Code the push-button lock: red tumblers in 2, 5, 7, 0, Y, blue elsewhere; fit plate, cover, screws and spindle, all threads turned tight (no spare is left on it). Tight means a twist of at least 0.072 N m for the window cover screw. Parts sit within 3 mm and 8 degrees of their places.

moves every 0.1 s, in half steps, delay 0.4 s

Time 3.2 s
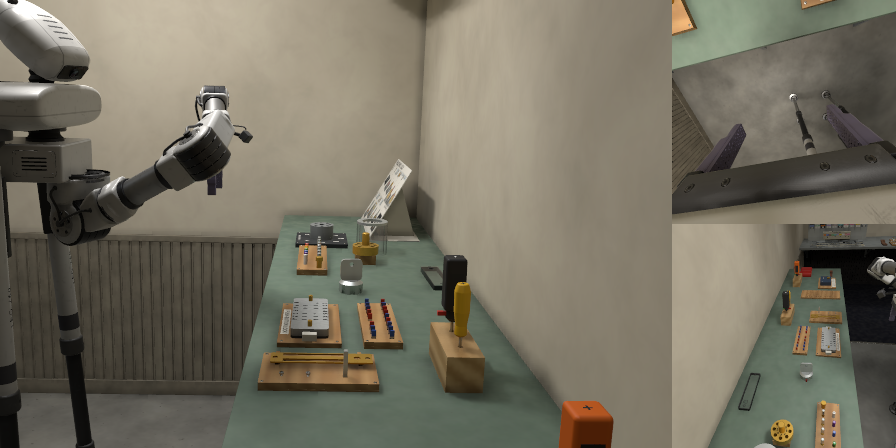C511 R424566681499600500503500400110e433533596

hold
B504502500
B516506498
B531512497
B545517495
B552520495
B552520495
B546518496
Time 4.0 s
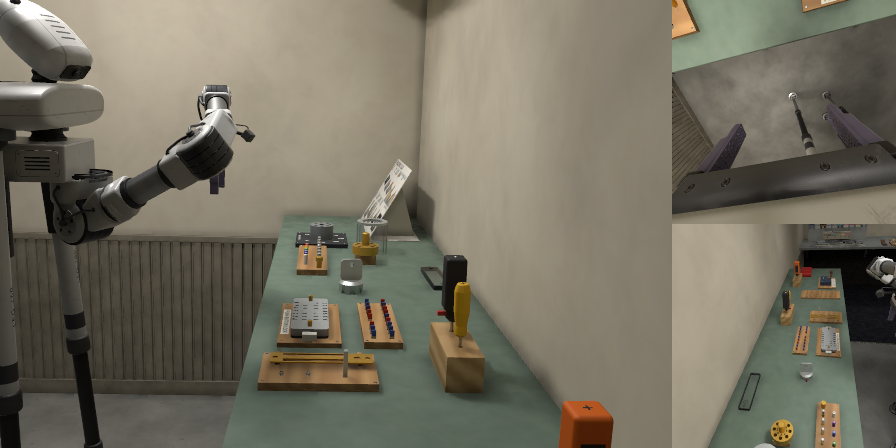C511 R429566683500600500503500400110e438533598

B535514496
B520508498
hold
hold
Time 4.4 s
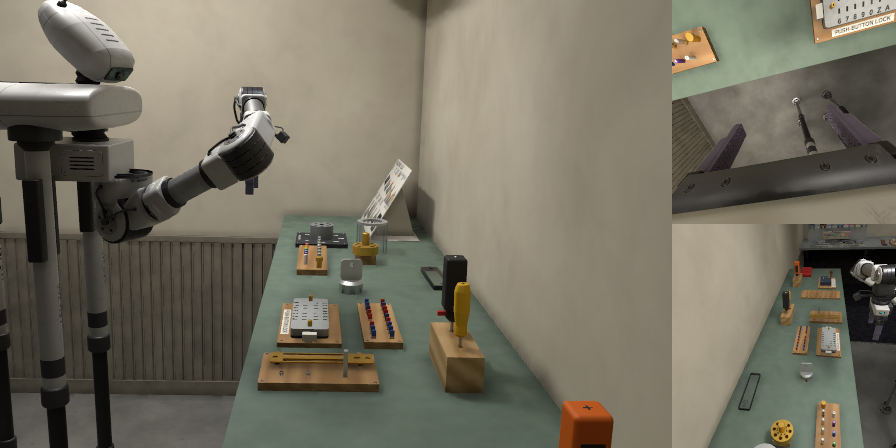C511 R451567690499600500501500400110e458533605

hold
hold
hold
hold
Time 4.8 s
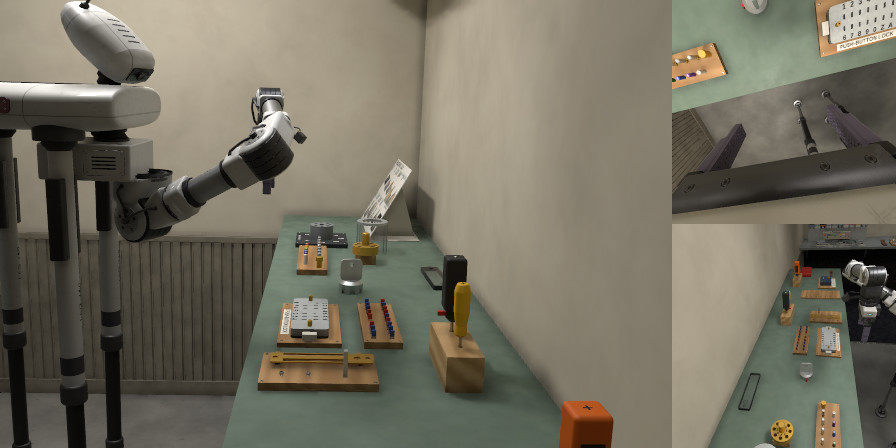C511 R456566692499600500501500400110e464533606

hold
R513508490500500500460
R528516478500500500460
R547524461500500500460
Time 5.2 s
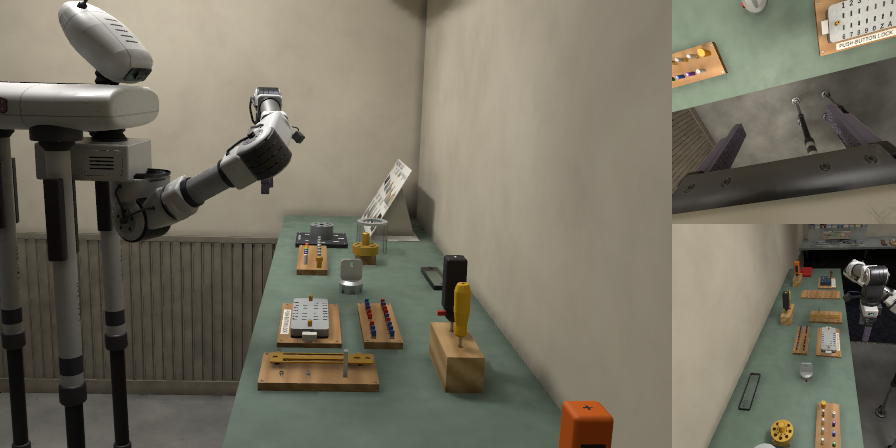C511 R456566692499600500501500400110e463533606

R561532450
R573540440500500500460
R580544436500500500460e481530439
R583544432499500498460e470512441
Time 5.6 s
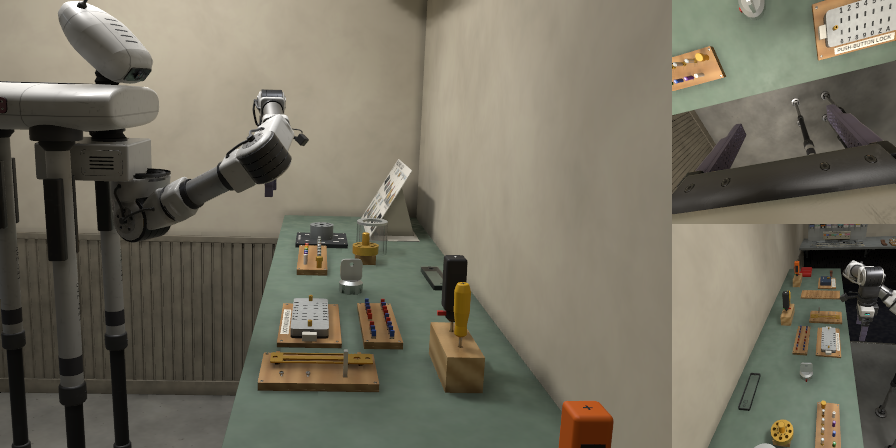C511 R461569687499600500501500400103e463537602

R583542432499500498460e474520448
R583544432499500498467e481532455
R585546433e476512461
R584544431e474502466
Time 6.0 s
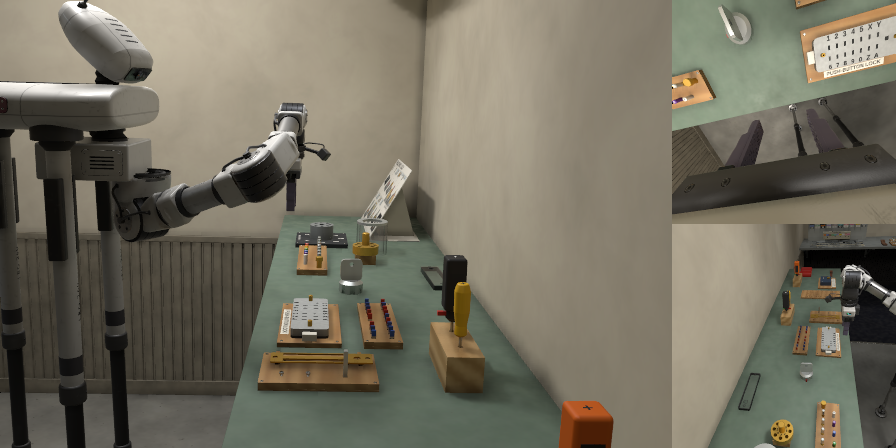C511 R477578674499600500501500400046e460544590

R583542432
R583544432
R584544434
R583544432
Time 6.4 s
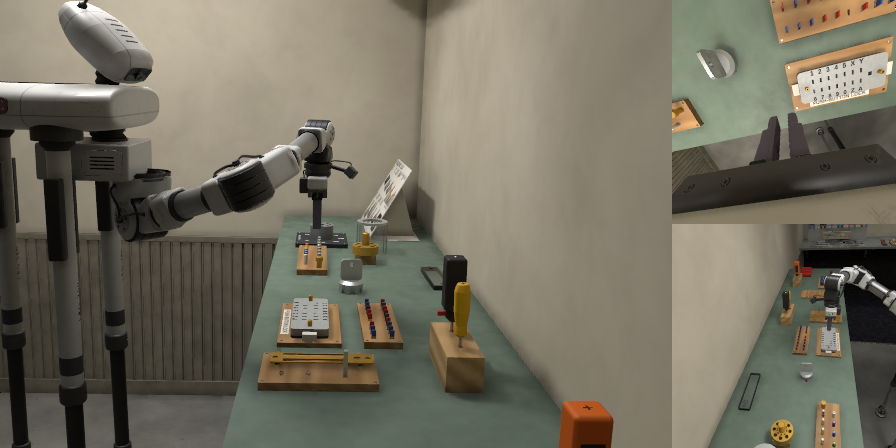C511 R494587660499600500501500400013e455547582

R581544433
R581544433
R580540436
R569536445498500497500
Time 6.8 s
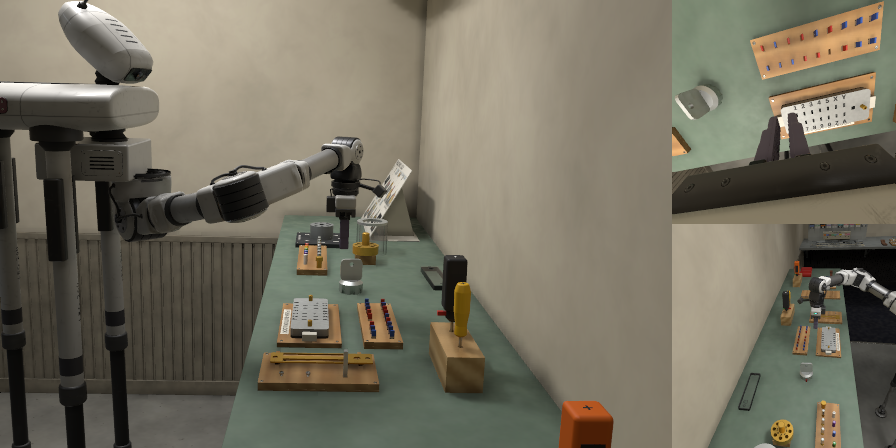C511 R510597646499600500501500400013e455554578

R555528456
R532516475
hold
hold
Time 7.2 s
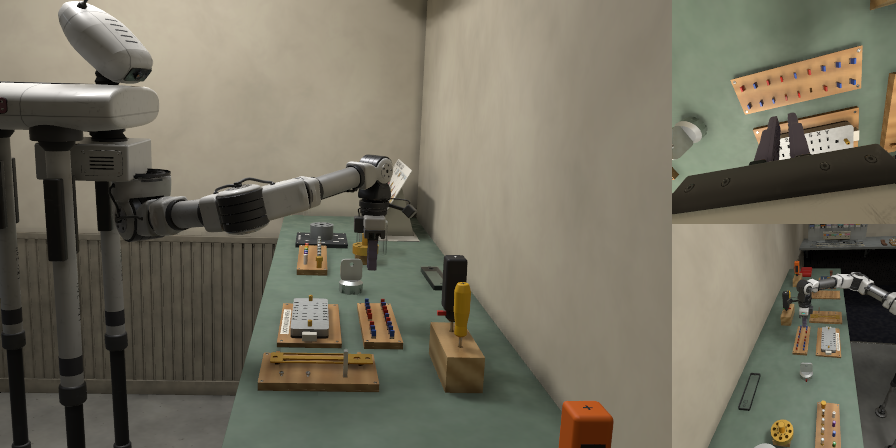C511 R526605633499600500501500400013e456560578

R499498503
hold
hold
R493512504
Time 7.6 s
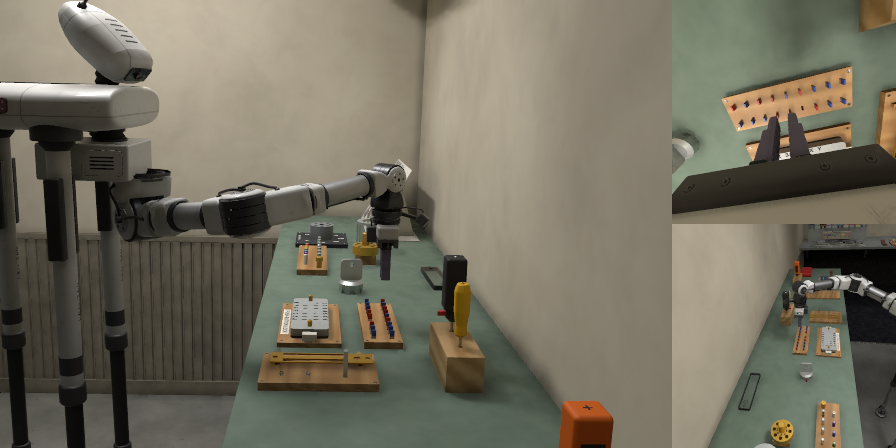C511 R530608629500600500501500400013e457561579

R485526510501498502500
R476544515
R472552520
R471558518503500501500
R476556515
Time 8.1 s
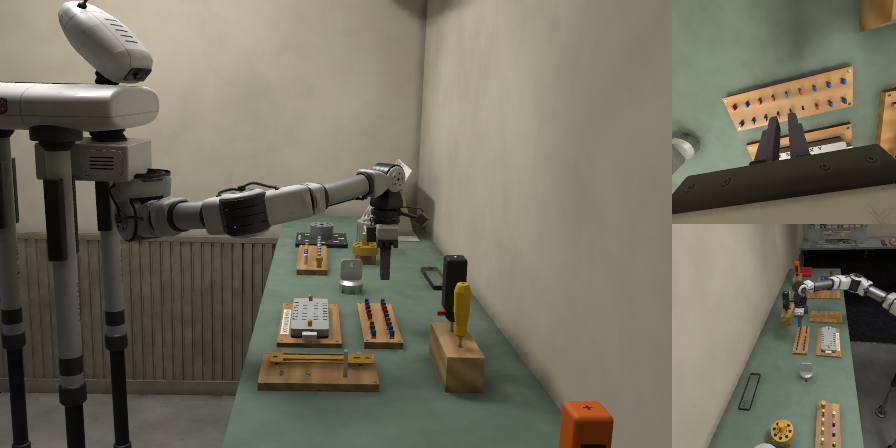C511 R529609630500600500501500400013e457562578

R485548510501498502500
R493536504
R500520500
R500508500
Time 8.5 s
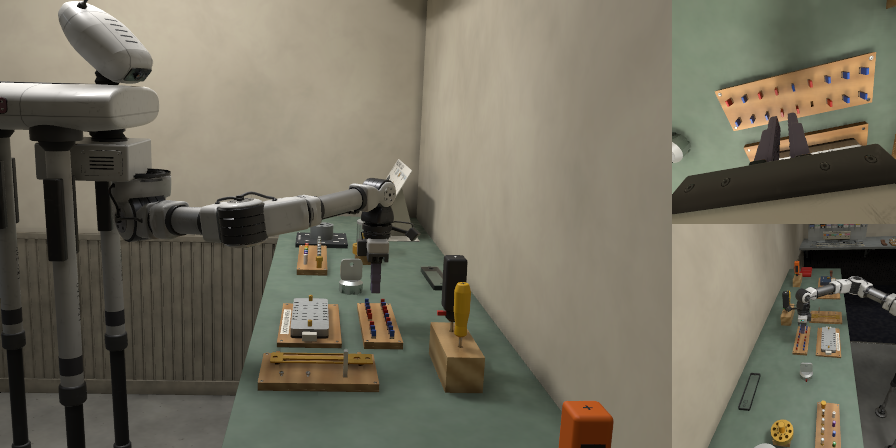C511 R524620634499600501502501400013e455568576

hold
hold
R500510500
R500522500
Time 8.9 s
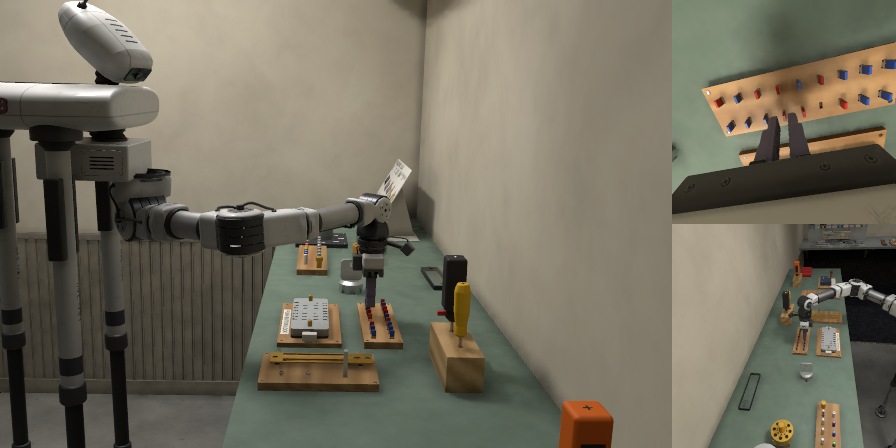C511 R522626635499600501503501400013e455570576

R500524500
R500516500
hold
R500502500
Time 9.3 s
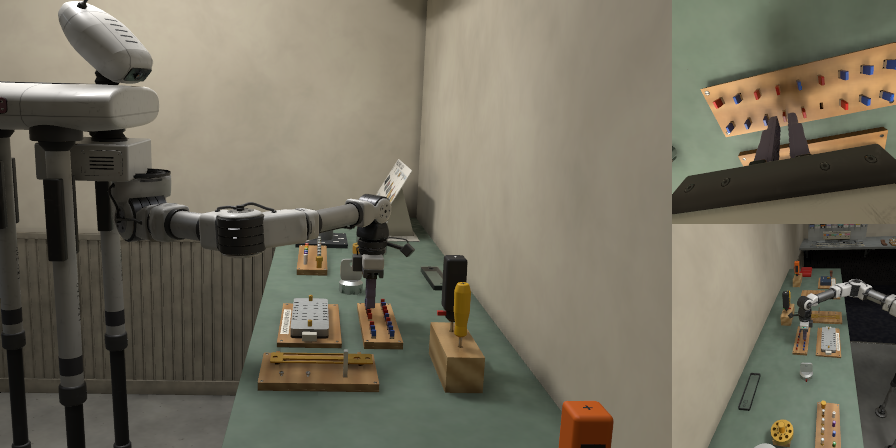C511 R522627635499600501503501400013e455571576

R500500500500500500488
hold
hold
hold
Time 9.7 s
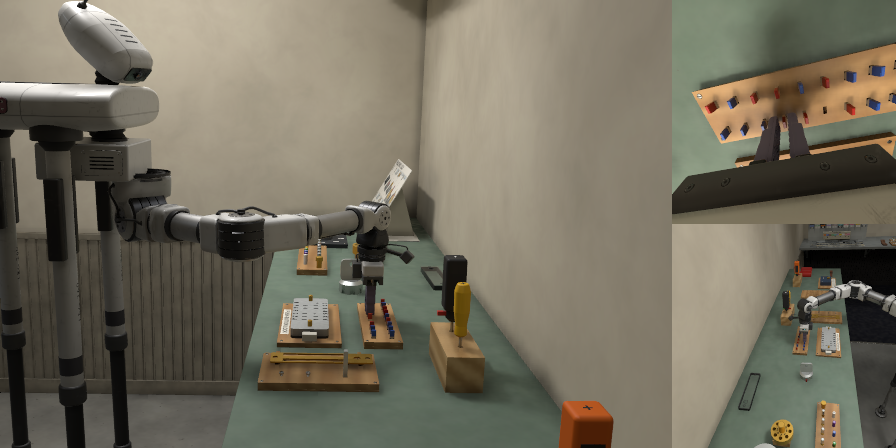C511 R522630635499600501503501400013e455572575

R500498500
R500482500
R500464500
R491442501
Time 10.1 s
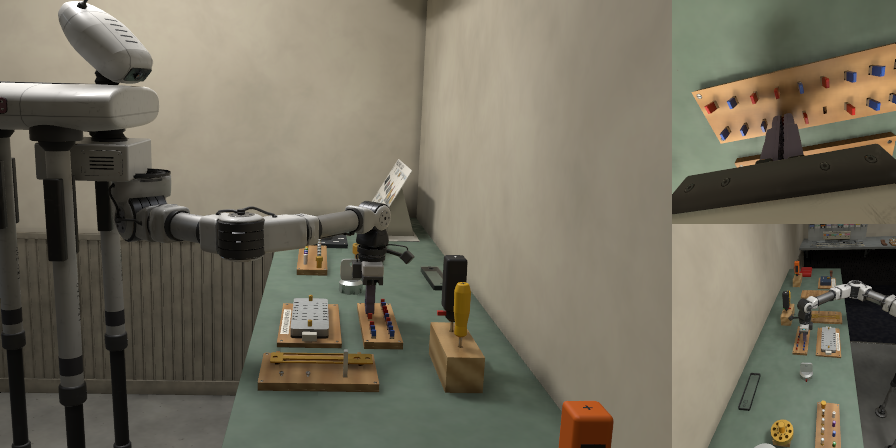C511 R522630635499600501503501400003e455572575

R476434503
R444450509
R414478513
R399496516500500500500
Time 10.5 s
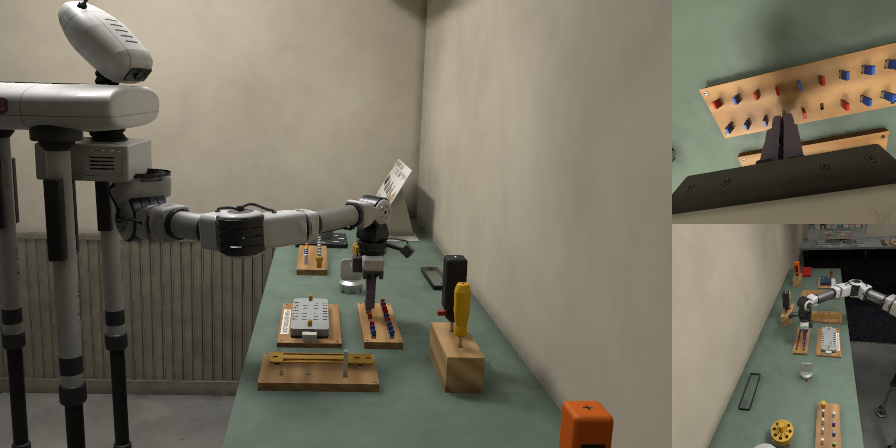C511 R522624635499600501503501400003e455569575

R396500515
R405506514
R420514512
R450524507
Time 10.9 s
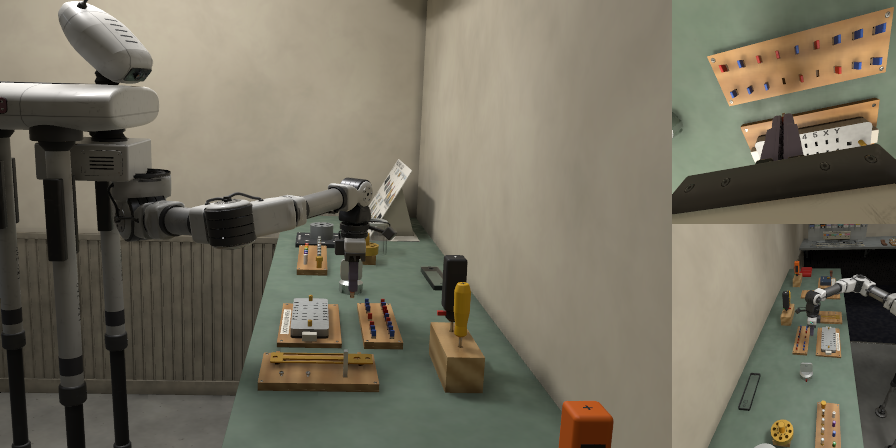C511 R507617637500600500503500400003e448565570

R479530504
R496524500
hold
hold
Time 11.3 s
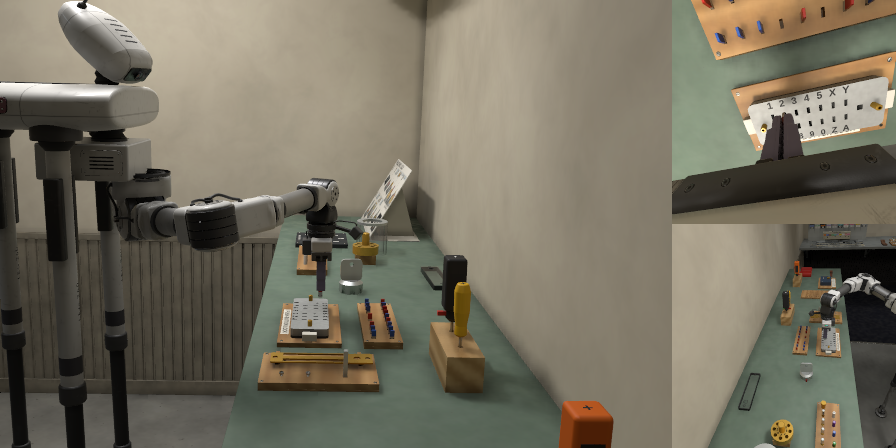C511 R491619640500600500503500400003e442565565

hold
R502502499
R502506499
R502512499
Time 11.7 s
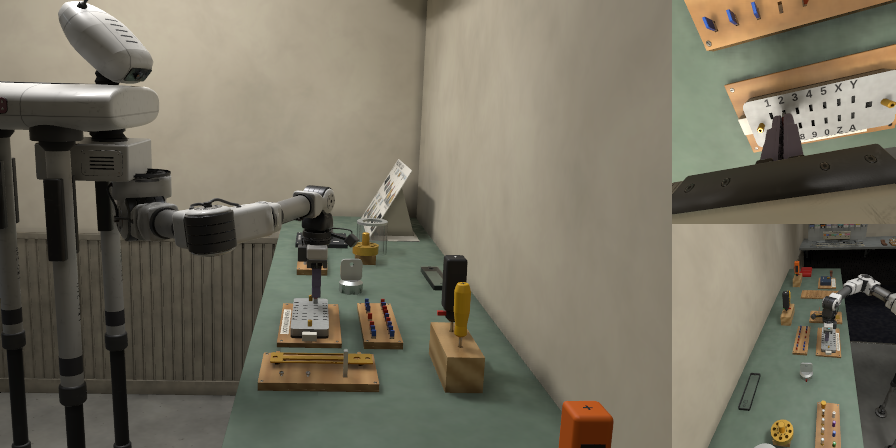C511 R490622640499600501503501400003e442567564

R500514500499500498500
R500510500
hold
hold
hold
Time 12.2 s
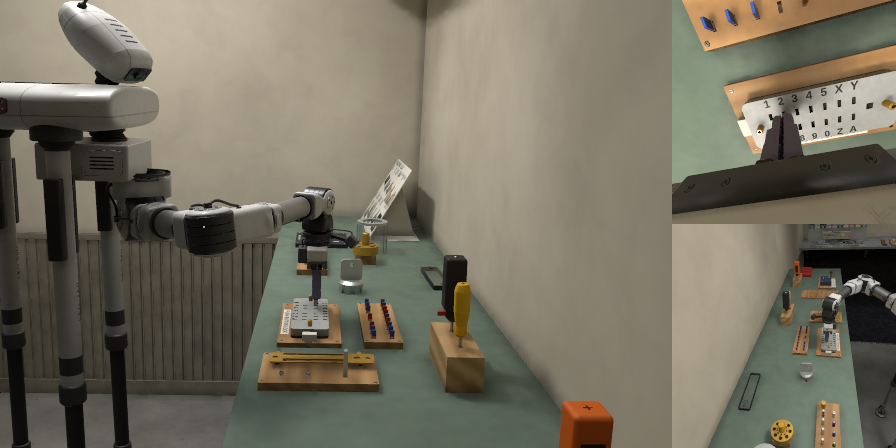C511 R490624640499600501503501400003e442568564

R500510500
R500520500500500500510
R500516500
R500506500
hold
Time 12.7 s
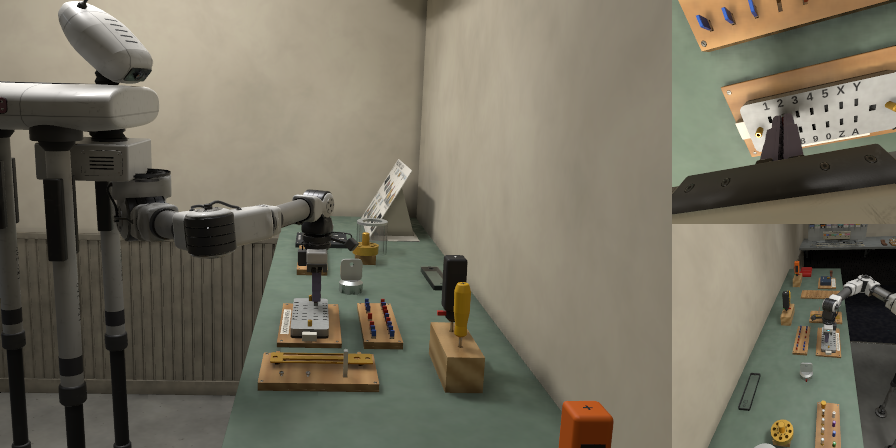C511 R490625640500600500503500400003e442568564

R500498500
R502480499
R511462495e501488502
R543464485e510492508
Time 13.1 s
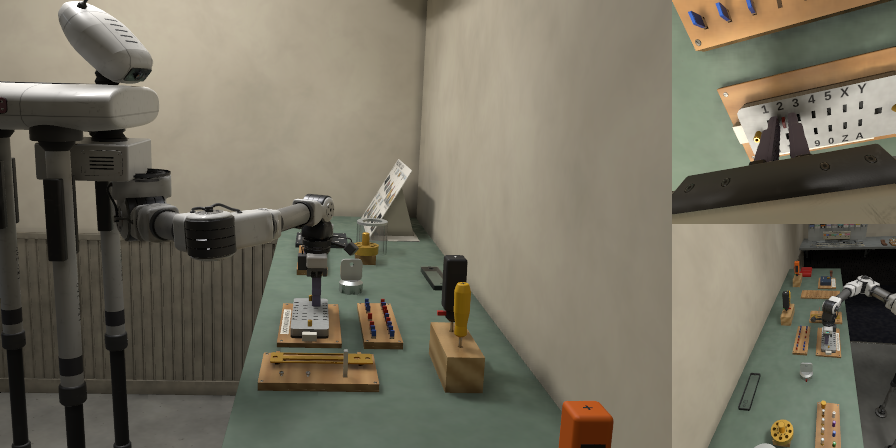C511 R490627640500600500503500400013e442569564

R576480474501500502500
R598494465
R606498462
R602500463
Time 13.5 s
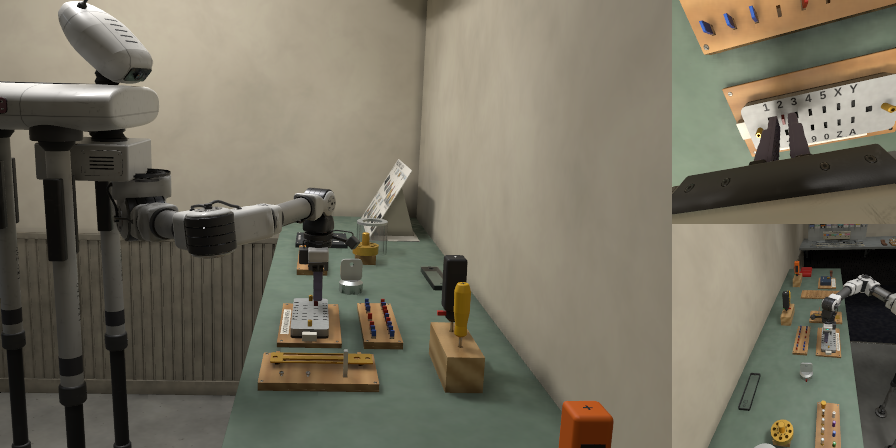C511 R494622639500600500503500400013e443567565

R592506466
R561522476
R530534488
R510528496
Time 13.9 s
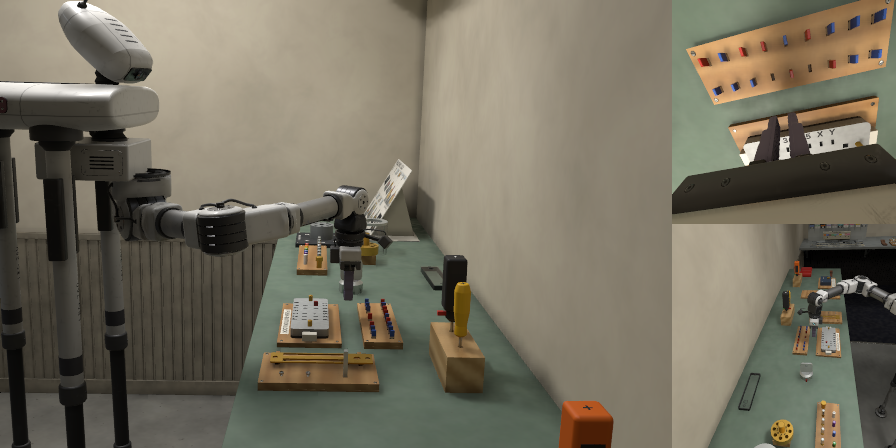C511 R514621631499600501503501400013e449568570

hold
hold
hold
R500510500
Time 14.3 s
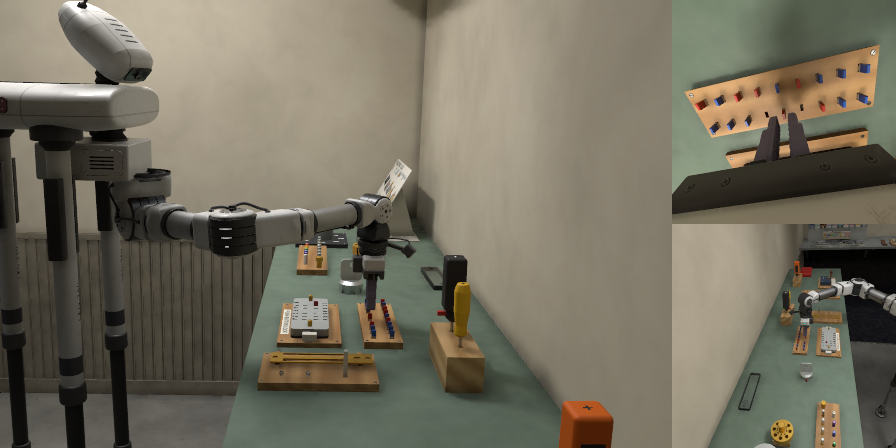C511 R523626628499600501503501400013e452570572

R500520500
R500520500
R500514500
hold
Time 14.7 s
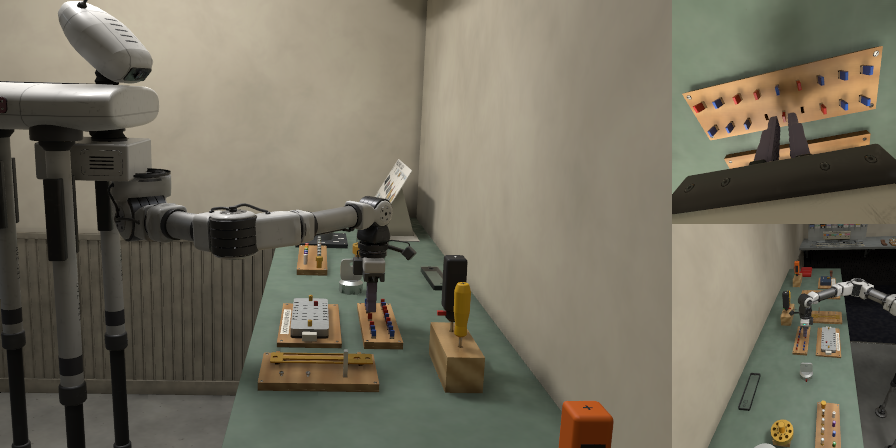C511 R523627628499600501503501400013e452570572

hold
hold
R501500502501500502487
hold
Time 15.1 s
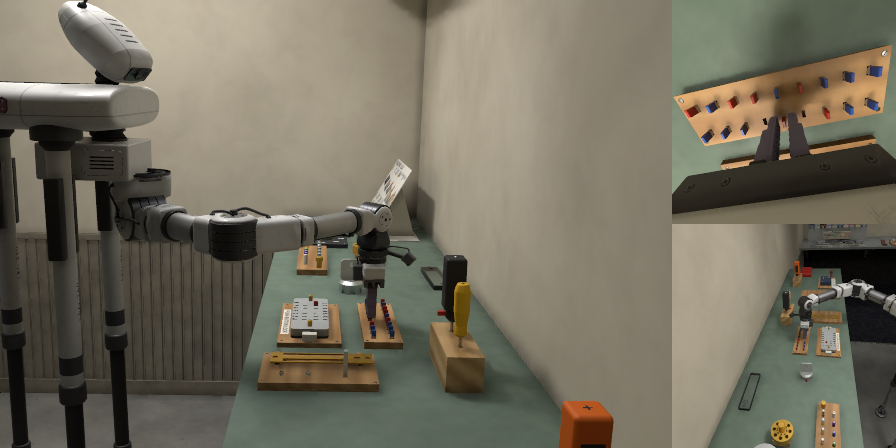C511 R522630628499600501503501400013e452572572

hold
hold
hold
hold
R500492500
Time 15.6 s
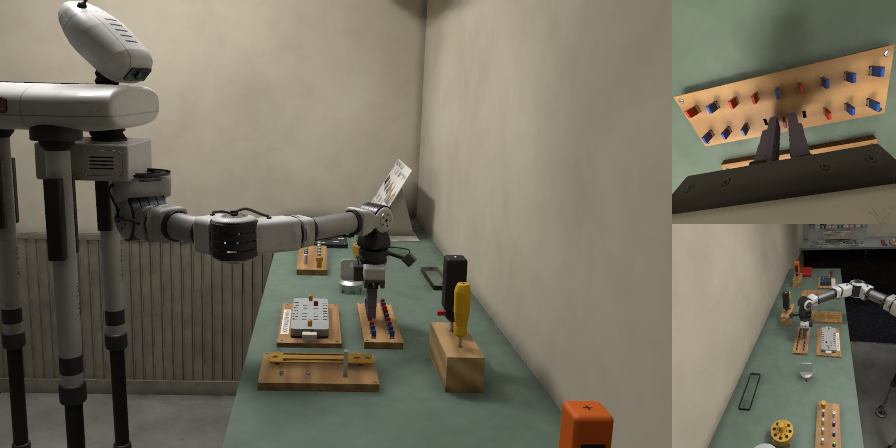C511 R523630628498600501503501400013e452572573

R500476500
R496454500
R487436499
R462440496
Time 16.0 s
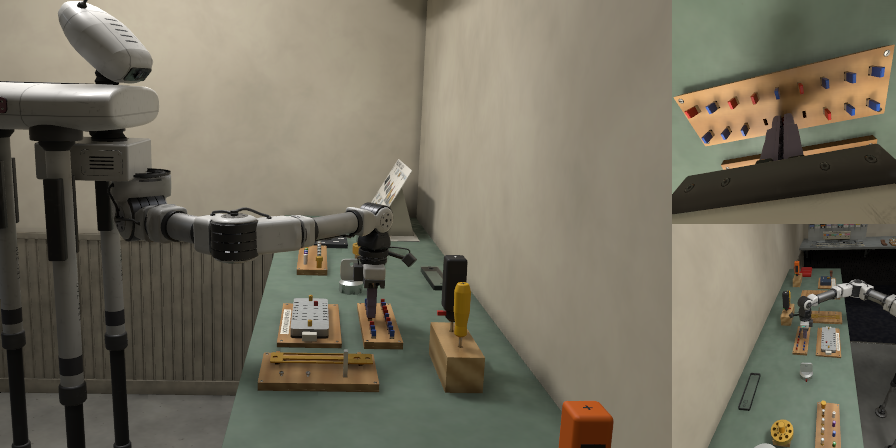C511 R523630628498600501503501400003e452572572

R429464492
R407486490500502500500
R397496489
R401504489
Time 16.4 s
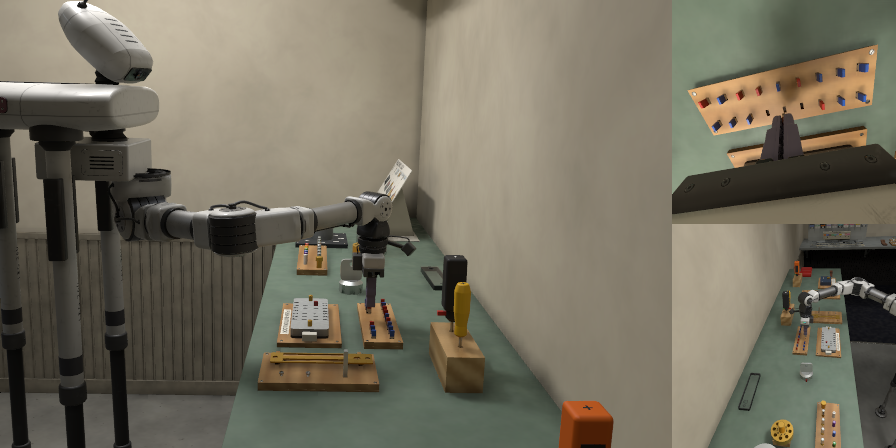C511 R521620628499600501503501400003e450566571

R411510490
R436520493
R467530497
R490528499e494522494
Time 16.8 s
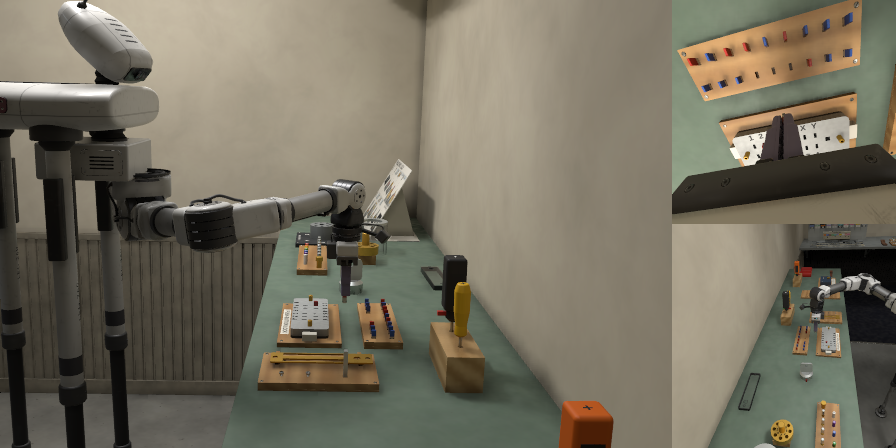C511 R502616626500600501502501400003e437565561

R500516500
hold
hold
hold
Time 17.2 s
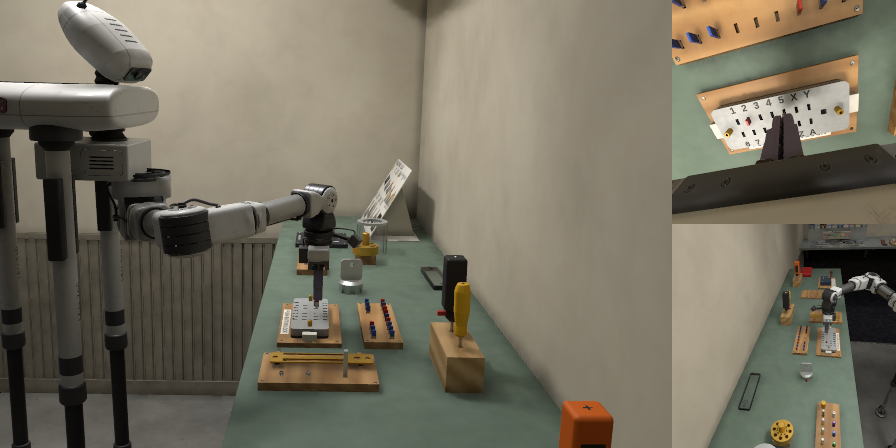C511 R491621625499600501502501400003e432568558

R500502500
R499506503
R499512503
R500514500
R500510500
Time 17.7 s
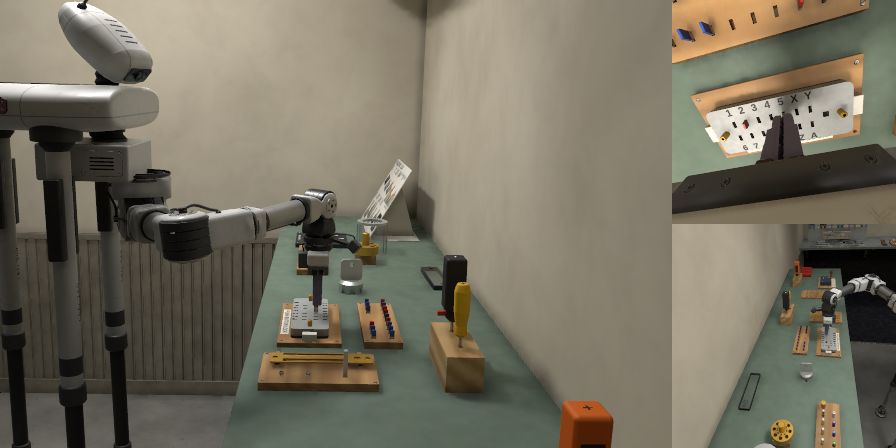C511 R491622625499600501502501400003e432569558

hold
hold
hold
R500510500
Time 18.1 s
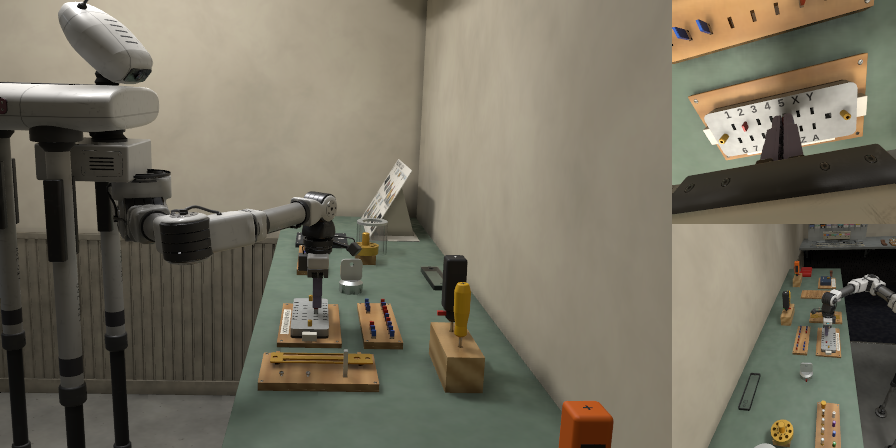C511 R491624625499600501502501400003e432570558

R500520500500500500510
R500516500
hold
hold
R500498500
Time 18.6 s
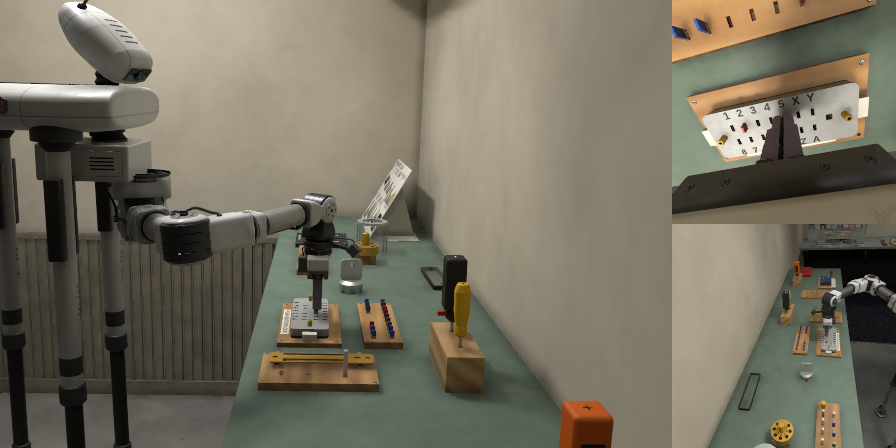C511 R491626625499600501502501400003e432571558

R502480499
R510462496
R541464486
R574480475
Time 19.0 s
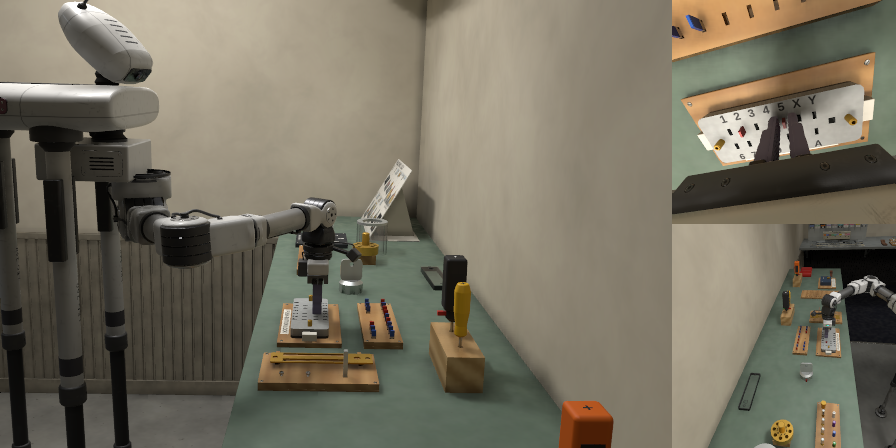C511 R491627625499600501502501400013e432571558

R599492466
R606498462
R603502464
R591508469
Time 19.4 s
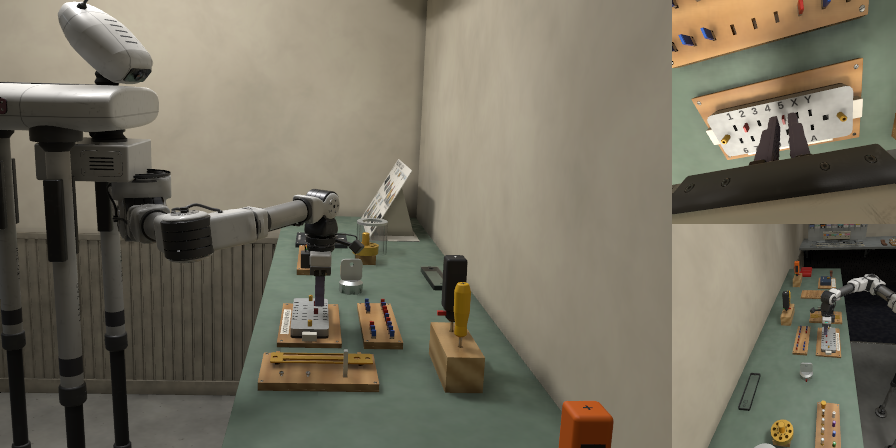C511 R496621623499600501502501400013e435568560

R560522479
R529534489
R508528497
hold
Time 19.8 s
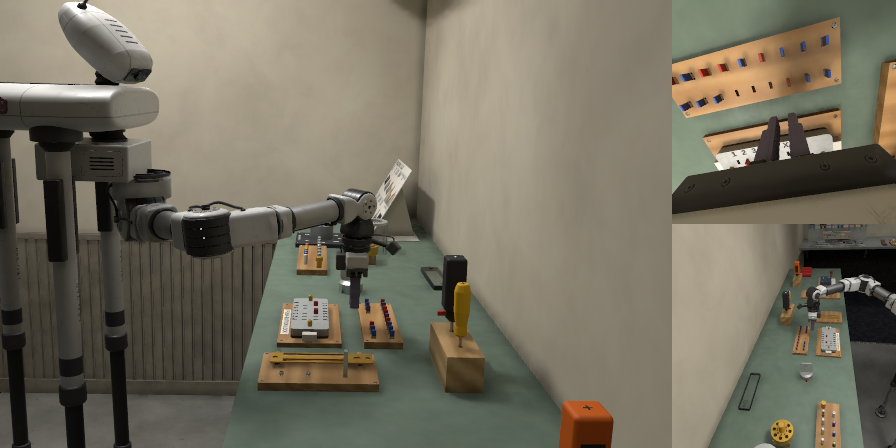C511 R517621616498600502502502400013e445568566

hold
hold
R500510500
R500520500
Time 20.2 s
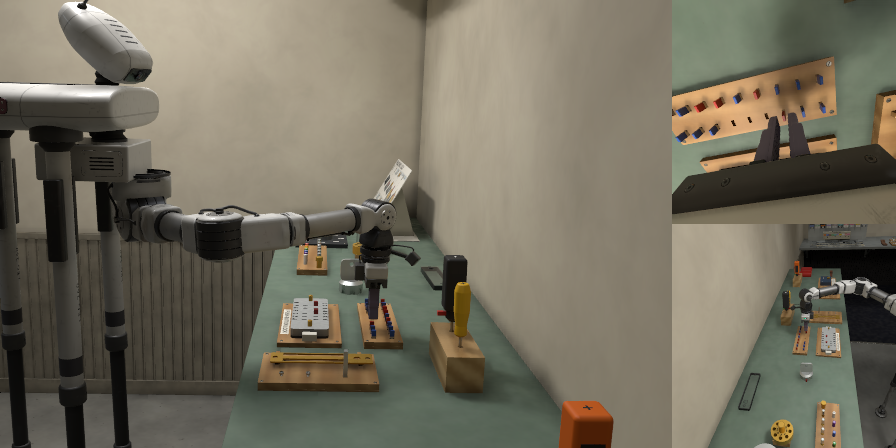C511 R523626614498600501502501400013e447571567

R500522500
R500516500
R500508500
hold
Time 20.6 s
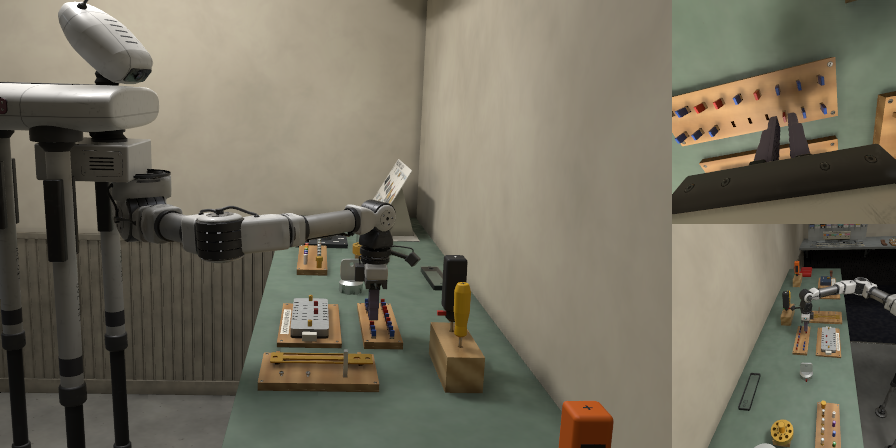C511 R523627614499600501502501400013e447571567

hold
R500500500500500500487
hold
hold
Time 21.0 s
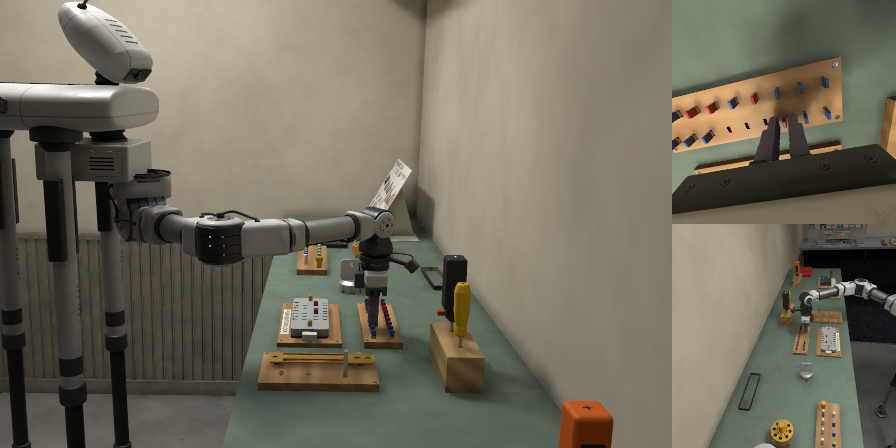C511 R523630614499600501502501400013e447572567

hold
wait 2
R500490500
R500472500
R495450503
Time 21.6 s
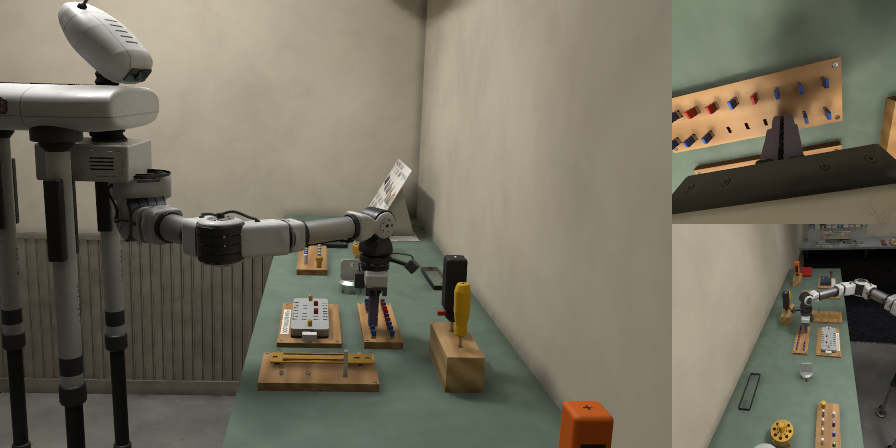C511 R523630614499600501502501400003e447572567

R485432510
R464438525
R435464543
R415488556
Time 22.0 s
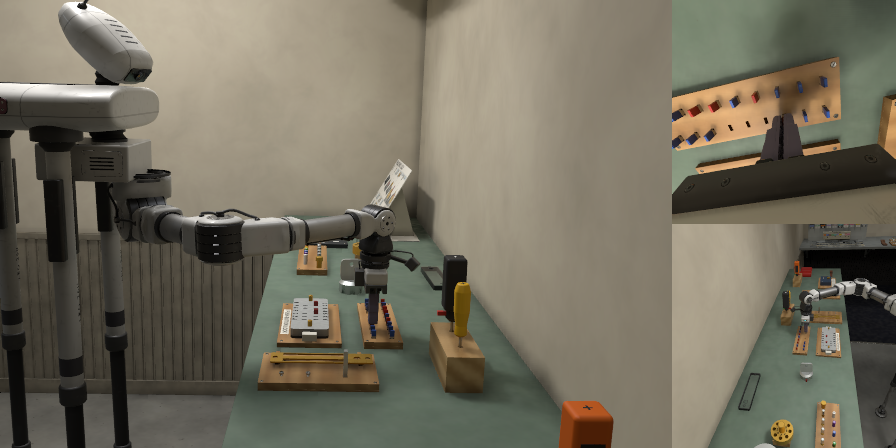C511 R523627614499600501502501400003e446570567

R408498560
R407500563e482502486
R407502563e486502490
R409504559e491500494
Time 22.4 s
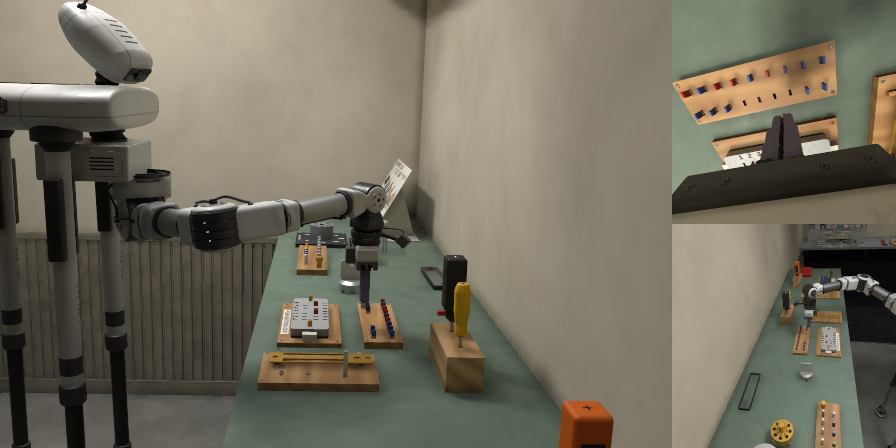C511 R513616620499600501502501400003e442565565

R418508554e495500496
R440516540e499504498
R469530522e502514499
R490530506e502518499
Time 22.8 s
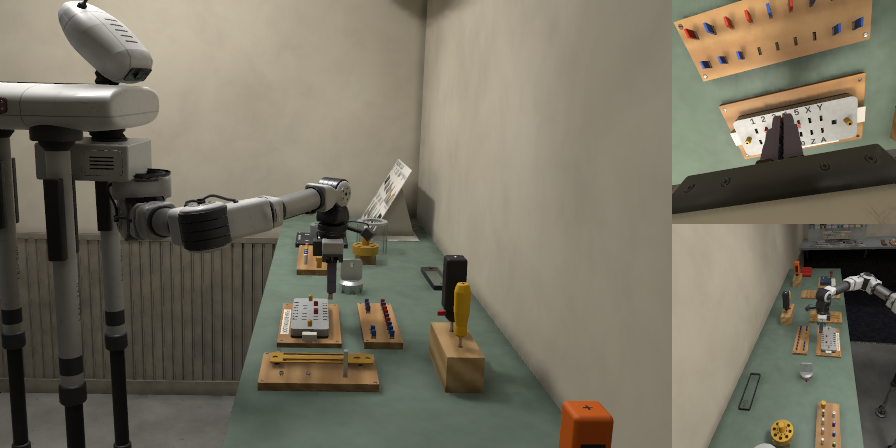C511 R495616633500600501502501400003e439565562

hold
R500504500
hold
hold
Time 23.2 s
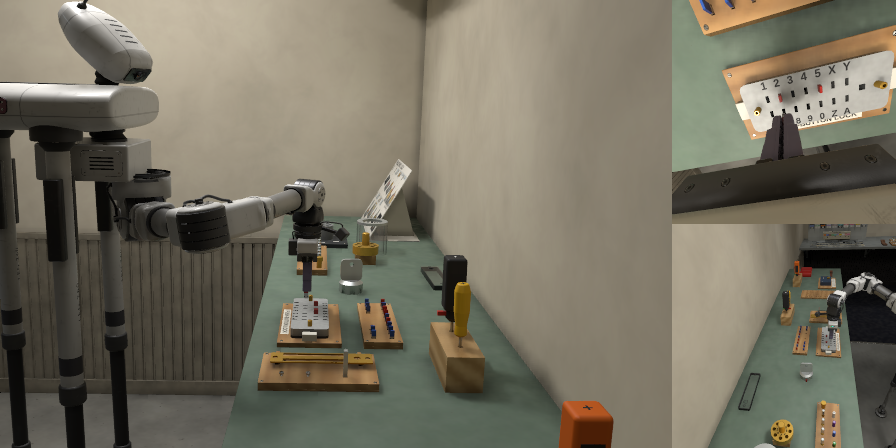C511 R484620640499600501502501400003e439567562

R502504499
R501510497
R499514498
R500514500
R500510500
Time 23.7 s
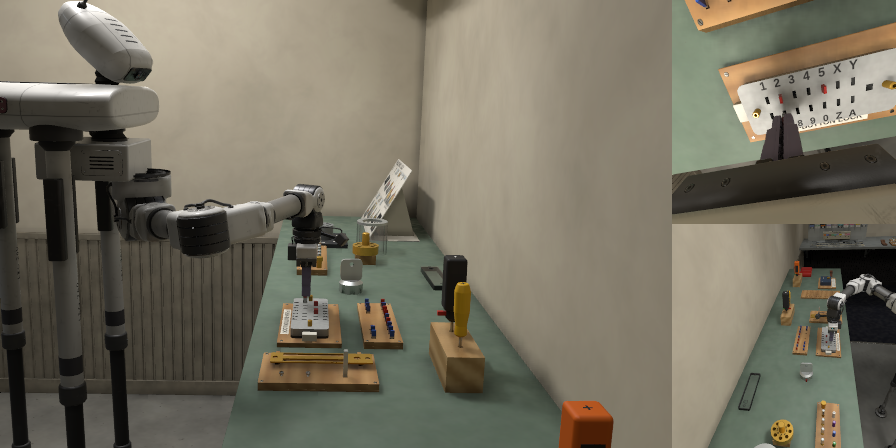C511 R484621640499600501502501400003e439567562

hold
hold
hold
R500510500
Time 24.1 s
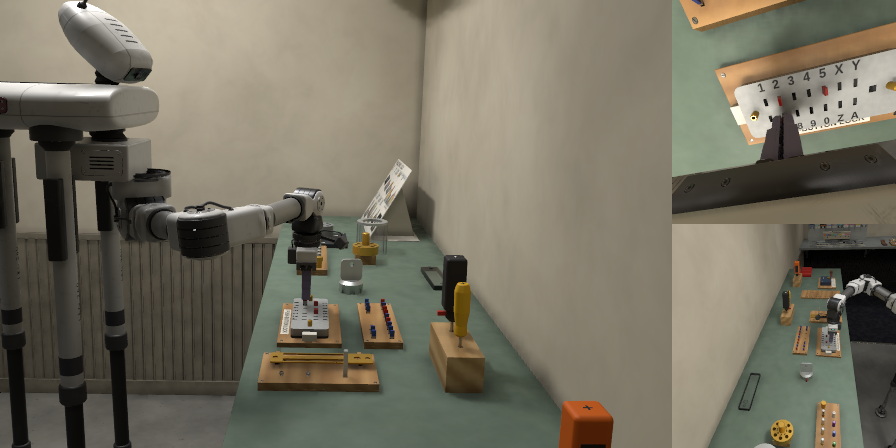C511 R484624640499600501502501400003e439568562

R500520500500500500510
R498516501
hold
R500500500
hold
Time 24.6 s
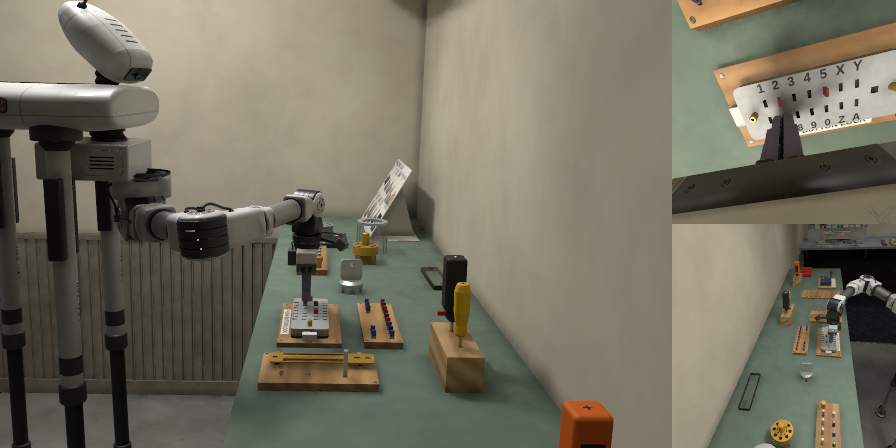C511 R484626640499600501502501400003e439569562

hold
R500498500
R503482501
R508466497
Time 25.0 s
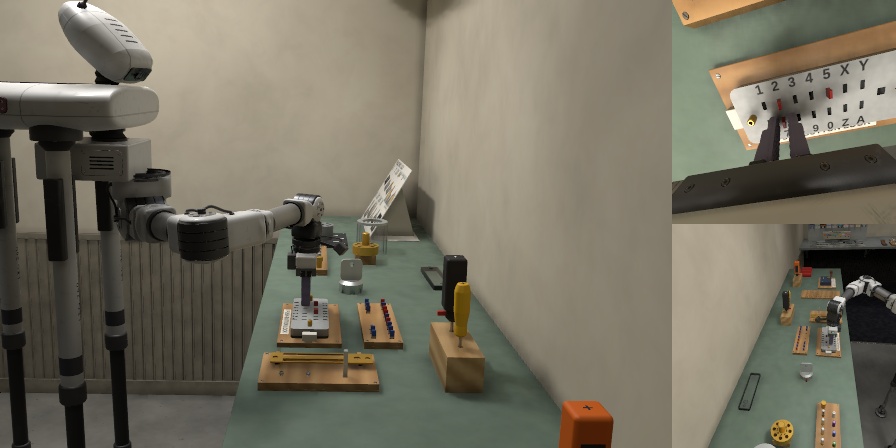C511 R484627640499600501502501400013e439570562

R535466488
R565478476
R588490467
R595496464
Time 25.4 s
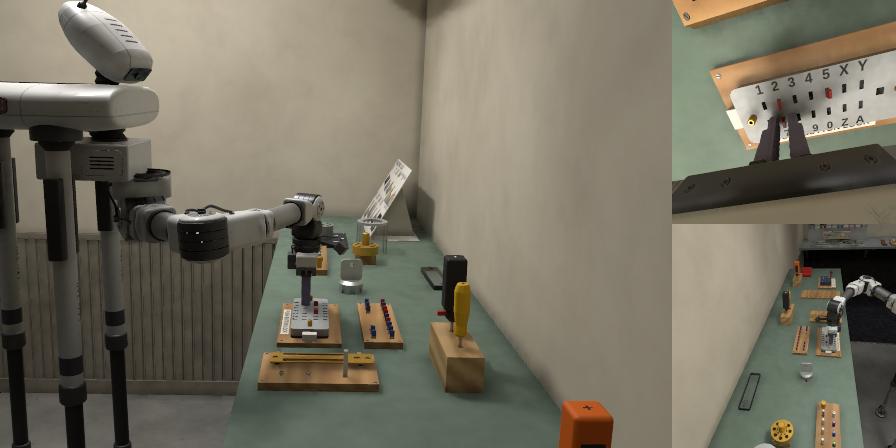C511 R485625640499600501502501400013e439568562

R600498464
R602500463
R602500463
R600500464
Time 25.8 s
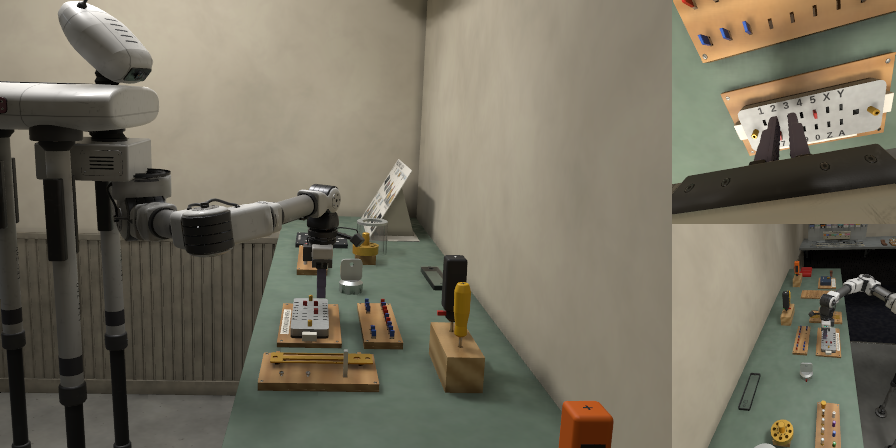C511 R498621634499600501502501400013e443567565

R592502466
R580510469
R554524481
R525532491
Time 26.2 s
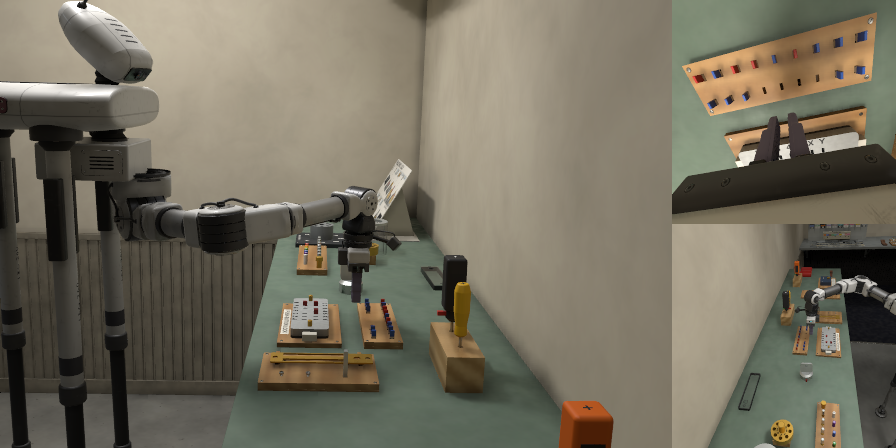C511 R519621627498600502502502400013e451567571

R508524497
hold
hold
hold
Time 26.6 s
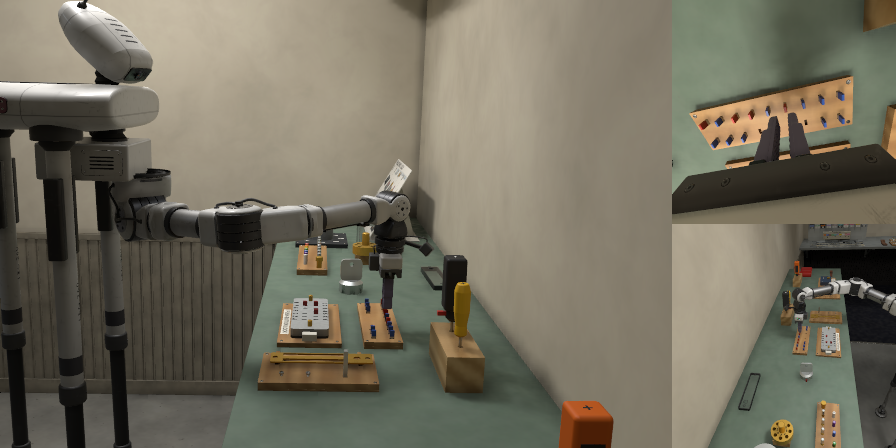C511 R532624621498600502502502400013e456569576

hold
R500512500
R499524498
R499524498
R500514500
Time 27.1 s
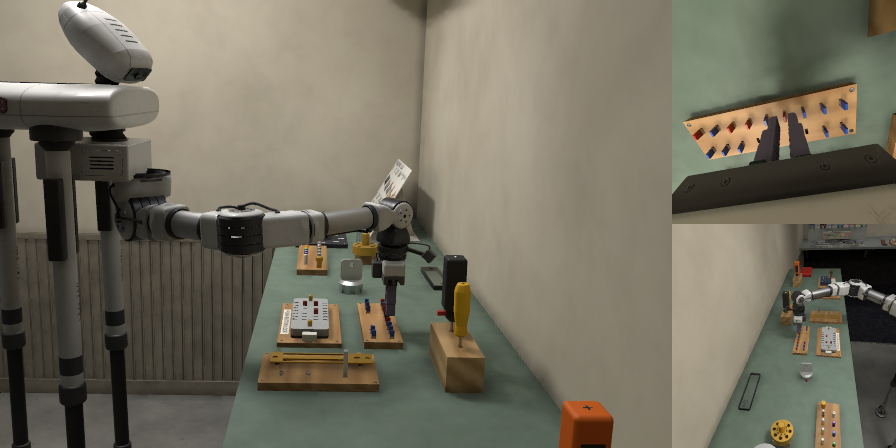C511 R533626621499600501502501400013e456570576

R501506502
hold
hold
R500500500500498500487
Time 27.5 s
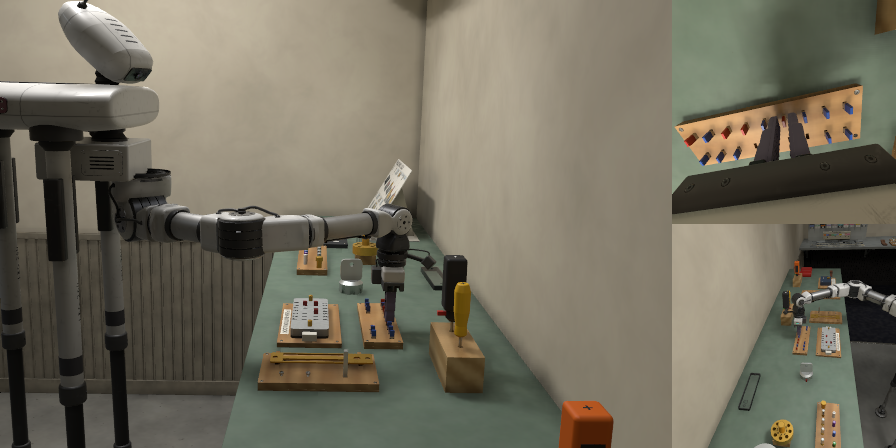C511 R533630621498600501502501400013e456572576

hold
R500500500500500500500
hold
R500498500
R500482500
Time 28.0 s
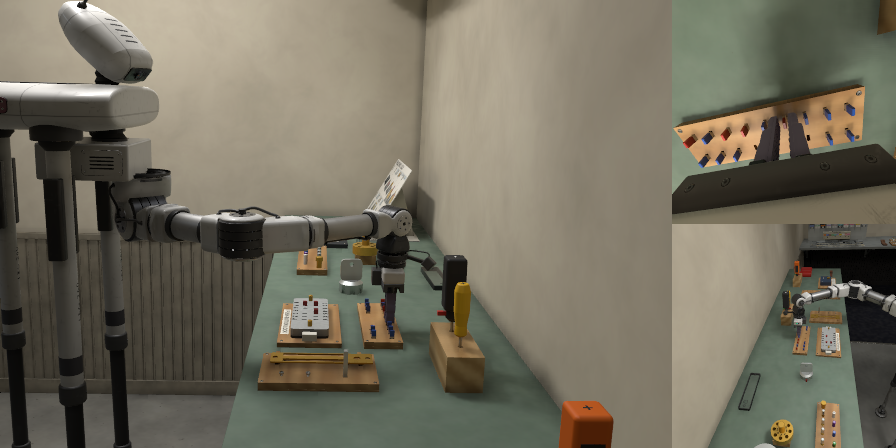C511 R533630621499600501503501400013e456572576

R497460499
R487438501
R469430503
R435450505
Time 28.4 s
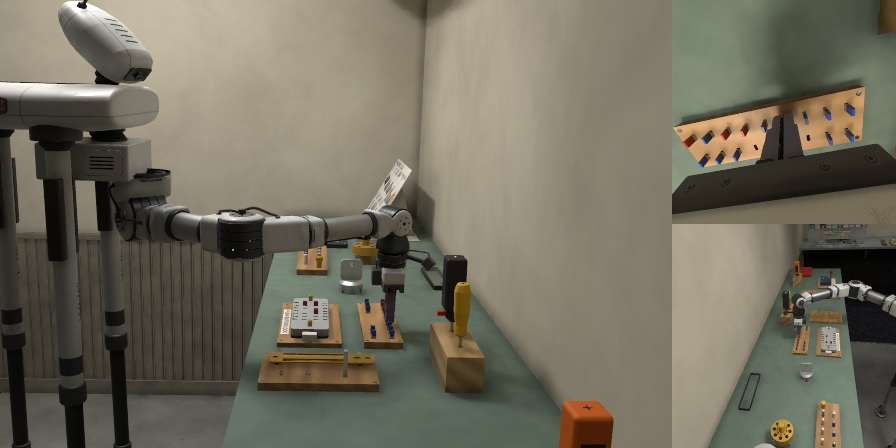C511 R533630621498600501502501400003e456571576

R404478505
R388496506e436506443
R387500507e438506449
R385504508
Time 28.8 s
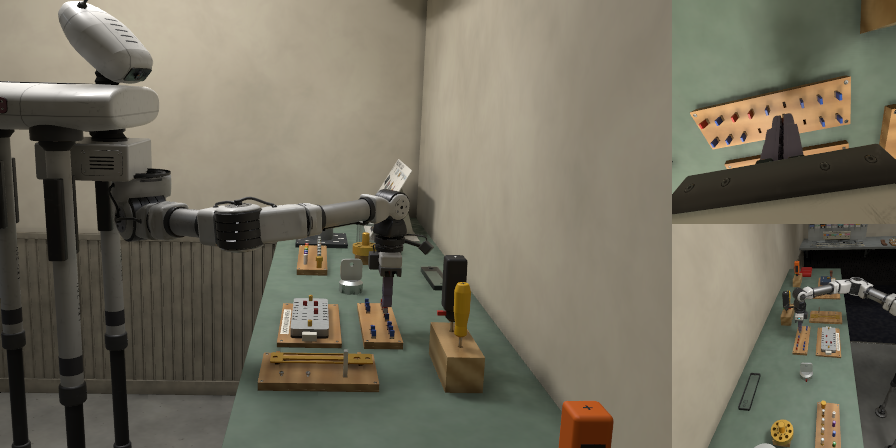C511 R529618621499600501502501400003e452565572

R387504507
R395506506
R410510507
R442524505
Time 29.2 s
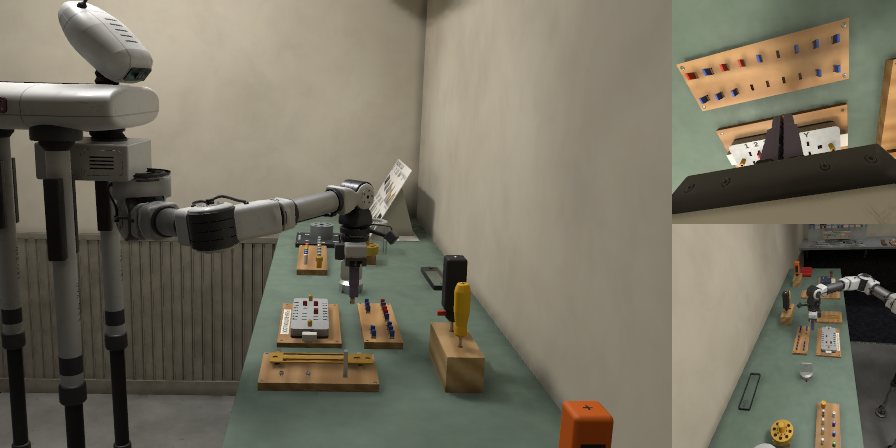C511 R506616623500600501502501400003e438565562

R475534501
R496526500
R500510500
hold
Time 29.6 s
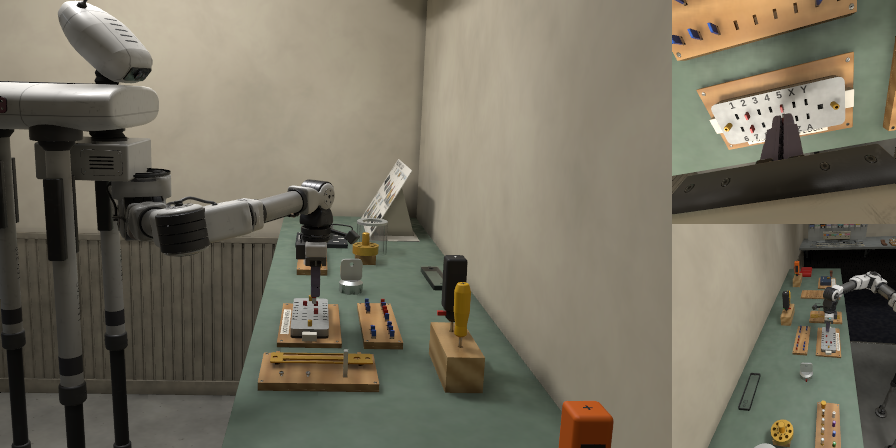C511 R486617625500600501502501400003e428566556

hold
R500504500
R500508500
R498512501
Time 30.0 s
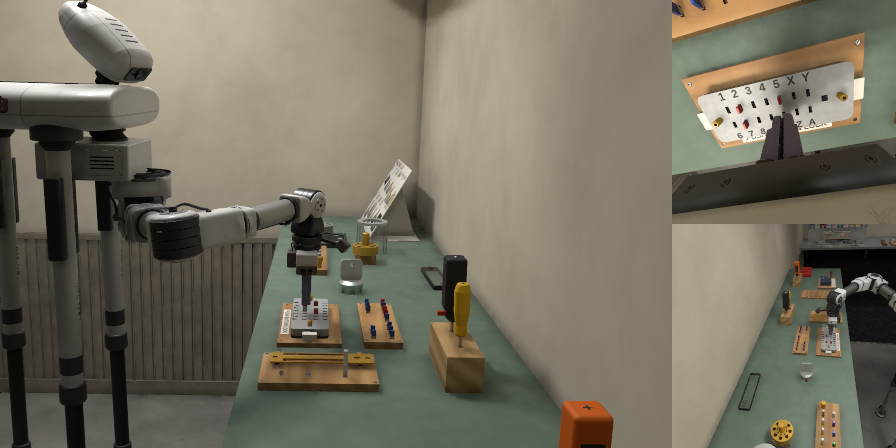C511 R485622625499600501502501400003e428568556

R498514501
R500510500
hold
hold
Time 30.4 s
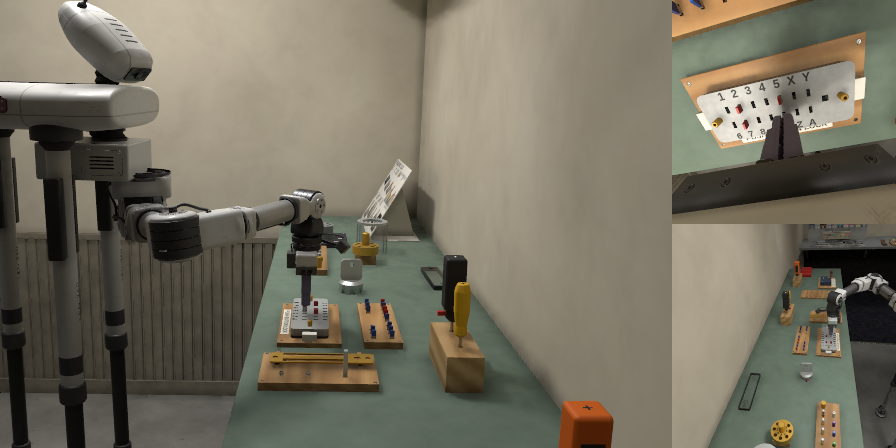C511 R485623625499600501502501400003e428568556

R500510500
R500520500500500500510
R500516500
R500506500
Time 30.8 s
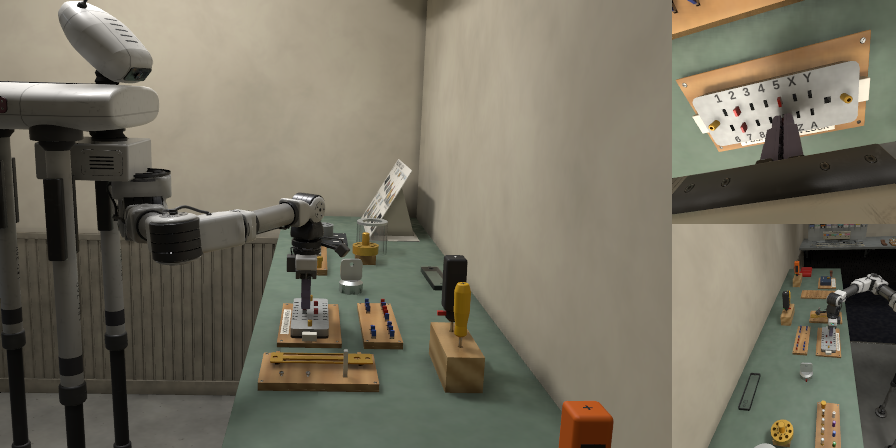C511 R485624625499600501502501400003e428569555

hold
R500498500
R500482500
R507466503
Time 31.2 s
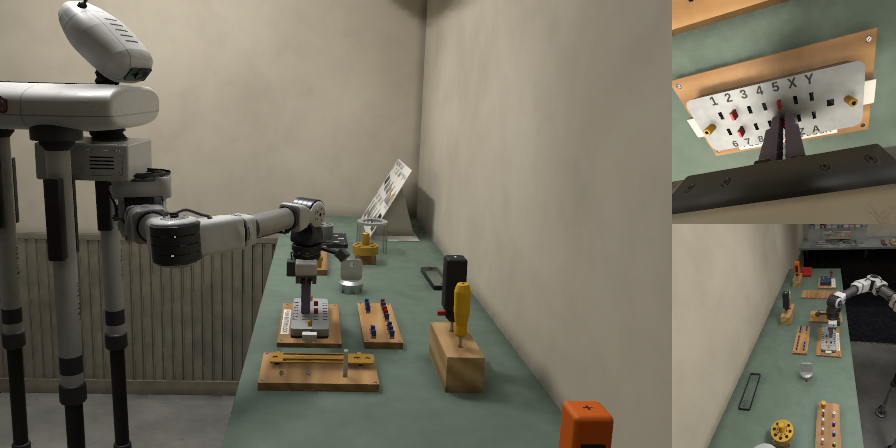C511 R485627625499600501502501400013e428570555

R533466508
R562476513
R585488520
R596496522
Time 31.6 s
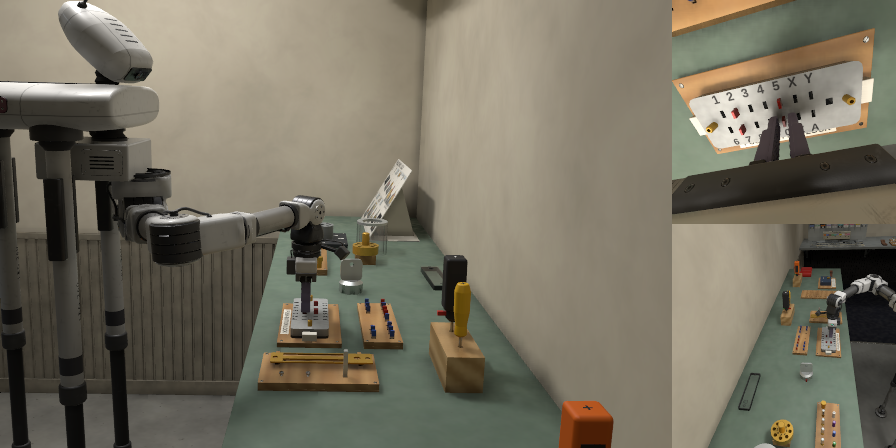C511 R485624625499600501502501400013e428569556

R599500523
R601500522
R601500522
R601500522
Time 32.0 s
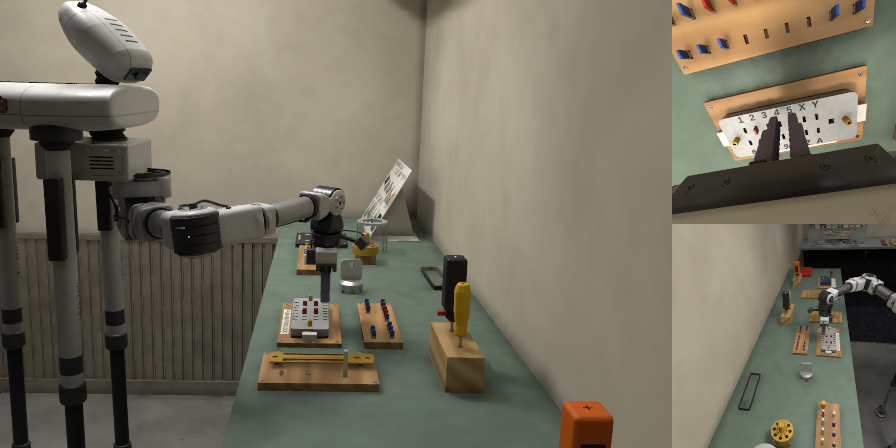C511 R501620628499600501502501400013e440567563

R593504520
R579512517
R549524510
R522532505
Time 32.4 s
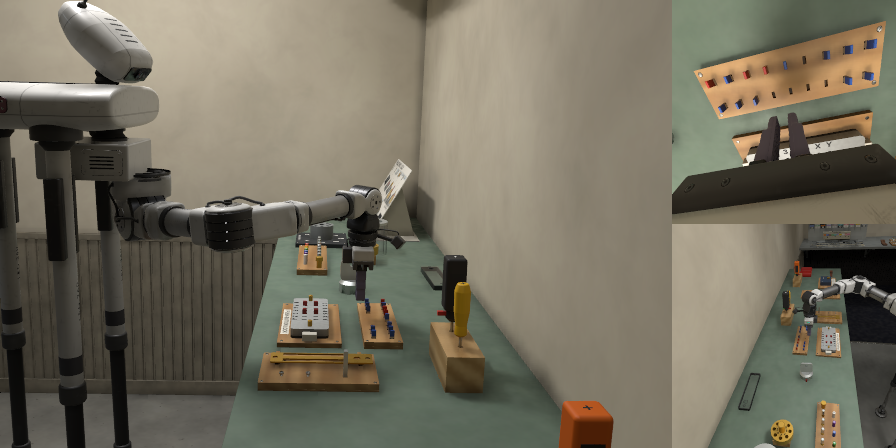C511 R521621633498600501502501400013e454567574

R506524499
R502510499
hold
hold
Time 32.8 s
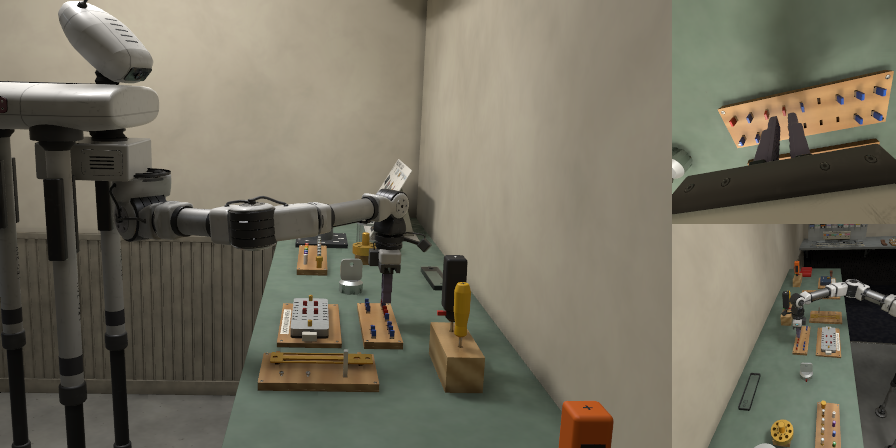C511 R532625635498600501502501400013e461569582

R500512500
R499524498
R499524498
R500516500
hold
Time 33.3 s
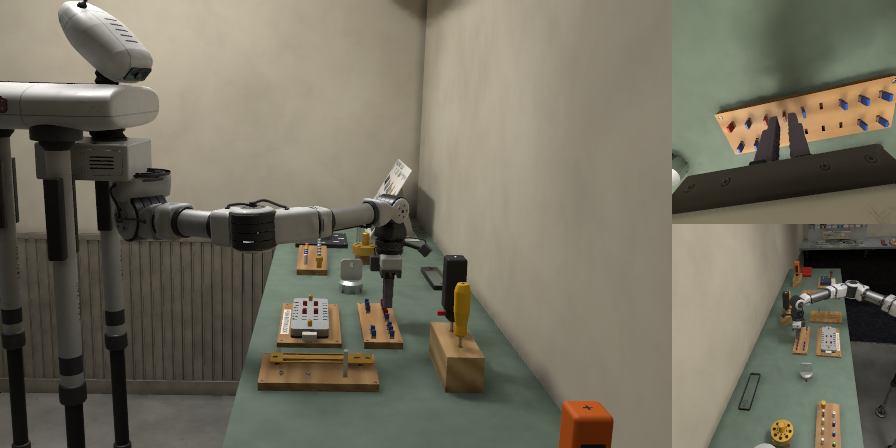C511 R533626635499600501502501400013e461570582

hold
R500500500500500500487
hold
hold
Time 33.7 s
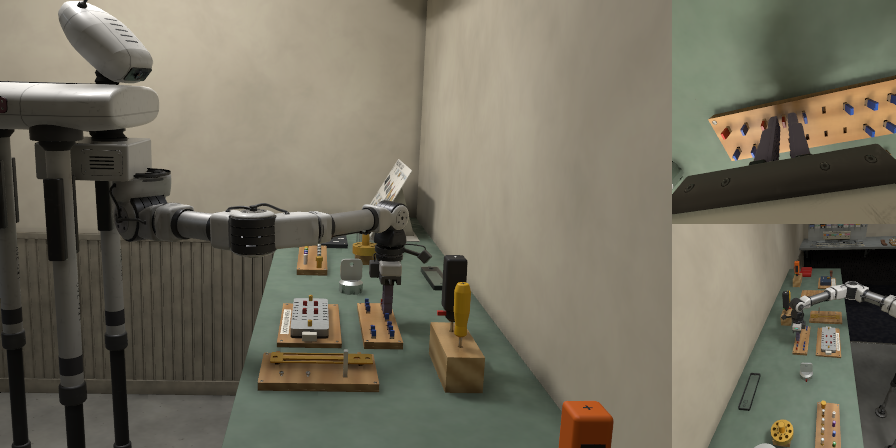C511 R532630635499600501502501400013e461571582

hold
hold
hold
R500498500
R500482500
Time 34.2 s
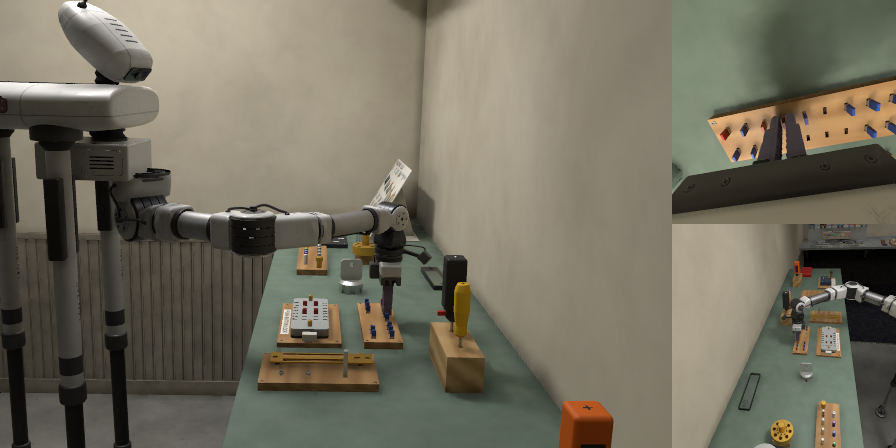C511 R532630635499600501502501400003e461571582

R499462498
R490440495
R476430489
R446448475e462480458
R419476461
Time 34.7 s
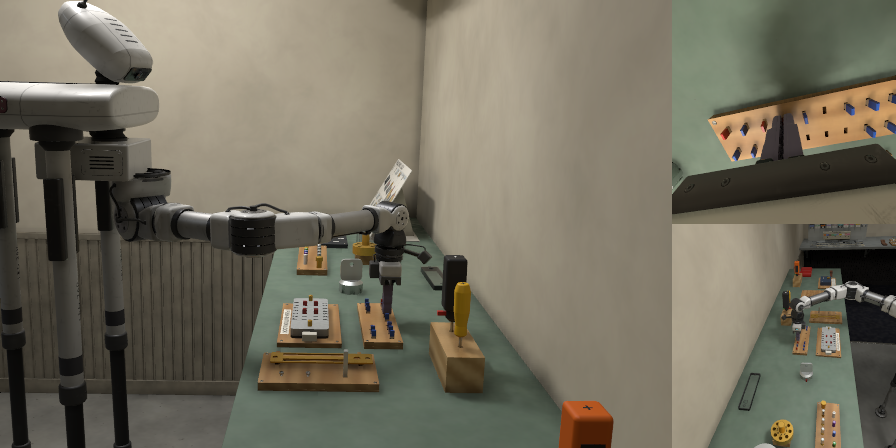C511 R532628635498600501502501400003e460570582

R404496452
R401500451
R401502451
R401502451
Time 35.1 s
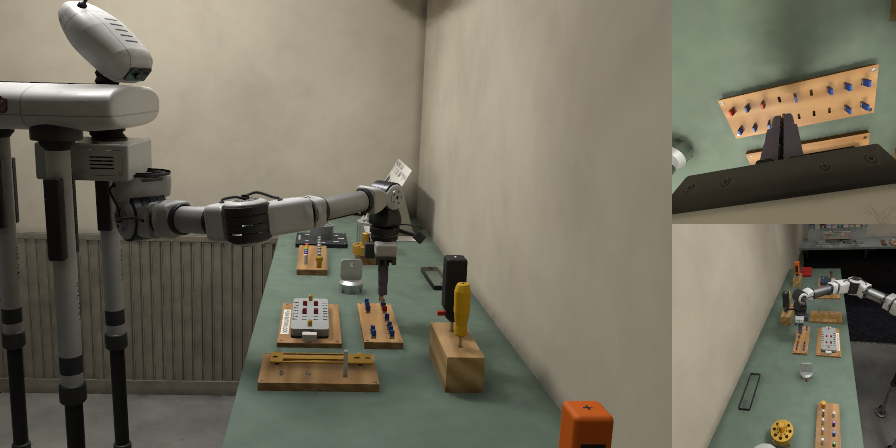C511 R525617631499600501502501400003e453565574

R409506456
R423514463
R453526477
R479532489
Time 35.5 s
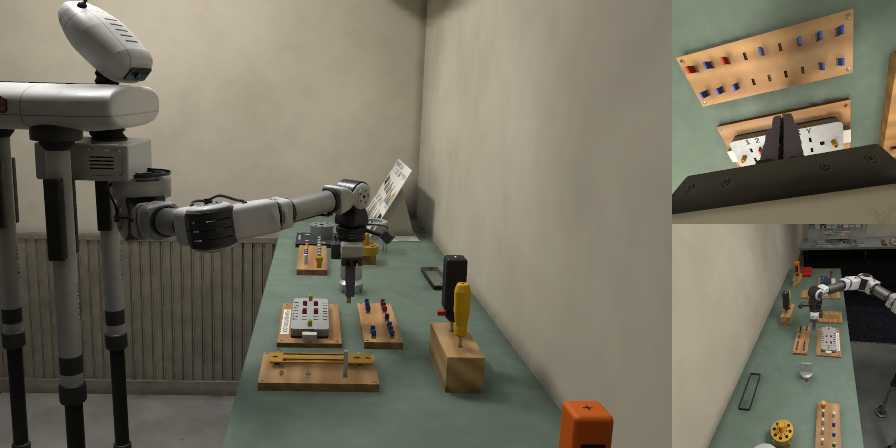C511 R505616621500600501502501400003e436565560

R493524497
hold
hold
hold
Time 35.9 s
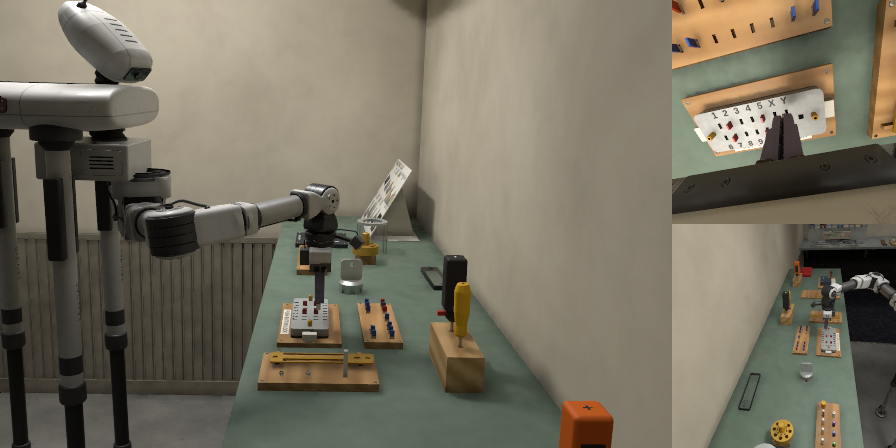C511 R492619615499600501502501400003e425568555

R502504499
R500508500
R500514500
R500516500
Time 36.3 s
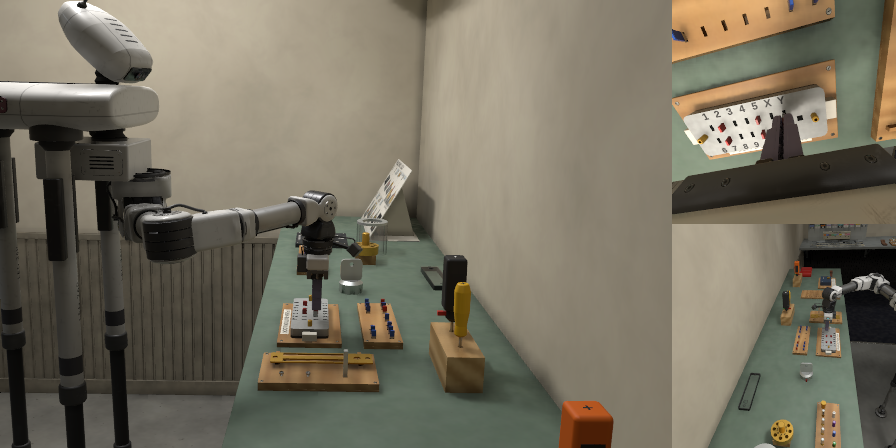C511 R491622615499600501502501400003e425568554

hold
hold
hold
R500510500
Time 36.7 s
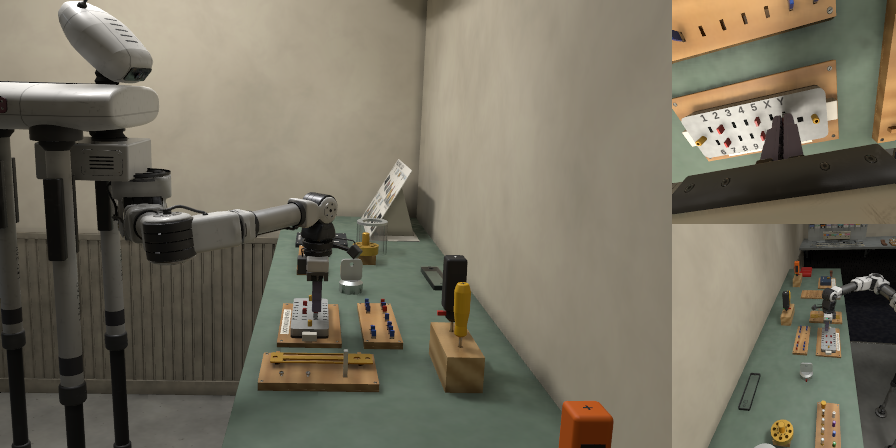C511 R491624615499600501502501400003e425569554

R500520500500500500510
R500516500
R500506500
hold
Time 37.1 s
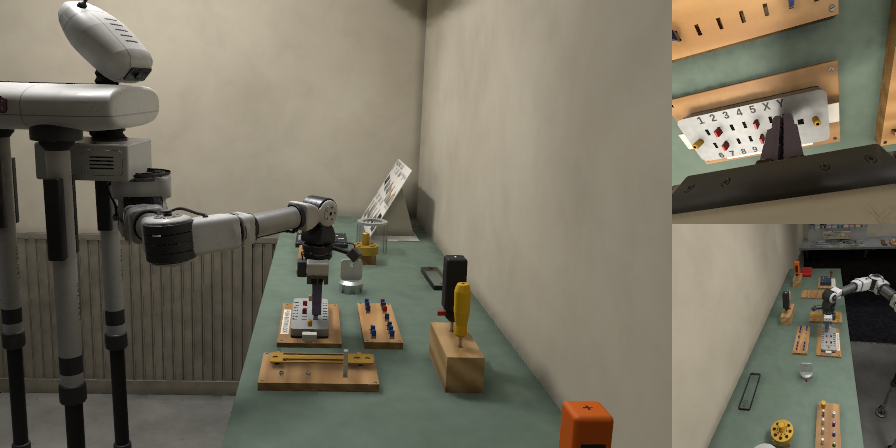C511 R491625615499600501502501400003e425570554

hold
hold
R500496500
R501480502
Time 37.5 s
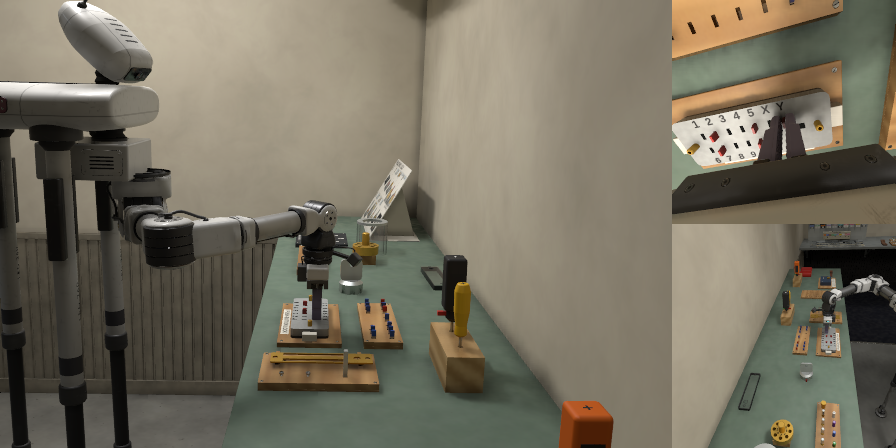C511 R491627615499600501502501400013e425571554

R507462507
R529464531
R551478560
R570494579
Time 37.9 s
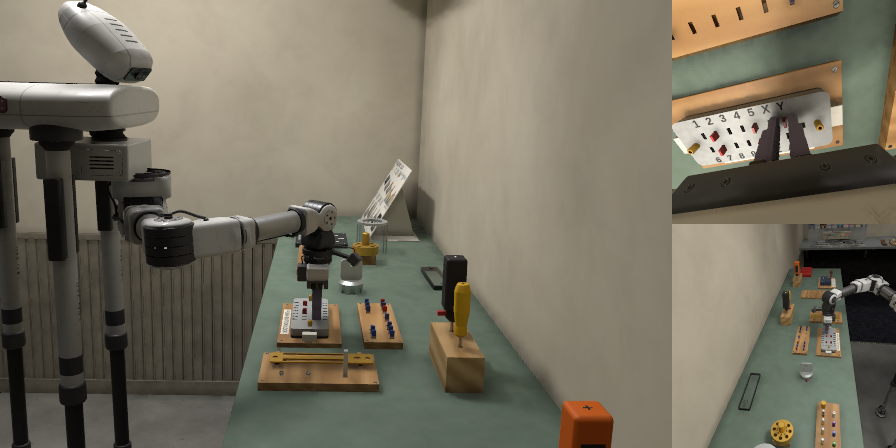C511 R491626615499600501502501400013e425570554

R576498584
R577498586
R576500584
R573504579
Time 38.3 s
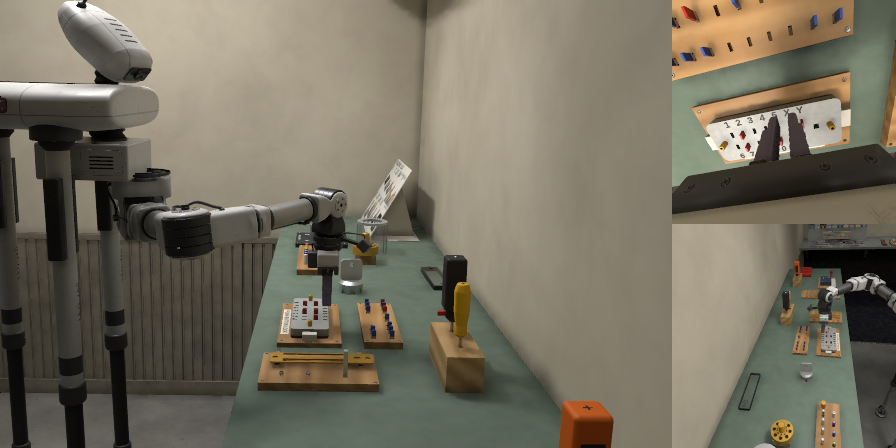C511 R501621625499600501502501400013e438567561

R563508571
R543522546
R521534522
R506528506
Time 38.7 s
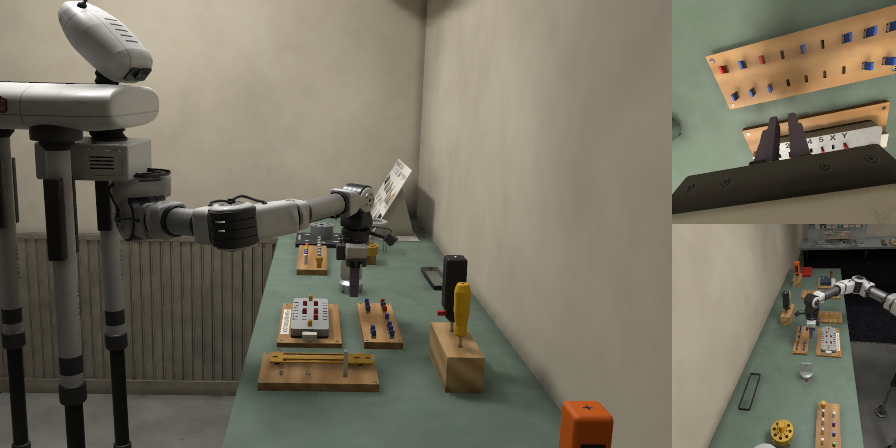C511 R516621642498600501502501400013e456566577

hold
hold
hold
hold
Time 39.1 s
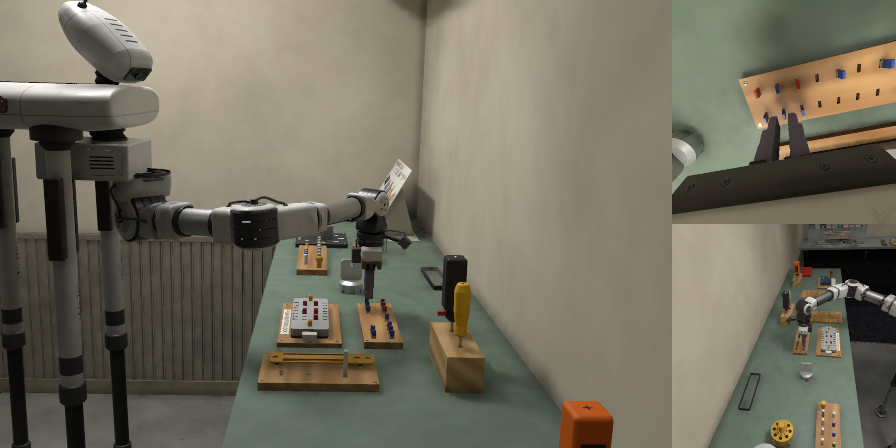C511 R522626649498600501502501400013e461569583

R502512499
R500522500
R500522500
R500514500
hold
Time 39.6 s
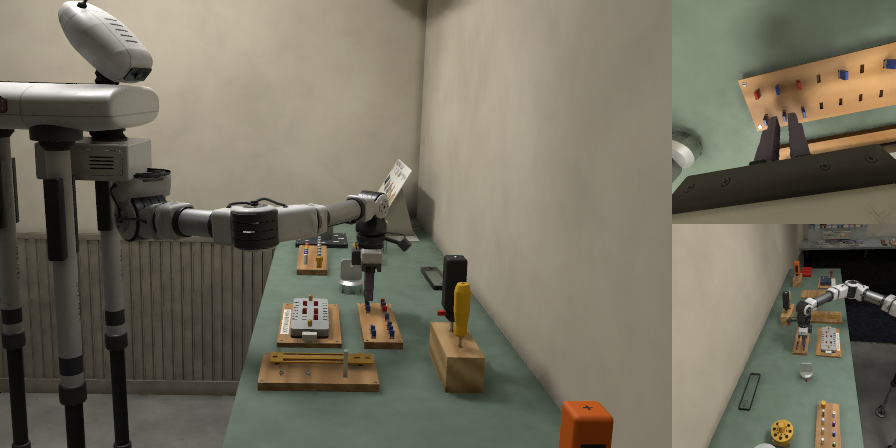C511 R522627649499600501502501400013e461569583

hold
R500500500500500500487
hold
hold
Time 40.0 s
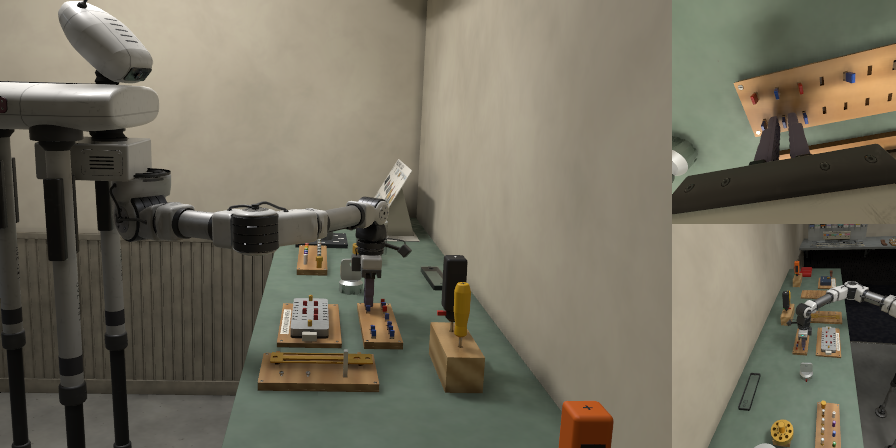C511 R522630649499600501502501400013e461571583

hold
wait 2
R500498500
R500484500
R498464501
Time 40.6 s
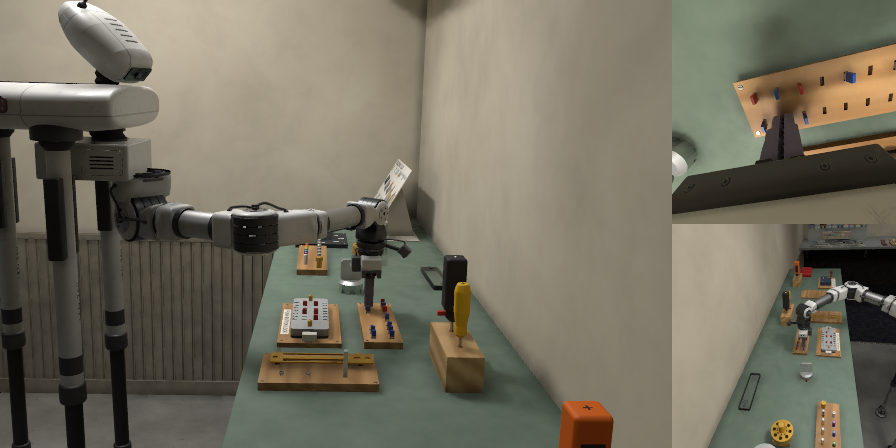C511 R522630649499600501502501400003e461571583

R492442498e496478498
R479432497
R446448493
R416472491
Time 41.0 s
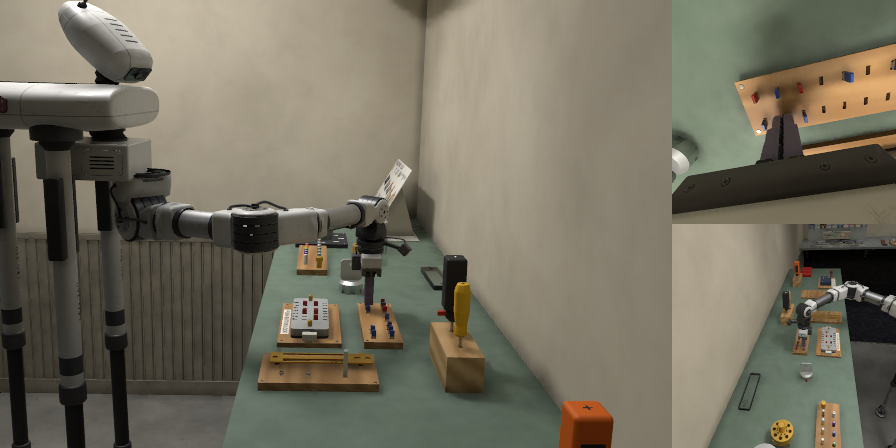C511 R522627649499600501502501400003e461569583

R398492488
R397500486
R405508488
R421514490
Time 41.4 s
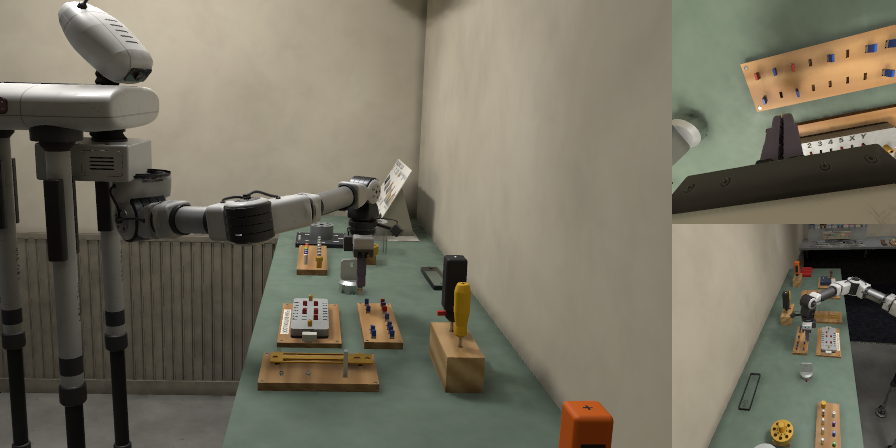C511 R512616648499600501502501400003e456564578

R452524495
R480530498
R496524500
hold
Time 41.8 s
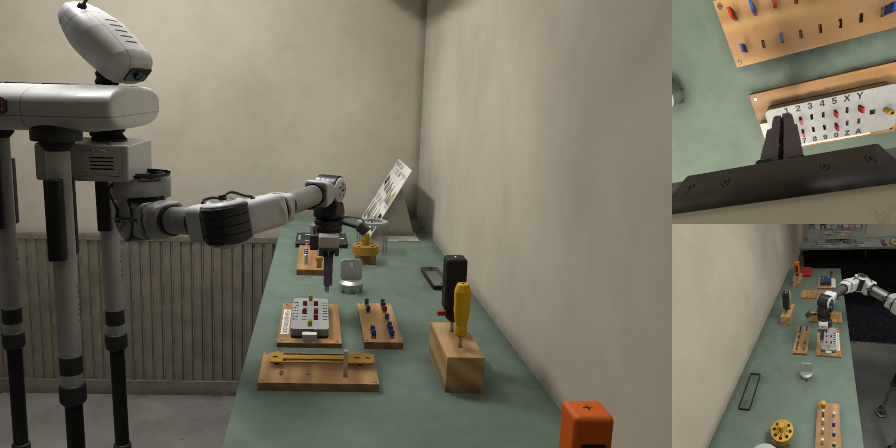C511 R493617645500600501502501400003e447564568

hold
hold
R501506497
R501512497
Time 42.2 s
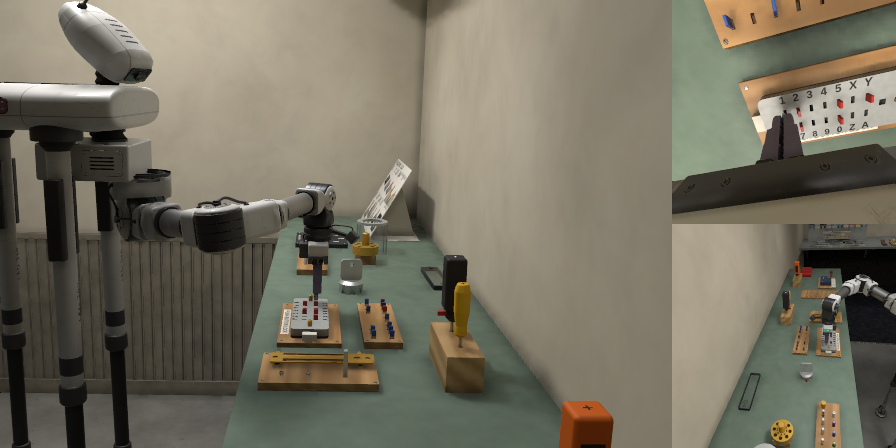C511 R491621645499600501502501400003e446566567

R501516497
R502516499
R500510500
R500504500
hold
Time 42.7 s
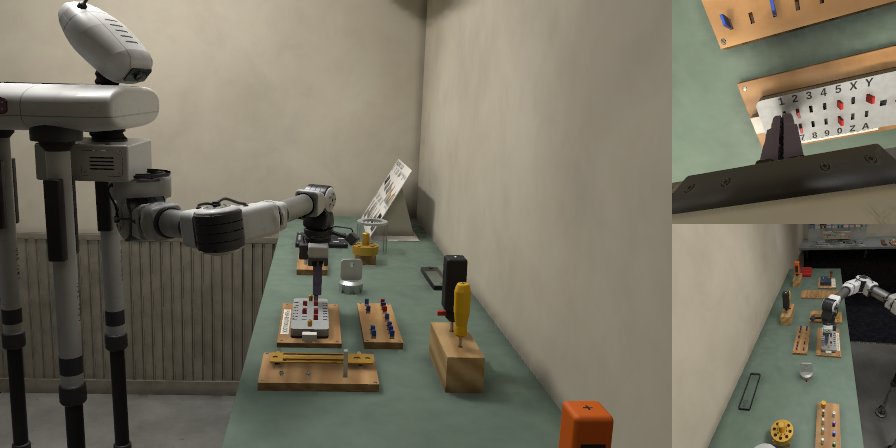C511 R491623645499600501502501400003e446567567

hold
R500510500
R500518500500500500510
R500516500
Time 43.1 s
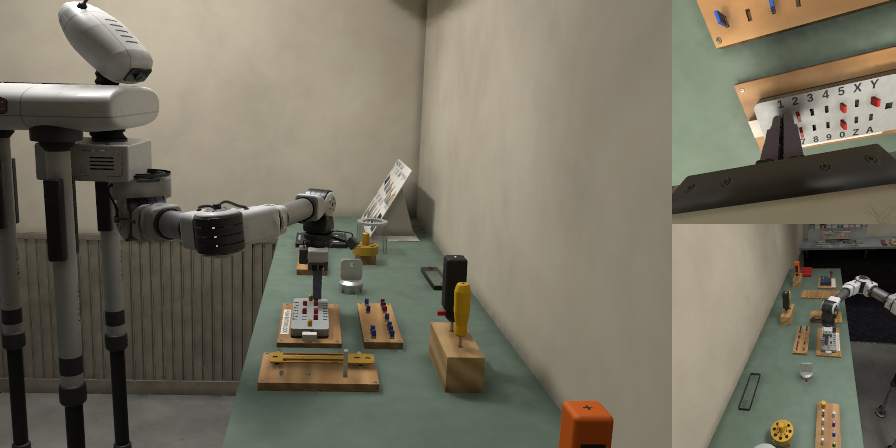C511 R491625645499600501502501400003e446568567

hold
hold
hold
hold
R500496500
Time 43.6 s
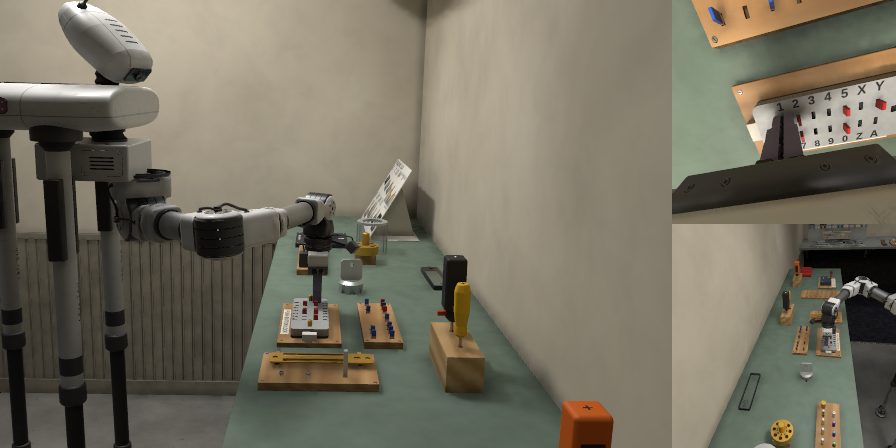C511 R491627645499600501502501400003e446569567

R503480501
R510464501
R538466497
R573480492
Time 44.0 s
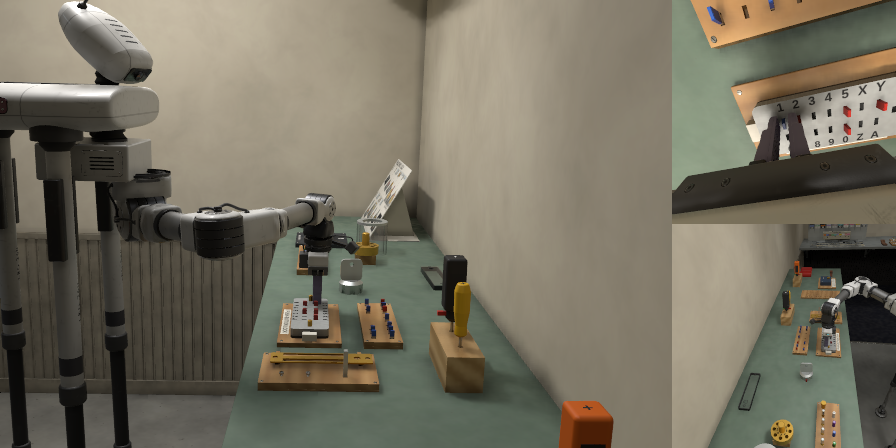C511 R491627645499600501502501400013e446569567

R598492491
R605498491
R601502491499500498500
R589506492
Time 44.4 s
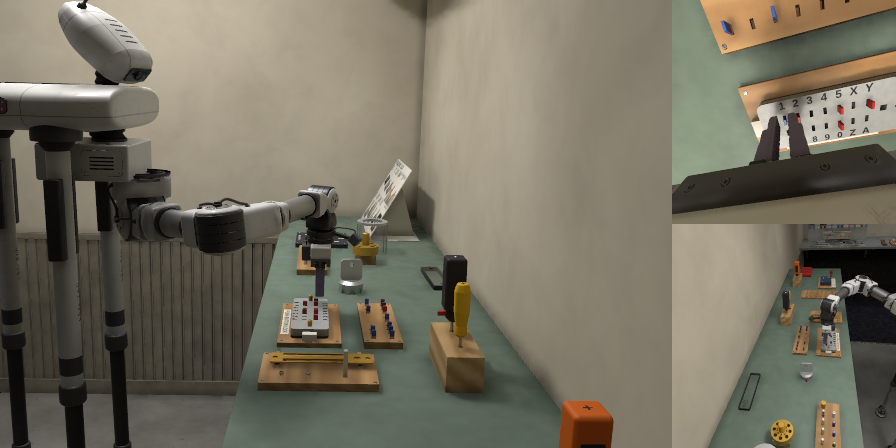C511 R496621644499600501502501400013e449566569

R560520493
R531532497
R509526499
hold
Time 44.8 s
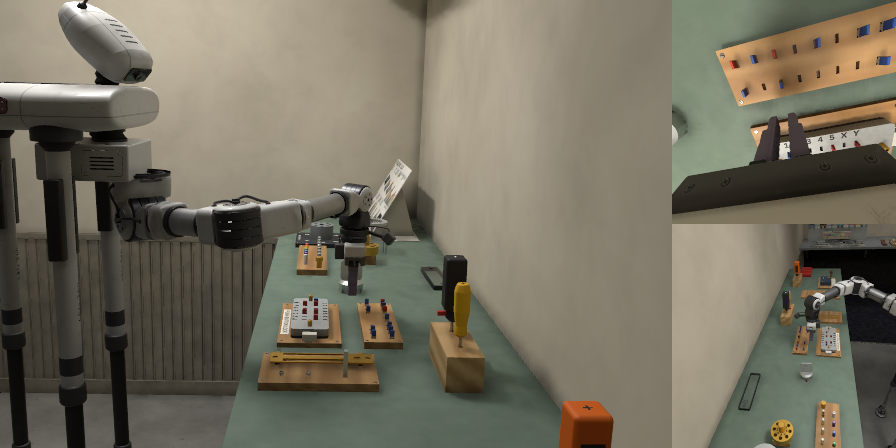C511 R516621642498600501502501400013e457567578

R500502500
hold
R500502500
R500510500
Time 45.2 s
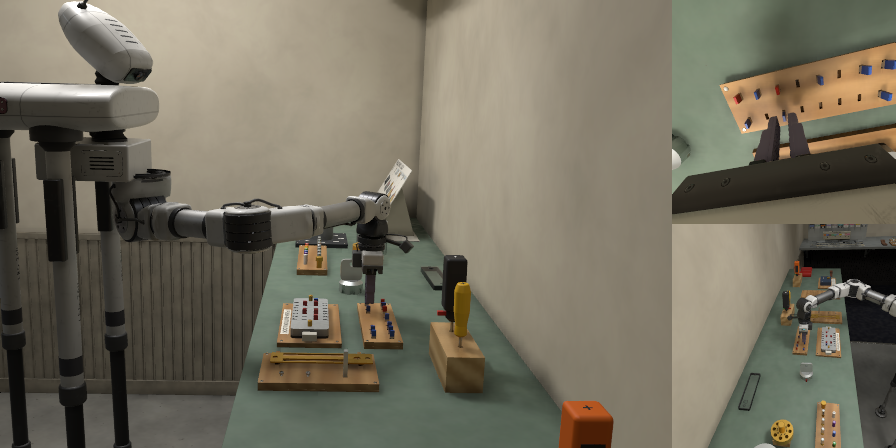C511 R522626642499600501502501400013e458569579

R500520500
R498522501
R498516501
hold
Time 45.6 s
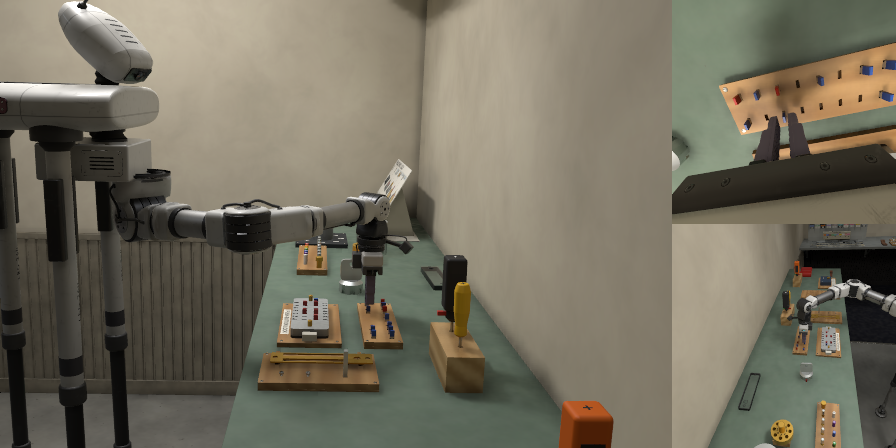C511 R522626642499600501502501400013e458569579

hold
R502500499500500500487
hold
R500500500
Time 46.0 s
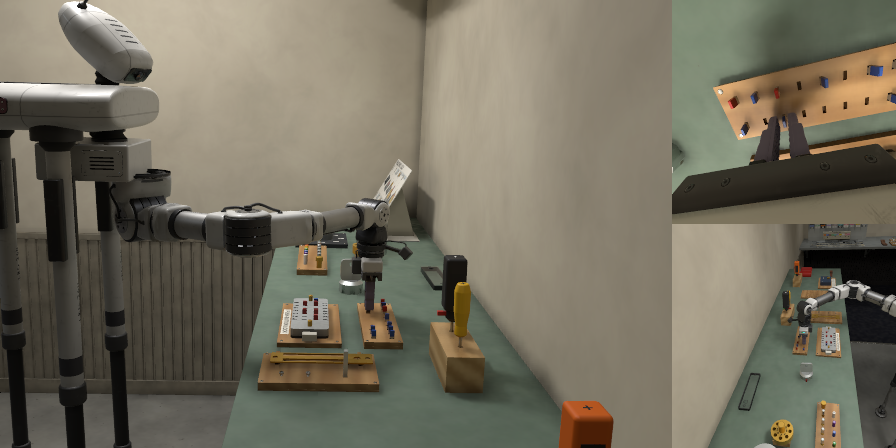C511 R522630642499600501502501400013e458571579

hold
hold
hold
R500498500
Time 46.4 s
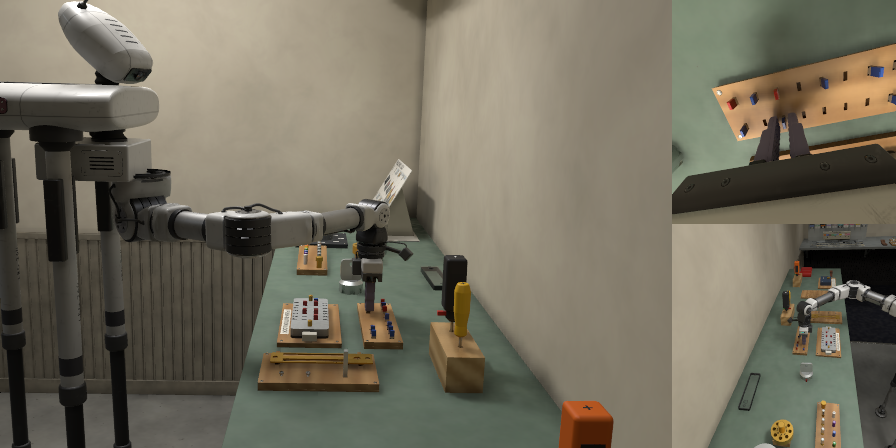C511 R522630642499600501502501400012e458571579

R500484500
R497464499
R492442498
R478434495
R448450488e472484470
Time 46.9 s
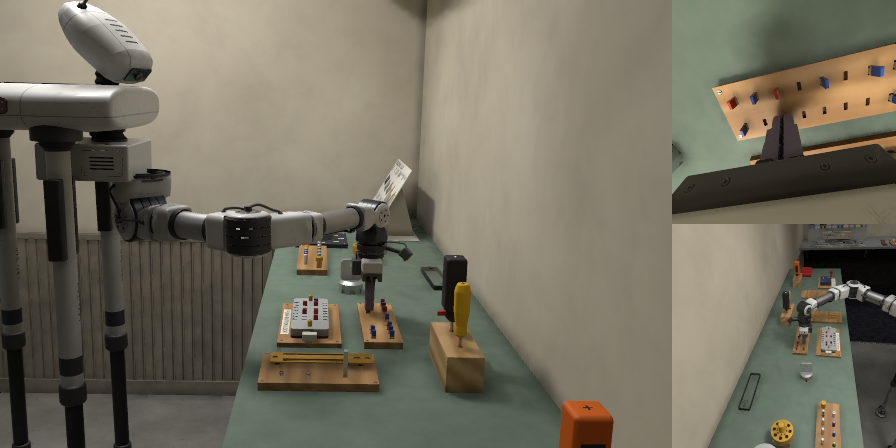C511 R522630642499600501502501400003e458570579

R417476481e452496450
R401494477
R398502476
R407506480
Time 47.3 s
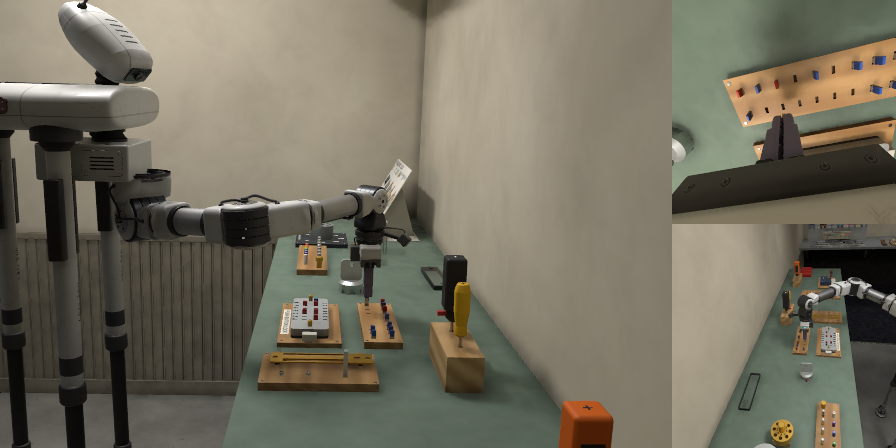C511 R519618641499600501502501400003e455565576

R423514482
R451524490
R478532495
R494524499
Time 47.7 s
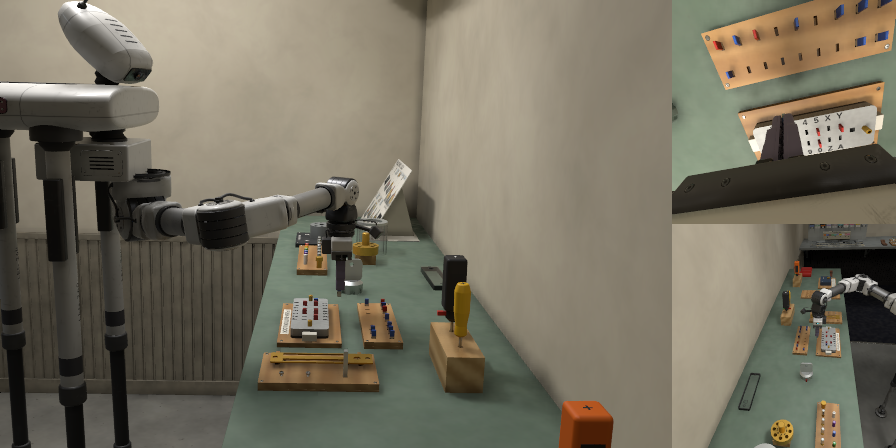C511 R499617637500600501502501400003e443565565

hold
hold
hold
R503504501
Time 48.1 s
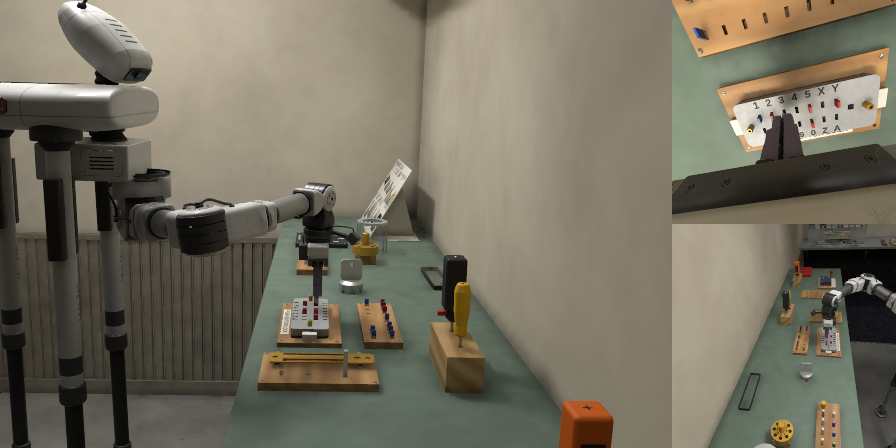C511 R491622635499600501502501400003e439568562

R501508502
R500512500
R500514500
R500510500
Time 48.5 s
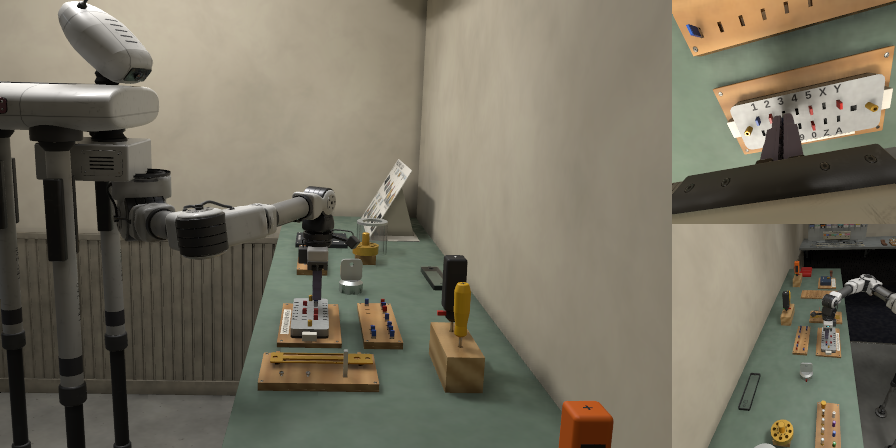C511 R491622635499600501502501400003e439568562

hold
hold
R500510500
R500518500500500500510
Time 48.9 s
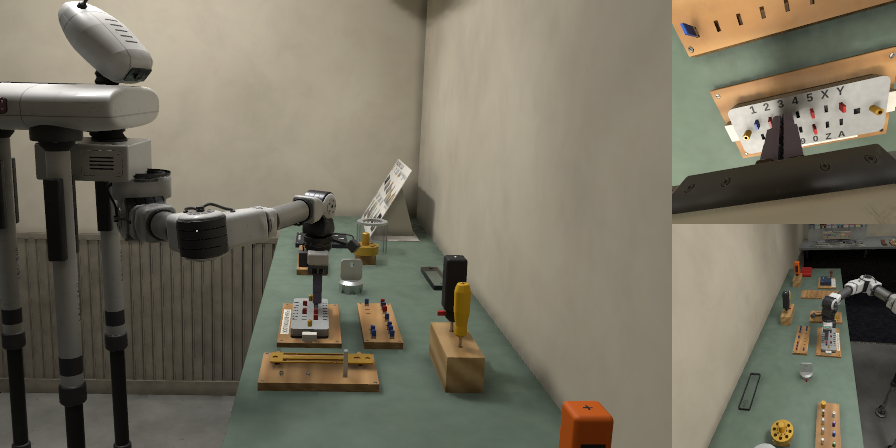C511 R491625635499600501502501400003e439569562

R500516500
hold
hold
hold
hold
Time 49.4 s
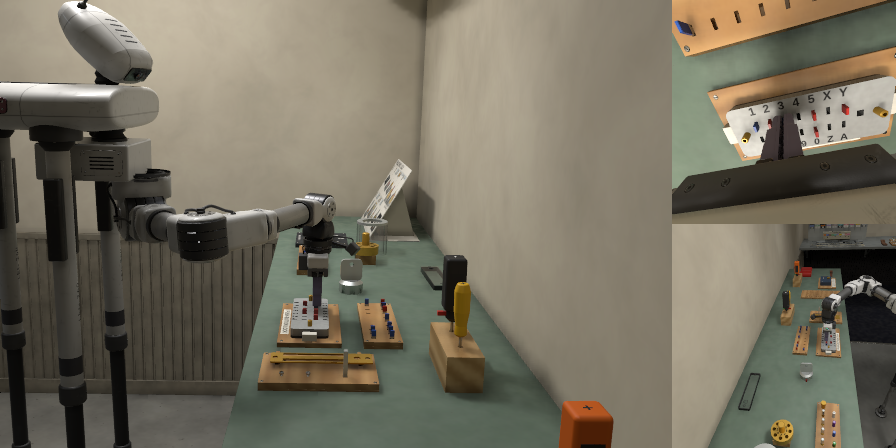C511 R491627635499600501502501400003e439570562

R500496500
R502480499
R507464493
R531466474
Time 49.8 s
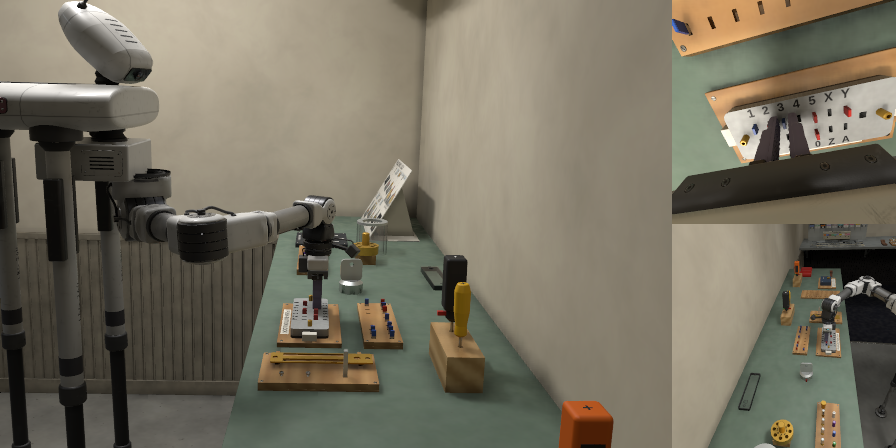C511 R491627635499600501502501400013e439570562

R555480452
R573492436
R581496430
R585498428
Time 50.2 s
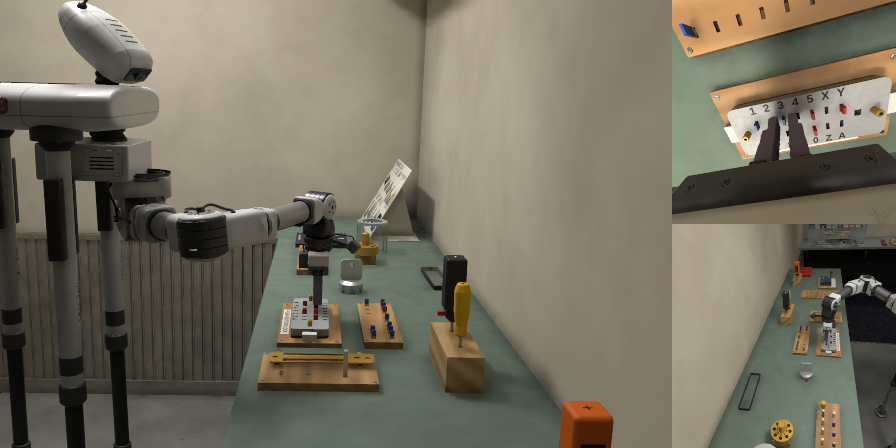C511 R492622634499600501502501400013e439567562

R583500429
R578504432
R567510442
R544524461
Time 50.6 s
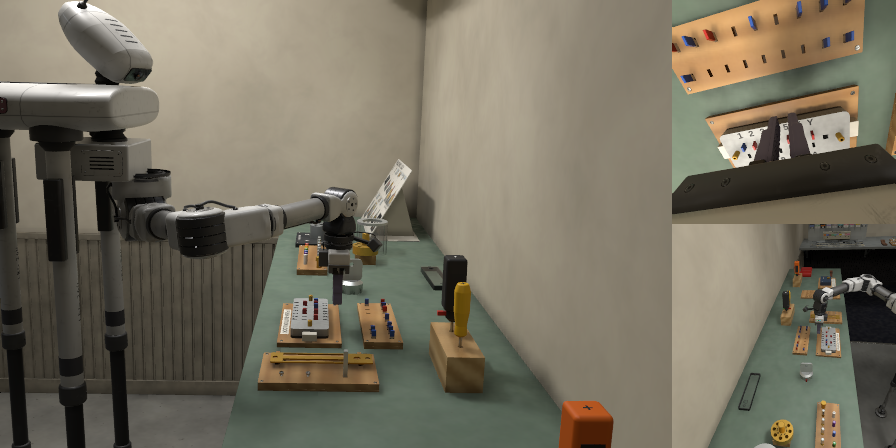C511 R507621621499600501502501400013e440568563

R520534483
R507526496
hold
R500500500
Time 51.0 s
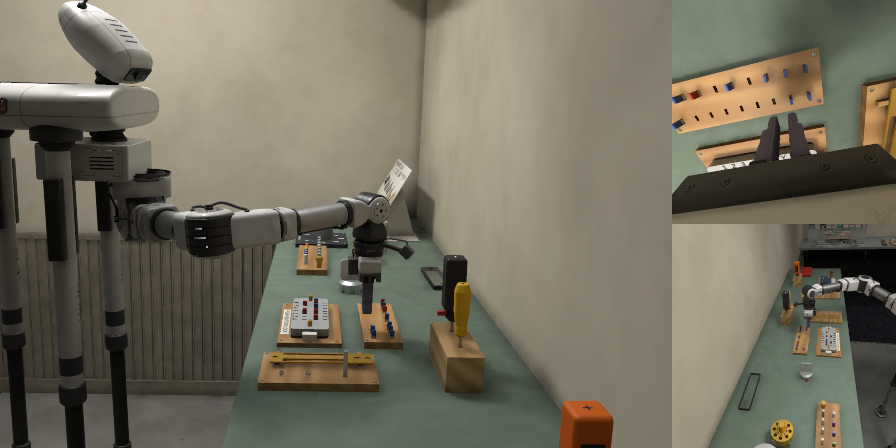C511 R522622608499600502502502400013e444569565

hold
hold
hold
R498510501
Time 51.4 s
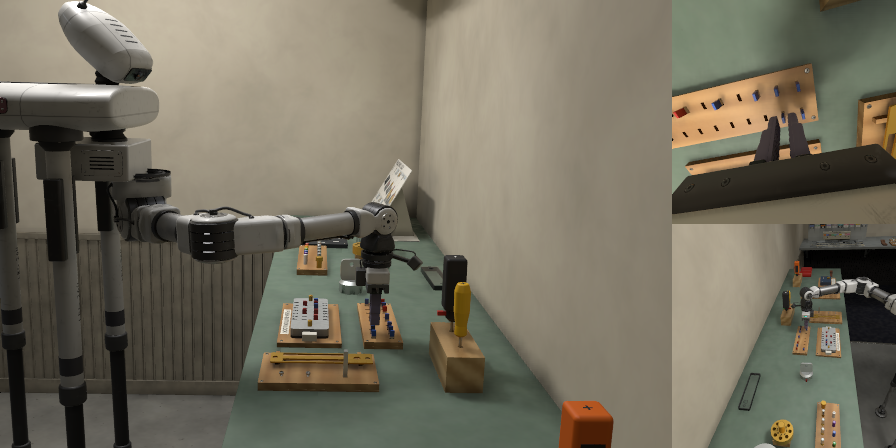C511 R523626607499600501502501400013e444571565

R499520503
R500522500
R500514500
R500506500
hold
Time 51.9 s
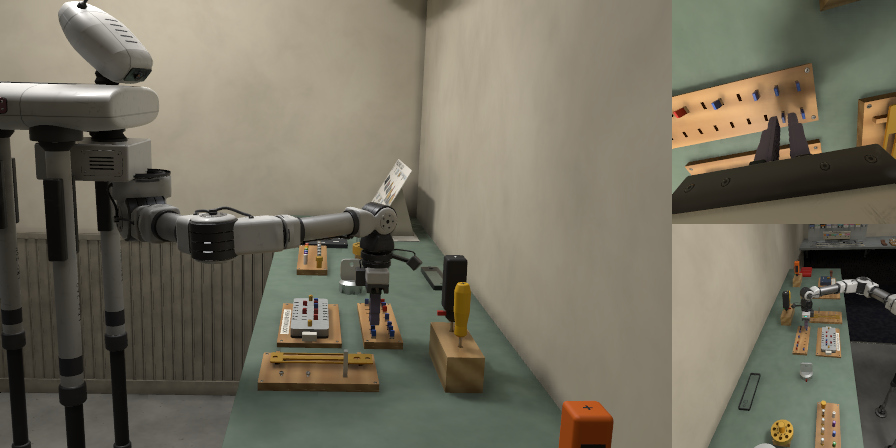C511 R523628607499600501502501400013e444571565

R501502502500500500487
hold
R500500500
hold
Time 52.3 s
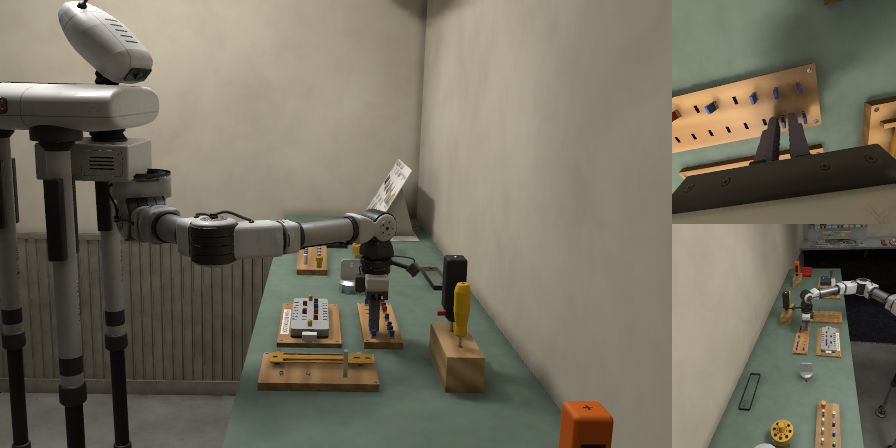C511 R523630607499600501502501400013e444572565

hold
hold
R500496500
R500480500
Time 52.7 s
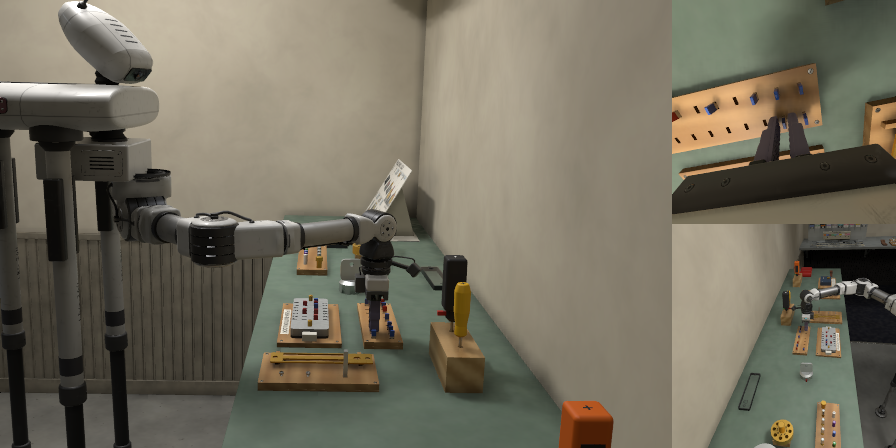C511 R523630607499600501502501400004e444572565

R497460502
R486438511
R469430522
R441452541
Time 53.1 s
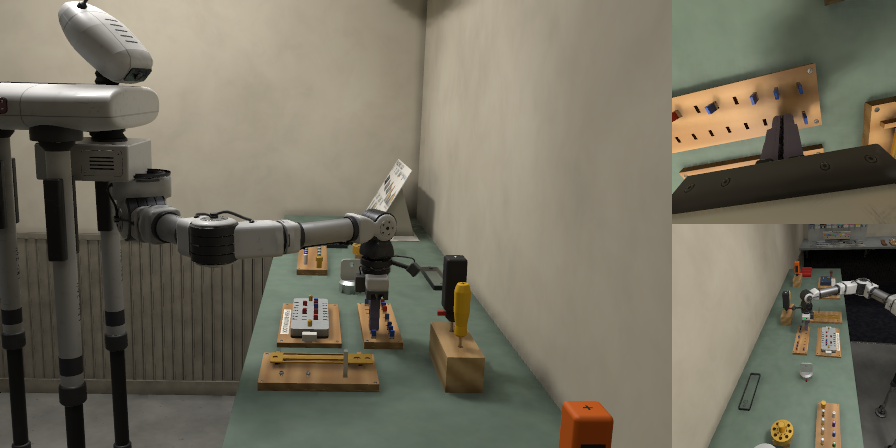C511 R523629607499600501502501400003e444572565

R417482559e475496483
R405500566
R403502568
R410504563
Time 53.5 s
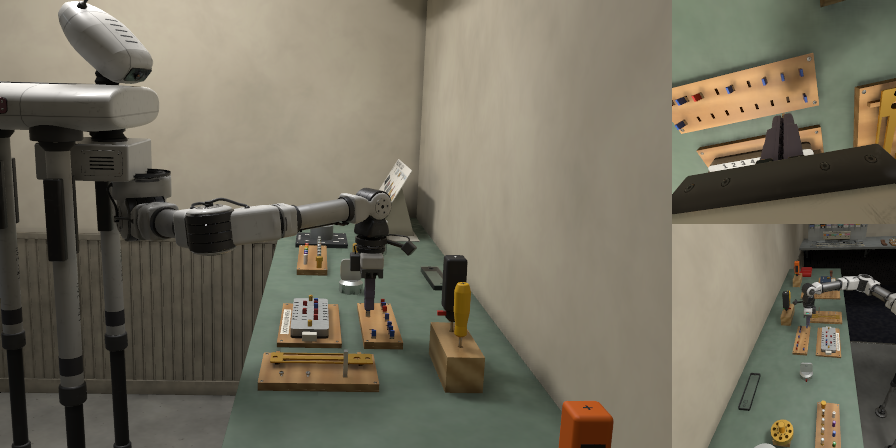C511 R517617611500600501502501400003e441565564

R422510556
R450524536
R476534518
R493526504
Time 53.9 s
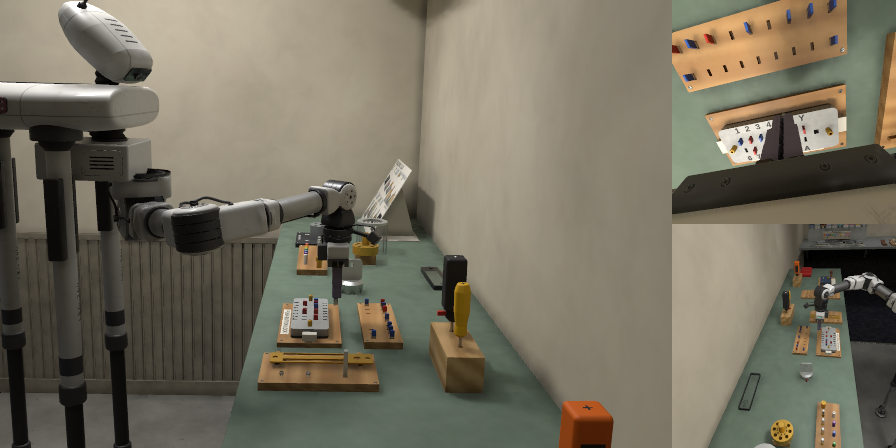C511 R498617625500600500502500400003e436565560

hold
hold
hold
R501506502
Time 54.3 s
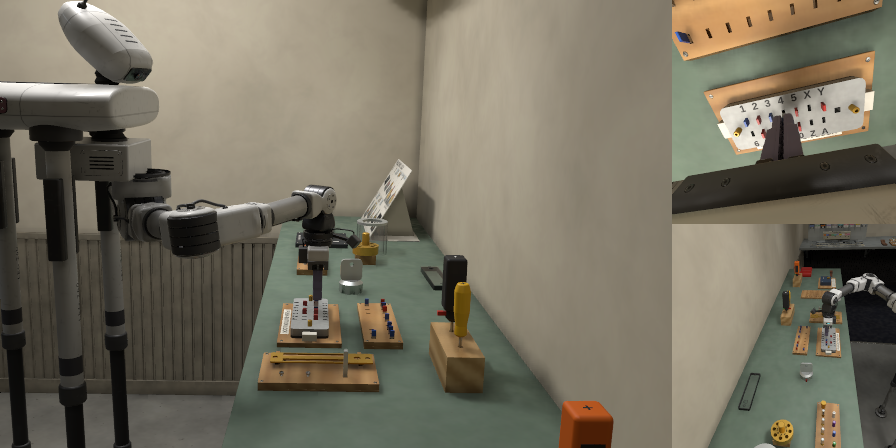C511 R491622630499600501502501400003e435568560

R501510502
R500514500
R499514498
hold
R500504500
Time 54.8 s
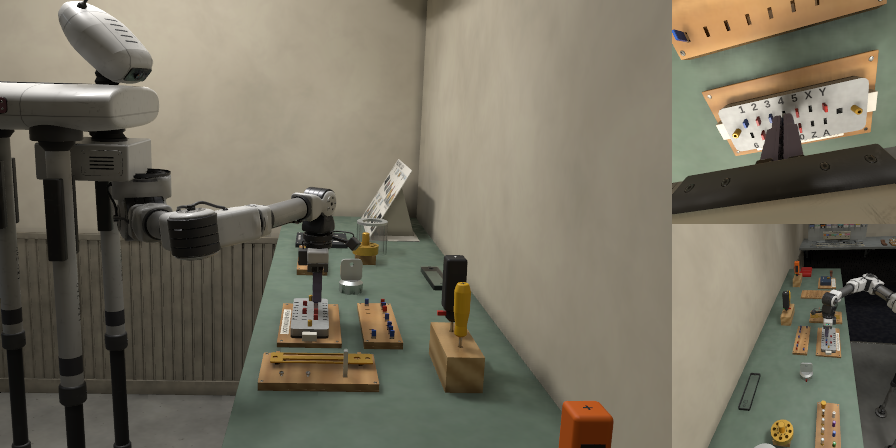C511 R491622630499600501502501400003e436568560

hold
hold
R500510500
R500518500500500500510
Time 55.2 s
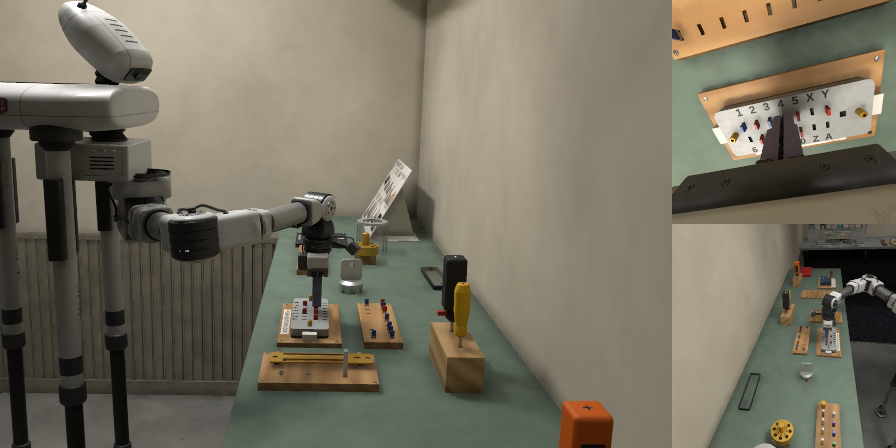C511 R491625630499600501502501400003e435569560

R500516500
hold
hold
R500496500
R502480499
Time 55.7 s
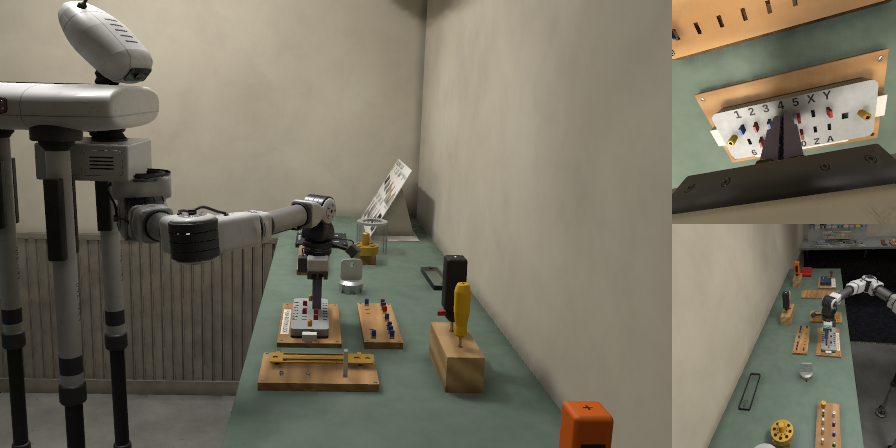C511 R491627630499600501502501400003e435570560

R507464493
R530466472
R555478449
R575490432
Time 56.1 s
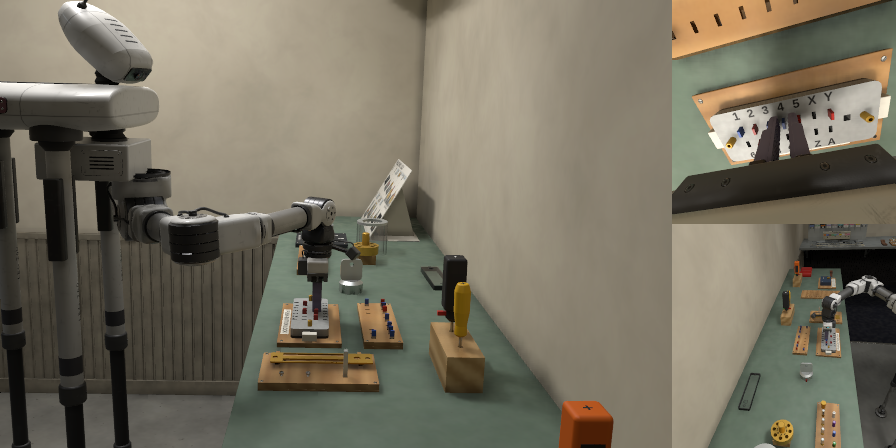C511 R491627630499600501502501400013e435570560

R581496426
R583500425
R583500425
R579504430
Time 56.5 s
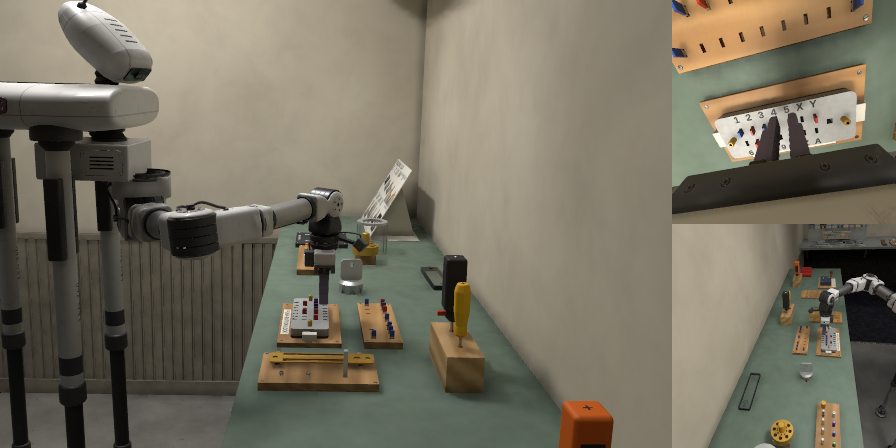C511 R499621623499600501502501400013e435567560

R567508437
R546522460
R522532479
R507528496
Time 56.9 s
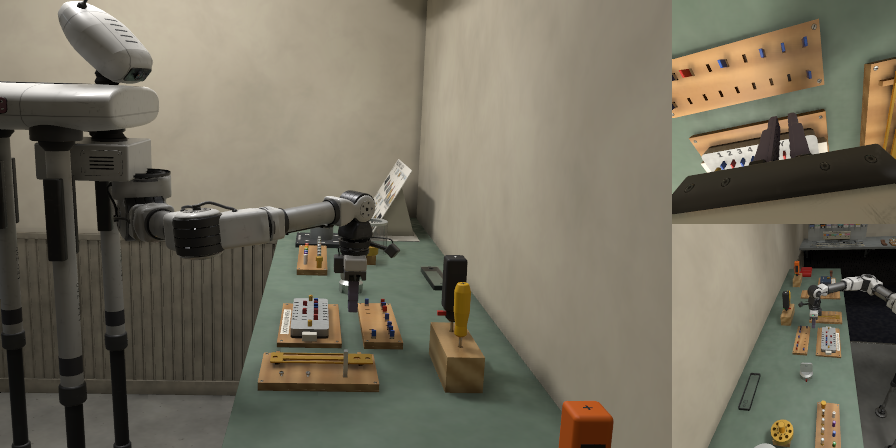C511 R515621607499600501502501400013e439568562

hold
hold
hold
R500510500
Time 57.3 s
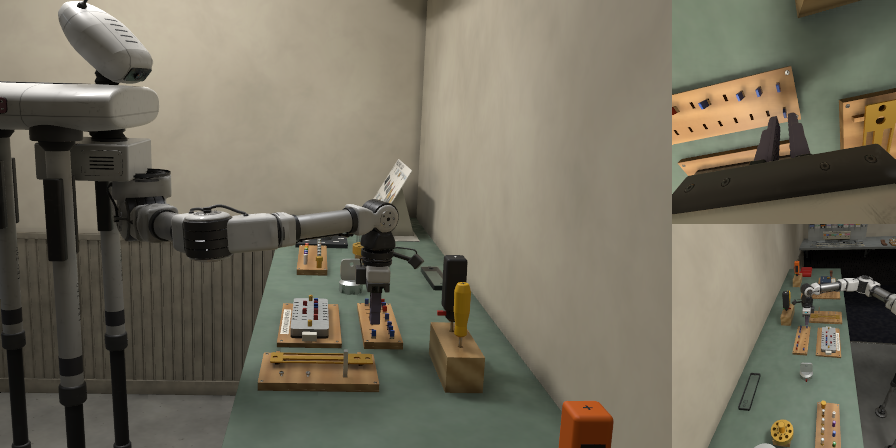C511 R523626600499600501502501400013e442570564

R500520500
R500522500
R500516500
hold
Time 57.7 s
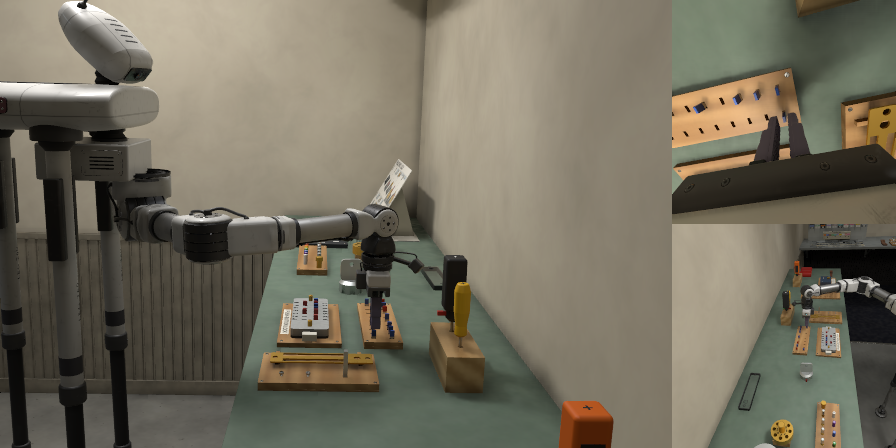C511 R523627600499600501502501400013e442571563

hold
R500500500500500500487
hold
hold
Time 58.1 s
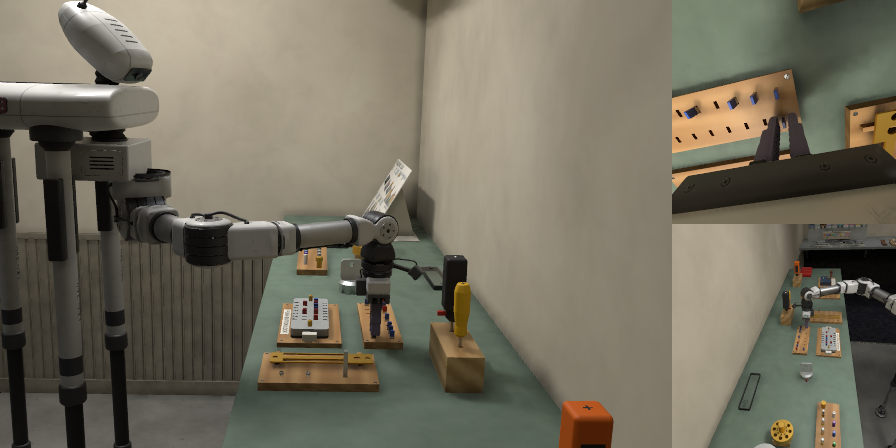C511 R523630600499600501502501400013e442572563

hold
hold
hold
R500496500
R500480500
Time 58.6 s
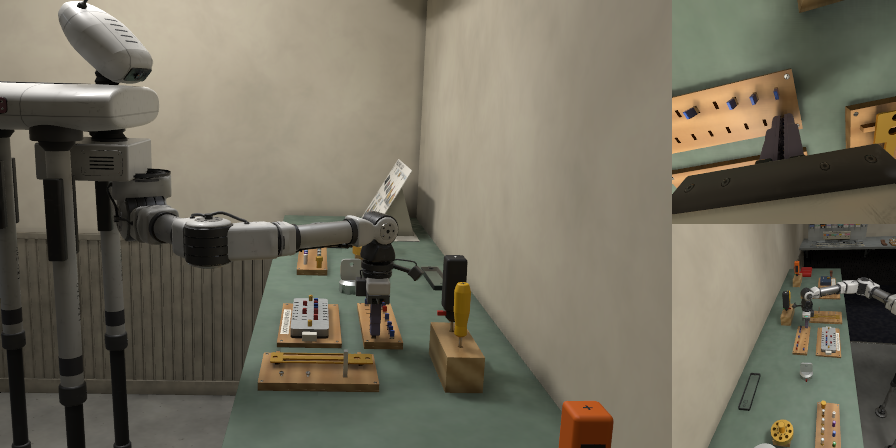C511 R523630600499600501502501400003e442572563

R498460504
R486440508
R469432519
R442452536
R416480550
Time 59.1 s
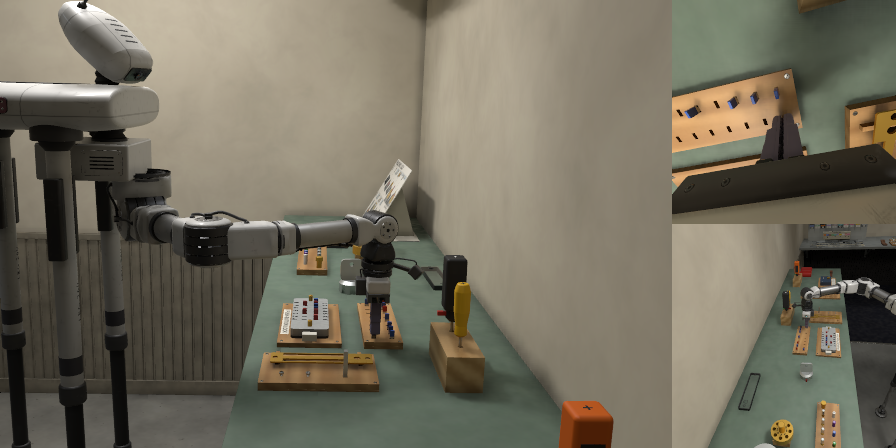C511 R523628600499600501502501400003e441570563

R404498558e457504473
R402502559
R410506556
R422512549
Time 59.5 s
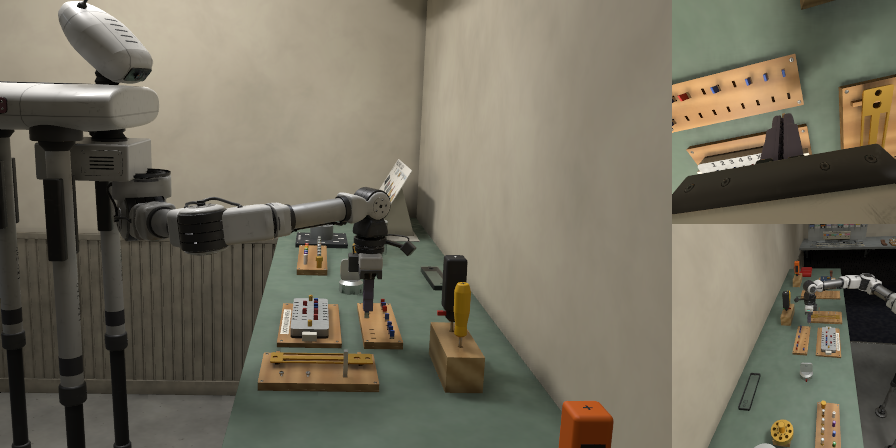C511 R515617605500600501502501400003e436565560

R449524532
R475532513
R493526504
hold
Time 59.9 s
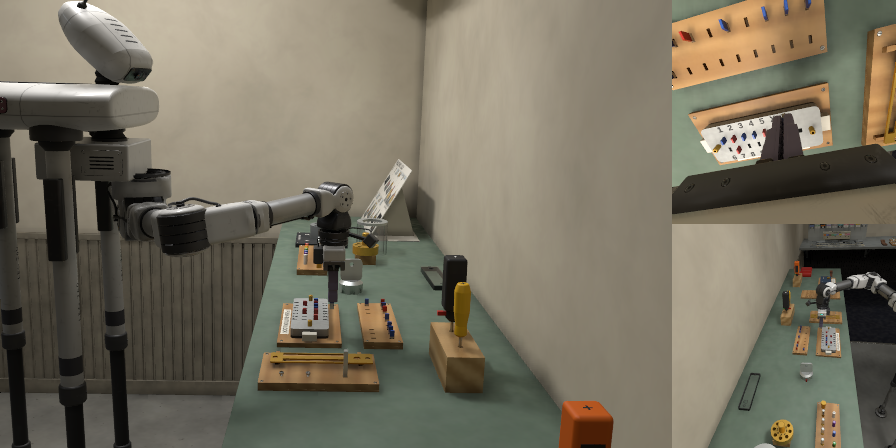C511 R496617617500600500502500400003e429566557

hold
hold
R502504499
R500508500
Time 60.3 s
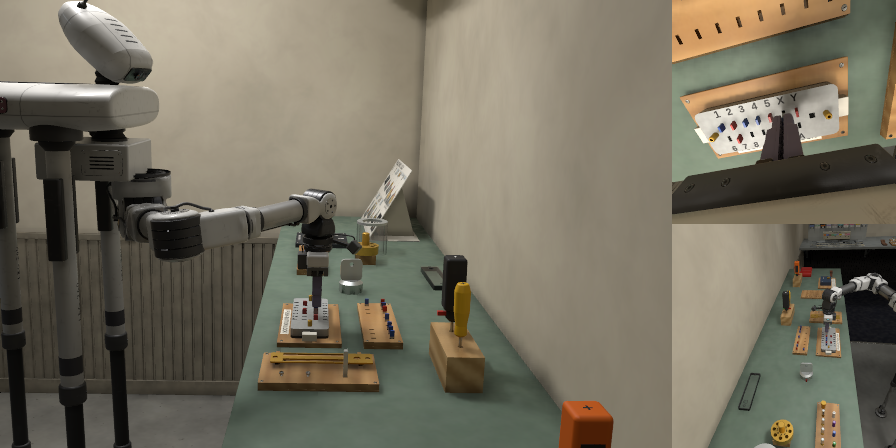C511 R491622620499600501502501400003e429568556

R500512500
R500514500
hold
hold
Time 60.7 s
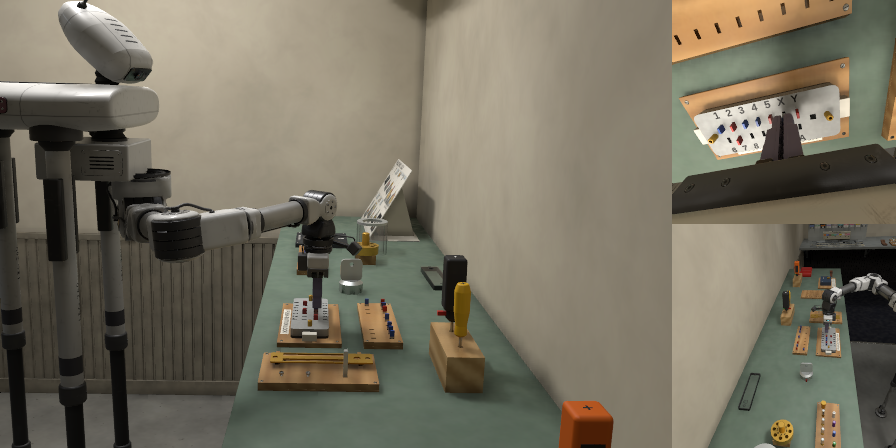C511 R491623620499600501502501400003e429568556

hold
R500510500
R500520500500500500510
R498518501
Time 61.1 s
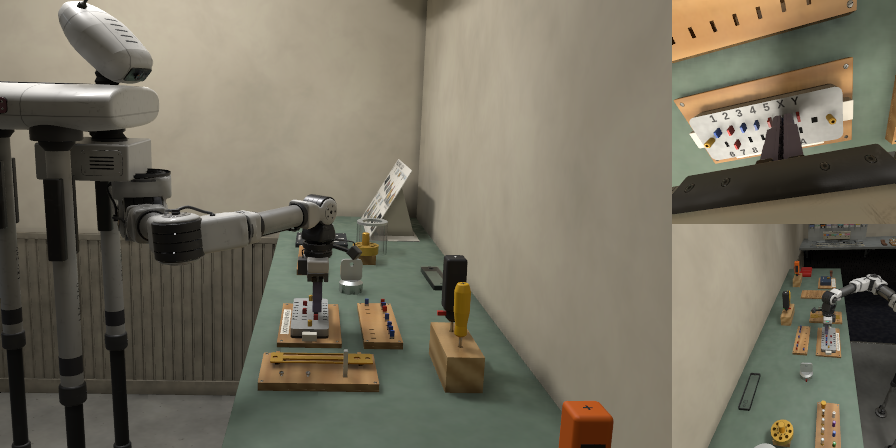C511 R491624620499600501502501400003e429569556

hold
R500500500
hold
hold
R500496500
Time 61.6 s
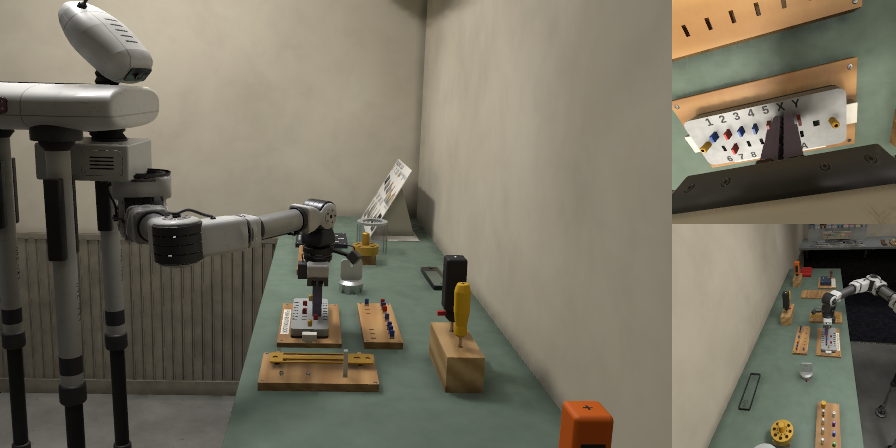C511 R491627620499600501502501400004e429571556

R503480501
R509464499
R537466496
R570478492
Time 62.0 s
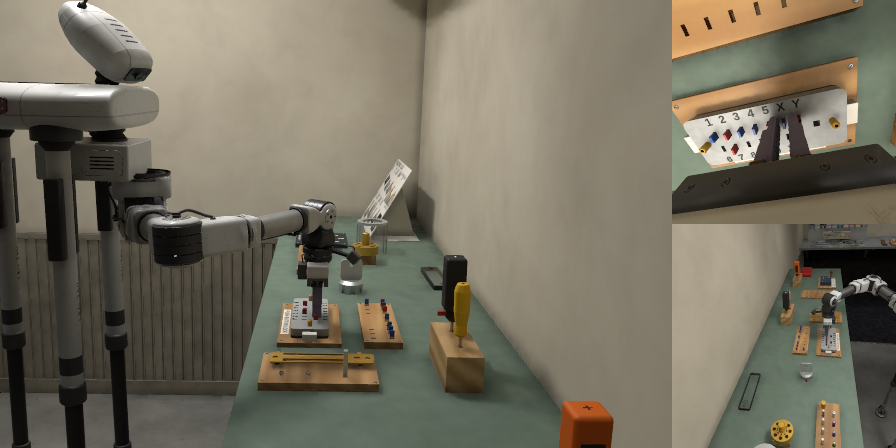C511 R491627620499600501502501400013e429570556

R596490487
R605496487
R608498484
R608500484
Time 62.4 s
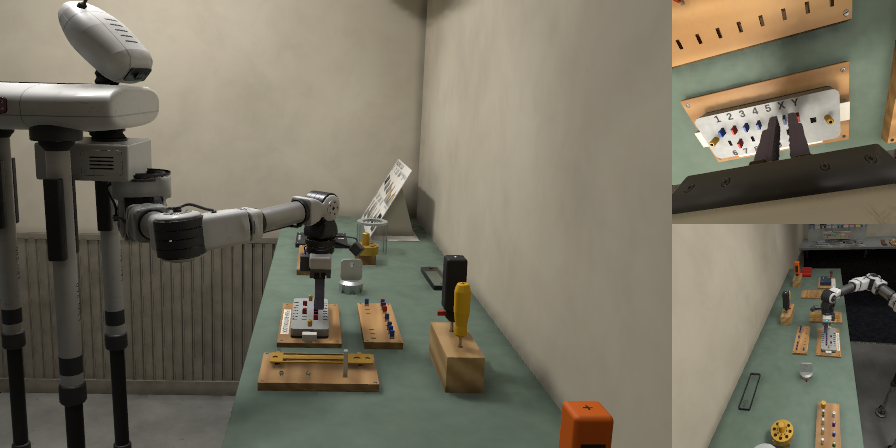C511 R496621619499600501502501400013e433567558

R602504486
R587510488
R557522493
R527532495
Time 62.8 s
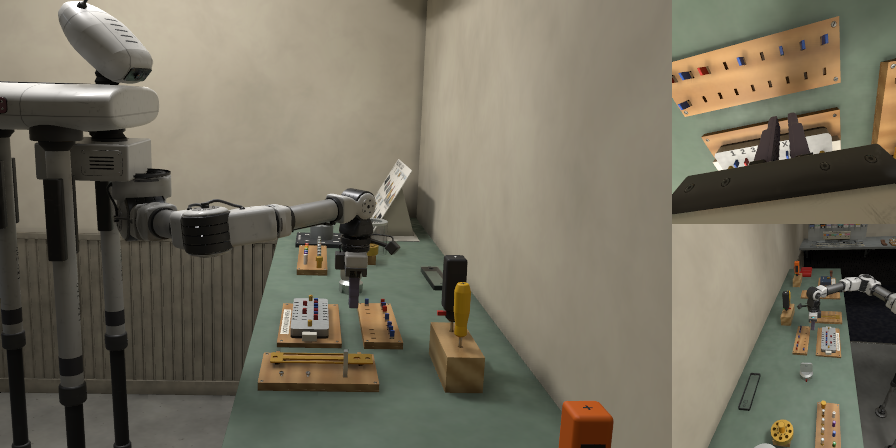C511 R517620616498600501502501400013e446567567

R508526497
hold
hold
hold
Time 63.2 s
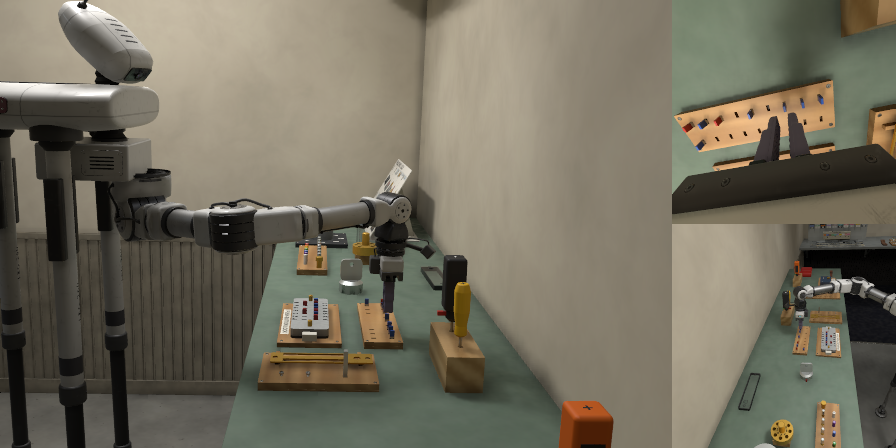C511 R532624614498600501502501400013e453569574

hold
R500512500
R500524500
R500524500
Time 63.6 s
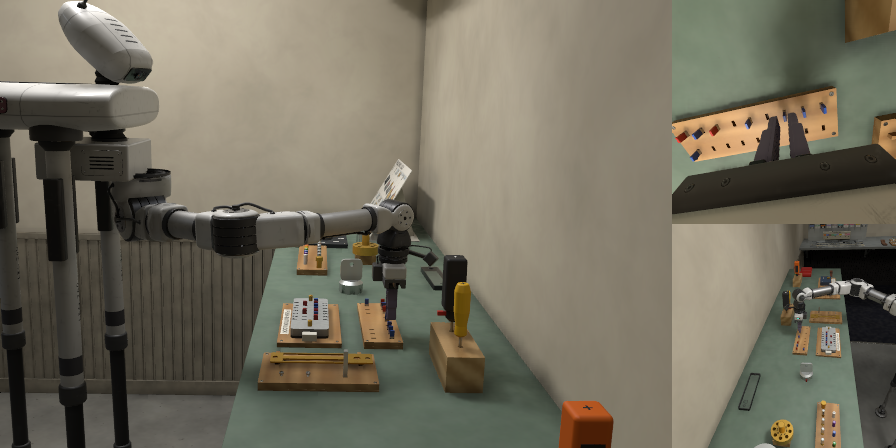C511 R533626614499600501502501400013e453570573

R502516499
hold
hold
hold
R500500500500500500487
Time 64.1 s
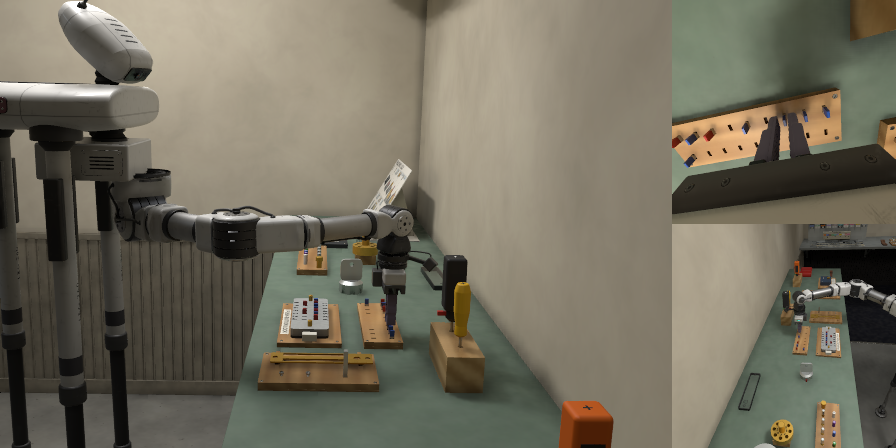C511 R533630614499600501502501400013e453572573

hold
hold
hold
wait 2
R500490500
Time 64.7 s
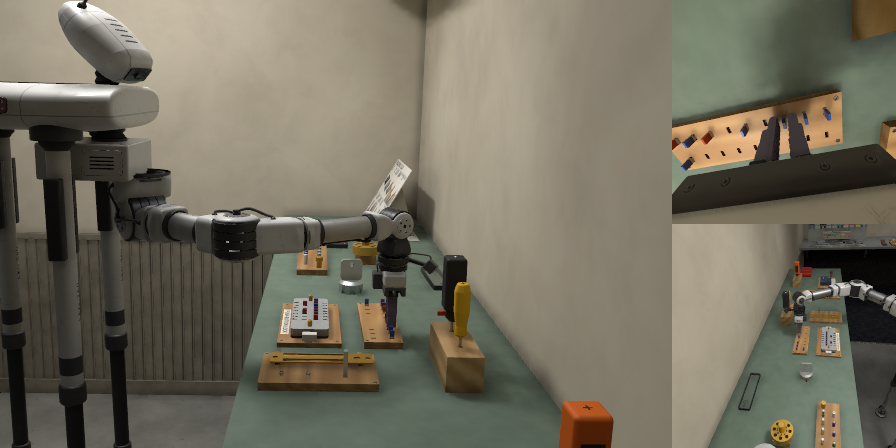C511 R533630614499600501502501400006e453572573

R500472500
R493448500
R479430501
R452438502
R420464500e448488455
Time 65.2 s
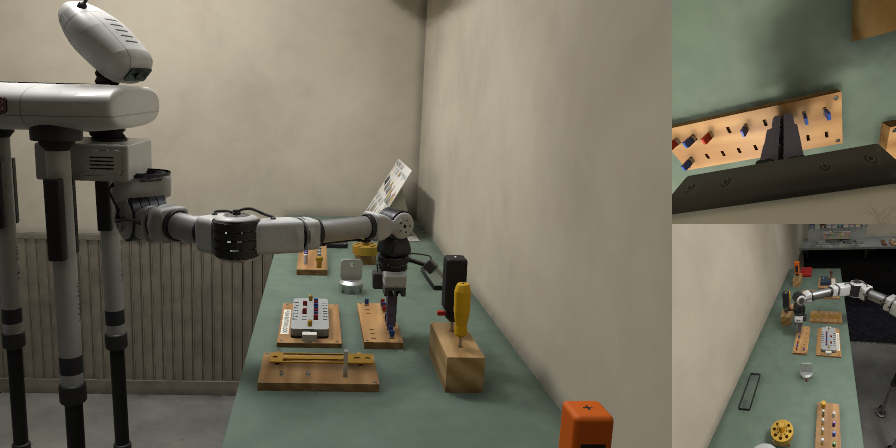C511 R533629614499600501502501400003e453571573

R396490499
R387500500
R385502501
R385502501
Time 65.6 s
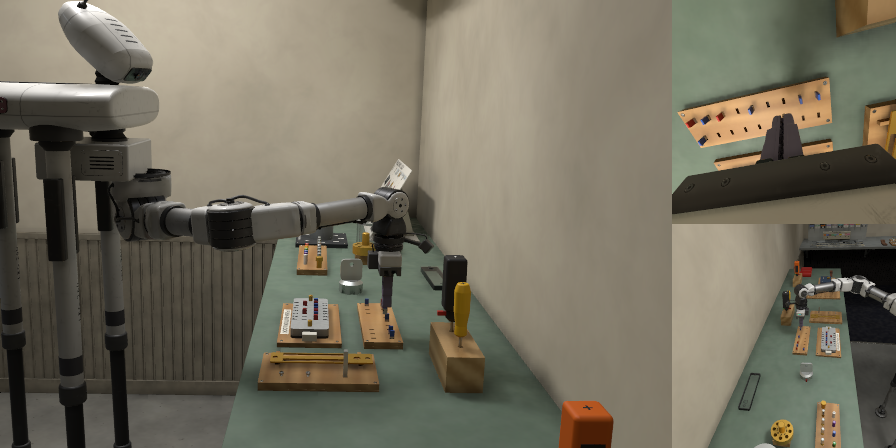C511 R526617614499600501502501400003e447565568

R390504501
R400510501
R426518502
R461530501
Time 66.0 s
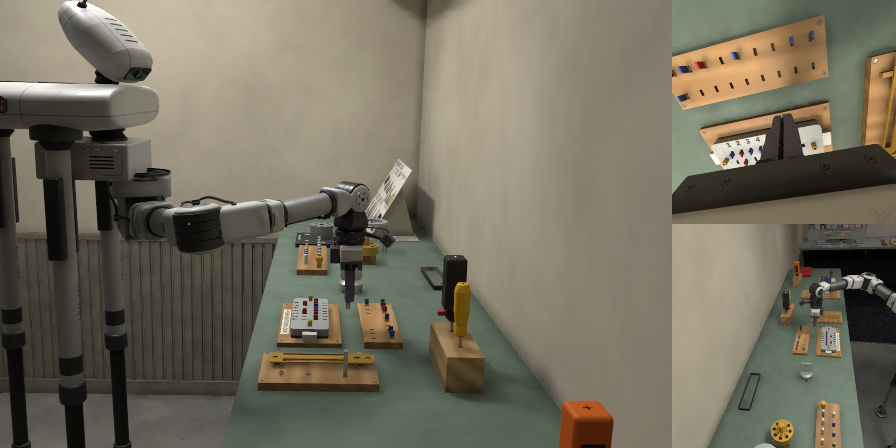C511 R504616615500600500502500400003e432565558

R486530500
R497518499501500502500
hold
hold
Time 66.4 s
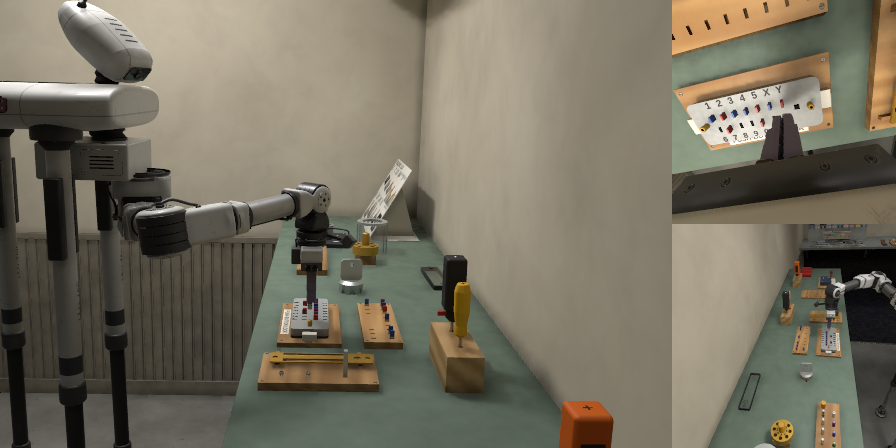C511 R486618615500600500502500400003e421567553

R501504502
R501510502
R500514500
R500516500
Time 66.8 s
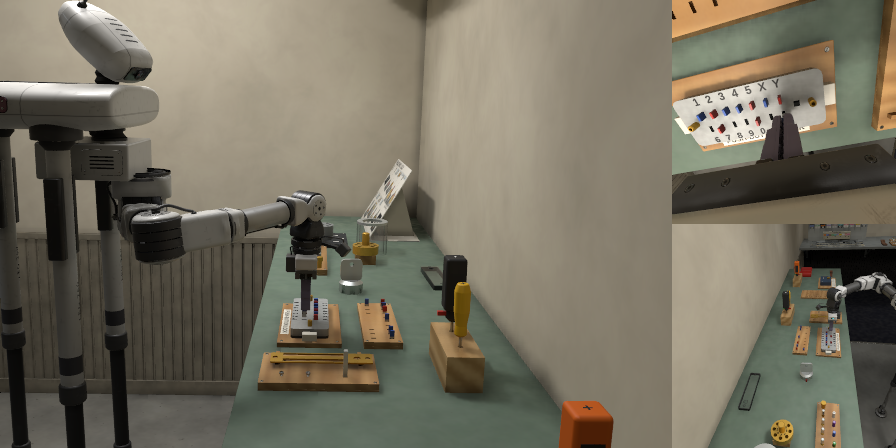C511 R485622615499600501502501400003e421568553

hold
R500504500
hold
hold
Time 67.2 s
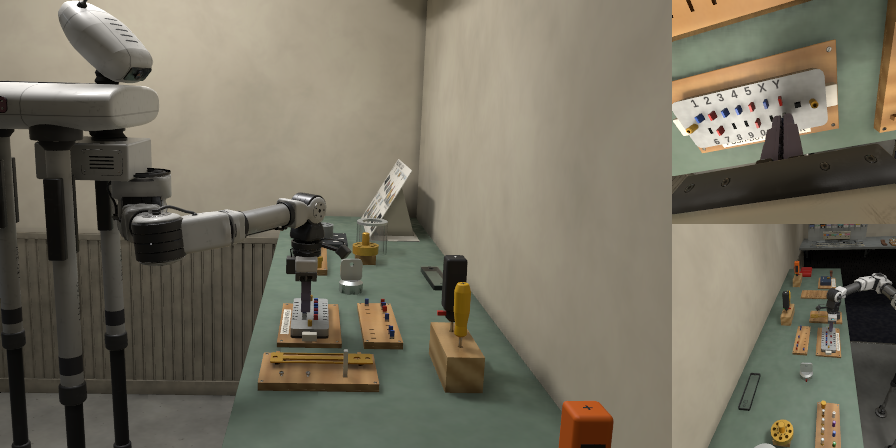C511 R485624615499600501502501400003e421569552

R500510500
R500518500500500500510
R500516500
hold
hold
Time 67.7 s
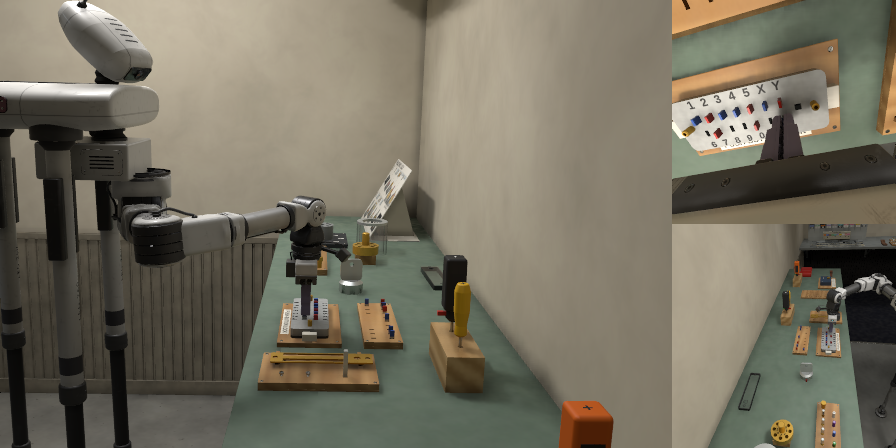C511 R485625615499600501502501400003e421570552

hold
hold
R500498500
R500482500
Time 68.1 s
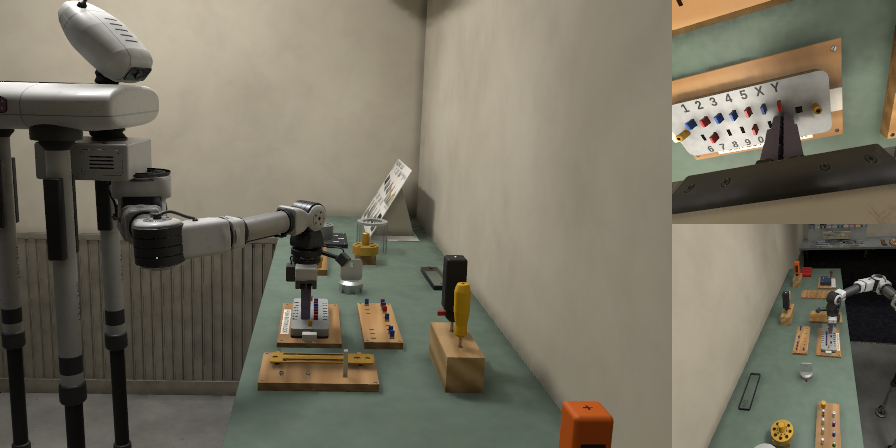C511 R485627615499600501502501400013e421571552

R507466503
R532466510
R561476519
R586488524
R597494527
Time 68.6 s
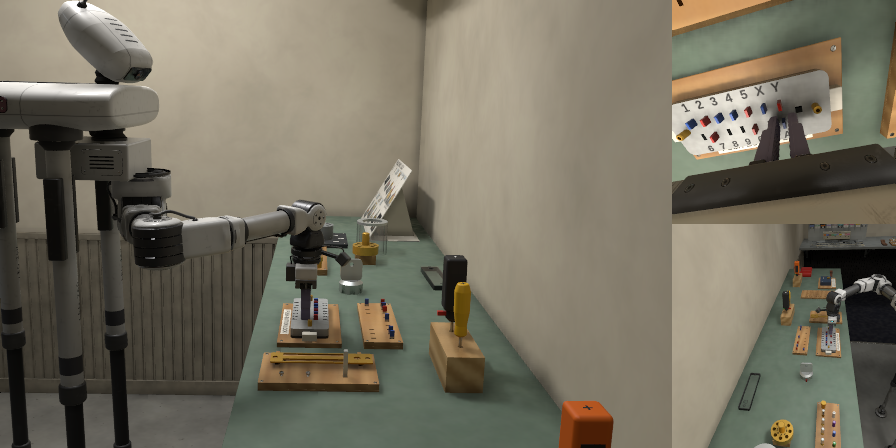C511 R485625615499600501502501400013e421569553

R600498527
R600500527
R601500529
R598500529
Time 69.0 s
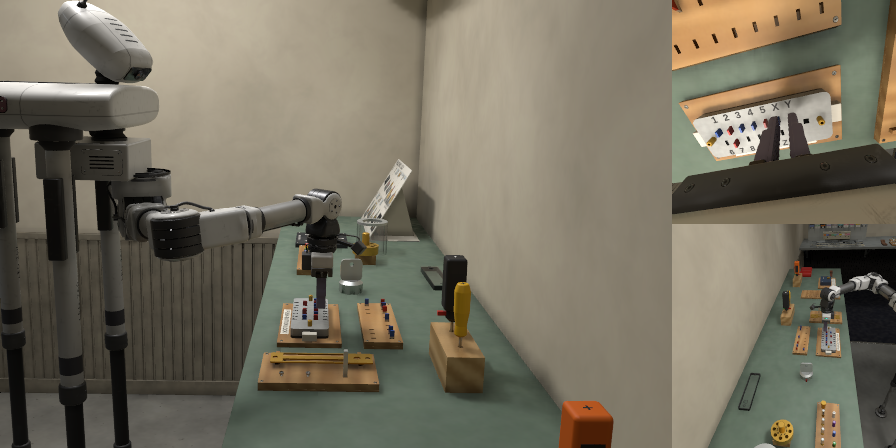C511 R498621619499600501502501400013e435567559

R591504526
R578512522
R549524514501500497500
R522532505
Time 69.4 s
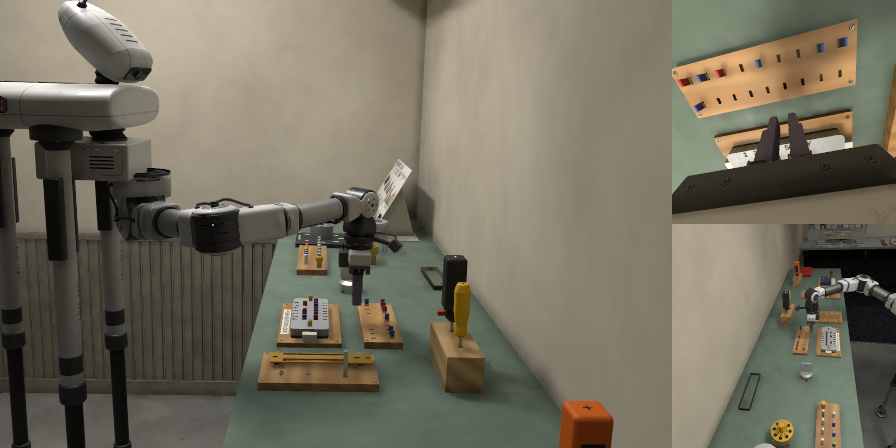C511 R519621624498600501502501400013e451567571

R506524499
hold
hold
hold
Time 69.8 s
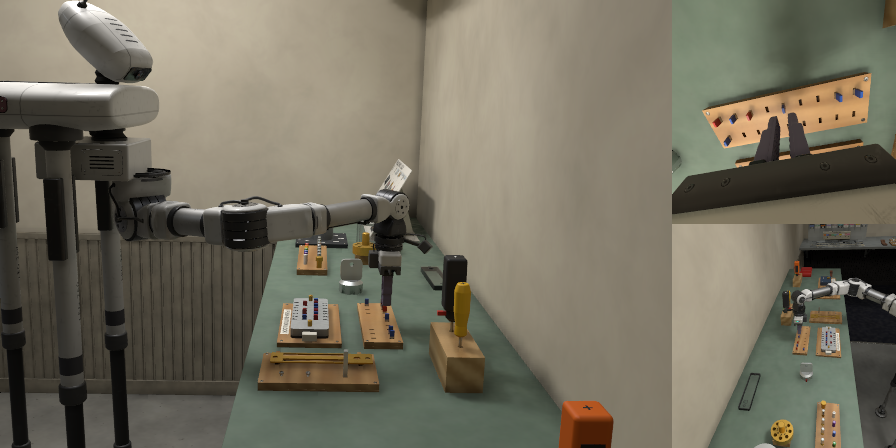C511 R532624628498600502502502400013e458569578

R500512500
R500524500
R500524500
R500514500
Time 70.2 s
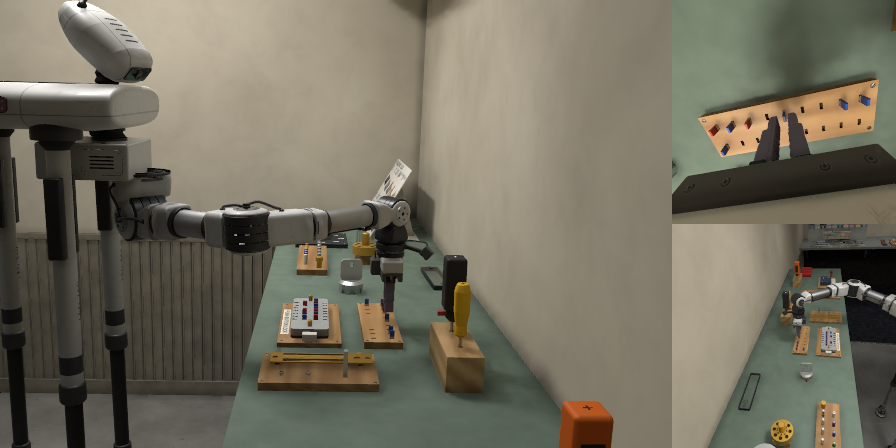C511 R533626628499600501502502400013e458569578

R500506500
hold
hold
R500500500500500500487
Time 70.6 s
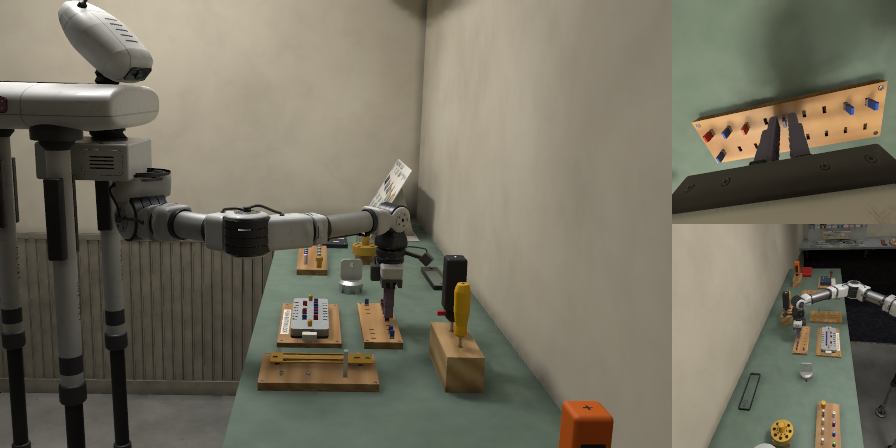C511 R533630628499600502502502400013e458571578

hold
hold
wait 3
R500490500
R500472500
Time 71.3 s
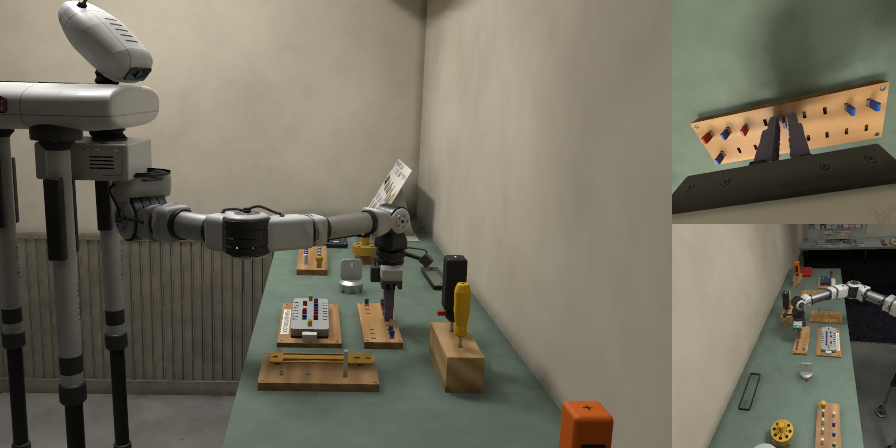C511 R533630628499600502502502400009e458572578

R492450498
R479430497e489470490
R453438492e474476474
R422464485
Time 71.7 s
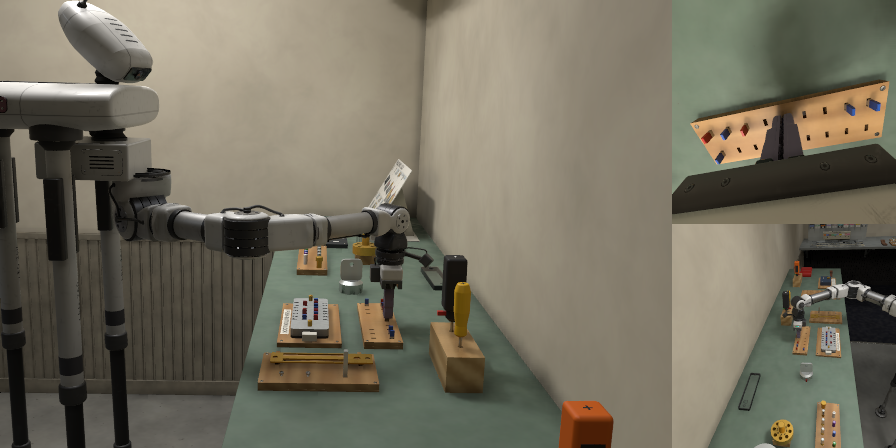C511 R533629628499600502502502400003e458570578

R397488482
R389498480
R386502479
R386504479
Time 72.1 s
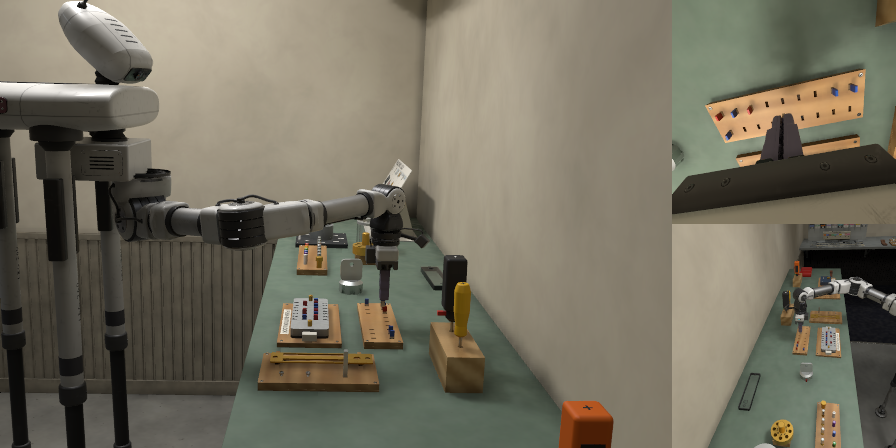C511 R526617627500600501502501400003e452565573

R391504481
R401508481500500504500
R426518487
R460530492
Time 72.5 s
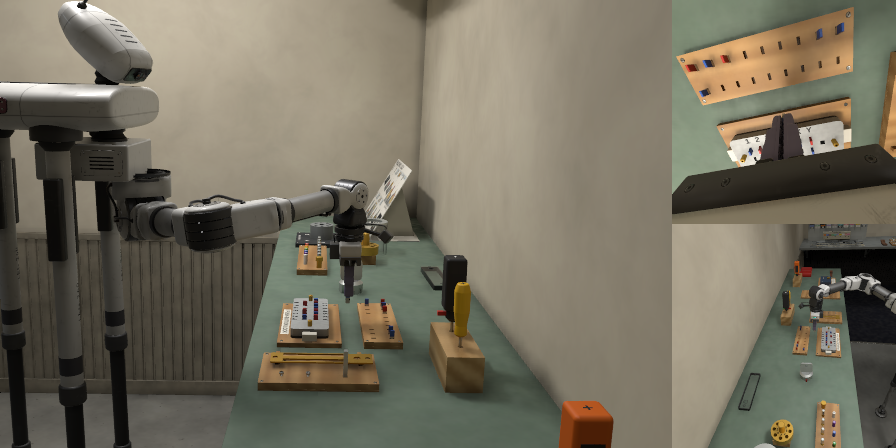C511 R503616623500600501502501400003e436565560

R486530497
R497518499
hold
hold
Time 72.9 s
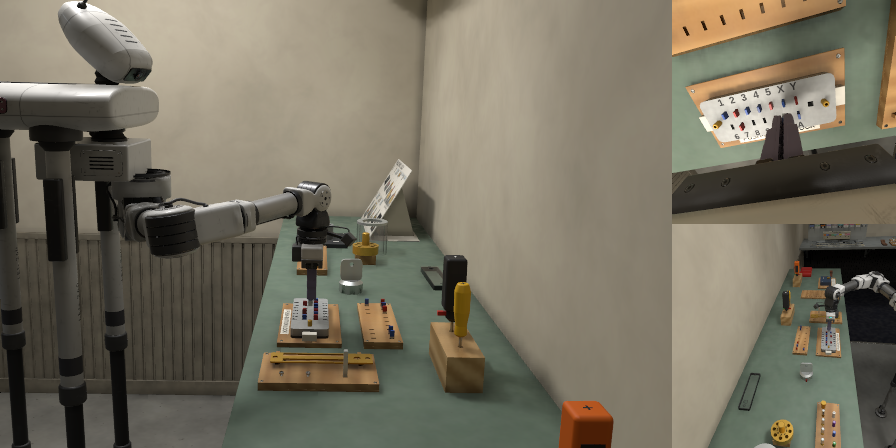C511 R485618620499600501502501400003e424567554

hold
R500504500
R500508500
R500512500
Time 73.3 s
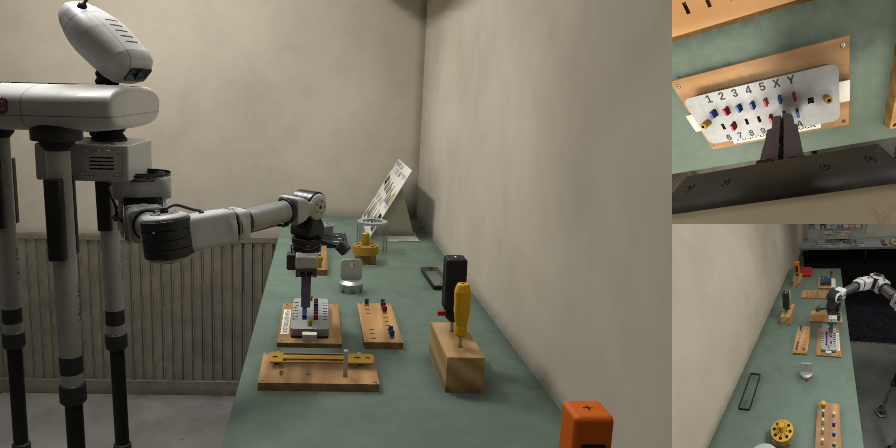C511 R485622620499600501502501400003e424568554

R500514500
R500510500
hold
hold
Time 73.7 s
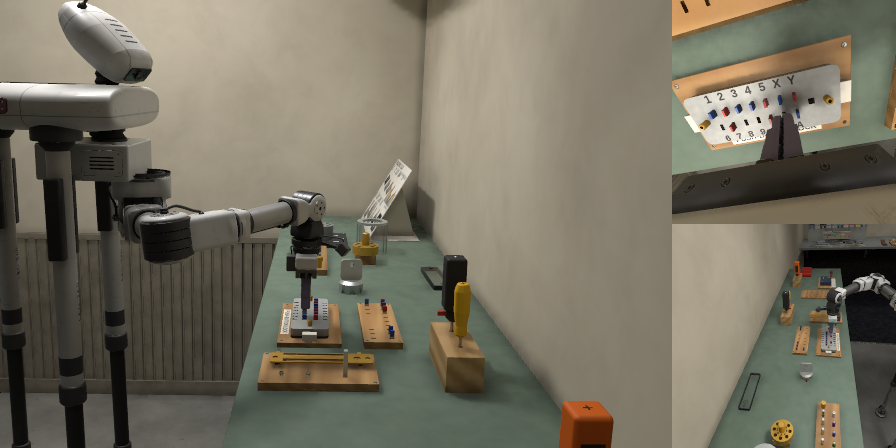C511 R485623620499600501502501400003e424569554

R500512500
R500520500500500500510
R500516500
hold
hold
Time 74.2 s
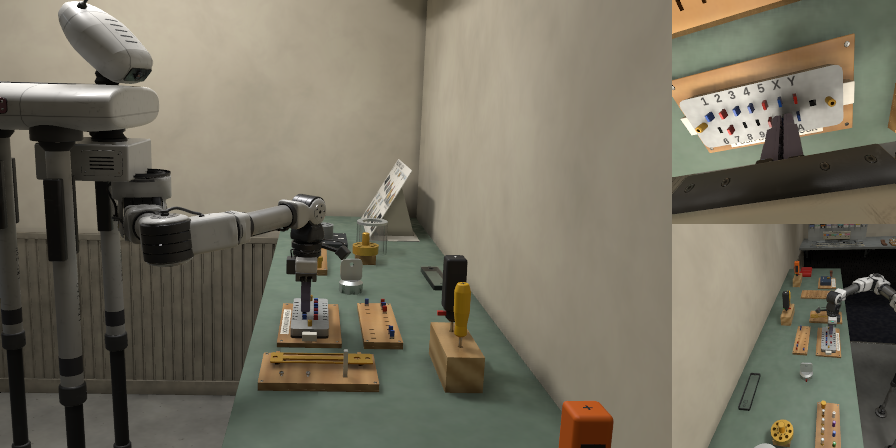C511 R485624620499600501502501400003e424570554

hold
hold
R500498500
R501482502
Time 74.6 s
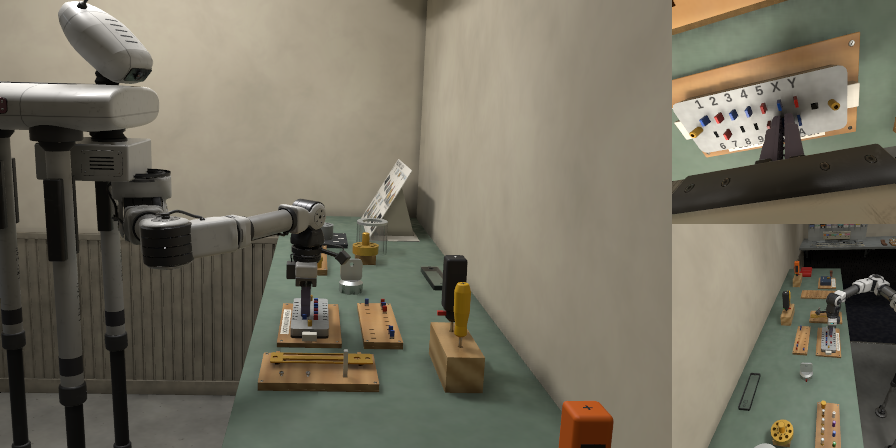C511 R485627620499600501502501400013e424571554

R506466506
R526464526
R548476548
R565490566
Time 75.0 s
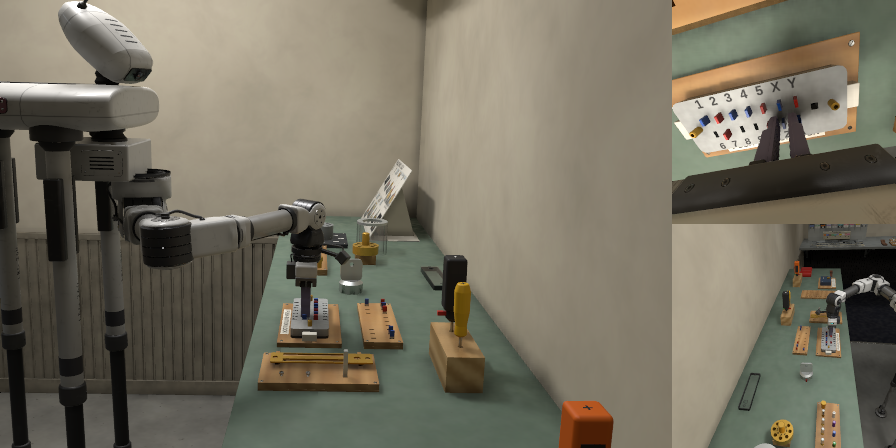C511 R485627620499600501502501400013e424570554

R573498572499500498500
R575500576
R575500576
R575500576
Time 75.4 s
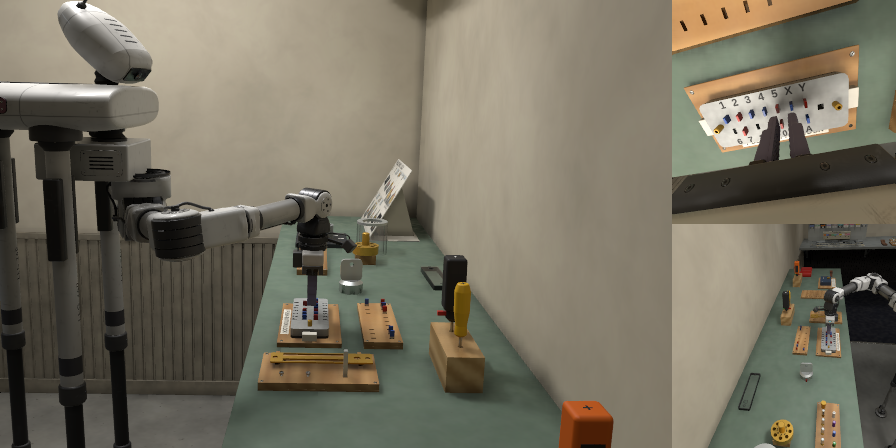C511 R492621626498600501502501400013e436567560

R577500574
R571502569
R560508559
R538522538
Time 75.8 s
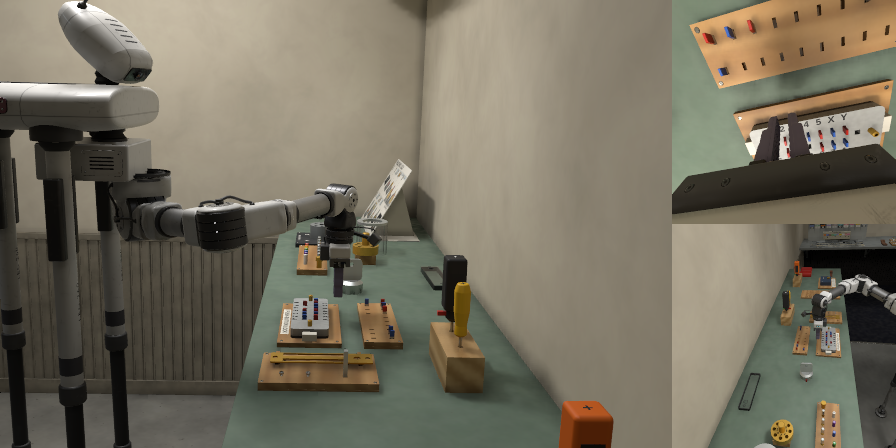C511 R507621642498600501502501400013e453566574

R518532517
R506524501
R502510499
hold
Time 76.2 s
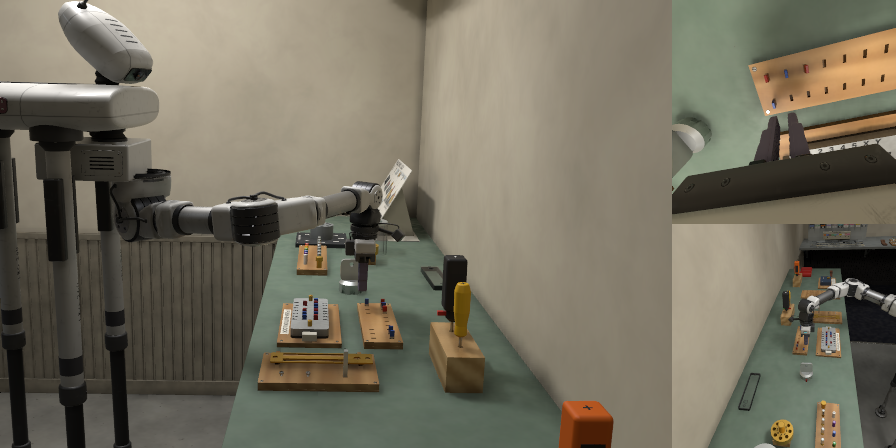C511 R521622655498600501502501400013e464567587

hold
R500512500
R500522500
R500522500
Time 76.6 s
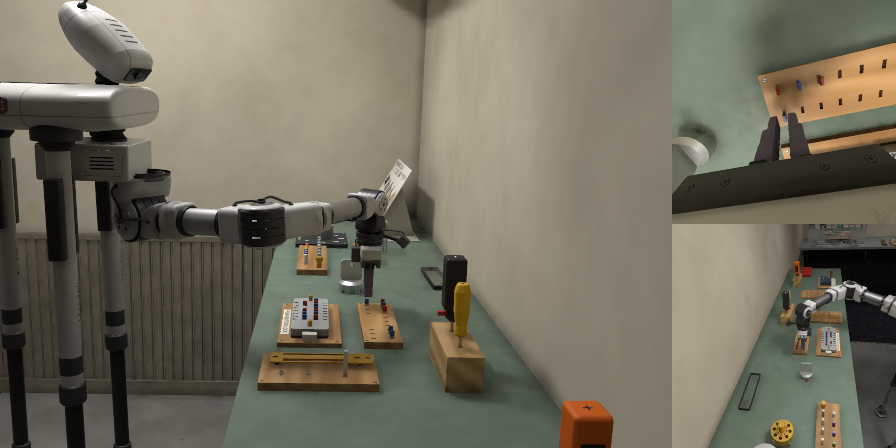C511 R522626656499600501502501400013e464568587

R500516500
hold
hold
hold
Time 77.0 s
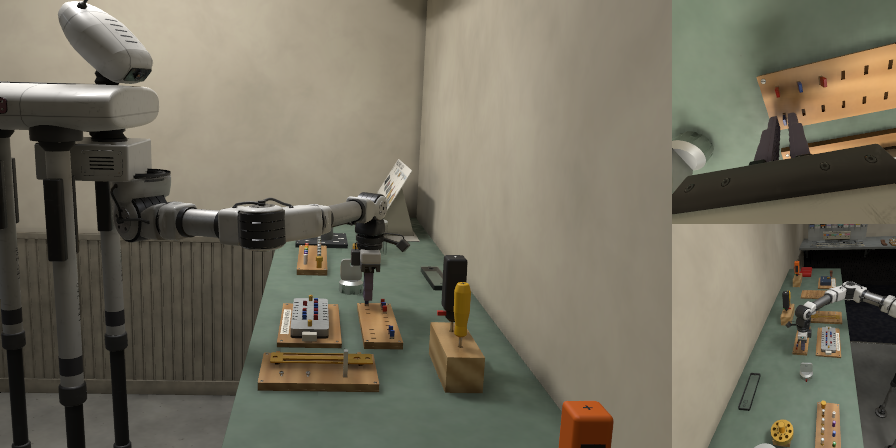C511 R522629656499600501502501400013e464570587

R500500500500500500487
hold
hold
hold
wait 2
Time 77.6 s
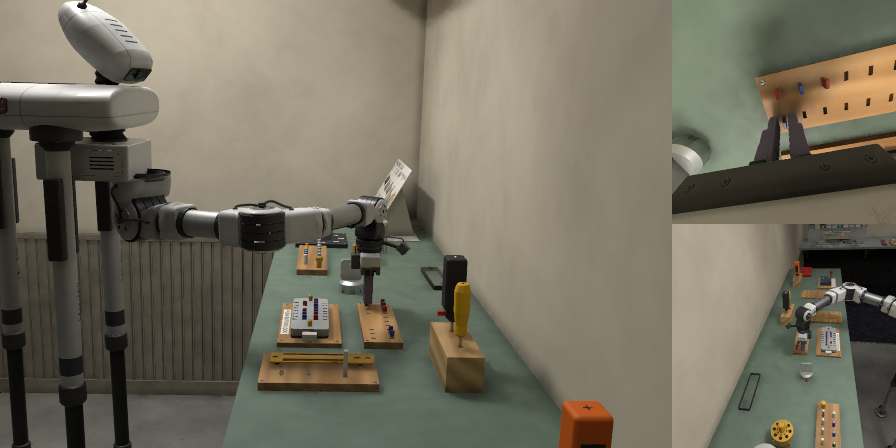C511 R522630656499600501502501400012e464570587

R500490500
R500474500
R495452496
R486432490
R466436476e476478470
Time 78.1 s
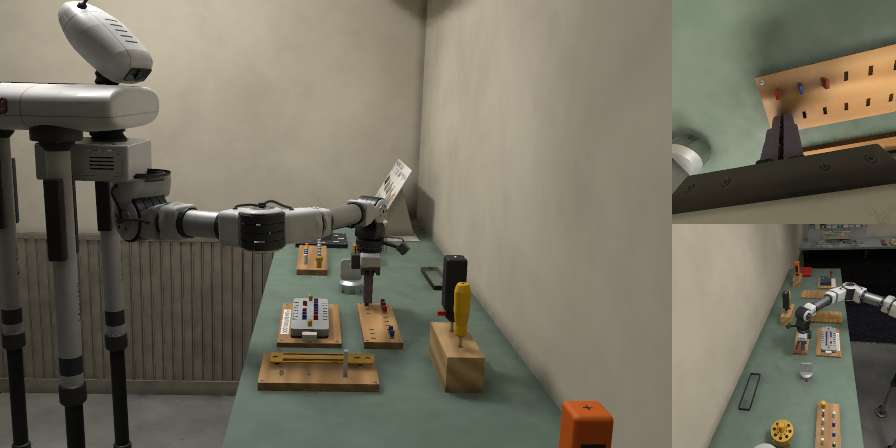C511 R522630656499600501502501400003e464570587

R438462456e459492445
R417488443e440496427
R410498436
R409500437
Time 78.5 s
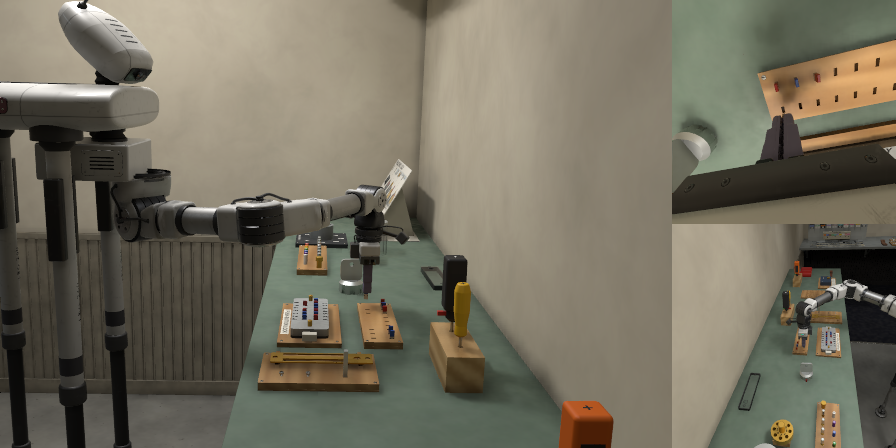C511 R520619654499600501502501400003e462565584

R409500437
R415504440
R424510446
R442518461
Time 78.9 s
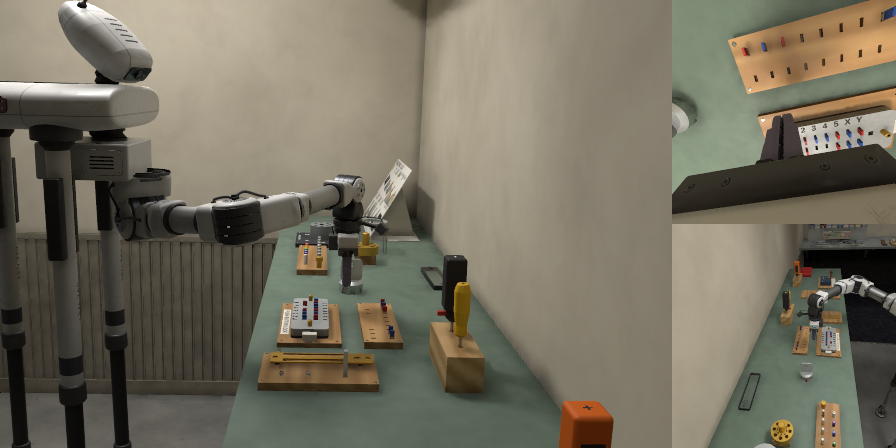C511 R504616643500600501502501400003e448564569

R468530480
R490530492
hold
R500504500
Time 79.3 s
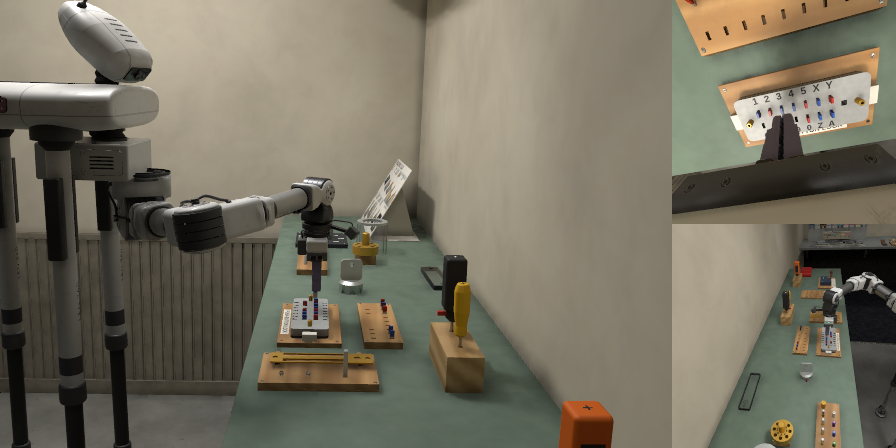C511 R487617632500600501502501400003e433566558

hold
hold
R500504500
R502508499
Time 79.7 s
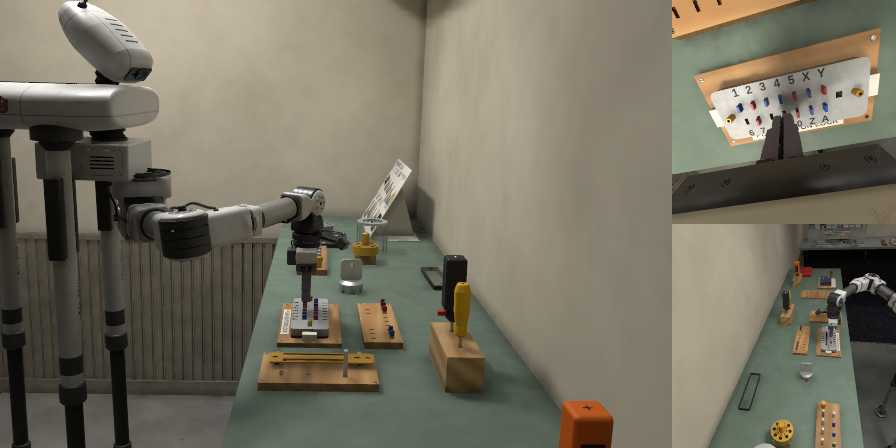C511 R485622630499600501502501400003e432568558

R502512499
R500514500
R500510500
hold
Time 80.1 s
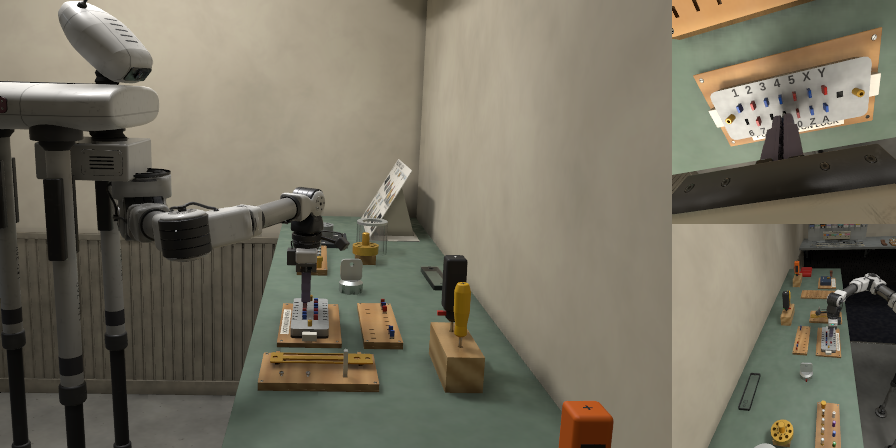C511 R485622630499600501502501400003e432568557

hold
hold
R498512501
R498520501500500500510
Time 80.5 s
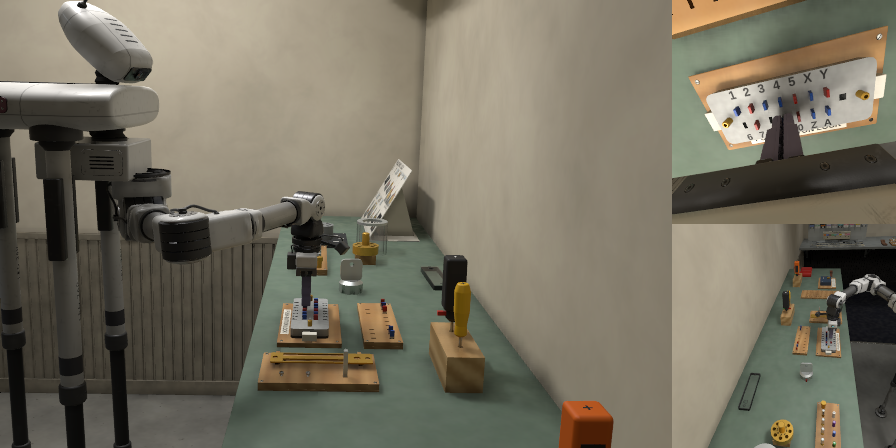C511 R485624630499600501502501400003e432569557

R500516500
hold
hold
R500498500
R501482502
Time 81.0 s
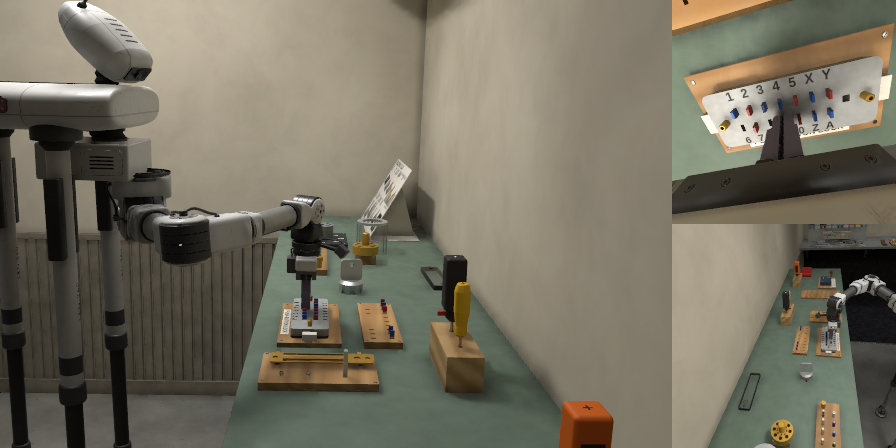C511 R485627630499600501502501400008e432570557

R507466503
R535466514
R563478525
R586490536
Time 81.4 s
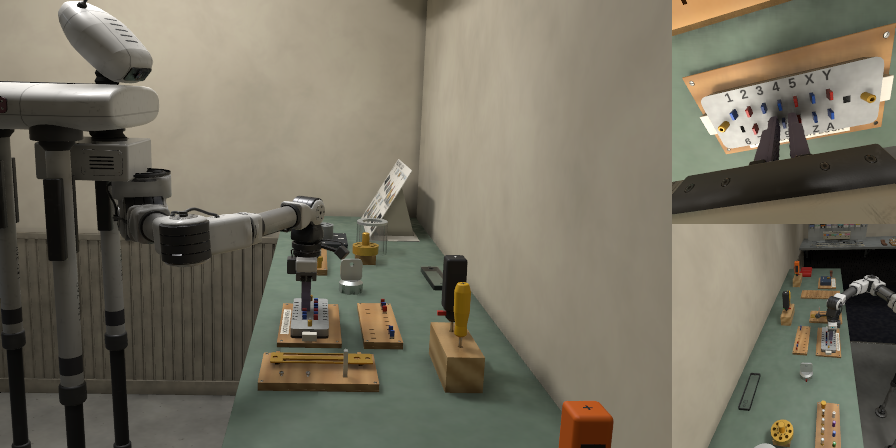C511 R485626630499600501502501400013e432570557

R595496540
R598498540
R598500540
R599500542
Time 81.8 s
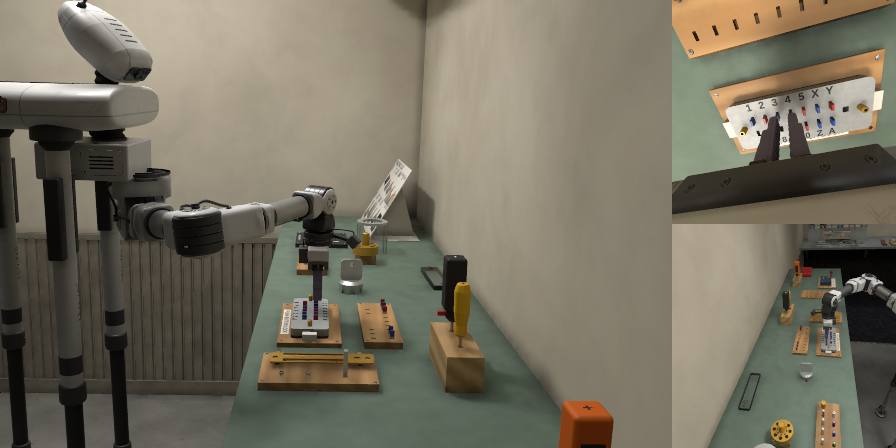C511 R496621634499600501502501400013e441567563

R598500540
R592504537
R578512531
R550524520
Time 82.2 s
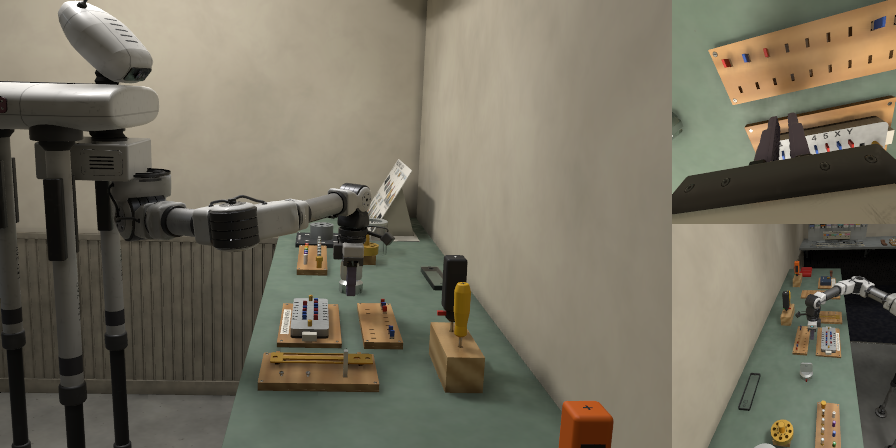C511 R516621642498600501502501400013e456566577

R522534510
R506526501
hold
hold
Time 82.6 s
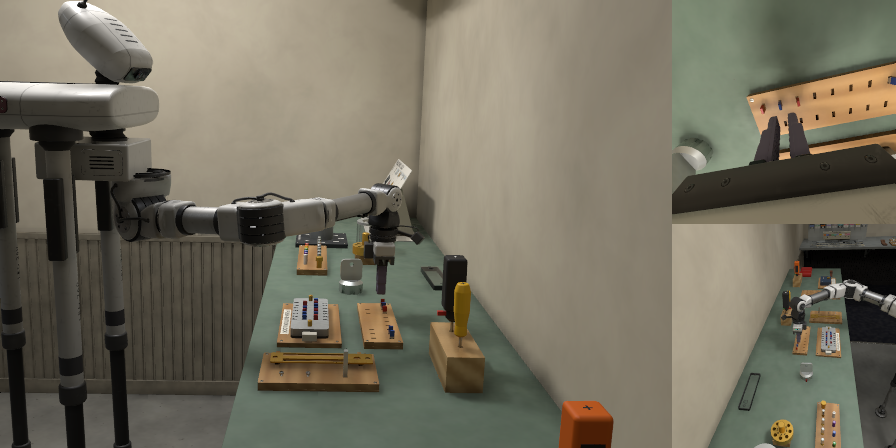C511 R532623649498600501502501400013e465568589

hold
hold
R500510500
R500520500
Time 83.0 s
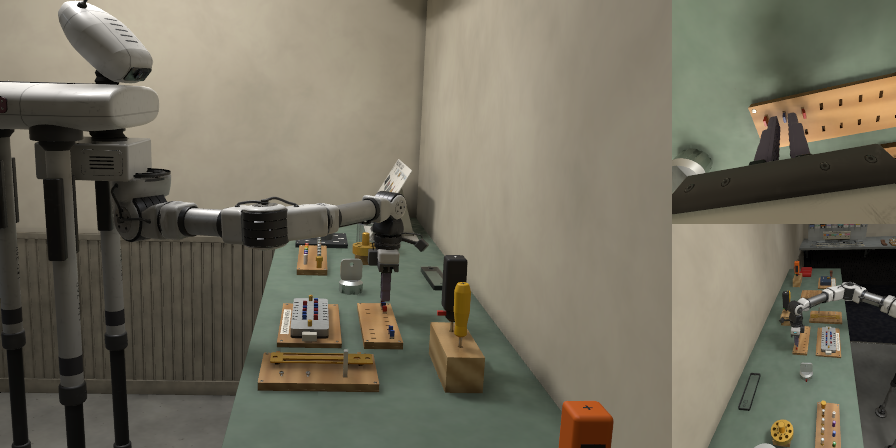C511 R532626649499600501502501400013e466569589

R500522500
R500516500
hold
hold
R499500498499500498487
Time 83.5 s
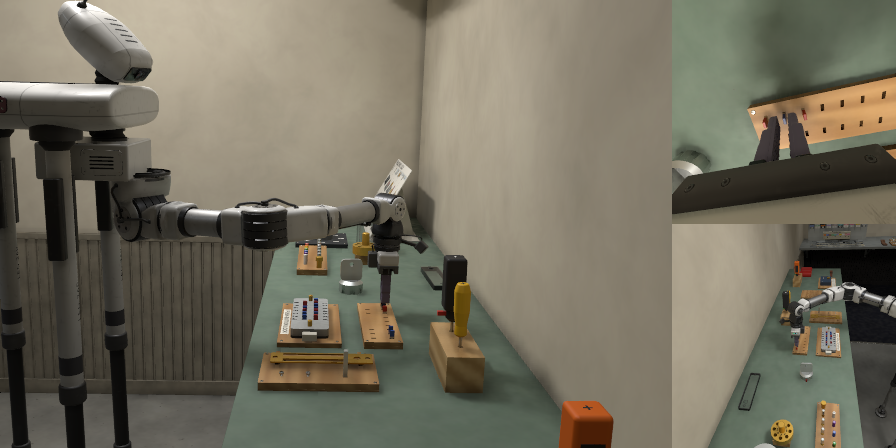C511 R532629649499600501502501400013e466571589

hold
hold
hold
hold
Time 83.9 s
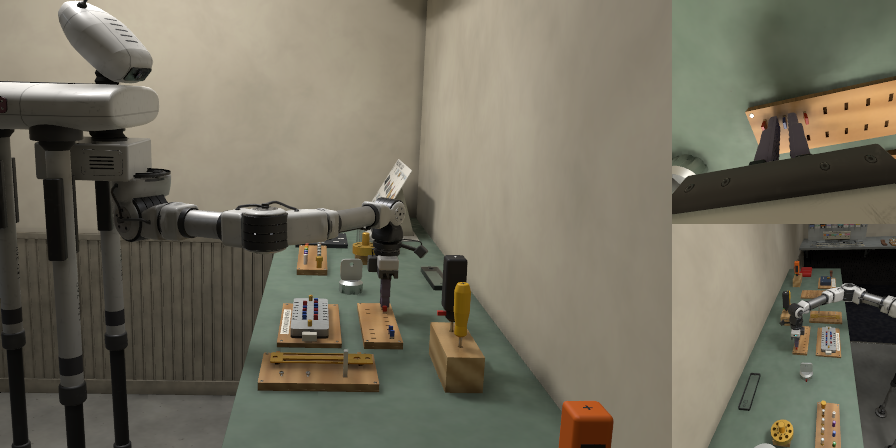C511 R532630649499600501502501400013e466571589

hold
R500498500
R500480500
R498460501
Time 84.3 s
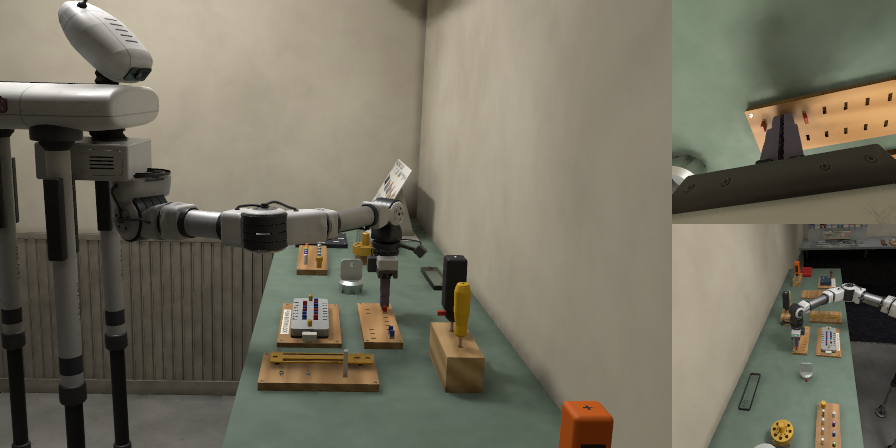C511 R532630649499600501502501400003e466571589

R486438497
R469430491e481474477
R435448479
R407478471501500502500
R392496466
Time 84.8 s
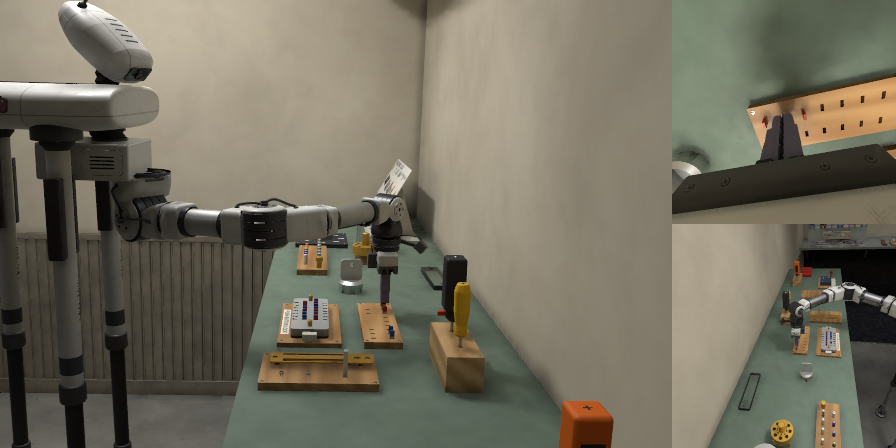C511 R532625649499600500502500400003e465567588

R389502466
R387504467
R390504467
R396506469
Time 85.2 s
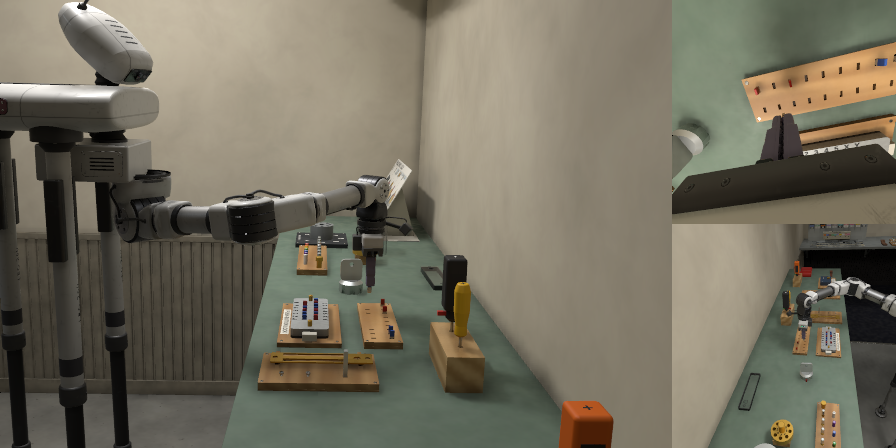C511 R517616644500600501502501400003e455565576

R410510473
R442524482
R474534493
R494526499
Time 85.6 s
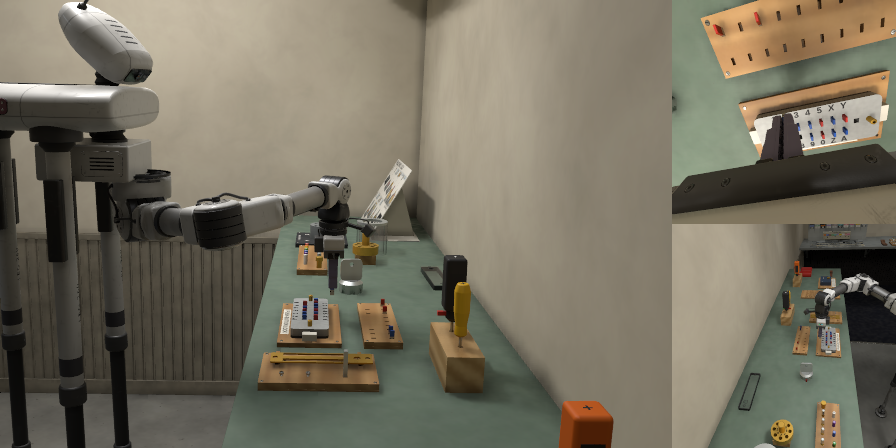C511 R495616638500600501502501400003e441565564

hold
hold
R500500500
R500502500
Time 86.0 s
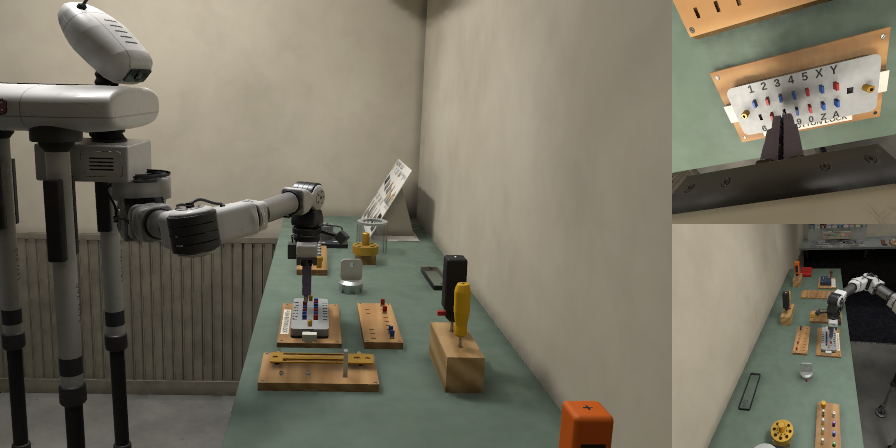C511 R484621635500600501502501400003e435567560

R498506501
R497508499
R499512498
R500514500
R500510500
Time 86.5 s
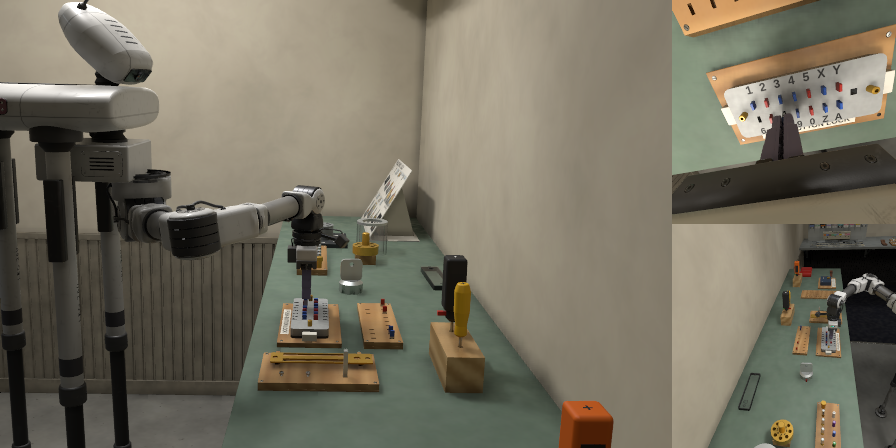C511 R485622635500600501502501400003e435568560

R500504500
hold
hold
R500510500
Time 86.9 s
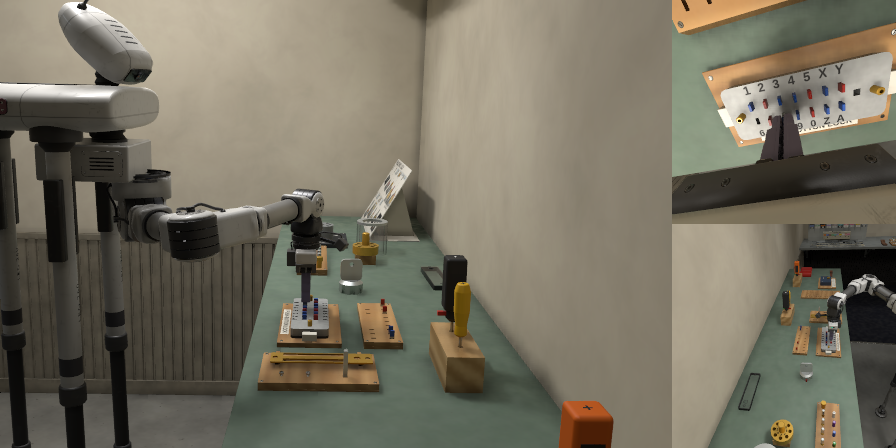C511 R484624635500600501502501400003e435569560

R500520500500500500510
R500516500
R500506500
hold
hold
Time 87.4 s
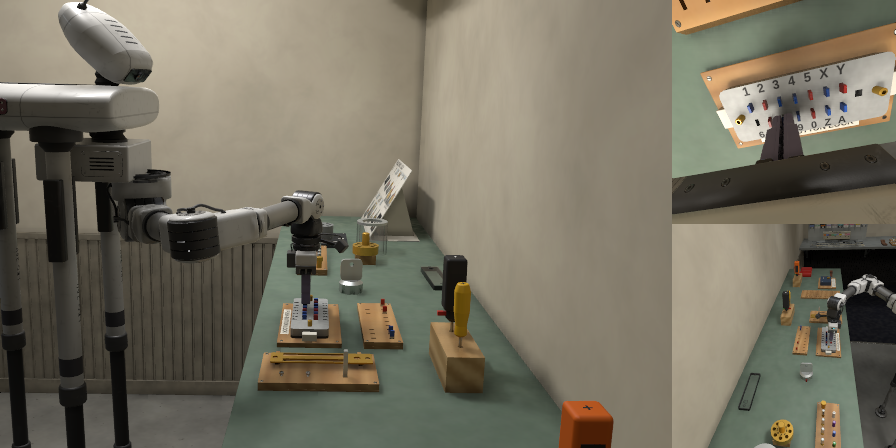C511 R484626635500600501502501400003e435570559

hold
R500496500
R502480499
R510464496
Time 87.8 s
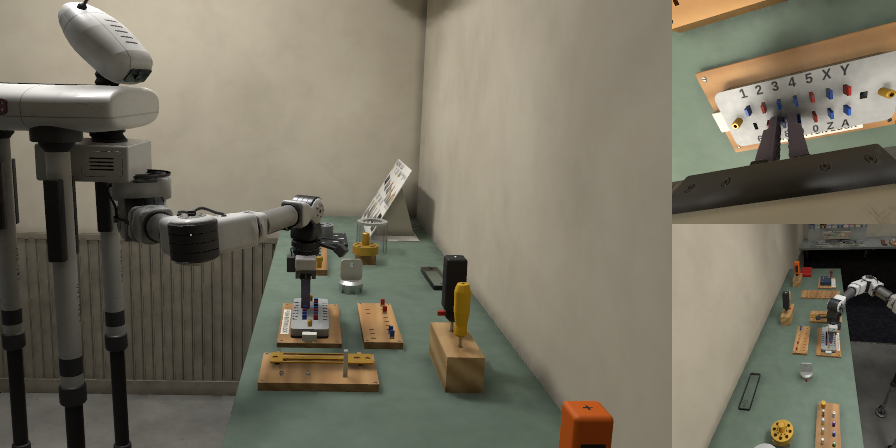C511 R484627635500600501502501400013e435570559

R537466479
R566480461
R587492450
R595496448
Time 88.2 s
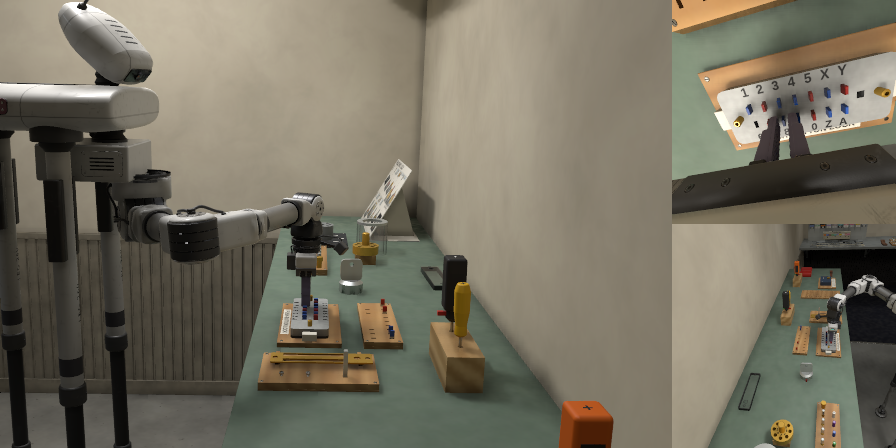C511 R485623635500600501502501400013e435568560

R597498444
R599500443
R599500443
R597500444
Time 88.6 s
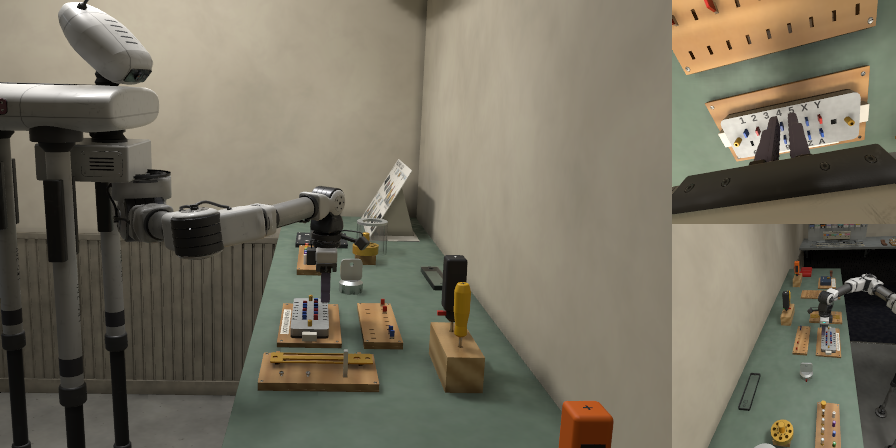C511 R501621625499600501502501400013e438567561

R590504448
R578510456
R550526471
R524536485
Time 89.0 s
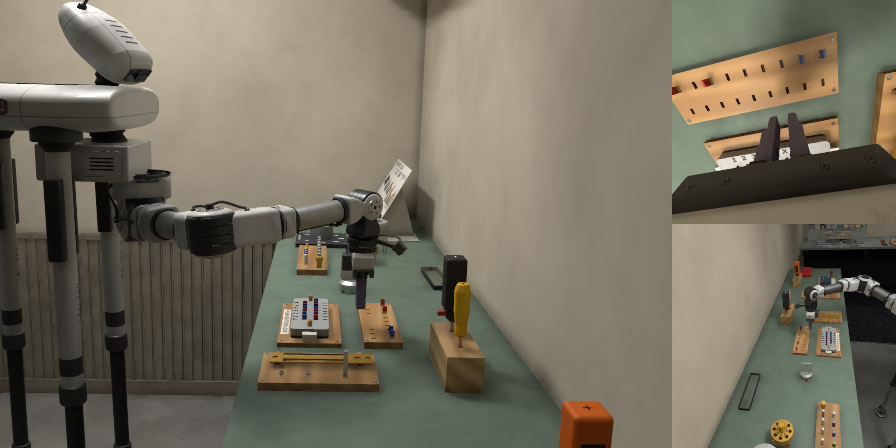C511 R521621613499600502502502400013e445568566

R507528496
hold
hold
hold
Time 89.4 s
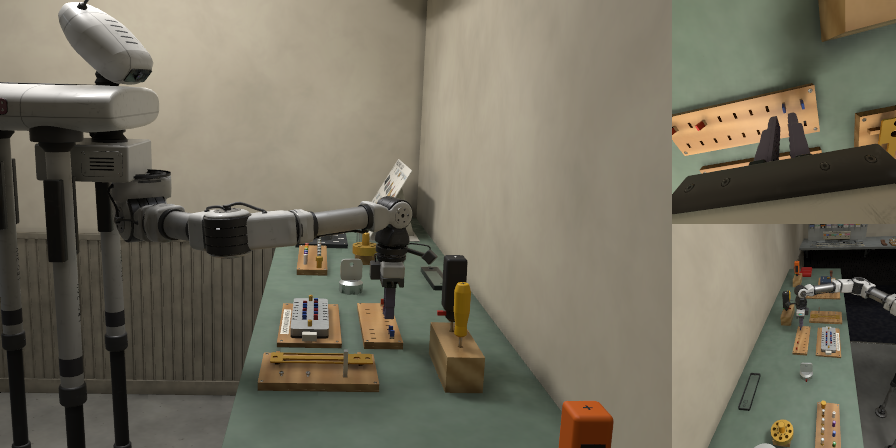C511 R532625607499600502502502400013e450570570

R500510500
R499520503
R499522503
R501514502
R500506500
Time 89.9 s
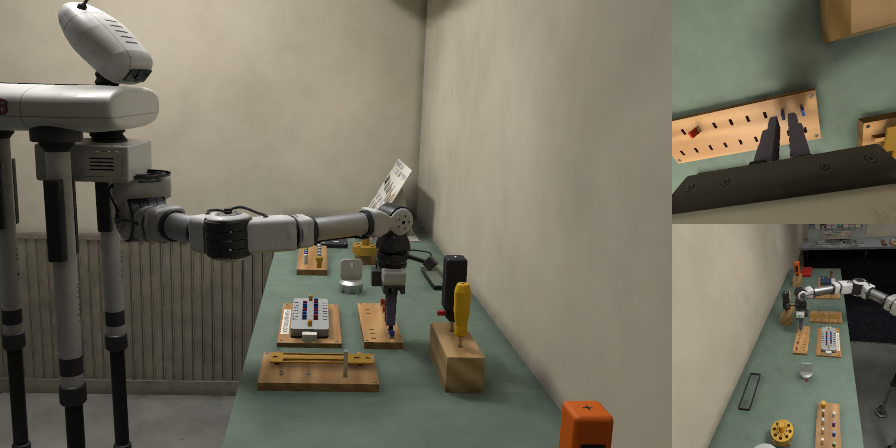C511 R532627607499600501502501400013e450571570

hold
R500500500500500500487
hold
hold
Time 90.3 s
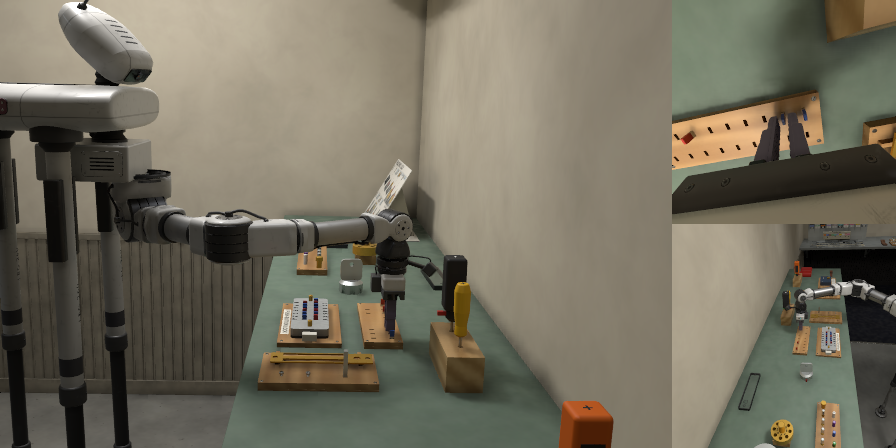C511 R532630607499600501502501400013e450573570

hold
hold
hold
R500498500
R500480500
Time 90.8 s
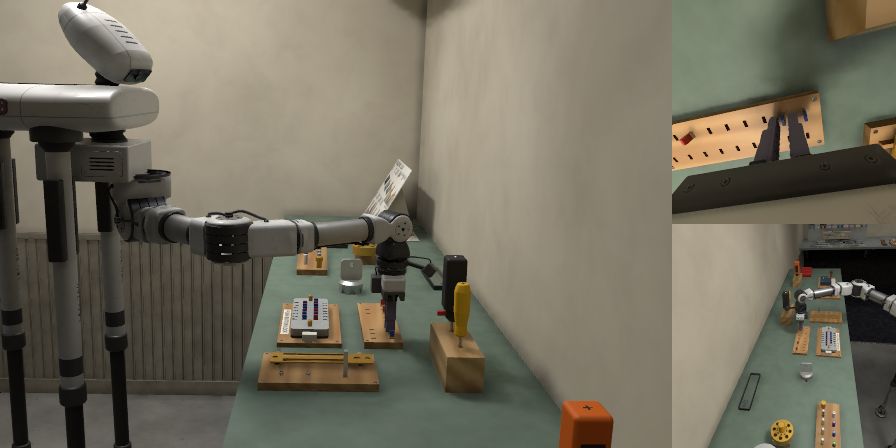C511 R532631607499600501502501400004e450573570

R497460502
R487436510
R472430520
R447448540
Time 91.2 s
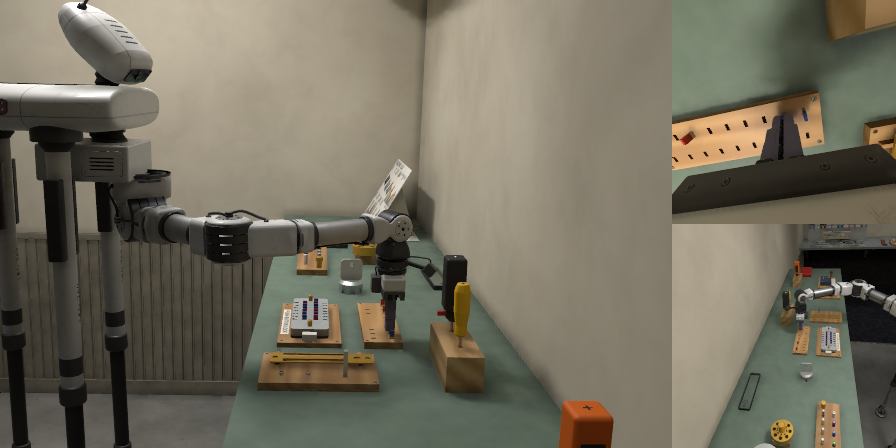C511 R532629607499600501502501400003e450572570

R423478558e475494478
R410496568
R407502570
R405504571
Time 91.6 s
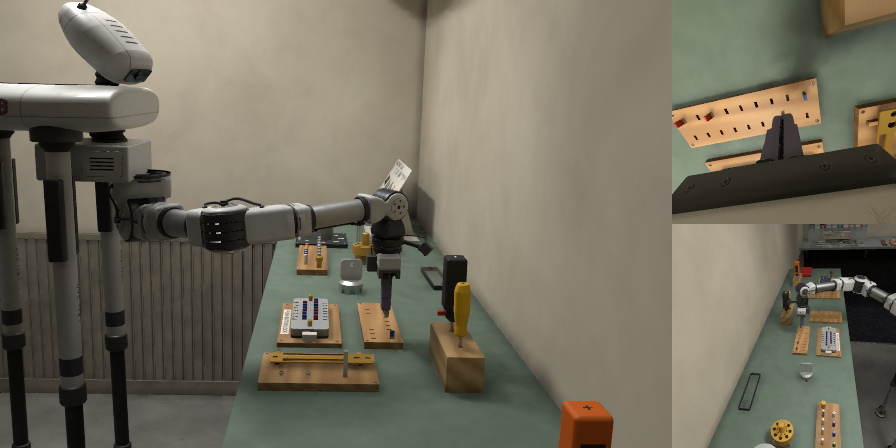C511 R526617611500600501502501400003e448565569

R405502571
R406502573
R408502572
R415504565
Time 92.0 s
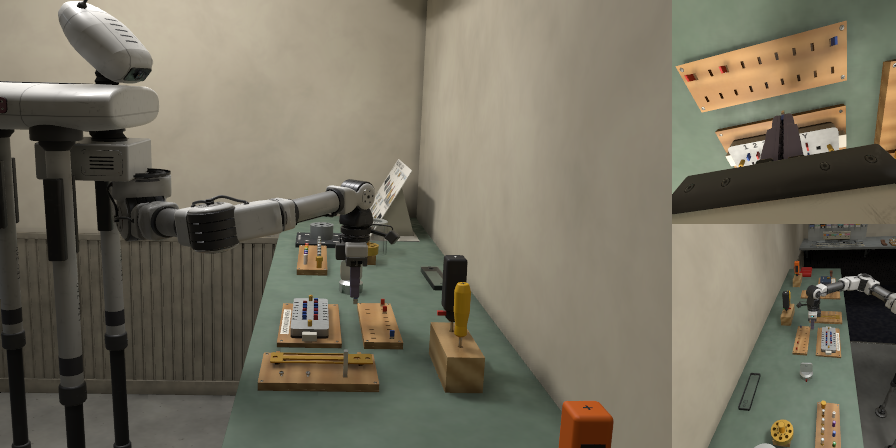C511 R508616626500600500502500400003e442565565

R426510555
R451524535
R477534517
R494524506
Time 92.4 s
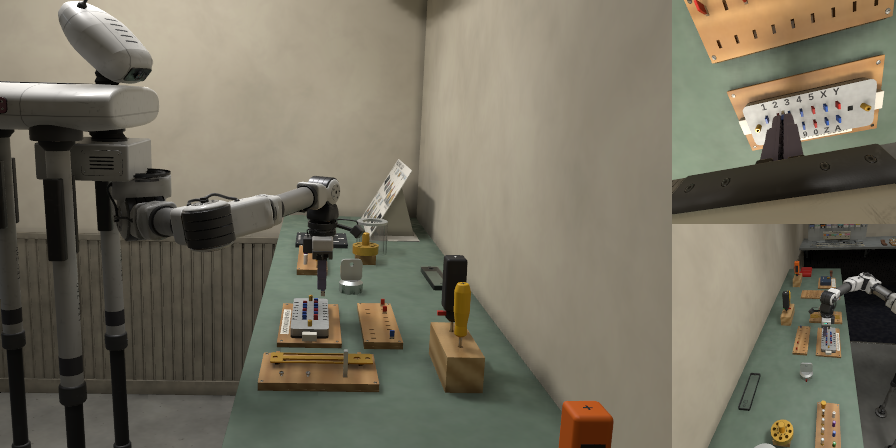C511 R489616640500600500502500400003e442564564

hold
R500500500
hold
R502502499
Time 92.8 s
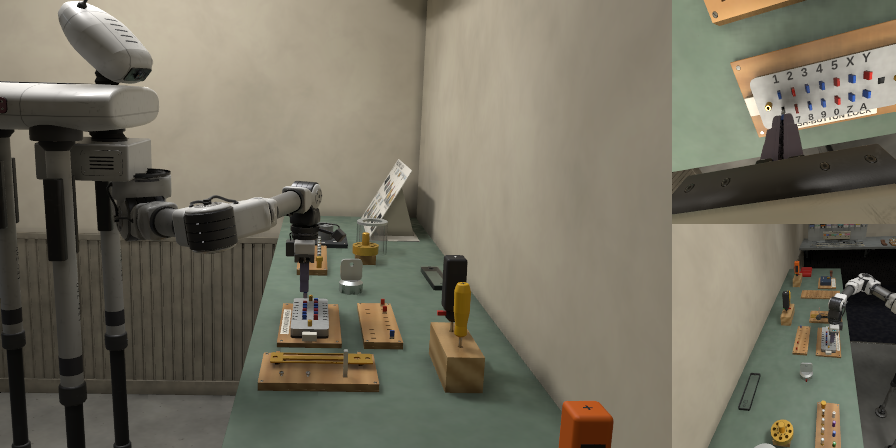C511 R483621645500600501502501400003e442566565

R502506499
R500510500
R500512500
R500514500
R500510500
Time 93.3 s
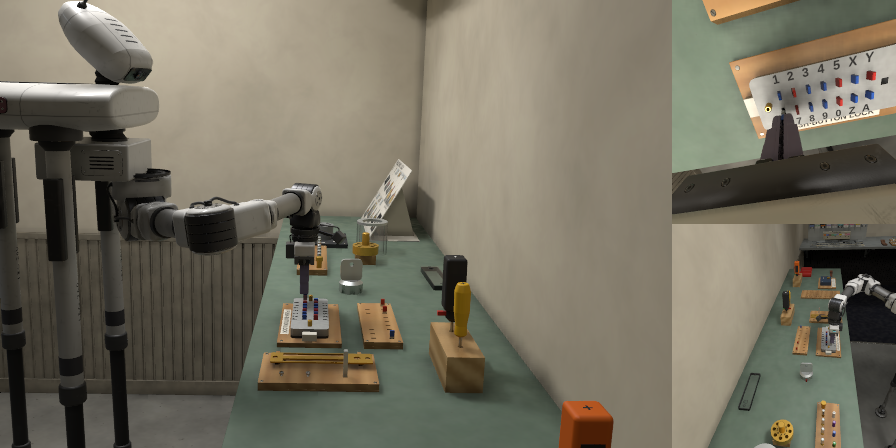C511 R483622645500600501502501400003e442566565

hold
hold
R500510500
R500520500500500500510
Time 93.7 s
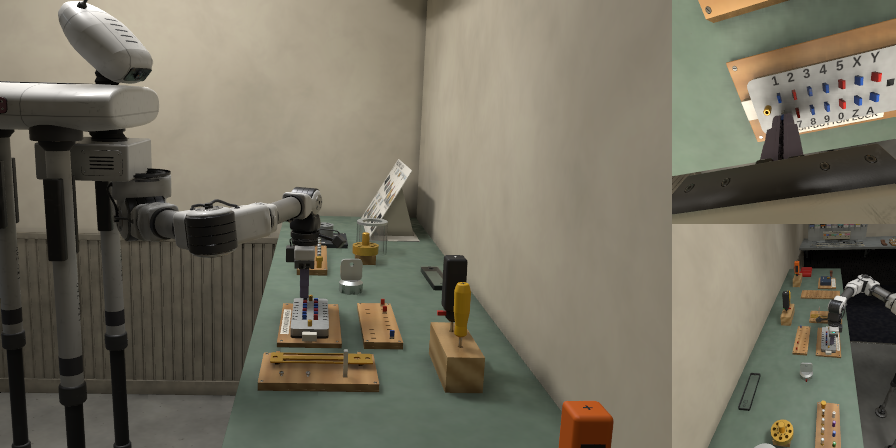C511 R483624645500600501502501400003e443568564

R500516500
R500506500
hold
R500498500
R500480500
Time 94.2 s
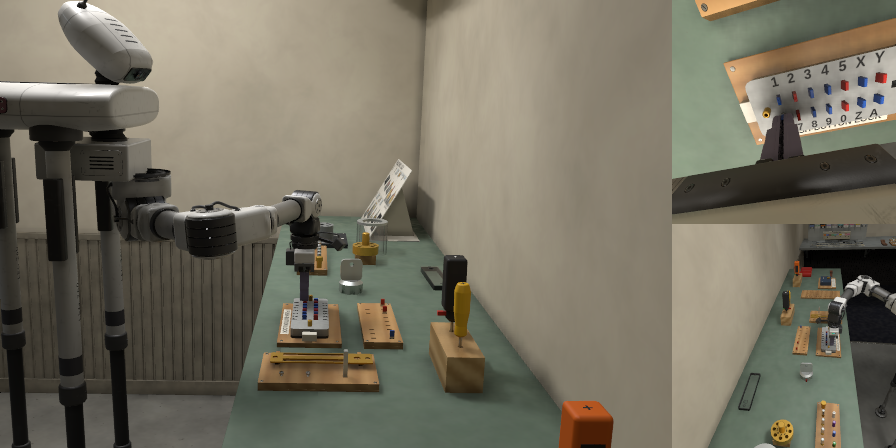C511 R483627645500600501502501400003e443569564

R501460497500500500540
R501442483500500500540
R504436465500502500533
R507454432
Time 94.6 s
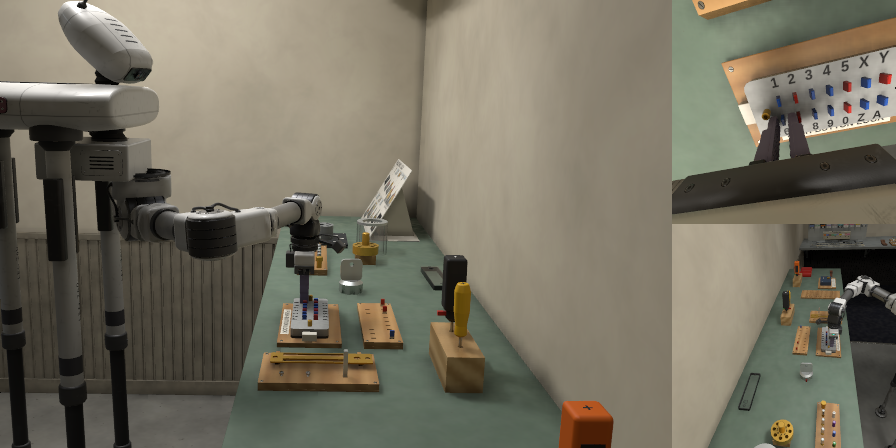C511 R483627645500600501502501400013e443568564

R510480407
R513496393
R512500391
R512500391498498501500
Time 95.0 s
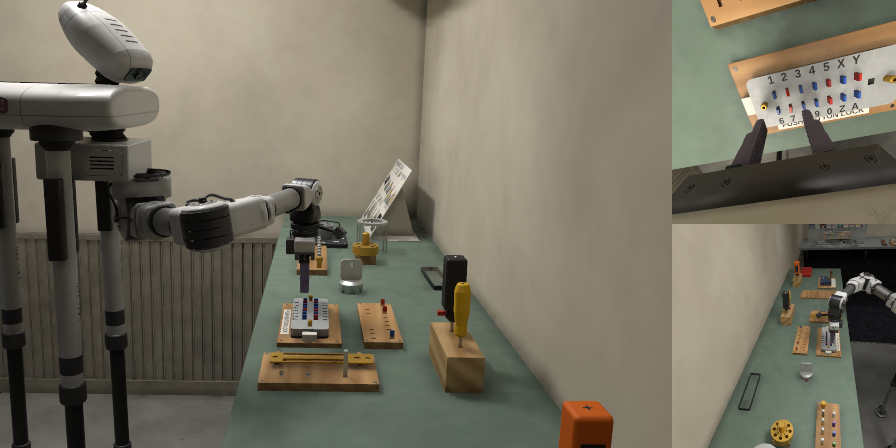C511 R483615640500600501502501400053e437563561

R510502392
R512500391
R512500391
R512500391
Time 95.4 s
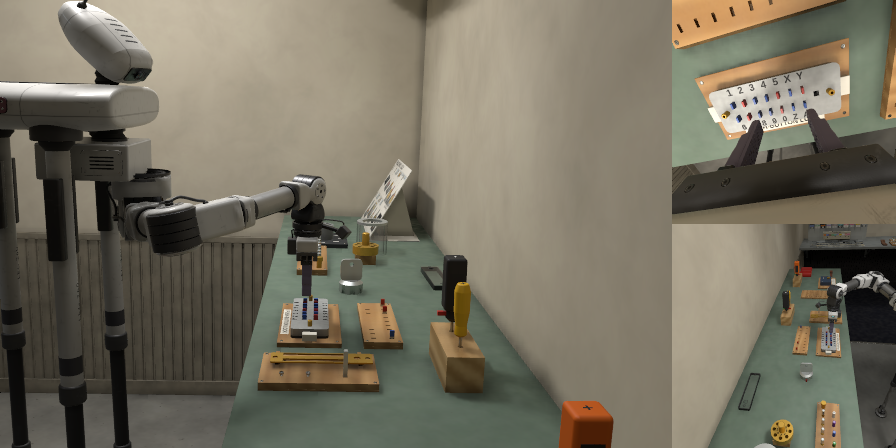C511 R485614618500600501502501400060e422566553

R510500392497500499500
R510500392
R512500394e472508494
R513502400e481510496
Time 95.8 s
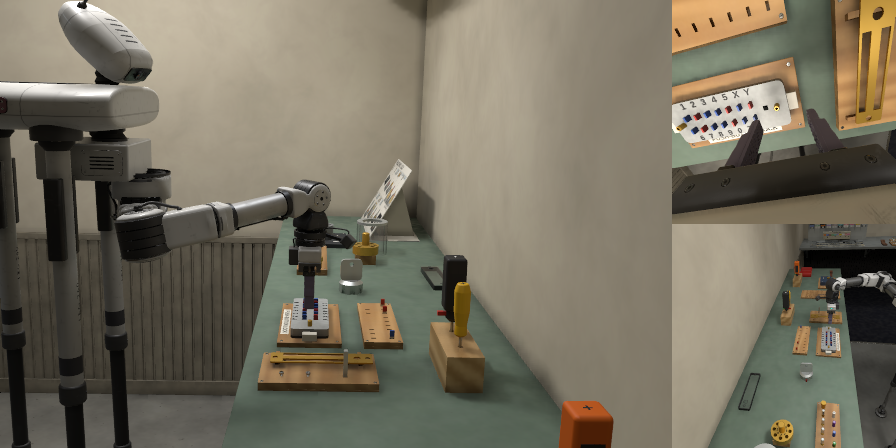C511 R488614596499600501502501400060e411568550

R510506411e486510497
R506520442
R502532473
R502526492
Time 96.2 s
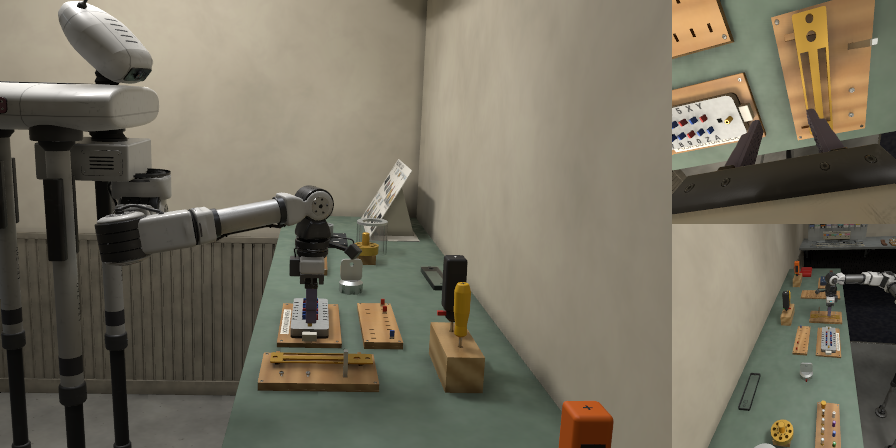C511 R490614574499600501503501400060e405569548

hold
hold
R499500503
R501502502
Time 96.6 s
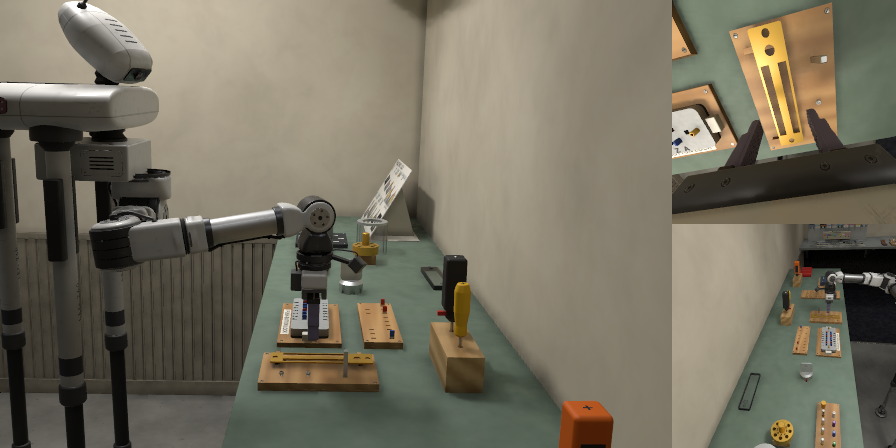C511 R491619563499600501503501400060e403572548

R508512502
R514526503
R519538504
R519542504499502498500
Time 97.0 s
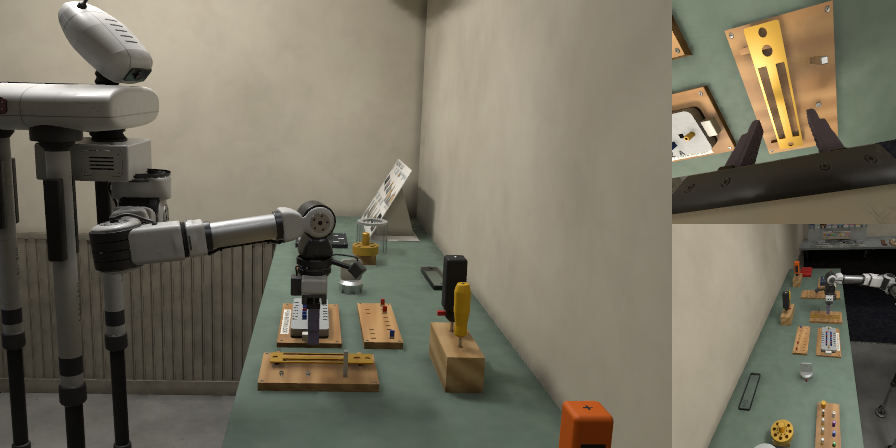C511 R491619563500600500503500400060e403572548

R514538503
R506530501
R502518499
R500510500500500500460
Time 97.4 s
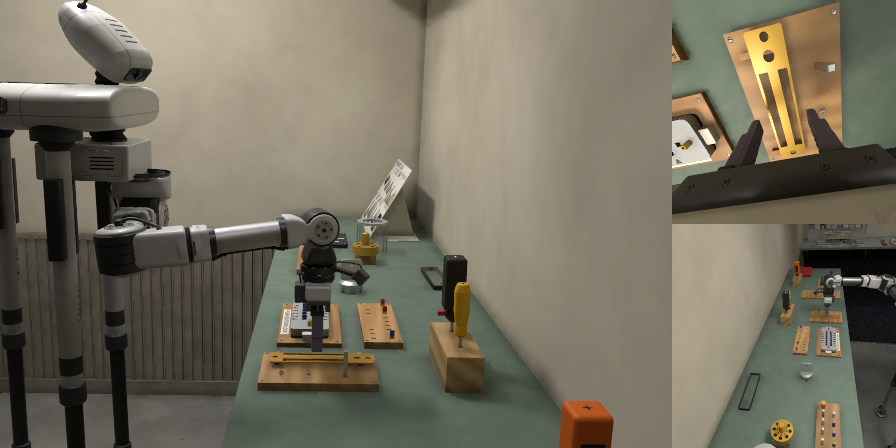C511 R494625564499600500502500400060e406575548

R500504500500500500460
R500502500500500500460
hold
R500500500500500500460
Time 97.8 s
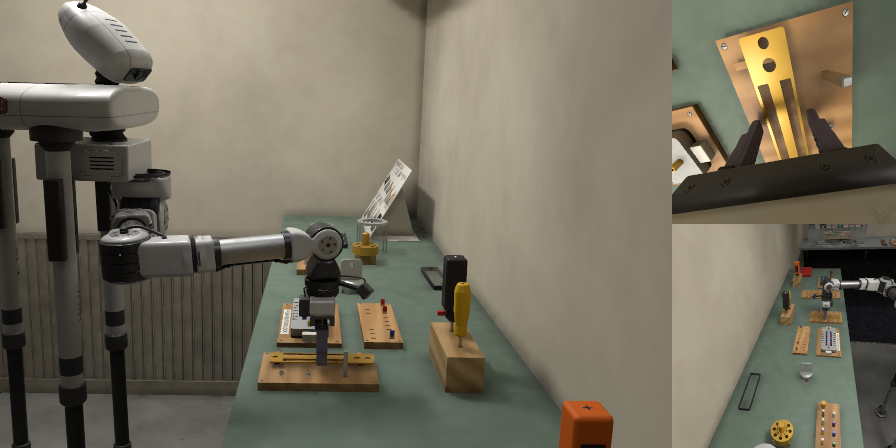C511 R495630564500600500502500400060e407577548

R500500500500500500490
R500498500500500500490
R500482500500500500490
R499462503
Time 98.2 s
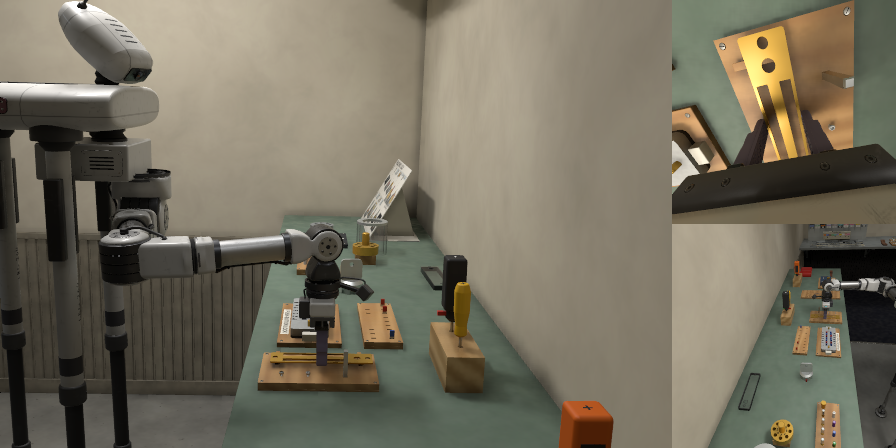C511 R495631564500600500501500400045e407577548

R499440513
R496430528500506500500
R493444556500526500500
R489466585502546499500
R487486593502558499500
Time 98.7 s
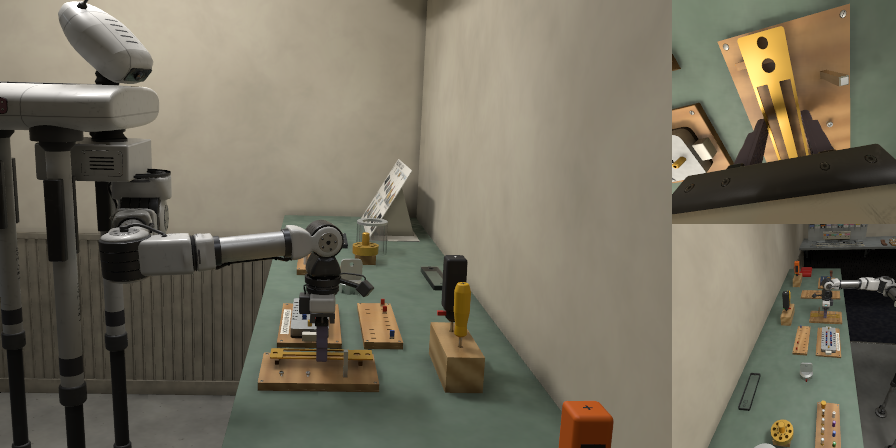C511 R495626564500600500501500400045e407574548

R487494588503564501500
R488500583503566501500
R490500579502566499500
R490500575500566500500e526494507
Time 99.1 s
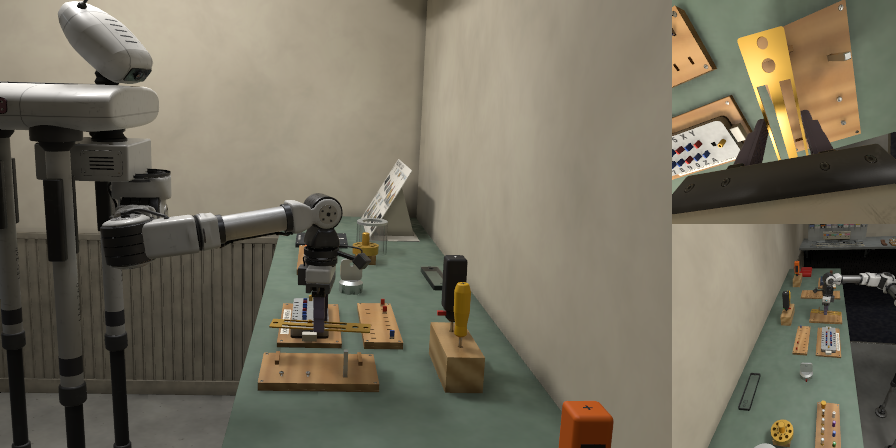C511 R493616578501600500479500402045e409568549

R490500575502566499500
R490500575502566499500
R489500577502566499500
R488498583502566499500
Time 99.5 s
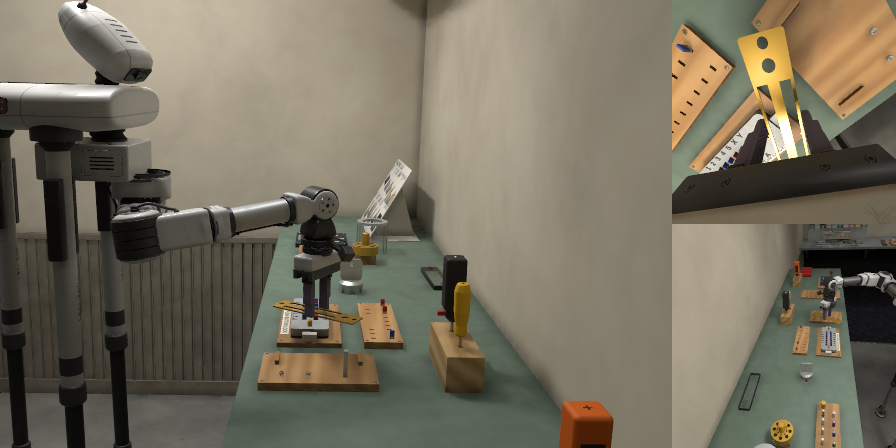C511 R491616594500600500437500422045e415566551

R488500587502564499500
R488510583501558502500
R491520572501546502500
R494530544500528500500
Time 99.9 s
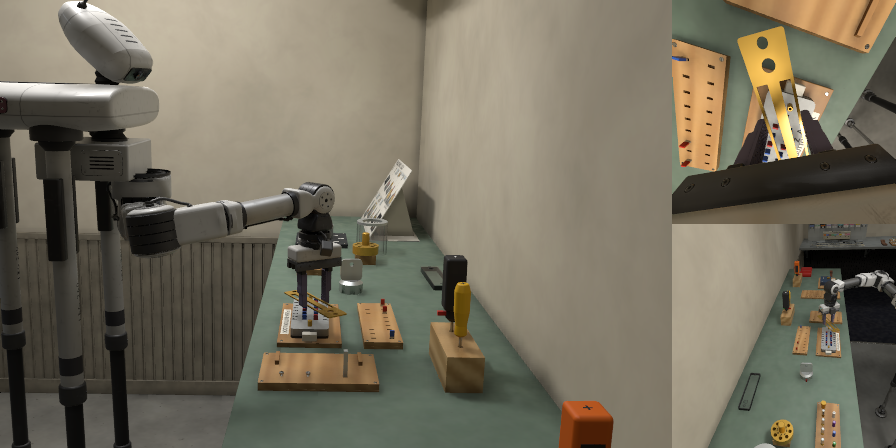C511 R489616610500600500409500459045e422564553

R497532518502512499500
R499522503502504499500
hold
hold
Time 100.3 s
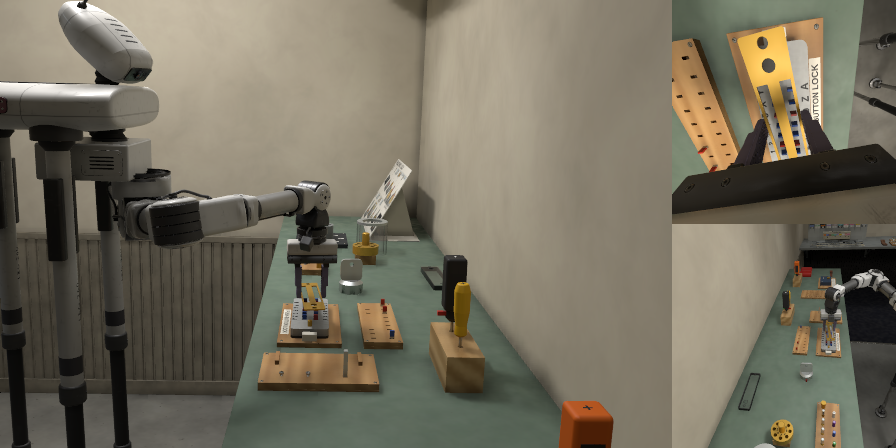C511 R487619626499600500400499495045e430562558

hold
R500504500500502500500
R500508500
R500512500
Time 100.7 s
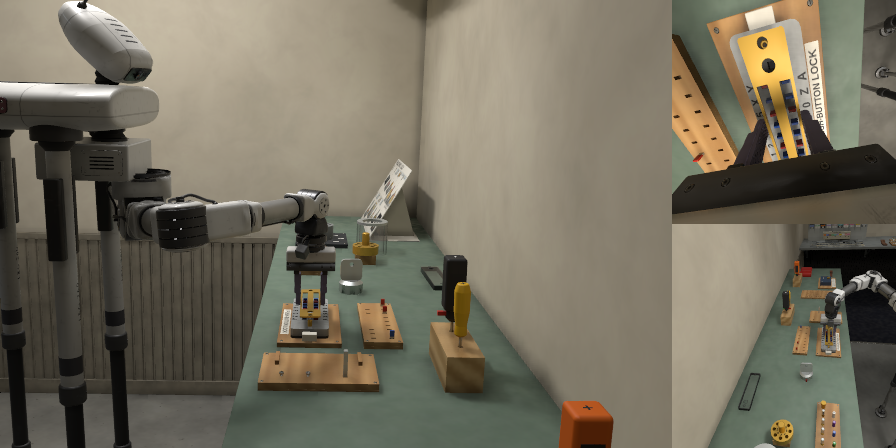C511 R487622627500600500400500498045e430564557

R500514500
R500514500
R500514500
R500512500
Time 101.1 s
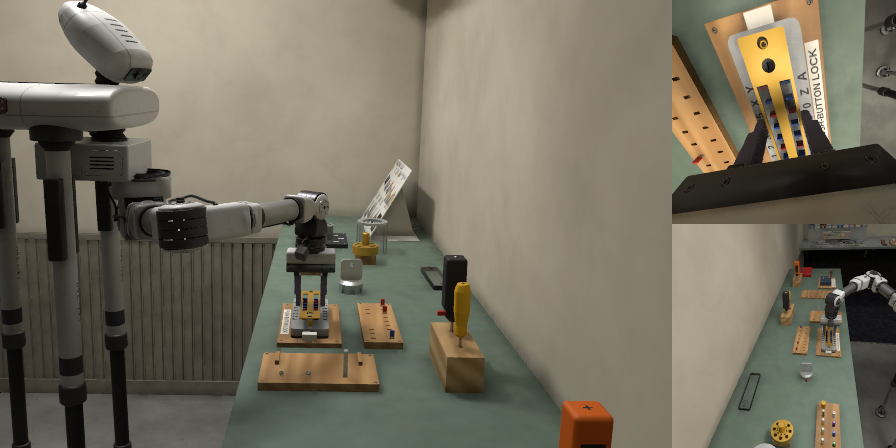C511 R487624627500600500400500499045e430564557

R500510500
hold
R500502500
hold
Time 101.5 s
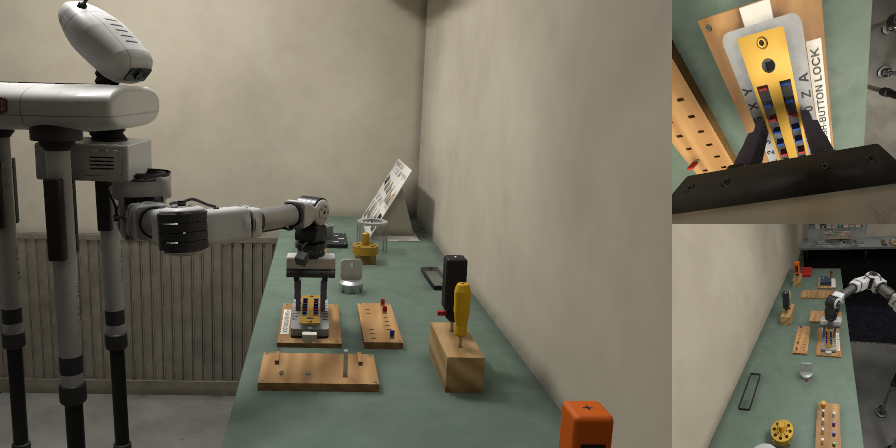C511 R487627627500600500400500499045e431566557

hold
R500500500500500500513
hold
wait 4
R500490500
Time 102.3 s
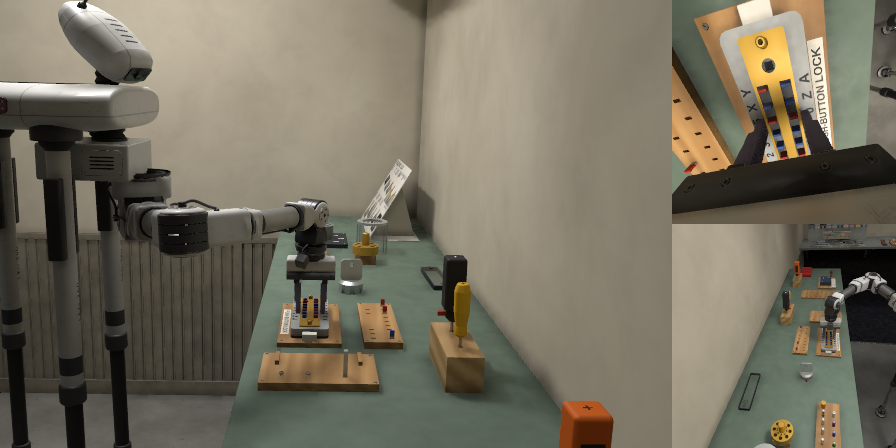C511 R487628627500600500400500499045e431566557

R500470500
R500444500
R500420500
R500414500
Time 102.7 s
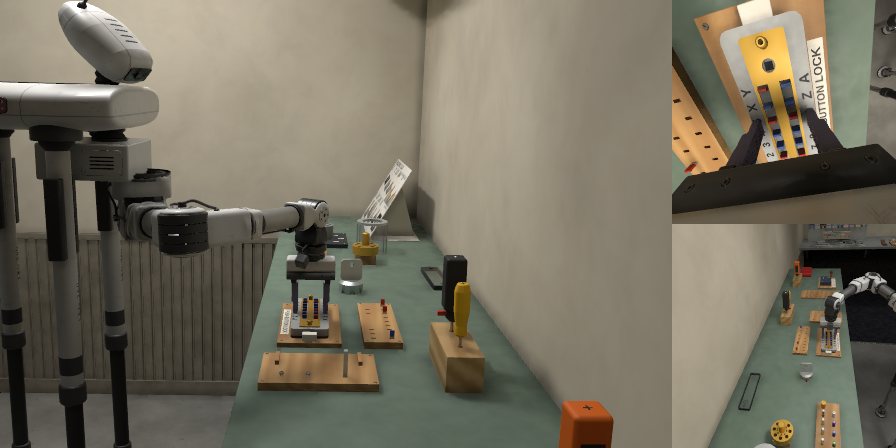C511 R487628627500600500400500499058e431566557

R500418500
R500442500
R501472502
hold
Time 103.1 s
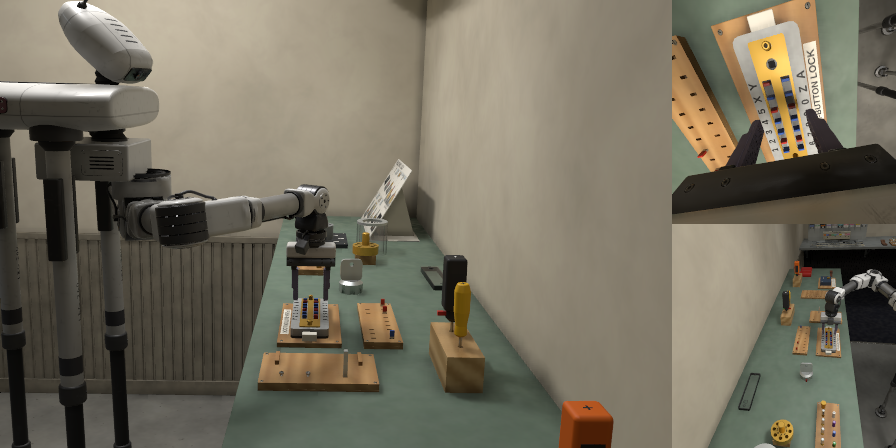C511 R487615627500600500400500499058e430559558

hold
hold
B501502500
B505507500
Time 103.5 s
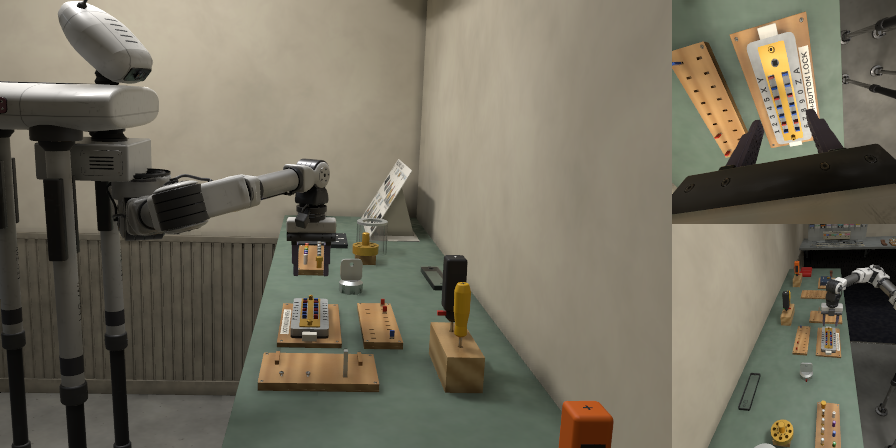C511 R487605627500600500400500499058e430555559

B512515500
B519523500
R501502502 B525530500
B529536500
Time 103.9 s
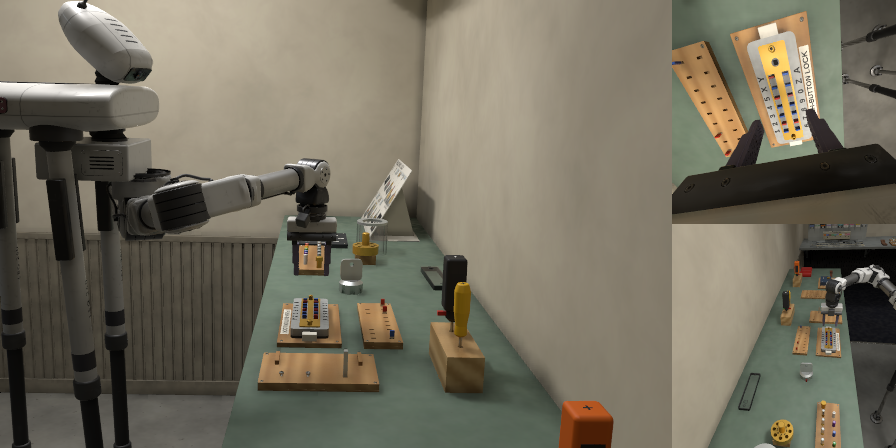C511 R488605628500600500400500499058e430555560

B532539500
B533541500
B533540501
B531538501
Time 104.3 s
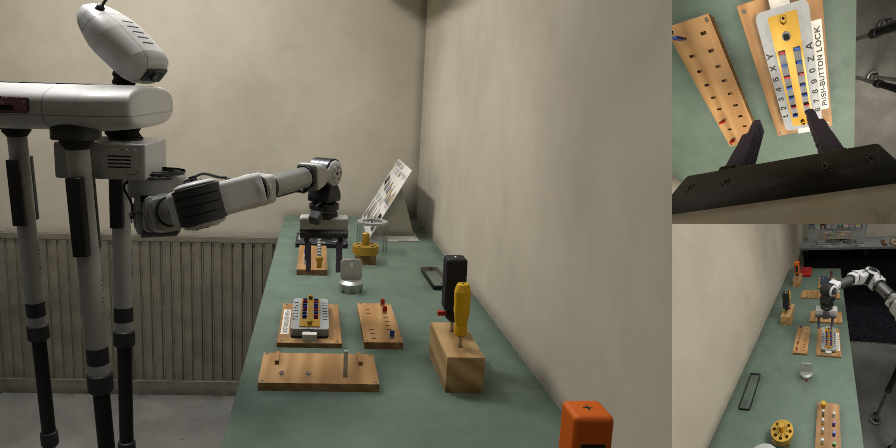C511 R497605639500600500400500499058e439555571

B528534500
B523529500
B518522500
B511514500
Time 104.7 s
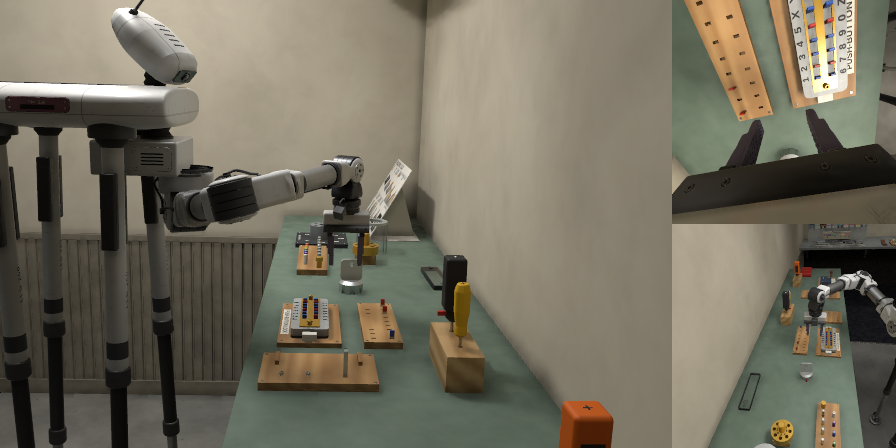C511 R511605657500600500400500499058e453555588

B505505500
hold
hold
hold
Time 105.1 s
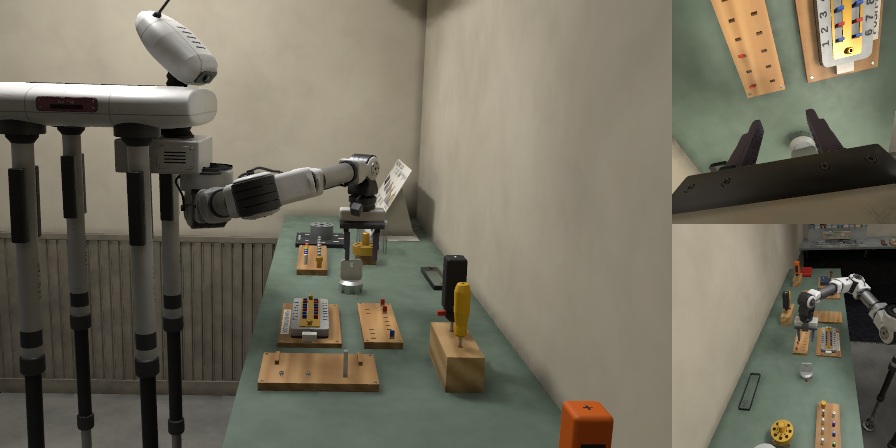C511 R519605666500600500400500499058e461555598

hold
hold
hold
R513500518500500500517
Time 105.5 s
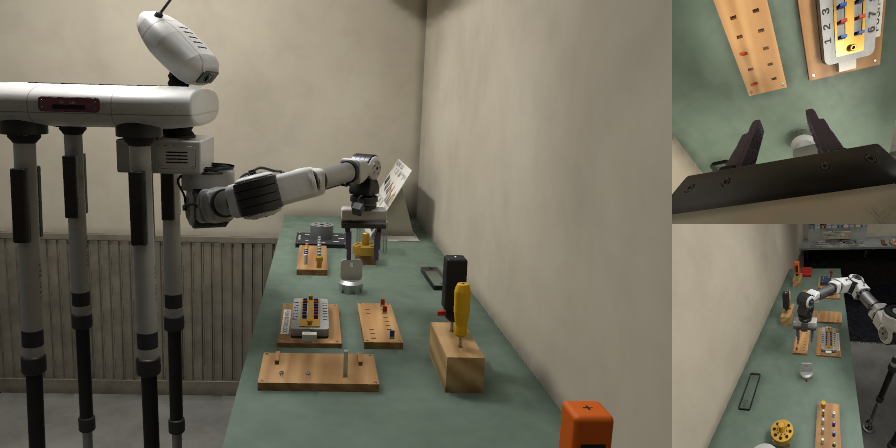C511 R518605666500600500400500499058e461555598

R528500537
R543500558
R553500573
R563500586500498500500
R568500590
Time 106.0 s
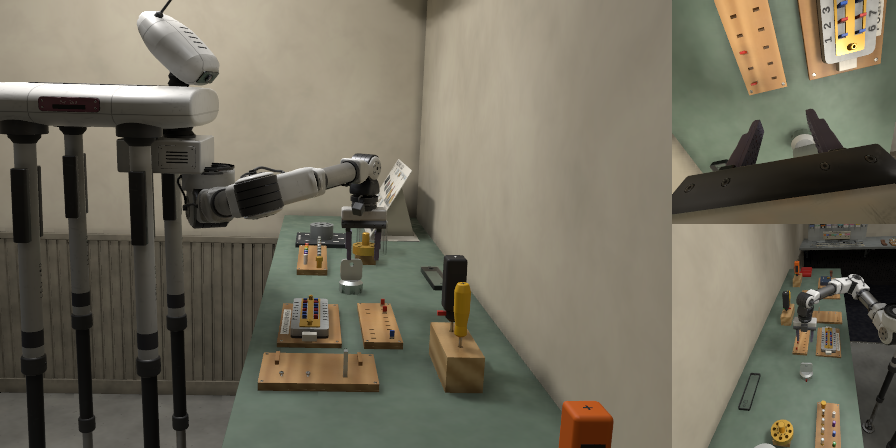C511 R520605668500600500400500499058e465554601

R569498591501498497500
R567498592
R567498592501498497500
R570498593
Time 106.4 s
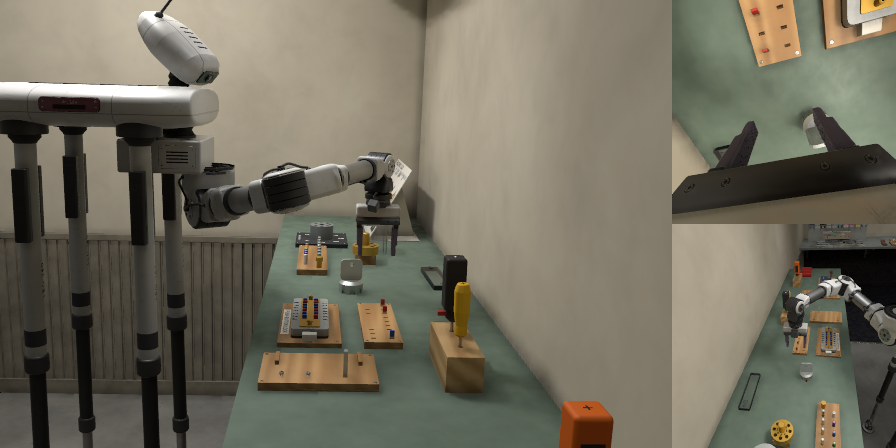C511 R532605684499600500400499498075e482553614

R570498593
R569498591501498497500
R569500591
R569500591
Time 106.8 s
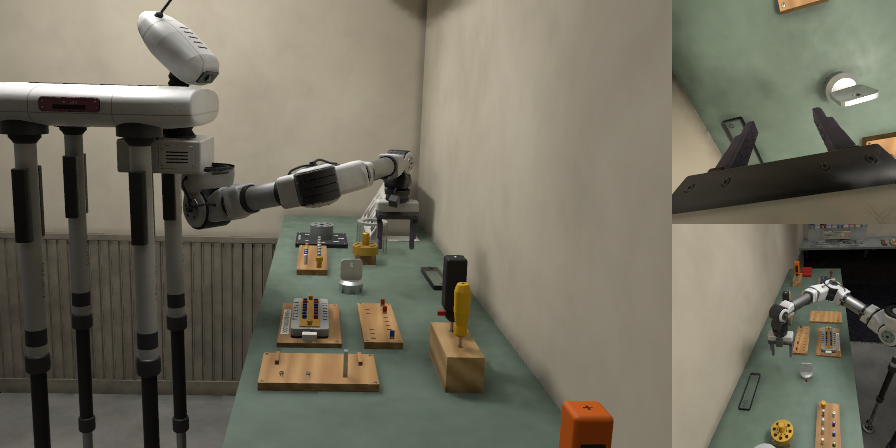C511 R546605702499600500400499497075e496553632

R568510590502498499500
R565524585
R550550565
R535572544
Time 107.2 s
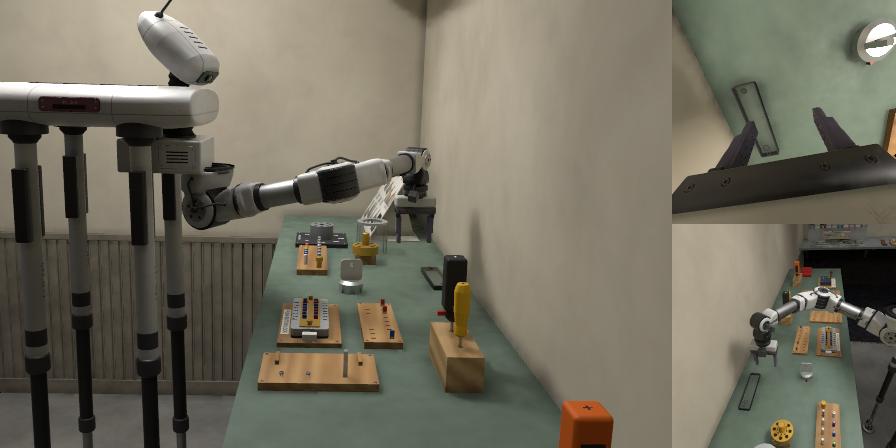C511 R561605721500600500400500496075e506554655

R519572519
R509558506
R502532499
R500512500499498498500
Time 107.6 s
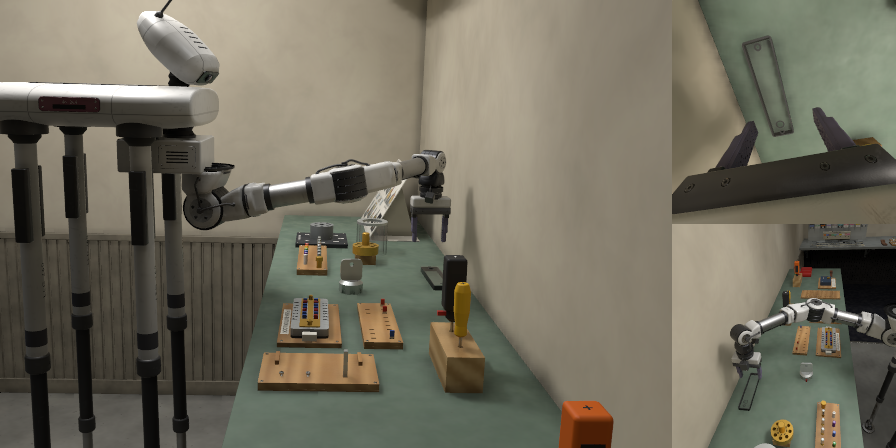C511 R572612737499600500400499495075e510560674

hold
R500500500500500500500
R501502497
R505516492
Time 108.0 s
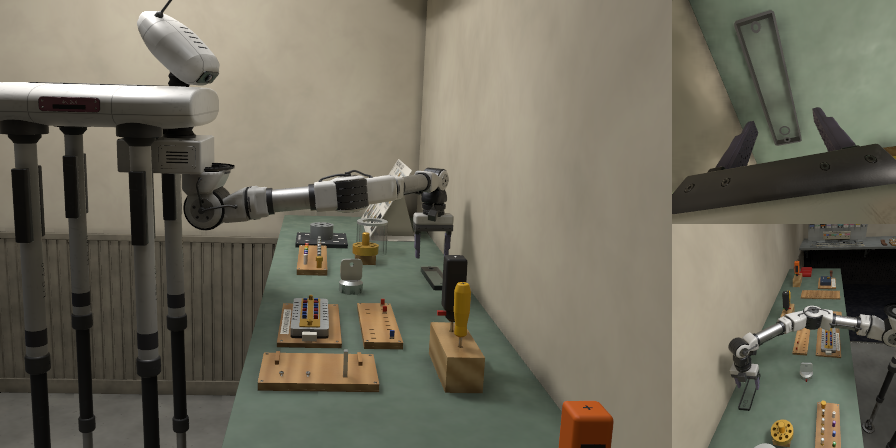C511 R574622738500600500400500495075e510564674

R507530489
R509546485500498500500
R509550485
R505546490
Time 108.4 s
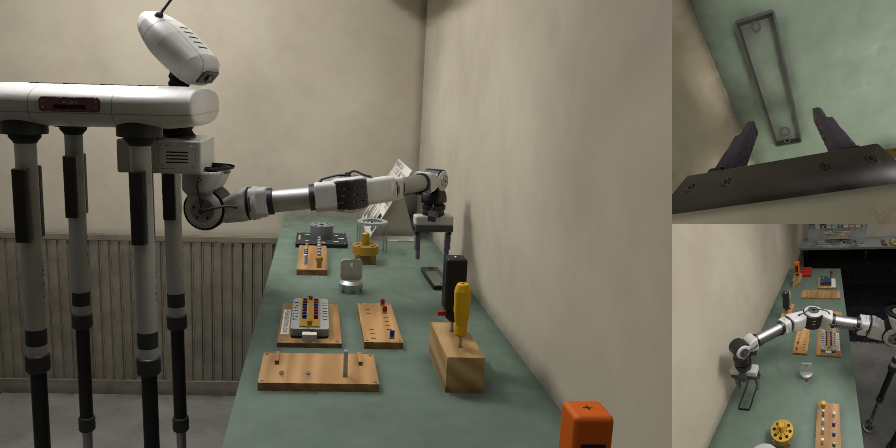C511 R574623738500600500400500495075e510565674

R502534496
R500520500
R500512500
hold
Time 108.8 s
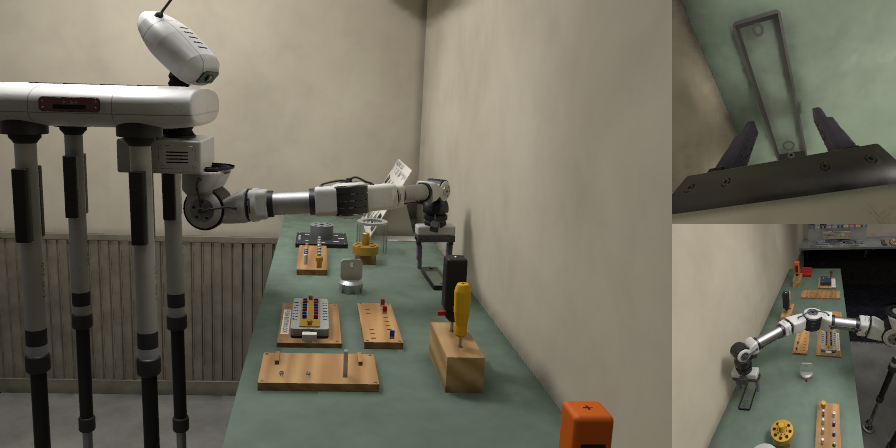C511 R575632735500600500400500494075e511570673

hold
R500500500500500500494
hold
hold
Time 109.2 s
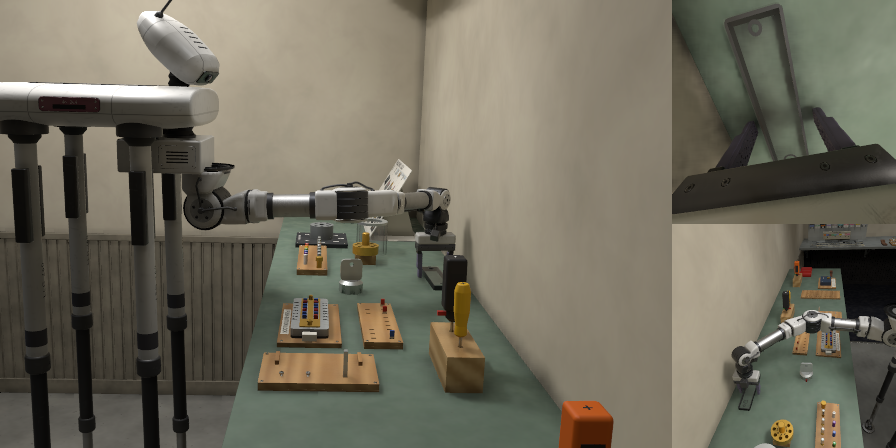C511 R575636735500600500400500494075e511571673

R500500500500500500494
hold
R500500500500500500494
hold
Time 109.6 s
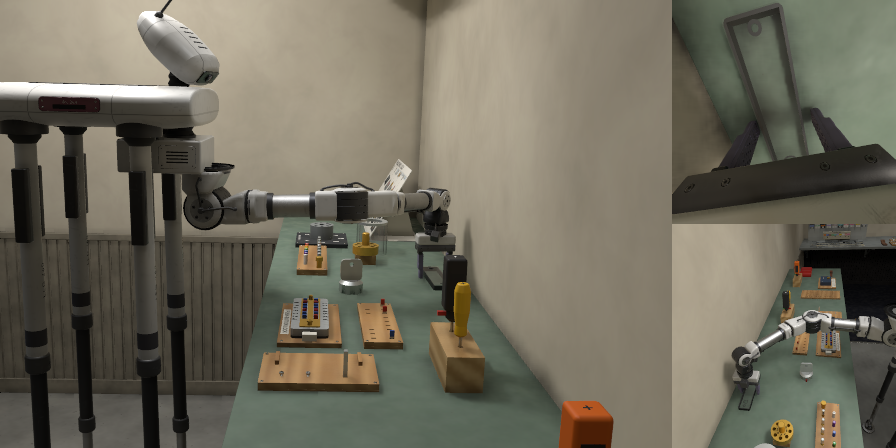C511 R575636735500600500400500494069e511571673

R500500500500500500494
hold
R500500500500500500494
hold
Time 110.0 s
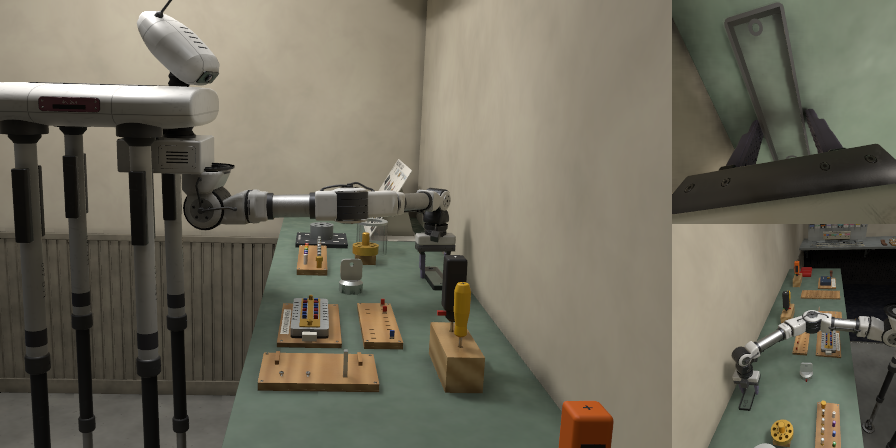C511 R575636735500600500400500494058e511571673

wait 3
R500478500
R500456500
R496426498
R492410491500502500500
R481400477500508500500
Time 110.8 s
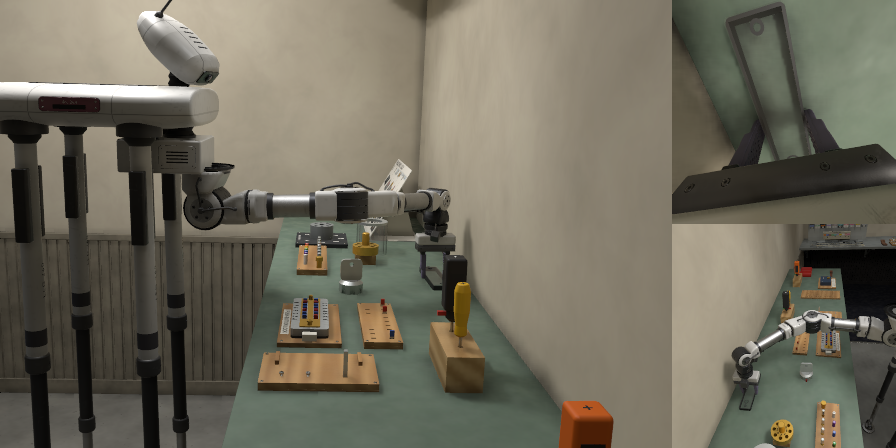C511 R575635735500600500400500494054e511571673

R467402459501516502500
R454420437501530502500
R442442423501544502500
R434466414501556502500
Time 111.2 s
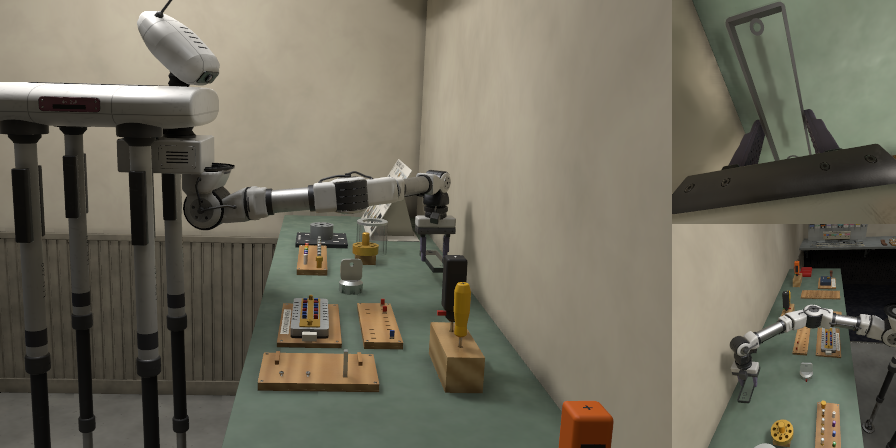C511 R574618733500600500400500496054e510562669

R428484408501564502500
R428496408501570502500
R431502409501572502500
R433502412499572503500
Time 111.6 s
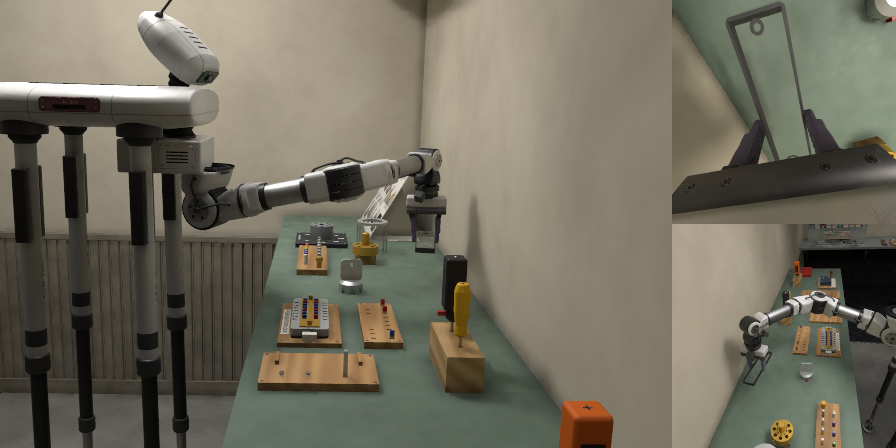C511 R563605718501600501403500524054e504553650

R435502415501572502500
R439502420501574502500
R440502422501574502500
R441502424501572502500e437502433
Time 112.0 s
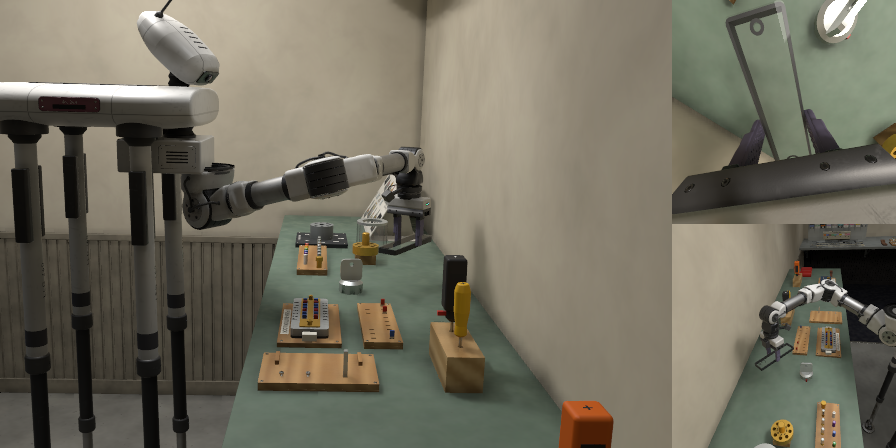C511 R548604700501600500426500568054e493548629

R441502424501572502500e436518431
R443502424501572502500e431510439
R443500424500572500500e422490447
R443500424500572500500e418488452
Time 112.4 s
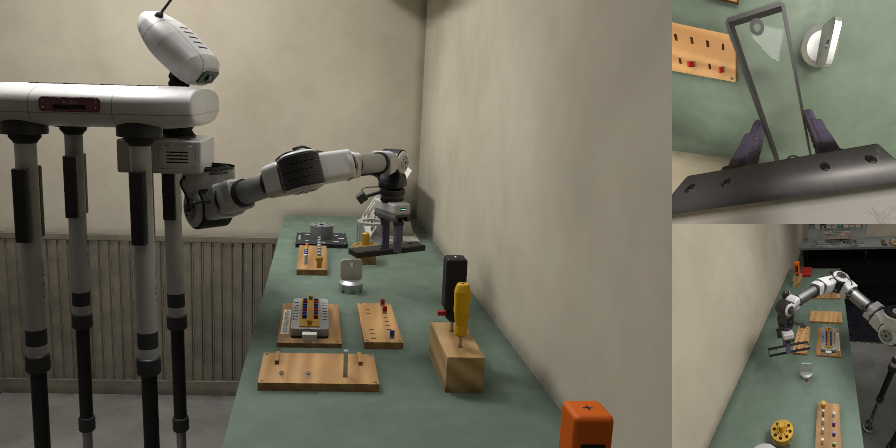C511 R535604684501600500470500595054e479545614

R442500426501572502500e422514450
R442500423501572502500e417516453
R441500421501572502500e407502461
R438500419498572501500e396488469
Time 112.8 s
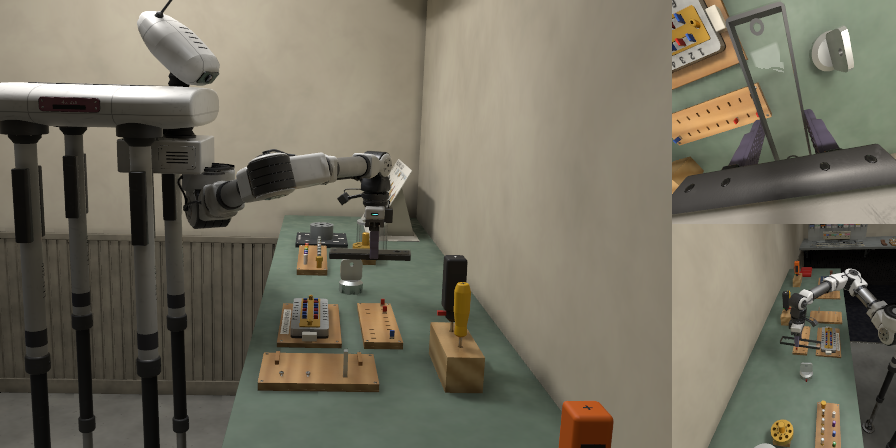C511 R523604669501600500521500598054e463545602

R435500418498572501500
R433500412500572500500
R431500409501570502500
R430510407501566502500
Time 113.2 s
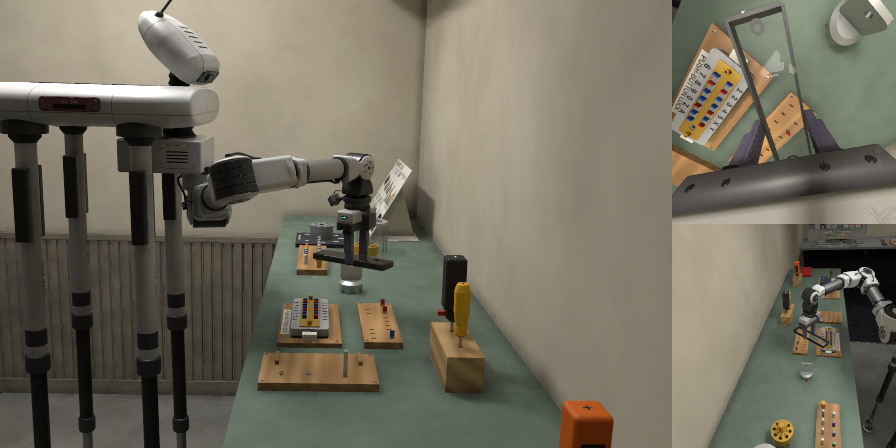C511 R511604653501600500567500574054e443546594

R434522414500560500500
R449548433500550500500
R465568456498540501500
R483568477498524501500
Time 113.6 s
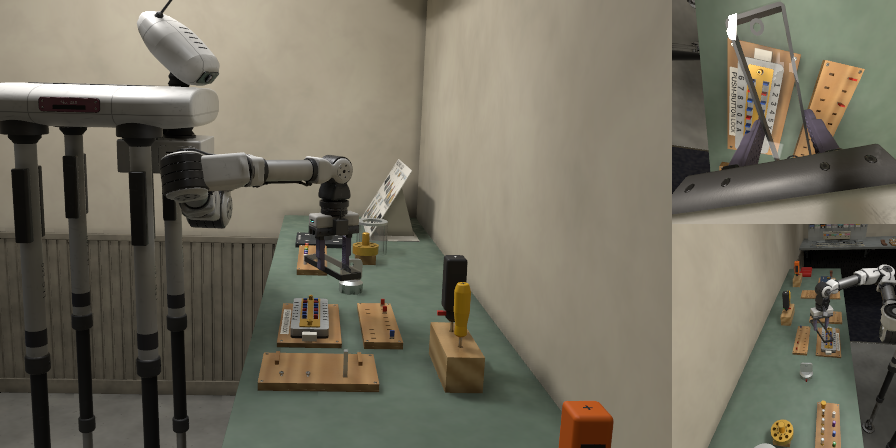C511 R496605635500600500594500533054e418545591

R495552492500512500500
R499528498
hold
hold
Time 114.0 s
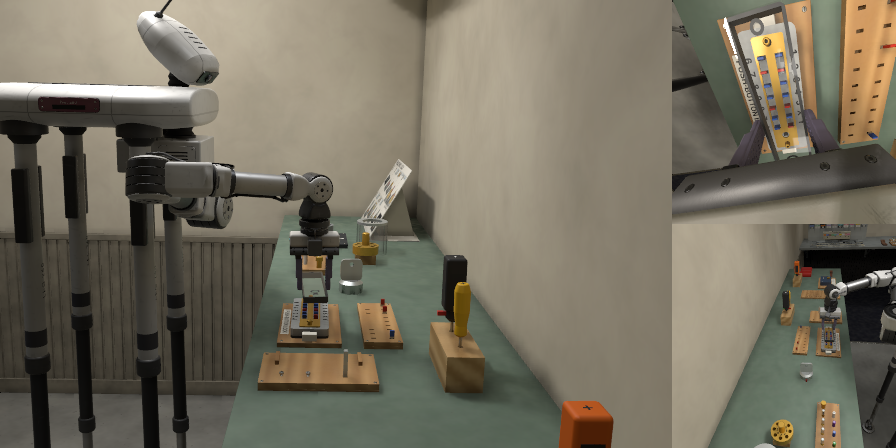C511 R488616625500600500600500504054e406548592

hold
R498512501501502502500
R496526500
R496532500
R496528500e501520494
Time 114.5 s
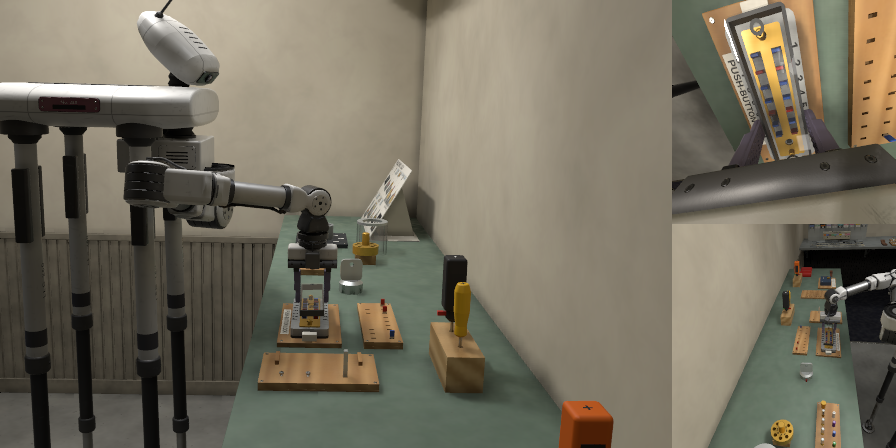C511 R488620625500600500600500502054e406549591

R497518499
R500512500
R500506500
hold
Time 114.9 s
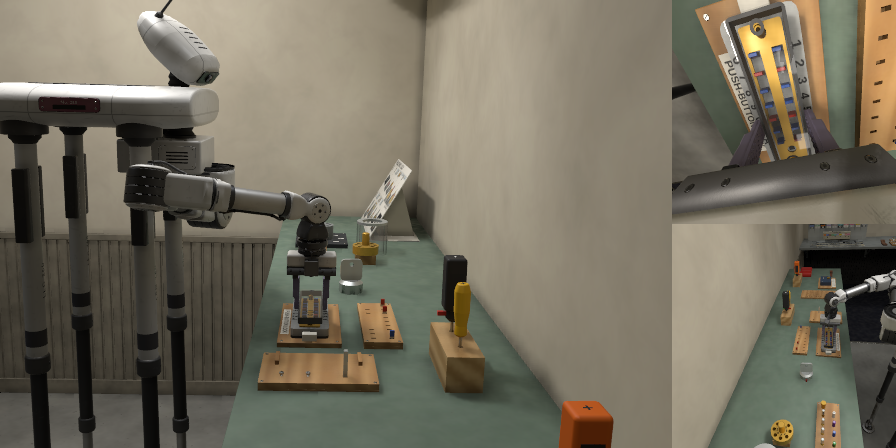C511 R487626625500600500600500501054e406552590

hold
R500506500500500500513
hold
hold
hold
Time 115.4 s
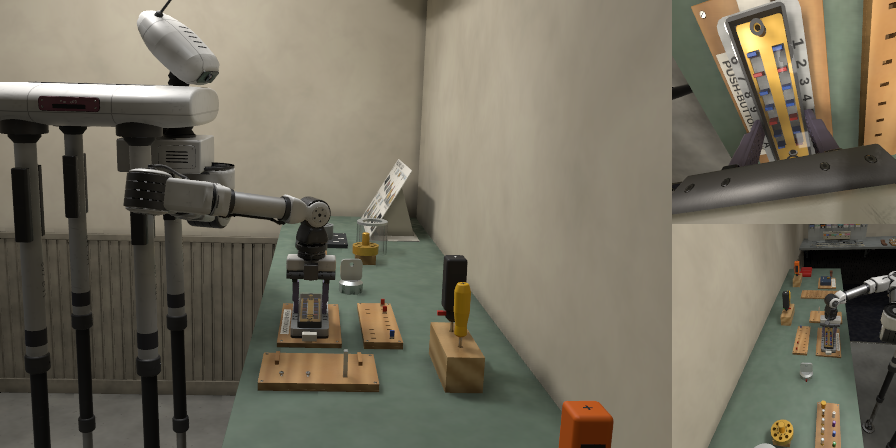C511 R487627625499600501600501501054e406553590

hold
hold
R500488500
R500468500
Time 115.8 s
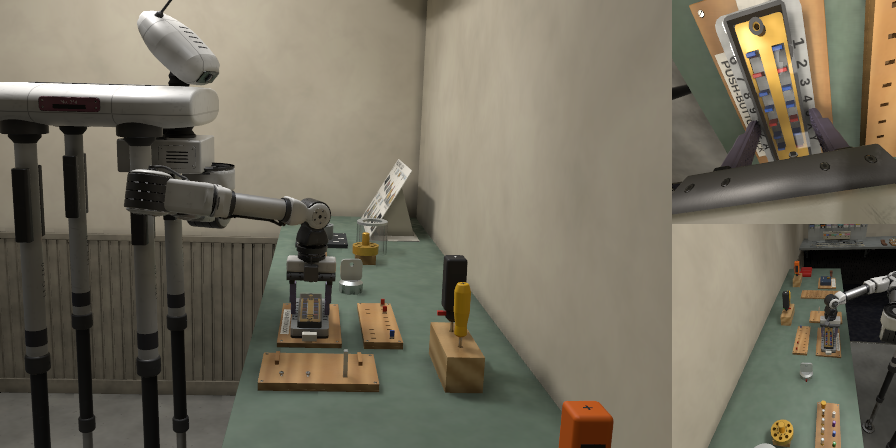C511 R487627625499600501600501501067e406554590

R500444500
R500422500
R500416500
R501422502
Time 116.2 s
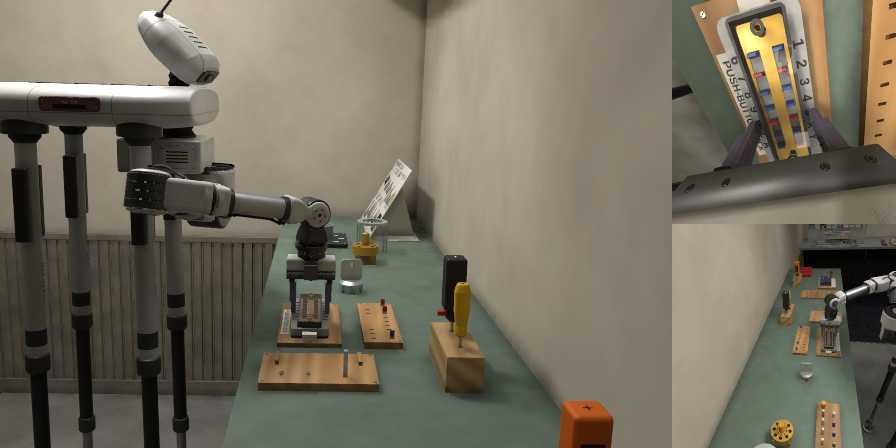C511 R487625625499600501600501501067e406552590

R501444502
R500472500
R500494500
hold
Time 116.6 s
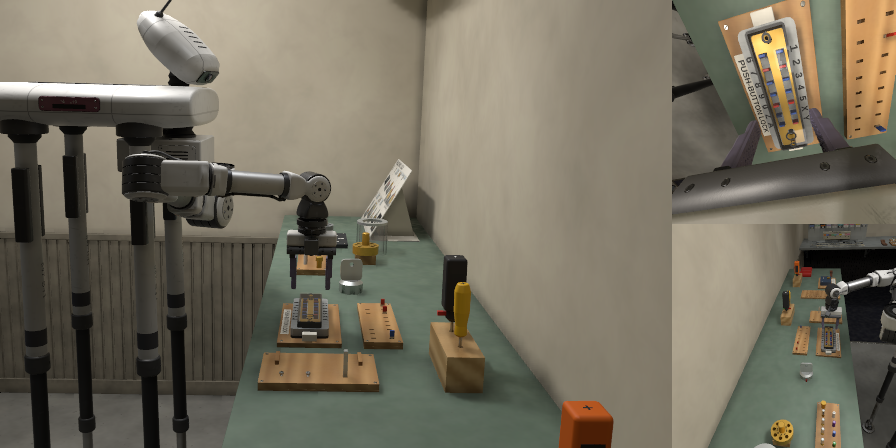C511 R487609625499600501600501501067e404545593

hold
hold
hold
B499496500
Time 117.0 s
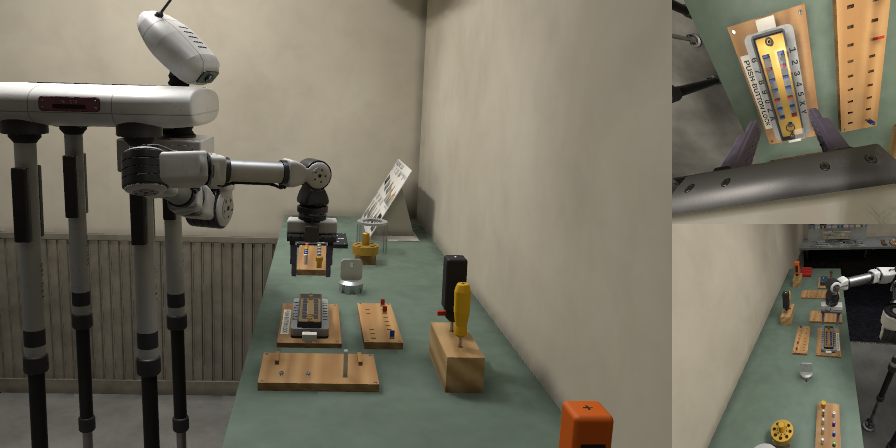C511 R487605625499600501600501501067e404543594

B497490500
B495483500
B494476500
B492470501
B491466501
B490462500
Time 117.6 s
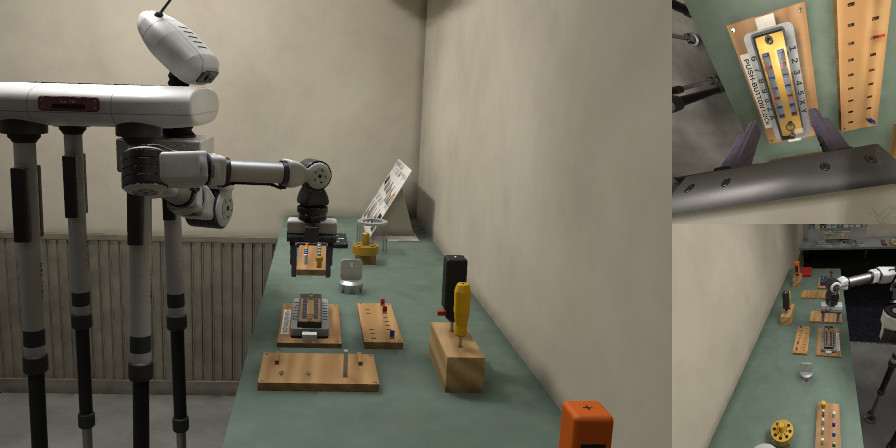C511 R487605623499600501600501501067e403543590

B489459500
B489458500
B489458501
B489459501
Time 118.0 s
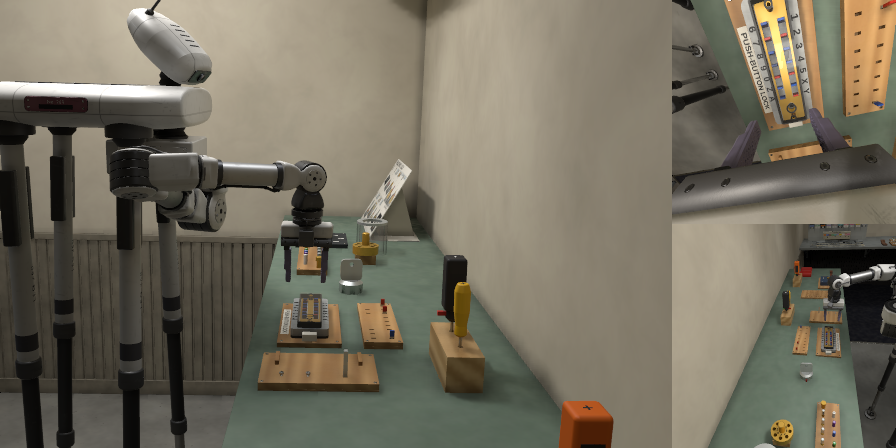C511 R484605610499600501600501502067e400543576

B489461501
B490465500
B492470500
B494476500
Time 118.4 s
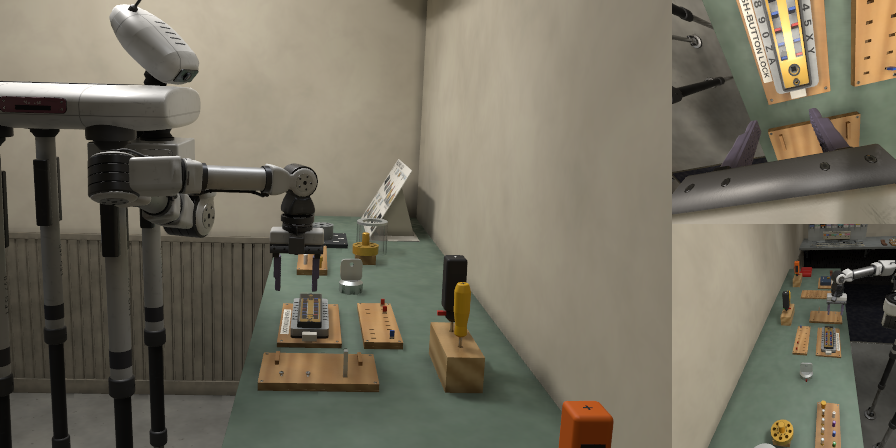C511 R479605593499600501600501502067e395543559

B496482500
B497489500
hold
hold
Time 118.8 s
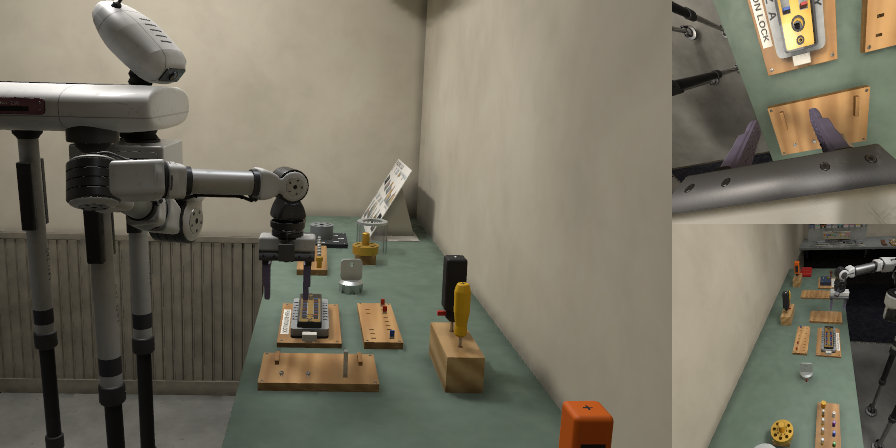C511 R476605579499600501600501502067e392543546

hold
hold
hold
R509506480500482500494
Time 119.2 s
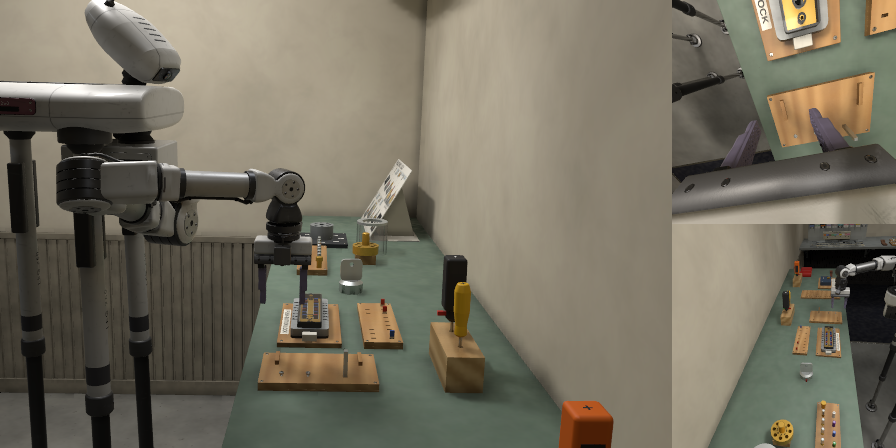C511 R475605575499600501600501502067e391543543

R519514462500460500500
R525518449500438500500
R525518449500422500494
R523516450498414501500
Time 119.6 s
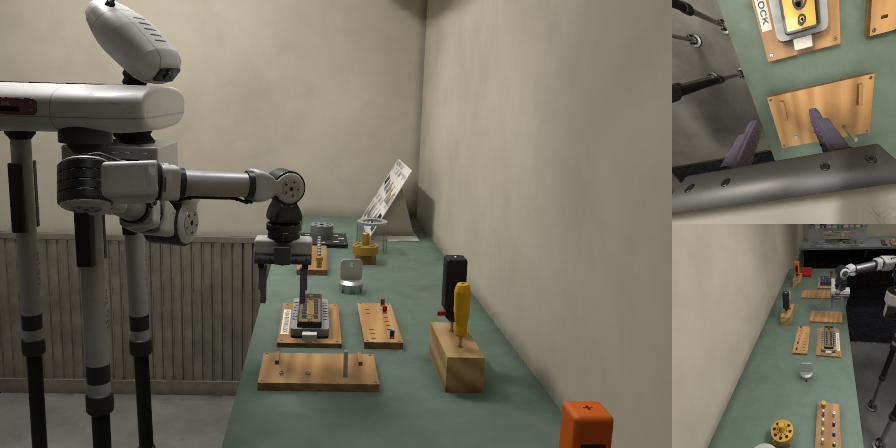C511 R475605575499600501600501503067e392544543

R523516453497412499494
R522516456499412498500
R520516457500410500494
R520518457500410500500
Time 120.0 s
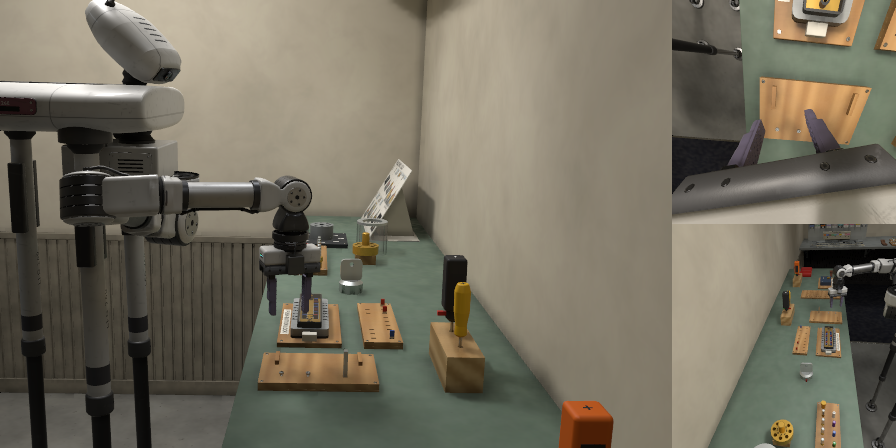C511 R480609565499600501588501548055e394552540

R521524458500412500494
R519540462499412498500
R516552469497418499494
R507556481498442501500
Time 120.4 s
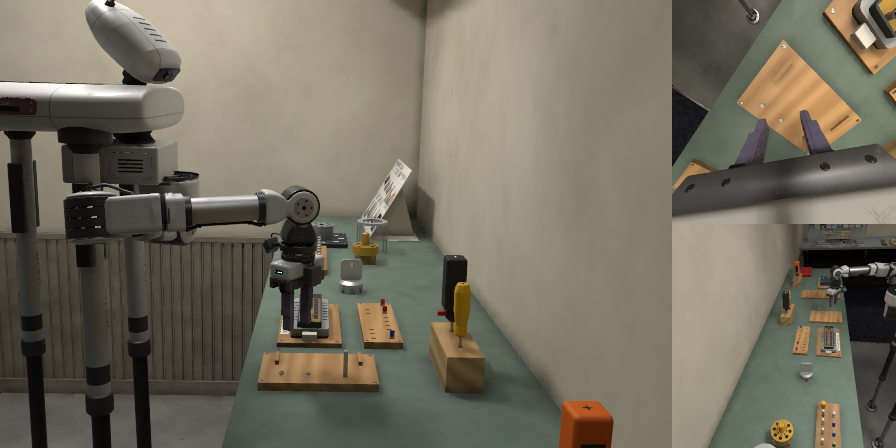C511 R484612555499600500543500590043e397560538

R503548493500472500494
R500530500500490500500
R500512500500498500494
hold
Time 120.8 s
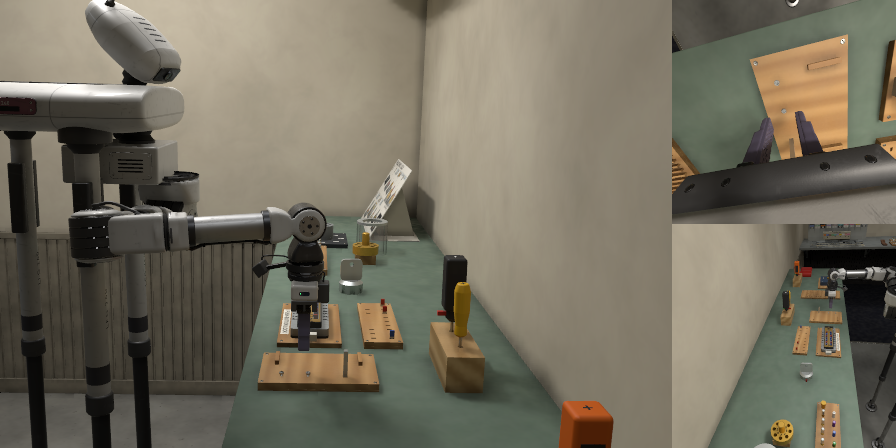C511 R488621548500600500485500599031e399567537

R500500500500502500497
hold
R500502500
R504514502
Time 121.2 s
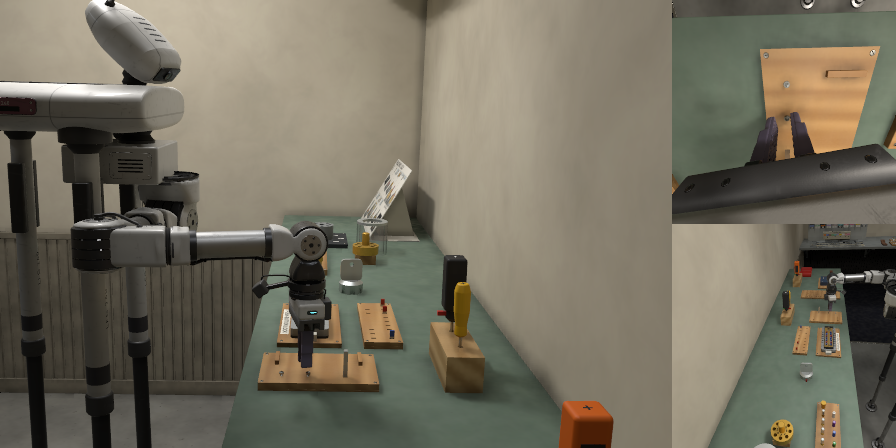C511 R488626548499600500478500597019e399569536

R506526506e503522498
R506528506
R502522503
R500512500
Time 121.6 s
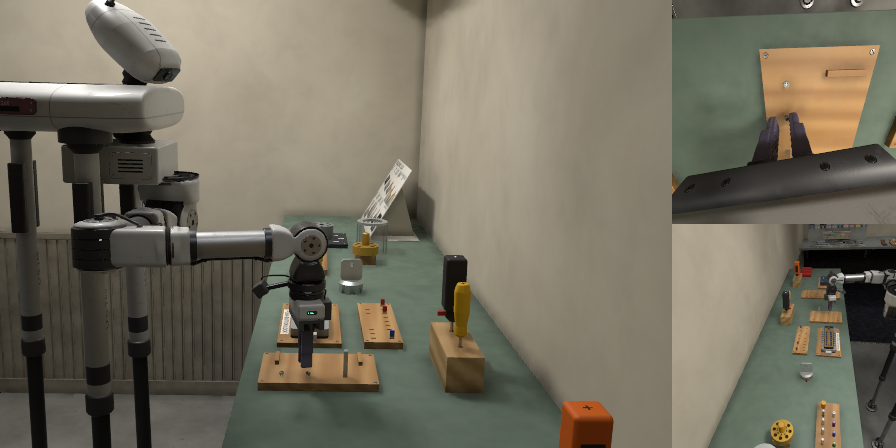C511 R488627548499600500478500598016e399569536

hold
hold
R500500500499500498484
hold
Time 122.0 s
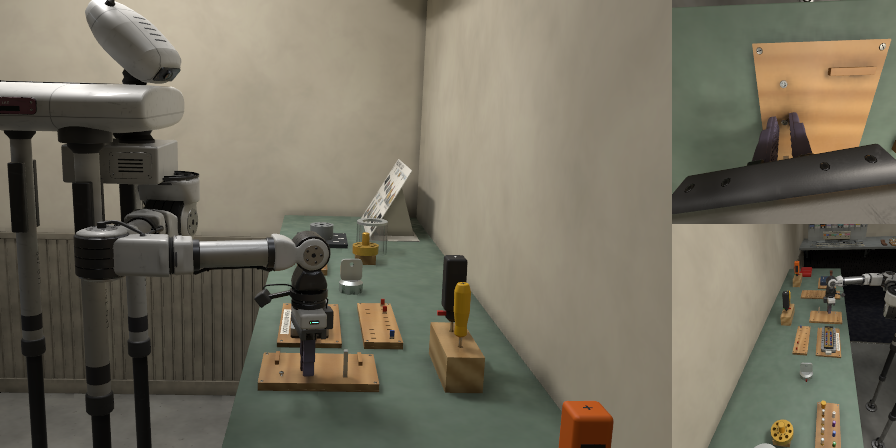C511 R489632549499600500478500598016e400573536

hold
hold
hold
hold
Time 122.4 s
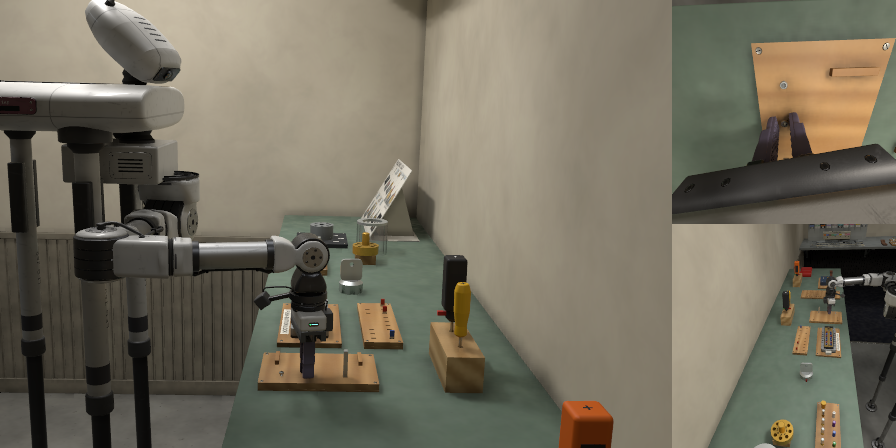C511 R489632549500600499478501598015e400573536

R500498500
R500484500
R501466502
R500446507
R500432519501504502500
R497430544501506502500
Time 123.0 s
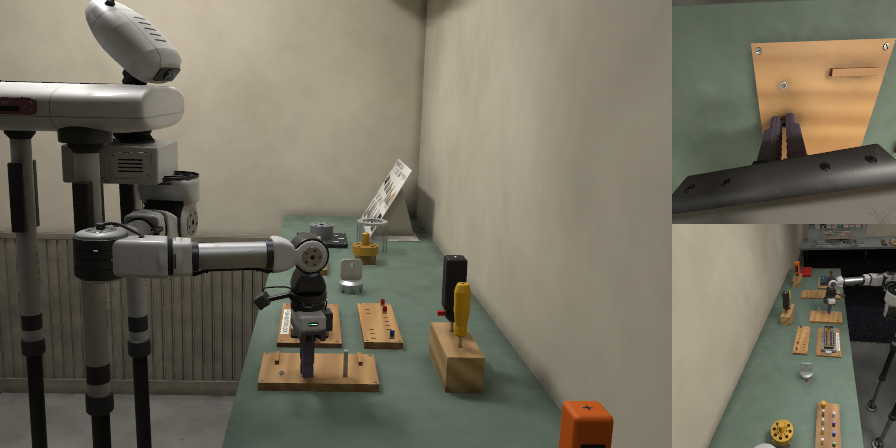C511 R489631549500600500478500598008e400572536

R496442573502508499500
R494466593502510499500
R494486603500512500500
R493498606500512500500
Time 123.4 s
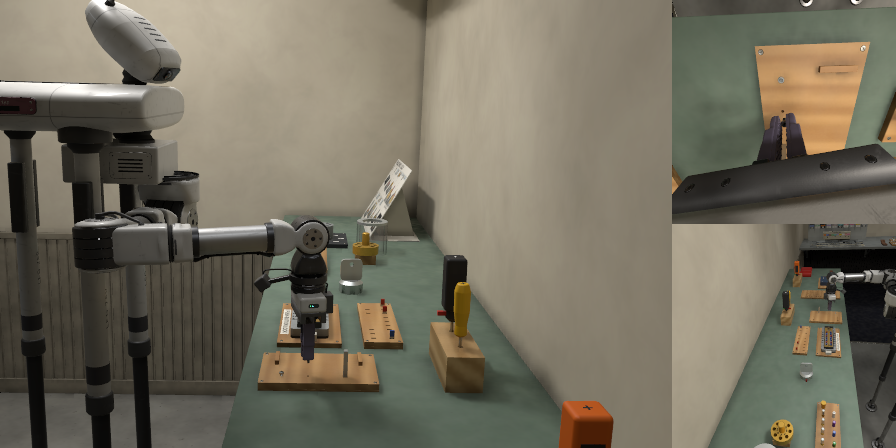C511 R489620551500600500480500598008e401565537

R494500607500512500500
R494500607503510501500
R494500607503510501500
R493502599502508499500
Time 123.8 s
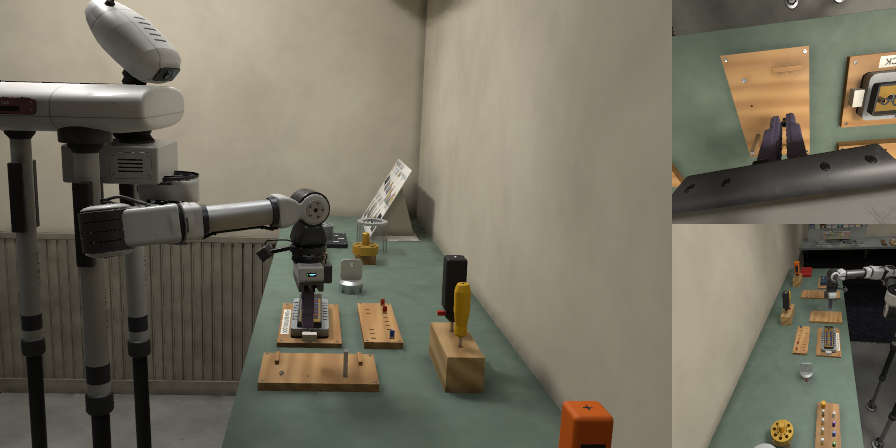C511 R487613570500600499487501599008e406561537

R493502587502506499500
R495510564502504499500
R498516539501504502500
R499518517
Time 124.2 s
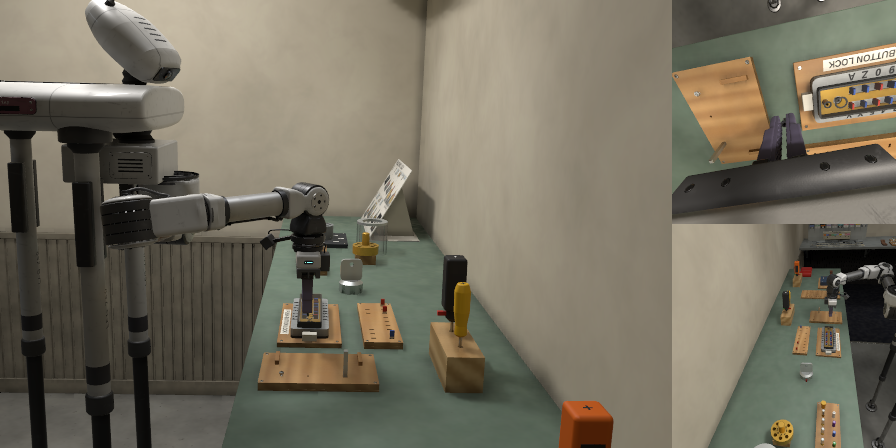C511 R486613592500600499495501600008e417557538

R500512504500500500500
R500508500
hold
hold
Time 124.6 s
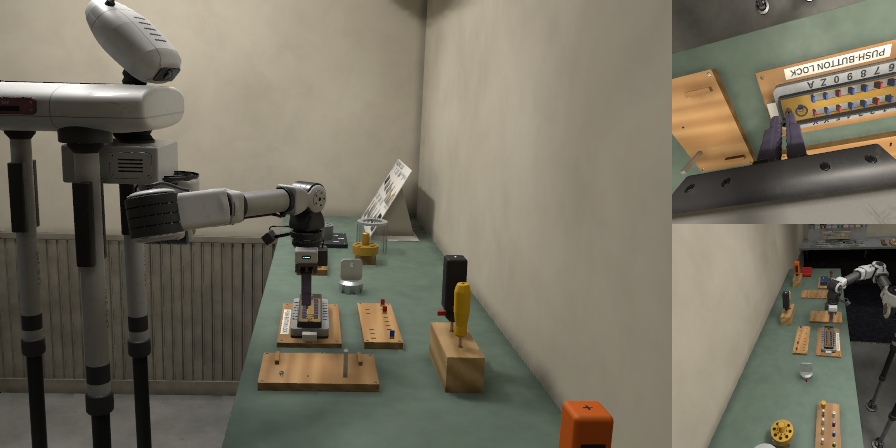C511 R486616604500600500498500600008e424556539

hold
R502506499
R504514500499500498500
R506518501
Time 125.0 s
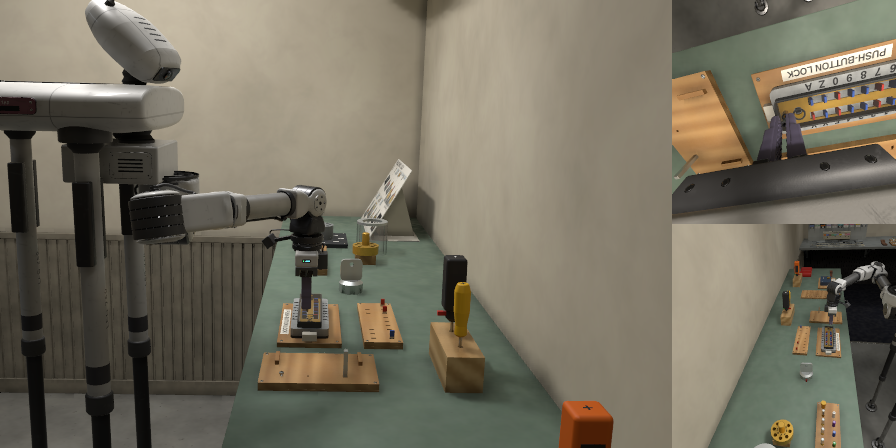C511 R486617604500600500498500600008e424556539

R506516501
R503512501
R502510499
hold
R503504501501500502500
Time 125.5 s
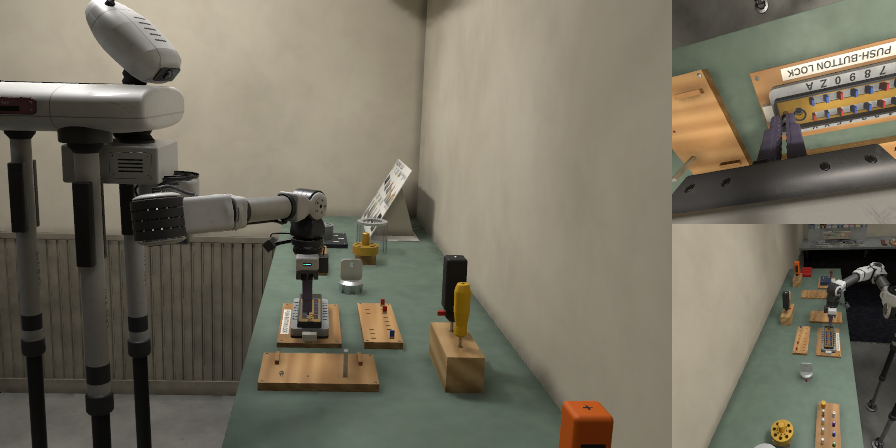C511 R487620604501600499498501600008e425557539

hold
R500504500
R500504500
R500506500
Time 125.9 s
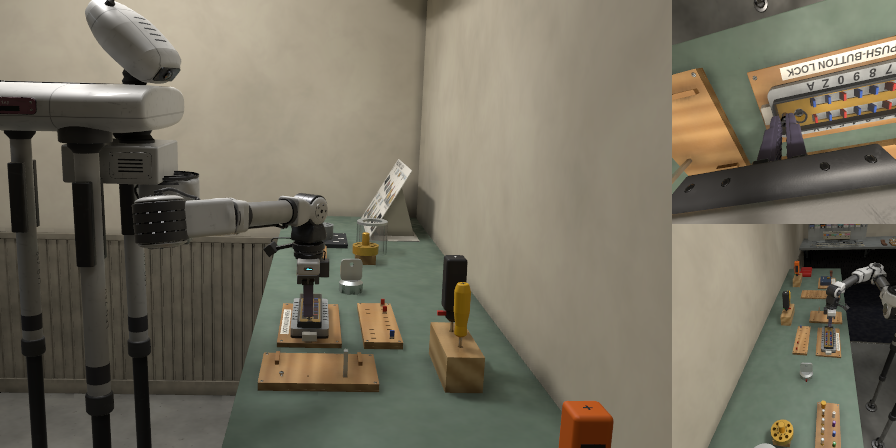C511 R487621604501600499498501600008e425558539

Re502510499
hold
hold
R499498498
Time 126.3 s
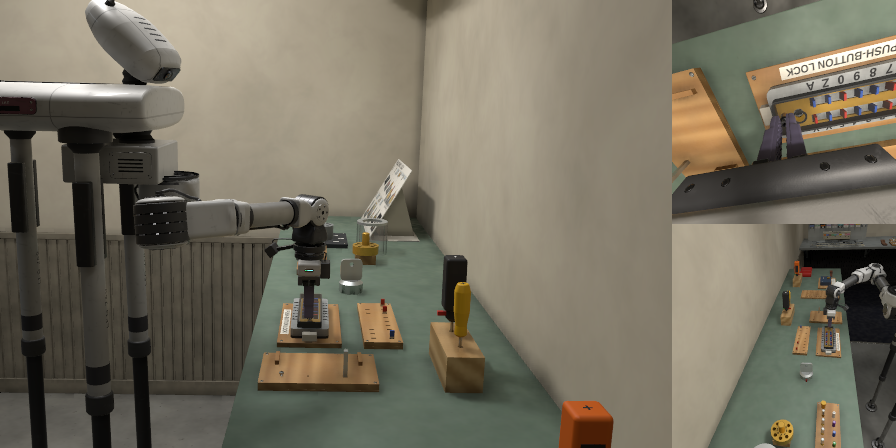C511 R487622604500600500498500600008e426559539

hold
R499500498
R499502498500500500510
R499502498500500500506
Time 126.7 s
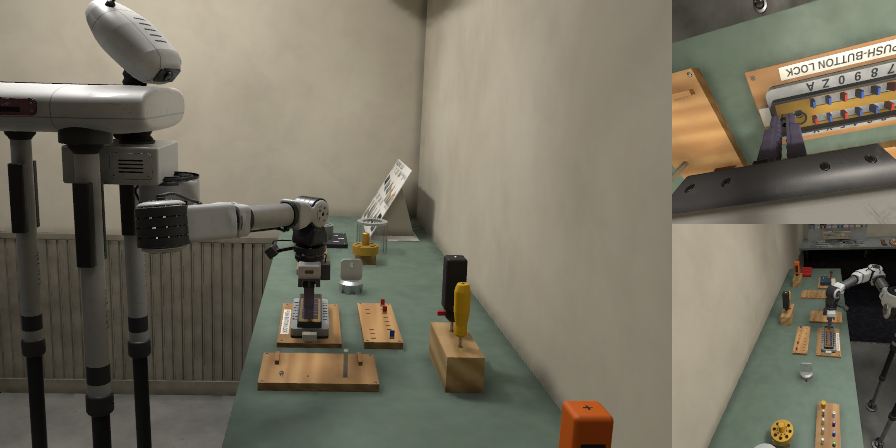C511 R487623604500600500498500600008e426560539

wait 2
R500498500
R500480500
R500462496
R495458473500498500500
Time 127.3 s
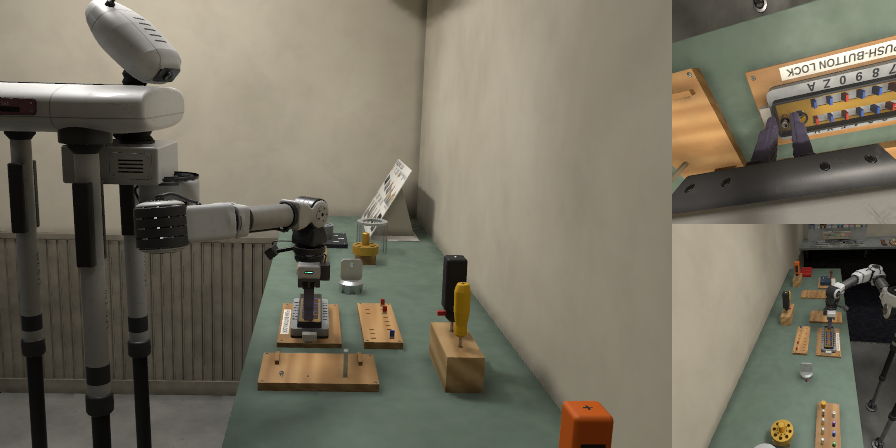C511 R487623604500600500498500600018e425560539

R488466444500496500500
R483482416500494500500
R480494399500492500503
R480500392498490501500
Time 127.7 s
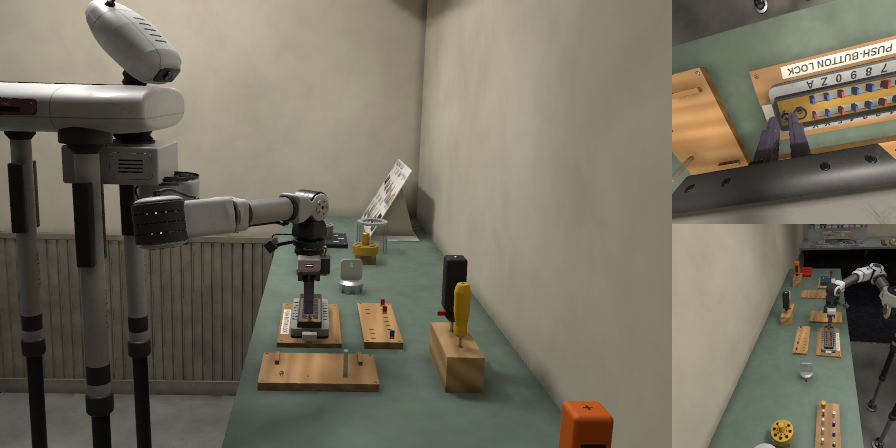C511 R487617602500600500497500600014e423558539

R480500392498488501500
R481500394500488500500
R480500392500488500500
R478502393498488501500
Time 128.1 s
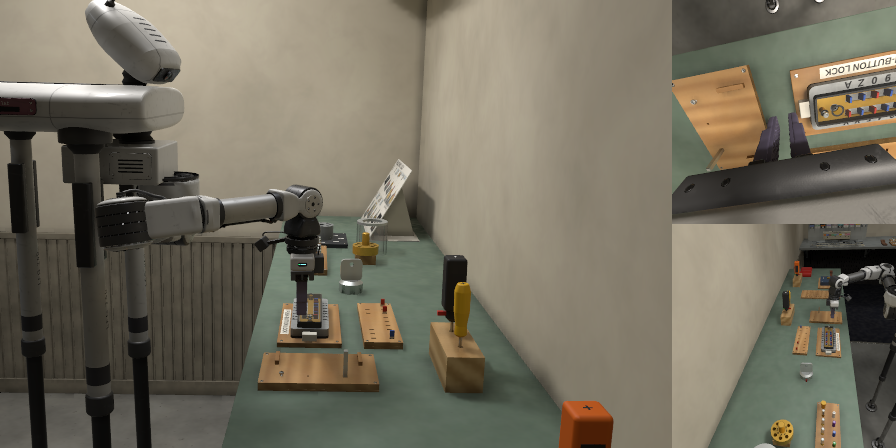C511 R483615583500600500492500600014e405560537

R479506398498488501500
R483526416498492501500e464526503
R490548438498494501500e477534500
R494556468500496500500e486534500
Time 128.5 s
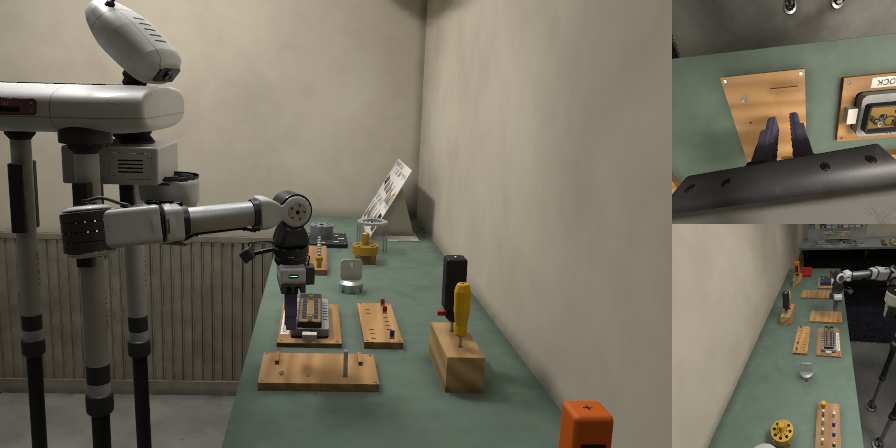C511 R478615561500600500483500599017e392563538

R498546489e493524500
R500528500e497516499
hold
R500500500
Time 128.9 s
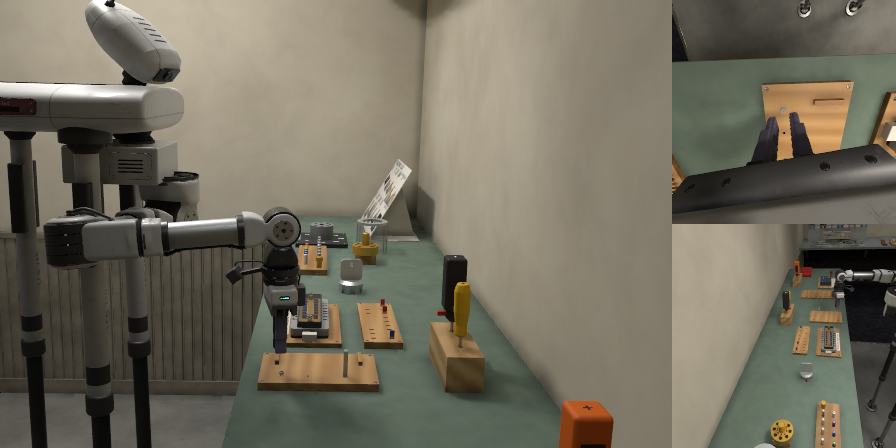C511 R475623548500600500478500598017e386569539

hold
R500502500
R499512503
R500524504
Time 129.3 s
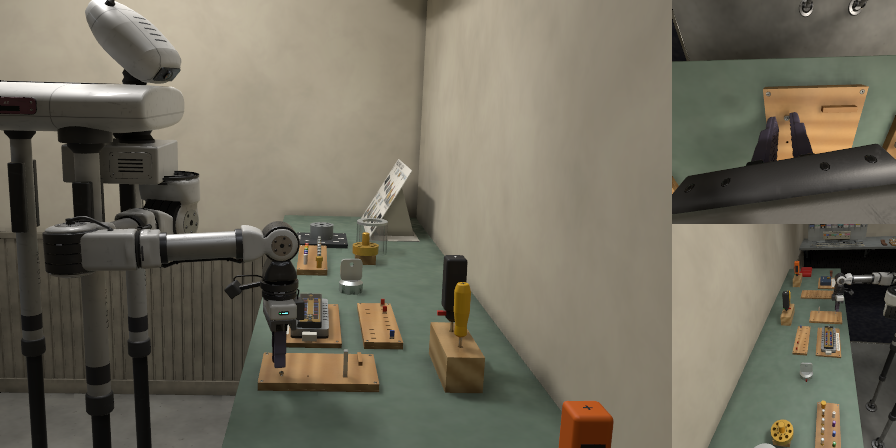C511 R475626548500600500478500598017e386571539

R499528503
R499522503
R500512500
hold
hold
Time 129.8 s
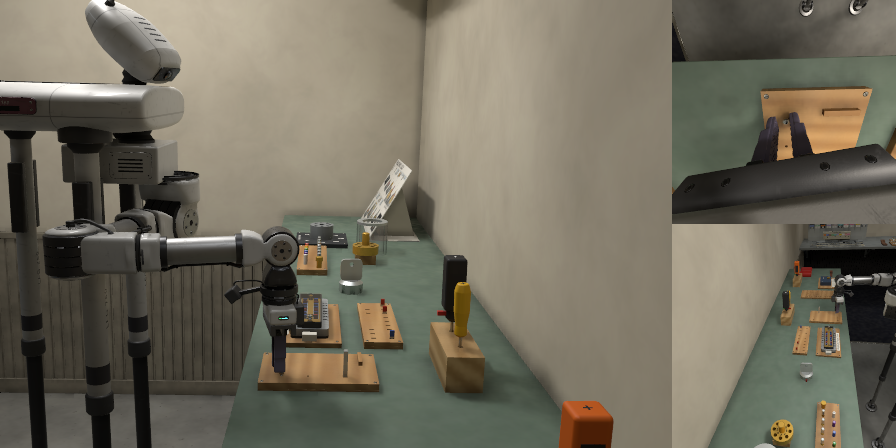C511 R475630548500600500478500598017e386573538

R500500500500500500483
hold
hold
hold
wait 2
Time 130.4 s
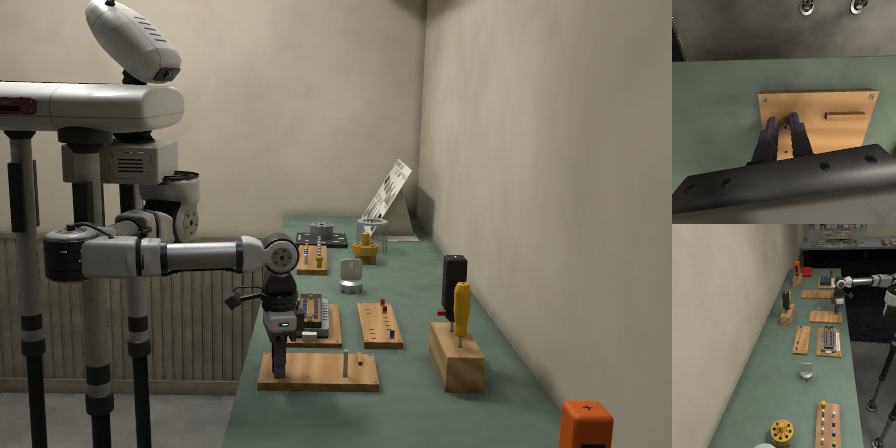C511 R475632548500600500478500598017e386574538

R500496500
R500482500
R499462503
R501436513
R503422531500502500500
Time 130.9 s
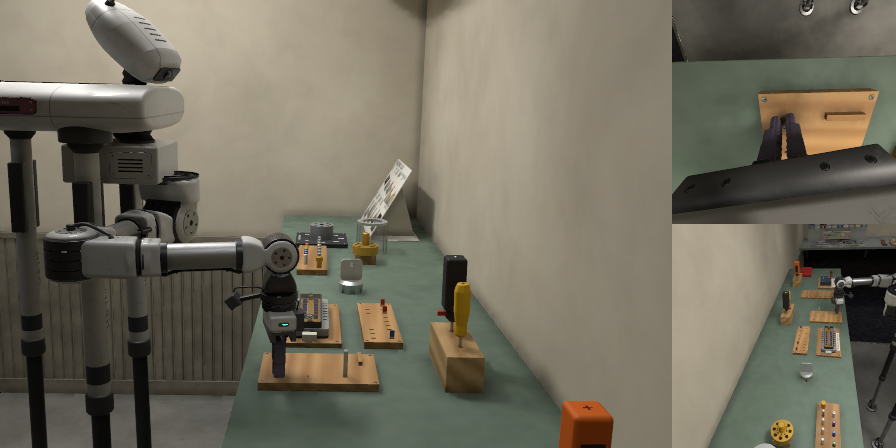C511 R475632548500600500478500598008e386574538

R506432562500504500500
R508454592500506500500
R508478611500506500500
R509492617501506502500
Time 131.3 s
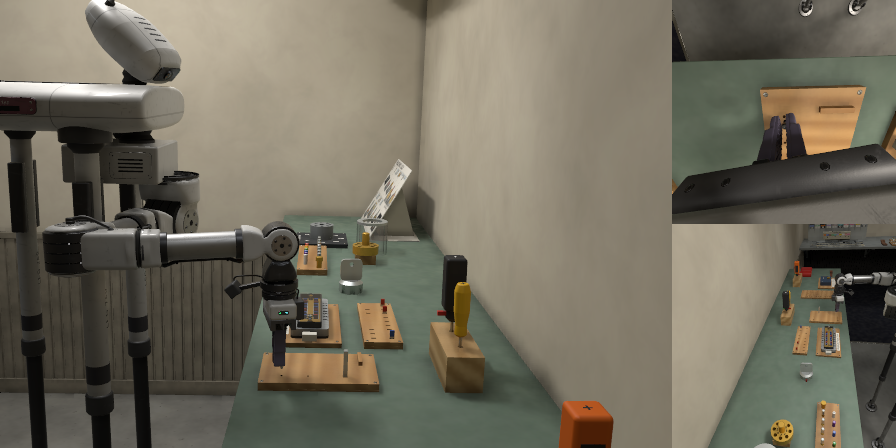C511 R476622550500600500478500598008e387568539

R509500620503506501500
R509502620502508499500
R509502620502508499500
R509500620502508499500
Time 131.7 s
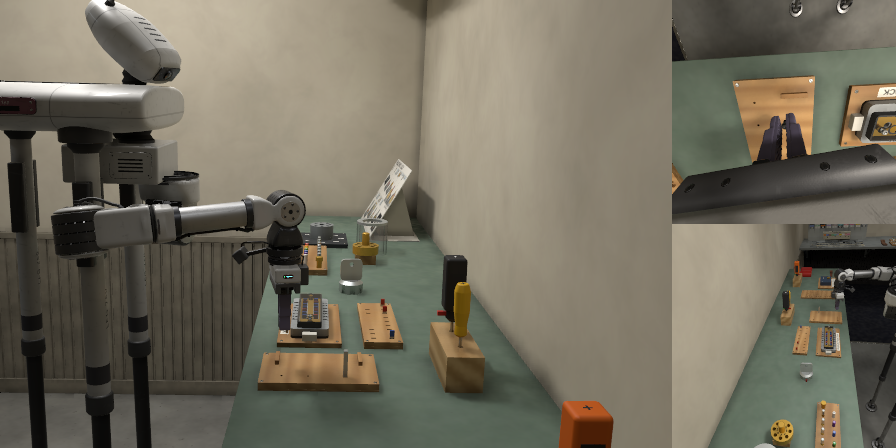C511 R477614569500600499482501598008e395562538

R510500619502508499500e605480513
R510500619500508500500
R509500620501506502500
R508500618503506501500
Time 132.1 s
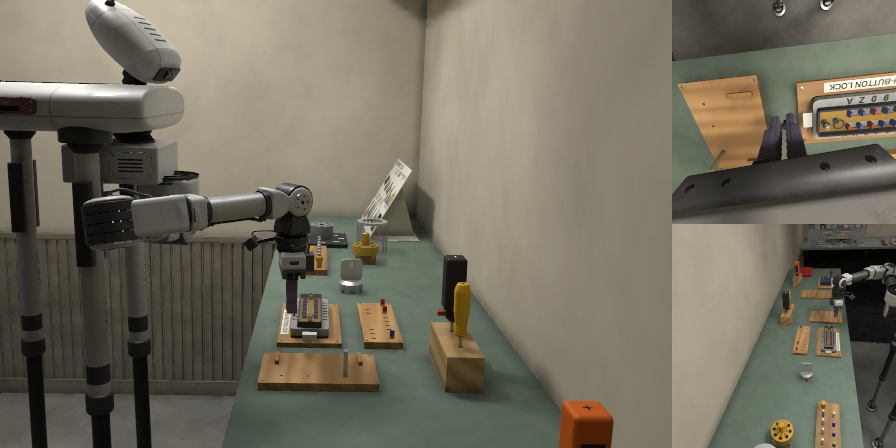C511 R479614593500600499487501599008e412557538

R508500618502506499500
R509500617502506499500
R509500612502506499500
R507500602
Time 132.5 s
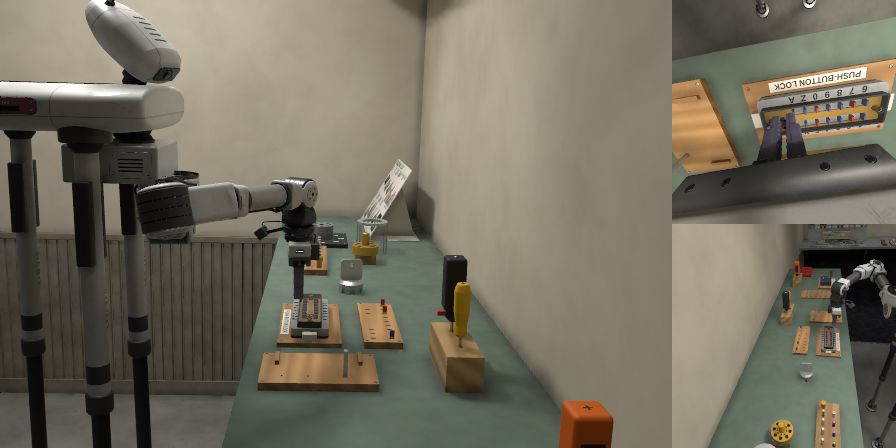C511 R481614618500600499492501600008e436551544

R504508575500504500500
R504518547
R502518522
R501512506
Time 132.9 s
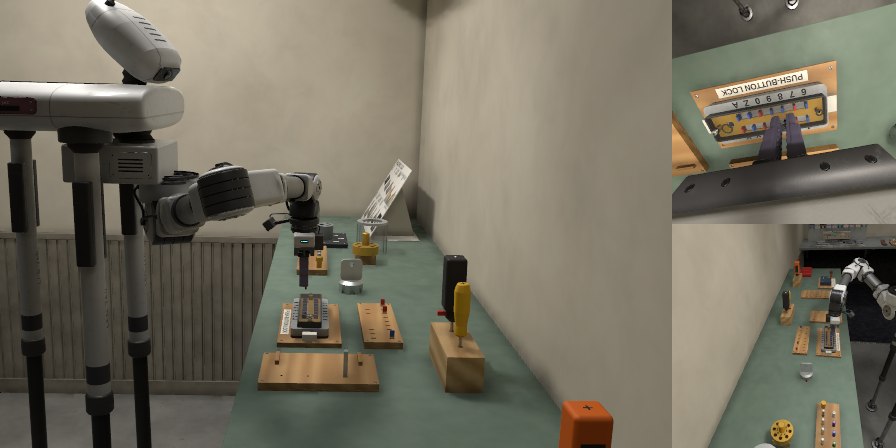C511 R484614641500600500497500600008e459545558

R500506500
hold
R500502500
hold
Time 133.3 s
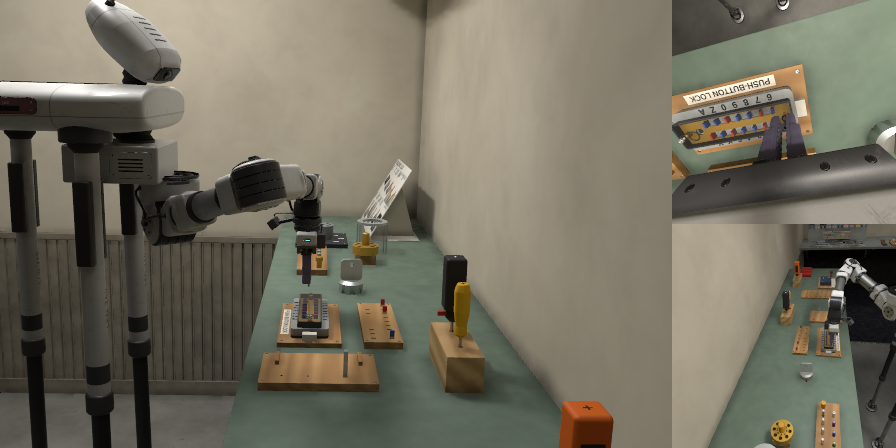C511 R484617650500600499498501600008e465545563

hold
hold
R502506499
R505512497
R505514497
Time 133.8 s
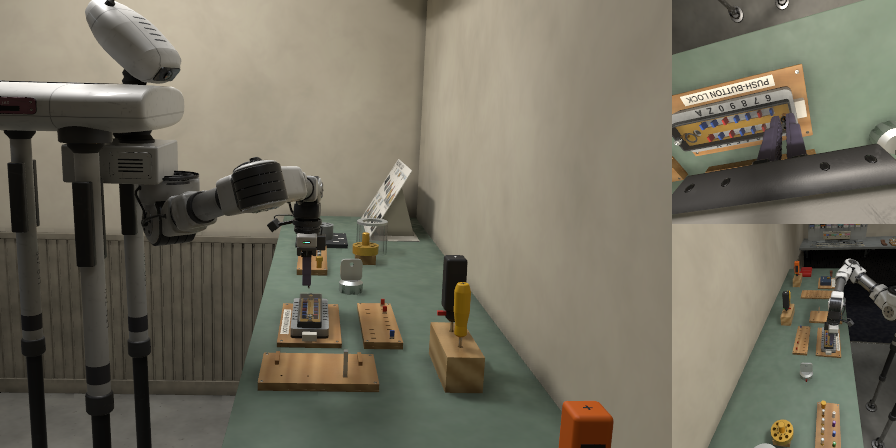C511 R484618650500600499498501600008e466545563

R506514499
R504512500
R502510499
R500508500
R500506500
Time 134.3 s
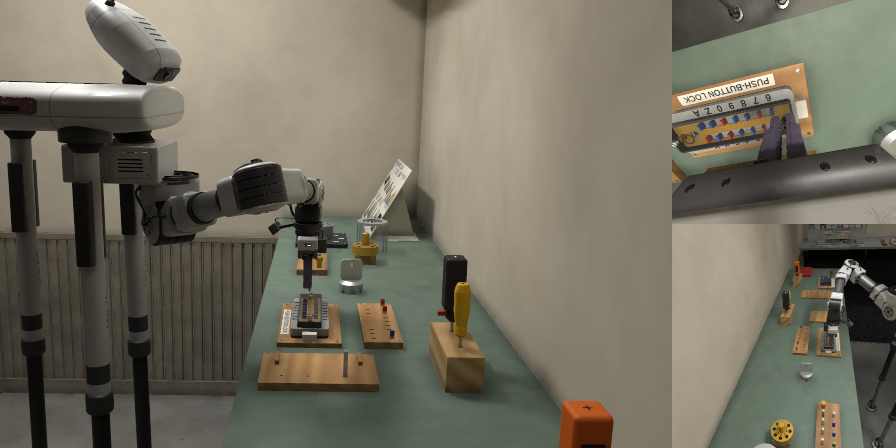C511 R485620649500600499498501600008e466546563

R500506500
R500506500
hold
R499502498500500500500
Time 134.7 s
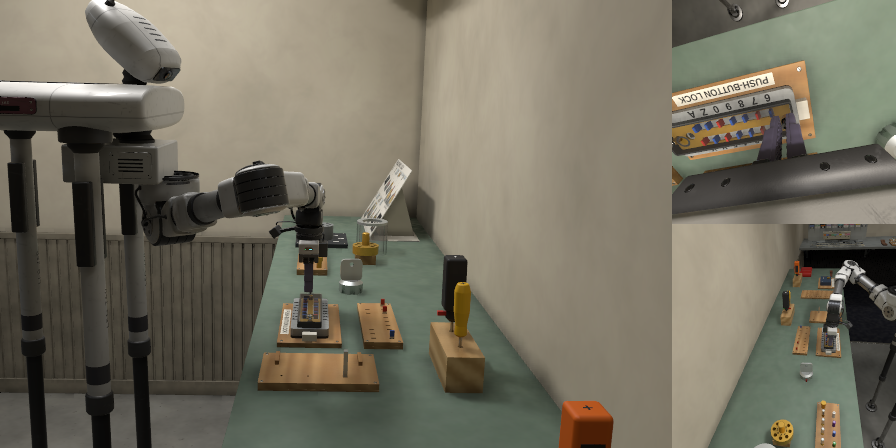C511 R485622649500600499498501600008e466547563

hold
hold
R499502498
R499504498500500500510
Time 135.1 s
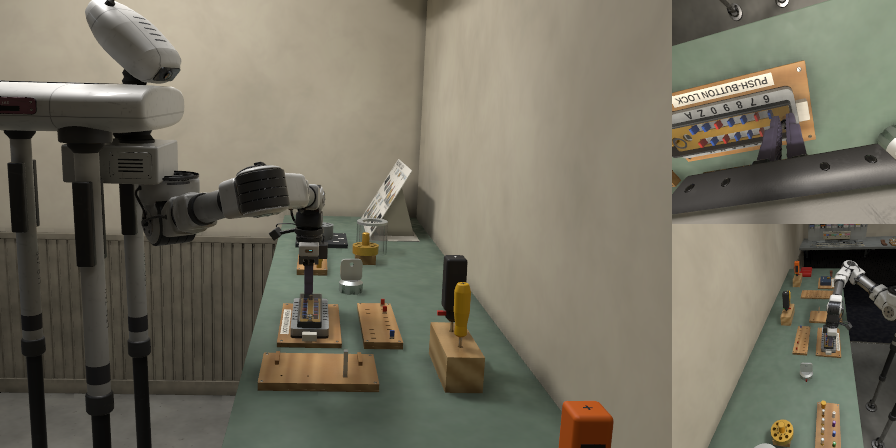C511 R485623649500600499498501600008e467547563

R499502498500500500506
hold
hold
hold
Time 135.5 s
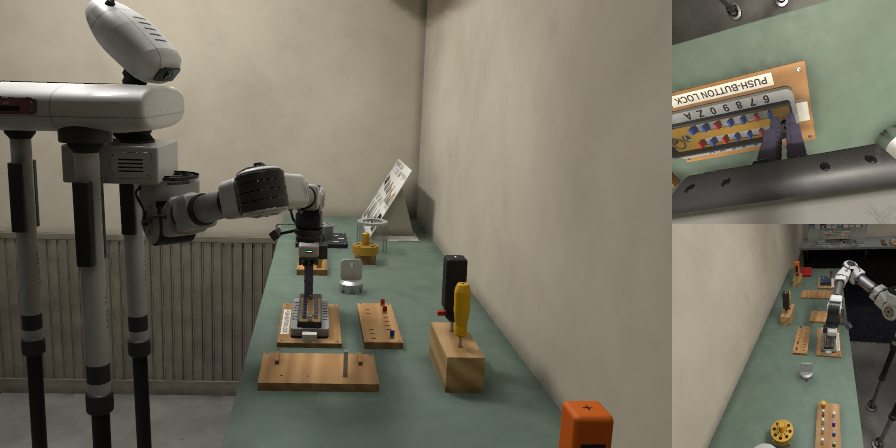C511 R486623649500600500498500600008e467548563

hold
R501498502
R500480500
R502456499500502500540
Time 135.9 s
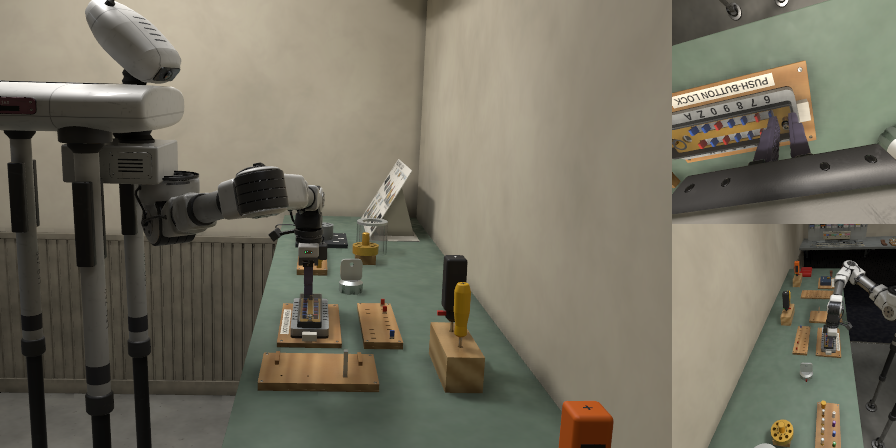C511 R485623649500600500498500600014e466548563

R506428494500508500540e481482493
R515412486500516500540e484504486
R535414469500528500540e479508478
R554424450500536500500
R569436433500544500500
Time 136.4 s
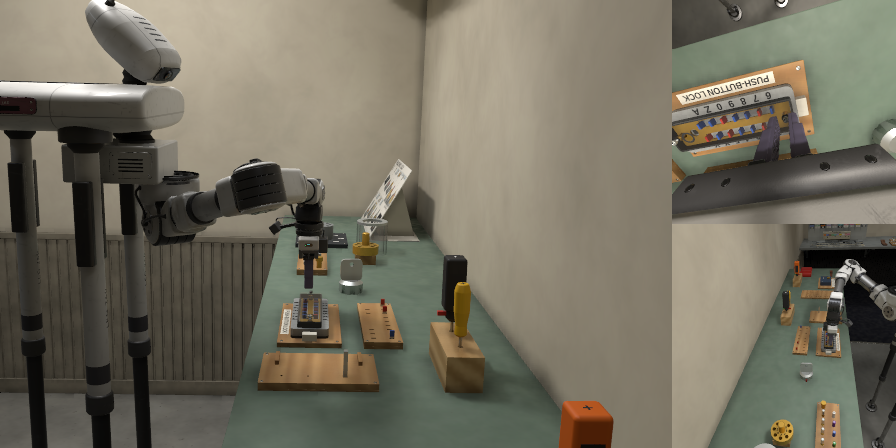C511 R486615649500600500500500600024e464545562

R575446427500548500500
R577452426500552500500
R578452428500554500500
R578452428500558500500
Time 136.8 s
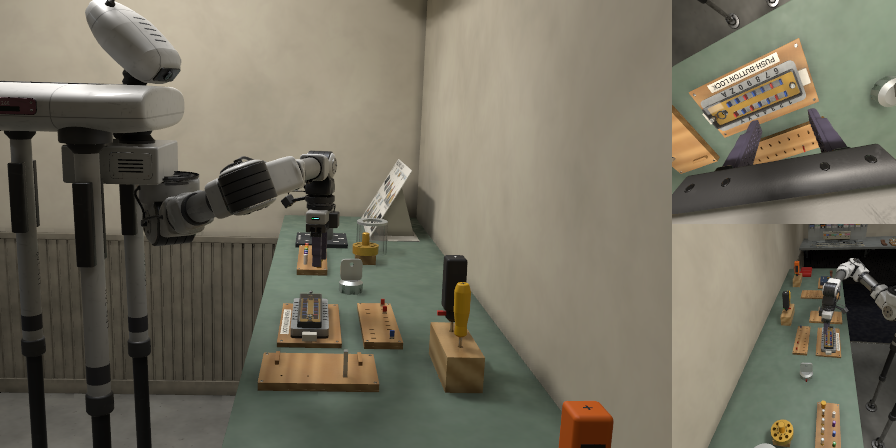C511 R496599639500600500524500597064e458544558

R578452428499558498500e499494503
R577452426499558498500e511508503
R577454426500558500500e512500509
R577456426499556498500e512486516
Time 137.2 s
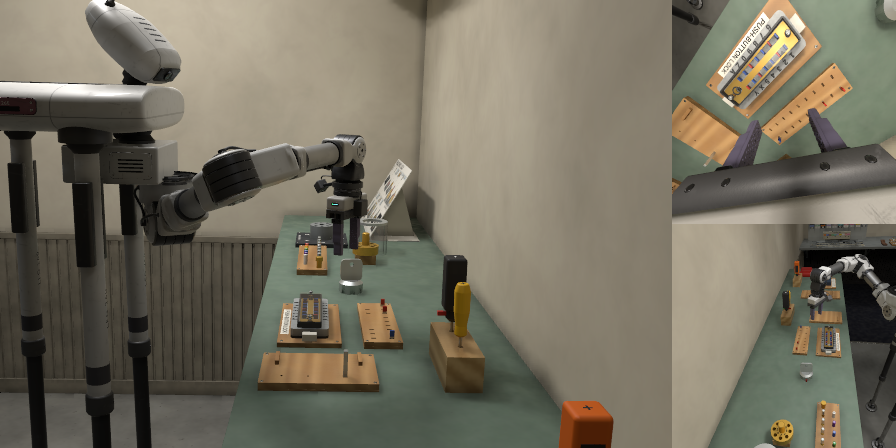C511 R511589624500600501559500581064e453539557

R578460425499554498500
R582466423499552498500
R583474422499548498500
R583480422499544498500
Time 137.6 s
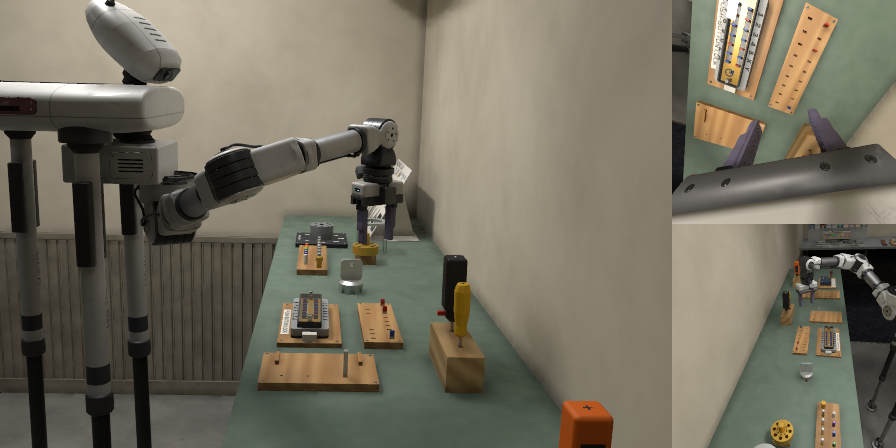C511 R527579609499600500586500550064e455539558

R583484422499538498500
R580490424499528498500
R574496430499518498500
R561500443
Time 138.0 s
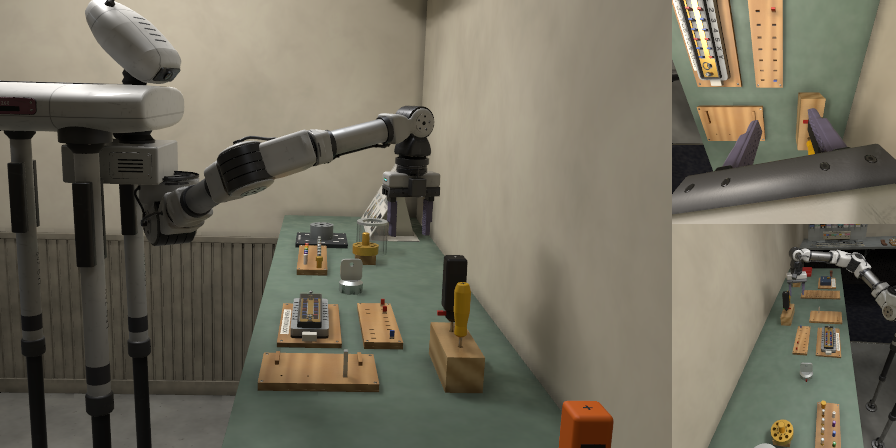C511 R543574592499600501598500517064e461537564

R547502459
R527502479
hold
hold
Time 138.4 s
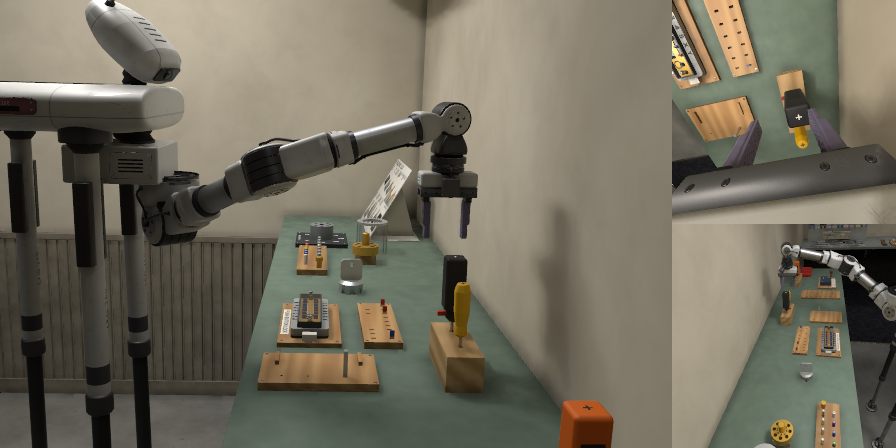C511 R558572578499600501600501502064e472539574

hold
hold
hold
R501500502
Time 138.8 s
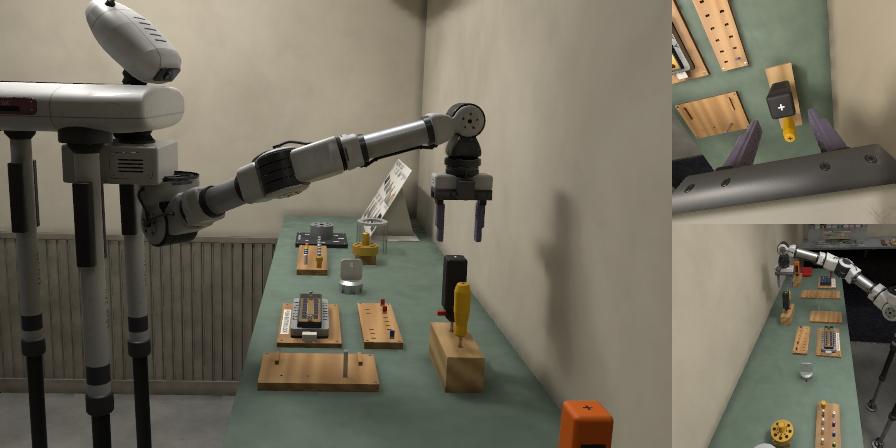C511 R561573575500600500600500503064e475540577

hold
R501502502
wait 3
R499520503
R496542505
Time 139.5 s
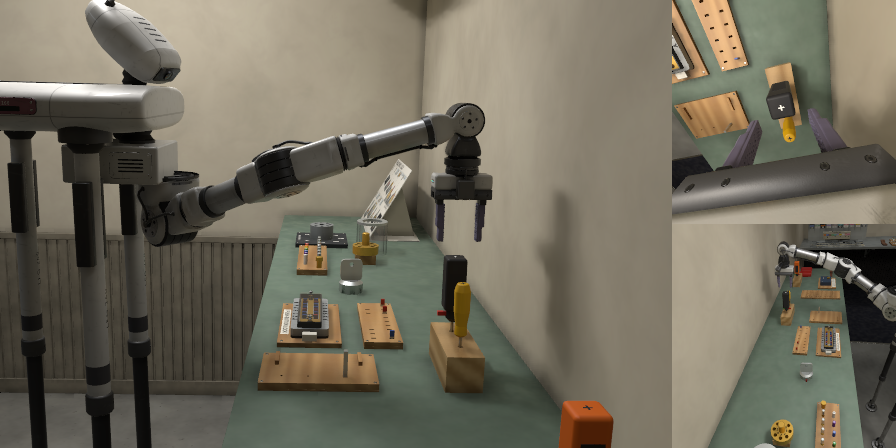C511 R561573575500600500600500503064e475540577

R496564505
R496576505500502500500
R496584505
R499578503
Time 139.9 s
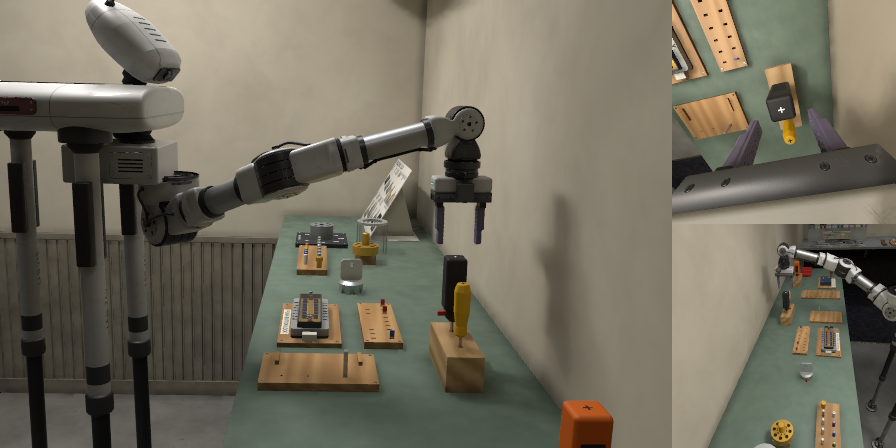C511 R561577576500600500600500503064e474541575

R500562500
R500542500
R500522500
hold
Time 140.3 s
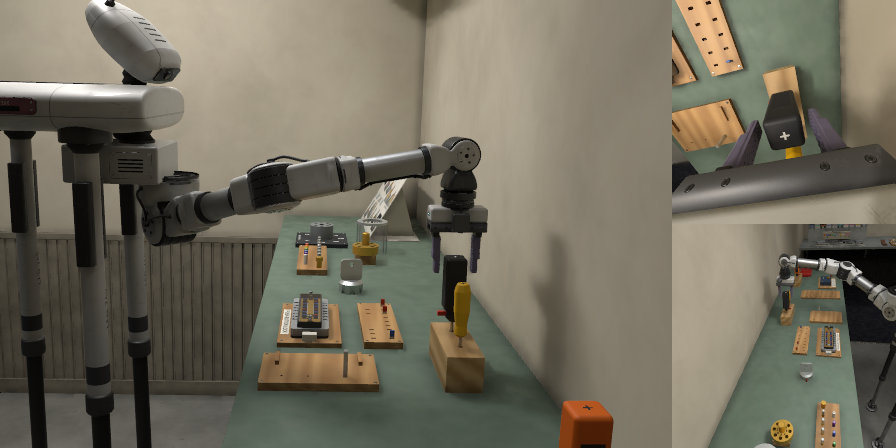C511 R560593577500600500600500502064e472548568

hold
R500500500500500500460
R499500498500500500460
R499500498500500500460
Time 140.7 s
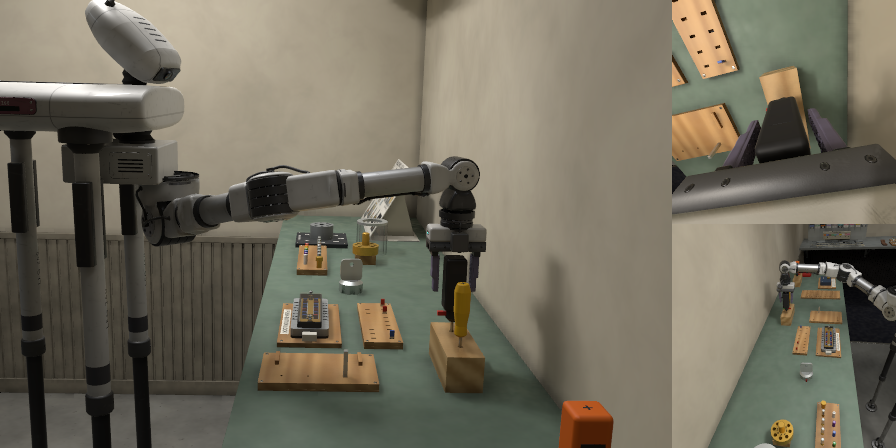C511 R560599577500600500600500502064e472551567

R500500500500500500460
R500500500500500500460
R500500500500500500490
R500496500500500500490
R500480500500500500490
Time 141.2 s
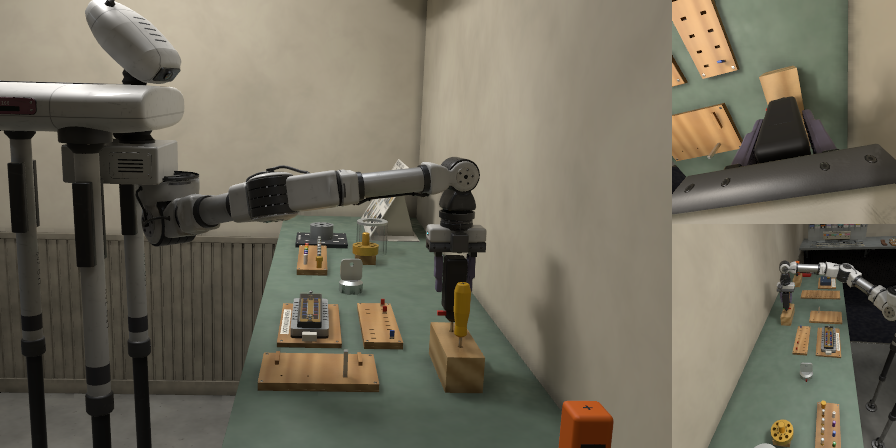C511 R560599577500600500600500502042e471550567

R500456500
R499424503
R495402503
R480400510
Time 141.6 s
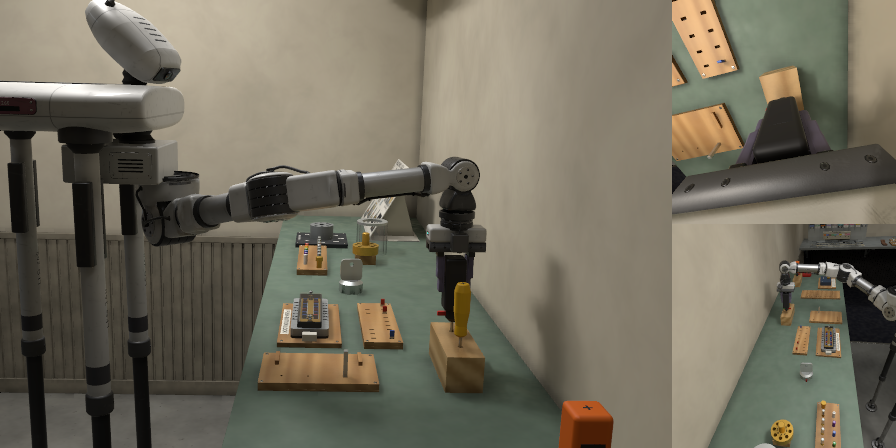C511 R560598577500600500600500502042e472550567

R458414516
R426448525
R401480534
R390500538
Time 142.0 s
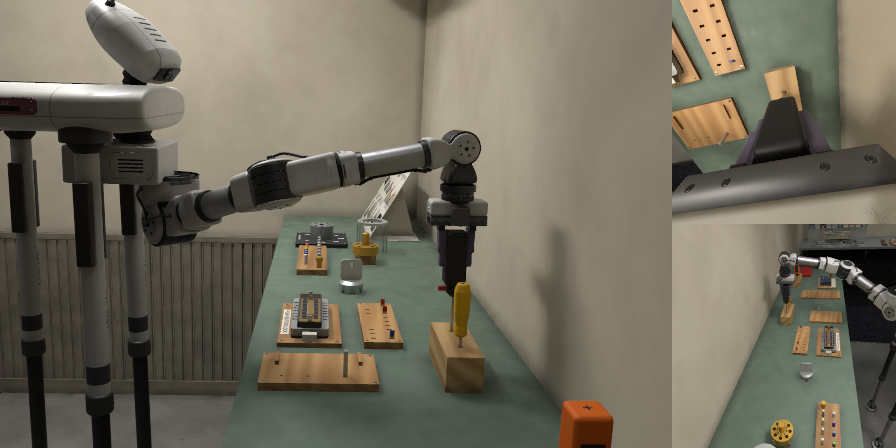C511 R559581578500600500600500502042e471542571

R389500541
R387500542e419490454
R386500540
R386502540502500503500e431508461
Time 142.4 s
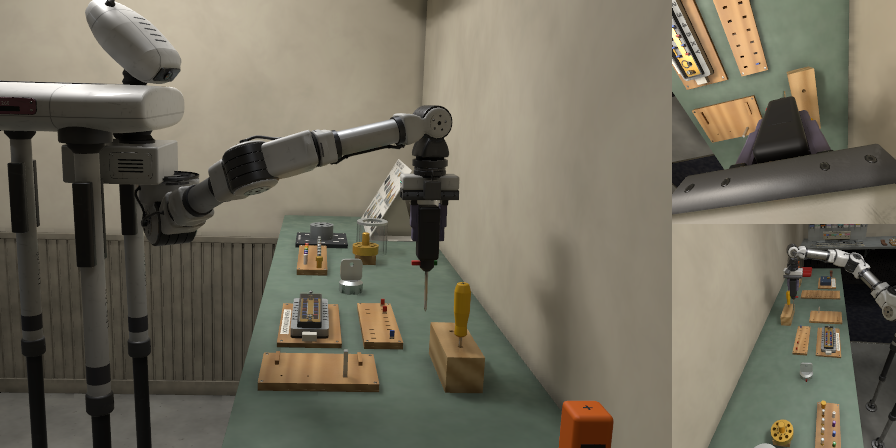C511 R541574584501600499600499502042e456535561

R387500542e441520462
R387500542e439518467
R391502540
R400512536
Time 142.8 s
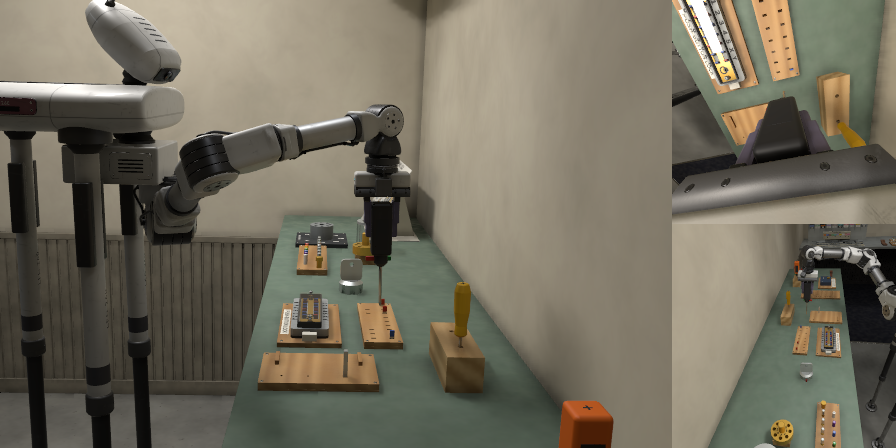C511 R518574592501600499600499502042e440534552

R413522531
R442534520
R470536512
R490524504
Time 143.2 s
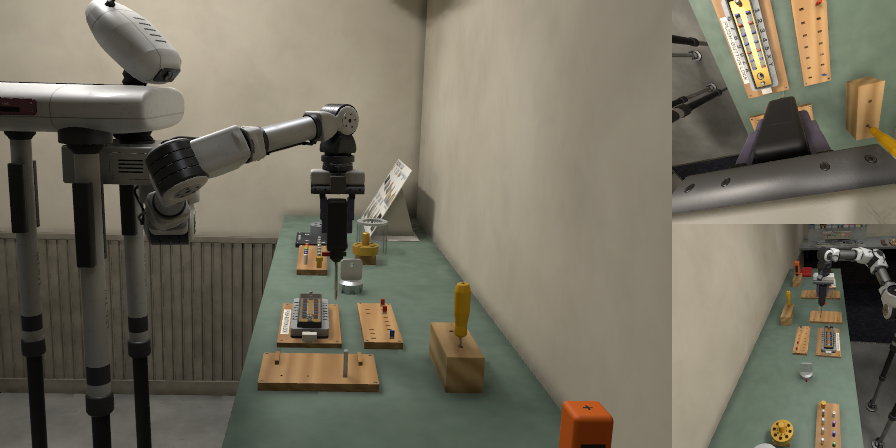C511 R496575601500600499600500502042e427536547

R498508501
hold
hold
R498506501
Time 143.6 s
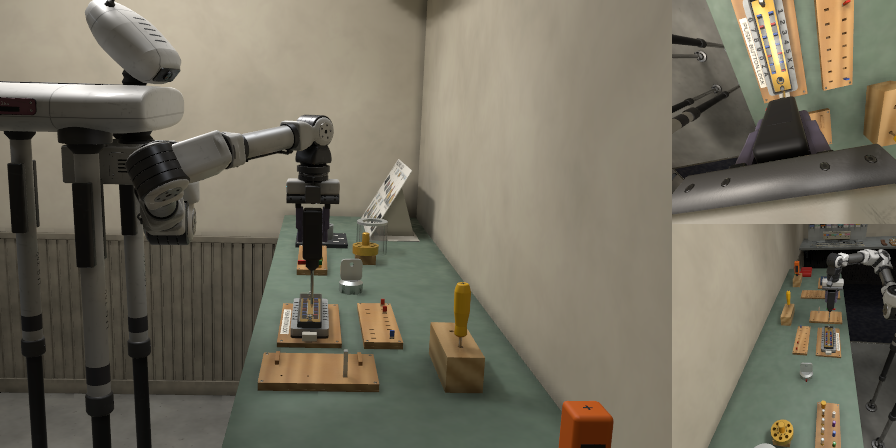C511 R488581604500600499600500502042e422538545

R496512500
R496512500
R497508499
R500508500
R500510500
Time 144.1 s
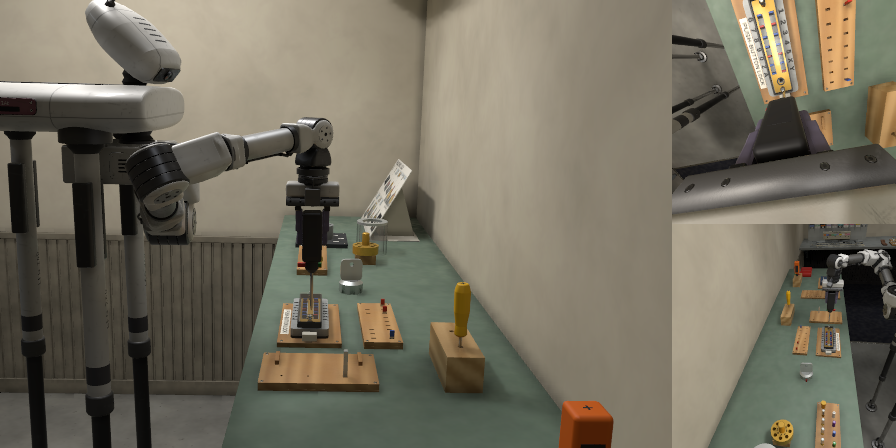C511 R488582604500600500600500502042e422539545

R500508500
R500508500
hold
hold
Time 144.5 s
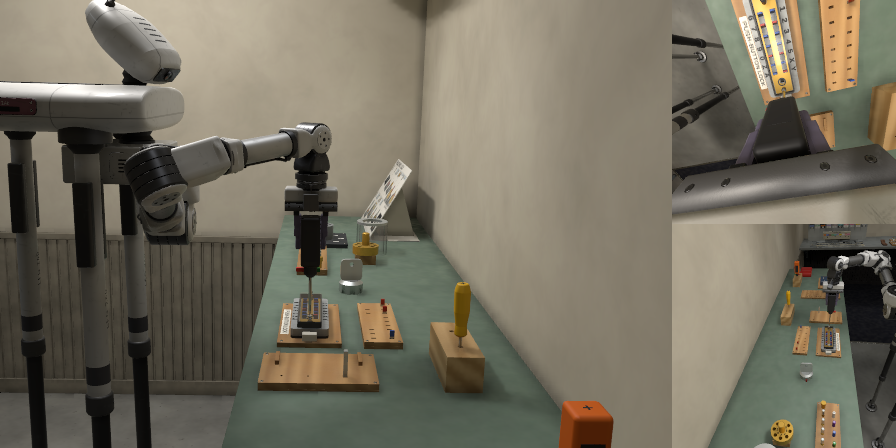C511 R488585604500600500600500502042e422539544

hold
hold
hold
R500508500
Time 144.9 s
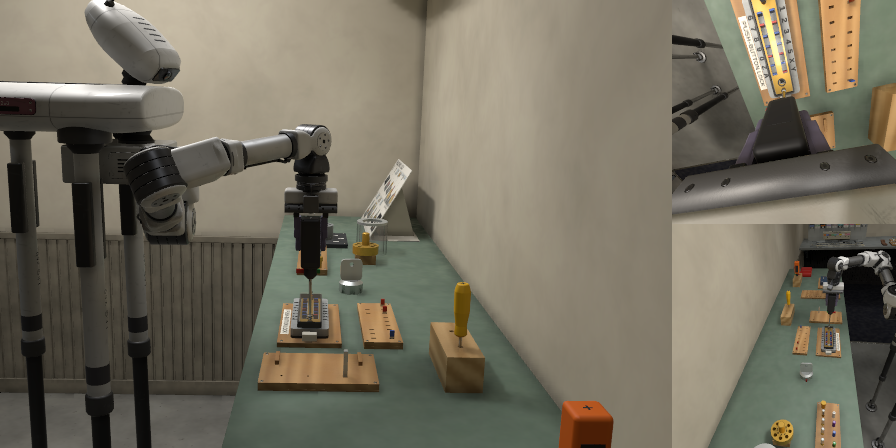C511 R487585604500600500600500502042e422539544

hold
hold
hold
R500510500
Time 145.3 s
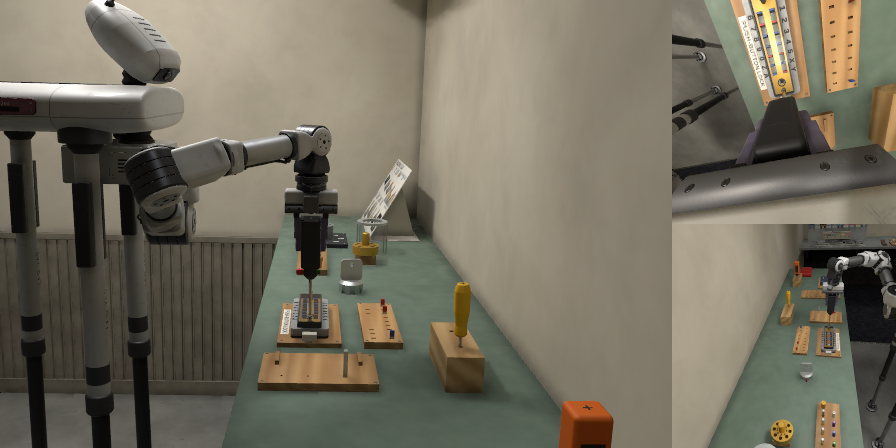C511 R487585604500600500600500502042e422539544

hold
hold
hold
R500510500
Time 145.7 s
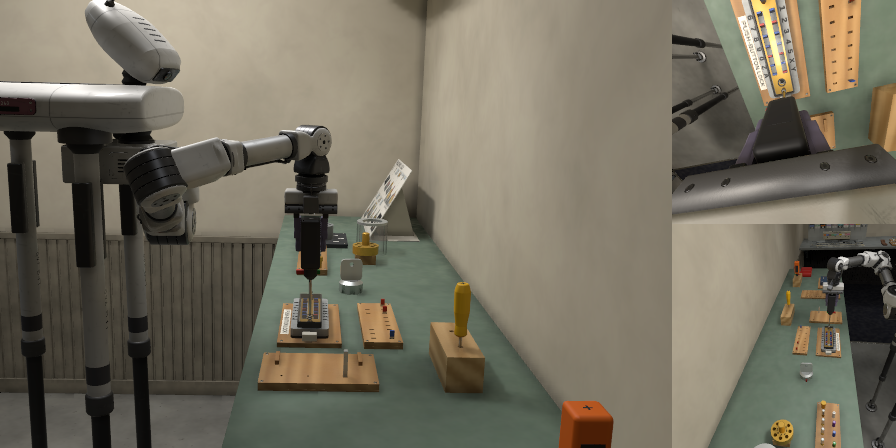C511 R487585604500600500600500502042e422540544

hold
R500510500
hold
R500512500
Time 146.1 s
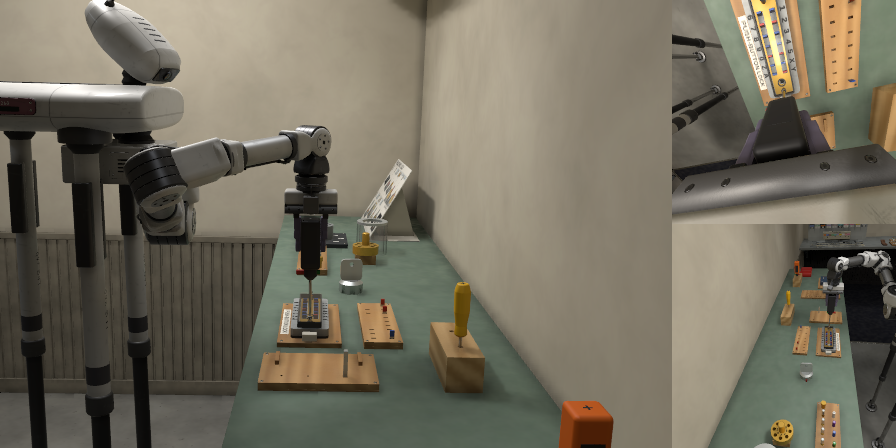C511 R487585604500600500600500502042e422540544

hold
hold
R502512499
hold
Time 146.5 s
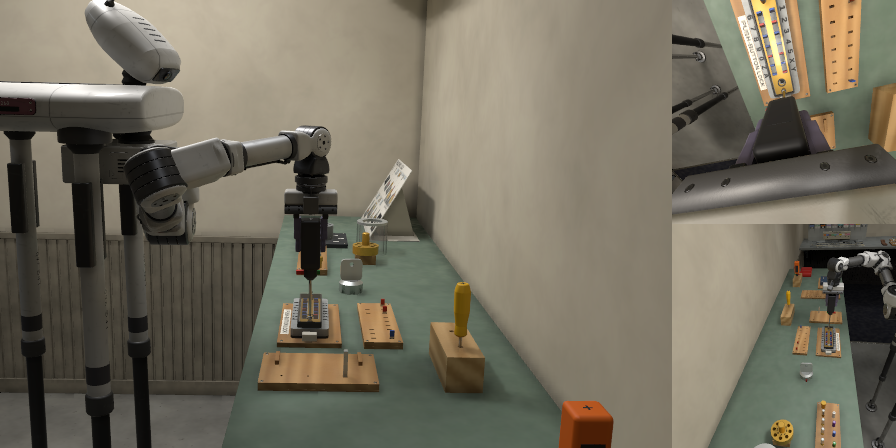C511 R487586604500600500600500502042e422540544

R500512500
R500512500
hold
hold
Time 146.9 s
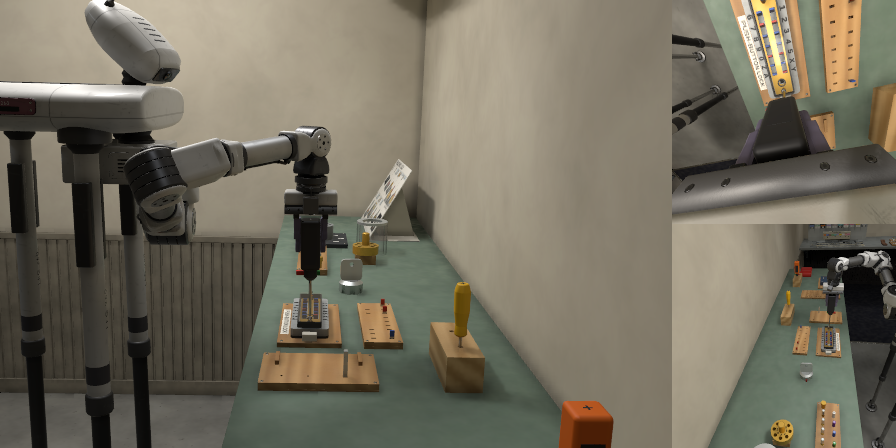C511 R487586604500600500600500502042e422540544

R500514500
hold
hold
hold
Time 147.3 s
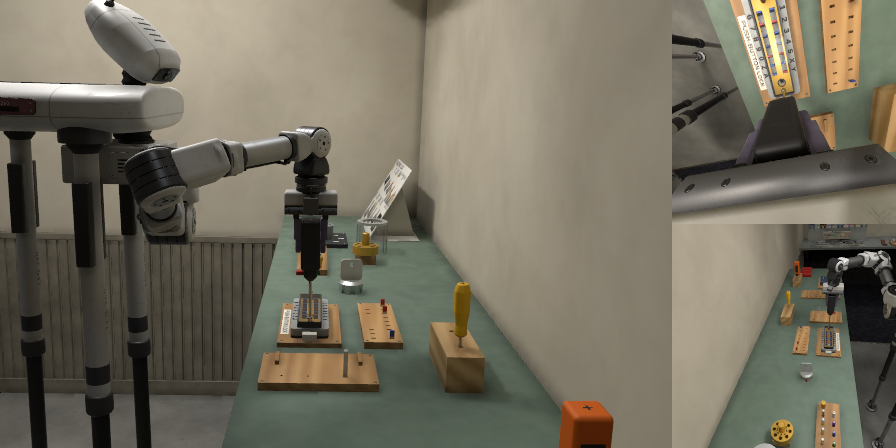C511 R487586604500600500600500502042e422540544

hold
hold
hold
hold
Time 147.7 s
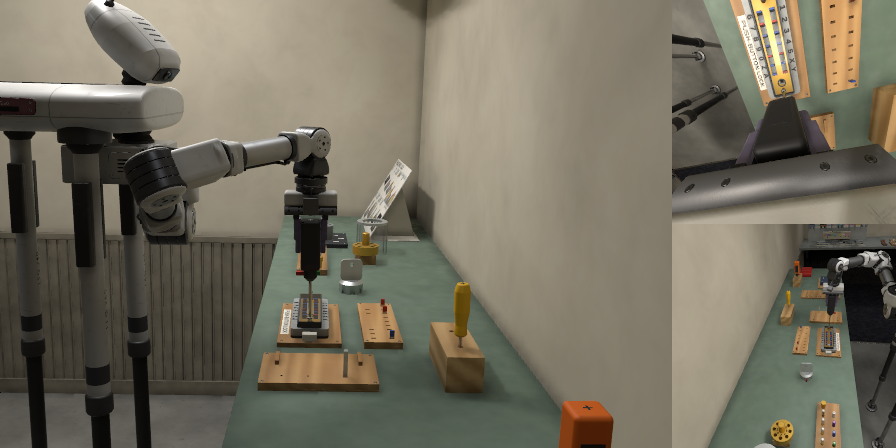C511 R487586604500600499600500503042e422540544

hold
R501506497
R501500497
R501496497501500502500
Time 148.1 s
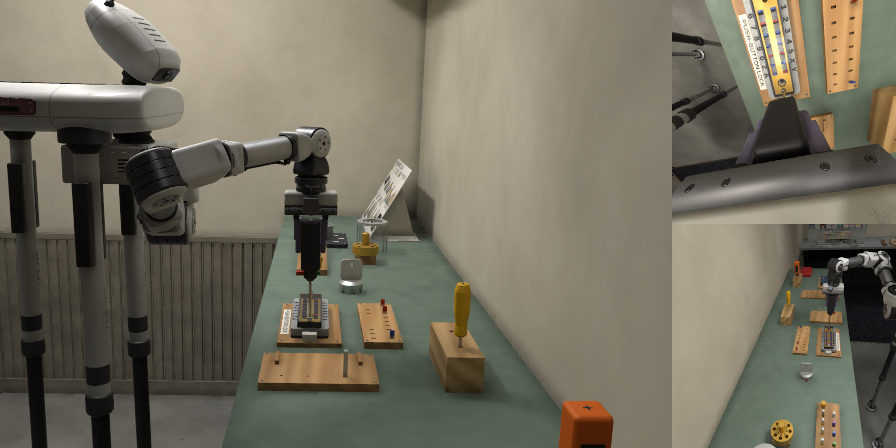C511 R487586604500600499600500504042e422540544

R500490500500498500500
R499472503500498500500e506496501
R499454513
R499460543
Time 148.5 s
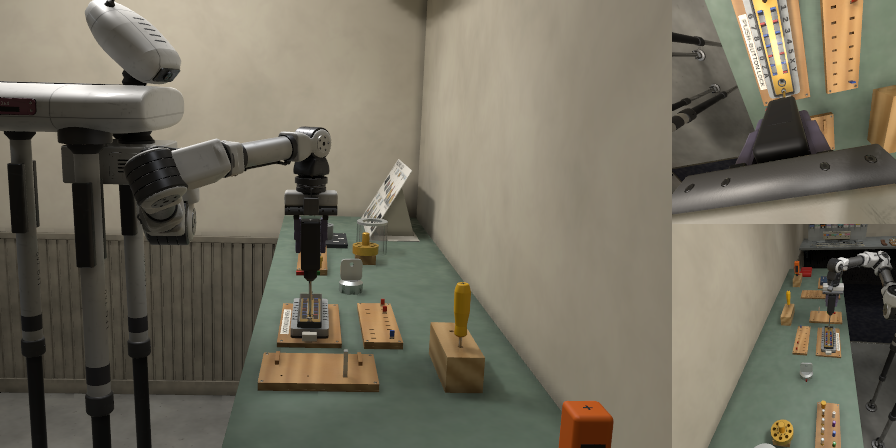C511 R487586604500600500600500504042e422540544

R497474575e559490520
R497486601500502500500e581492527
R496496611
R494498615500502500500e574460551
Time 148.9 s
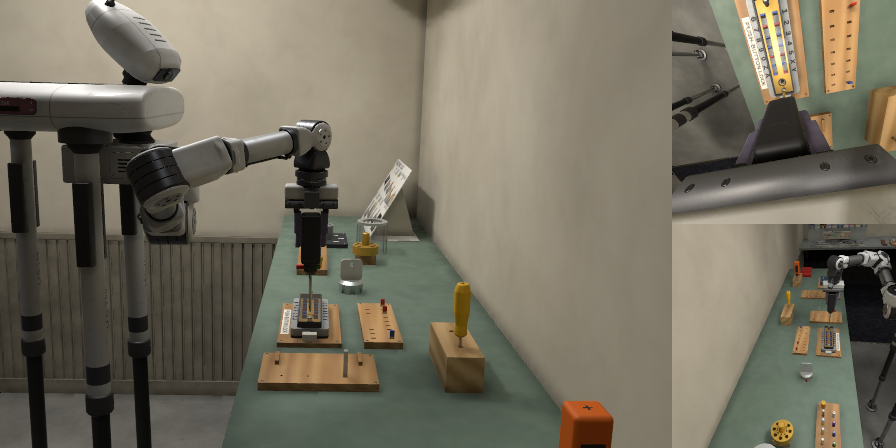C511 R487580605500600500600500505042e425537546

R493498613502502499500e588484554
R495500605e586490555
R496502592e570484555
R498510565500502500500e553496540
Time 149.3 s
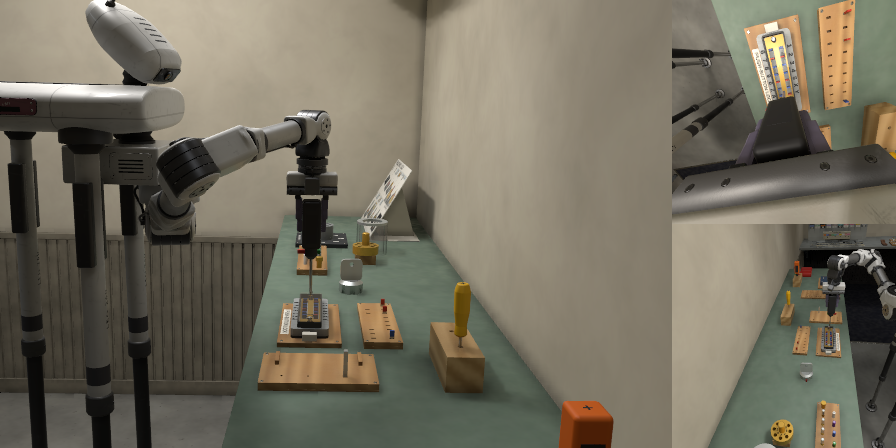C511 R487578626500600499600500504042e441532554

R499518536e545524519
R500516512e528528504
R499506503e511514498
Re499502498
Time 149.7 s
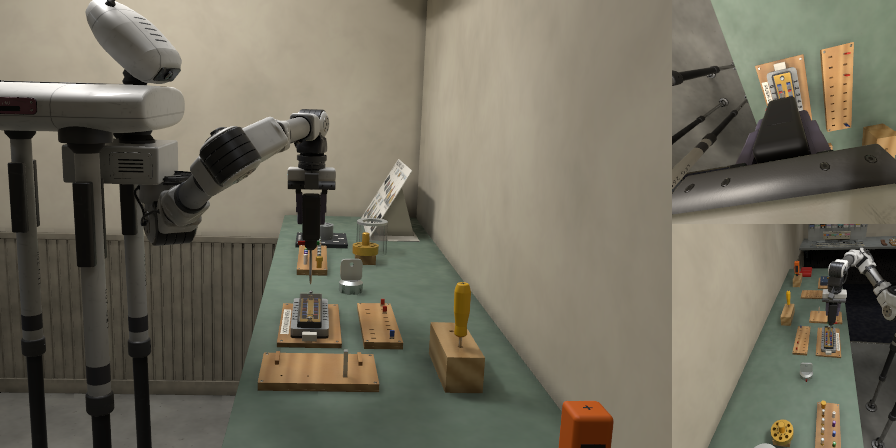C511 R486578646500600499600500503042e456530564

hold
hold
R502506499
R501512497
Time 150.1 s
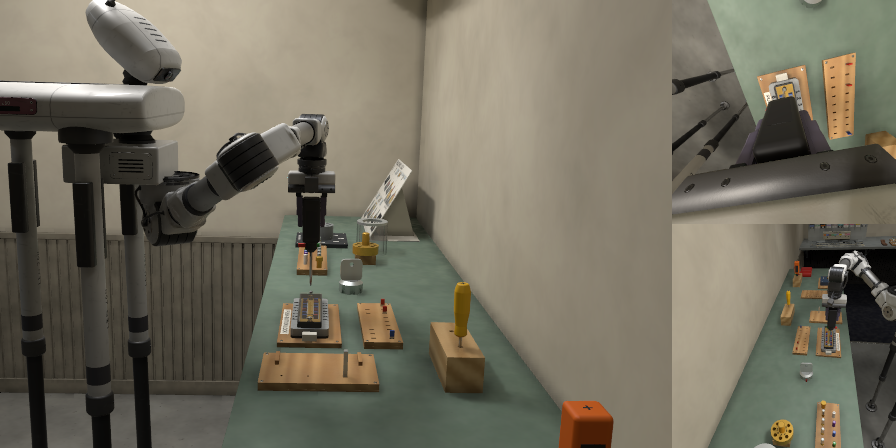C511 R486581649500600500600500502042e460534565

R501514497
R501510497
R500510500
R500510500
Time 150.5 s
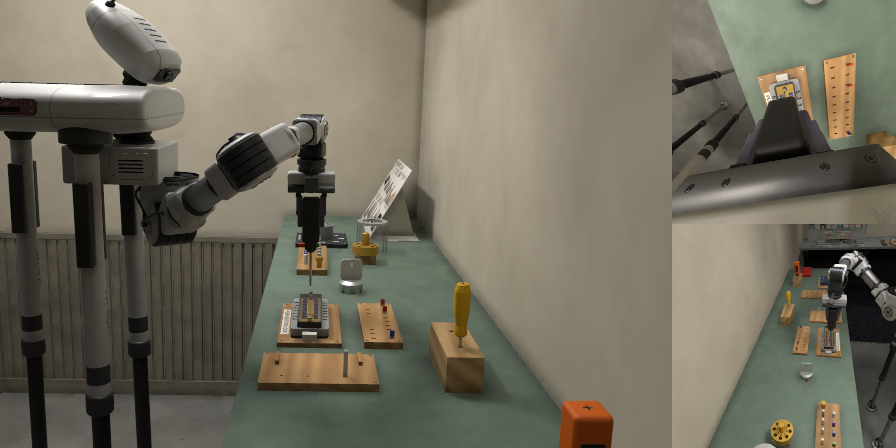C511 R486582649500600499600500502042e460534565

R500508500
R500508500
R500510500
hold
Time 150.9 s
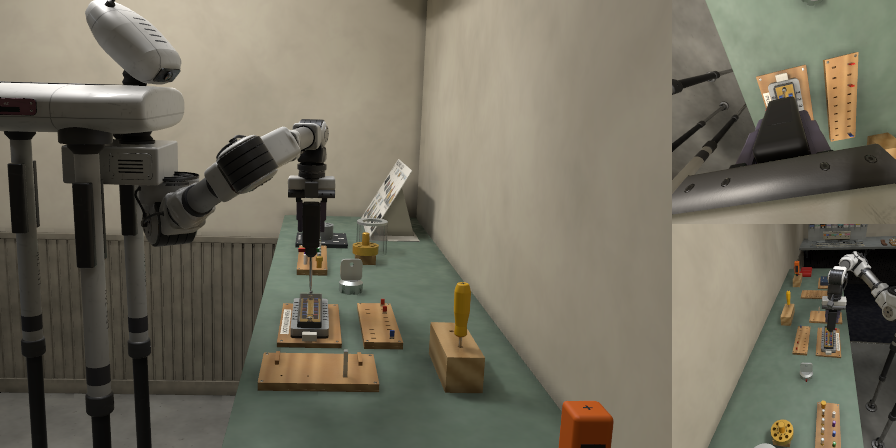C511 R487585649500600499600500502042e460535564

hold
hold
hold
R500510500
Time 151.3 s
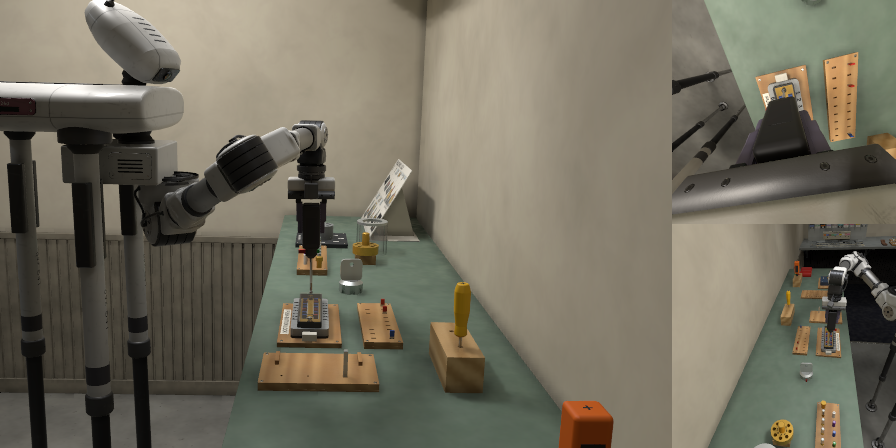C511 R487585649501600499600499502042e460535564

hold
R500510500
hold
R500510500
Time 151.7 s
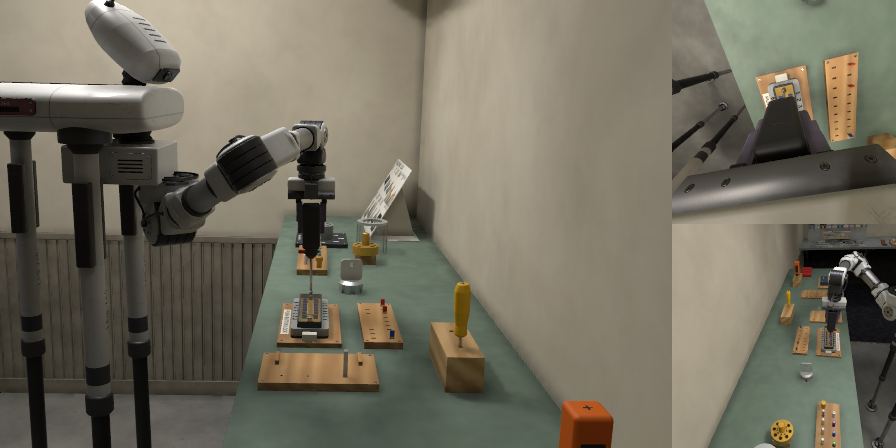C511 R487585649501600499600499502042e460535564

hold
R500510500
R500512500
hold
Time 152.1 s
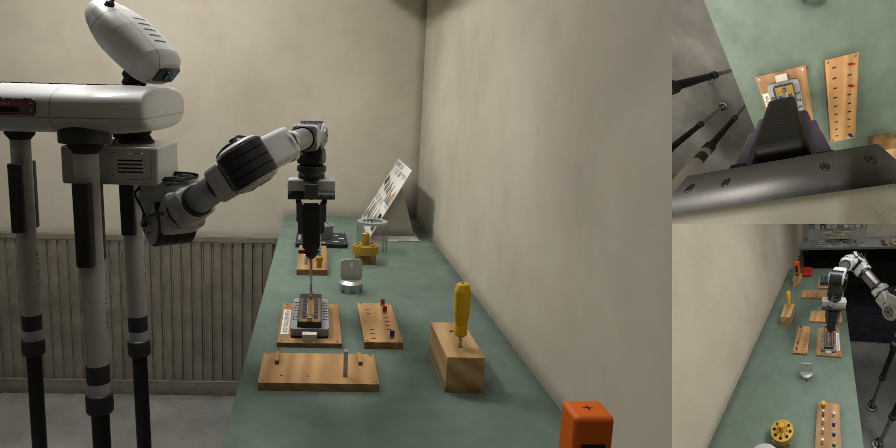C511 R487585649501600499600499502042e460535564

hold
R500512500501500502500
hold
hold
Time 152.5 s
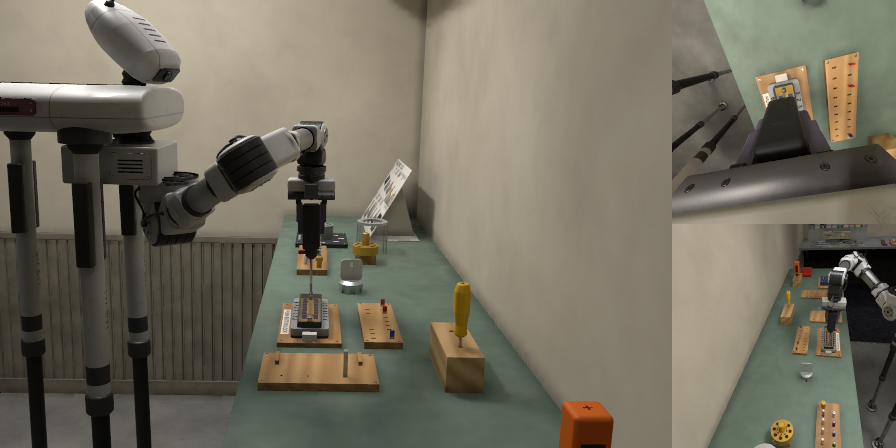C511 R487585649501600499600499502042e460535564

R500512500
hold
hold
R500512500
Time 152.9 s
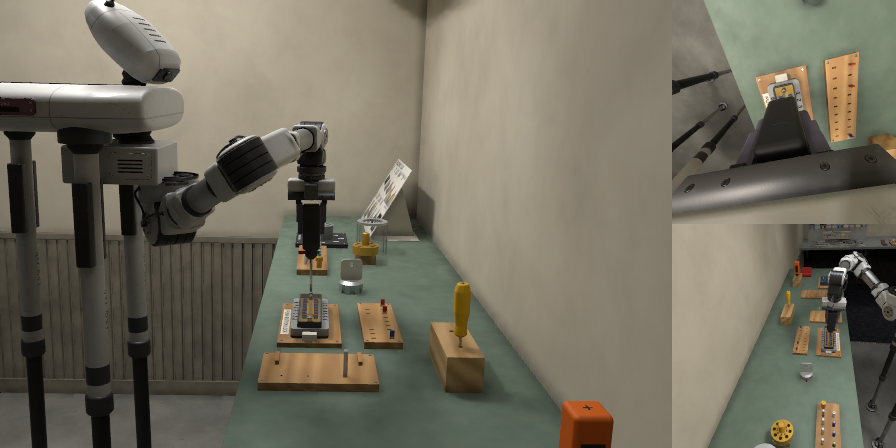C511 R487586649501600499600499502042e460535564

hold
hold
R500512500
hold
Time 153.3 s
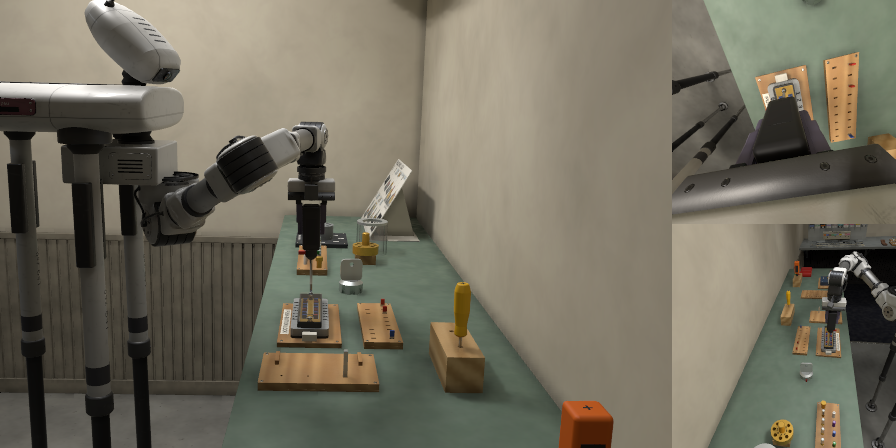C511 R487586649500600500600500502042e460535564

R500512500
hold
R500512500
hold
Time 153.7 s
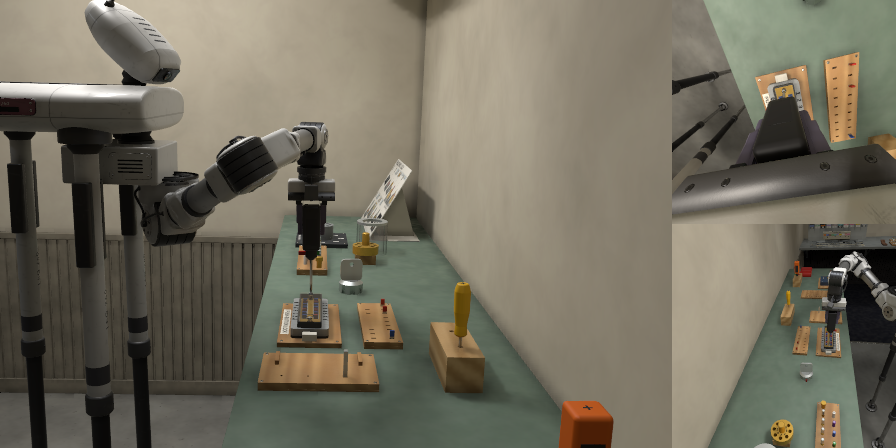C511 R487586649500600500600500502042e460535564

hold
hold
hold
R500514500
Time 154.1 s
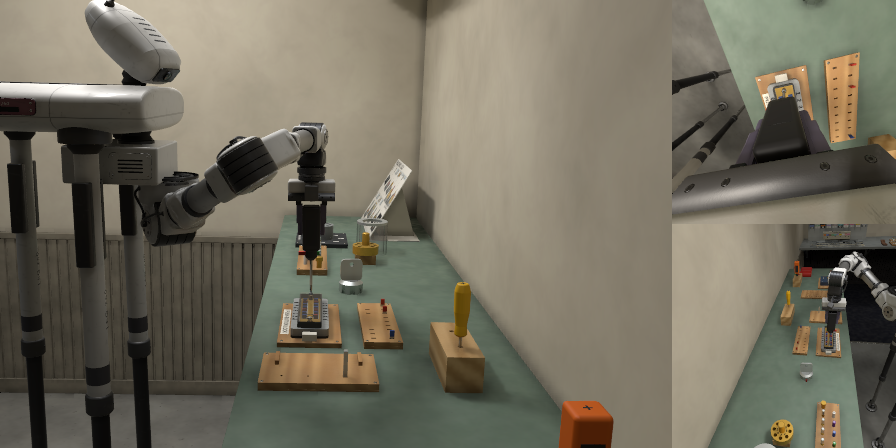C511 R487586649500600500600500503042e460535564

hold
hold
hold
R500506500
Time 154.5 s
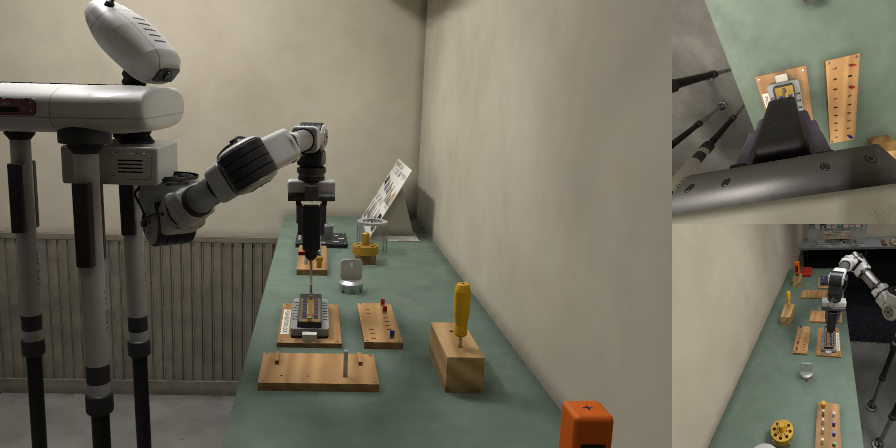C511 R487586649501600499600499504042e460535564

R500500500
R500496500501500502500
R500490500501498502500
R500472500
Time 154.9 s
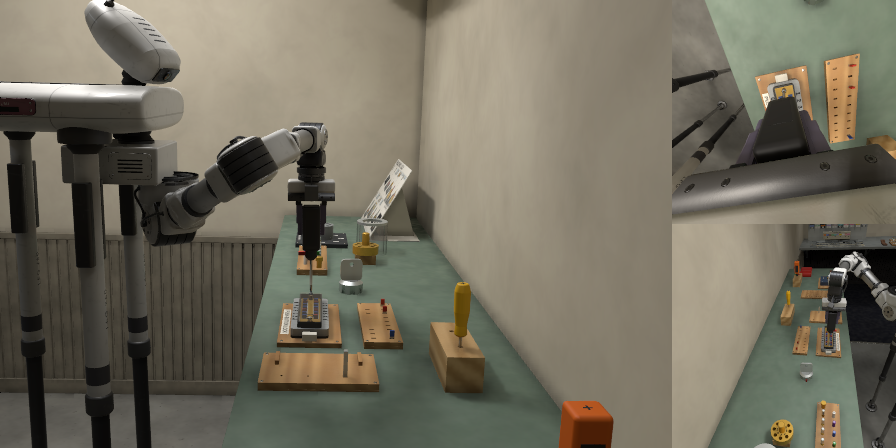C511 R487586649501600499600499504042e460535564

R502452496
R523448476
R546456457e489506486
R567472437e492520479
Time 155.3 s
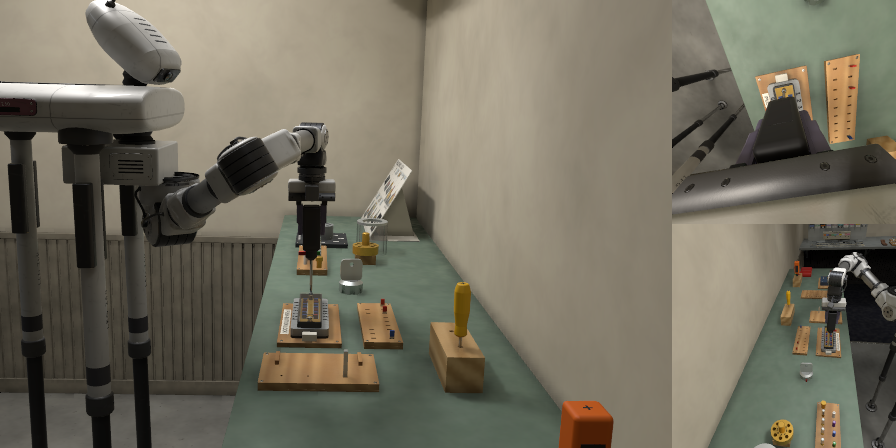C511 R487585649500600500600500505042e460535564

R577488426e492526476
R582498420e492526479
R582500420499502498500e495524484
R582500420
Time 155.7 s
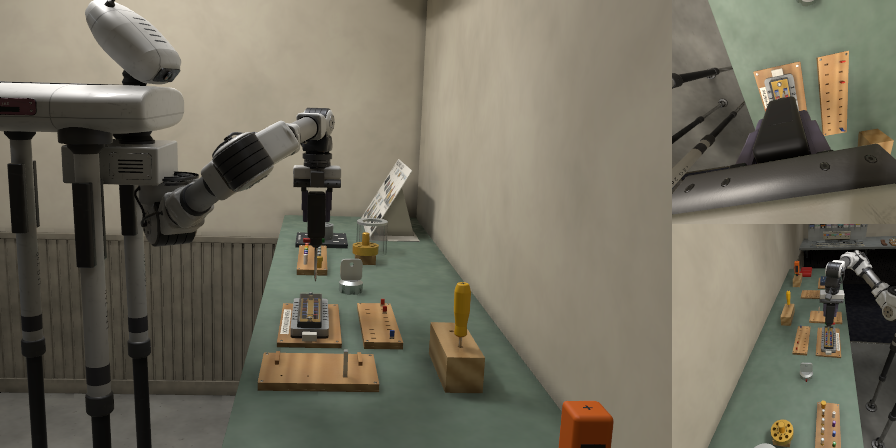C511 R493576643500600500600500505042e458536562

R582498420
R583498422
R583498422
R583498422
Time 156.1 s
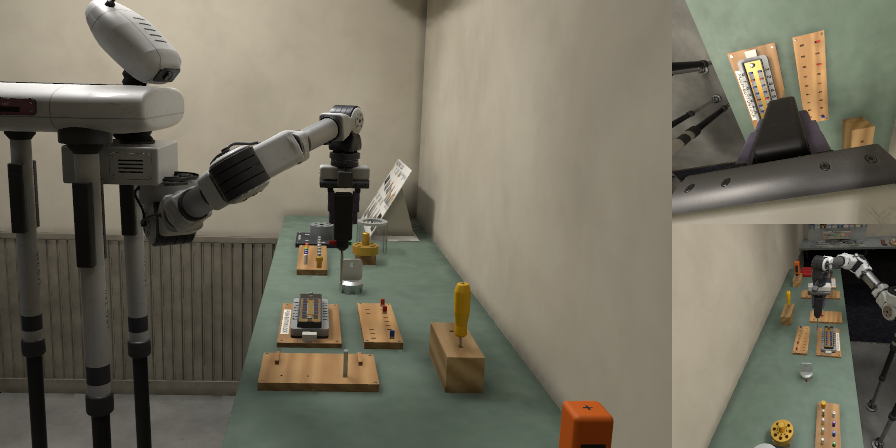C511 R509575627499600500600501504042e456541558

R583498422499502498500
R583498422
R583498422
R583496422
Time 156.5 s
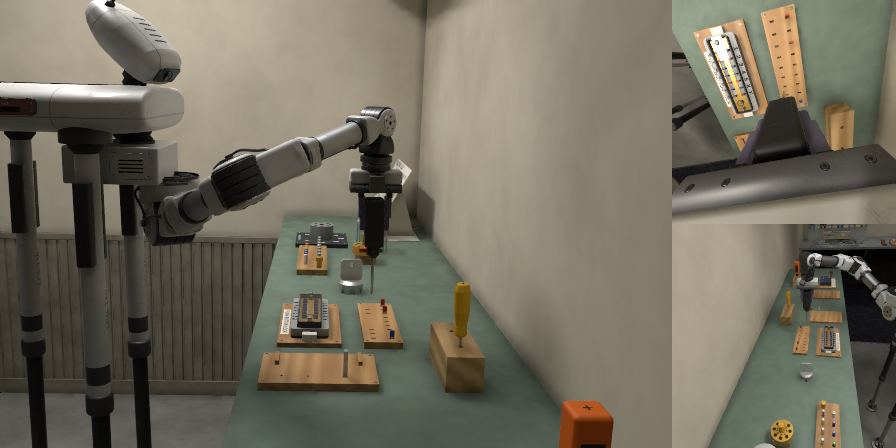C511 R526575610499600501600501504042e459543559

R582496423
R578496428498500497500
R569500436
R551508454
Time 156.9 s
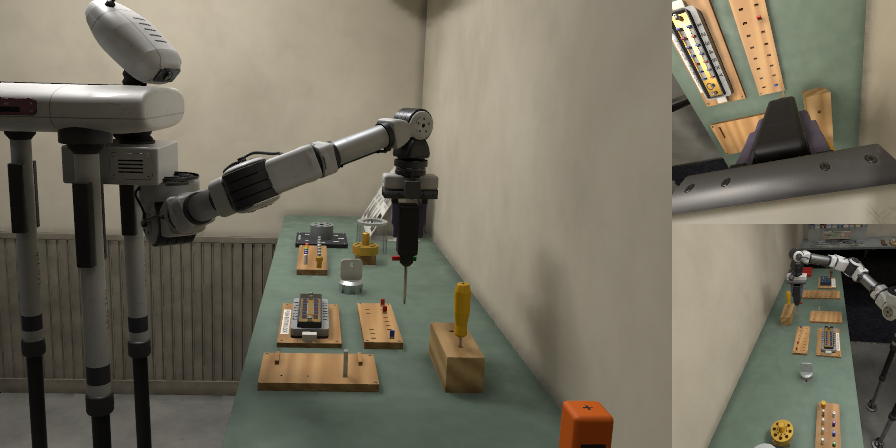C511 R543576594499600501600501503042e465545563

R533516470
R516512488
R505502497
hold
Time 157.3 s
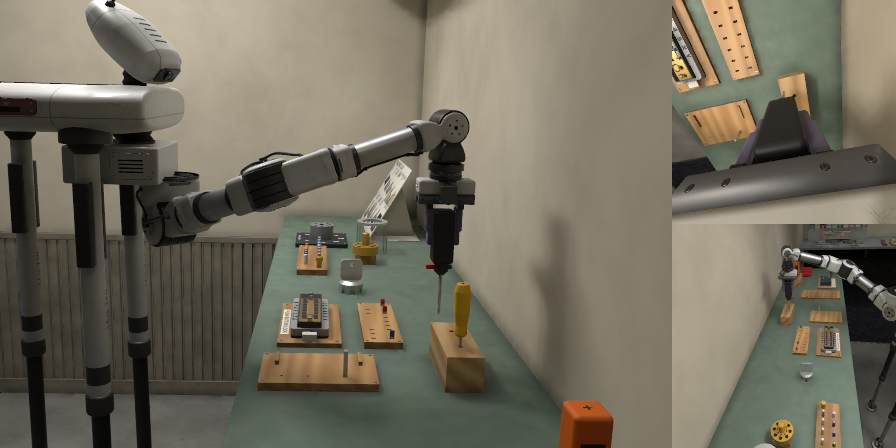C511 R557576579499600501600501503042e473545571

hold
R500498500
hold
R499502498
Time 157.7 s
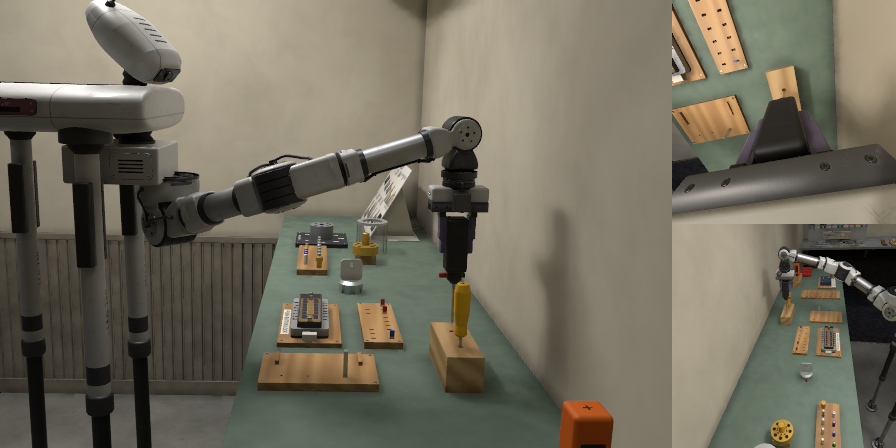C511 R560579577500600500600500503042e474546572

R496510498
R498524497
R499538498
R500552500
R500564500
R499574498
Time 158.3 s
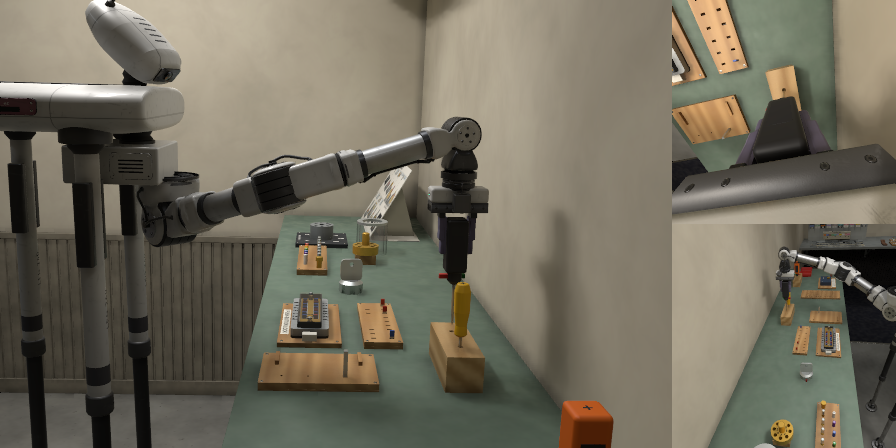C511 R560580576500600500600500503042e474548571

R503592498
R501554497
R496508500
hold
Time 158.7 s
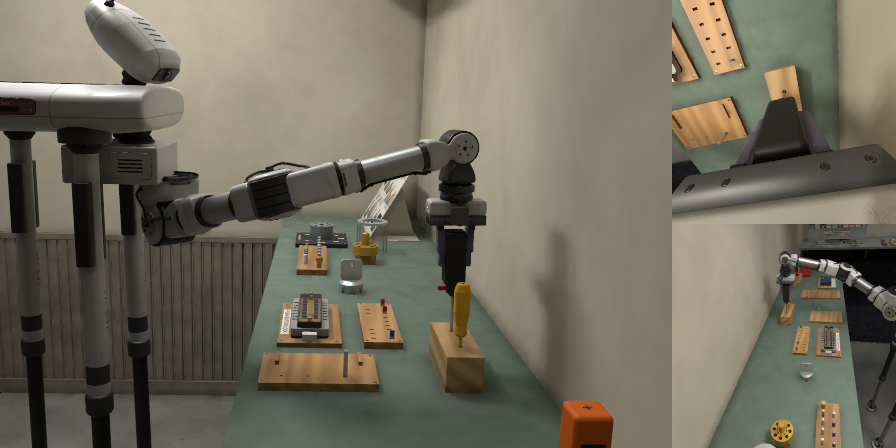C511 R559587577502600500600498503042e472553567

hold
hold
R497498499498500501518
hold
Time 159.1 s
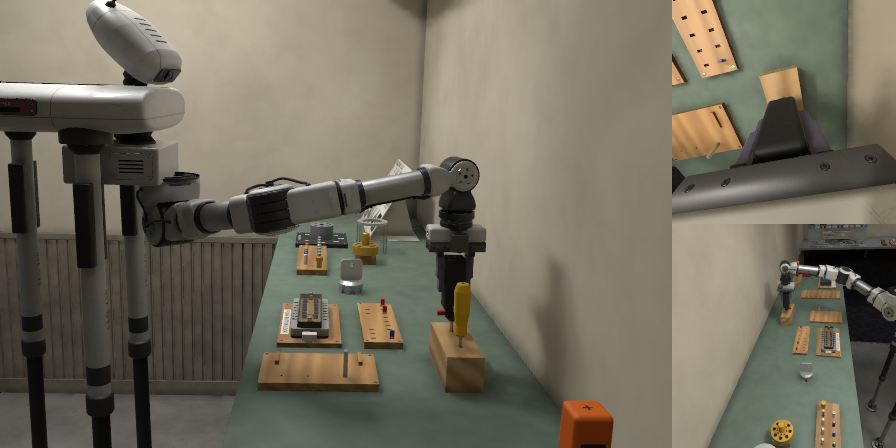C511 R560598576502600500600498503042e472556565

hold
R499498498499500503500
hold
hold
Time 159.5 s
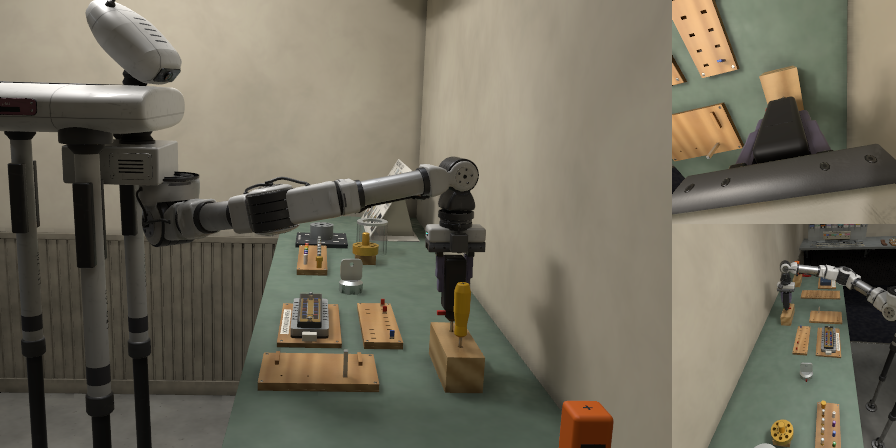C511 R560598576501600500600499503042e472556565

R500488500
R498464501
R498434501
R500410500
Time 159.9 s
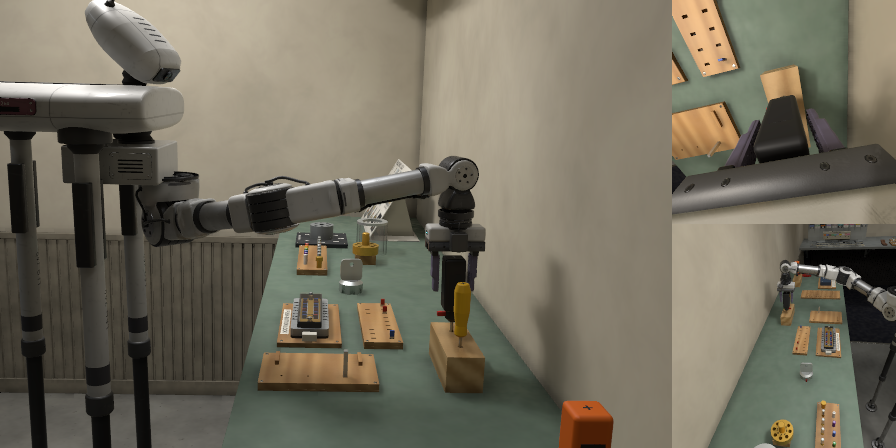C511 R560598576500600500600500503060e472556566

R491402496
R473408486
R446434470500502500460e459474469
R420472455500500500460
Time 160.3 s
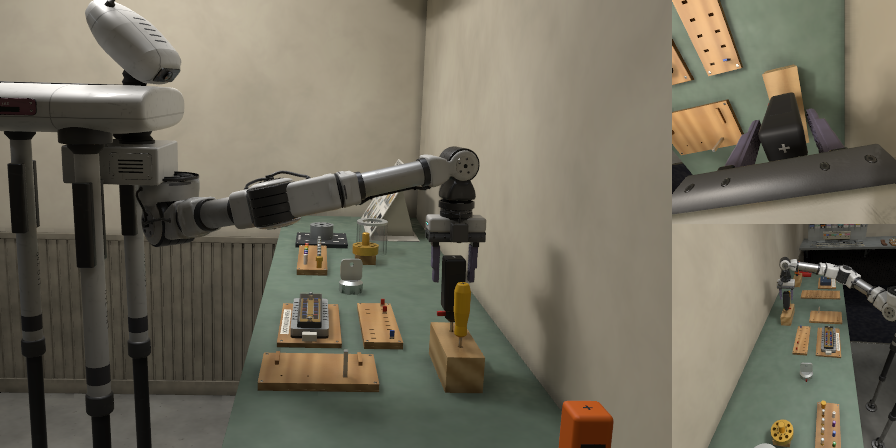C511 R560589576500600500600500503060e473550569

R403510447501500502460
R402534445501500502467
R407550449e401516428
R414566452e401512439
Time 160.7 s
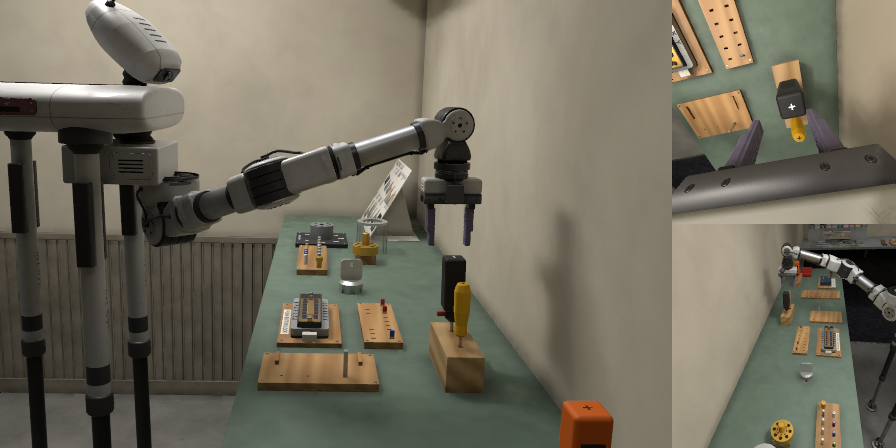C511 R552572572500600500600500502059e465544564

R417574453
R419576456
R421576457
R421578457
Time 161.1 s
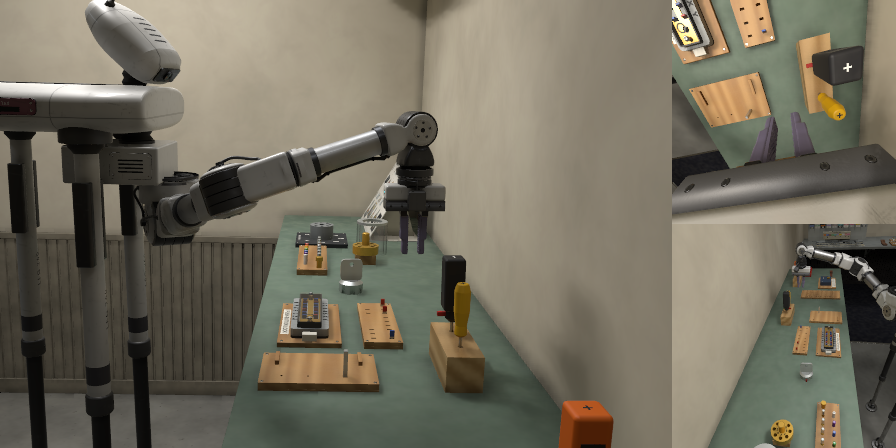C511 R533579562501600500600499503019e445547549

R431580461
R448584469499500503500
R469580481
R486568492
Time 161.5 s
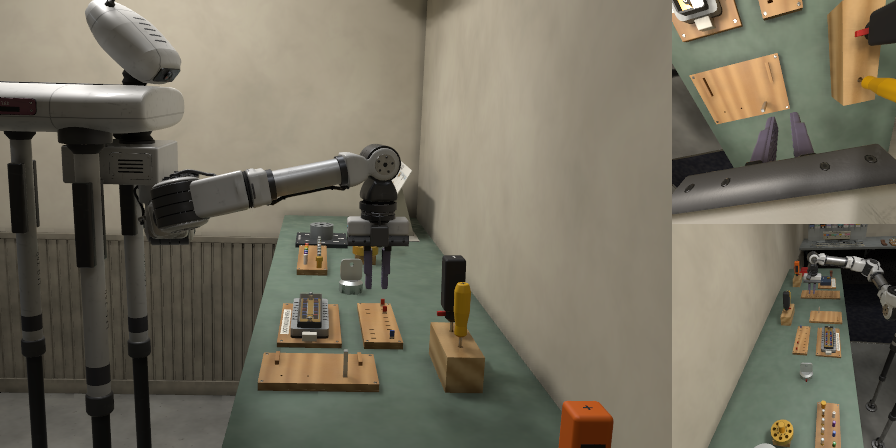C511 R516595553501600500600499503019e426554540

R496544498
hold
hold
R500500500
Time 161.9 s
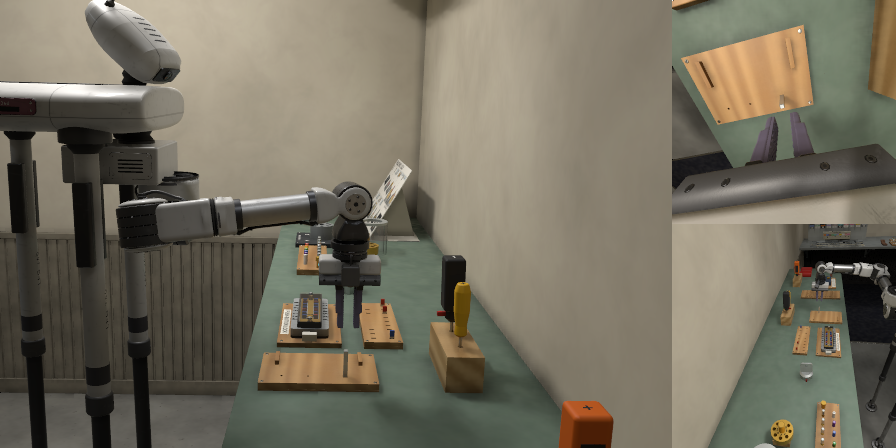C511 R506611548500600500600500503019e418562537

hold
hold
hold
hold
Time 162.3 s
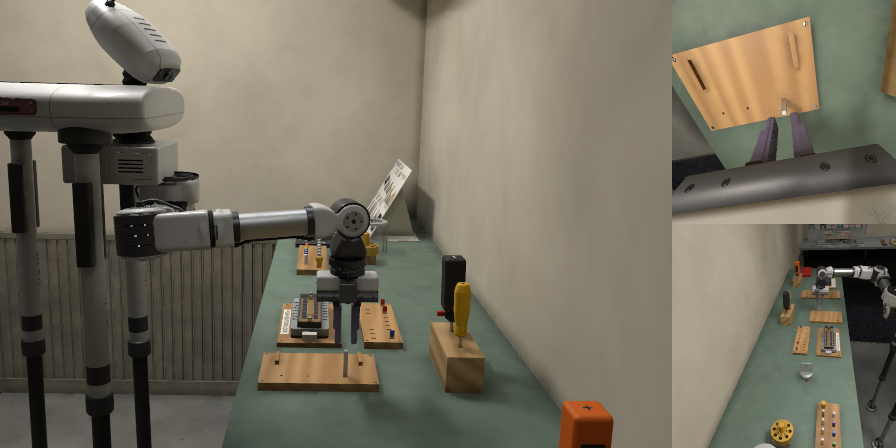C511 R506615548500600500600500503019e418563537

hold
R499518503
R501536506
R501544506
R501536502
R500522500
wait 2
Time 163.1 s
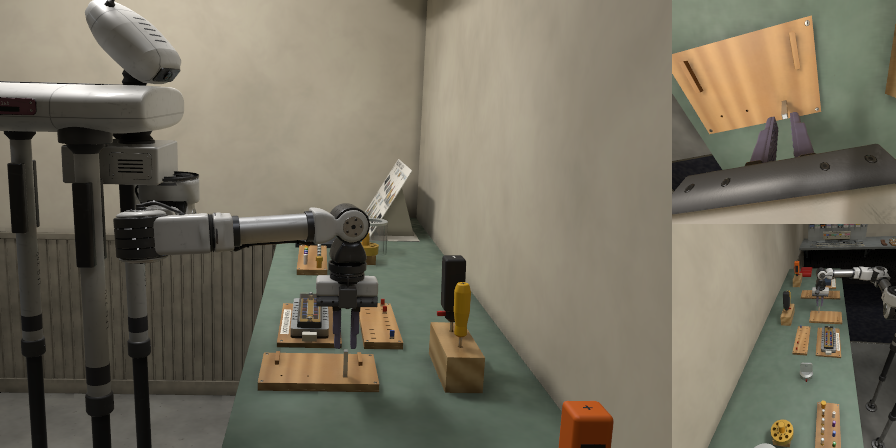C511 R506620549500600500600500503019e418566537

R500498500500500500482
hold
R500500500
hold
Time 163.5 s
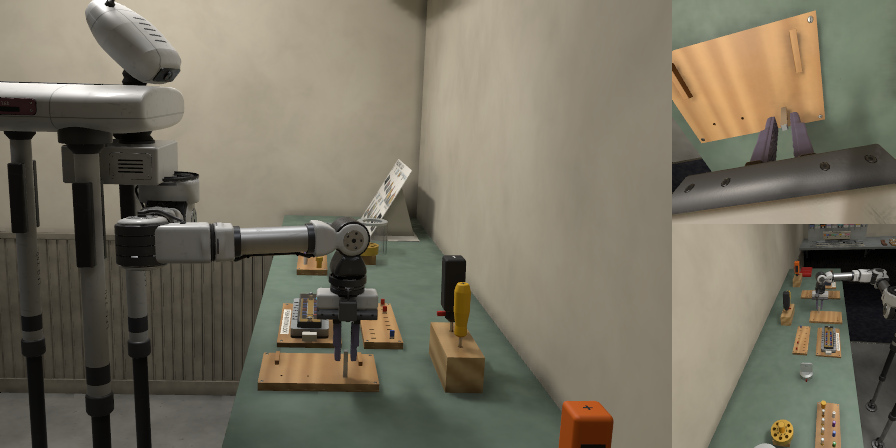C511 R506624549500600500600500503019e418567537

hold
hold
R500498500
R500482500
R499458503
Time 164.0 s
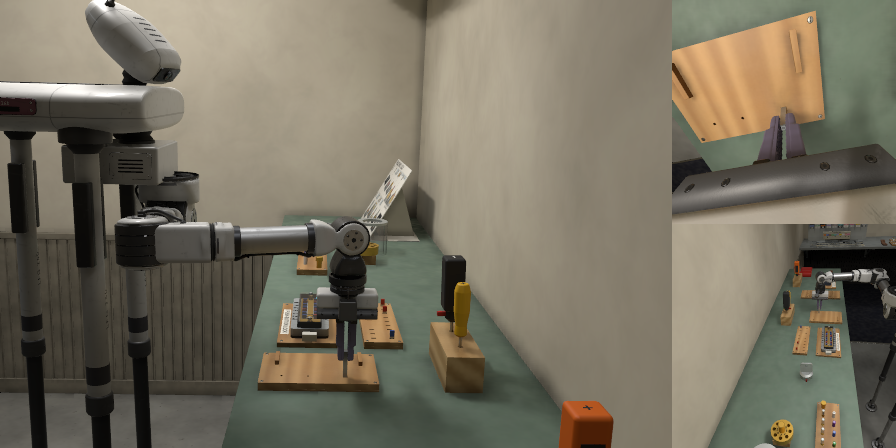C511 R506624549500600500600500503007e418567537

R496434512e499474503
R490422530
R480432559
R471454586
R466480604
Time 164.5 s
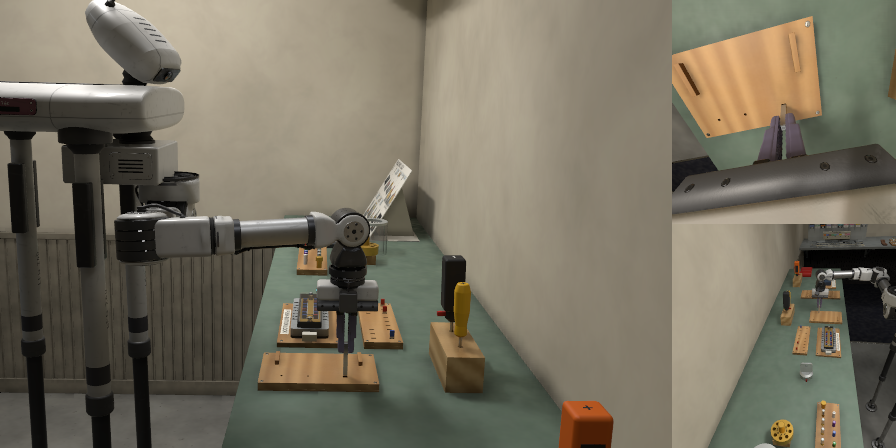C511 R506616550500600500600500503007e418564537

R464494609
R464500612
R461502611503500501500
R462502613e524494504
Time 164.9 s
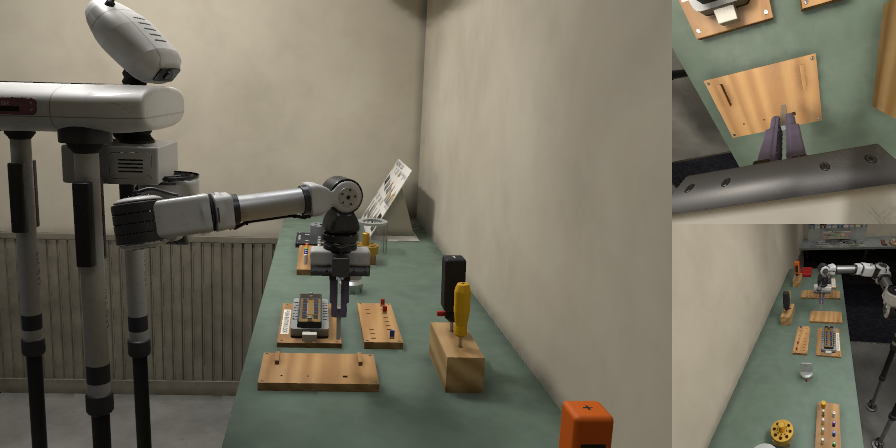C511 R501606566500600499600500503007e417557538

R464502609
R466500604
R470502592
R479512565
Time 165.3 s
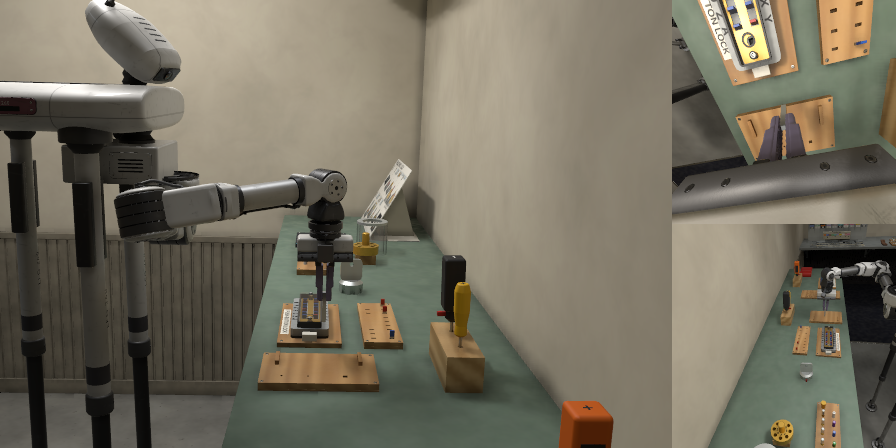C511 R494606588500600499600500503007e419555539

R489522535
R495518515
hold
hold
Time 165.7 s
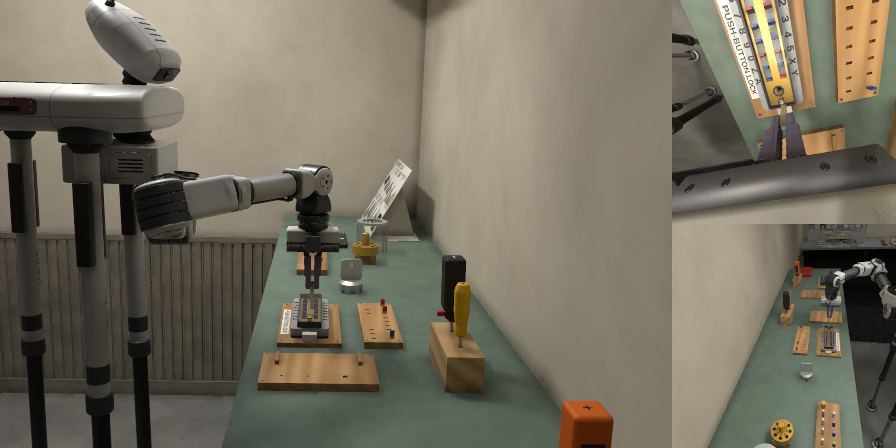C511 R488607607500600499600500503007e427551541

hold
R501510502
R500522504
R500530504
R501530502
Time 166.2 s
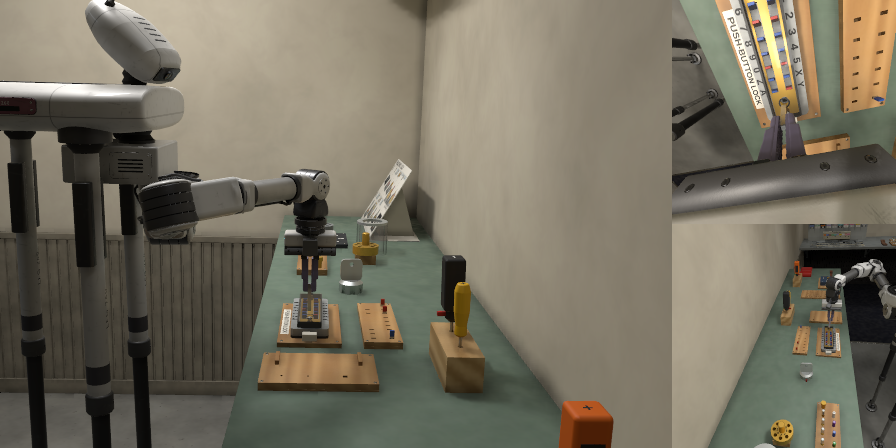C511 R487609609500600500600500503007e428552541

R500524500
R499514498
R499510498
R500508500
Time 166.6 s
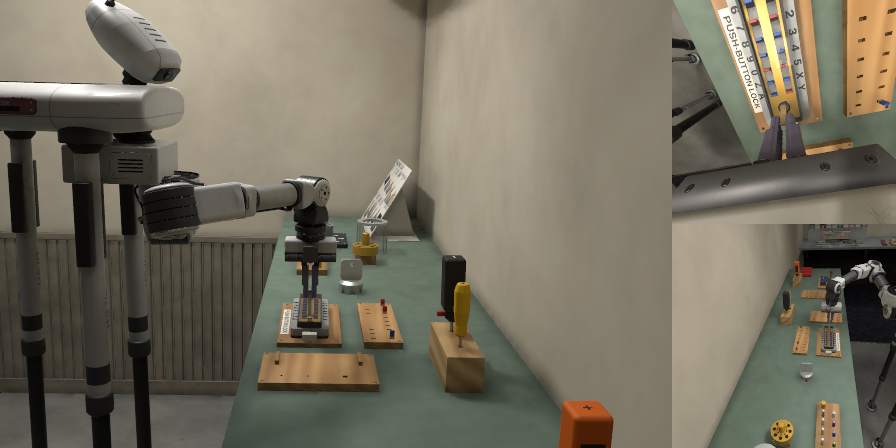C511 R487614609500600500600500503007e429554541

hold
hold
hold
R499508498
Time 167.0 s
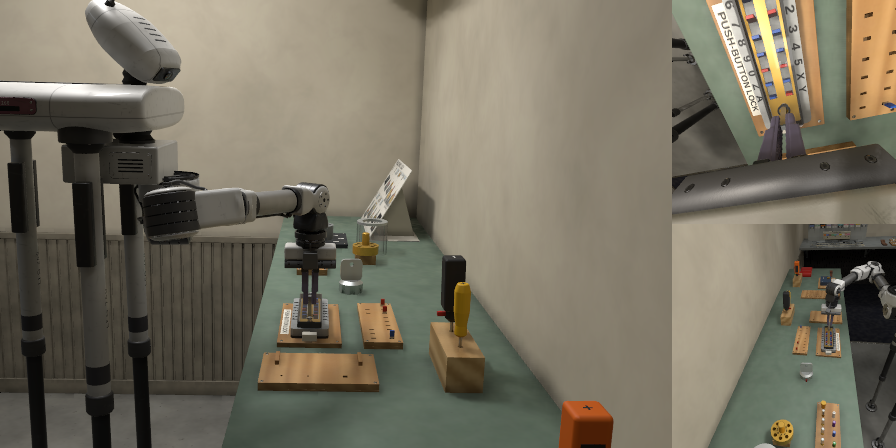C511 R488617609500600500600500503007e429555541

R499514498e500514496
R498516501
R498512501
R498508501
hold
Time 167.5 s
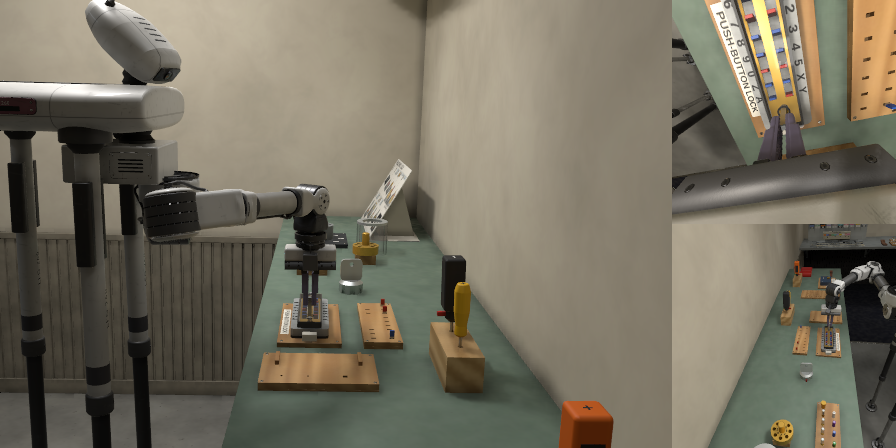C511 R488618609500600500600500503007e430556541

hold
R497502499500500500523
hold
hold
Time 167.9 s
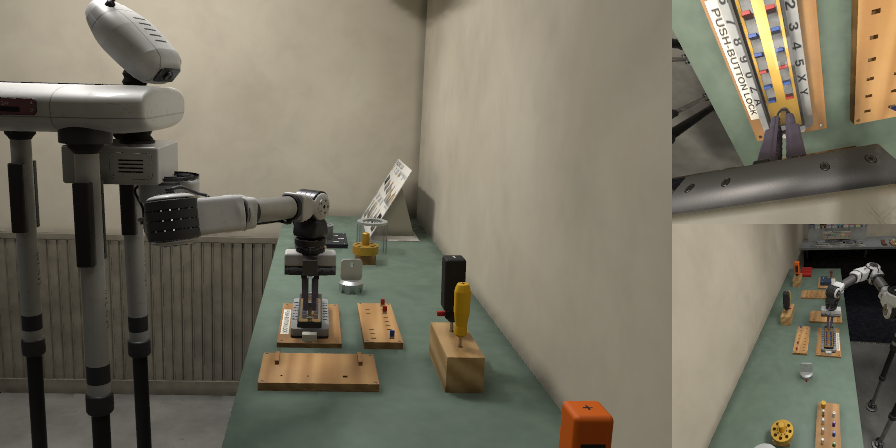C511 R488620609500600500600500502007e430557540

hold
hold
hold
R502490499
R502474499
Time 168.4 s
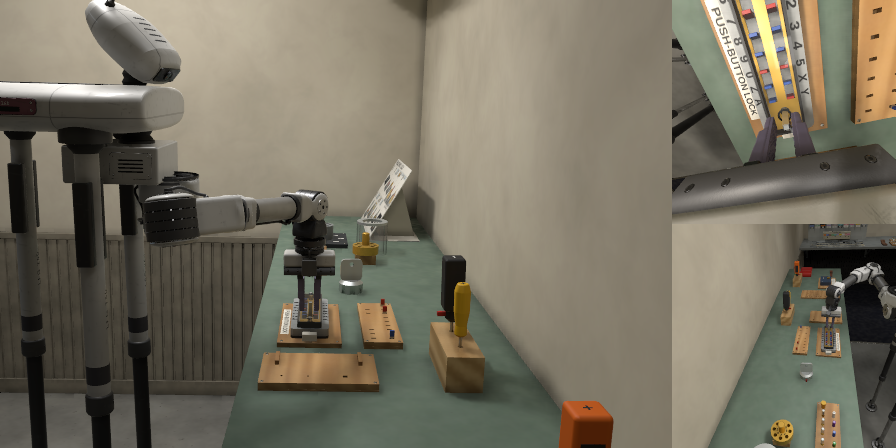C511 R487620609501600500600499502030e430557540

R500454500
R499438503
R501432502
R501432502
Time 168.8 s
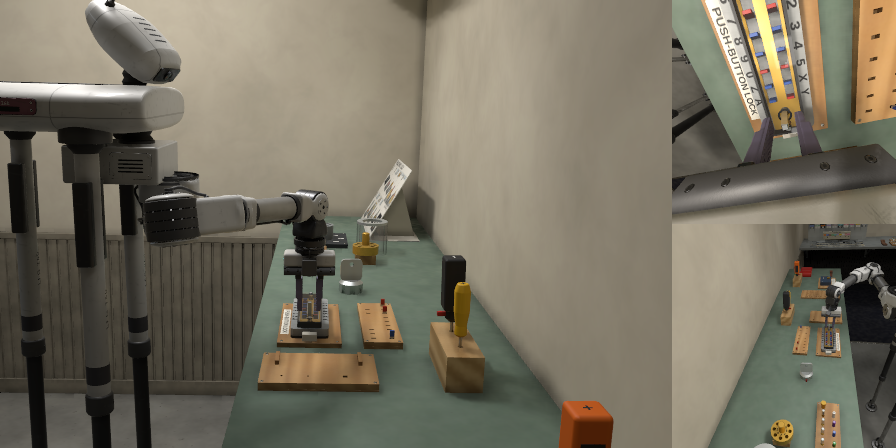C511 R487619609500600500600500502030e429556540

R500440500
R500452500
R500470500
hold
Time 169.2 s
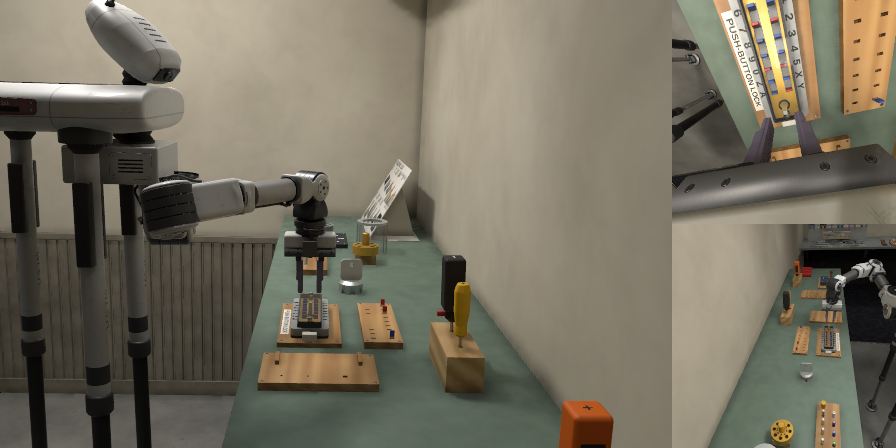C511 R487606609501600500600499502030e428550542

R500498500
hold
hold
hold
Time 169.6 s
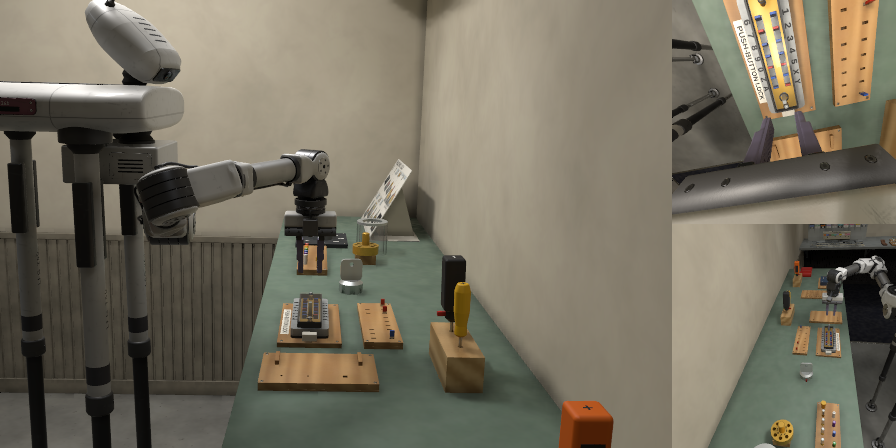C511 R487598609500600500600500502030e428547543

hold
hold
hold
hold
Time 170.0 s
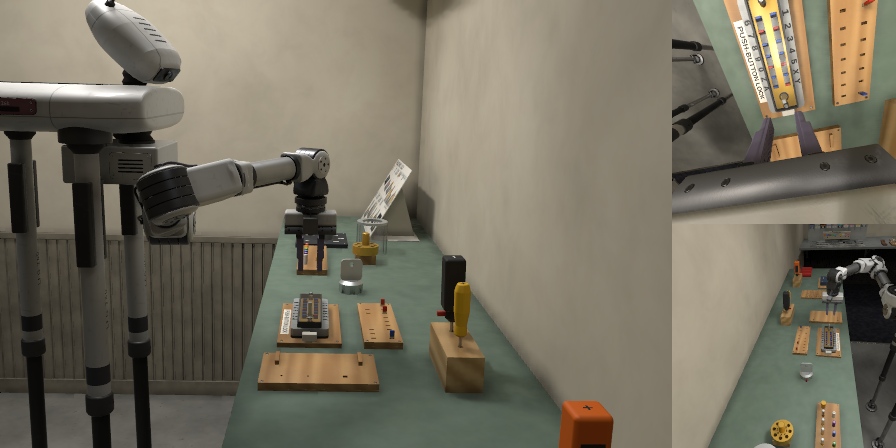C511 R487598609500600500600500502030e428547543

hold
hold
hold
hold
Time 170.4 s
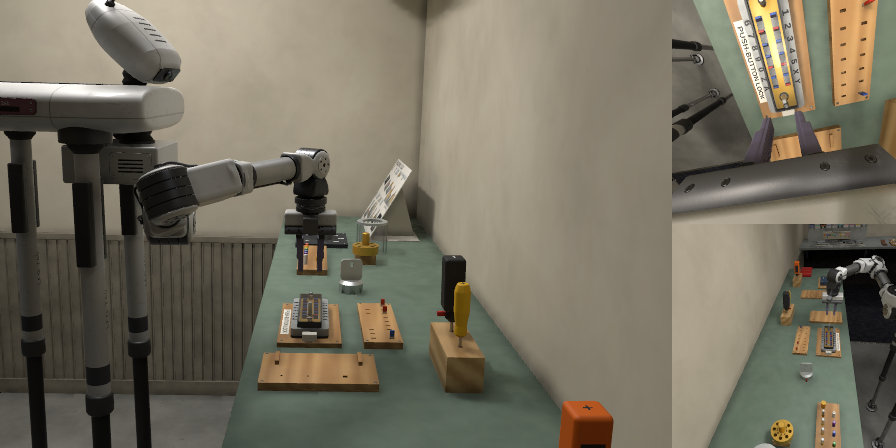C511 R487598609500600500600500502030e428547543

hold
hold
hold
hold
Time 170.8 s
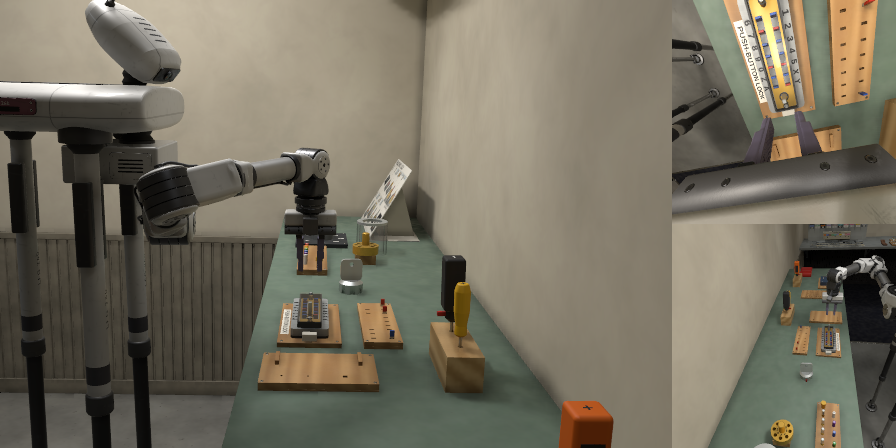C511 R487598609500600500600500502030e428547543

hold
hold
hold
hold
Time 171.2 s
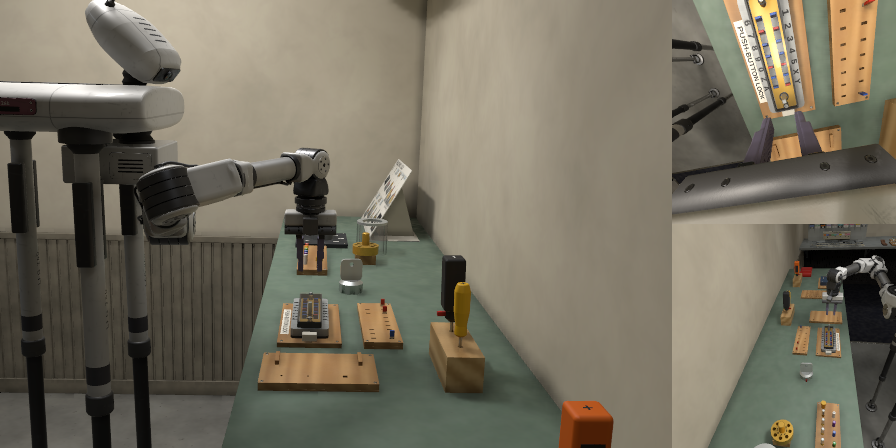C511 R487598609500600500600500502030e428547543

hold
hold
hold
hold
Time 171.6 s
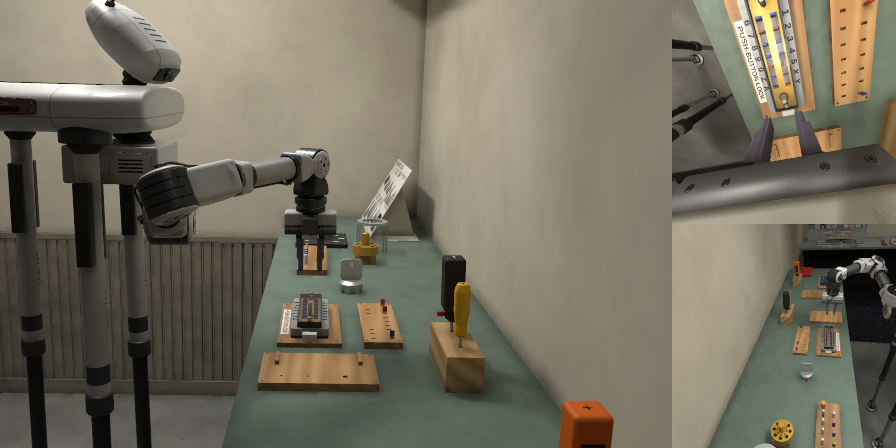C511 R487598609500600500600500502030e428547543

done
